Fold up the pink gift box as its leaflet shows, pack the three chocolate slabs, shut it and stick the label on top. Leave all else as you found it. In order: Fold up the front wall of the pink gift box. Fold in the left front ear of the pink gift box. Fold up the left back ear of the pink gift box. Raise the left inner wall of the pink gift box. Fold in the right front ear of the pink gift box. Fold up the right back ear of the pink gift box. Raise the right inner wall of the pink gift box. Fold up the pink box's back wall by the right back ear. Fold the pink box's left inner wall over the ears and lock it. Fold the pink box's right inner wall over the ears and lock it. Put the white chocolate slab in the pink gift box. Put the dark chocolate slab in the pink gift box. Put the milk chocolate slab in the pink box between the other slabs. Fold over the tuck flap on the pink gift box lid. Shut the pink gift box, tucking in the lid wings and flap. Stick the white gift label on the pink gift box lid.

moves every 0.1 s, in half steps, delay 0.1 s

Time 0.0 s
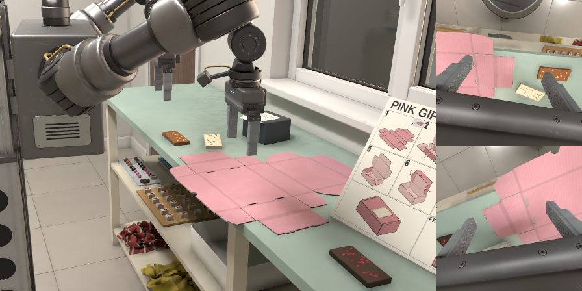C519 R514588502500600500469500595110e500511443 L463581582500600500469500595110e457497643

hold
R500496500 L500496500
R500484500e500484500 L500484500e500484500
R500468500e500468500 L500468500e500468500
R500454500e500456500 L500454500e498456500
R498448500e498454500 L498448500e496454501
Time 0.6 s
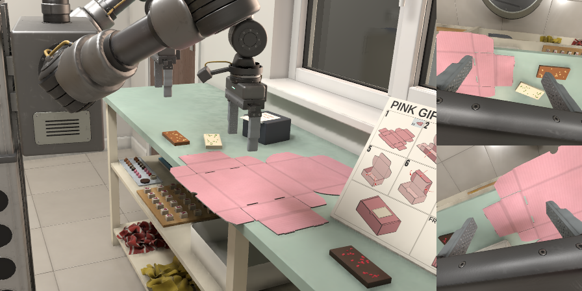C519 R514585502500600500469500595110e499508443 L463577581500600500469500595110e457493643

R498448500e498452500 L498450500e496454501
R500454500e500456500 L500456500e500456500
R500458500e500456502 L500458500e500456500
R500456500e500456500 L500456500e500456500
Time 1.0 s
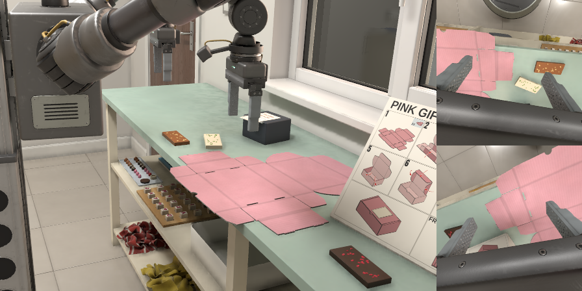C519 R514574502500600500469500595110e499499443 L463567582500600500469500595110e457484643

R500456500e500456500 L500456500e500456500
R500458500e502458500 L500458500e502458500
R500460500e502458500 L500460500e502458500
R500466500e504460499 L500466500e506462499
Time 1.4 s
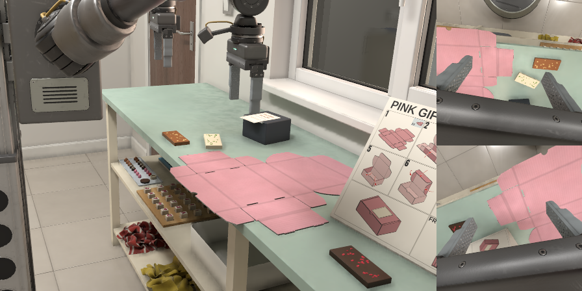C519 R514565502500600500469500595110e499489443 L463558581500600500469500595110e457474643

R500480500e504474501 L498480500e506476499
hold
hold
hold
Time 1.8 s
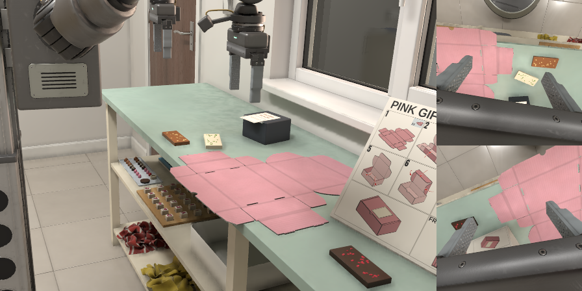C519 R514561502500600500469500595110e500484443 L463553581500600500469500595110e458469642

hold
R498498500 L500498500
B500500502
B500500507
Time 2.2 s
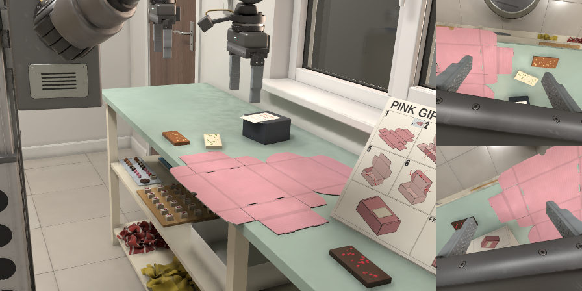C519 R514561502500600500469500595110e500484443 L463553582500600500469500595110e458469643

B500500515
B500500523
B500500531
R501500504 B500500539
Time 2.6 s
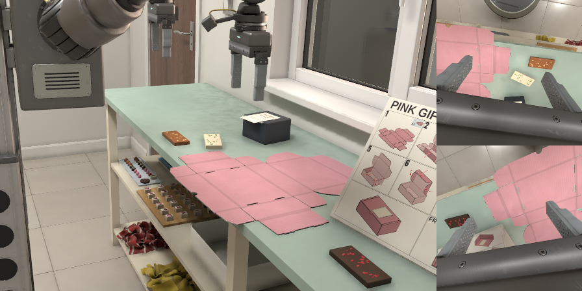C519 R516561508500600500464500593110e503484447 L461553585500600500464500593110e454469645

L498500502 B500500547
B500500553
R498498502 B500500559
B500500565
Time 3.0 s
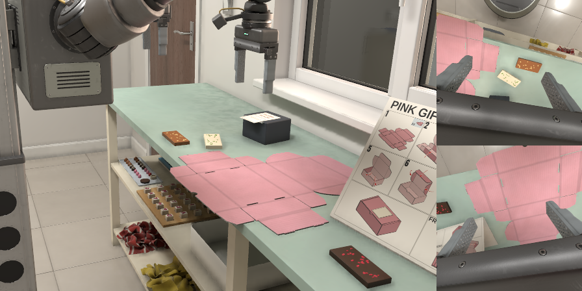C519 R521561526500600500451500587110e515484463 L455553594500600500451500587110e440469652

B500500569
B500500575
B500500579
B500500582
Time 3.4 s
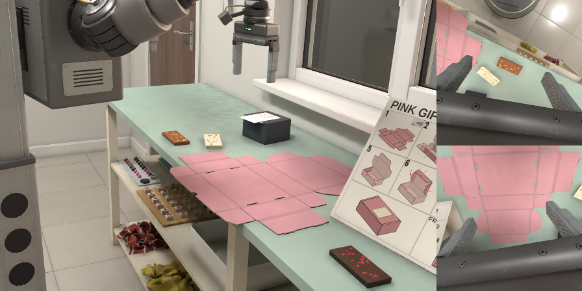C519 R522561553500600500434500575110e530484489 L444553606500600500434500575110e418469660

R498500502 B500500584
L498498500 B500500586
B500500585
B500500586
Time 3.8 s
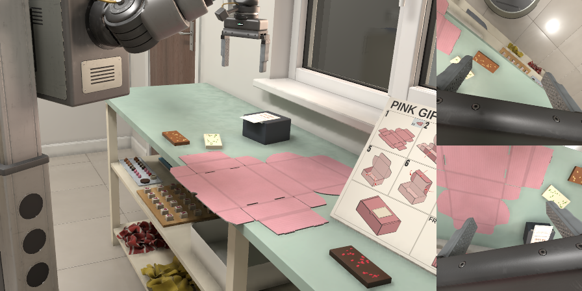C519 R516561585500600500418500557110e539484525 L427553617500600500418500557110e390469663

B500500586
B500500584
B500500582
B500500579
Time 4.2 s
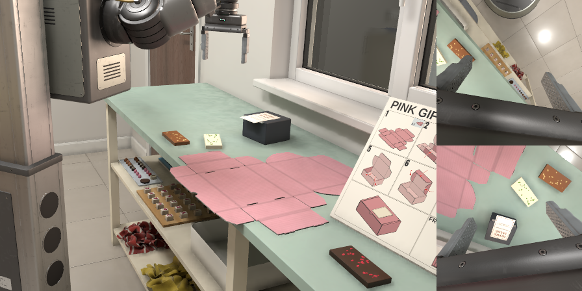C519 R503561614500600500406500535110e540484562 L408553624500600500406500535110e361469658

B500500576
B500500571
B500500566
R502498498 B500500560
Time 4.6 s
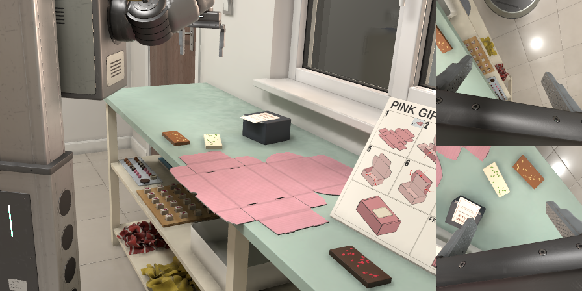C519 R485561637500600500401500514110e533484594 L391553625500600500401500514110e336469649

B500500555
B500500547
B500500541
L502500500 B500500533
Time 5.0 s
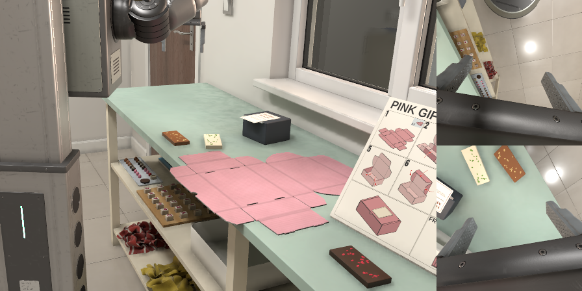C519 R470560650500600500400500498110e523484616 L379553624500600500400500498110e321469638

R502500500 B500500526
B500500517
R503500497 L502500500 B500500509
B497500503
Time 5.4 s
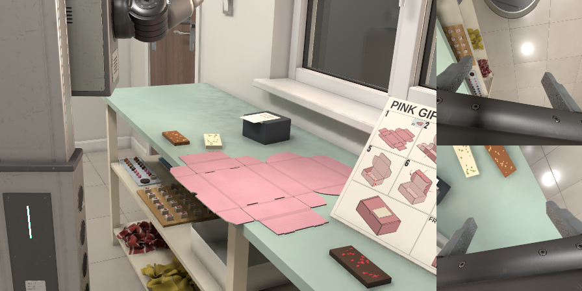C519 R463560655500600500400500491110e517484627 L374553623500600500400500491110e314469632

B488500501
B476500501
B463500502
B453500503
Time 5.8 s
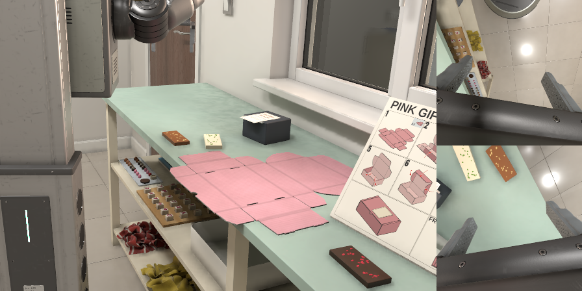C519 R463561649500600499400500491110e517484622 L374554618500600499400500491110e314469627

B444500504
B438500505
B434500505
B434500506
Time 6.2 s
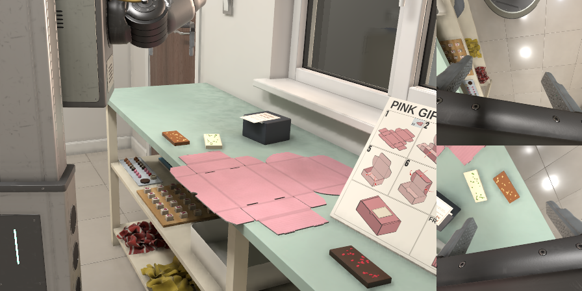C519 R465561625500600500401500490110e519484601 L376553592500600500401500490110e315469604

B437500505
B441500505
B448500504
B459500504
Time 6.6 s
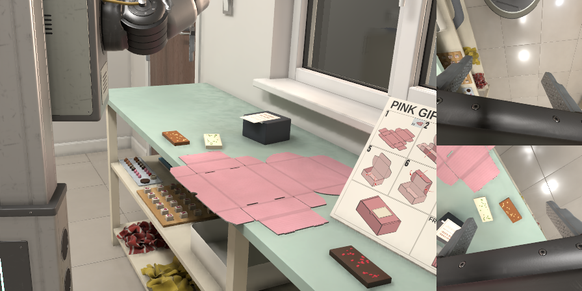C519 R466560599500600500401500489110e520484576 L378553565500600500401500488110e317469576

B470500502
B483500501
B494500499
B500500493
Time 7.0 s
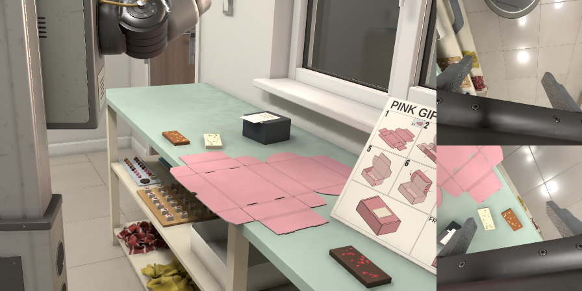C519 R466560589500600500401500488110e521484564 L378553554500600500401500488110e317469562

B501500484
B501500474
B501500466
B502500458
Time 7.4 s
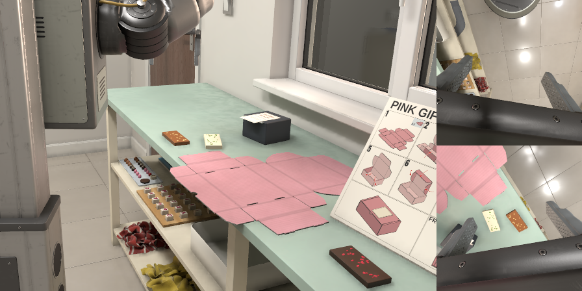C519 R472561587500600500400500493110e524484559 L382553557500600500400500493110e321469565

R502500500 L502500500 B502500451
B502500443
R502502500 L502500502 B502500438
B502500433
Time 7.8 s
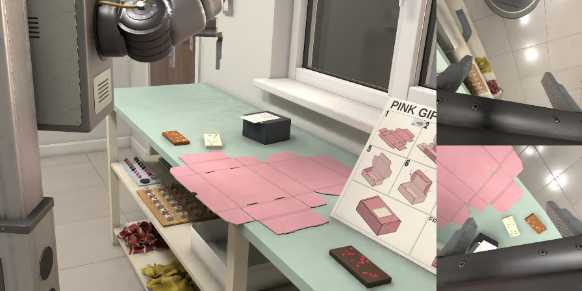C519 R487561575500600500400500508110e535484542 L394553559500600500400500508110e334469576

B502500427
R502498498 B502500422
B502500419
B502500417
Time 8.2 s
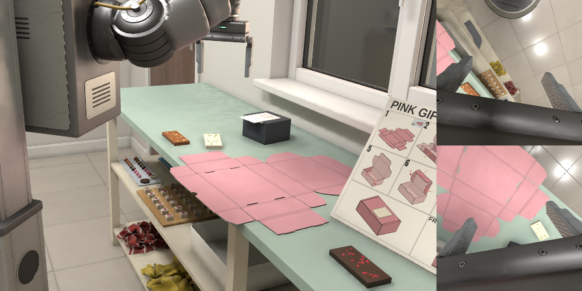C519 R506561554500600500404500529110e545484513 L412553559500600500404500529110e355469588

B503500416
B503500414
B503500414
B502500416
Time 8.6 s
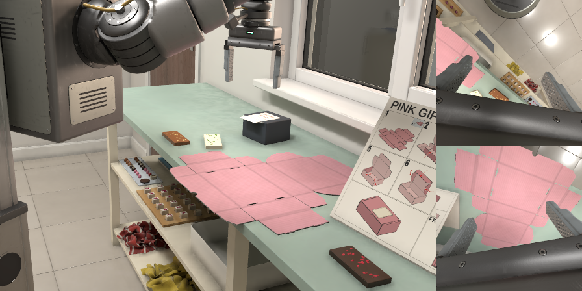C519 R522561527500600500415500552110e549484477 L431553554500600500415500552110e384469597

B502500417
B502500420
B503500425
B503500429
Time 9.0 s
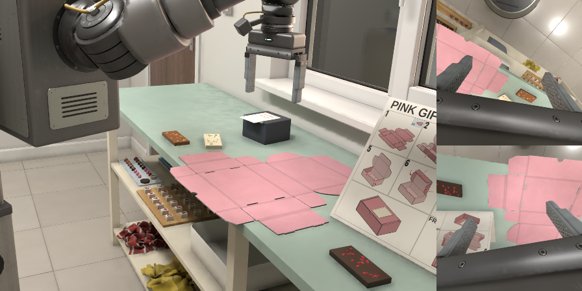C519 R529561497500600500429500571110e544484442 L448553545500600500429500571110e412469598

R498500502 B502500434
B502500441
B502500448
B501500456
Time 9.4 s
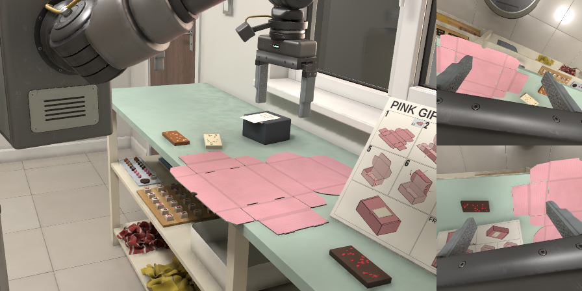C519 R530561474500600500444500583110e534484416 L460553536500600500444500583110e435469594

L498500502 B501500463
R498500502 B501500472
B501500480
R501500504 B500500489
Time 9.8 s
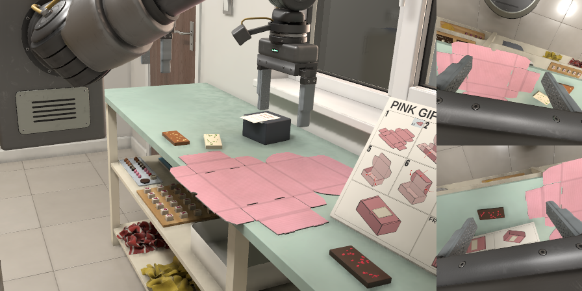C519 R529561461500600500452500588110e526484401 L465553530500600500452500588110e448469590

L498500502
hold
hold
hold
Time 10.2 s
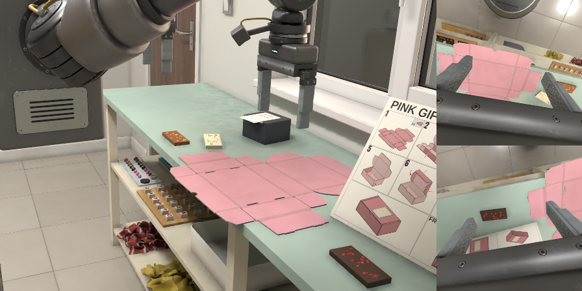C519 R529561460500600500453500588110e524484399 L465553530500600500453500588110e450469589

hold
R500504508500496500460 L502504502500488500500
R500510516502492500460e501494514 L505510503500476500500
R500514525503486497460 L508520506500456502500
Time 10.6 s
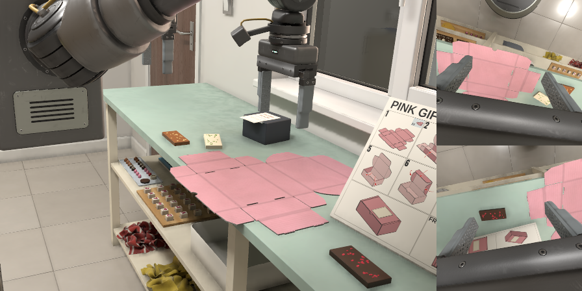C519 R529561461500600500452500588099e525484400 L466554530500600500448500586110e450469589

R501516531503484497460 L510526508500438502500
R503522538503480497460 L514532507500422502500
R502526545503476497468 L516536509502410502500
R502530555505470495500 L517540511502404502500e512514499
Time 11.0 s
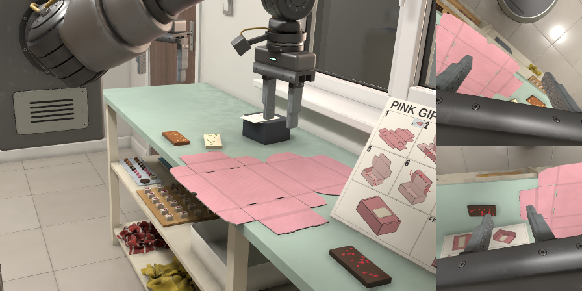C519 R529565468502600502441499581046e527484405 L468559531498600500415499553110e453474590

R500534564507464494500 L517540511500402502500e506506499
R499538568509462494500 L517540511500402502500e511516504
R500540570509462494500 L516540509498400502500e515530511
R504540571507462496500 L519540510498402502500
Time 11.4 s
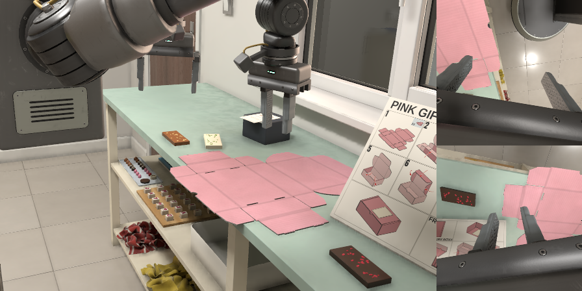C519 R530573481505600508422499563036e531487415 L472568533496600499401496484110e456477590

R504540571507460496500 L519540510498402500500
R502540571509460496500 L519540510498402500500
R498540570509462496500e514526552 L518540508498402500500
R500540570509462496500e512526551 L518540508498402502500
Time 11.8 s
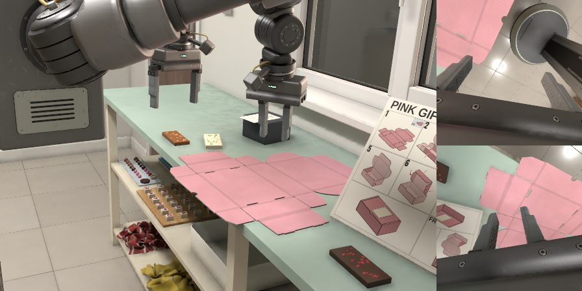C519 R530581496504599514408498539036e535493427 L476576535497600495435495424110e459486593

R500540570509462496500e510530551 L519540510498402500500
R500540570510462498500e509534547 L521540510498402500500
R500538570510462500500 L521540510498402500500
R500538570510462500500 L519540510498402498500
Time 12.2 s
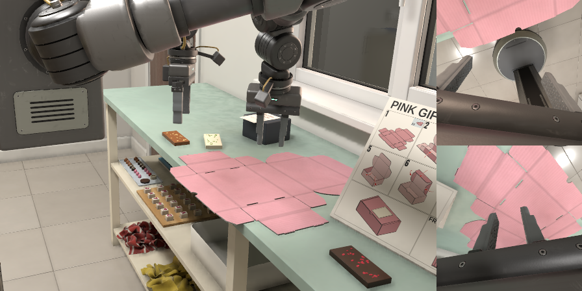C519 R530590510501598521401498512036e538499438 L480585537500600493501493400110e461494596

R500540570510462500500 L519540510498400498500e508530506
R498540570508462500500 L519540510498402498500e509528502
R497538568508462500500 L521540510500402498500
R498536564508464500500 L521540512500402498500
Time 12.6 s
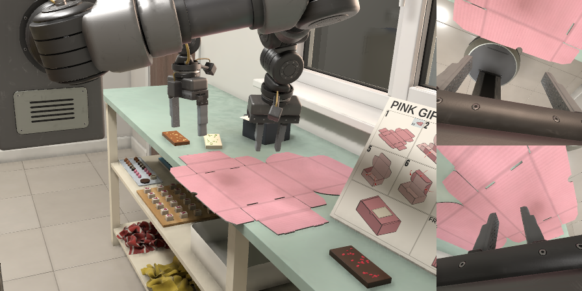C519 R530598525494596526401498484036e539506448 L484593539506600493566491425110e463501598

R499536560508466500500 L519540512499400496500
R498536552508470500500 L519540512499402496500
R498536544508476500500 L517538512500404498500e515522484
R498538535506482501500 L517536511500410498500e516500472
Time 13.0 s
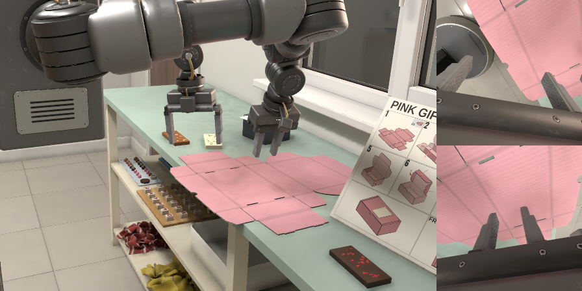C519 R530606537487595529408499461036e538514459 L488602542510599499598490486110e466509597

R498538527504484501500 L514532509502420498500e517506474
R500538516 L512536508502436498500e514522482
R500534510502496500500 L508544506500452498500
R499528504 L503550505500472498500
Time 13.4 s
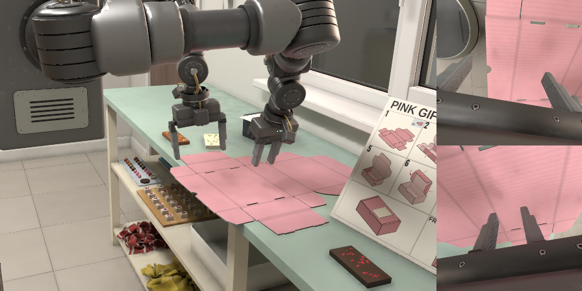C519 R530614542484594530412500453036e537520465 L491610544511599505592488538110e469512592

R500522502 L502550502500486500500
R500520500 L500542500500494500500
R500516500 L500530500
L500516500
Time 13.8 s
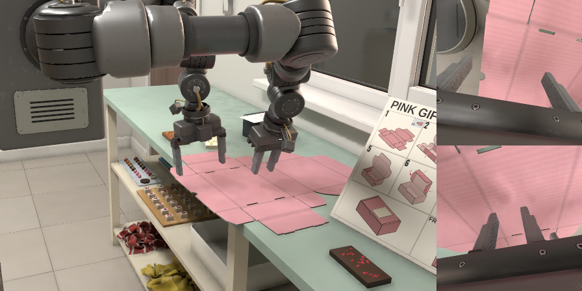C519 R530619542484594530412500452036e537524466 L492619544510599506587488548110e471521591

R500502500500498500500
hold
hold
hold
hold
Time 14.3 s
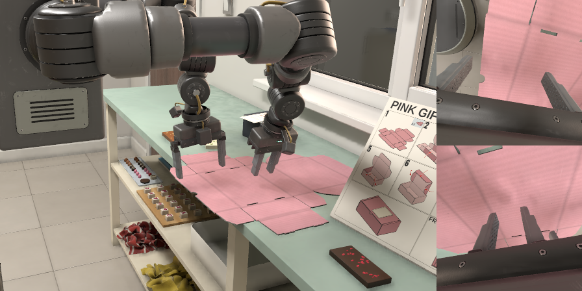C519 R530619542483594530413500452036e536525466 L492621544510599506587488548110e471522591

R498512500 L500510500
R498522500e497510507 L500520502
R500530500e498514509 L500526502
R502528502 L501524504
R500524502 L501520504
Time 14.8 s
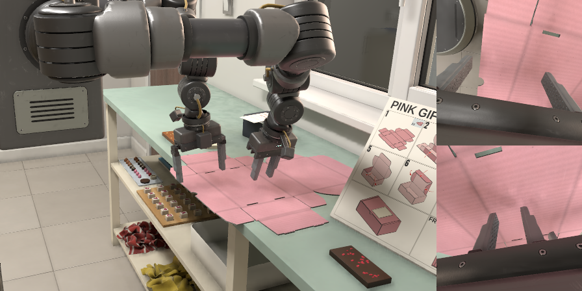C519 R530623543483594530413500451036e536527467 L492624544510599506587488548110e471525591

R498518502 L500514502
R498514500 L500508500
R500512500
R500510500
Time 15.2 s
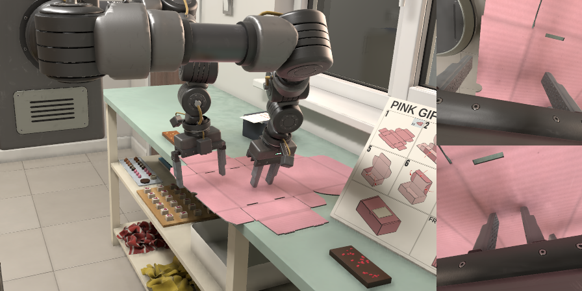C519 R530627543483594530413500452036e536530468 L492627545510599506587488548110e471528591

R500508500
R498508500
hold
hold
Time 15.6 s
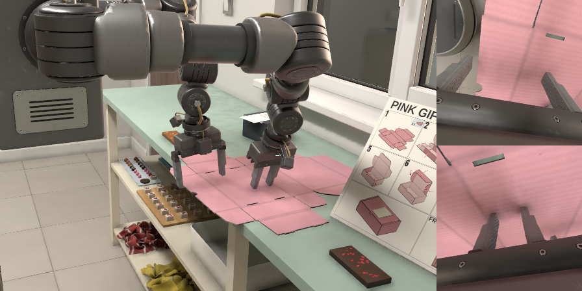C519 R530628543484594530412500452036e536531468 L492627545511599506587488548110e471528591

R498514500 L502506502
R498520500 L502512502
R498522500 L502514502
L505514503
L510510506
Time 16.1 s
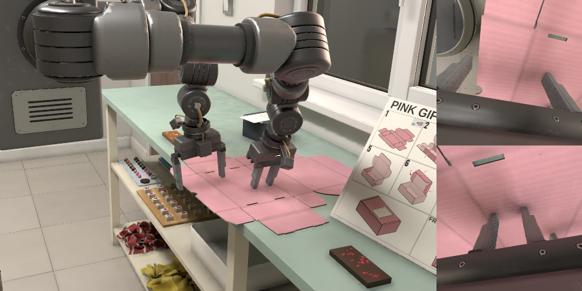C519 R530628543484594530412500452036e536531468 L492629544511599506587488547110e471529591

L514504509
L514500509
L512500508
L510498506
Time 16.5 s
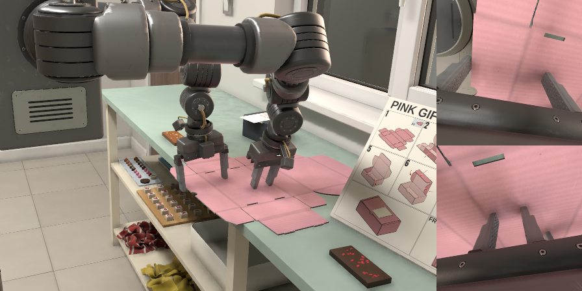C519 R530628543484594530412500452036e536531468 L494630545511599506587488547110e471530591

L510494506
L510490506
L507488505
L509482504e502478498
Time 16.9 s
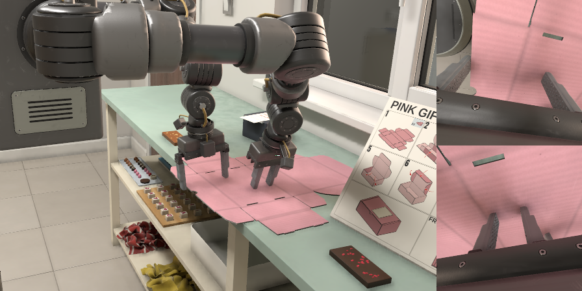C519 R530628543484594530412500452036e536531468 L494629546510599506587489547110e471529592

L510476506
L514470507
L516468509
R498522498 L519466510
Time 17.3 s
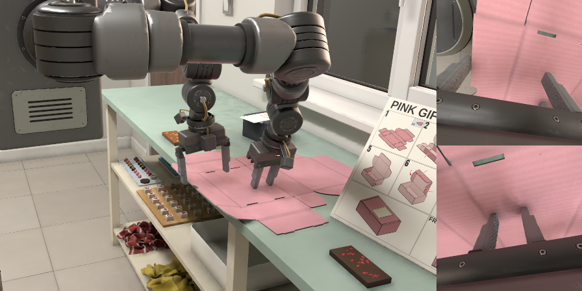C519 R530628543484594531412501452036e536531468 L495624546510599506587488547110e471525592

L523468511
L525470513
L530474516
L535484519
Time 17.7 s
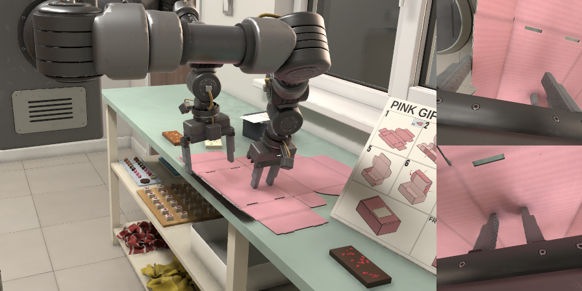C519 R530628543484594531412500452036e536531468 L498618548510599506587488547110e470520593

L540492522
L545498525
L549500528
L547500528
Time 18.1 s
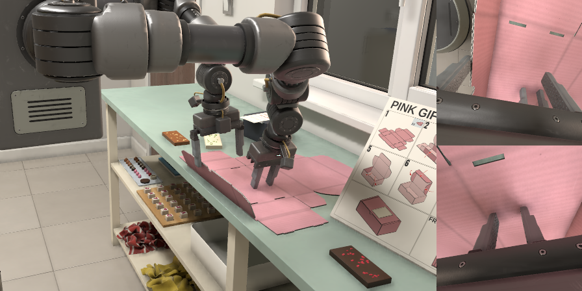C519 R530628543484594531412501452036e536531468 L504615551509599505588489547110e470518593

L545502527e504496491
L543510525
L540516524
R498522498498500500500 L534524521
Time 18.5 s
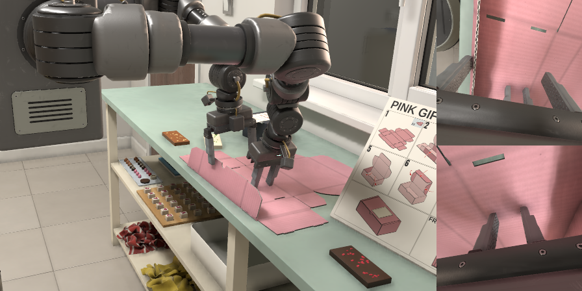C519 R530628543484594531412501452036e536531468 L512615556510599505587489548110e470518592

L531530518
L524532515
L519532512
L517536512
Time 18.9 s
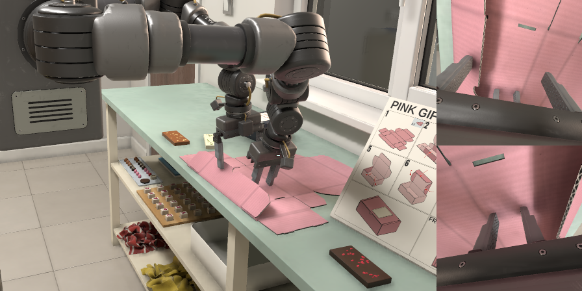C519 R530628543484594531412501452036e536531468 L518619558509599505587490548110e471522591

L517540512
L515542511
R498522498 L514540509
hold
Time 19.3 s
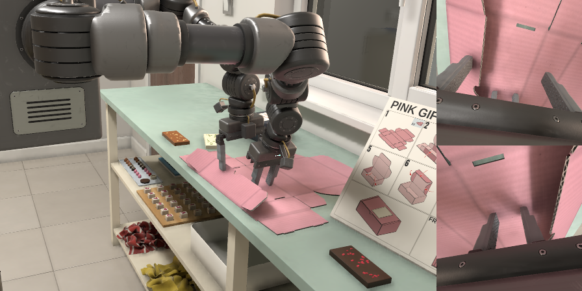C519 R530628543484594531412501452035e535531469 L519621559507600503588493547110e472524590

hold
L505522505
L498506500
L486480493
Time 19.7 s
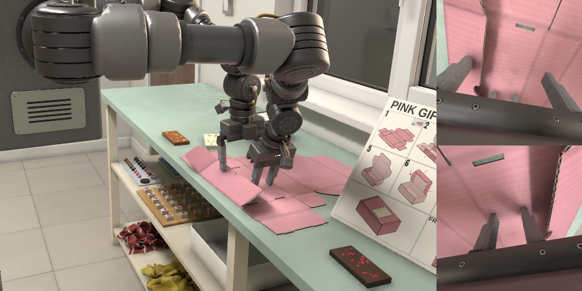C519 R530628543484594531412501452035e536531468 L519622559507600503588493548110e472524590

L473454488505500493475e489454515
L458442485
L443444484
L423462487
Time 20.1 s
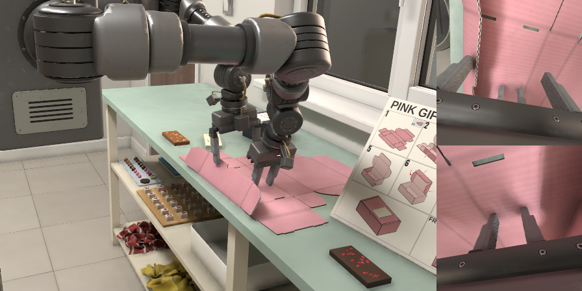C519 R530628543484594531412500452035e536531468 L513614557510599505587489547102e470517593

L406478495
L397492505
L394500512498500502500e470492540
L391506517497500505500e468494540
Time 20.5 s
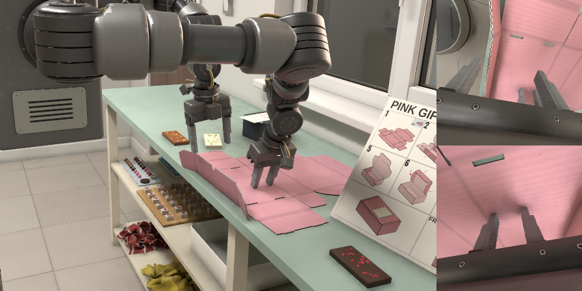C519 R530628543484594531412500452035e536531468 L495608555511599506587487547085e465512600

L393510518
L402514518499500504500
L414520518499500504500
L435536513499500504500
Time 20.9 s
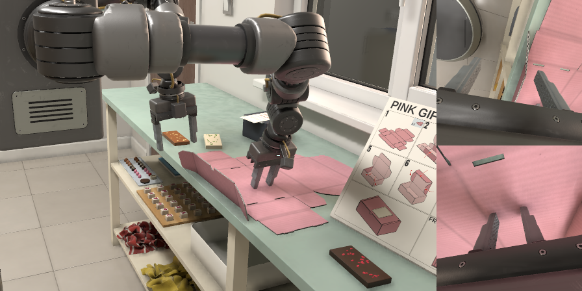C519 R530628543484594531412500452035e536531468 L473609559510599505587489547085e459512608

L457550508
L477556505
L493550504
L500532502
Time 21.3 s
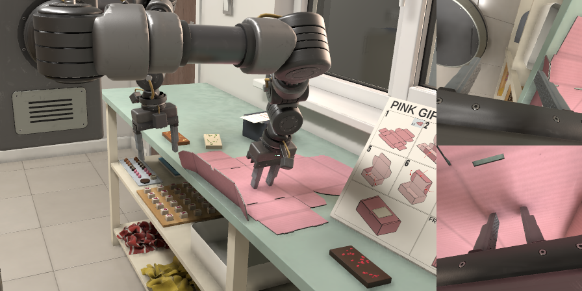C519 R530628543484594530412500452035e536531468 L462618561508600504587491548085e457521612

hold
hold
hold
L502502502
hold
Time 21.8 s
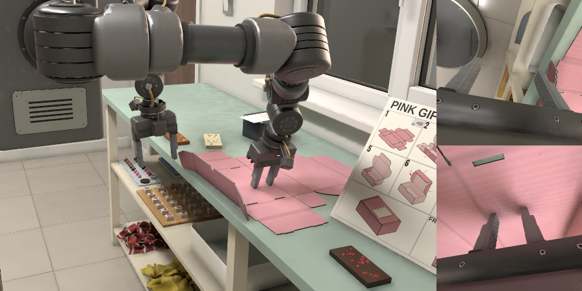C519 R530628543484594531412500452035e536531468 L462622561508600504588491547085e457525612

L505504503
L507504503
hold
hold
hold
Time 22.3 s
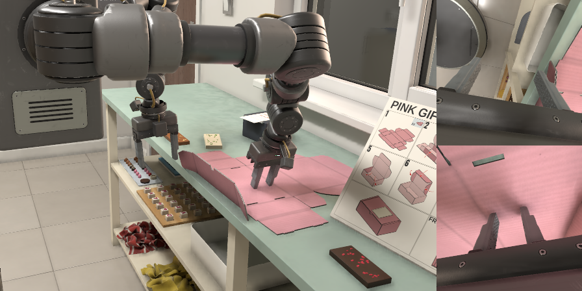C519 R530628543484594531412500452035e536531468 L463622561508600504588491548085e457526612

L514514507
L527526512
L536530523
L541526527
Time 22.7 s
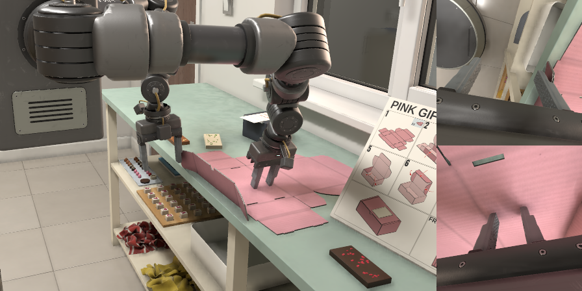C519 R530628543484594531412500452035e536531468 L466625562508600504588491547085e457528613

Re498514502 L550516532e487500513
L556506528498502500500
L562498519498502502500
L560494503499500504500
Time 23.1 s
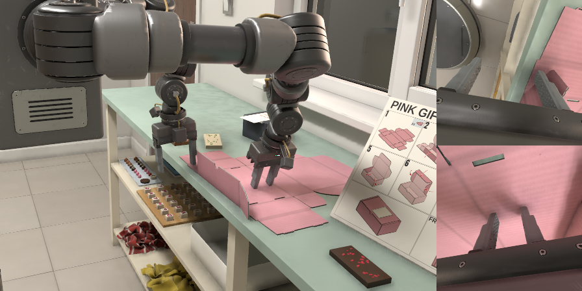C519 R530628543484594531412500452035e536531468 L476628568507600504588492547085e454529615

L560488484497500507500
L551482472494500510500
L541478466494500508500
L533480464497500505490
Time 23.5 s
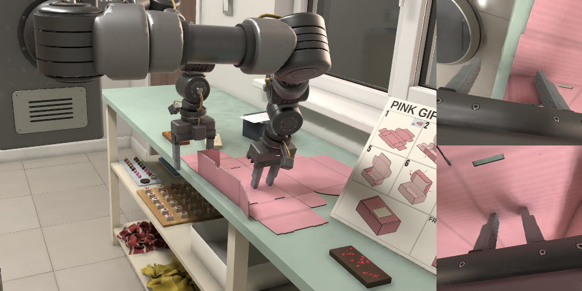C519 R530628543484594531412500452035e536531468 L487625564502600501588498547085e459527610

L529488465498500502500
L527496467500500502468
L522502472
L517504476500500500470
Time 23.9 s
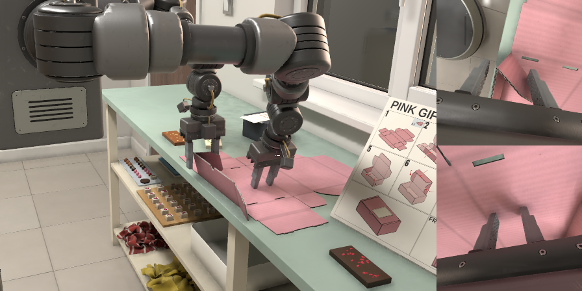C519 R530628543484594531412500452035e536531468 L492622557500600501588500547054e464526604

L512502483
L508502490498500500475
hold
hold
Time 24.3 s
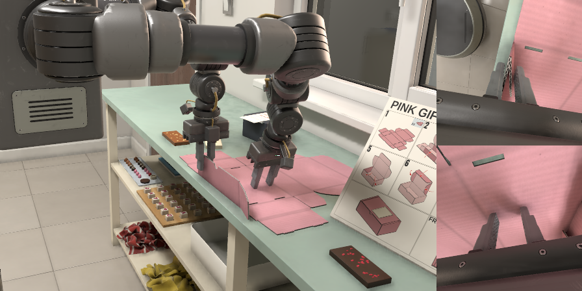C519 R530628543484594531412500452035e536531468 L494622553500600500588500547014e466526600

L502502502500500500500
hold
L502498502
L502494502
L501480504e497478505
L501466506e495468505
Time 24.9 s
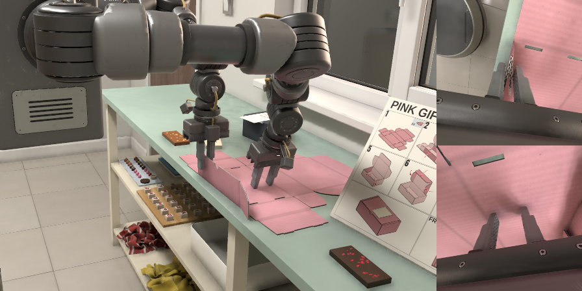C519 R530628543484594531412500452035e536531468 L494621553500600500588500547014e466526600

L499448506e492456508
L502440508500500500540e490452509
L510448518500504500540
L519464529500510500540
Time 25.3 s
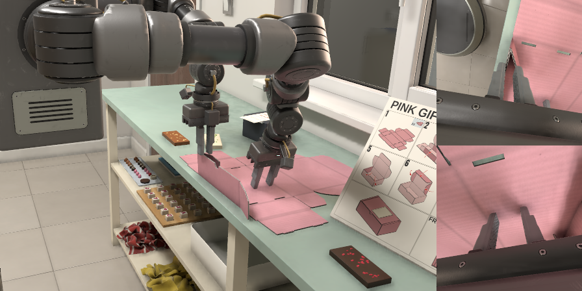C519 R530628543484594531412500452035e536531468 L494610555501600500588499547018e465518601

L524482533498522500540
L525494537498534500540
L529498547500550500540
L532498552500562498540
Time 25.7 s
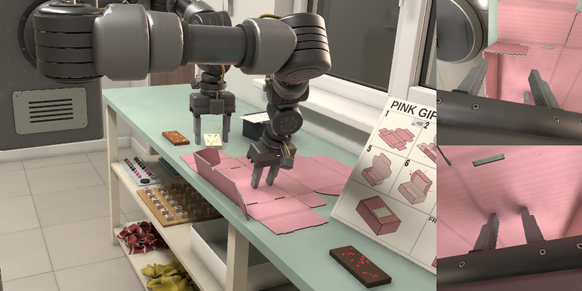C519 R530628543484594531412500452035e536531468 L498607562501600499596500529073e462513604

L538500557500570498530
L538502559499574496500e490484509
L542508558499576496500e496486501
L547512551499576496500
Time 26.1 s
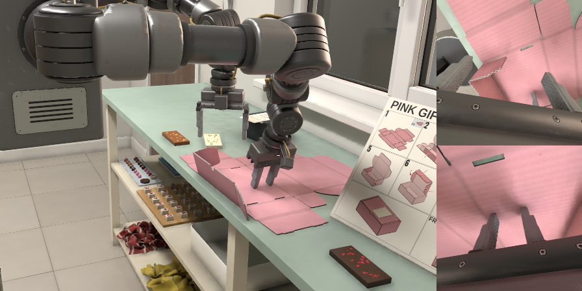C519 R530628543484594531412500452035e536531468 L505606573502600498598498479110e460511606

L551522544500578498500
L552528539500576498500
L550530532500568498500
L545530525499558496500
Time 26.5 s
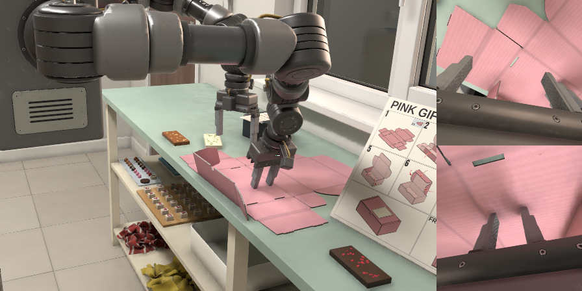C519 R530628543484594531412500452035e536531468 L516611582502600496573496432110e462511603

L539534520499546496500e520532479
L535540519500534498500e517548486
L528544516502520500500e517552484
L521542512
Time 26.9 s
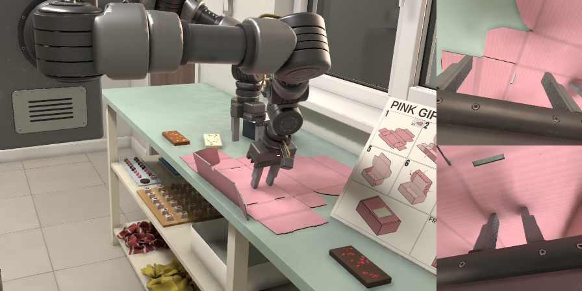C519 R530628543484594531412500452035e536531468 L523617586502600495549495413110e467518599

L514534507500502500500
L510522506
hold
L504506501
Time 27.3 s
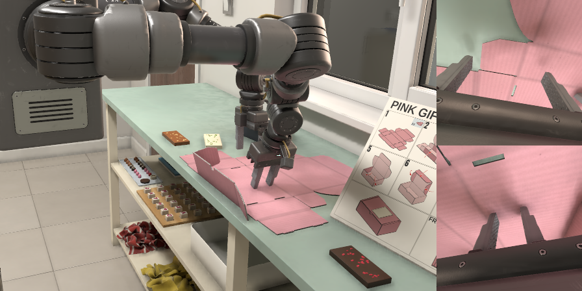C519 R530628543484594531412500452035e536531468 L525623587502600495547495412110e469525596

hold
hold
L502512502
L504522501
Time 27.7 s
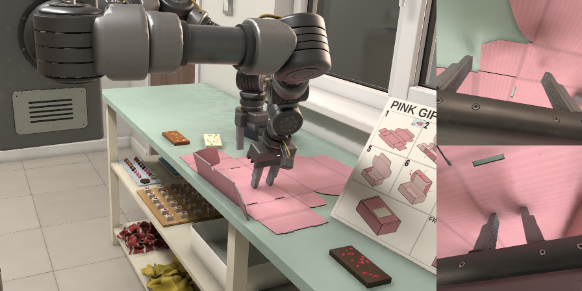C519 R530628543484594531412500452035e536531468 L526624587502600495547495412110e469525596

L506526499
L506522499
L504520499
L504518499
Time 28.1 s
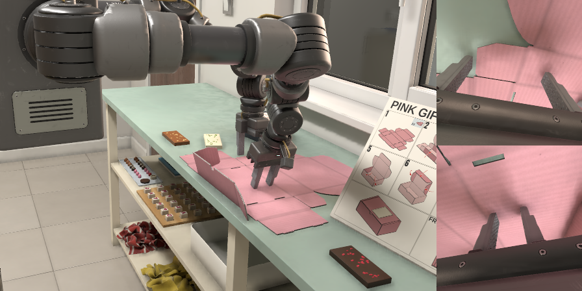C519 R530628543484594531412500452035e536531468 L526628586502600495547495412110e470528594

L505512495
L508510490
L509508488
L511506485
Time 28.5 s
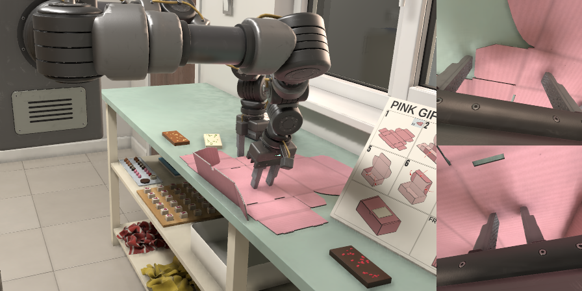C519 R530628543484594530412500452035e536531468 L526629586502600497547497412110e471530592

L511504487
L509500488
L509494488
L509486488
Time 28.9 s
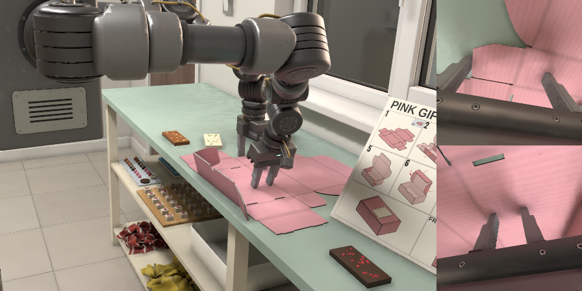C519 R530628543484594530412500452035e536531468 L527629585501600497548497412110e471530591

L509478488
L511472485
R498522498 L512468481
L515466476
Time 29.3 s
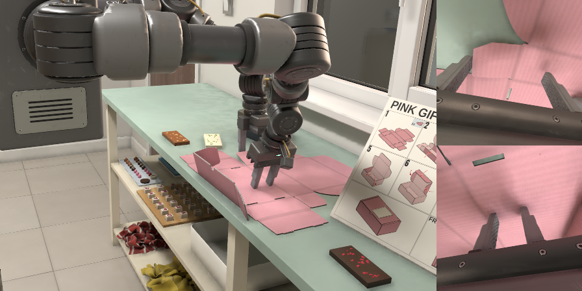C519 R530628543484594530412500452035e536531468 L527624585502600497548497412110e471527592

L518466471
L521468466
R498522498 L524478462491502496500
L525488457486502493490
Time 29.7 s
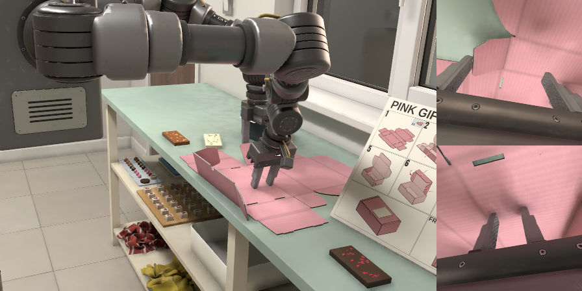C519 R530628543484594530412500452035e536531468 L530616580502600497547497412110e472522590

L528496453481500490500
L531504448479502488471
L530516450477502489500
R498522498 L525532457475502487467
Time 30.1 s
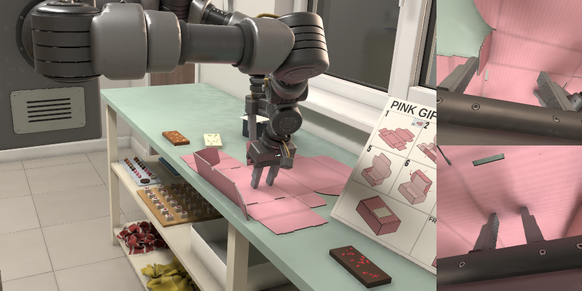C519 R530628543484594531412501452035e536531468 L534611572507599490547488413087e472519589

R498522498 L515544478475500487500
L510546490475500489497
L511536485479500490500
L514532480486500491500
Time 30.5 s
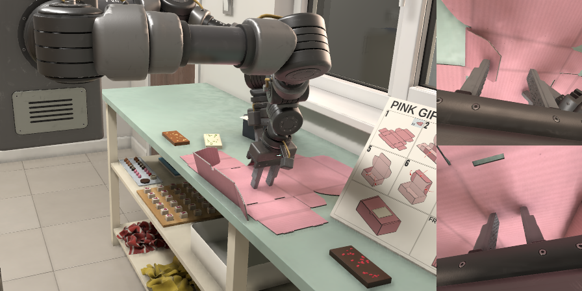C519 R530628543484594530412500452035e536531468 L537618567513596475545472415060e470526593

L512530483490500494500
L508528490
L505524495
L504518499
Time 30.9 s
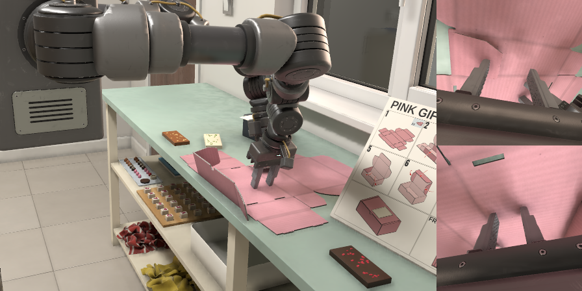C519 R530628543484594530412500452035e536531468 L538624564516594470544466417060e470532594

L504512499
L502508500
L502496500
L498482500500500500540
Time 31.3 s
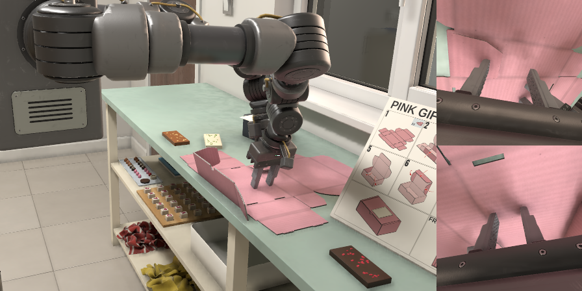C519 R530628543484594531412500452035e536531468 L538624564516594470544466417060e470533593

L491462506502500502540
L479452517505500503540
L466456532510500506540
L452468548514500509530
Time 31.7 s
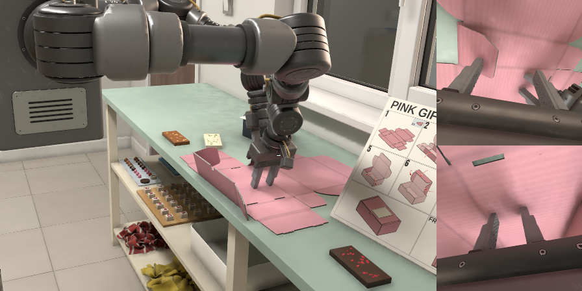C519 R530628543484594531412500452035e536531468 L535616566515595473545469416087e468528597

L439478563522500514500
L429482574524500515500e477448526
L421488576522500514500
L416498571519500512500
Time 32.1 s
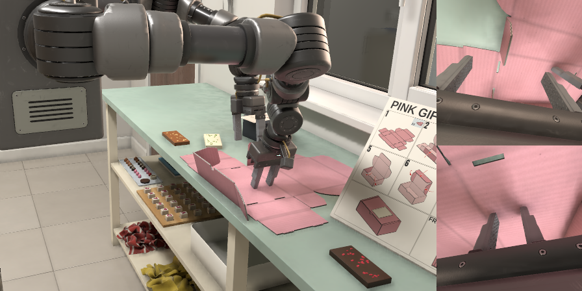C519 R530628543484594531412500452035e536531468 L522611579507599488547486413110e463518604

L411516561512500509500
L415528548
L430538535
L450542524500500502500
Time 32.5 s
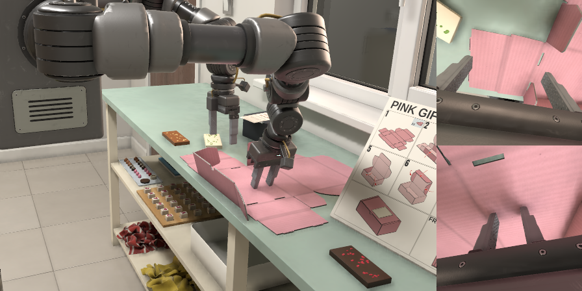C519 R530628543484594530412500452035e536531468 L503614591503600495547494412110e454514614

L470542513
L485538506
L496530501
L500522500500500500500
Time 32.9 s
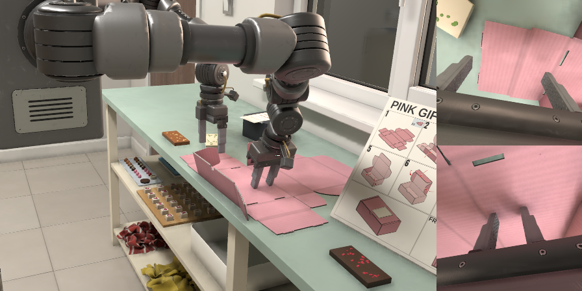C519 R530628543484594530412500452035e536531468 L497622593502600495547495412110e449519619

L502512502
L502506502
hold
hold
L504512501
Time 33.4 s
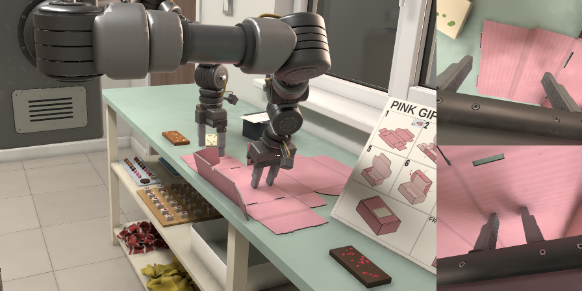C519 R530628543484594530412500452035e536531468 L497624593503600495547495412110e450521619

L504520501
L504524499
L504522499
L504520499
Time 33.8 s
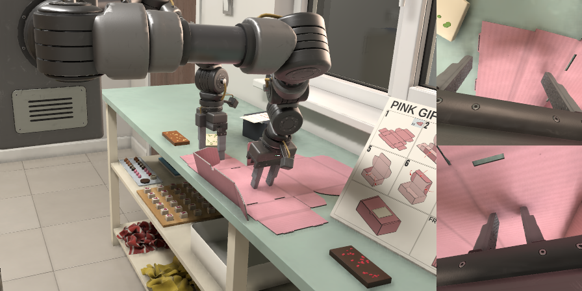C519 R530628543484594530412500452035e536531468 L497627593502600495547495412110e450523619

L504518499
L507512494
L508510490
L511508485
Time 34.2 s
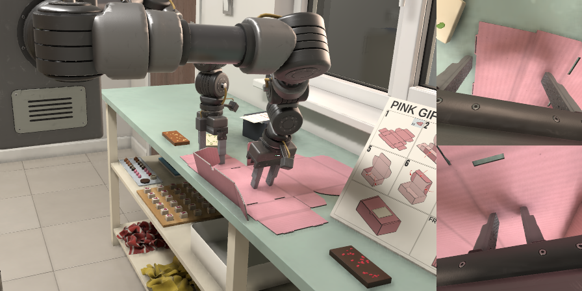C519 R530628543484594531412501452035e536531468 L498629592502600497547496412110e452525618

R498522498 L512506483496502499500
L511502485
L510500490
L510492490
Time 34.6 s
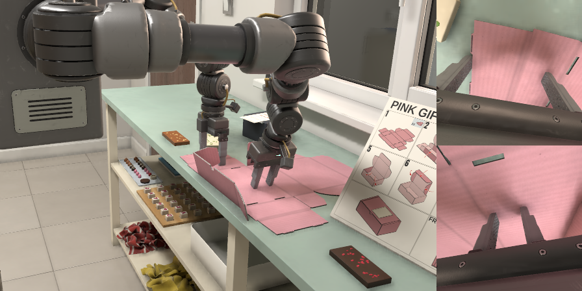C519 R530628543484594530412500452035e536531468 L498629591501600498547497412110e453525616

L510484490
L511474487e498478500
L513470485e498474500
L514466480e500474498
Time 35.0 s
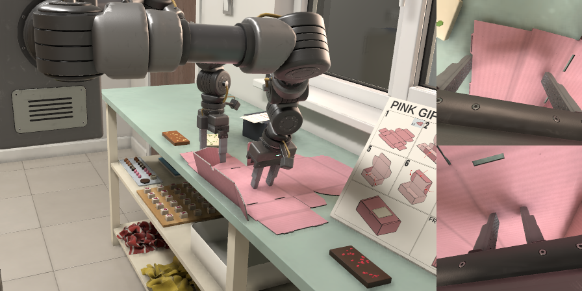C519 R530628543484594530412500452035e536531468 L498626591501600497547497412110e453523617

L517464476
L521462466
L526468461
L527484457
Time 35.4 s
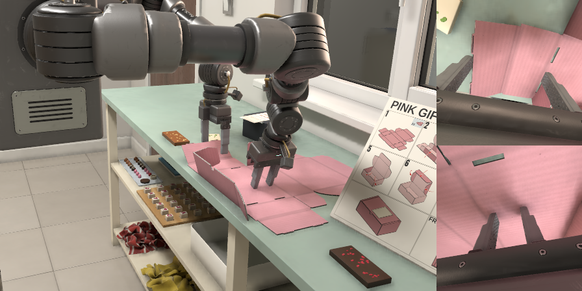C519 R530628543484594530412500452035e536531468 L500619588501600497547497412110e454517615

L526506459
L524532462
L524554462
L526570459
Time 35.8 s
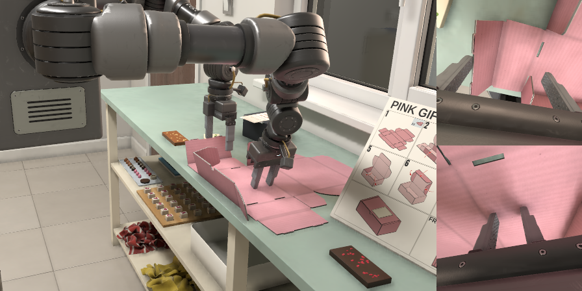C519 R530628543484594530412501452035e536531468 L503615583500600501548501412110e458515610

L521574468
L512532489
R500522498 L502506498495500495490
L502494498
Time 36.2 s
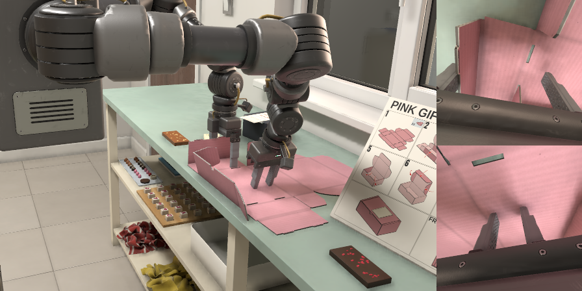C519 R530628543484594531412500452035e536531468 L506625577501600497547497412110e461523607

L502482500495500497478
L503466497493500497500
L506458490491500496479
L509456486491500496500
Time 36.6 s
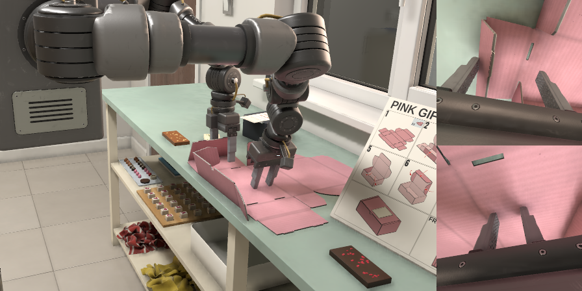C519 R530628543484594530412500452035e536531468 L506621578503600495546494412089e459521609

L514458478490500494487e488470509
L517462476488500494500
L518466473488500494490
L520474471489500496500
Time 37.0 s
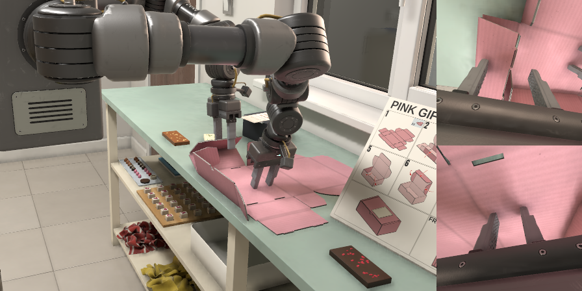C519 R530628543484594530412500452035e536531468 L507613574507599489546487412064e457516611

L521484468491500496493
L523492466491500496500
L521494468493500495500
L514478480
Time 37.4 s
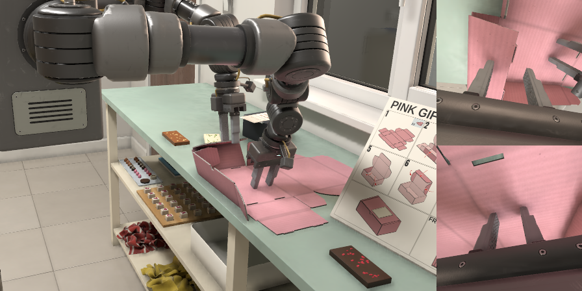C519 R530628543484594530412500452035e536531468 L511608567510598482546480413048e457515611

L508458492
L505440497
L505436497
L505458497
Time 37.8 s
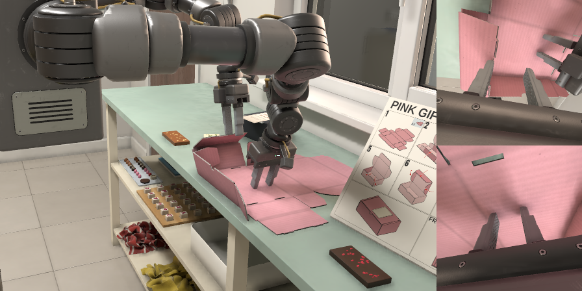C519 R530628543484594530412500452035e536531468 L512600564511598481545478414048e457510610

L504486501
hold
hold
hold
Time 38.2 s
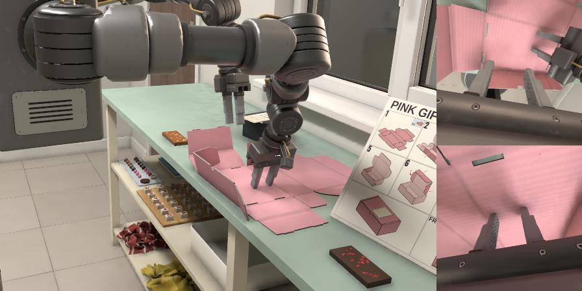C519 R530628543484594530412500452035e536531468 L513594563511597481545478414048e456507609

hold
R501508496
R501492487498500500540 L502504502500500500540
R501468469498500500540e512462473 L500510492504500501540
R497442449496498501540e518444455 L495518479510498500540
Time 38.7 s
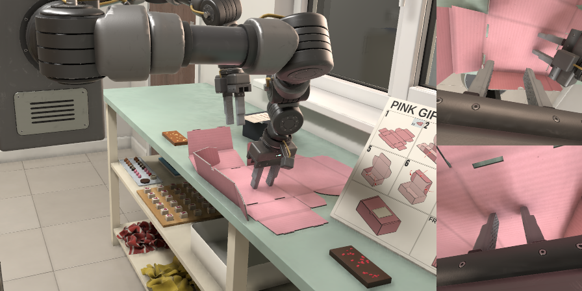C519 R530627542483594529412499452040e536531467 L513595564511598481546478414048e456507609

R484438424495498503538e518446436 L491530461520498499540
R472446404491498506500e518452426 L487542452528498498533e549502435
R464450389487498507500e515450421 L489548451529500500500
R461446384485496507500e511448415 L490550457524500499522
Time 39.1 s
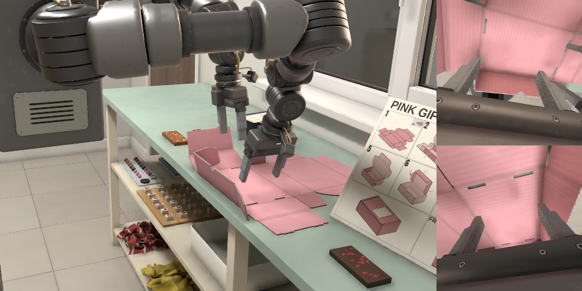C519 R526615525481595525413495451085e539520455 L511602556512599496546491412095e463508601

R448456383486496509500e507458414 L488568464516498498500
R437464385488496511500e502466418 L486582466510498498500
R423480397488496511500 L491582478
R418498412492496510500 L495570487
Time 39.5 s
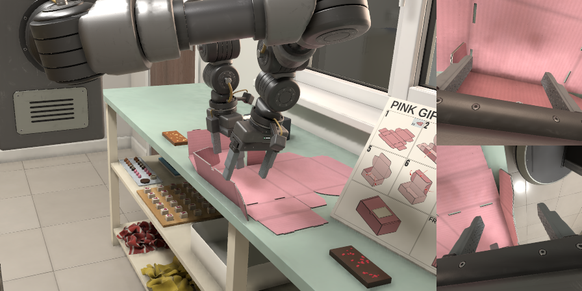C519 R515606501475595517415486450085e541511437 L509616548512599507547500412110e472515589

R428518435495498505500 L497556497
R445536457500500500500 L500540498
R466548479503502493500 L500526500
R482550494504504491500 L500518500
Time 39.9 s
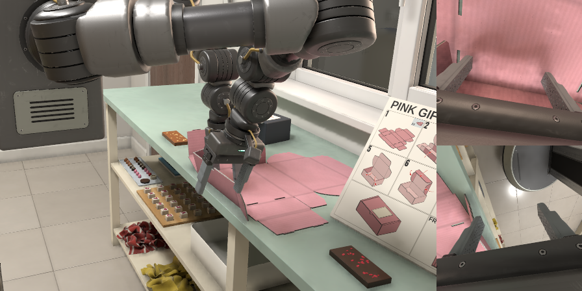C519 R501611489473595515415484450085e541514429 L508627547512599507547500412110e473524586

R494532501503502493500 L500516500
R498512500502500498500e501504504 L498514500
L498516500
L498522500
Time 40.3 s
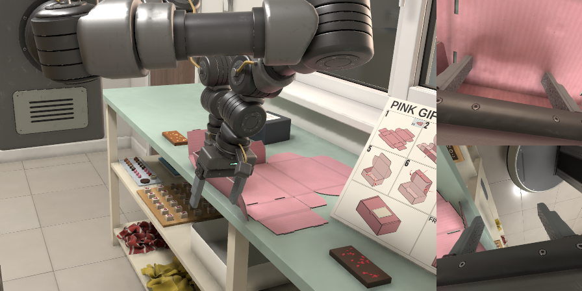C519 R500617489477596517414488451085e542519431 L508629547513599507547500412110e474526586

hold
hold
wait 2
R504502501
R505502503
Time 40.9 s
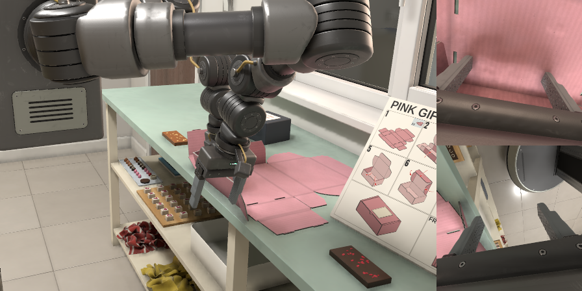C519 R500617489477596517414488451085e542519431 L508629547513599507547500412110e474526586

R505502503
hold
hold
hold
R510514506503502493500
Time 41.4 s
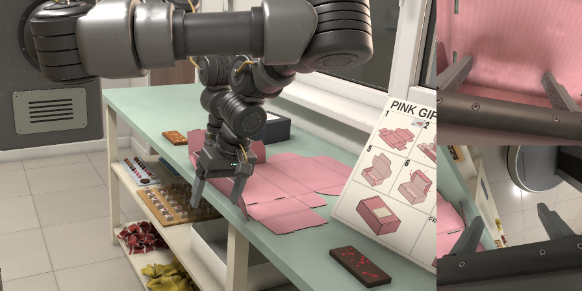C519 R500617489477596517414488450085e542519431 L508629547513599507547500412110e474526586

R515528511508504488500
R520540514511506483500
R522542514510506481500
R522536514509504484500
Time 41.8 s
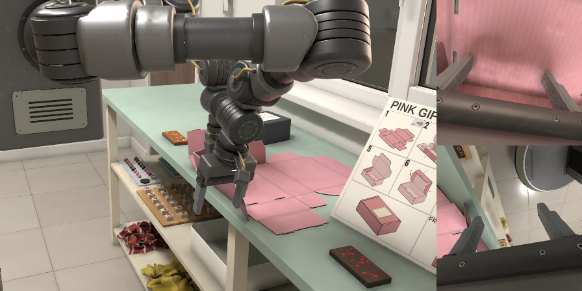C519 R502622491485596522412497452085e542524431 L508629547513599507547500412110e474526586

R524532515506504488500
R539528518503504493500
R553518527
R556502536498500502500e501486514
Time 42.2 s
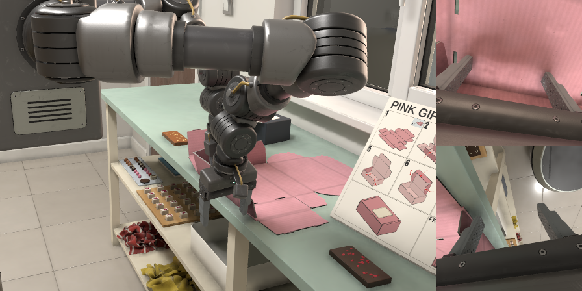C519 R508627494496596527411509455085e542529431 L508629547513599507547500412110e474526586

R548496547
R530488559495498507500
R513482565494498510500 L500522500
R498478562496498509500
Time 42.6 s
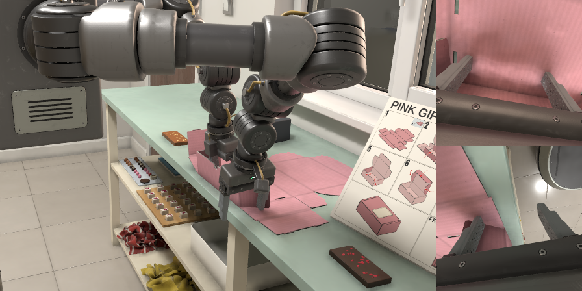C519 R517627502493596526411506454085e542527436 L508629547513599507547500412110e474526586

R488478554497498507490
R483486549
R482496547498498502468
R483502541e492494545
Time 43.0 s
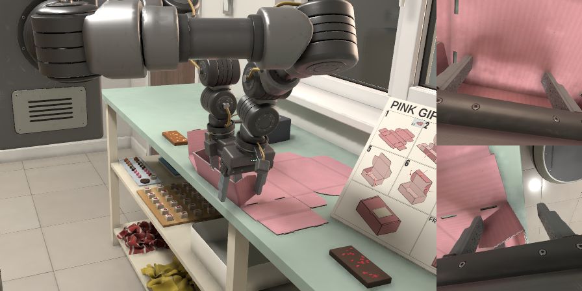C519 R515622514488597523412500453078e541524448 L508629547513599507547500412110e474526586

R487502532500500500467e494494534
R492500520
R498502511500500500490
R501504504500500500483
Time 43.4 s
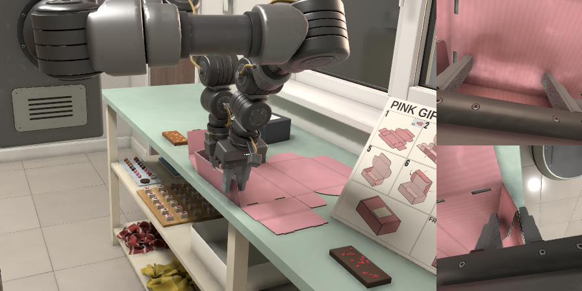C519 R511622520488597523412500453031e540524455 L508629547513599507547500412110e474526586

hold
hold
hold
R504498501
R504494501
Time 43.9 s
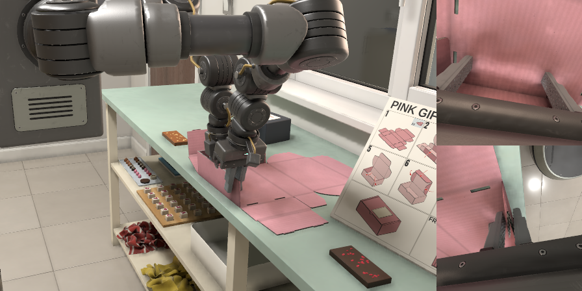C519 R511622521488597523412500453014e540524456 L508629547513599507547500412110e474526586

R504480499
R503466497
R505450497
R509442496500498502540
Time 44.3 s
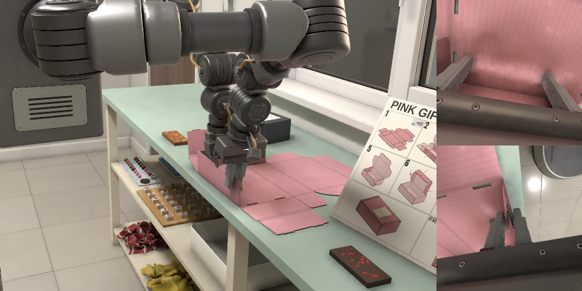C519 R511618520488597523412501453014e540521455 L508629547513599507547500412110e474526586

R522448499500494500540
R533464503500490498540
R541482501497480497540
R543492500499466494540
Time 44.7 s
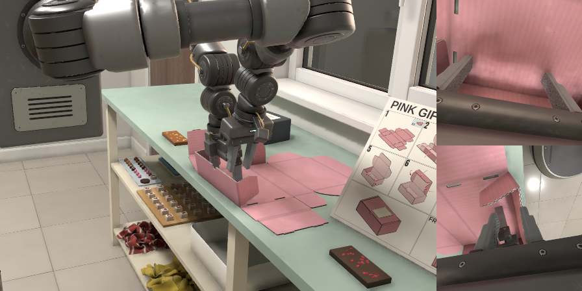C519 R515608520488597523413501450041e540513451 L508629547513599507547500412110e474526586

R551498499498450492540e494478508
R561500498500438490540e489474517
R570498500499430486539
R572500500499428486500
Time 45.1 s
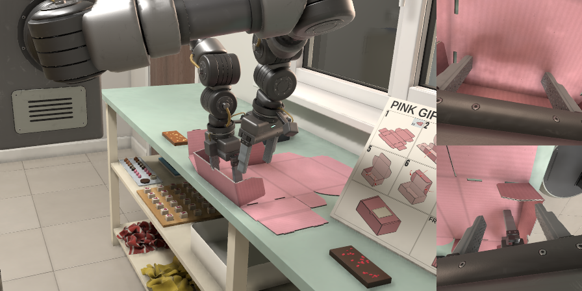C519 R525606519487598518435505424085e538509453 L508629547513599507547500412110e474526586

R571508504499426486500
R570514511499426486500e491506539
R567522515498424484500e491522543
R562528521498426484500e490530547
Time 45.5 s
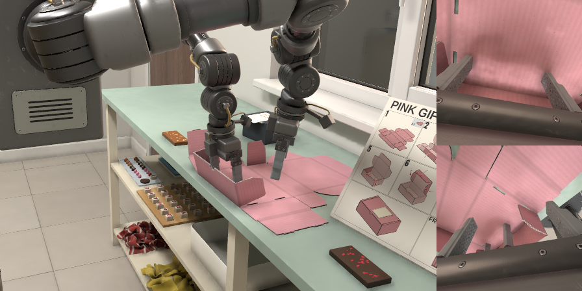C519 R539607520489599511483509402110e536507459 L508629547513599507547500412110e474526586

R554530522499434486500e490532545
R548530522499442488500e489532543
R542538521500454490500e492536535
R536542521501468494500e493544530
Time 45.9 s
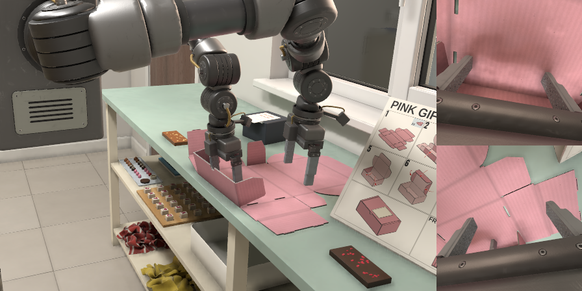C519 R550612524495600506531507405110e534513468 L508629547513599507547500412110e474526586

R528546514499482496500e497550521
R523542511500492498500e496550517
R516534509
R512524506
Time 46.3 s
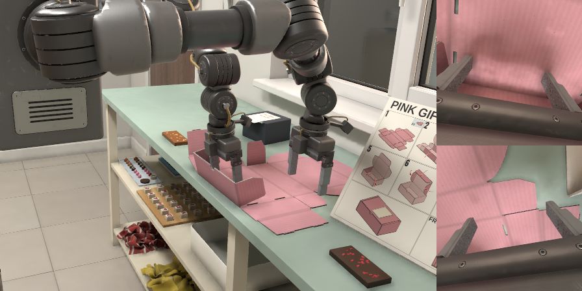C519 R556620527497600505547506412110e533523474 L508629547513599507547500412110e474526586

hold
R502506502
hold
hold
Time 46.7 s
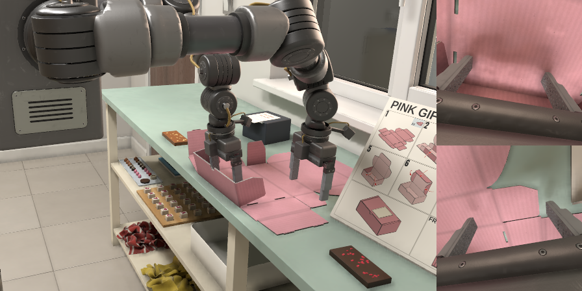C519 R557623528498600505547505412110e533525475 L508629547513599507547500412110e474526586

hold
hold
R504504501
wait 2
R502504500
hold
R502504502
R503512503500498500500
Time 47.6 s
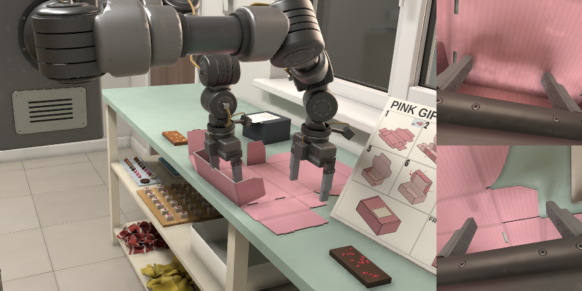C519 R557623527498600505547505412110e533526475 L508629547513599507547500412110e474526586

R502522502
R502526502
R503522503
R501520504
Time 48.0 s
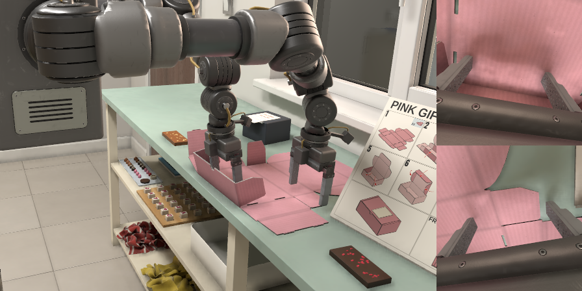C519 R557627527498600505547505412110e532528476 L508629547513599507547500412110e474526586

R499518504
R498512509
R497508513
R496508517
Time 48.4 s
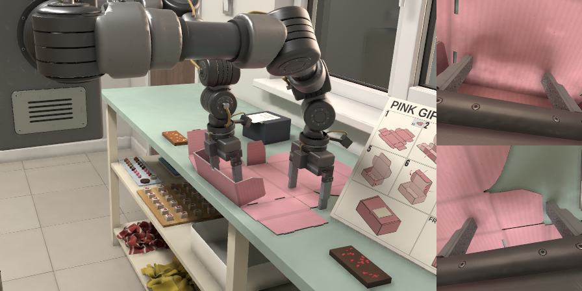C519 R557629528498600504547504412110e532530477 L508629547513599507547500412110e474526586

R495506515 L500522500
R495504515
R496500511
R496494511
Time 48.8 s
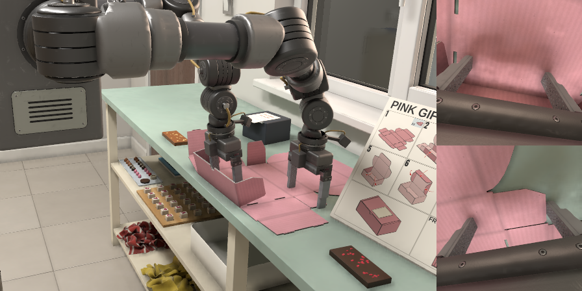C519 R556629529499600503547503412110e531530479 L508629547513599507547500412110e474526586

R496486511
R495478513
R493472516
R492468518
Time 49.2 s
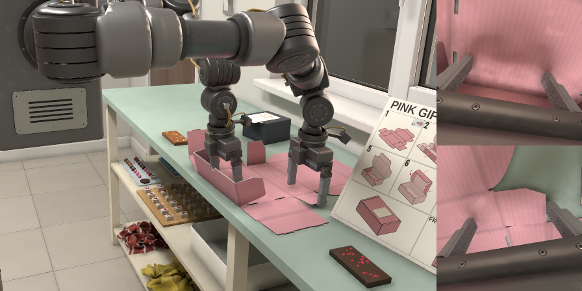C519 R556626529499600504547504412110e531528478 L508629547513599507547500412110e474526586

R489466523
R486466528
R483470533
R480478539507500505500
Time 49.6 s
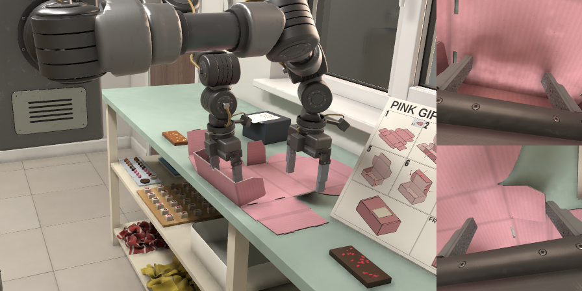C519 R555619532499600504547504412110e531523479 L508629547513599507547500412110e474526586

R477486544512500508490
R474494549517498511500
R473504553520498514471
R474516549522498515500
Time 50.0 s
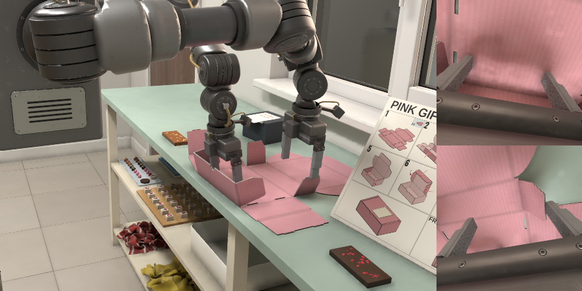C519 R552612538497600508547508412110e529520481 L508629547513599507547500412110e474526586

R480532539522500515467
R489544525522500515500
R493546516522500514497
R493536516521500510500
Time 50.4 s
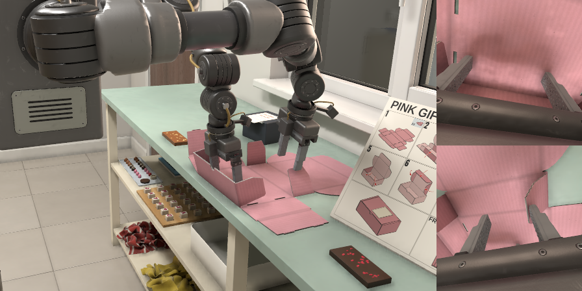C519 R547615546489597519546522414062e531524479 L508629547513599507547500412110e474526586

R492532518516500509500
R493532516
R497530513
R500524510
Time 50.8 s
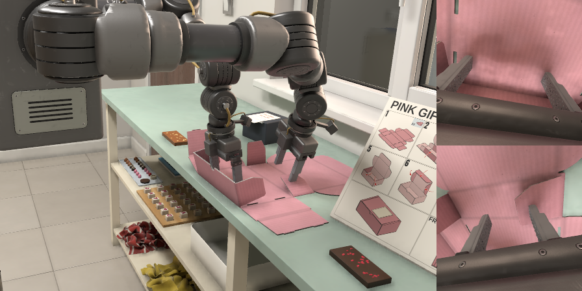C519 R545621549484594530545534417060e532531476 L508629547513599507547500412110e474526586

R501518506
R501512504
R501506504
R498496502
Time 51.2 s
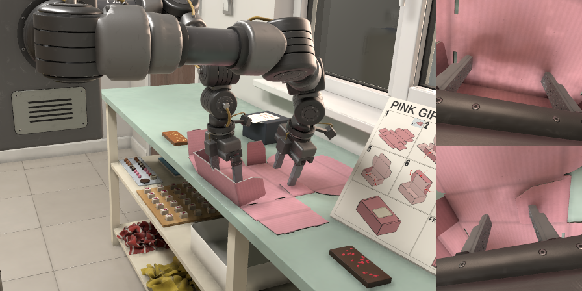C519 R545624550484594530545534417060e531534477 L508629547513599507547500412110e474526586

R498480498500500502540
R499462488498500500540
R502452475495500497540
R510458455490500494540
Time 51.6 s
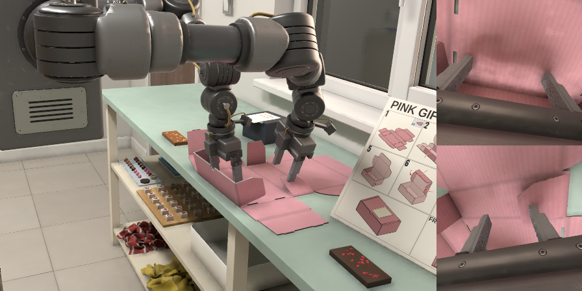C519 R544620549484594529545533417067e533530475 L508629547513599507547500412110e474526586

R516468435484500491529
R522478415477500489500e511446467
R522482400475500487500
R520490393477500489500
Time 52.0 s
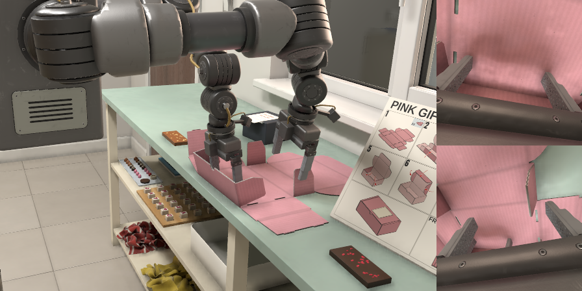C519 R547612536491598519546522414110e535520468 L508629547513599507547500412110e474526586

R516498390479500490500
R504516394487500495500
R496528404
R492540422496500501500
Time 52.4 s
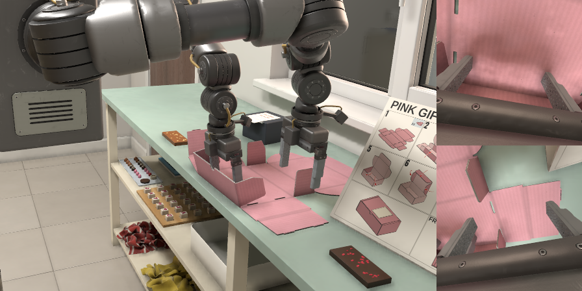C519 R549611514498600506547506412110e539514456 L508629547513599507547500412110e474526586

R493544442
R494542466
R497536486
R499530496
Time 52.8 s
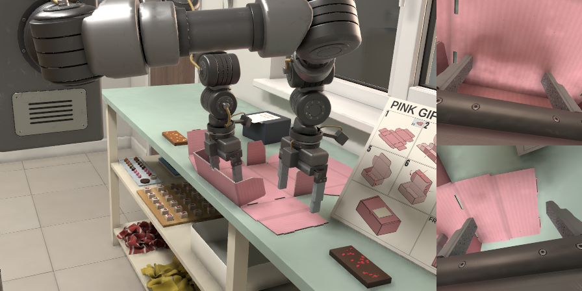C519 R547619501498600505547505412110e541519445 L508629547513599507547500412110e474526586

R500522500
R502514502
hold
hold
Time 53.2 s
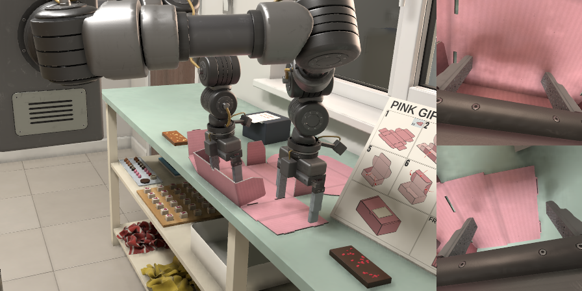C519 R546624500497600505547505412110e541522445 L508629547513599507547500412110e474526586

R502502502
R502504502
R503512503
R503520503
R501524504
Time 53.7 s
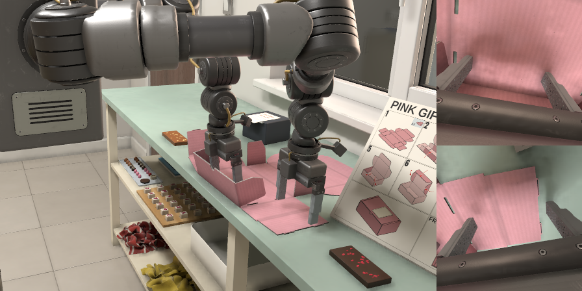C519 R546625500498600505547505412110e541522446 L508629547513599507547500412110e474526586

R501524504
R501520504
R501516504
R498512509
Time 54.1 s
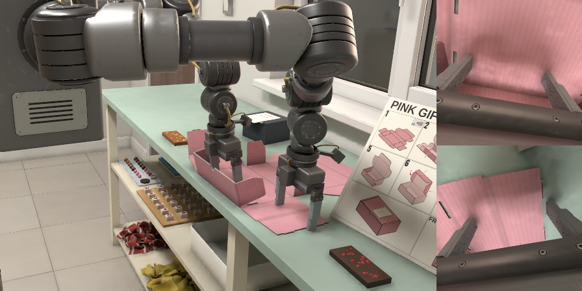C519 R546629501498600505547505412110e541525447 L508629547513599507547500412110e474526586

R496510511
R493508516e500500510
R493506516e501498506
R495504513
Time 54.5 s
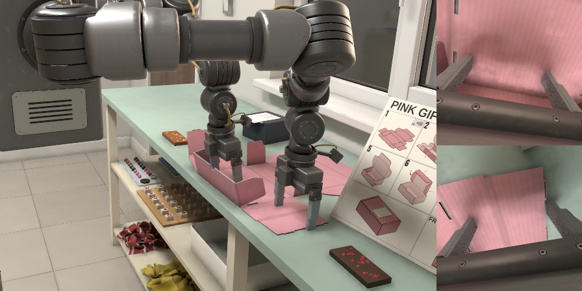C519 R545629502499600503547503412110e541525449 L508629547513599507547500412110e474526586

R496500511
R496492511
R497484513
R495476513
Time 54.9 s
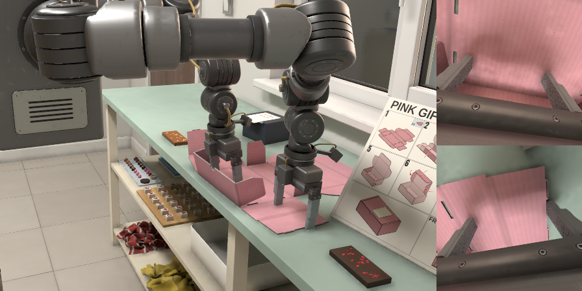C519 R545628502498600503547503412110e541525450 L508629547513599507547500412110e474526586

R493470516
R490464521
R488464527
R483464535
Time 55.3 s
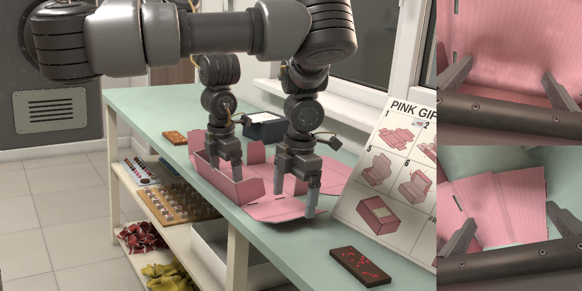C519 R545622503498600503547503412110e541521450 L508629547513599507547500412110e474526586

R480468539
R479484544
R479508542
R479532542
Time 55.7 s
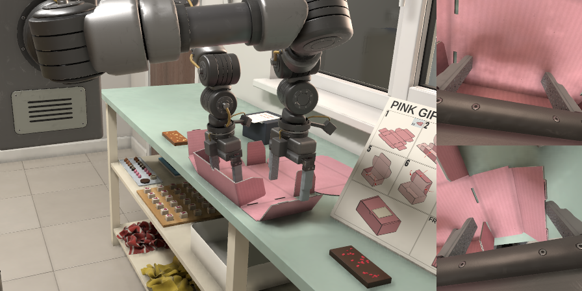C519 R542615509499600502547502412110e539516454 L508629547513599507547500412110e474526586

R479554542
R479570542 L500522500
R492564527
R497528513
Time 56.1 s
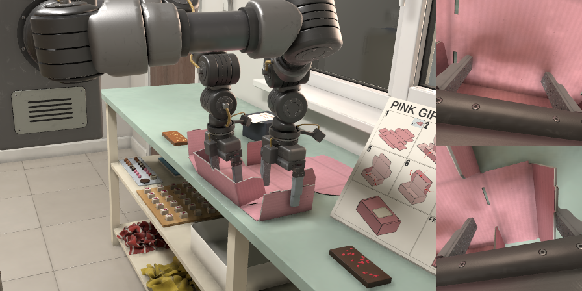C519 R538624515499600502548502412110e538522462 L508629547513599507547500412110e474526586

R499506504507500503490
R498494502
R500480500507502505478e506484474 L500522500
R497464505512502508500e508474465
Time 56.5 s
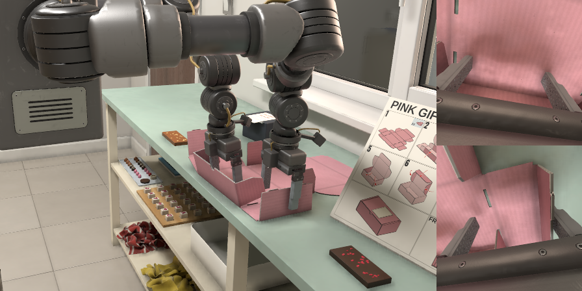C519 R538624515498600504548505412096e538524460 L508629547513599507547500412110e474526586

R494454510516500509487
R493450516519500510500 L500522500
R490456521522500514487
R490460527522500515500 L498522500
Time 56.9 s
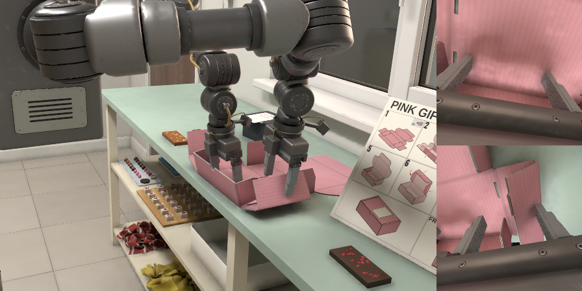C519 R537615517492598516546517413070e540519452 L508629547513599507547500412110e474526586

R488464529524500515489
R487472532524500513500
R485482534523500511494
R482492537519500512500
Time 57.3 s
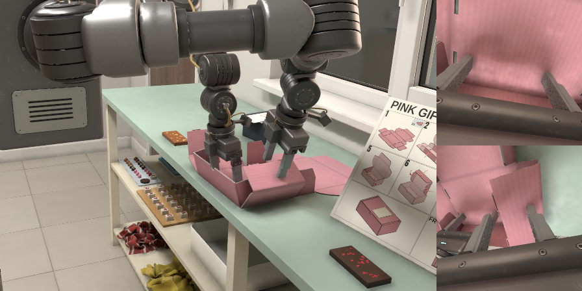C519 R534607523484594531544535417049e541519444 L508629547513599507547500412110e474526586

R483494535517500511500
R489480523
R498460511
R500440508
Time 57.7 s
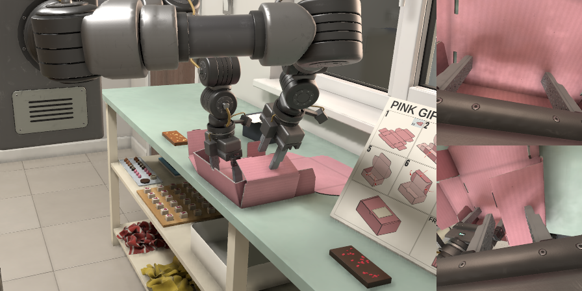C519 R531603528479589540542545421048e542522442 L508629547513599507547500412110e474526586

R502436508500502502540e495454497
R512460509495518503540
R527490510489538505540
R539510509482556504539
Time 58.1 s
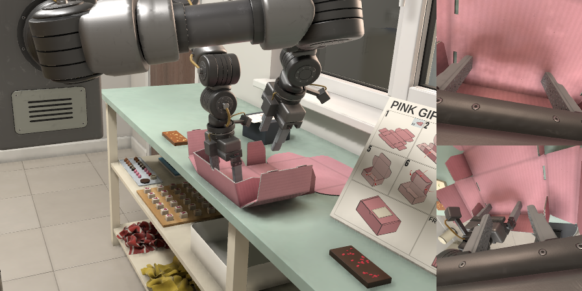C519 R532593529481590540535544417063e541514442 L508629547513599507547500412110e474526586

R545514510479568507500
R548516512477574507500
R547520510477576507500
R545524508475578506500
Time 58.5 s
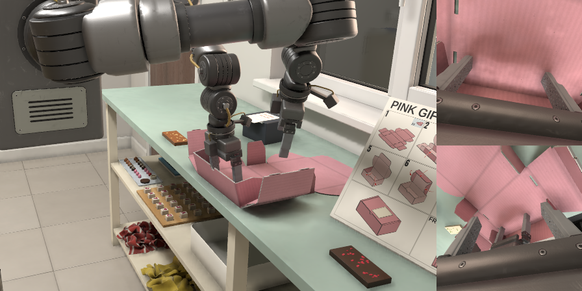C519 R541595531495595532488531406095e540514448 L508629547513599507547500412110e474526586

R542528505475576506500e484504565
R538532504477576505500e481510570
R535534500477574505500e480518566
R527534500479566505500e478516565
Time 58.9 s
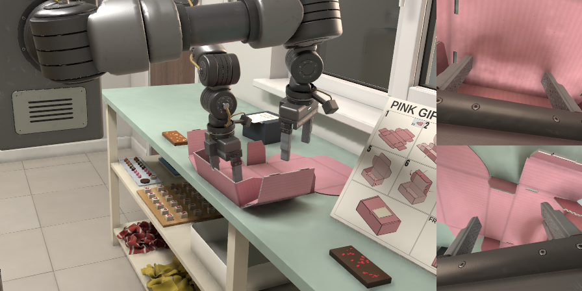C519 R549601532503599516438514423095e537516461 L508629547513599507547500412110e474526586

R521534501482556504500e477508559
R516540500488540503500e480516548
R515548501492526502500
R510550500494516501500
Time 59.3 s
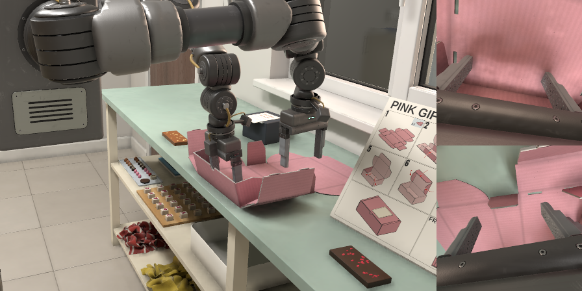C519 R553608531503600503414505449095e533519473 L508629547513599507547500412110e474526586

R504542501
R502526502
R502512502
hold
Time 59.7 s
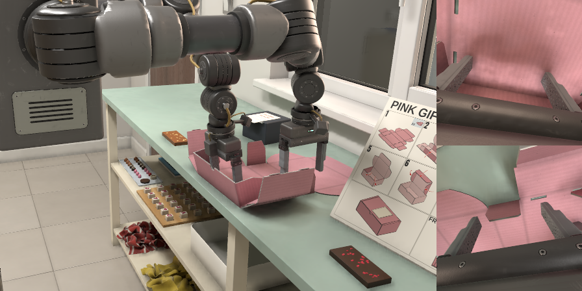C519 R553615531503600501412504453095e532525477 L508629547513599507547500412110e474526586

hold
R502512502500500500503
R500520500
R500526498
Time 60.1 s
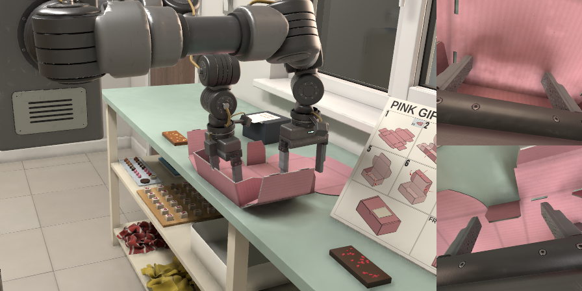C519 R553617531503600502412504453095e532525477 L508629547513599507547500412110e474526586

R500522498
R495516497
R491508496
R491502496
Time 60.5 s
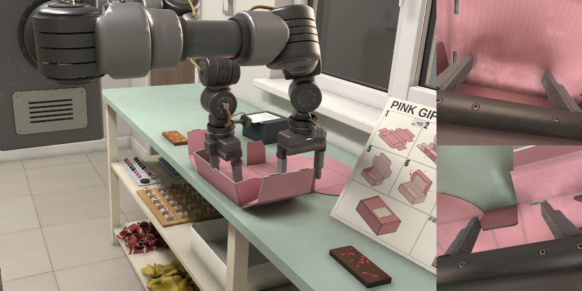C519 R552620530504600502412504453098e532528476 L508629547513599507547500412110e474526586

R490498494500498502500
R490492494
R488488494499500504500
R484486493497500505500
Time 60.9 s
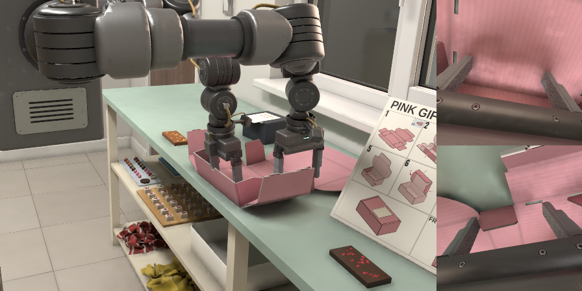C519 R551618529504600502412504452099e533527474 L508629547513599507547500412110e474526586

R481486490495500505500
R476484487495500507500
R474484483496500509500e502478491
R469484480492500512500e500470498 L500522502
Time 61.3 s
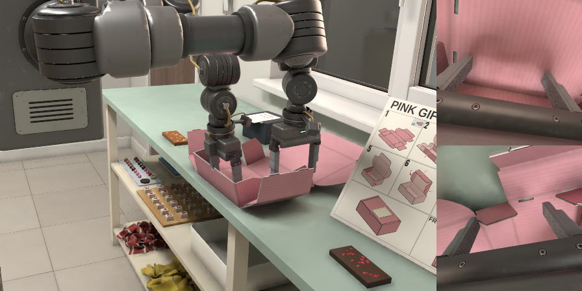C519 R547614528502600501412502453100e534524472 L508629547513599507547500412110e474526586

R467486481491500514500e498472500
R465490483491500516500
R467498481491500514500
R467502481494498512500e501492496
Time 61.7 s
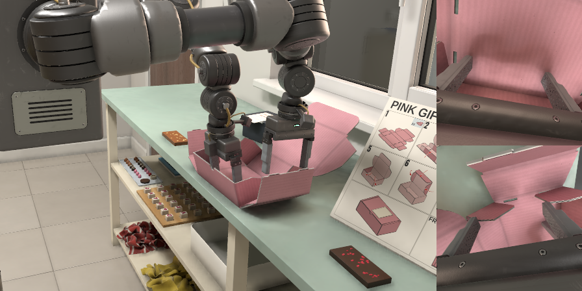C519 R541610525495600497412494453099e534519471 L508629547513599507547500412110e474526586

R467508481e504488489
R469514480498500502500e505494487
R474520483503500495500
R478524486505500493500
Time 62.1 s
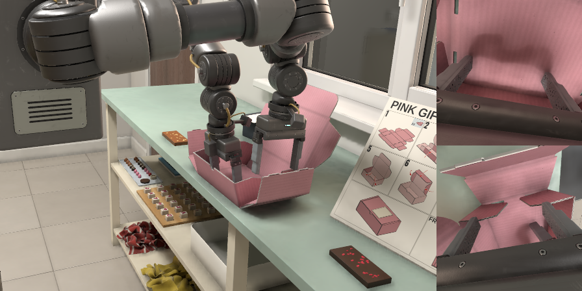C519 R535610521495600497412494453099e535516468 L508629547513599507547500412110e474526586

R483524489505500493500
R490524494
R495528497498500502483
R498530498
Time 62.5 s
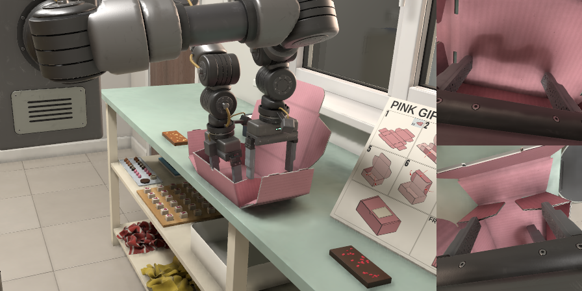C519 R533611520501600501412501453097e536516465 L508629547513599507547500412110e474526586

R500532498498500502461
hold
hold
R502514500
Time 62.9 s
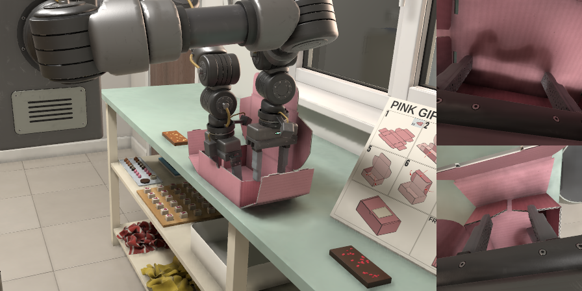C519 R532614520500600501412501453057e536518465 L508629547513599507547500412110e474526586

hold
hold
L500508502
L500490502
L499460506
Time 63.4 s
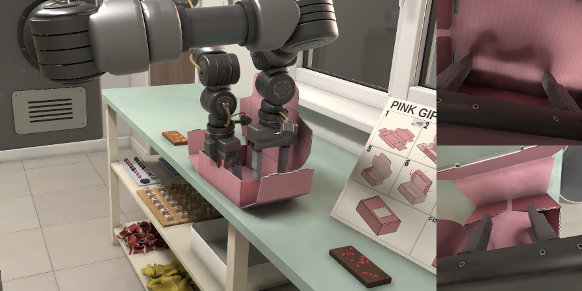C519 R532614520500600501412501453057e536518465 L508629547513599507547500412110e474526586

L499426513499500496460
L497408531500500492460e474420537
L496402552501498485460e458418557
L495408575499498480500e440430577
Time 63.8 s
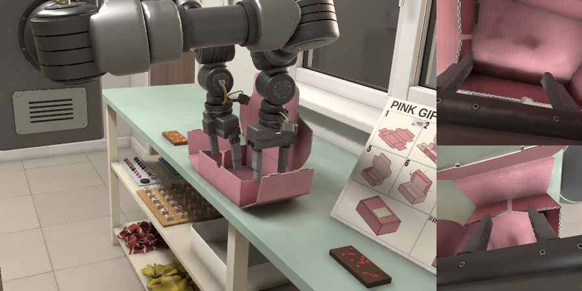C519 R532614520500600501412501453057e536518465 L507613552517598507547498412102e471516591

L490418591499498476460e423440592
L484438602498498474468e410462599
L481456607500498473500
L478476612500496473500
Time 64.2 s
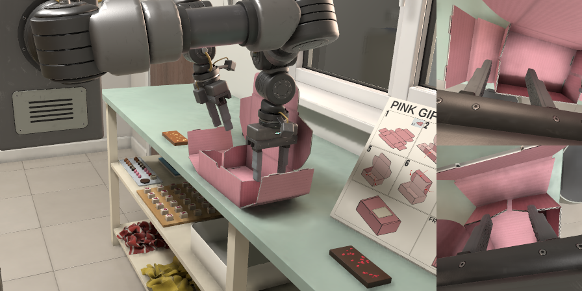C519 R532614520500600501412501453057e536518465 L505597571535594506547488413048e456503609

L475492613500496475500
L472506609499498478500
L475516604499498480500e376546578
L478528585500498484500e398550556
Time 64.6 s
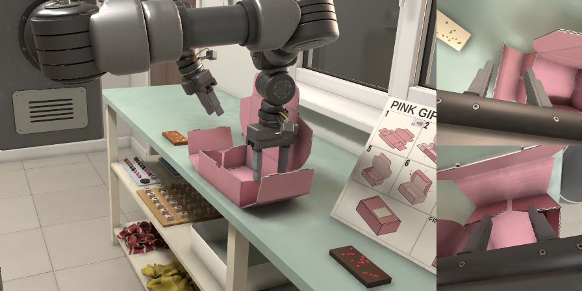C519 R532614520500600501412501453057e536518465 L499595593550586507546480414048e432508630

L485540561501498487500e425554538
L494556534500500492500e460556522
L500566516e486548509
L503560503500500498500
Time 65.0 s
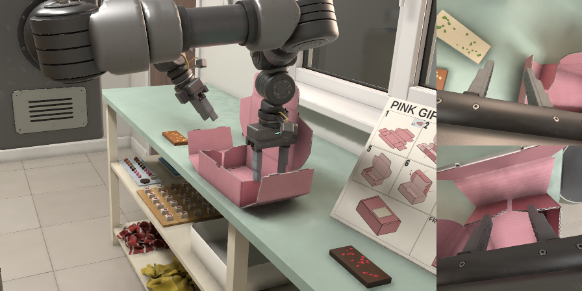C519 R532614520501600501412501453057e536518465 L496604604557582507545476414048e416518638

L504546499
L502526500
L502510500
hold
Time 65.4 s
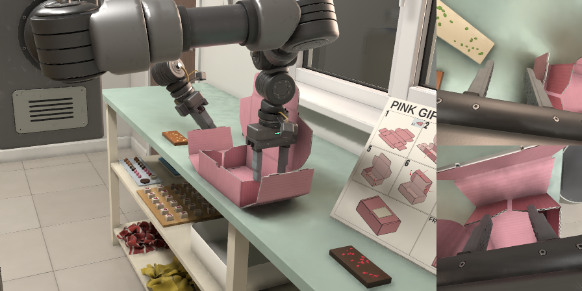C519 R532614520501600501412501453057e536518465 L497612605558581507545476414048e416525639

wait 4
L502500500
hold
L502502500
hold
L503502497
L508498490498500498500
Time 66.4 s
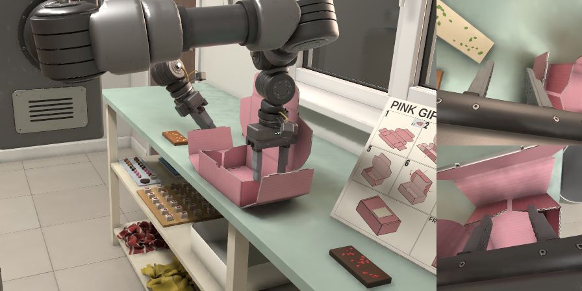C519 R532614520501600501412501453057e536518465 L496612604558581507545476414048e416525639

L514496478
L521494464493500497500
L527490455491500496500
L530490452491500496500
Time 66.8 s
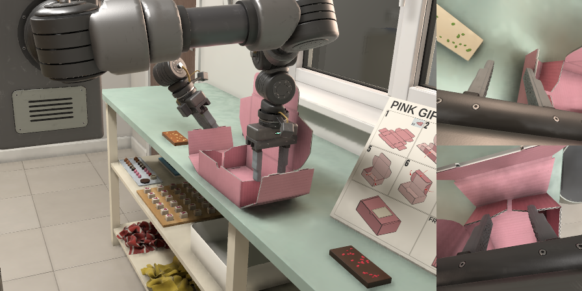C519 R532614520501600501412501453057e536518465 L499611599559581504544472415048e419525638

L530490450491500496500
L531492448490500494500e536502486
L531496448488500492500e532504487
L531500448486500493500e525514486
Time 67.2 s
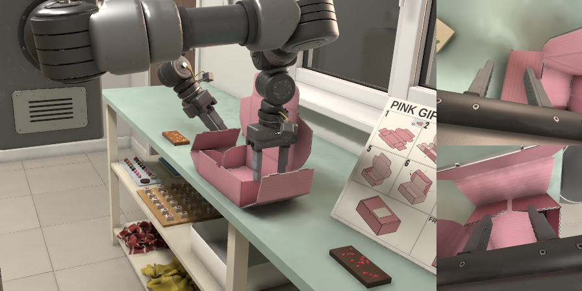C519 R532614520501600501412501453057e536518465 L505608588562578499543465417048e426526635

L529502448484500493500e521522491
L529506448484502493500e518528490
L528508451486502493500e520524489
L526512453e531520483
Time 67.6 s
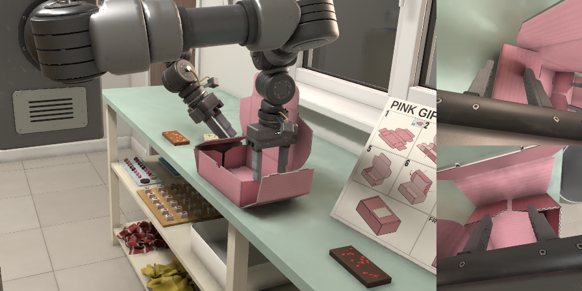C519 R532614520501600501412501453057e536518465 L511609578566574491541454421048e431529632

L525516457500500500500
L520518469512500508500
L511516485524500513497
L505516495530500516500
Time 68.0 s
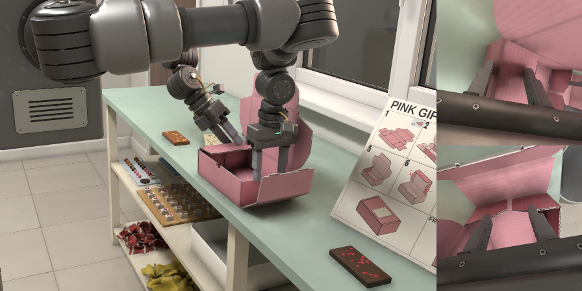C519 R532614520501600501412501453057e536518465 L514612570565576493542457420048e440532627

L505520495533500517500
L505526497533500519500
L504530499533500519496
R502514498 L504536501531502518500e568492421
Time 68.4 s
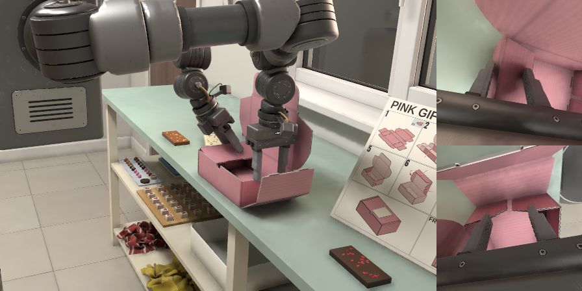C519 R532614520501600501412501453057e536518465 L514615570556582513546483413043e456525614

L502538500526500517495e554504430
L502534502e529516458
L502534502503500503493
L499532504
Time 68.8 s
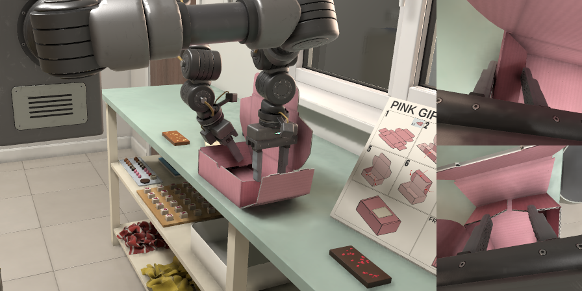C519 R532614520501600501412501453057e537517465 L514620570549583526546501411034e466525600

L501524506498500500491
L497522515
L492522518498500500490
L492520520498500502490
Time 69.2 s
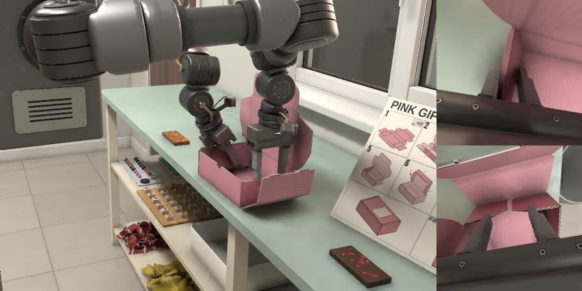C519 R532614520501600501412501453057e537518465 L514623571549584525546500411024e466528601

L495520515500502502490
R500514502 L497516513502502500490
L498514511502502498500
hold
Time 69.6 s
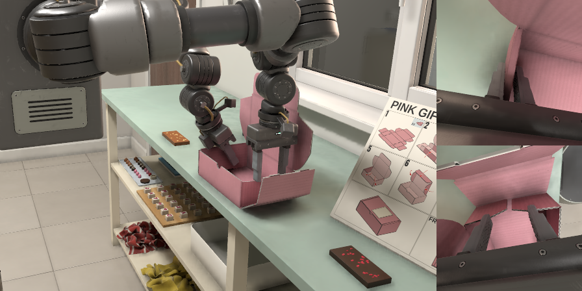C519 R532614519500600501412501453057e536518465 L513624572547585525547500412014e465528602

hold
L500508508502502498494
L500504508
L500502508
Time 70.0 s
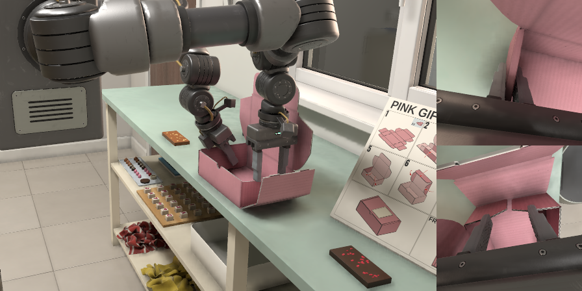C519 R532614519501600500412501453057e536518465 L513624572547585525547500411011e464528603

hold
L499510506
L499518506
L499526506
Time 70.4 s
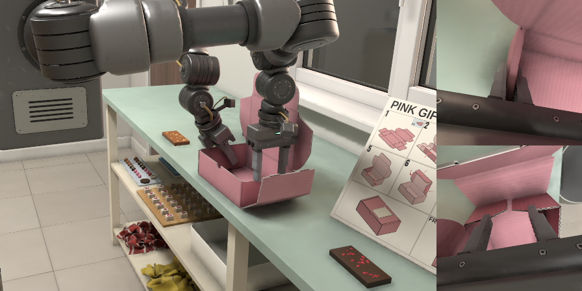C519 R532614520501600501412501453057e536518465 L513624573548584525546500411010e464528603

L499532506
R500514502 L501536506
L501540504
hold
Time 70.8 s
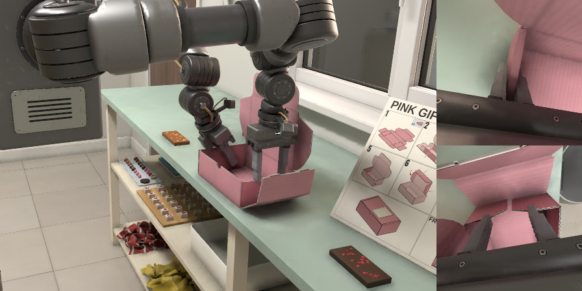C519 R532614520501600501412501453057e536518465 L513625573547585525546500411010e464529603

L503536505
L503534505
hold
hold
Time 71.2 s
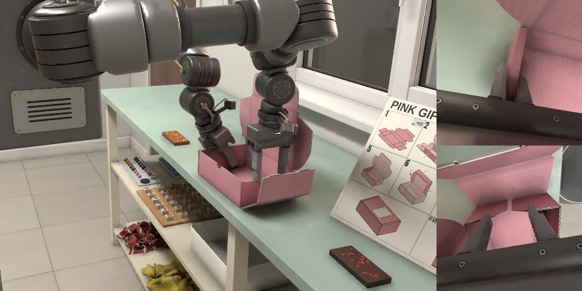C519 R532614520501600501412501453057e536518465 L513626573546585524546500411010e464530603

R502500500498498500500 L503524505
R502486500498496500491 L503516505
R502470502500490498500 L503514505
R502460502501484494500
R502460500501472487500 L504514507
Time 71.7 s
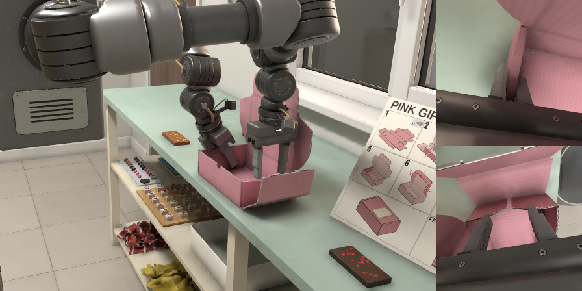C519 R532611519501600500413501450050e536516464 L513626573546586524546500411010e464529603

R504464499502460481500
R505462497502448475500
R507458494503440470500e491448488
R512460489503438470500e495450477
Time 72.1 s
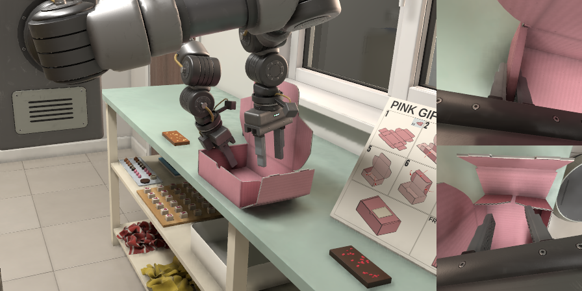C519 R533602519514599504431512429048e535508463 L513626573546586523546500411009e464530604

R520464481503436470500e499458461
R532476468502436471500e509476440
R541486456502438471500
R553496445503438470500
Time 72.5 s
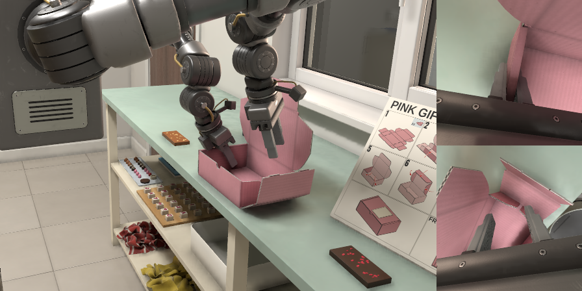C519 R536594514531594516474525407048e535499455 L513626573546586523546500411009e464530604

R559502437504440472500
R559506435502444473500
R553510443503450477500
R540522458502460481500e497546388
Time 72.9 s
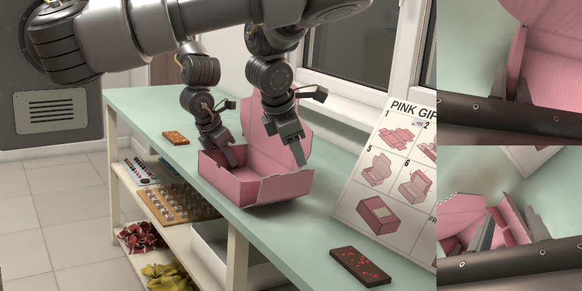C519 R547594502539586533520527406048e539504429 L513626573546586523546500411009e464530604

R531536472501472487500
R517552486500482492500
R509564496501490496500
R502560502
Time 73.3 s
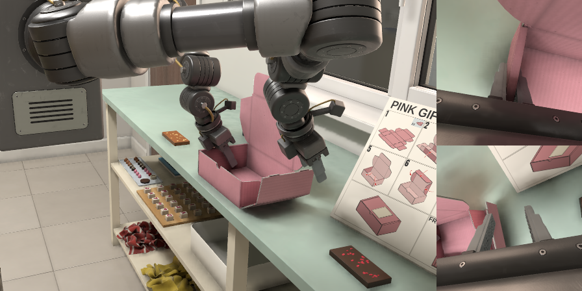C519 R553601495539582542543524413048e538514411 L513626573546586523546500411009e464530604

R500544502
R501524504
hold
hold
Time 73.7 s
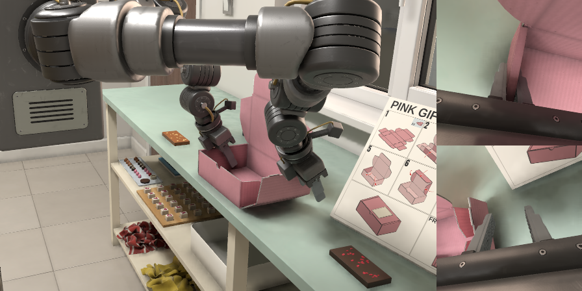C519 R553610495539581543545524414048e539522411 L513626573546586523546500411009e464530604

hold
hold
hold
R500500502
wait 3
R495500513502500502500
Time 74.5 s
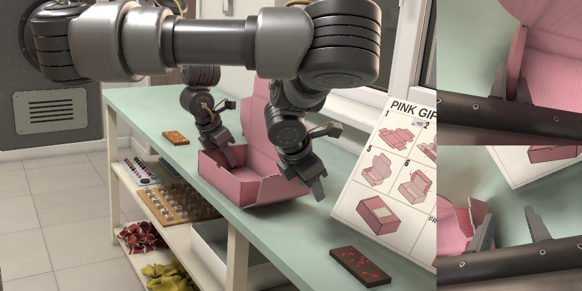C519 R553610495539581543545525414048e539522411 L513626573546586523546500411009e464530604

R486498528505500503500
R479496542507500505500
R473496551510500506500e508504535
R470498556514500507500e508506533
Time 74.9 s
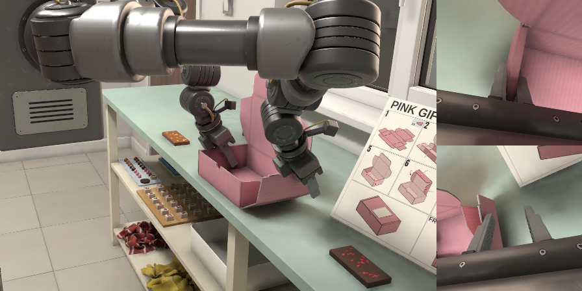C519 R551609499538580546544528415048e540522414 L513626573546586523546500411009e464530604

R470498558514500509500
R472500558514500509500
R470502558516500509500
R472506556516500509500
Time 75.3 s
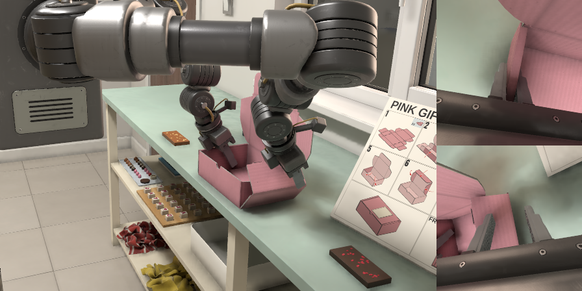C519 R544608511534577554542539418048e541524421 L513626573546586523546500411009e464530604

R473510553514498507500
R475514551507498505500
R478516546e503510551
R485516532488500494500
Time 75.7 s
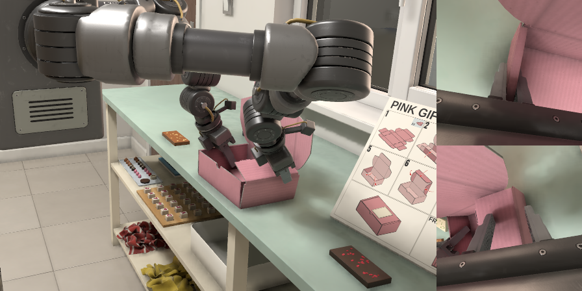C519 R539610522530573561540548422048e542530426 L513626573546586523546500411009e464529604

R492516518476500487497
R498516509468500485500
R501520504465500483496
R501526504463500482500
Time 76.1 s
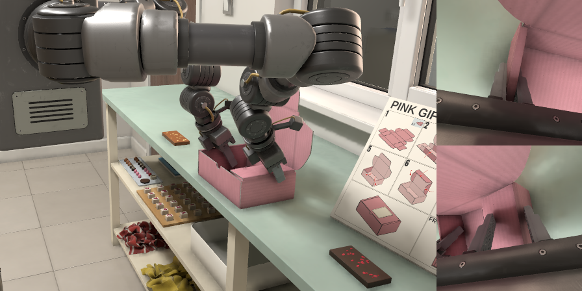C519 R537612526535578551543535417046e542526443 L513626573546586523546500411009e464530604

R501532504465500483497
R502534502468500485500
R502534500472500486494
R504534499481500490500e479512558
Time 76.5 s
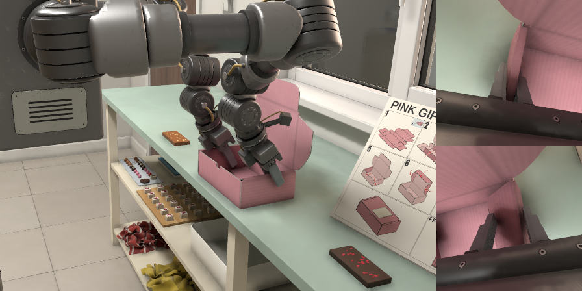C519 R536617526545583532546509412042e537523464 L513626573546586523546500411009e464530604

R504532499493500497493e493514522
R505528497498500500494
R503526497500500502490
R508522490500500502492
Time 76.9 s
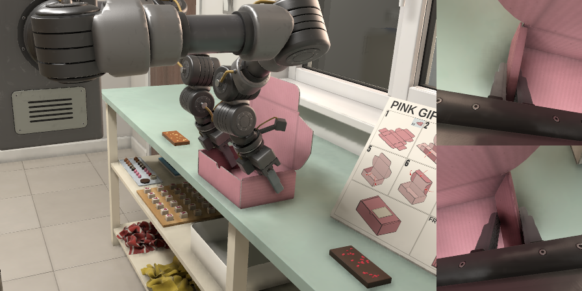C519 R537622525549584525546500411032e534525471 L512626573546586524546500411009e464530604

R514520480500500502490
R512520483500500500490 L505514505
R512518483500500498490
R509516488500498498490
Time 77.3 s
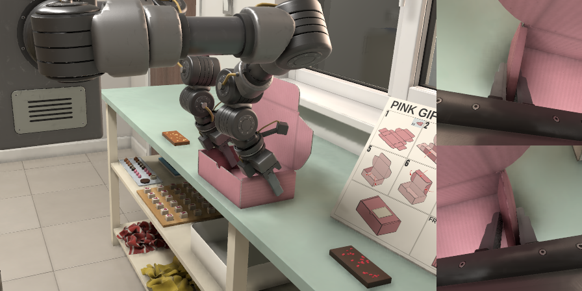C519 R538624524548584525545500411022e535526469 L512626573546586523546500411009e464530604

R510516490500498498490
R508514492502498498492
hold
hold
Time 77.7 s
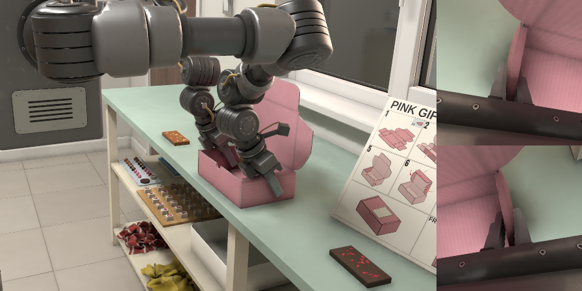C519 R538624523547585524545500411014e536526469 L512626573546586523546500411009e464530604

hold
R507508494501498496495
R505502495501498496504
R505502497502498498504 L503514505
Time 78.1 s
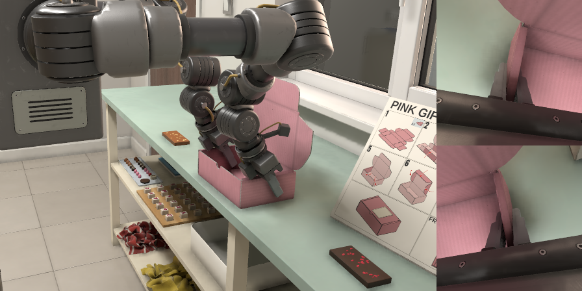C519 R538624523547585524545500411011e536526468 L512626573546586524546500411009e464530604

hold
R506510499
R506518499
R506524499
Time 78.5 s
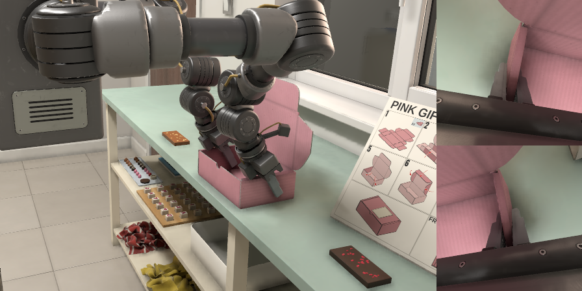C519 R538624523547585525546501411010e536526468 L513626573546586523546500411009e464530604

R506530499
R506536499
R506538501
R506536501
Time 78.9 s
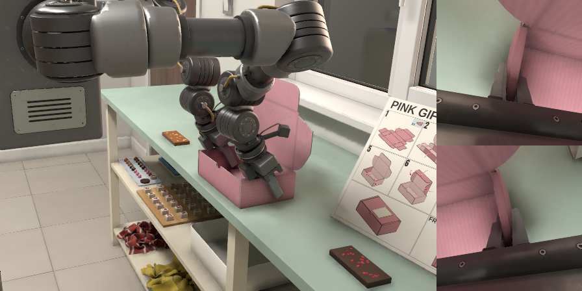C519 R538625522547585524545500411009e536527468 L513626573546586523546500411009e464530604

R506532501
hold
hold
R507516503503500493515 L504506507505500493515
R507500503 L504500507
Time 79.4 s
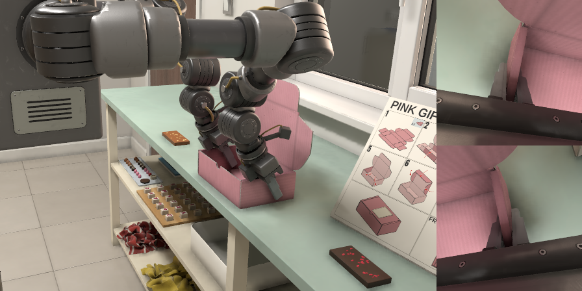C519 R538626522546586524546500411010e536527467 L512626573546586523546500411009e464530604

R507496503 L504496507
R507494503 L503494505
R504496499 L501496504
hold
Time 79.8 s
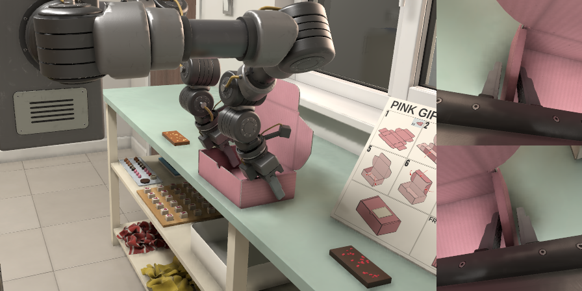C519 R538625523547585524546500411025e536527468 L513625573547585524546500411024e464529604

L502500502
R502502498502500498500
L500502500
hold
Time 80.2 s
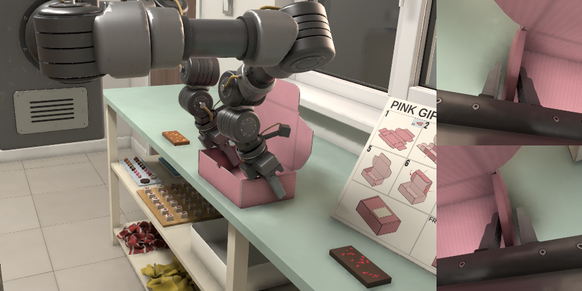C519 R539624523548584525546500411025e536527468 L513624573548584525546500411024e464529604

R500502500
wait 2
R500488500 L498490500
R498470498 L498474498e503474497
R496448499 L495452497
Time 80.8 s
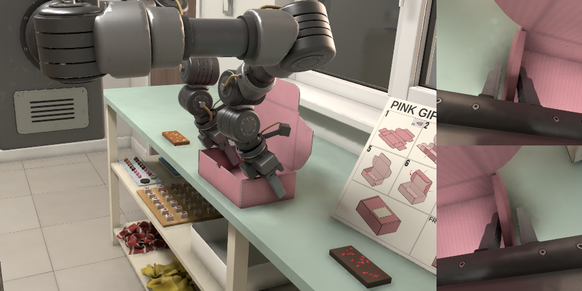C519 R539623522548584525546500411025e536526468 L513623573548584525546500411024e464529604

R491434496e496440499 L493438497500500500540
R492434494 L490432502500496500540
R496444493 L488438509498490500540
R506458482 L484452520497482503534
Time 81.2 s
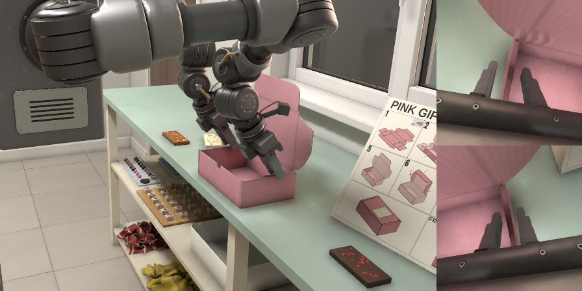C519 R537610521548584525546500411025e535516467 L511611573548584525547500412046e463519604

R519470465498498502500 L479470536495472503500
R528480451 L471482552491460504500
R533484439499500504500 L464488568489450507500e476466520
R540484425499500504500 L464496576487446507500e475464518
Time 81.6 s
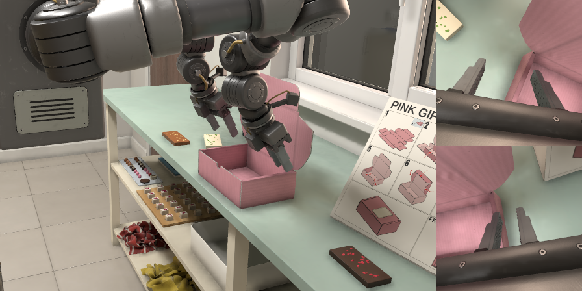C519 R541604514547585525546500411025e537510458 L506604582539587531566496425072e460512607

R546484415 L471504580487444507500e474478522
R543488418498500502500 L479512587487442507500e474506531
R534492435497500503500 L487516593490440509500e475518533
R527492455 L490522599490440509500e483526524
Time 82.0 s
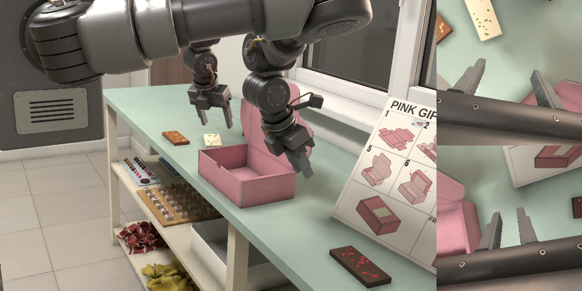C519 R550601497545586524546501411025e540508436 L501605599521591535591495458072e455508612

R518496469498500502500 L490524601492442508500e486524520
R508498482 L491520586493450506500
L492514565495460503500
L494510546497472503500
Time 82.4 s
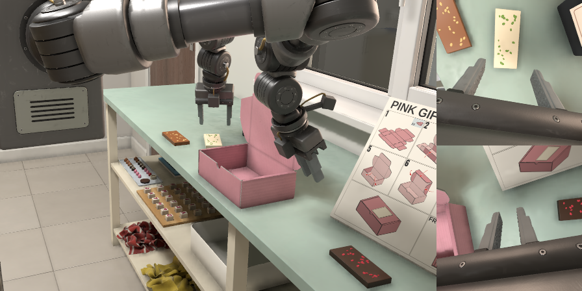C519 R553600491544587524547500412025e540508425 L499610618502594534600499497072e451513616

R500500500 L495508534498480502500
L498506517
hold
R500500500 L500500500500500500500
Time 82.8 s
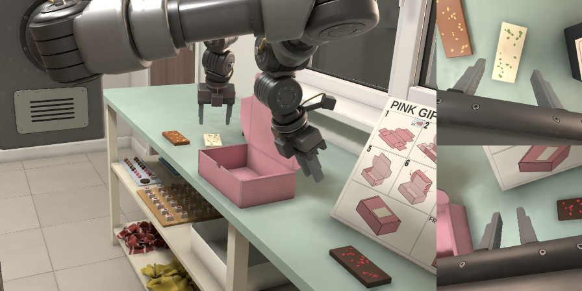C519 R553600491544587524547500412025e540508425 L499611624497595533600500509072e451516617

L500498500
hold
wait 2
R498500498
R497498497 L498498498
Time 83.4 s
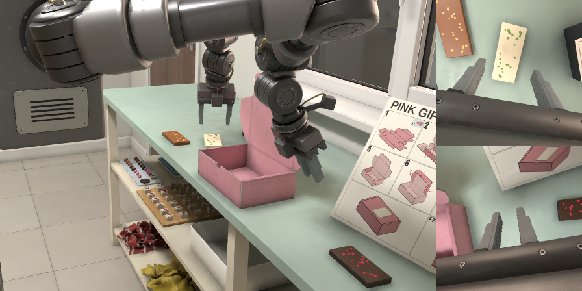C519 R553600491544587524547500411025e540508425 L499611624497595532600500509072e451516617

hold
hold
hold
L500514502
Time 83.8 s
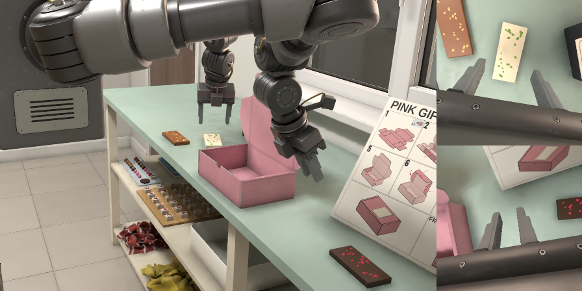C519 R553600491544587524547500412025e540508425 L498611624497595533600500509072e451515617

L499530504
L497548507
L498556509
L499554504
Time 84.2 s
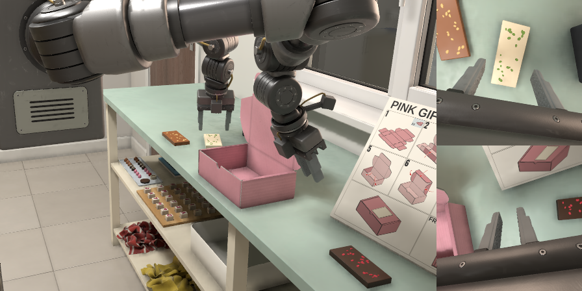C519 R553600491544587524547500411025e540508425 L498618625497595532600500509072e452519617

L498546502
R500500500 L500538500
L500528500
L500516500
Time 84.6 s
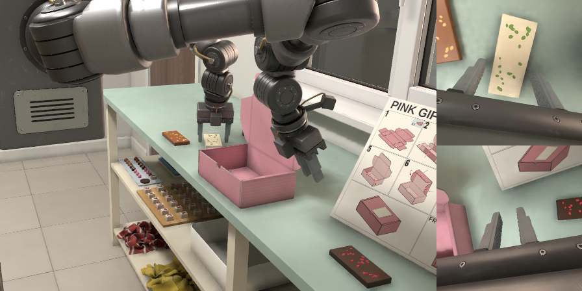C519 R553600491544587524547500411025e540508425 L498627626497595532600500509072e453527617

hold
hold
L500498498500500500474
hold
L500500500
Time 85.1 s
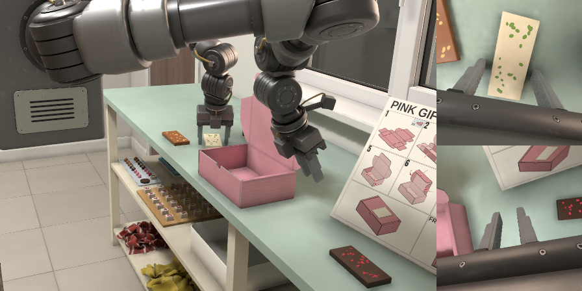C519 R553600491544587524547500411025e540508425 L498629625497595533600500509072e453528616

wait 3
L500500500500500500494
hold
hold
L500486500
L500470500e497472503
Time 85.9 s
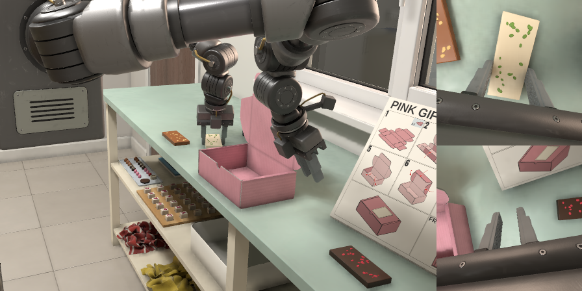C519 R553600491544587524547500411025e540508425 L498629625497595533600500509051e453528616

L499452494500502500500
L498444482500506500500
L496452464500514502500
L493464444500522502500
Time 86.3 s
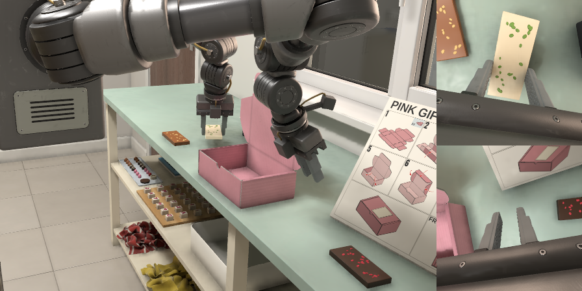C519 R553600491544587524547500411025e540508425 L498619623498595533600500506051e452521617

L491468418498532502500
L492464395498542502500
L490464383499548504500e520462473
L489464381499550504500e526458463
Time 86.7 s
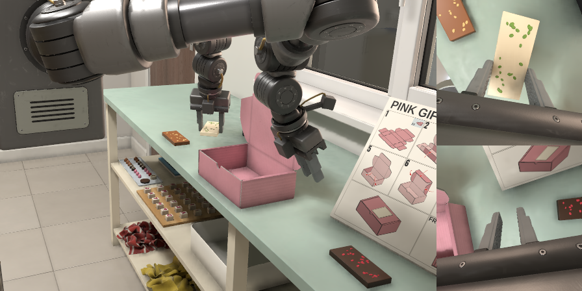C519 R553600491544587523547500411025e540508425 L496612605505595532598501480051e453515616

L493468391498548502500e527458459
L497474406498542500500e527456455
L502482428498534500500e522464462
L504488448498526500500e516480472
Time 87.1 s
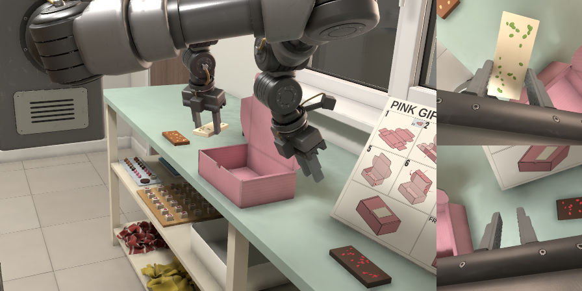C519 R553600491544587524547500411025e540508425 L495606584514595528587502450051e458506607

L508492455498524500500
L511494450500526498500
L524494435500536498500
L535496420500544498500
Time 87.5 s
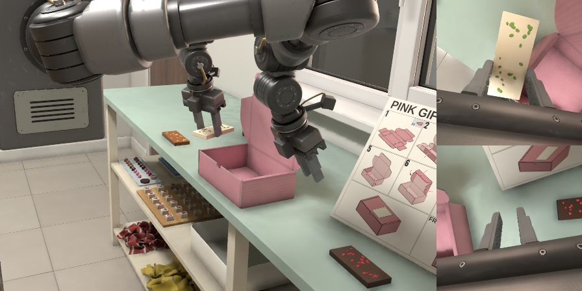C519 R553600491544587523547500411025e540508425 L497604574520595525576501435051e462503602

L540502423500546498500
L540508433499540496500
L532510454499530496500
L521506468500520498500
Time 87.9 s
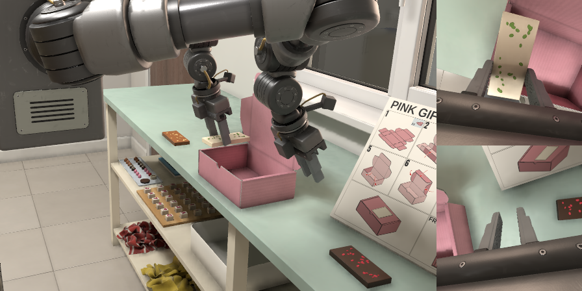C519 R553600491544587524547500411025e540508425 L505605558527595517552501415051e467505594

L511502485500512498500
L503500493
hold
hold
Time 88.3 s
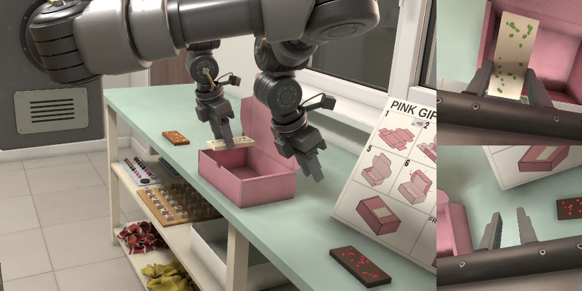C519 R553600491544587524547500411025e540508425 L507606555529594515546500411051e468506592

L505512503
L507526505
L510542506
L512554506
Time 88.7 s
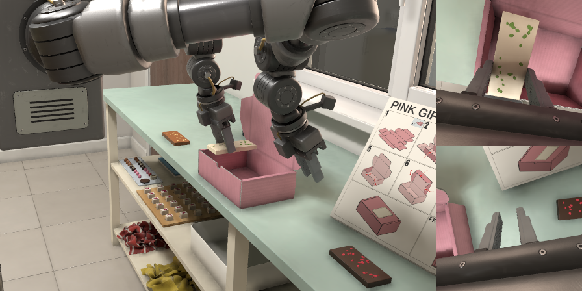C519 R553600491544587524547500411025e540508425 L508609556529594515546500411051e469509592

L508560506
L505556503500500500500
L502544502
L500532500
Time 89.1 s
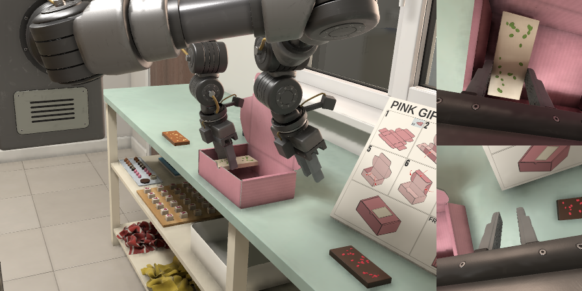C519 R553600491544587524547500411025e540508425 L509621557529595515546500411051e470518592

L500524500
L500518500
L498516500
L500512500
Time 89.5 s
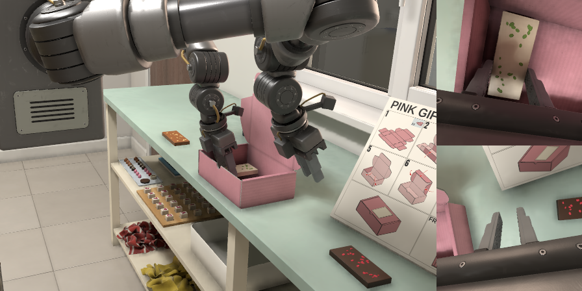C519 R553600491544587524547500411025e540508425 L510626557529595515546500411051e471523592

L500508500
L500502500500500500510
L498500500500500500505
hold
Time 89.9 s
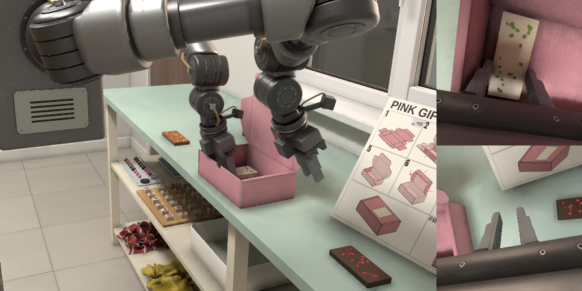C519 R553600491544587524547500411025e540508425 L510628557529595515546500411059e471525592

hold
hold
hold
hold
hold
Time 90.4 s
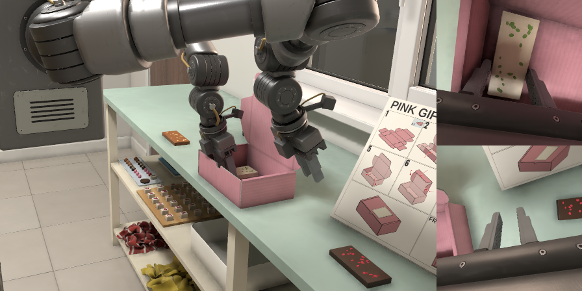C519 R553600491544587524547500411025e540508425 L509628557529595515546500411056e471525592

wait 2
R503502493498492500540 L500486498
R509504484498482500540 L498470498
R513508468496468501540 L495446497
R519512457494456501531e485522399 L490430494
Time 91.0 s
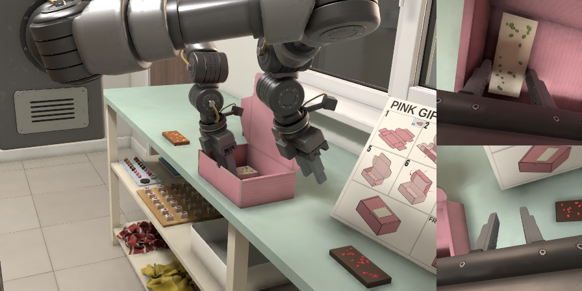C519 R553601490542587525552499414041e539509421 L509625557529595515546500411056e471523592

R524514445493444504500e476526388 L488424491
R528516436493434504500e469524390 L486426493
R529518432493428504500e467532403 L484442504
R531518429492426502500e470530425 L485460516498500502500
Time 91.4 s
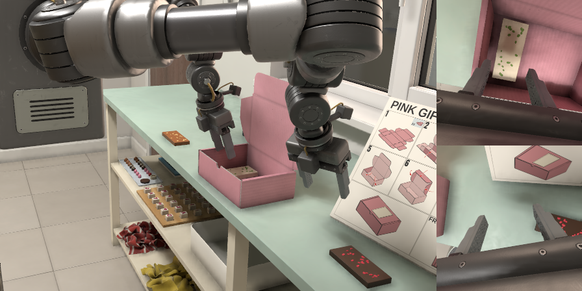C519 R558604479529589534580497440072e535514400 L507610556529594515546500411056e469511593

R531518429490426502500e478516450 L481478533499498504500
R531518429490428502500 L476486547499498504500
R529516432490430502500 L469490562499500504500
R526516435490434502500e506506509 L462492574497500505500e447486565
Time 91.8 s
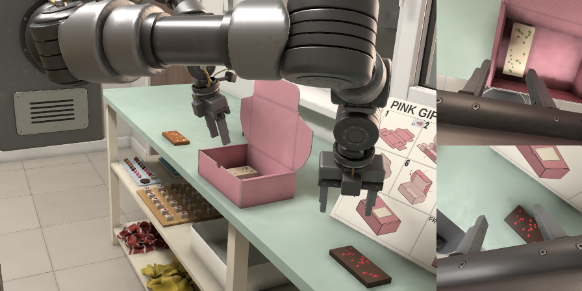C519 R564608464508592538599497488072e530518389 L503604561527595515547500411056e464506599

R522512444492444502500 L456492584497500507500
R516510455494456501500 L455490588495500507500
R513508468494470501500 L455492588495500507500
R510506479496480501500 L455492588497498507500
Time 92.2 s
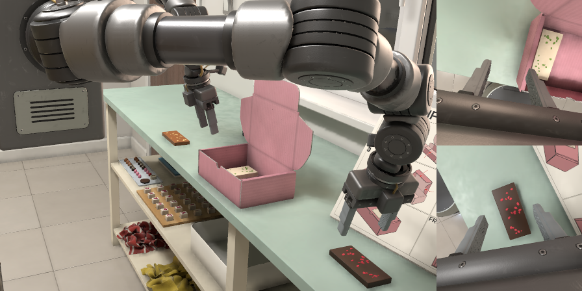C519 R569610452491594533596499529072e532518391 L495602578523596513546500411056e451504614

R506502488498488500500 L459492579497498507500
L467494563497500505500
L477494544e457494526
Re500508498 L483496533498500502500
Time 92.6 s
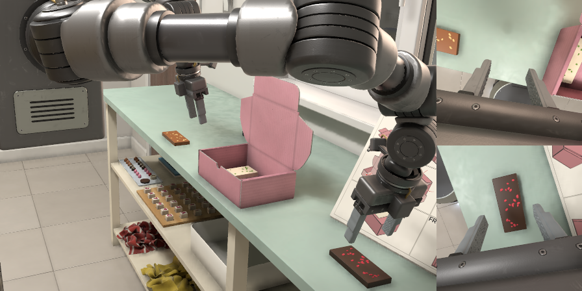C519 R570611449487594531592500538072e533518394 L487601594519598510547500412056e436504626

L491498516
R500502500
hold
L500500500
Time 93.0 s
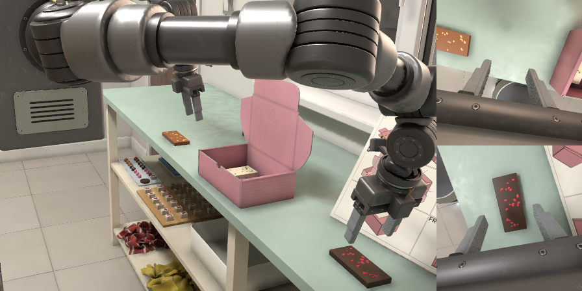C519 R570611449488594531593500538072e533519393 L484600599518598509547500412056e432503628

R500502500
R500514500
R502528498
R503544497
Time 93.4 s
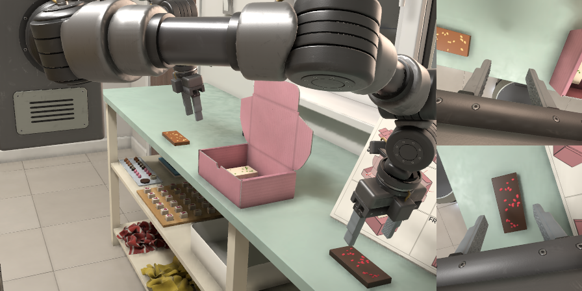C519 R570613449488594530593500538072e533519394 L484600599518598510547500412056e432503628

R503554497
R502556498
R500546500
R500536500
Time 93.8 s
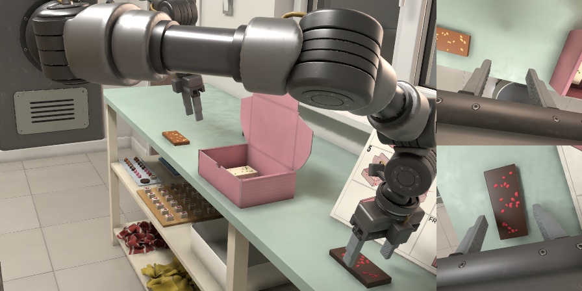C519 R571624448487594530593500538072e534525396 L484600599518598510547500412056e432503628

R500526500
R500516500
hold
hold
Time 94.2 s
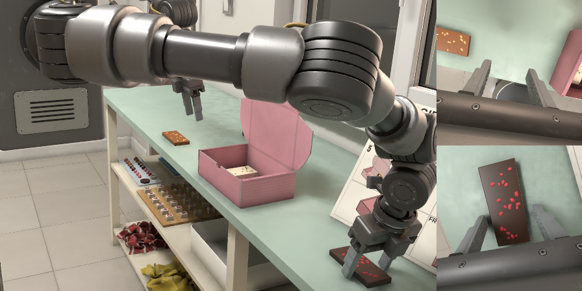C519 R571629448487594530593500538072e535529397 L484600599518598510547500412056e432503628

R500498500500500500474
hold
hold
hold
hold
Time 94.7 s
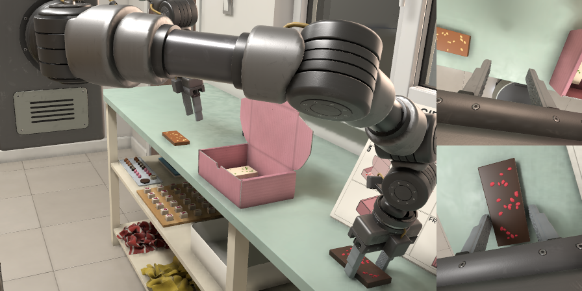C519 R571629448487594530593500538053e535529397 L484600599518598510547500412056e432503628

hold
hold
R500500500500500500494
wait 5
R500486500
R498470500
R495452507500504500500
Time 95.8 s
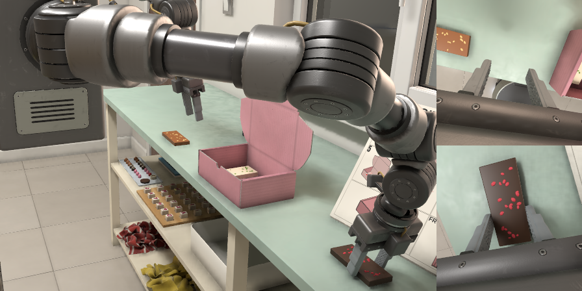C519 R571627448488594531593500538051e535528397 L484600599518598510547500412056e432503628

R489446515500510500500
R479454532500520500500
R468468548500530500500
R454474568498542500500
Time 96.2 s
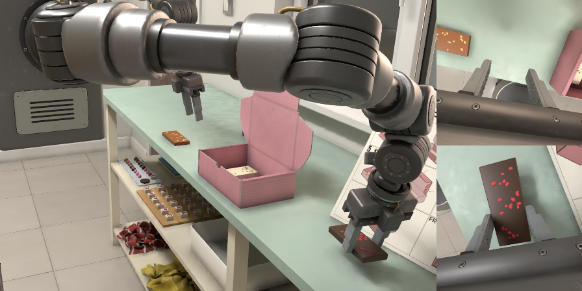C519 R568618453491595531596500528051e533523394 L484600599518598510547500412056e432503628

R444472585500552500500e501490506
R434470597500558500500
R429470601500560500500
R426472599500560500500
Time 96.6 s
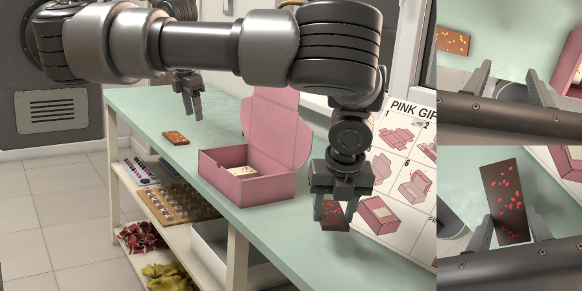C519 R556612471504595532600499490051e534522395 L484600599518598510547500412056e432503628

R426472599502558500500
R426474599502558500500e529474618
R426476599500556502500
R429478602500554502500
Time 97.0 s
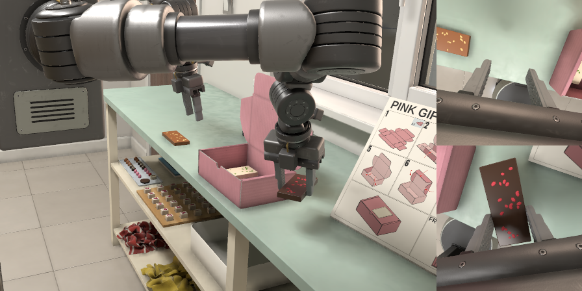C519 R541607491517595528587499451051e539519413 L485600599518598510547500412056e432503628

R430482604500552500500
R437490603500548500500
R445498601500544500500e468484665
R456506586502538500500e462486638
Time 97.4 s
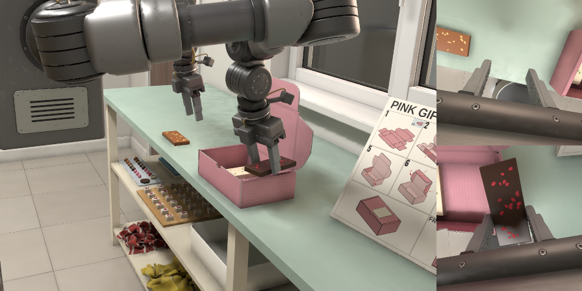C519 R528604513525595521565500424051e540514448 L484600599518598510547500412056e432503628

R466508567502530500500e459478608
R478506548502520502500e466480574
R485504532500514502500e476494549
R493502516500508500500
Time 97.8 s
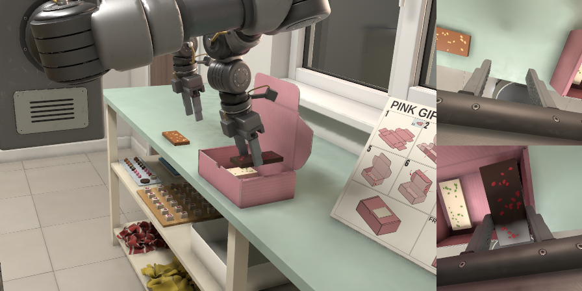C519 R522605527528595516549500413051e533510471 L484600599518598509547500412056e432503628

hold
R500500498
hold
R500500500
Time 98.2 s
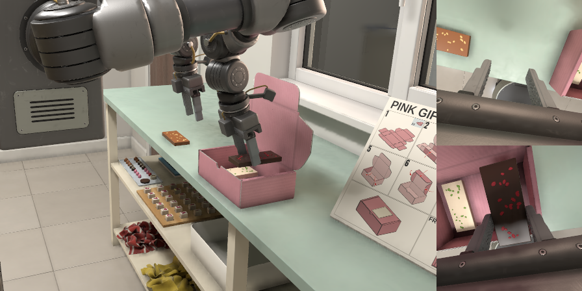C519 R521606528529595515546500411051e531510475 L484600599518598510547500412056e432503628

R504510501
R507526503
R510544506
R510556506
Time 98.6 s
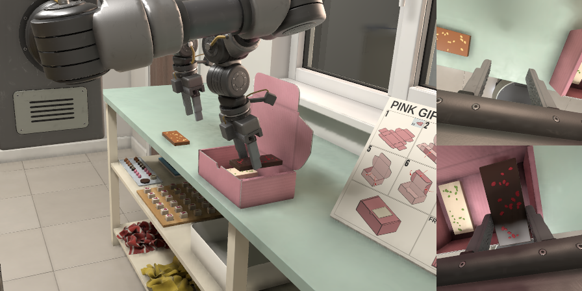C519 R522609528529595515546500411051e532512475 L484600599518598510547500412056e432503628

R507558505
R504554501
R500544502
R500534500
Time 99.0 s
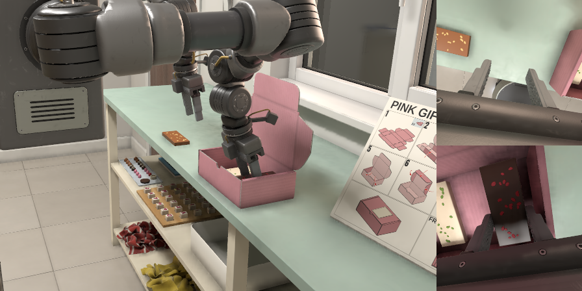C519 R524621529529595515546500411051e532522476 L484600599518598510547500412056e432503628

R500524500
R500518500
R500514500
R500512500
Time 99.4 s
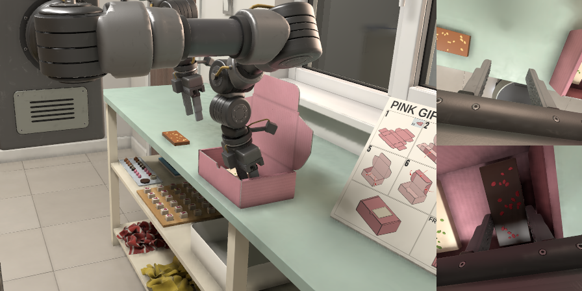C519 R524626529529595515546500411051e532527476 L484600599518598510547500412056e432503628

R498508500
R498502500500502500510
R500500500500502500505
R500500500500500500500
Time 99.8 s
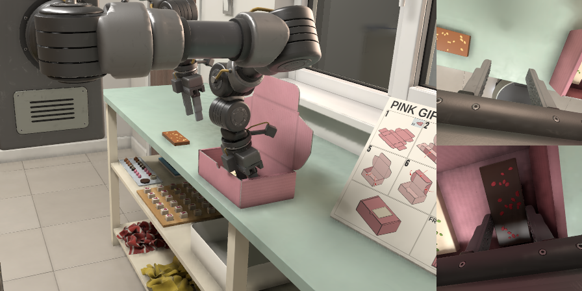C519 R523628529529595515546500411055e532529477 L484600599518598510547500412056e432503628

hold
hold
hold
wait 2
R500484498 L497502507502492500516
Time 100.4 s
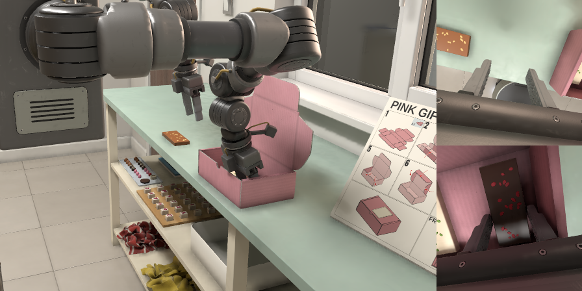C519 R523628529529595515546500411056e532529477 L484600599518598510547500412056e432503628

R497466497e500468500 L495504513502480500500
R493442495e500450498 L489508523502466500500
R488426494e499438494 L483510535504454499500
R488420494 L479514544506440499500
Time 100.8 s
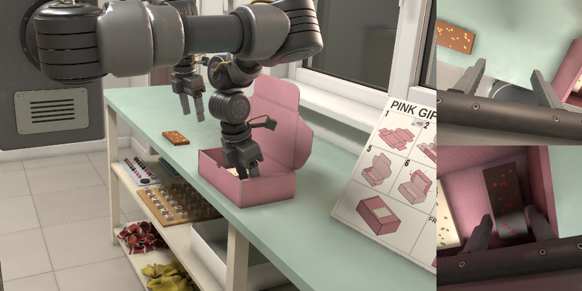C519 R523622529529595515546500411056e532523476 L484601601517598513558501418072e432504628

R488426492 L478516548506430499500
R496446484 L477518550508426498500
R509464475498500502500 L475518553508426498500e510510498
R522480460 L475518551508426498500e510510498
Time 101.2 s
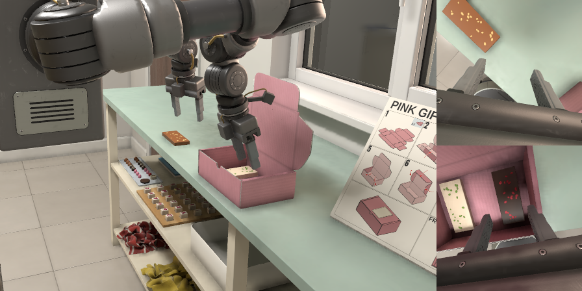C519 R521607527529594515546500411056e532511474 L479604611510597523589502454072e433506629

R531486448497500505500 L474516549508426498500e506514501
R535492437497500505500 L474518549508426498500e506520501
R538492434497500505500 L475516545506432499500e504518501
R542492431497500505500 L480514537504442499500
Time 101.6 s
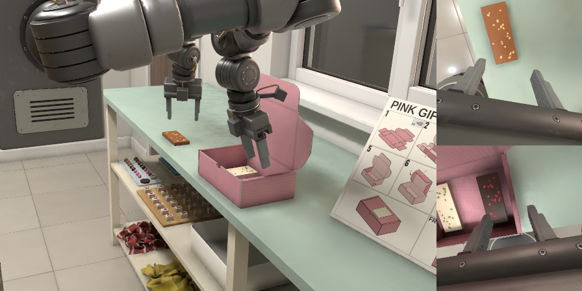C519 R526603517526595514546500411056e536508462 L474608622496595530600502506072e434509629

R543492427497500507500 L484510530504454499500
R544492424497500507500 L488508521504468499500
R544492424497498505500 L491504512504478499500
R542494431497498505500e502494421 L495502505502488500500
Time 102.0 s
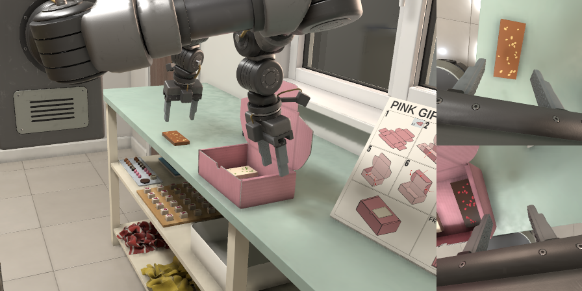C519 R535602502522597512546500411056e540508443 L470611629487595529592501540072e434512629

R537494436497500505500 L498500502
R528494453497500505500
R519496465
R512498481
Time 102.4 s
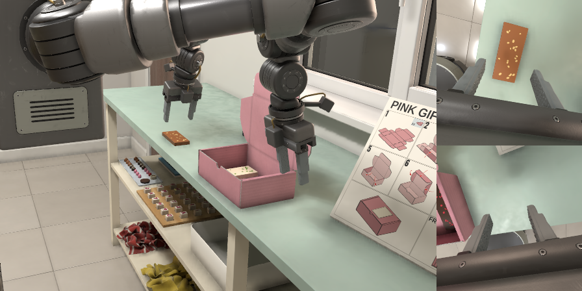C519 R542600489519598510547500412056e540507428 L470611629485595529589500545072e434513629

hold
hold
hold
L498514502
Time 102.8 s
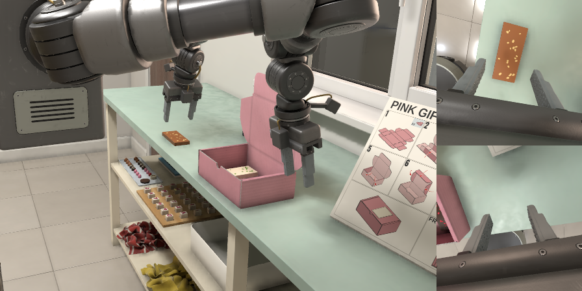C519 R544600486518598510547500412056e540507425 L470611629485595529589500545072e434513629

L497530503
L495548505500502500500
L497556507
L497554505500502500500
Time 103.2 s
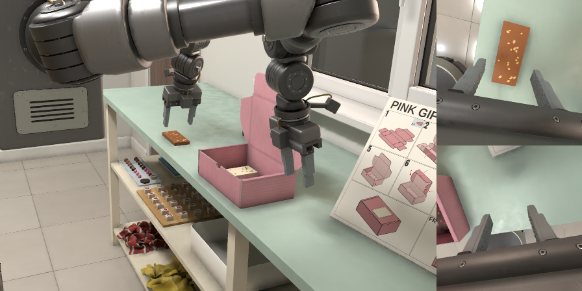C519 R544600486519598510547500412056e540507425 L469617630485594529590500544072e435517630

L498546502
L500536500
L500528498e507514496
L500514498
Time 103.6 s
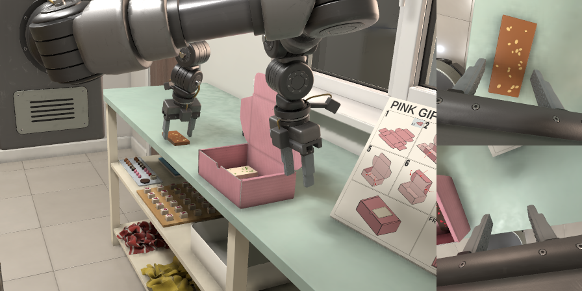C519 R544600486519598510547500412056e540507425 L469627631485594529590500543072e436524629

L500504500
hold
L498500500500500500475
hold
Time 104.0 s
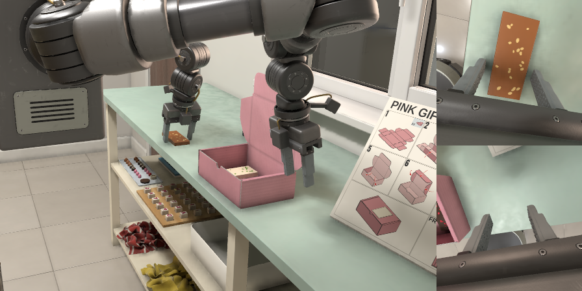C519 R544600486519598510547500412056e540507425 L469629631486594529590500543072e437524629

L500500500
hold
hold
hold
L500486500500500500494
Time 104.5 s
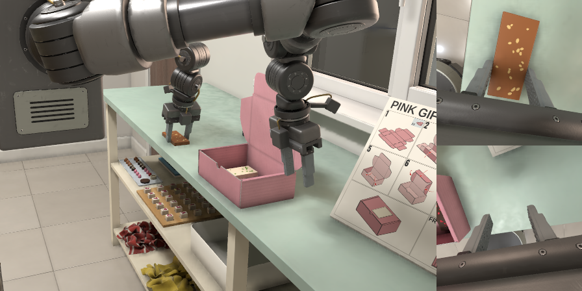C519 R544600486519598510547500412056e540507425 L469629631486594529590500543051e437524629

L500470498
L505452493500504500500
L508444482500510500500
L516450463500518500500
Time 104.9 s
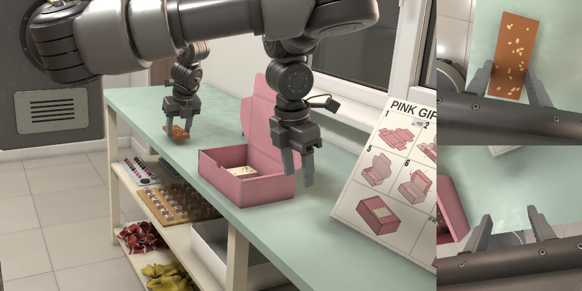C519 R544600486519598510547500412056e540507425 L470622630487595530591500542051e436521629

L528462444500528500500
R500500500 L540466423500540500500e542470468
L550466404500548502500e557466454
L553464391500552502500e562466447
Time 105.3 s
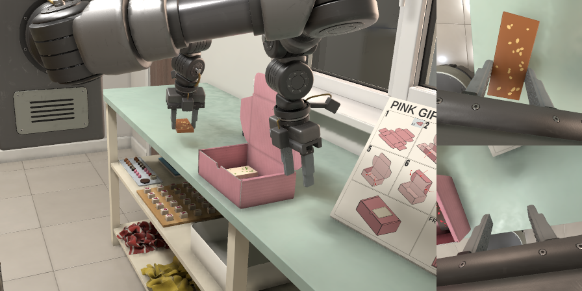C519 R544600487519598510547500412056e540507425 L476614617494595532598500519051e440514626

L556466385498556500500e566454431
L556470385498556500500e563450426
L556474385500558500500e561466425
L555478383500558500500e555482428
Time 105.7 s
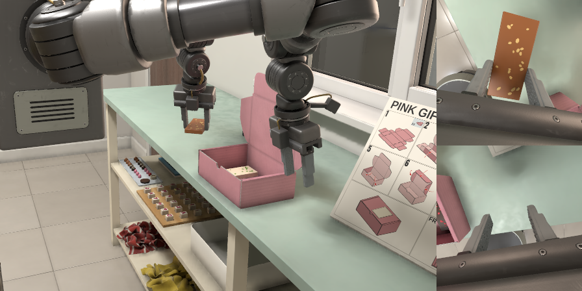C519 R544600486519598510547500412056e540507425 L487607593506595532598501479051e454505612

L557480382498558500500e551484427
L559486382498556498500e547488426
L559490382500556498500
L560498386500556498500
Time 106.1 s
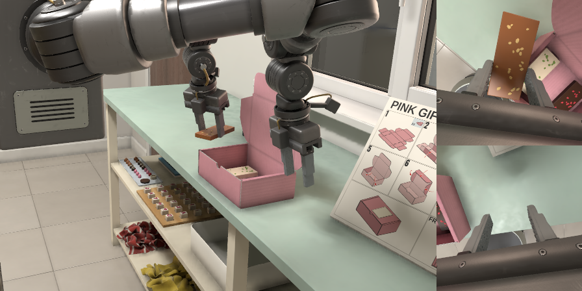C519 R544600486519598510547500412056e540507425 L499604568518595526581500442051e465502596

L558504394500554500500
L551510410500546498500
L542510431500536498500
L530508452500524498500
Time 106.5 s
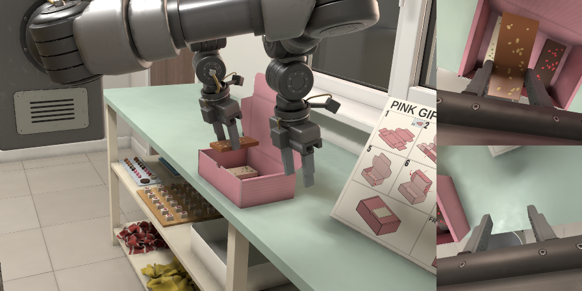C519 R544600486519598510547500412056e540507425 L510605548527595518555500417051e472504582

L519506467500518500500
L511502483
hold
hold
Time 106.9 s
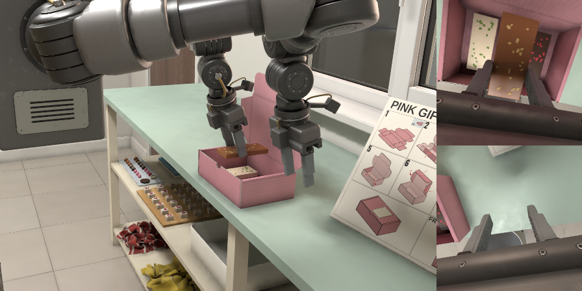C519 R544600486519598510547500412056e540507425 L514606541529595515546500411051e474506577

L498500500
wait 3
L498500500
hold
hold
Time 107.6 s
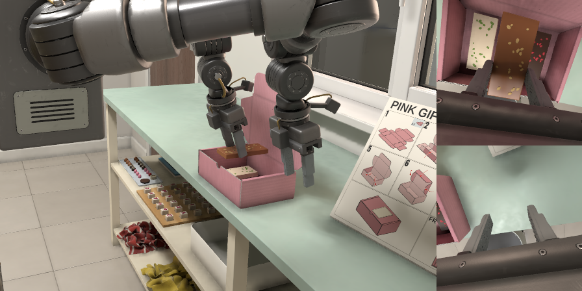C519 R544600486519598510547500412056e540507425 L514606541529595515546500411051e474506577

hold
L502510502
L507526503
L509544504
L512554506500500498500
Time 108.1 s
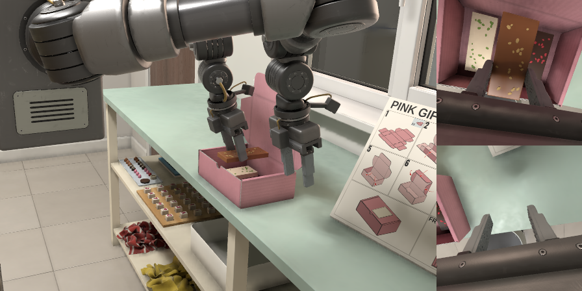C519 R544600486519598510547500412056e540507425 L515610542528595515546500411051e475508577

L507558505
L505554503
L500544502
L500534500
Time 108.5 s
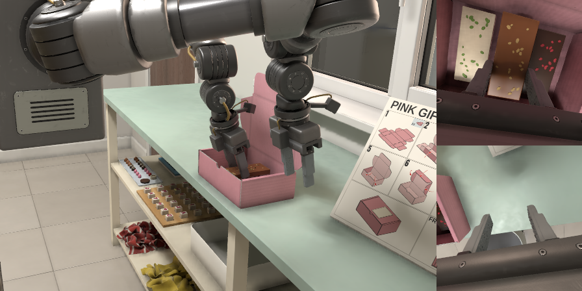C519 R544600486519598510547500412056e540507425 L516621543529595515546500411051e477518577

L500524500
L500518500
L500516500
L498518500
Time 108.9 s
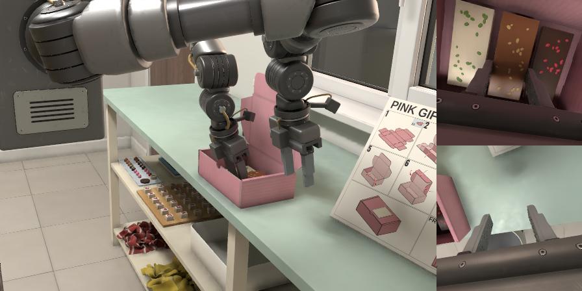C519 R544600486519598510547500412056e540507425 L516625543530594515546499411051e477522577

L498518500
R504502499 L500518500503500505510
L500518500503502505505
hold
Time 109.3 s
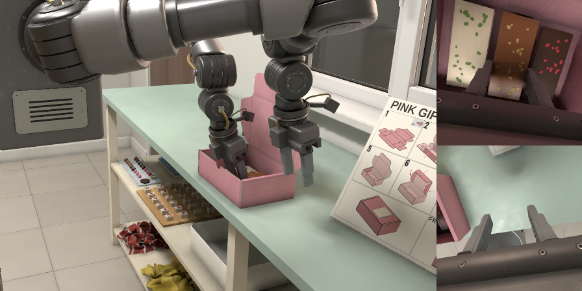C519 R544600486519598510547500412056e540507425 L516626543530594513546498411058e477523578

hold
hold
L495518507
hold
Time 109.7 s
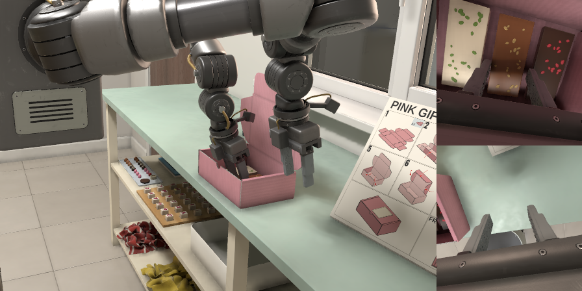C519 R544600486519598510547500412056e540507425 L517626542531594512545497411057e477523578

hold
hold
hold
hold
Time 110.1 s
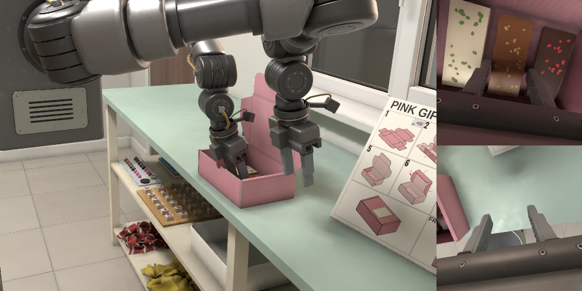C519 R544600486519598510547500412056e540507425 L517626542531594512545497411056e477523578

hold
hold
hold
hold
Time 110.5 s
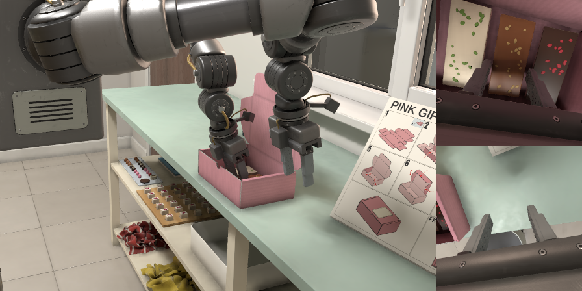C519 R544600486519598510547500412056e540507425 L517626542531594513545497411056e476523578

R502502502
hold
L500516498
hold
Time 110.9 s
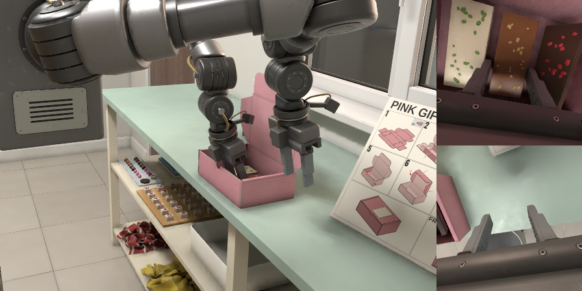C519 R544600486519598510547500412056e540507425 L516628543530595514545499411056e477524578

hold
L498498500
hold
L498500502
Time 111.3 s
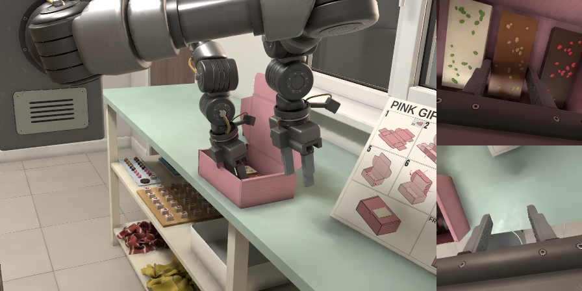C519 R544600486519598510547500412056e540507425 L516628543529595515545500411056e477524577

hold
L500500500
hold
R498498502500502502480 L500494500
R500492508502508508500 L498482498
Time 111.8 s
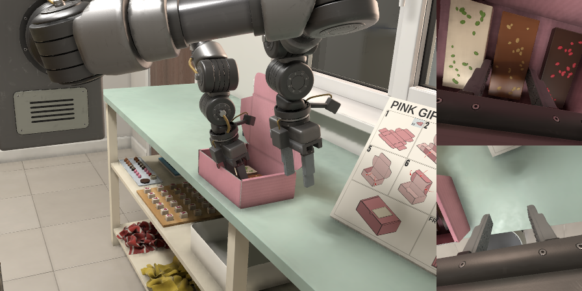C519 R544600486519598510547500412056e540507425 L516628543529595515545500411056e477524577

R502482516503514514500 L496462499
R501472524507524523500 L493440497500498500500
R499462533509532531500 L487424497500498500460
R501452541511540539500 L485414497500496500460
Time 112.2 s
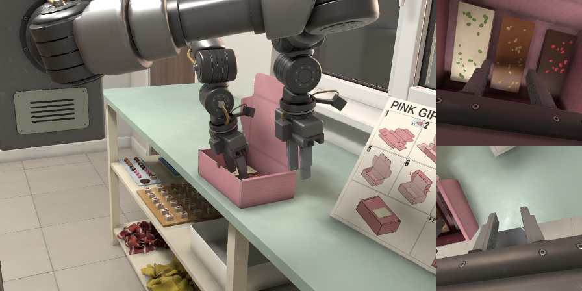C519 R544597489510599511537507408036e539506425 L516620542529595515546500411056e476519577

R503448549512546544500 L485416507498492500460e482428512
R504446554515548548500 L486430528496482499460e479442523
R504448554515548548500 L485442553495470497467
R505448556515550548500 L485440577491456496500
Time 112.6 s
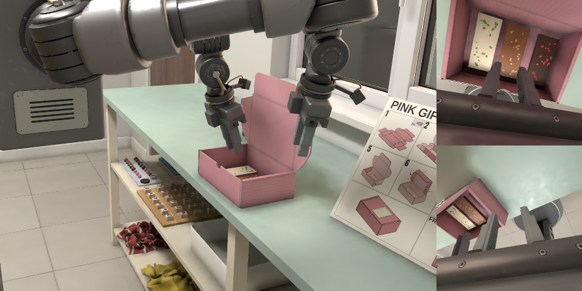C519 R545586499485597521503522402036e539506426 L513604544529595515551498414019e473505581

R507450556513550548500 L485434594488448494500
R507450556515548548500 L483430603487444495500
R507452556515548548500 L479432605483442498500
R511456555515550548500 L478434608482440502500e426452570
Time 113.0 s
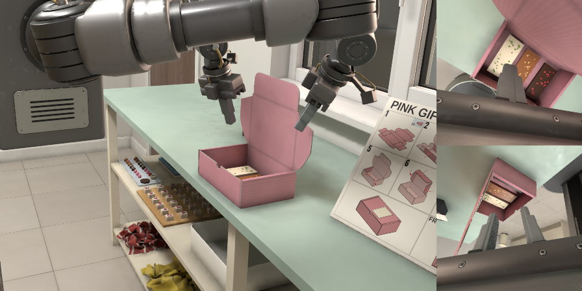C519 R546576510464584540460525412036e540511427 L509590562527595518577490438000e463497596

R510460553515548548500 L481444607481440504500e429452555
R506464552515546546500 L489462597479444507500e443474546
R503468547514542542500 L499484586479448509500
R501476541510536535500 L510506570482452512500
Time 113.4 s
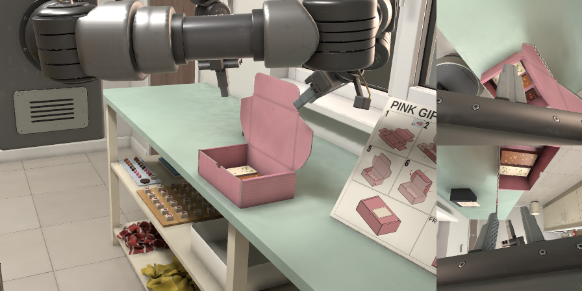C519 R548567522457565562426514434036e542521425 L506579584518598513596486477000e449489609

R498484535508526527500 L516526550485458514500
R494494534506518519500 L520538526487462513500
R489504533505512513500 L523540509488468511500
R486510530 L519534502490476509500
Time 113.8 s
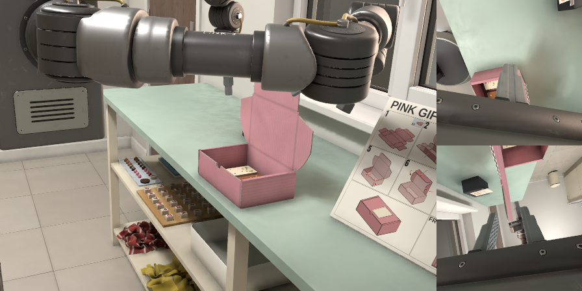C519 R548563530459552575413500451036e542530423 L509583595505600505599494510000e450495612

R488512521502504502500 L513522501493482506500
L506510501
R497502503500500500500
hold
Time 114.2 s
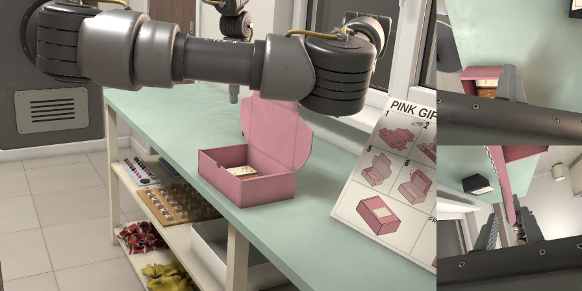C519 R546566534460550577411498455036e542534425 L512588595500600500597500523000e454500609

hold
R500500500
hold
hold
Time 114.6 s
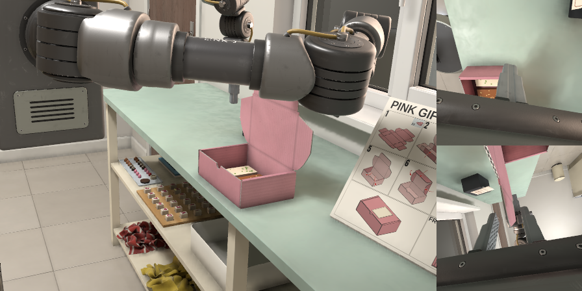C519 R546565534460550577411498454036e542534425 L512588595500600500597500523000e454500609

hold
R497504505500500500484 L500500500
R492508512
R490512521502500498500e500502510
R489514523
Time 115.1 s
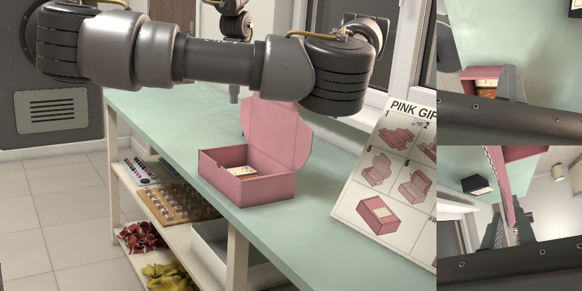C519 R545566536460550577411498454020e542534426 L512588595500600500597500523000e454500609

R488514521
R489510517500500500480 L500498500
R494504510
hold
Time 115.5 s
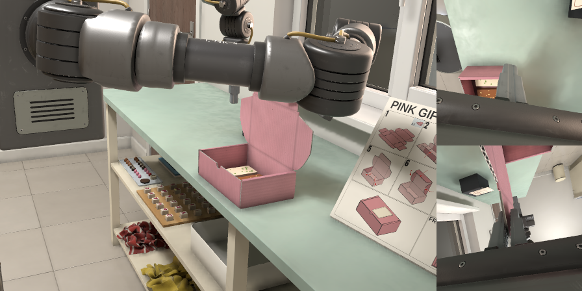C519 R543569540460550577411500454003e542535429 L512588595500600500597500523000e454500609

L500500500
hold
R500502500
R498502498502500498500
R488502494510500481500
R476504487519500465500
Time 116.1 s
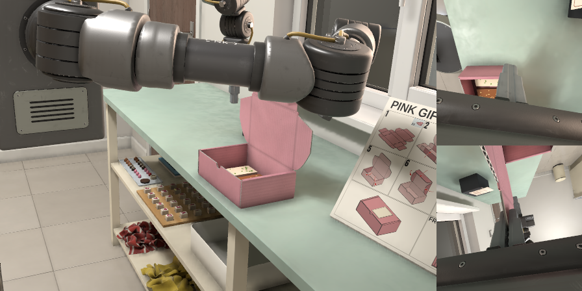C519 R543569540460550577411500454002e542535428 L512588595501600500597500523000e455500609

R467506483526500451500
R464508479530500442500
R465512481536498434500
R467516483539498427500
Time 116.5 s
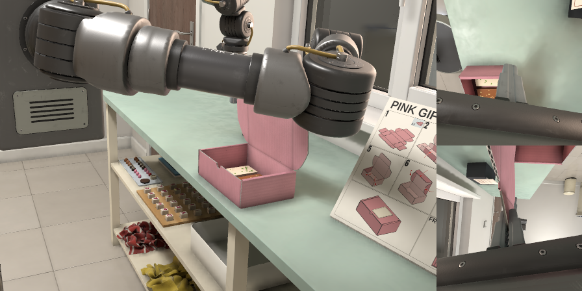C519 R537569537476547585417536457002e540540416 L512588595501600500597500523000e455500609

R470520484542500423500e471560437
R472522484545500420500
R474526485545500420500
R479526490543500420500
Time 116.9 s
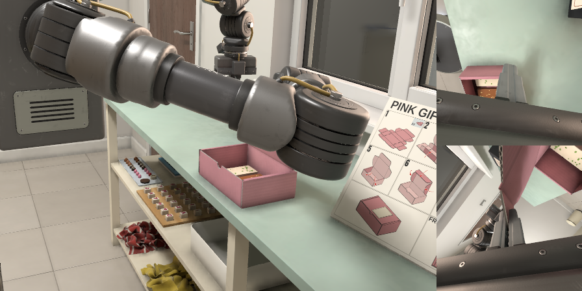C519 R530573534496528596450582473002e534552404 L512588595500600500597500523000e455500609

R486526493543500420500
R488526494544500422500
R493526495542502425500e463572509
R498524498541502427500
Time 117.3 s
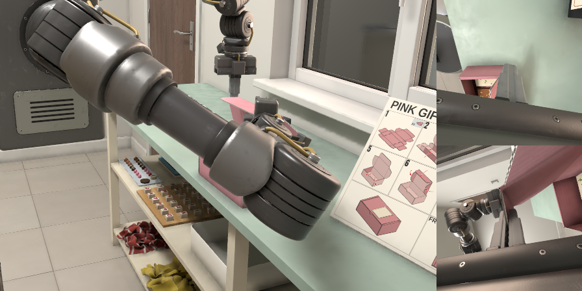C519 R527578532503499600502600501002e525571400 L512588595500600500597500523000e454500609

R502520502535502437500
R505516503531502446500
R505512503523502458500
R505508503516502470510
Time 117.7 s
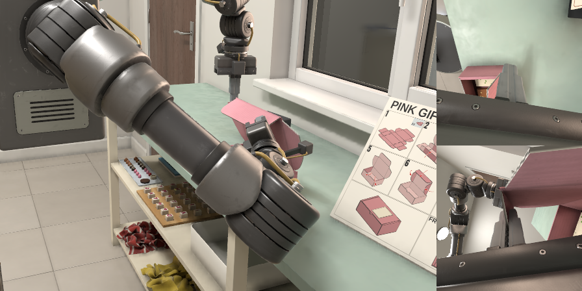C519 R527582532497474596546585525002e520580404 L512588595500600500597500523000e454500609

R500504502507502486507
R498500500497500505516
R500492500482500531500
R502484502470500556529
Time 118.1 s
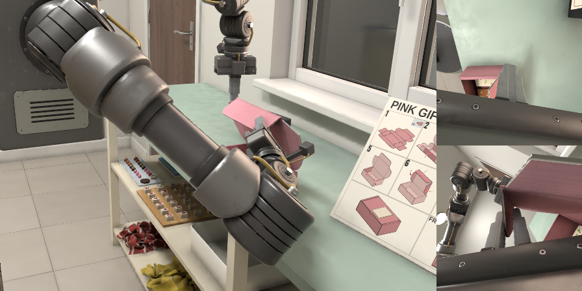C519 R527583532494468595555578529011e520582406 L512588595501600500597500523000e455500609

R505476503458500577500e524446470
R509472504452500587520e538424479
R514468507451500589500e548410493
R515470503454500585500e546408502
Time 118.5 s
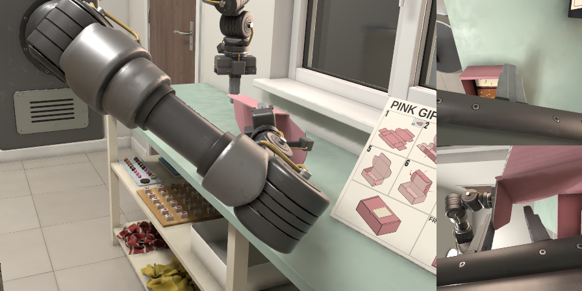C519 R528579533504494600510599505046e524572401 L512588595500600500597500523000e455500609

R513476475469502554500e524426480
R510484444485502522460
R511494430485504507460
R519496432477506507460
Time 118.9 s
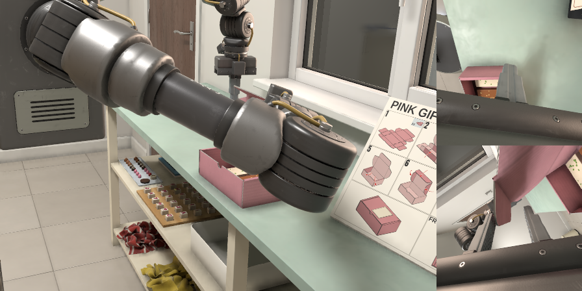C519 R531574528503518598469594484046e529558396 L512588596500600500597500523000e455500609

R532504452463510510500
R545512471450514514470
R555518479438518516500
R563520477430520518500
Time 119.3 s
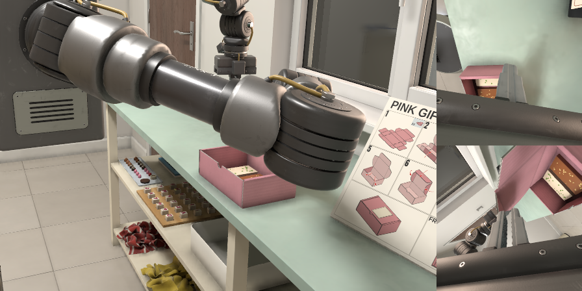C519 R537575517507541591461585465002e530545391 L512588595501600500597500523000e454500609

R564518475426522519500
R562516474426524519500e538398621
R554522477424524519500e530404639 L500500500
R543528482426522519500e515402653
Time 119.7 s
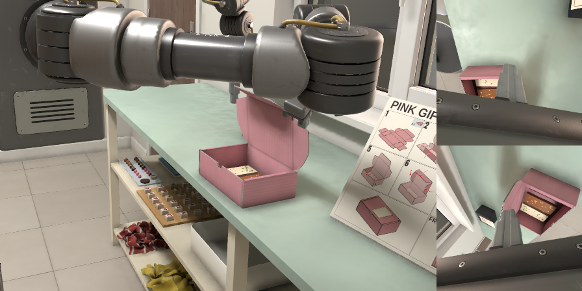C519 R550579511510580559443553438000e539526410 L512588595500600500597500523000e454500609

R527532494432520518500e498404662
R516532498440518514500e483418660
R507528503453514511500e477446632
R503520503469510507500e478466600
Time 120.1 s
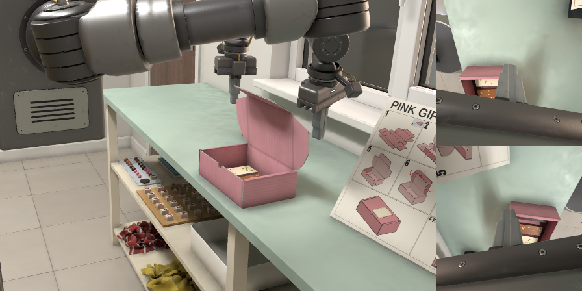C519 R556585509503599515429513431000e540508440 L512588595500600500597500523000e455500609

R500512502482504504500
hold
hold
hold
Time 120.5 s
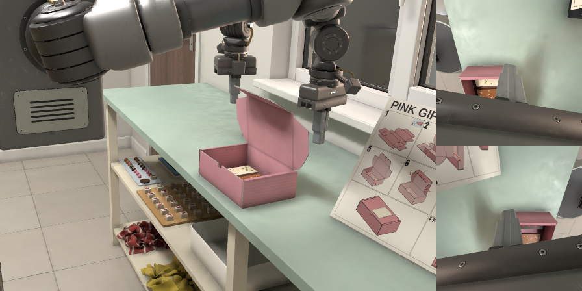C519 R557588509500600500425500433000e537504454 L512588596501600500597500523000e455500609

R496506509 L500504492
R490510519e495498515 L501510485500498502500
R487510524e492492520 L504510481
R488504521e492490518 L506506480500498500500
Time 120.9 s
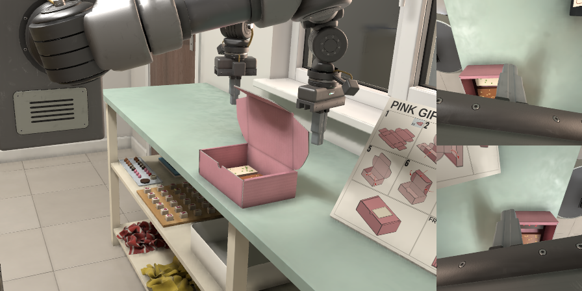C519 R556589511500600500425500433000e537504455 L512589594500600500597500523000e455501608

R487500513e494490512 L504502481
R485498507e495488505 L498500484
R482500502e496486499 L493498485
R477502499e497488497 L486500483
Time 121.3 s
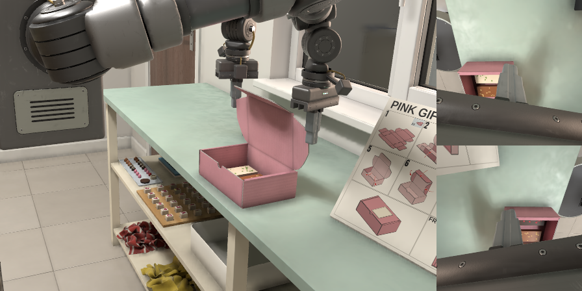C519 R554589514500600499425500434000e535502458 L513589590500600500597500525000e457501607

R471502498499502504500 L482502475497498503500
R465504498498506509500 L479502472494494508500
R461504499495510513500 L478504466491490512500e508494488
R457506500490514519500e495502522 L475504463490486519500e515490478
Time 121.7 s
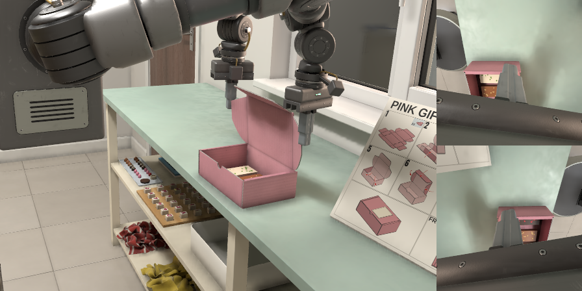C519 R549590512498600498424497435000e535500457 L509590587497600499596503527000e456502608

R455508502487516524500e488498536 L477506460489484523500e522498472
R454510504485518524500 L478510460487482525500e527504467
R452514507485516522500 L481514455487482525500e529508465
R453518511484514520500e488518546 L485518454491486523500e531516464
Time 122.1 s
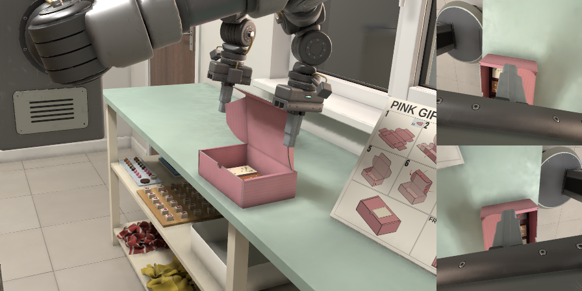C519 R540591512483598491419481445000e533501463 L504591580483598491591519537000e460501603

R457522516488512517500e486514544 L490522457494488520500
R464524521492510510500e488512536 L495522462497490513500
R471520519495506505500e493514524 L501520467497494507500
R476518514 L500520471
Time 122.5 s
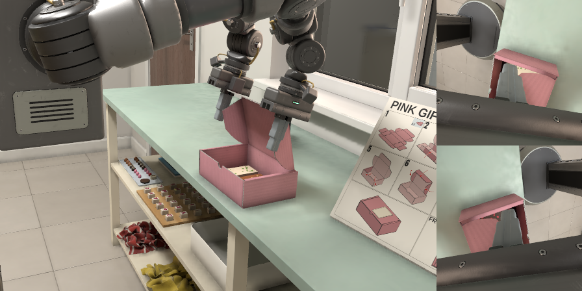C519 R531595515471594485417467455000e531504471 L501595571471594485584533544000e465504596

R477520505502500500500 L494520475500500498500
R474524502503498495500 L488524474503502495500
R472530496502496489500 L484530475509504494500
R470536495501496485500 L482536475512506491500
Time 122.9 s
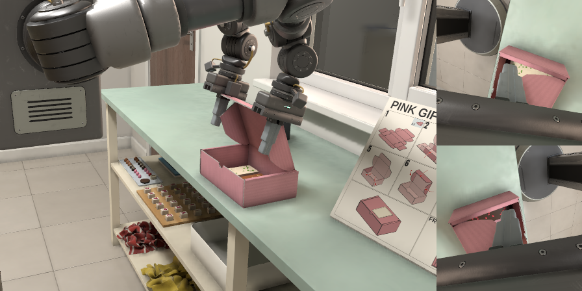C519 R527597515472595488415470456000e533505467 L499597568475595483584530546000e463507601

R472540494502496483500 L484540477514506489500
R477542497504498481500 L487542478513504487500
R484542500505498478500e503528505 L492542483515504486500
R492536500505498478500e502524508 L490538494517502486500
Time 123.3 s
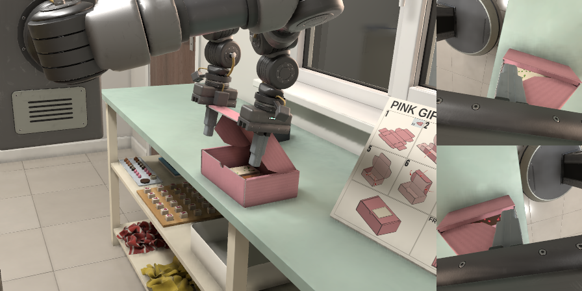C519 R522604513484599495413483454000e536509461 L495604565487599489587516547000e460510606

R498526498506498480500 L496526501515502484500
R502516500506498482500 L500516502511500485500
R502508500 L502508502506500490500
R502504500501500496500 L500504502
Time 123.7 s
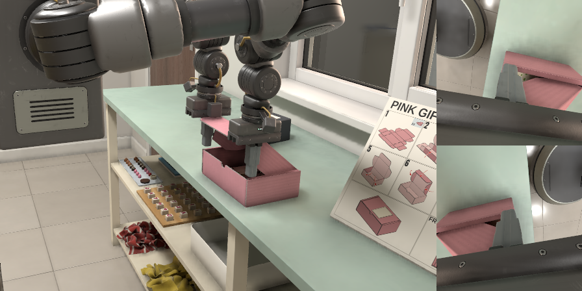C519 R521610513498600499412498453000e537512462 L494610564498600499588502547000e461512606

hold
hold
hold
R503490495 L500506502
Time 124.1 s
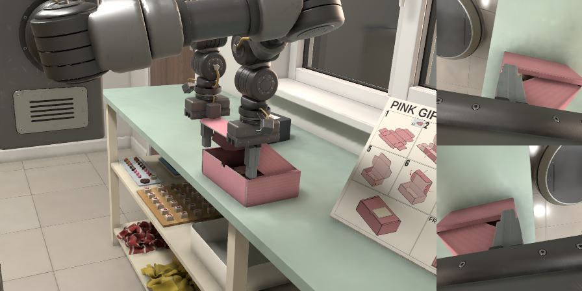C519 R521610513500600500412500453000e537512462 L494610564500600500588500547000e461512606

R506476490500500502540 L502512502
R509454486500500502540 L500516502
R509436484499500504540 L500516500498498500500
R504422489495500507540
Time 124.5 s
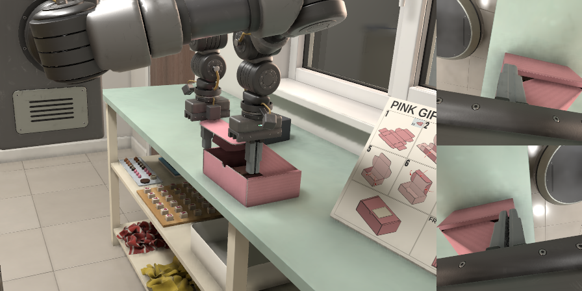C519 R522606511500600500412500453010e537509459 L494612565500600500588499547000e461513606

R500418498494500510540e486442491
R495430515494500510540e482452510
R493448532494500510532e480466529
R487470552492500512500
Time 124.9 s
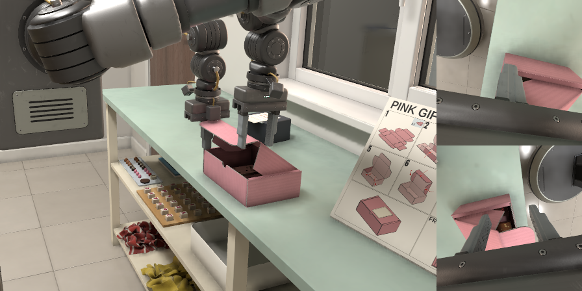C519 R522589511494600497412494453068e535498456 L494612564501600500588499548000e460514607

R483484570492498512500
R479496577494498512500e466500584
R480502572496500509500e460490577
R486514557497500505500
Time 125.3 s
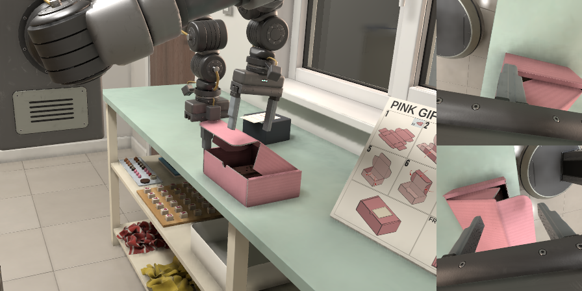C519 R519585524486599492413484453086e529496470 L494612564501600500588500548000e460514607

R492526537498500502500
R498536519498500502500 L500510500
R502534508
R500522502
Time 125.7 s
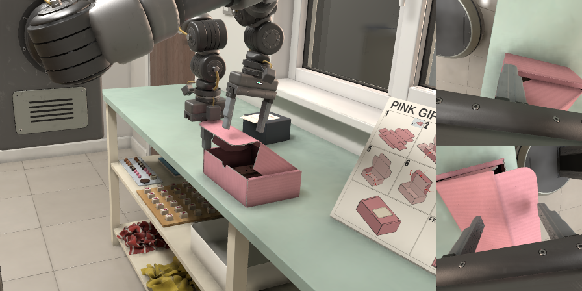C519 R516589532483598490414480453086e525498480 L494612564501600500588500548000e460514607

R500508502
hold
hold
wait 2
R504502501
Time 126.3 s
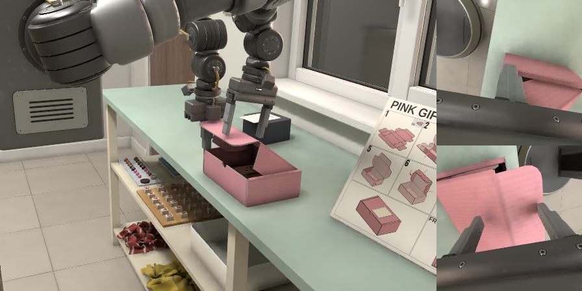C519 R516592532483598490414480453086e525500481 L494612564501600500588500548000e460514607

hold
hold
hold
R500512498506502490493
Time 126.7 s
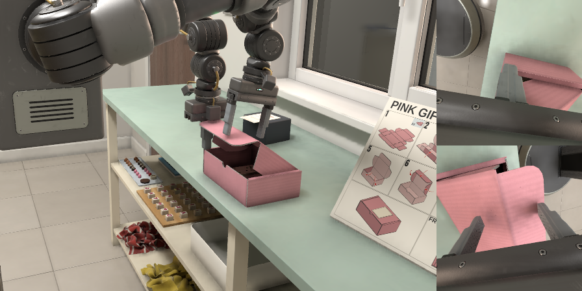C519 R517592533483598491414480453086e525500481 L494612564501600500588500548000e460514607

R502522498512502479487
R504524499518502469500
R507520503520500463493
R505516503520500463500e499490496
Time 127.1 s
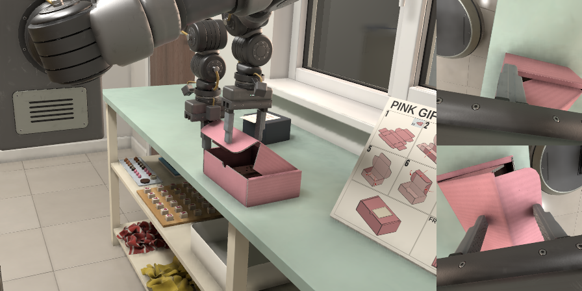C519 R517596532499600500412499453068e527501478 L494612564501600500588500548000e460514607

R505516503519500465492e494494508
R507516505519500467500e491498514
R507516505517500467490
R509514504516500470493
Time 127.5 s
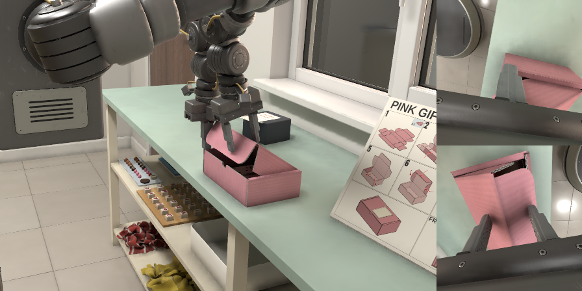C519 R518599533525596513415528455053e526500479 L494612564501600500588500548000e460514607

R507514505515500474495
R507514505513500476497
R505514503510500479500
R502518500507500484500
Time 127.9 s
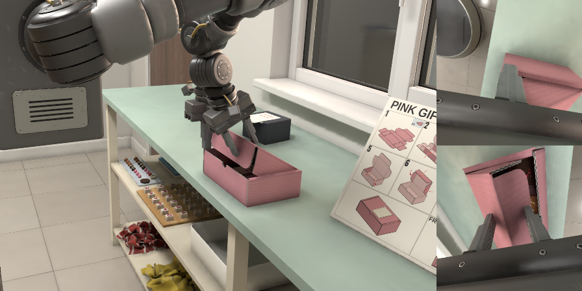C519 R519601533542588523422548459046e523501484 L494612564501600500588500548000e460514607

R500522498506500488500
R498522498503500493497
R497522497500500500508
R497522497497500505500
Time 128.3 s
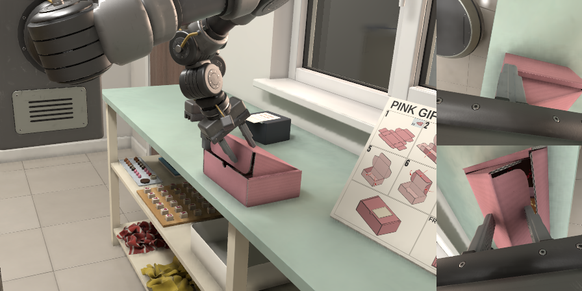C519 R518604533549583526426555461048e521504489 L494612565501600499588500548000e460514607

R497524497495500505518
R490528494494500508500
R483530489494500510532 L500510500
R478532486491500516500
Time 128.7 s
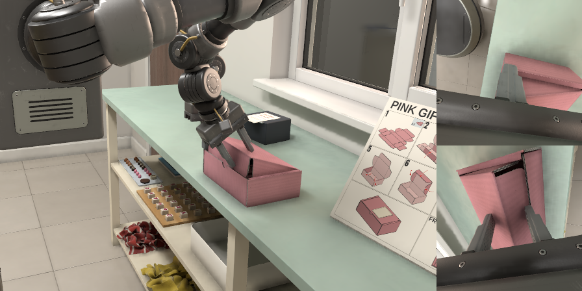C519 R516607532547585525425553461047e521506490 L494612565501600499588500548000e460514607

R478532486486500522537e515512484
R484532491485500524500
R488532492485500526510
R490532494485500526500
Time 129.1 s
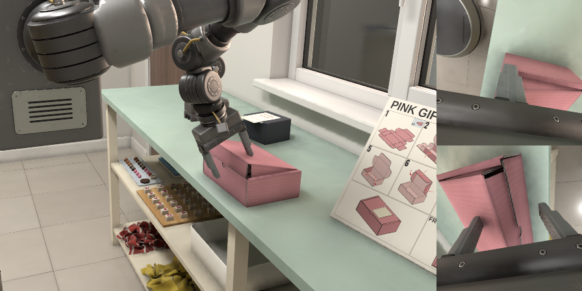C519 R511611530536591519419541457091e522508488 L494612565501600499588499548000e460514607

R497526497489500523500
R498520498491500516500
R500520498
R500522498495500507500
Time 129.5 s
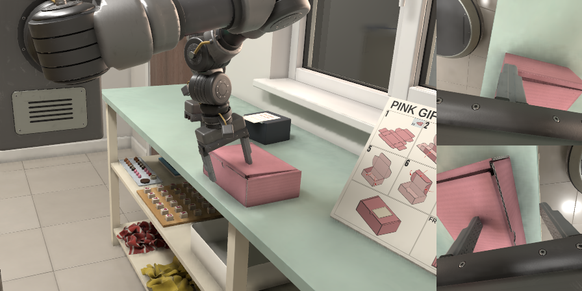C519 R510614529526596514415529456091e526511484 L494612564501600500588499548000e460514607

hold
hold
R502510500
R503500503
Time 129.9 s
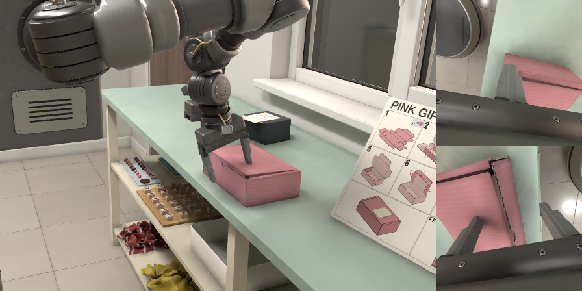C519 R510614529527595515416530456092e526511484 L494612564501600500588499548000e460514607

R505484513495500507500
R508472527498500502500
R510468537500500498500
R513476540501500496500
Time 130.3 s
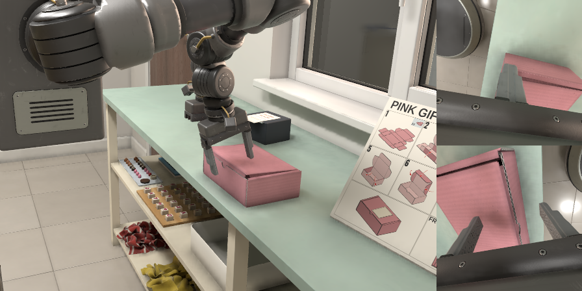C519 R512610533525596513415528455091e525509484 L494612564501600500588500548000e460514607

R518486535
R518494527502500498500
R518500516
R512504509
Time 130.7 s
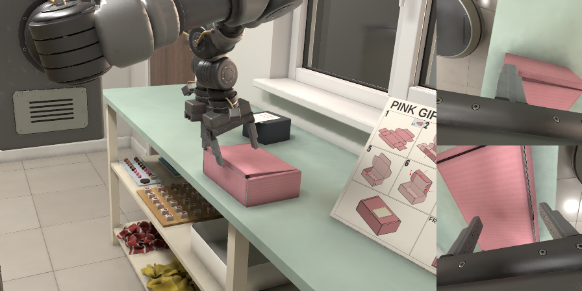C519 R515607539527595514416531456091e523507487 L494612564501600500588500548000e460514607

R509504504
hold
hold
hold
R505500503e498494500
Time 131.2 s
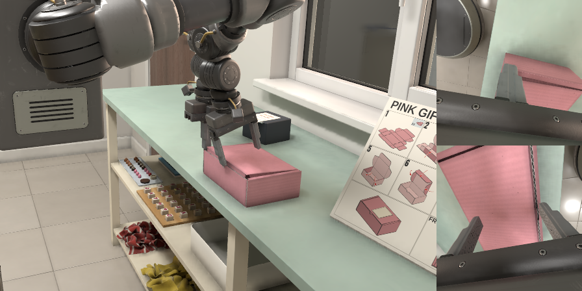C519 R516608540527595514416531456091e523508487 L494612564501600500588500548000e460514607

R510500506e498494500
R510500506
R507500505
hold
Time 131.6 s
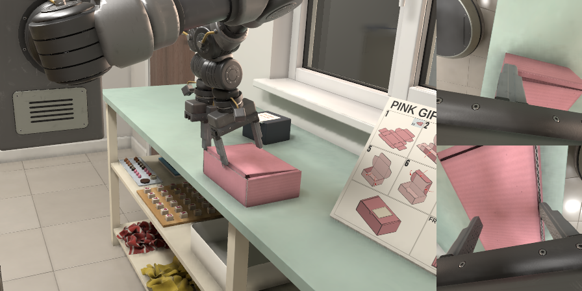C519 R517607541527595514416531456091e523507487 L494612564501600500588500548000e460514607

R507496503
R505492503
R505490503
R505486503
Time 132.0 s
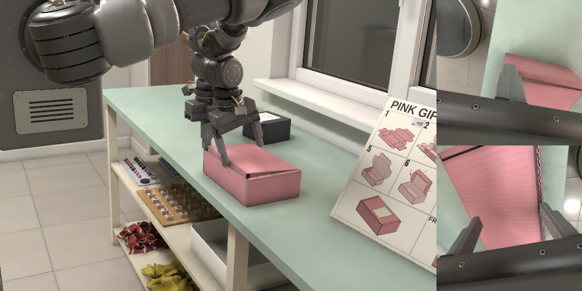C519 R518606541527595514416531456091e523507487 L494612564501600500588500548000e460514607

R505482503
R505482503
R505484503
R505486503
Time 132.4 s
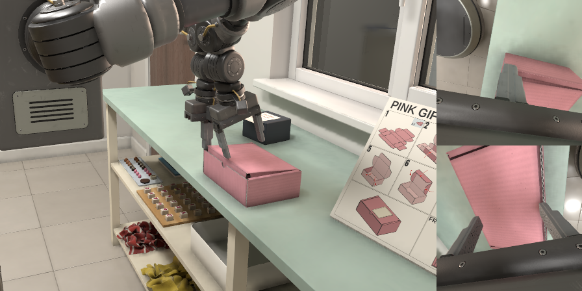C519 R519603541527595514416531456091e523504486 L494612564501600500588500548000e460514607

R502488502
R502490502
R502492502
R498496498
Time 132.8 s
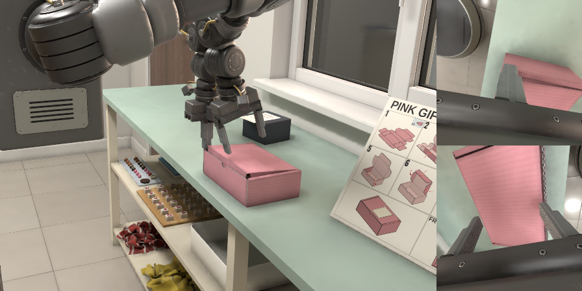C519 R519600541527595514416531456091e523502485 L494612564501600500588500548000e460514607

R493500495
R491508496
R491516496
R493524497
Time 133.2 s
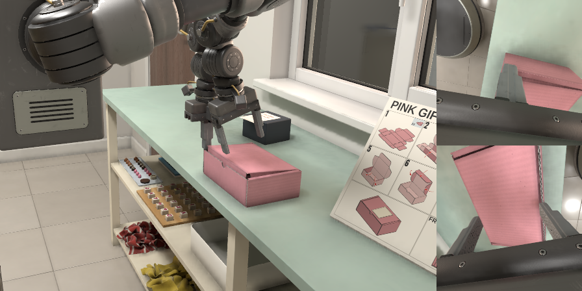C519 R517601540527595514416531456091e523502485 L494612564501600500588500548000e460514607

R498526498
R502522502
R504518501
hold
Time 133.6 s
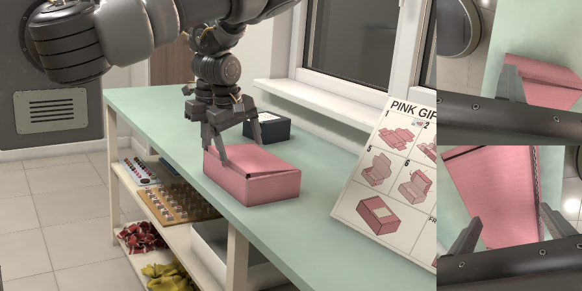C519 R517605540527595514416531456091e523506486 L494612564501600499588500548000e460514607

hold
hold
R499488496500498500500 L500512500
R500478492e500474490 L500514500
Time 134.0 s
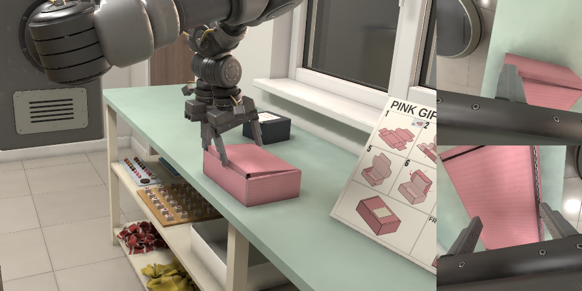C519 R517606540527595514416531456091e523506486 L494612564501600499588500548000e460514607

R505476487500492502500
R512482483501484504500 L498516502
R525492476501472504500
R536500469501462506500
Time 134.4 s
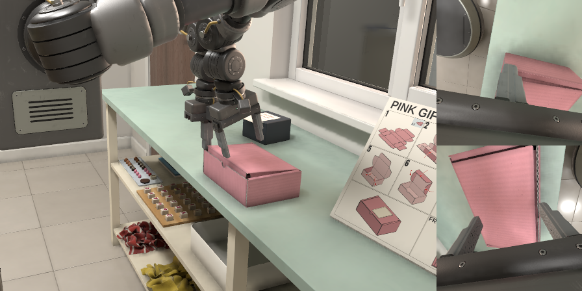C519 R518601537525595517420530449091e525502482 L494612564501600499588499548000e460514607

R539502466501458506500
R541502466502456508500
R538502467499458506500
R536502469499462506500
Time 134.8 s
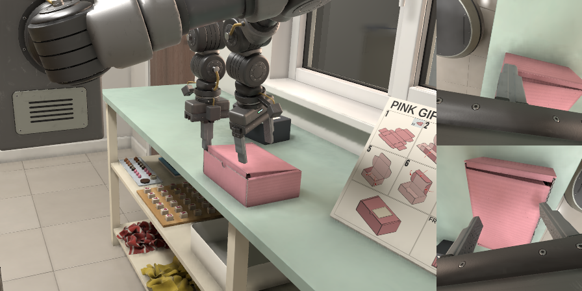C519 R526601529514596524437528427091e533503466 L494612564501600499588500548000e460514607

R528504477501470504500e514502454
R521508485501478504500e510502465
R515518493500488502500e507510484
R510528498500494502500
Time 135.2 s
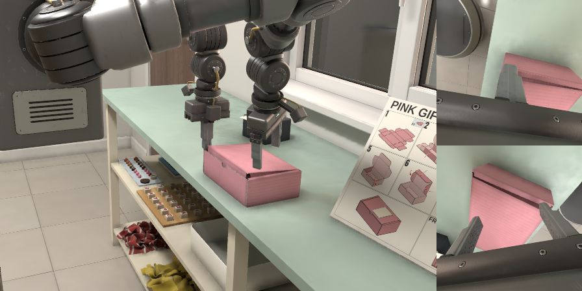C519 R531602525507596526452526416091e537504455 L494612564501600499588499548000e460514607

R505528503
R501522504
R498512509
R496506511
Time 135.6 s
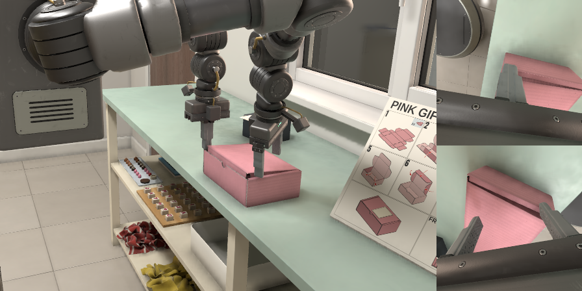C519 R532607525506596527454526415091e538507455 L494612564501600499588500548000e460514607

R498502509
hold
hold
R499500506
hold
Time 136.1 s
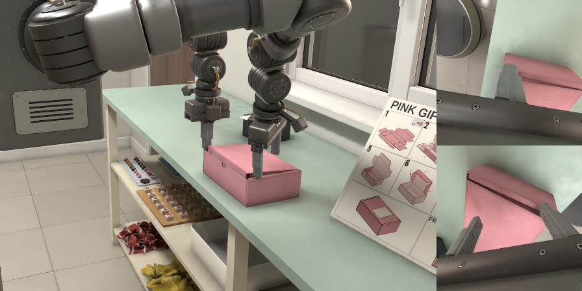C519 R531608526506596527454526415091e537508456 L494612564501600499588500548000e460514607

R499500506
R499498506
R499494506
R501490506
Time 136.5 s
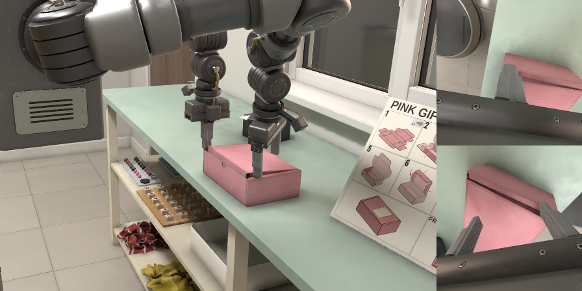C519 R531607526506596526454526415091e537508457 L494612564501600500588500548000e460514607

R501486506 L500516500
R503482505
R505482503
R507480503
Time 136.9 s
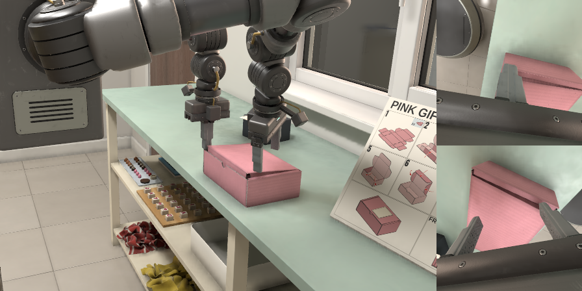C519 R531604527506596527454526415091e537506456 L494612564501600499588500548000e460514607

R507478505
R509476504
R510476506
R510478506
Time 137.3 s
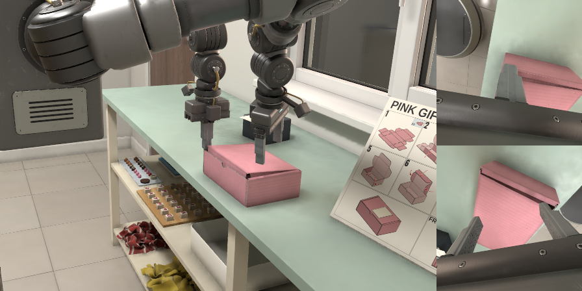C519 R532599527506596527453526416091e536503455 L494612564501600499588500548000e460514607

R510480506
R512480506
R512482506
R510486506
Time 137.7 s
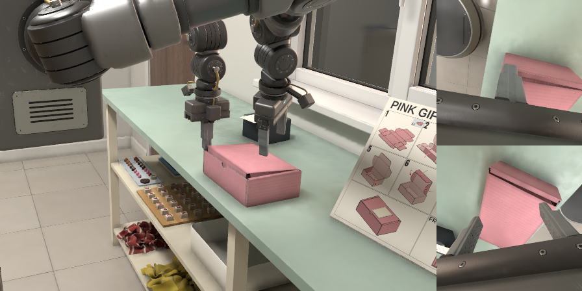C519 R534594528506596527454526415091e536500455 L494612564501600499588500548000e460514607

R508492506e495488505
R505494505
hold
hold
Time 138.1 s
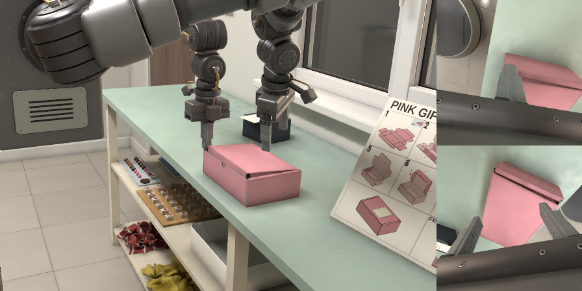C519 R535592529506596527454526415091e535498455 L494612564501600499588500548000e460514607

hold
R502508498 L498510502500502502500
R499516494 L498504502
R493528489 L500498502
R491534486 L500494500
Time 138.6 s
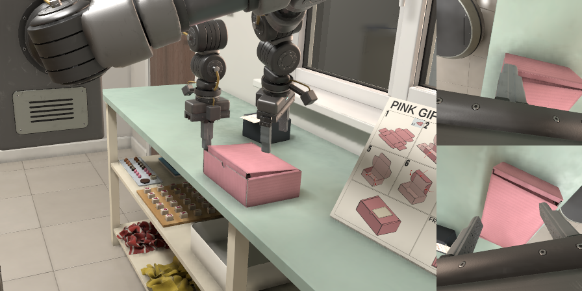C519 R535594528506596527453526415091e535499455 L494612565500600499588500547000e460514607

R488536482 L498494502
R488536482
R491532488 L498502502
R495528495 L500506500
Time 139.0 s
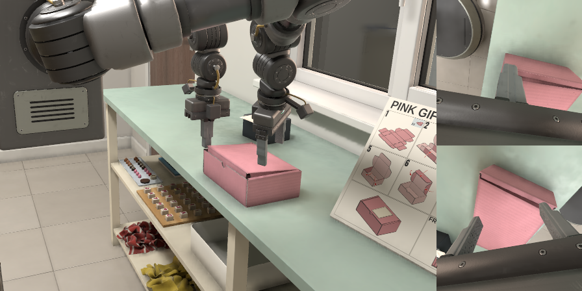C519 R533601525506596527453526415091e537503453 L494611565500600500588500547000e460513607

R494524499 L500510500e503498495
R494522499 L500512500e503498495
R496516501 L500514500e503508497
R498512502 L498518500
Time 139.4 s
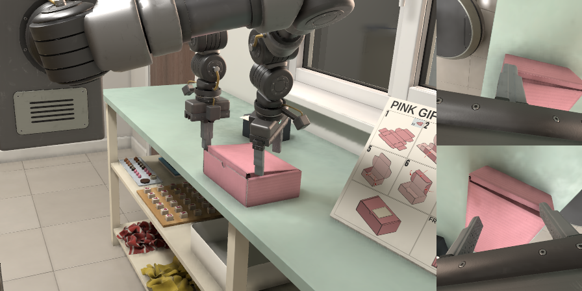C519 R531606524506596527453526415091e538507454 L494612565500600500588500547000e460512606

R497508507 L498520500
R496504509 L500520500
R498502511 L500520498
R500502508 L502520498
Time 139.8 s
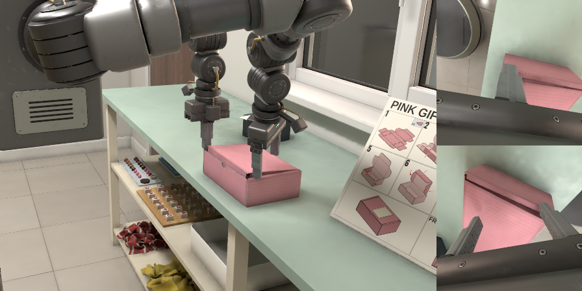C519 R530607525506596527453526416091e538508455 L494612565501600500588499547000e460513606

R500502508 L501520496500502502500
R498502511
R496502511 L502520498
hold
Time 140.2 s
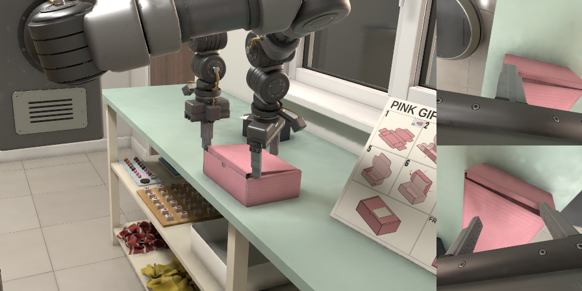C519 R530608526506596526454526415091e537508457 L494612565500600501588499547000e461513606

R498498511
R498496511 L502520498498500500500
R498492511
R498490511
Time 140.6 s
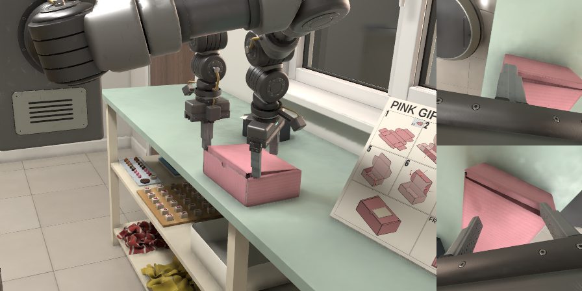C519 R530607526507597525454526415091e537508457 L494612565500600501589500547000e461513606

hold
hold
R500498508
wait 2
R500494510e498490500
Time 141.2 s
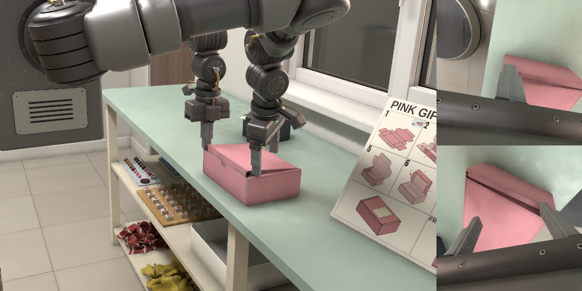C519 R530606526507596526454526415091e537507457 L494612565500600501589500547000e461513606

R500490510
R500486510
R500482510
R502478510
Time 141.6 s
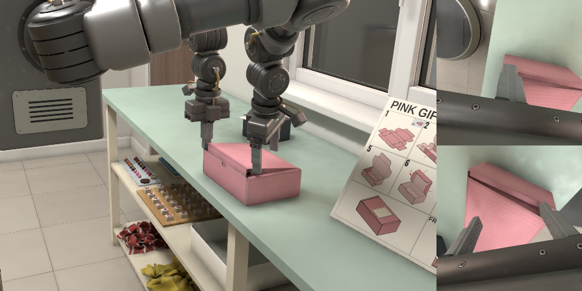C519 R530605526507596526454526415091e537505457 L494612565500600501588499547000e461513606

R505476511
R505474513
R510476506
R513478503 L502520498
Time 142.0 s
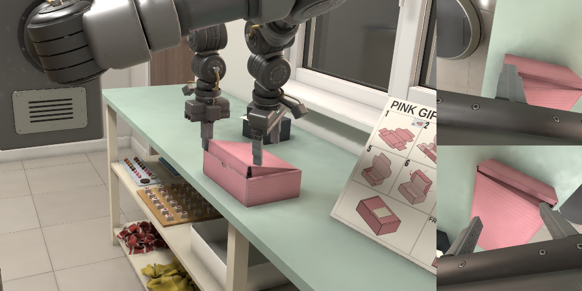C519 R531600528506596526454526415091e536503456 L494612565500600500588499547000e461513606

R513480503
R512482506
R512482506
R510486506
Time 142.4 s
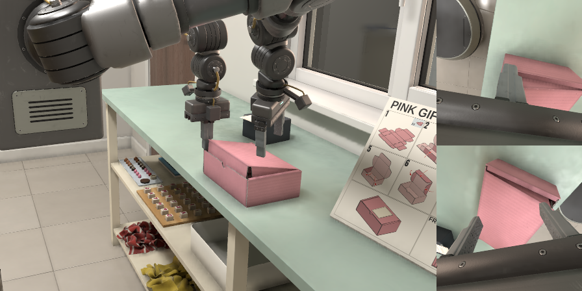C519 R533595528506596527453526416091e536500455 L494612565500600500588499547000e461513606

R509488504
R509492504
R509494504
hold
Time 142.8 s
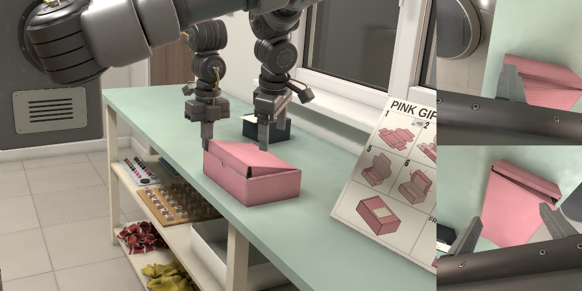C519 R534592529506596527453526416091e535498455 L494612565500600500588499547000e461513606

hold
R502502502
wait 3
R504504501
hold
hold
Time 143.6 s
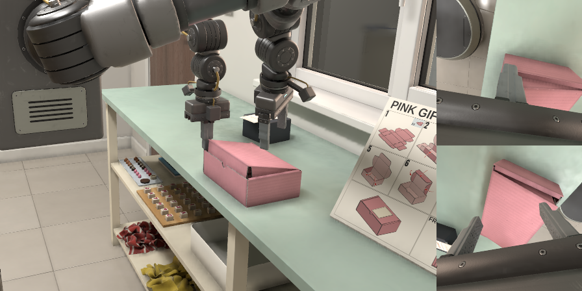C519 R534592529506596527454526415091e535498455 L494612565500600500588499547000e461513606

hold
R500504500502492500500
R498506498504484501500
R493508495509472502500
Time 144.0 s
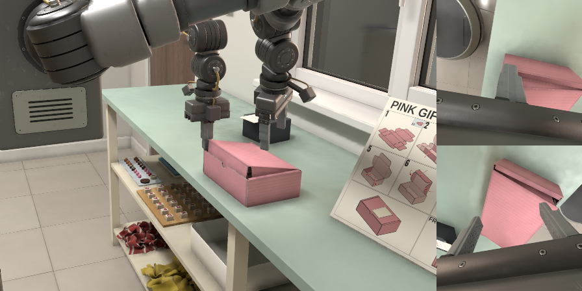C519 R534592529505596528457527414091e535498455 L494612565500600500588499547000e461513606

R488508494511462502500e510508465
R484510493515456501500e510510463
R482510494515452501500
R484510493515452501500
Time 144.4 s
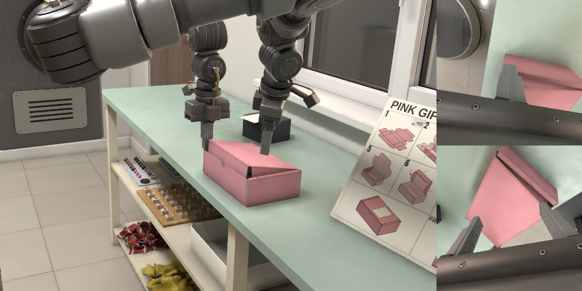C519 R531593528496593536482535408091e537500449 L494612565500600500589499547000e461513606

R484510493515454501500
R484510491515454503500
R482510492515452503500
R484508491515454501500
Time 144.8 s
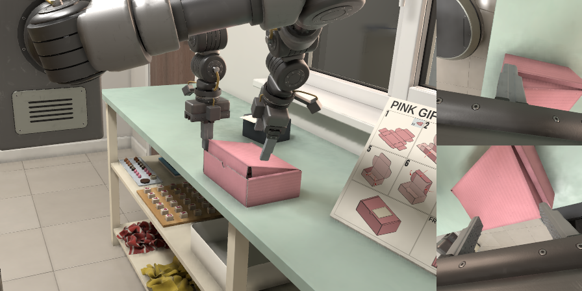C519 R527595526482589542513544411091e539504442 L494612565500600500589499547000e461513606

R484508491515458501500
R488510494511468502500e503508493
R491514496506476501500
R492522500504484501500
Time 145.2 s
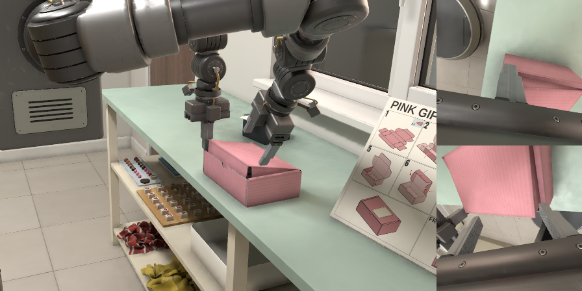C519 R523597525470585543536552422091e540507438 L494612565500600500589499547000e461513606

R492532502502492502500
R495532505
R497528507
R496516509
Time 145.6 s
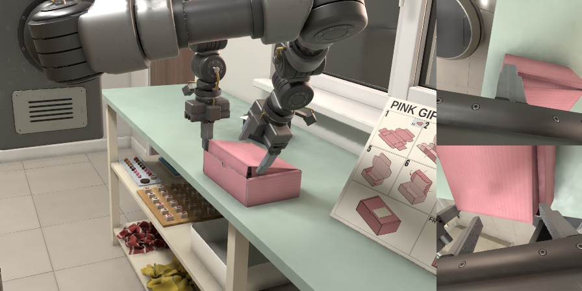C519 R521602525468585543540553425091e541511440 L494612565500600500589499547000e461513606

R496508511
R495504513
R495502515
R494502518
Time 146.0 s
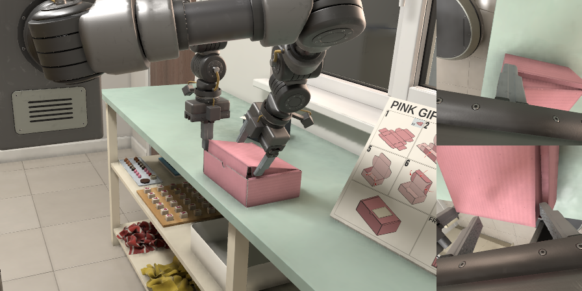C519 R520604526468585542540552425091e541512442 L494612565500600501589499547000e461513606

R494500518
R495498515
R497496515503498503500
R499494513
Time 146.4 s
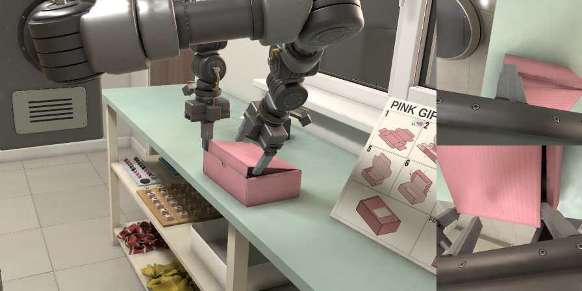C519 R519603528469585541540551424092e540512444 L494612565500600501588499547000e461513606

R498490511503496505500
R498486511501496506500
R498484511
R500484510501498506500
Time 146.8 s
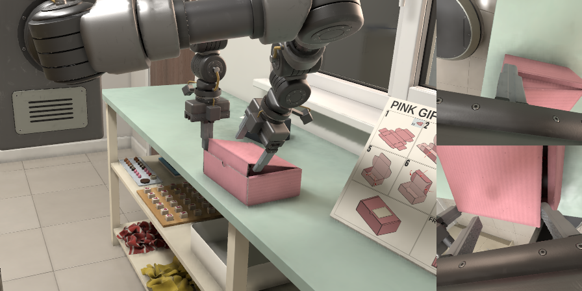C519 R519602528466585540540552424092e540511445 L494612565500600501588500547000e461513606

R502482510501496506500
R504482507501496506500
R506482507501496504500
R506480507499498504500 L504520491
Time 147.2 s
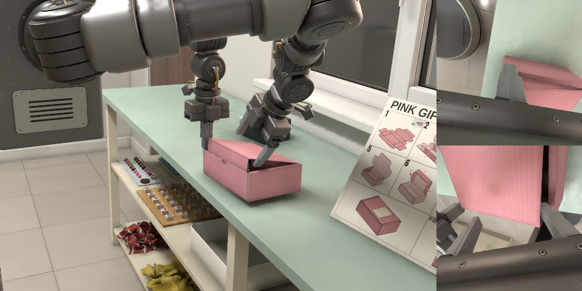C519 R519599529462584539540552425092e540510446 L494612565500600500588499547000e460513606

R506480507499498504500
R506480507499496506500
R506482507
R506480509501496504500
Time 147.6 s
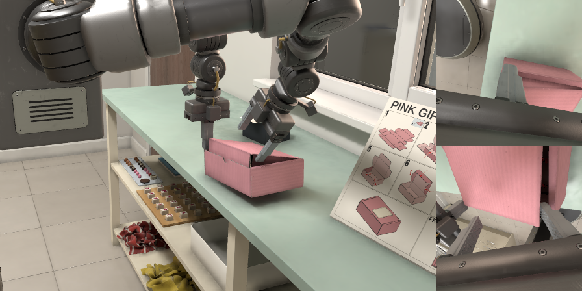C519 R521596529459584537540552424092e539509446 L494612565501600499588499547000e460513606

R506480509499496504500
R507480511499496504500 L499518496
R506482509501496504500
R506484507501498504500
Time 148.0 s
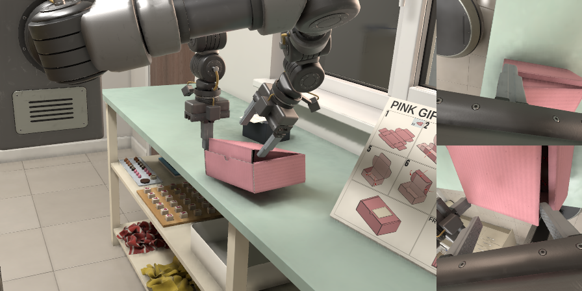C519 R521593530456583534540552425092e539507448 L494612565502600499588499547000e460513607

R506488507
R503490505 L501518494
hold
R501494506
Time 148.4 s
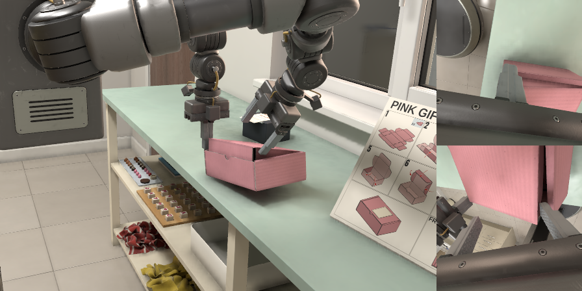C519 R522592530455583534539552424092e539507449 L494612565501600499588499547000e460513607

hold
hold
R499498504 L501518494500502502500
R497502505504500499500e498494500 L503518493496502501500
R495506503e500498498 L503518493491502498500
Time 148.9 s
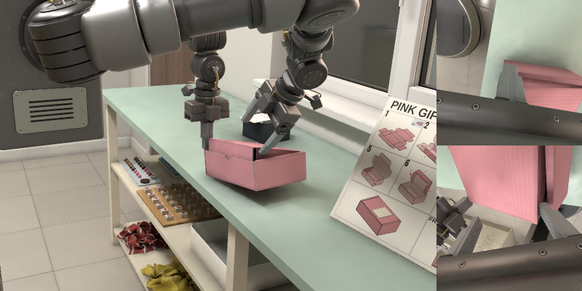C519 R522592530455583534540552424092e539507449 L494612565502600499588499547000e460513608

R493510504503502497500 L501518494488502494500
R489514505503502497500 L501516496484500493500
R488518503505502497500 L499516496482500492500
R486522503506504499500 L500516498480500492500
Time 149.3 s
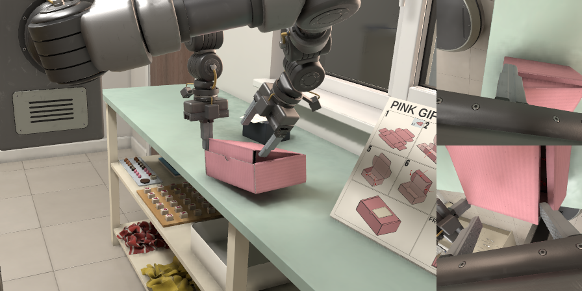C519 R522594530459584535540551424092e539506448 L495612564506599491588499547000e456515613

R486522503505504497500 L500516498482500492500
R488522503505504497500 L500516498482500492500
R493520504505504497500 L500514498482500492500
R493518504505504497500 L498514500484500493500
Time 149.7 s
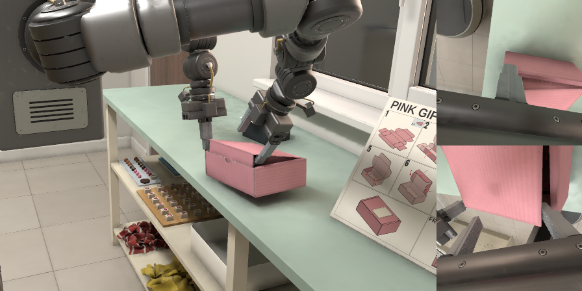C519 R520598529463585538540552424091e539509446 L495613564513597478588499547000e448519620

R495518503 L498514500486500493500
R495516503503502497500 L496514501488500494500
R497514503503502497500 L496514501491500498500
R498510502 L497514503494500499500
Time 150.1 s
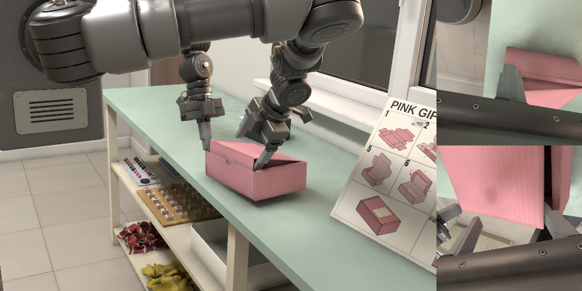C519 R519602529466585541540552425091e540511445 L495613564518593467588499547000e441524626

R498508502502502500500
hold
L495514503500500502500
R499502504
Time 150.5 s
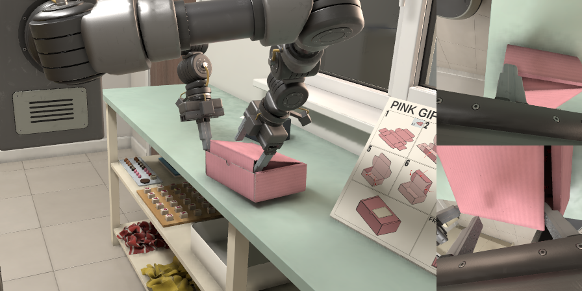C519 R519603529468585542540552425091e540512445 L495613563520591464589499547000e439525627

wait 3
L497514503
L496514501
L498516498
L500516498
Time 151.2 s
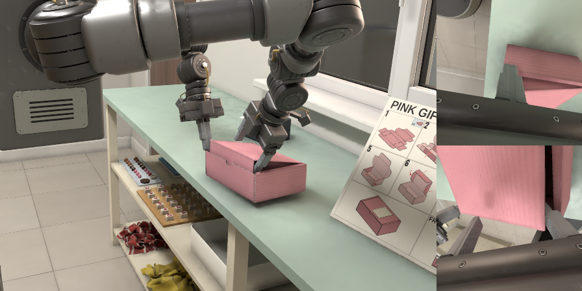C519 R519603529468585542540553425091e540512445 L495613563520591463588499547000e439525628

R500500502 L501518496
R500498502 L501520494
R500496502500500502500 L503520493
R502492502 L502520491
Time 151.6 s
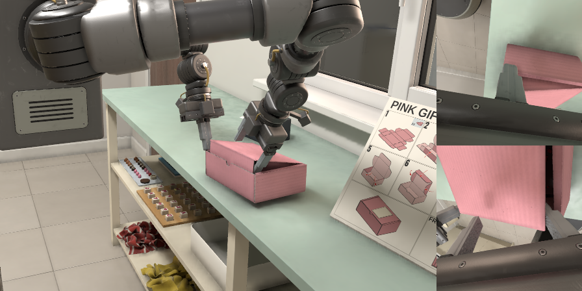C519 R519603529468585542540552425091e540512445 L495613563520591464588499547000e440525627

R503490503500500502500 L504520491
R503490503498500502500 L504520489
R501492504
R499494506500500502500
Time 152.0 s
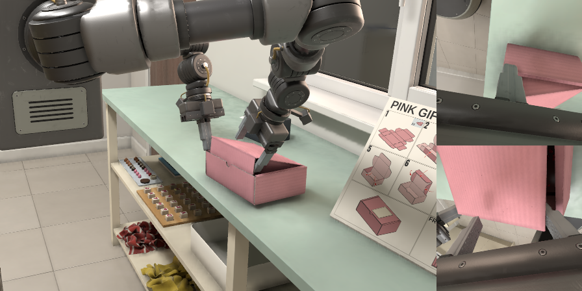C519 R519602529467585541539552424092e540512445 L496613563520591464588499547000e440525627

hold
hold
hold
R501496506500498502500
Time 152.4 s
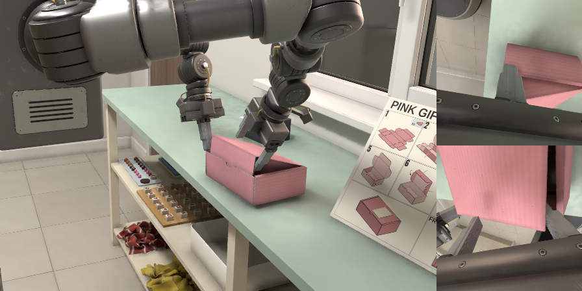C519 R519602529466585541539552424092e540511445 L496613563520591464588499547000e441525627

R501492506
R503488505501500504500 L503520493
R505486505499500504500
R507484503499500504500
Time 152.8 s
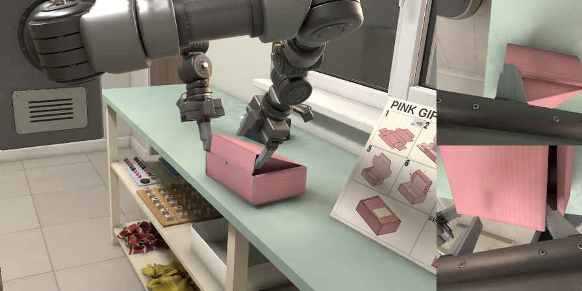C519 R520600529465584541538552424091e540511445 L496613563520591464588499547000e441525627

R507482503499500504500
R509482504499500504500
R508482506497498507500
R506484509497500507500
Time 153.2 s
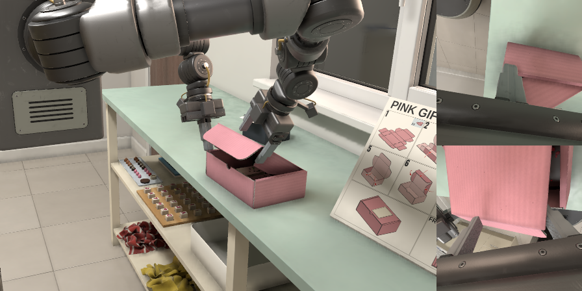C519 R521596529462584539536552423091e540509445 L496613562520591464588499547000e441525627

R508484508497500505500
R508484508499500504500
R508486506499500504500
R510488506499500504500
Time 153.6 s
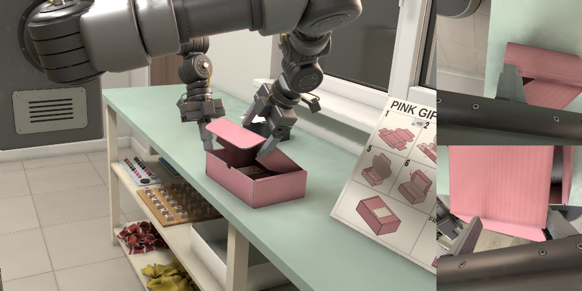C519 R522593530459583537535552422091e539508446 L496613562520591463588499547000e441525627

R510488506499500504500
R508490506499500504500
R507494505
R505498505
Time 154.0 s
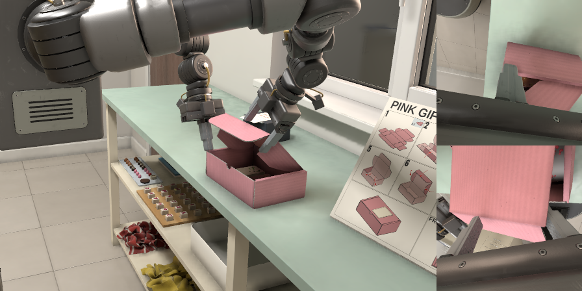C519 R523591531457583536533552421091e539507447 L496613562520591463588499547000e441525627

hold
hold
R502502502
R504502499
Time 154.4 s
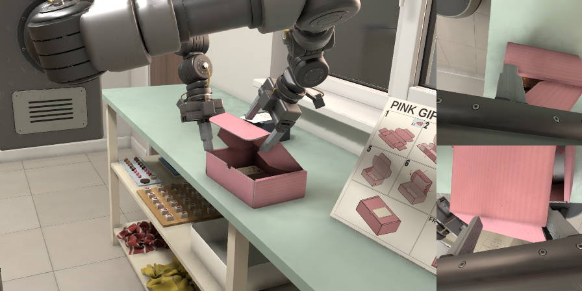C519 R524590531457583536533552421091e539506447 L496613562520591463588499547000e441525627

R508504490
R514504480500500500519
R517504474500498500500e501492479
R516504472502496498500e500490482
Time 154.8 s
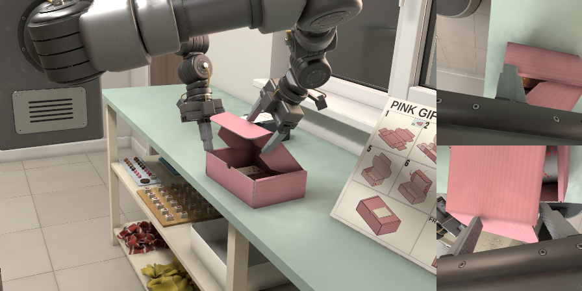C519 R525591528457583536533552421091e539506445 L496613562520591463588499547000e441525627

R507506476503490493500
R496506482503484487500
R484506483506474480500
R477508481508466473500
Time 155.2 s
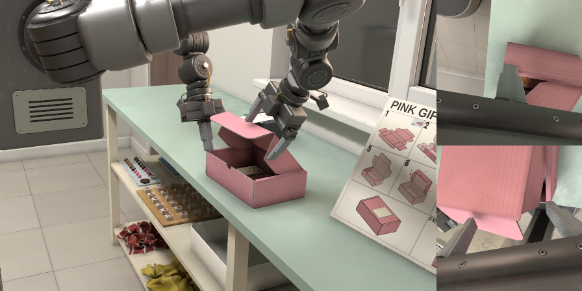C519 R525591523460585535544551426110e539504442 L496613562520591463588499547000e441525627

R474514477509460467500e494480499
R475520479508460461500e495488505
R475524481507462457500e493484514
R478528483506464455500e491478523
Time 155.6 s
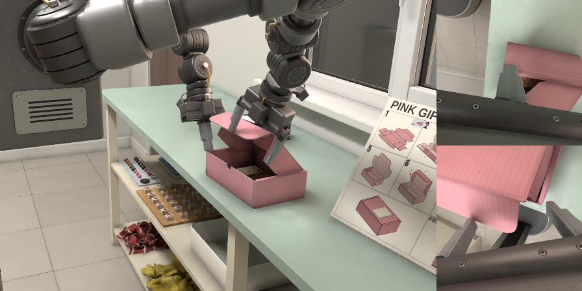C519 R519594519473591530573540445110e538500442 L496613562520591463588499547000e441525627

R479534482504468454500e492486528
R482540484502470454500e496510538
R483542488499470453500e496516552
R485542487499470451500
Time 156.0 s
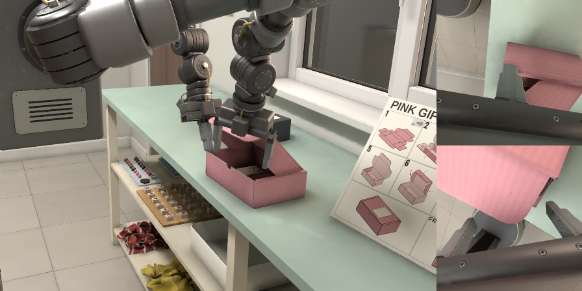C519 R514601515498596528593512466110e536498448 L496613562520591463588499547000e441525627

R490540490497472449500
R490540492495472450500e476532602
R491538496491470453500e466540612
R493538497490468455500e452544622
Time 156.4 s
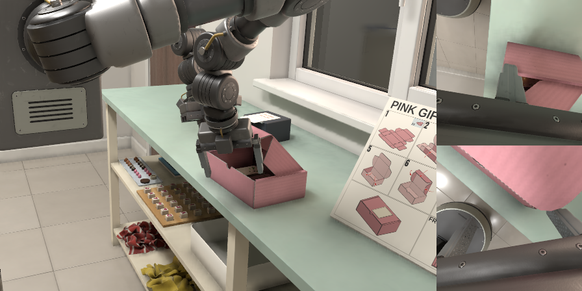C519 R511609513526592528596477486110e533502465 L496613562520591463588499547000e441525627

R498534500488466456500e438540625
R497530505484464458500e429540619
R500522508483464463500
R505518511482464467500
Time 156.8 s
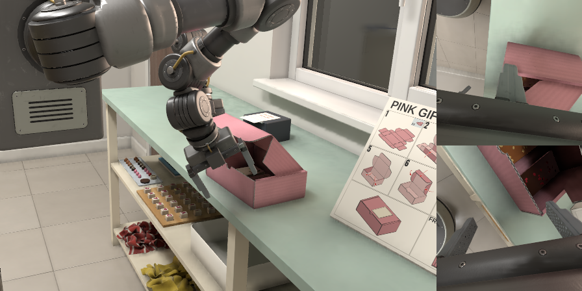C519 R510616513545584529585449514110e522511490 L496613562520591463588499547000e441525627

R507514511484470475500
R504510509488476484500
R503506505491482490500
R505504505494488493500
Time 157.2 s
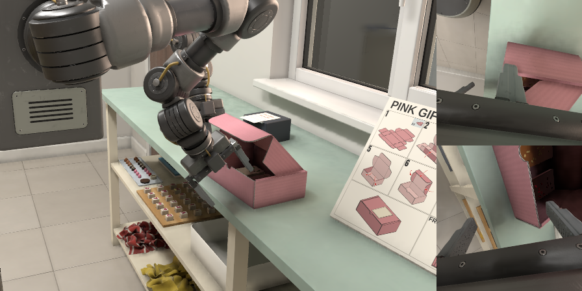C519 R510618515552579531571439536110e513516501 L496613562520591463588499547000e441525627

R503504503497494497500
hold
R502502500
hold
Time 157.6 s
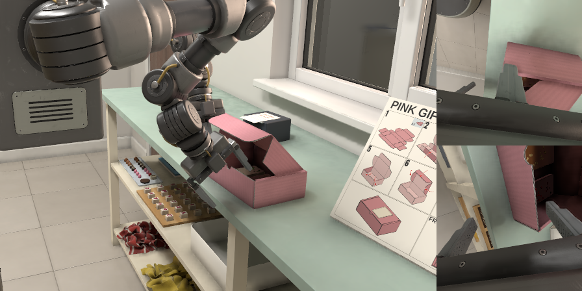C519 R510618516553579532568438540110e512517502 L496613562520591463588499547000e441525627

R504504501
R509514502498500502500
R515526505495500507500
R520540508491500514500e570528429
R523548509488500519500e583546405
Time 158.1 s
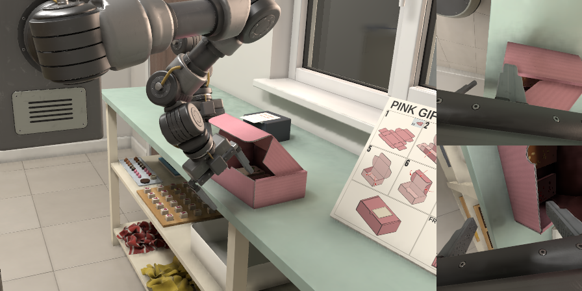C519 R512621516552580530569440541110e516518499 L496613562520591463588499547000e441525627

R519544510490498519500e571554408
R514536507493498516500e551548427
R507526505494500512500e525532457
R505520503495500507500
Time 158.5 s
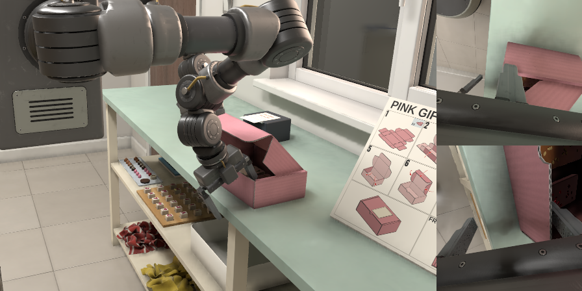C519 R515629518541588524575452545110e529528482 L496613562520591463588499547000e441525627

R505516503499500504500
R504514501
R504508501500500502500
R500508500498500502500
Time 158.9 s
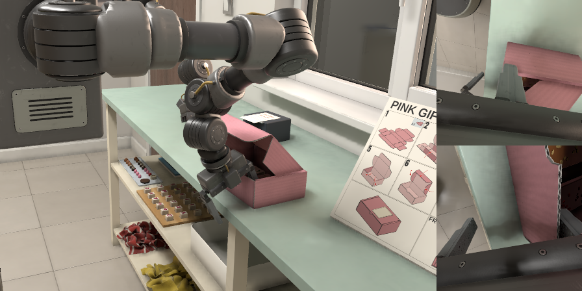C519 R516632518539589523577455545110e531531478 L496613562520591463588499547000e441525627

R498508502
R497508507
R496506509
R494506512
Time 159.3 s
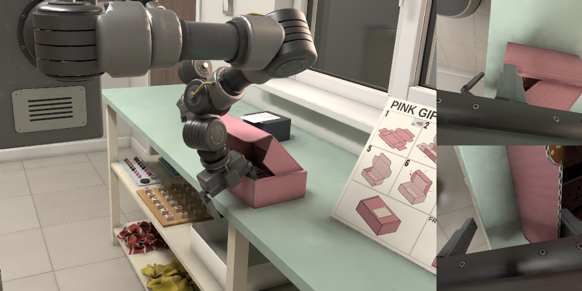C519 R516632519539589523577455545110e531531479 L496613562520591463588499547000e441525627

R494506510
R494506510
R494506508
hold
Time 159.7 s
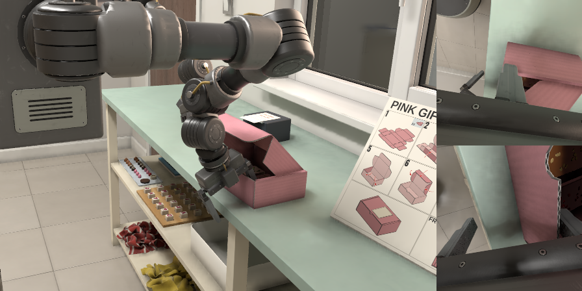C519 R515632520539589523577455545110e530531481 L496613562520591463588499547000e441525627

R497502503
R498496502
R496480499503498495500
R493462495509500486500
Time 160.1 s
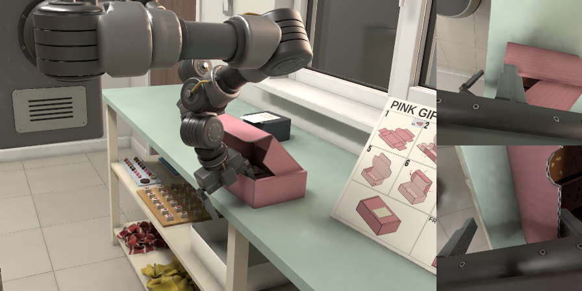C519 R514632521538589523577455545110e529531482 L496613562520591463588499547000e441525627

R484452491512500481500e452458568
R481448488512500479500e424446598 L500520498
R485454489509500484500e417446593
R488464492506500488500
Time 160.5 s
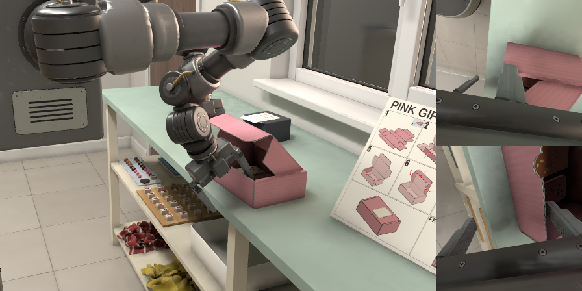C519 R511623519549582529571443542110e521523494 L496613562520591463588499547000e441525627

R497482495
hold
R504502501
R502502502
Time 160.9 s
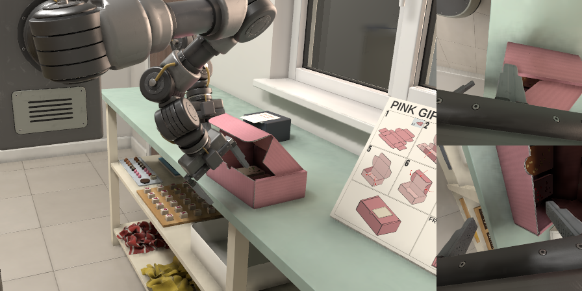C519 R509617518553579532568438540110e513518502 L496613562520591463588499547000e441525627

hold
hold
R502502500
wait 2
R502502500
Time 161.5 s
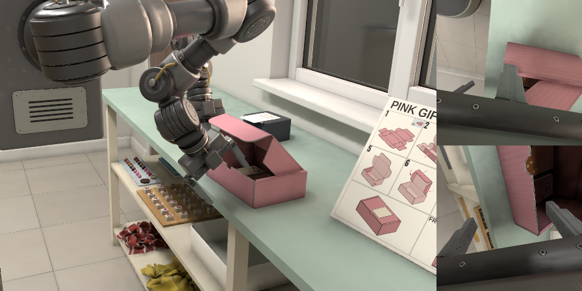C519 R509618518553579531568438540110e512518502 L496613562520591463588499547000e441525627

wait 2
R495488497498500502500
R487472495495500507473
R477450491491500514500
R471434488486502522500
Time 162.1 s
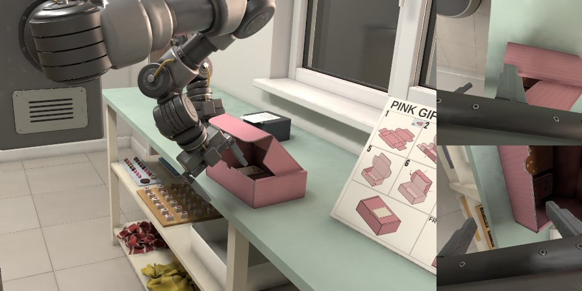C519 R507615517551580530569440541110e512514502 L496613562520591463588499547000e441525627

R468418487482502531500
R471408490479500536500
R481412498481498535500e539408393
R495424507483498533500
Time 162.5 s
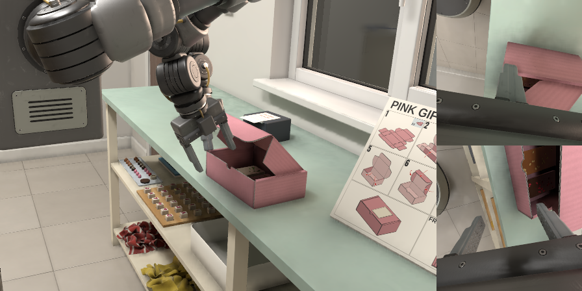C519 R500599515535591520579459546083e519495487 L496613562520591463588499547000e441525627

R519436522482500531500
R543444535481500533500
R559458544479500536500
R567472548477500536500
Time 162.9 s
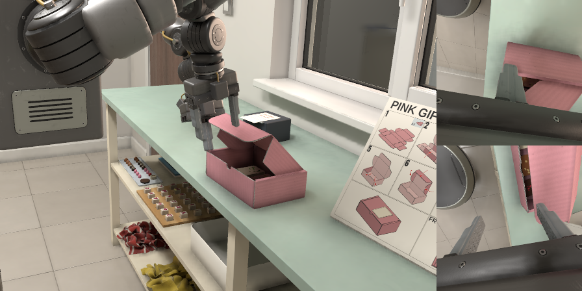C519 R503584518514599508585484550083e525486470 L496613562520591463588499547000e441525627

R569494550477500536500
R567514548480500537500
R556528538482500531500
R544530529486500522500
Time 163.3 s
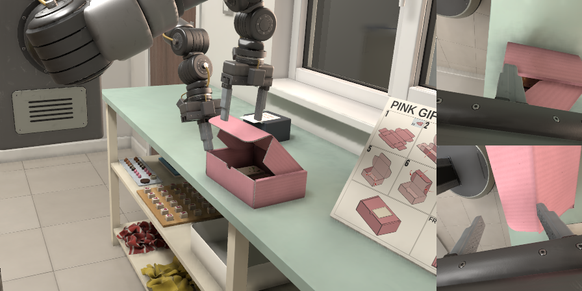C519 R516582528487599492585515550083e525491474 L496613562520591463588499547000e441525627

R527534518492500512500
R517536511
R509526502
hold
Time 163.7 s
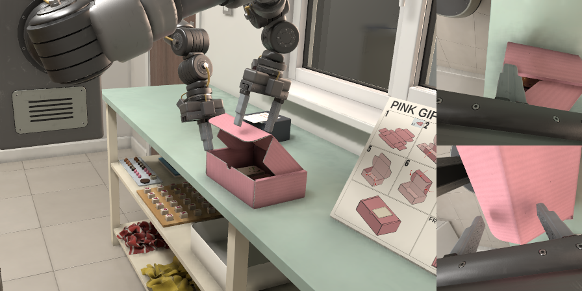C519 R522588532476596486583528549083e522498484 L496613562520591463588499547000e441525627

hold
R502502502
R502504502500500500492
R502510500503500495500
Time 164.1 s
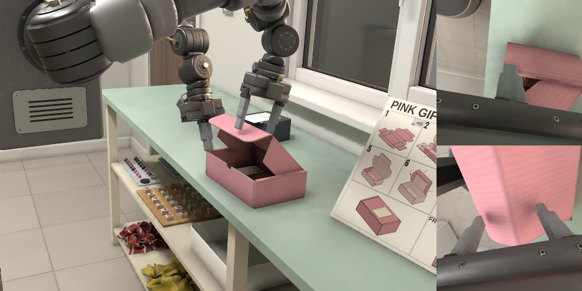C519 R523589532477596486583527549083e523499484 L496613562520591463588499547000e441525627

R500518500506500488488
R500522498510500481500
R497524497515500476497
R497522497518500473500
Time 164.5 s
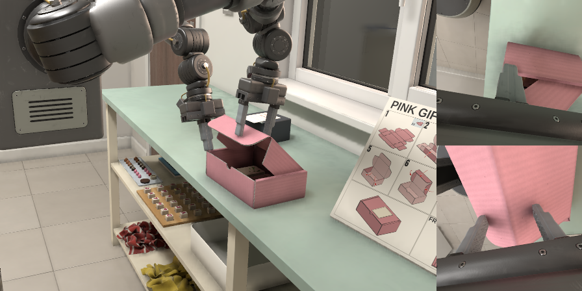C519 R522593532487599491585516550068e525499481 L496613562520591463588499547000e441525627

R500520498518500471496
R502518500518500471500
R502520502518500471497
R504518501518502471500
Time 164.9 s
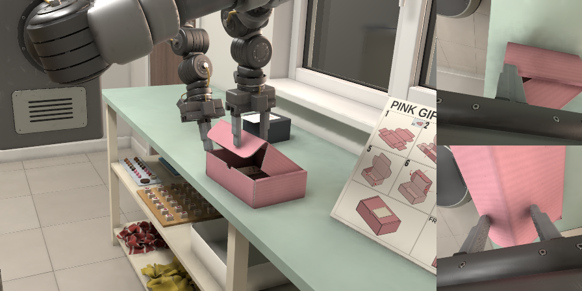C519 R521596531507600504586491551062e528498476 L496613562520591463588499547000e441525627

R505516503516500472495e494494508
R505514503517500474500
R505514503515500476494
R507512505514500478500
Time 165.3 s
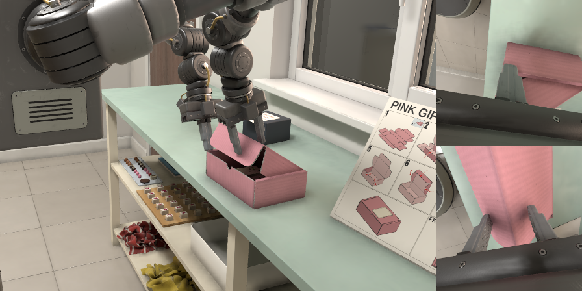C519 R521599531527595516582469548052e527498476 L496613562520591463588499547000e441525627

R507512505512500479493
R507514505512500479494
R505516503512500481500
R504518501509500484500
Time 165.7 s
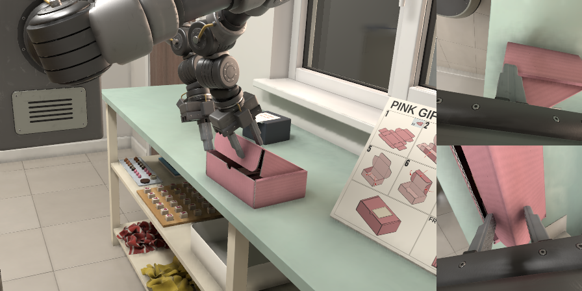C519 R522601531541588524576453545045e525500480 L496613562520591463588499547000e441525627

R502520500508500488500
R500520498
R500520498500500500500
R500518498
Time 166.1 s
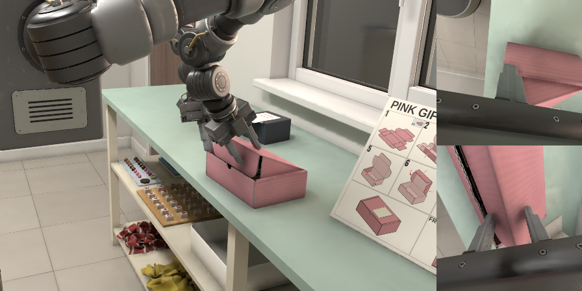C519 R521604531546584528573446543046e523503485 L496613562520591463588499547000e441525627

R500518498497500503520
R492522494495500505500
R486524491495500507531
R481524488493500514500
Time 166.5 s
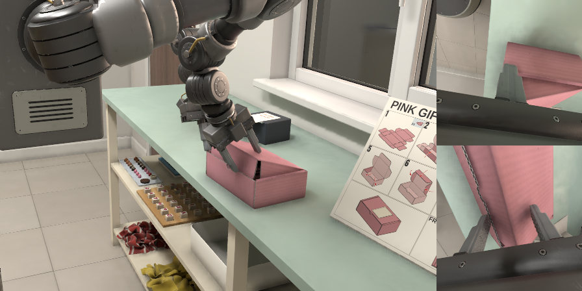C519 R519608530544586526574449544071e524505485 L496613562520591463588499547000e441525627

R483524488490500519510
R485524489488500521500
R488524491486500522500
R490522494486500520500
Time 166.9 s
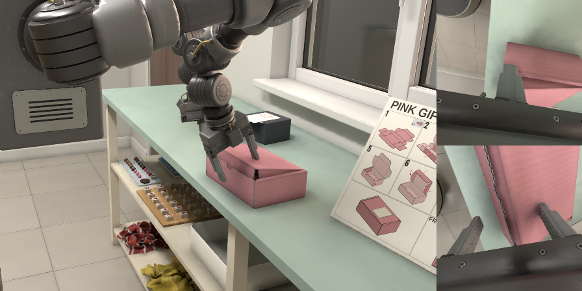C519 R515612528533592520579461547089e526508483 L496613562520591463588499547000e441525627

R495520497489500517500
R500518498493500514500
R500516500496500509500
R502512500
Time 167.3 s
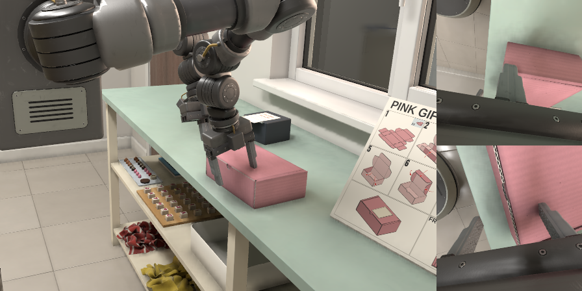C519 R514616527523596514583473549088e528511480 L496613562520591463588499547000e441525627

hold
hold
R502494500 L497508503
R502478500e497476497 L494496510503500503540
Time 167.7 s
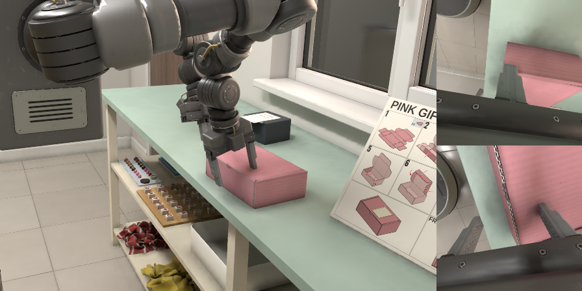C519 R514616527523596514583473549089e529512480 L496613562520591463588499547000e441525627

R504460499498502502503e494458493 L492478518502500502540
R502452498500504502460 L494460528503498497540
R503460497501512504460 L498464546507496494540e473466515
R510476498501522506460 L510476561512494489531e471470515
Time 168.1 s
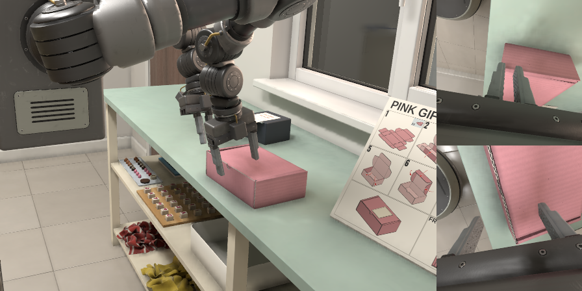C519 R514608527522597513584474547080e528505479 L495607567521591465588498547022e438522628

R518488500504536509460 L521484583515490486500
R525490500505548513460 L526484605518488481500
R527486500507560515460 L527480617522488479500
R524486499508568517466 L526478621523486476500
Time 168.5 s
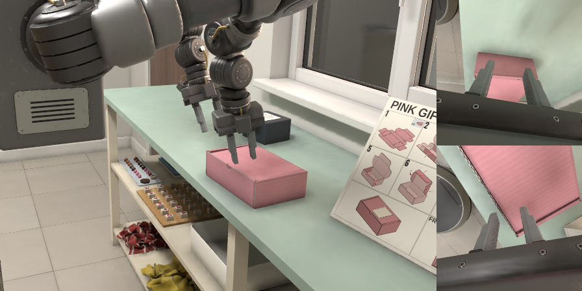C519 R518605526518598510596480520027e529503475 L499604585533592478583482552046e430517632

R524486499508570519500 L528476623525486476500e453492519
R528486498508570519500 L528478623526486478500e457494516
R529486500508570519500 L528478615524488478500e462498513
R529486502508572519500 L525480609522488479500
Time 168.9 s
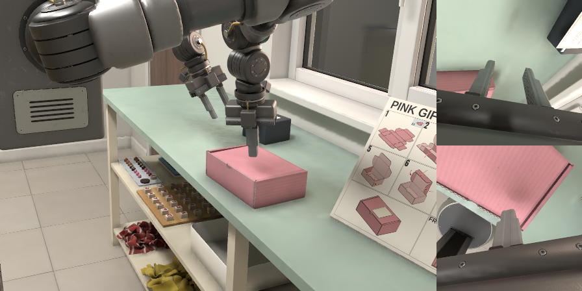C519 R524602526510599510595493470000e533505469 L505599611549587497573460555046e420516637

R527484502508570517500 L519480590516490482500
R527484500508570517500 L514486569513492487500
R527486502508570519500e512508473 L511490549510494490500
R531486501508572519500 L510492535508494492500
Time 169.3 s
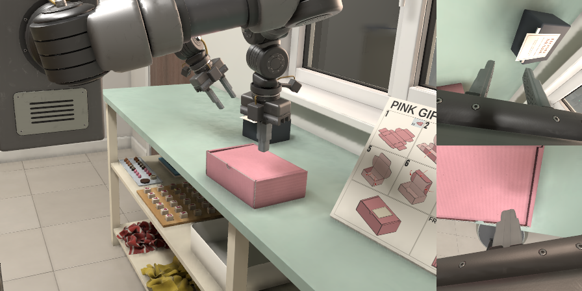C519 R529598526503599512568507427000e536507462 L509595628559580510565446554046e413517639

R530490503504572518500 L504496519
R527498502500572516500
R524504505498570517500
R526506504497572515500
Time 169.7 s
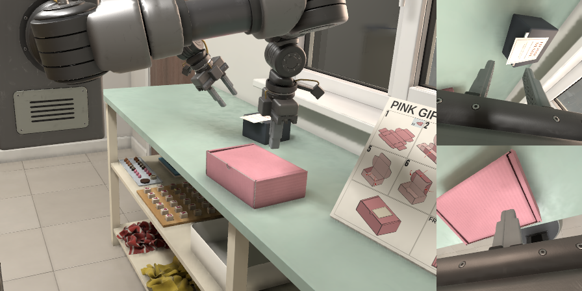C519 R535597527497599515521515403000e537510458 L510594632561578513562443554046e412518640

R524506505497572515500
R526506504495572515500
R524504507495572515500
R524506505497572515500
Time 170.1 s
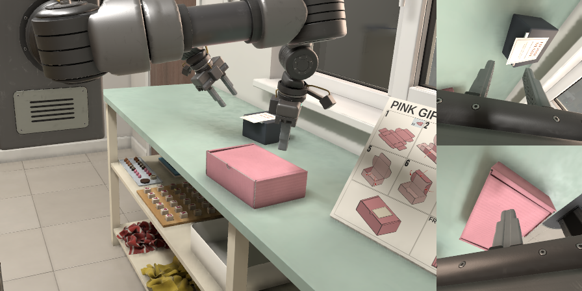C519 R541598528493599515469512406000e538515458 L510594632561578513562443554046e412518640

R524504505497570515500
R523506503497566515500e499506504
R518504506497554513500e497494507
R513502505498542509500e500496500
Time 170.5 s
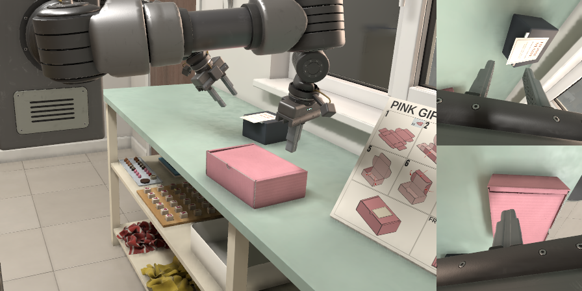C519 R545599529490598517427504432000e538519459 L510595632561578513562443554046e412518640

R509500504499530506500e500500500
R508500500499522504500e502506498
R504502499498512502500e502504498
R502502500
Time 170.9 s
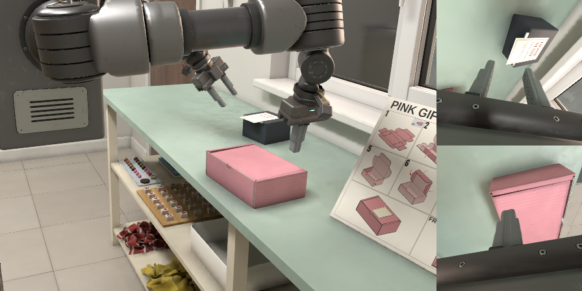C519 R547599529489598518414500449000e538518460 L510595632561578513562443554046e412518640

hold
hold
hold
hold
R498498498
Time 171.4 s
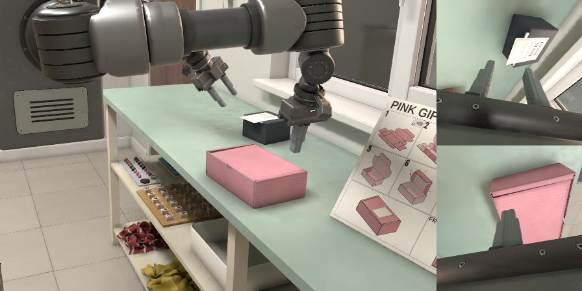C519 R548600529489598518414500449000e538519460 L510595632561578513562443554046e412518640

hold
hold
hold
L502504500501506494500
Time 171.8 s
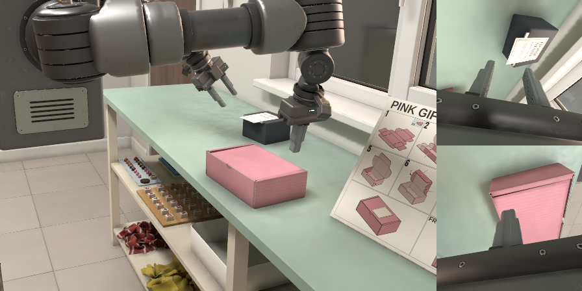C519 R547599529489598518414500449000e538518460 L510595632561578513562443554046e412518640

L506512501499512486500
L511522502498522474500
L515528503498530464500
L515534505498538455500
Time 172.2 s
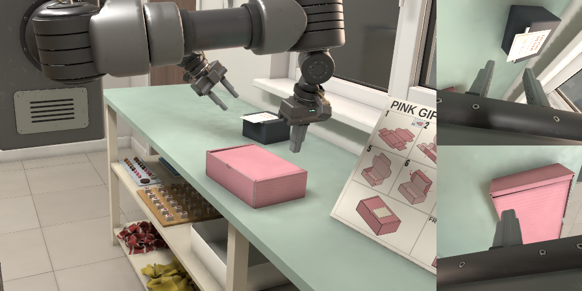C519 R547599529489598518414500449000e538518460 L512598631571570505560436548046e408523641

L515532505499540451500
L511528504500536455500
L511524502501530461500
L515520501502524471500
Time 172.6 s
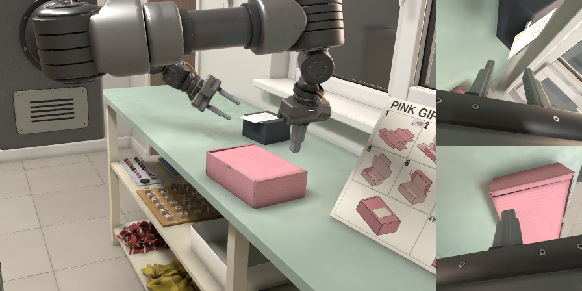C519 R547599529489598518414500449000e538518460 L515604632588545484548419534046e400538642

L519518504499516480500
L530514507499508488500
L539514509e548522487
R500498500 L542510511
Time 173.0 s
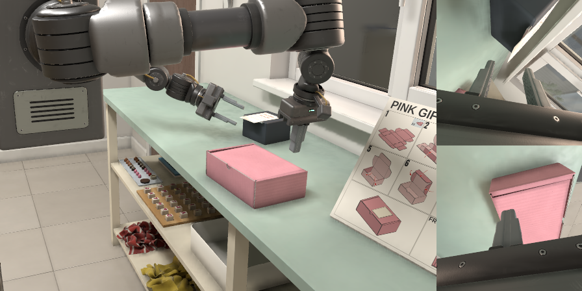C519 R547599529489598518414500449000e538518460 L520608634591533474540413530046e405547640

L535506510500500500500
L525504509
L516502509500500500460
L509500504500500500460
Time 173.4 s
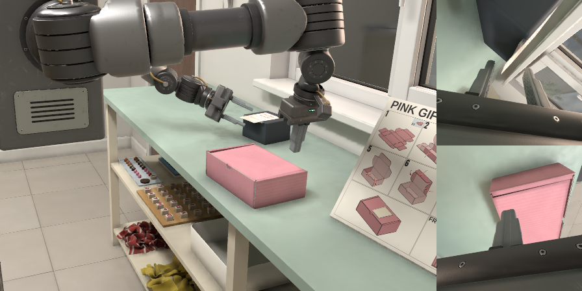C519 R547599529489598518414500449000e538518460 L527609636591533474540413529046e412550637

L504500501500500500460
hold
L500500500500500500468
hold
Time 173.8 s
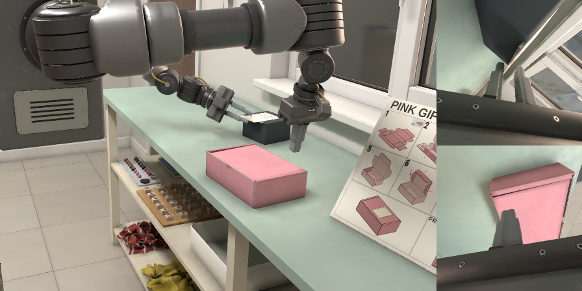C519 R547599529489598518414500449000e538518460 L527610635590534473541414530011e414550637

R502502500 L505500505
L505508503
hold
hold
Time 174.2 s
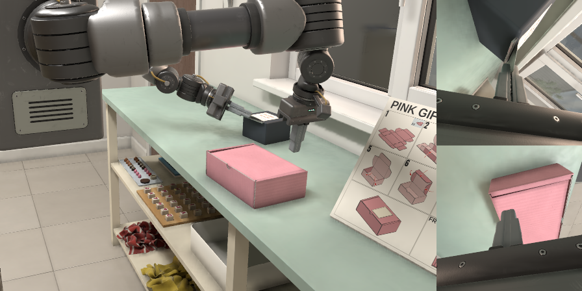C519 R547599529490598518414500449000e538518459 L528607636591532474539413529000e414550637

L502504502
L502492502
L500478502
L498464500
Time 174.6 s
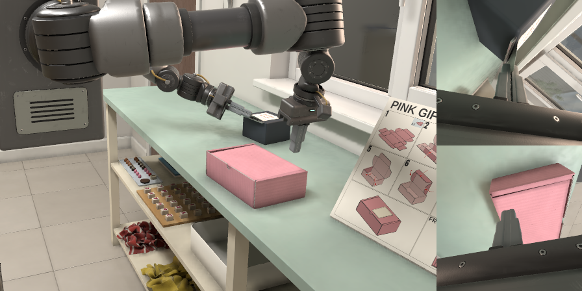C519 R547599529489598518414500449000e538518459 L528607636591533474540413529000e413549637

R498498500 L493450497
L488440492
L488438492
L490448492
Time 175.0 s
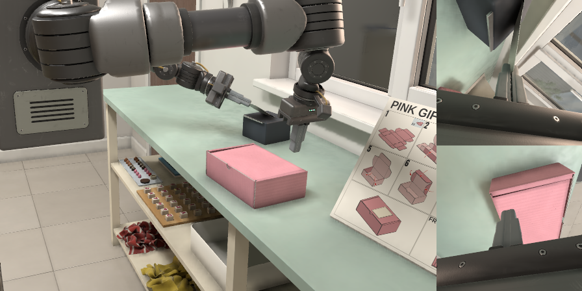C519 R547599529489598518414500449000e538518460 L526596635591533474540413529000e409542640

L494470493
hold
hold
hold
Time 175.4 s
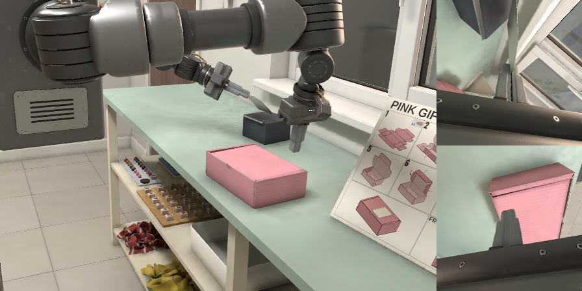C519 R547599529489598518414500449000e538518460 L525591634591533474540413529000e406538641

L501500485
L501498469e500492500
L499496443e498490500
L499494422500502500500e504490501
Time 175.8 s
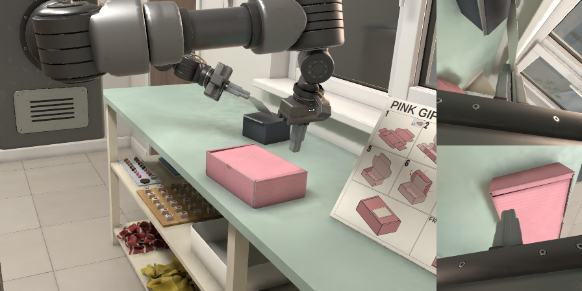C519 R547599530489598518414500449000e538518460 L525590630591533474540413530000e406538641

L498496400500504500500
L499494389500504500500
L499492381500504500500
L499496379500504500500
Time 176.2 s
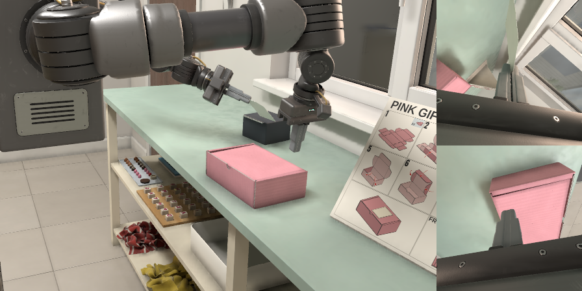C519 R547599530489598518414500449000e538519460 L525589609590533472541413529000e407536641

L499496381500504500500e537506490
L499498381500504500500e546510485
L499500381500504500500e549516483
L499502381500504500500e553522480
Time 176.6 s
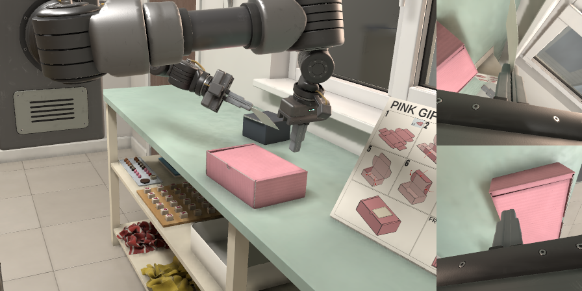C519 R547599529489598518414500449000e538518460 L524589584589534470542413527000e414538639

L500504383500504500500e560524474
L500506383500504500500e565526469
L498506384500504500500e567530462
L499504389e565530460
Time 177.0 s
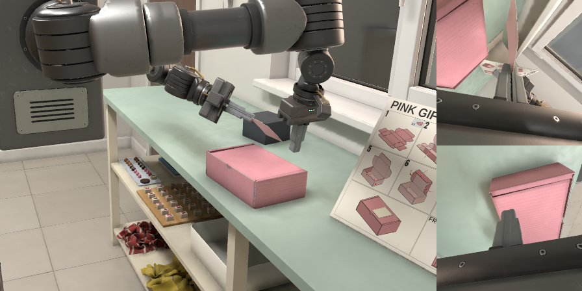C519 R547599529489598518414500449000e538518460 L524590560588534467543413526000e426543633

L498504404500502500500e557532460
L499504424500502500500e545528465
L498504447e533516474
L500502463
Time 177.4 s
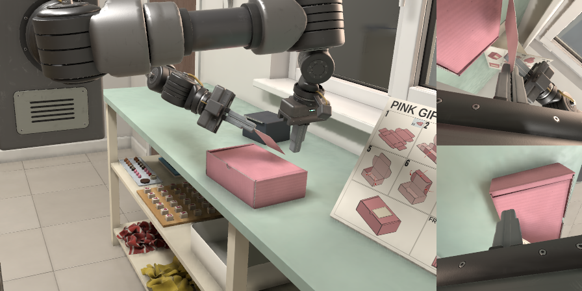C519 R547599529489598518414500449000e538518460 L524591541588534466543413526000e438549625

L500500482
L501500494
hold
hold
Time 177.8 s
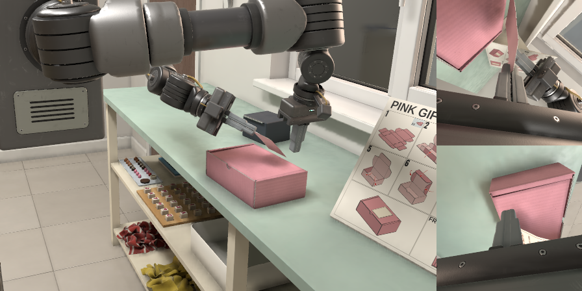C519 R547599529489598518414500449000e538518460 L524591538588534466543413526000e441551623

R492502510 L498510500500502500500
R485506524 L498522500
R473510545 L494534499
R465514561 L491540498
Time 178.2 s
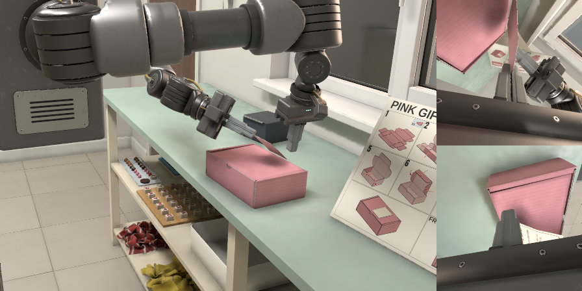C519 R545600533489598518414500449000e538519462 L524594538588534465543413525000e441552622

R461516564 L489540496
R466518557 L488540492
R478524538 L488538491e493534489
R488532519 L488534491e493530489
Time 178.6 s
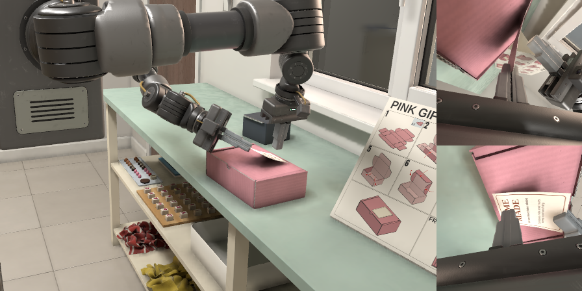C519 R538604545489598517414500449000e533522474 L521602537587534465543414525000e439560621

R495534505 L490528494e494524491
R498528500 L493522497
R500520500 L498512498
R498516500
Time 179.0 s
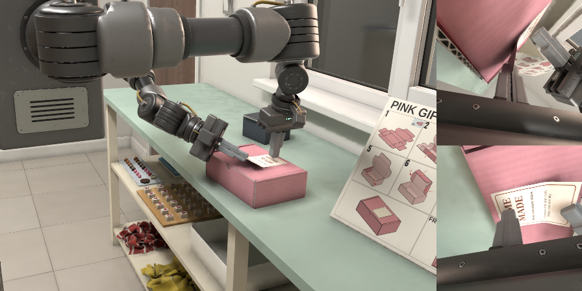C519 R537610547489598517414500449000e532526477 L520608536588534465543413525000e437565619

R498512500
R500512500
hold
hold
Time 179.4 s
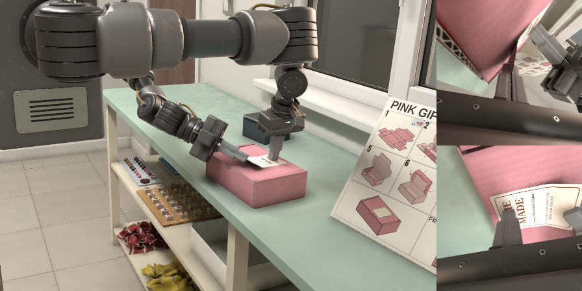C519 R537612547490598518414500449000e532527477 L520608536588534465543413525000e437566619

L498502500
hold
L498500500500500500514
L498496500
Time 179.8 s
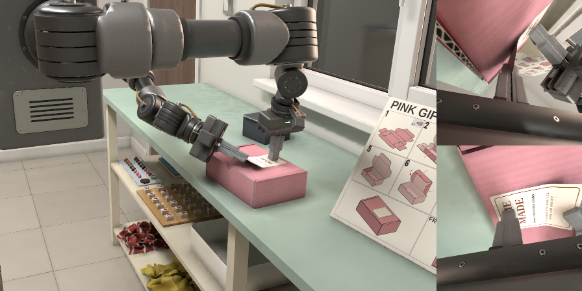C519 R537612547490598518414500449000e532527477 L520608536588533465543413525000e437566619

L498494500
L495490497
L490490494
L483488489
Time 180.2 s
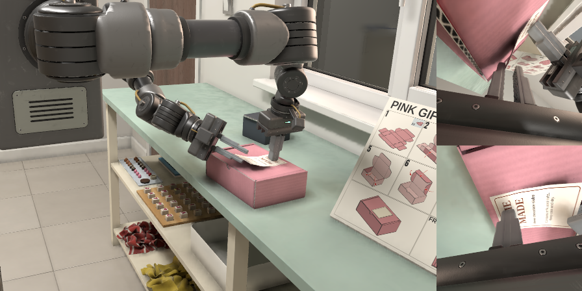C519 R537612547490598518414500449000e532527477 L518606535588533465543413525014e437566619

R500508500 L475484487500500500540
R498500498 L464478494498500500540
R490490494 L459474507498500500540
R478490486 L459472534500500500500e463478535
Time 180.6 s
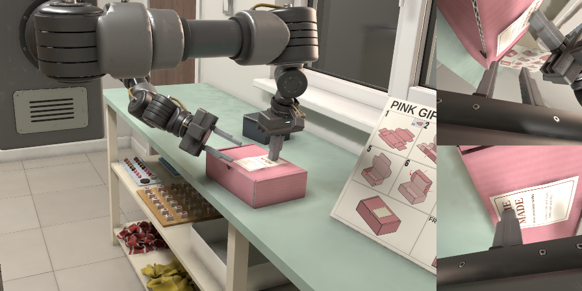C519 R537612547489598517414500449000e532527477 L512603534588534465543414526041e435567620

R469496482 L460472558e450458549
R478510485 L459472581e429444559
R490516494 L460472595e412434563
R500514500 L462476593e412438553
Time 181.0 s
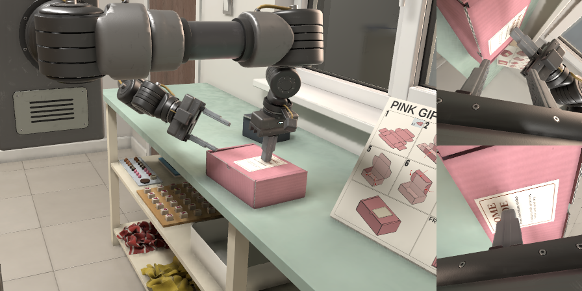C519 R532612544490598518414500449000e534528473 L504597547588534466543413525060e424560630

R498510500 L467478581e419444541
R496500499 L476484563e436458527
R491490496 L484490545e455470517
R481490488 L491494523
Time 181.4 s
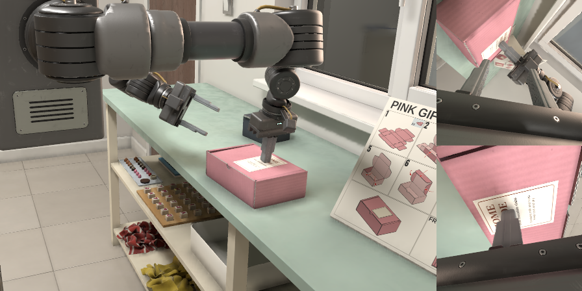C519 R532612544490598517414500449000e534528473 L498592563588533465543413525060e408548639

R471498482
R478510486
R492516494
R500514500 L502502502
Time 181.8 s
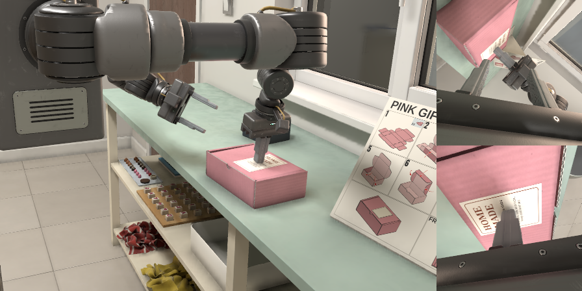C519 R527612541490598518414500449000e535528470 L497592564588533465543413525060e404546640

hold
R498500498
R491492496
R479492488e504490489
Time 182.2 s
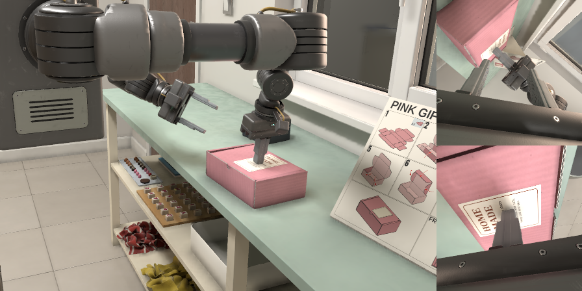C519 R527612541490598517414500449000e535529470 L497592565588533465543413525060e405546640

R469496482
R476508485
R490516494
R500514500
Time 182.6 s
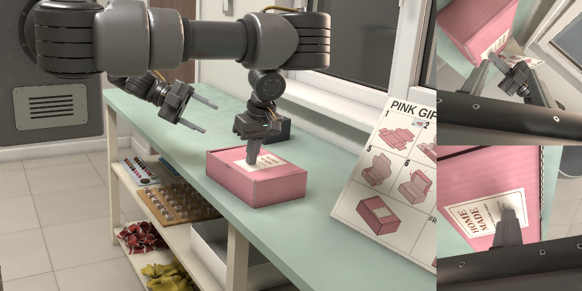C519 R522612538490598518414500449000e536528468 L497592564588533465543413525060e405546640

hold
R498500498
R493490495
R481490488
R471498482
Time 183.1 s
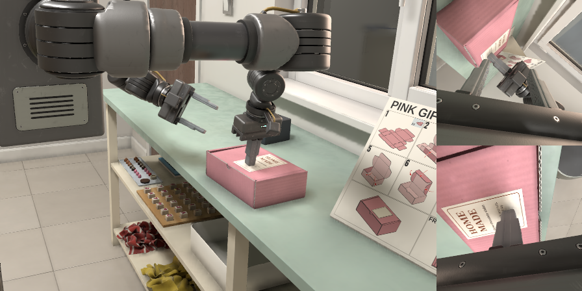C519 R522612538489598517414500449000e536528467 L497592565588534465543413525060e405546640

R476510485
R490516494
R500514500
R500512500
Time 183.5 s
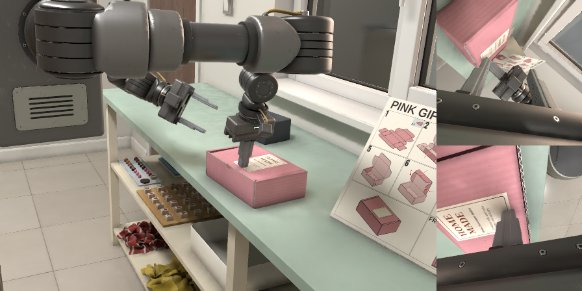C519 R517612535490598518414500449000e537530466 L497592564588533465543413525060e405546640

hold
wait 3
R500496500
R502480498500500500540
R509454488500500500540
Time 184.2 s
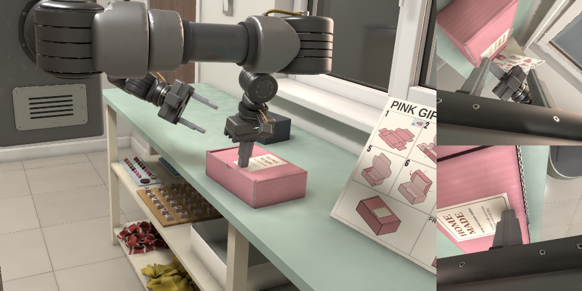C519 R517612535490598518414500449000e537530466 L497592564588533465543413525060e405546640

R518438471500500500540e509446469
R529440448502500500540e516438443
R541450429500500500540e519448422
R552456414500500502535e517462406
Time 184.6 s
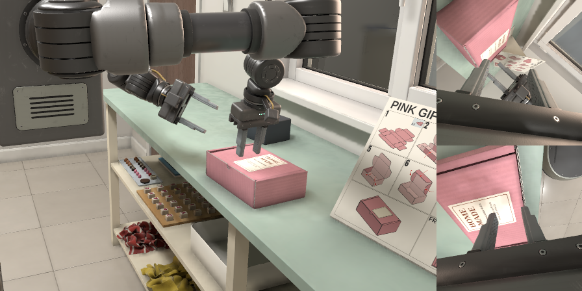C519 R521602530490598518414501449045e539520459 L497592565588533465543413525060e405545640

R555458409e513470403
R552460414e508474408
R543466429e500466428
R531474448e496464448
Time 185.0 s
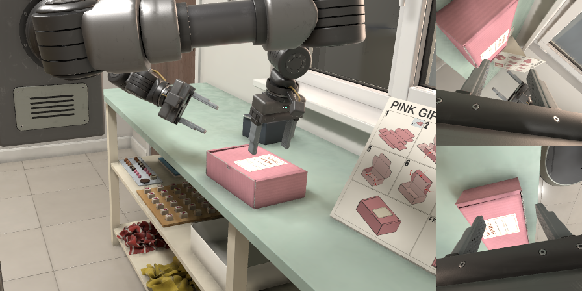C519 R531593512489598519414500449080e541513439 L497592564588534465543413525060e405545640

R523482464e496474464
R512492479e496486484
hold
hold
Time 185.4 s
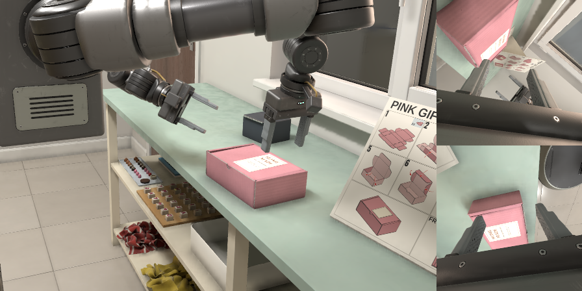C519 R536589503489598518414500449080e540508430 L497592565588533465543413525060e405546640

hold
hold
hold
hold
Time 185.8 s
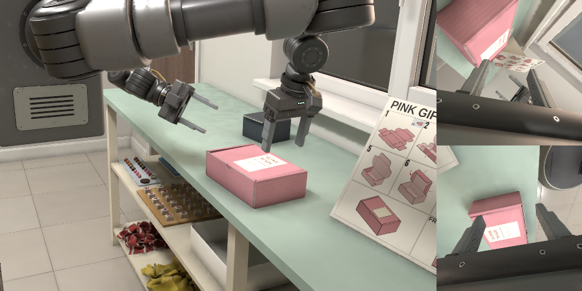C519 R536589503489598518414500449080e540508431 L497592565588533465543413525060e405546640

hold
hold
hold
hold
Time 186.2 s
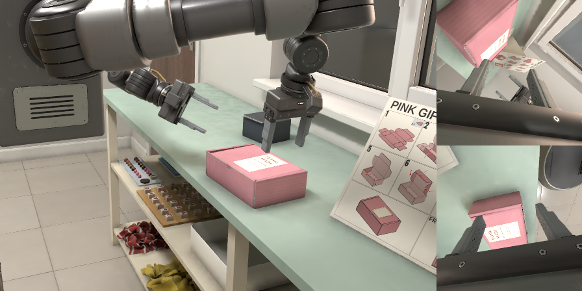C519 R536589503489598518414500449080e540508431 L497592565588534465543413525060e405546640

hold
hold
hold
hold
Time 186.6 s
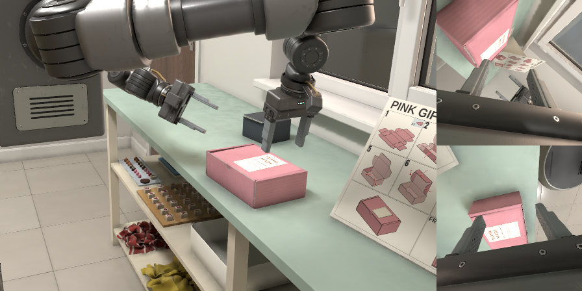C519 R536589503489598518414500449080e540508431 L497592565588534465543413525060e405546640

done
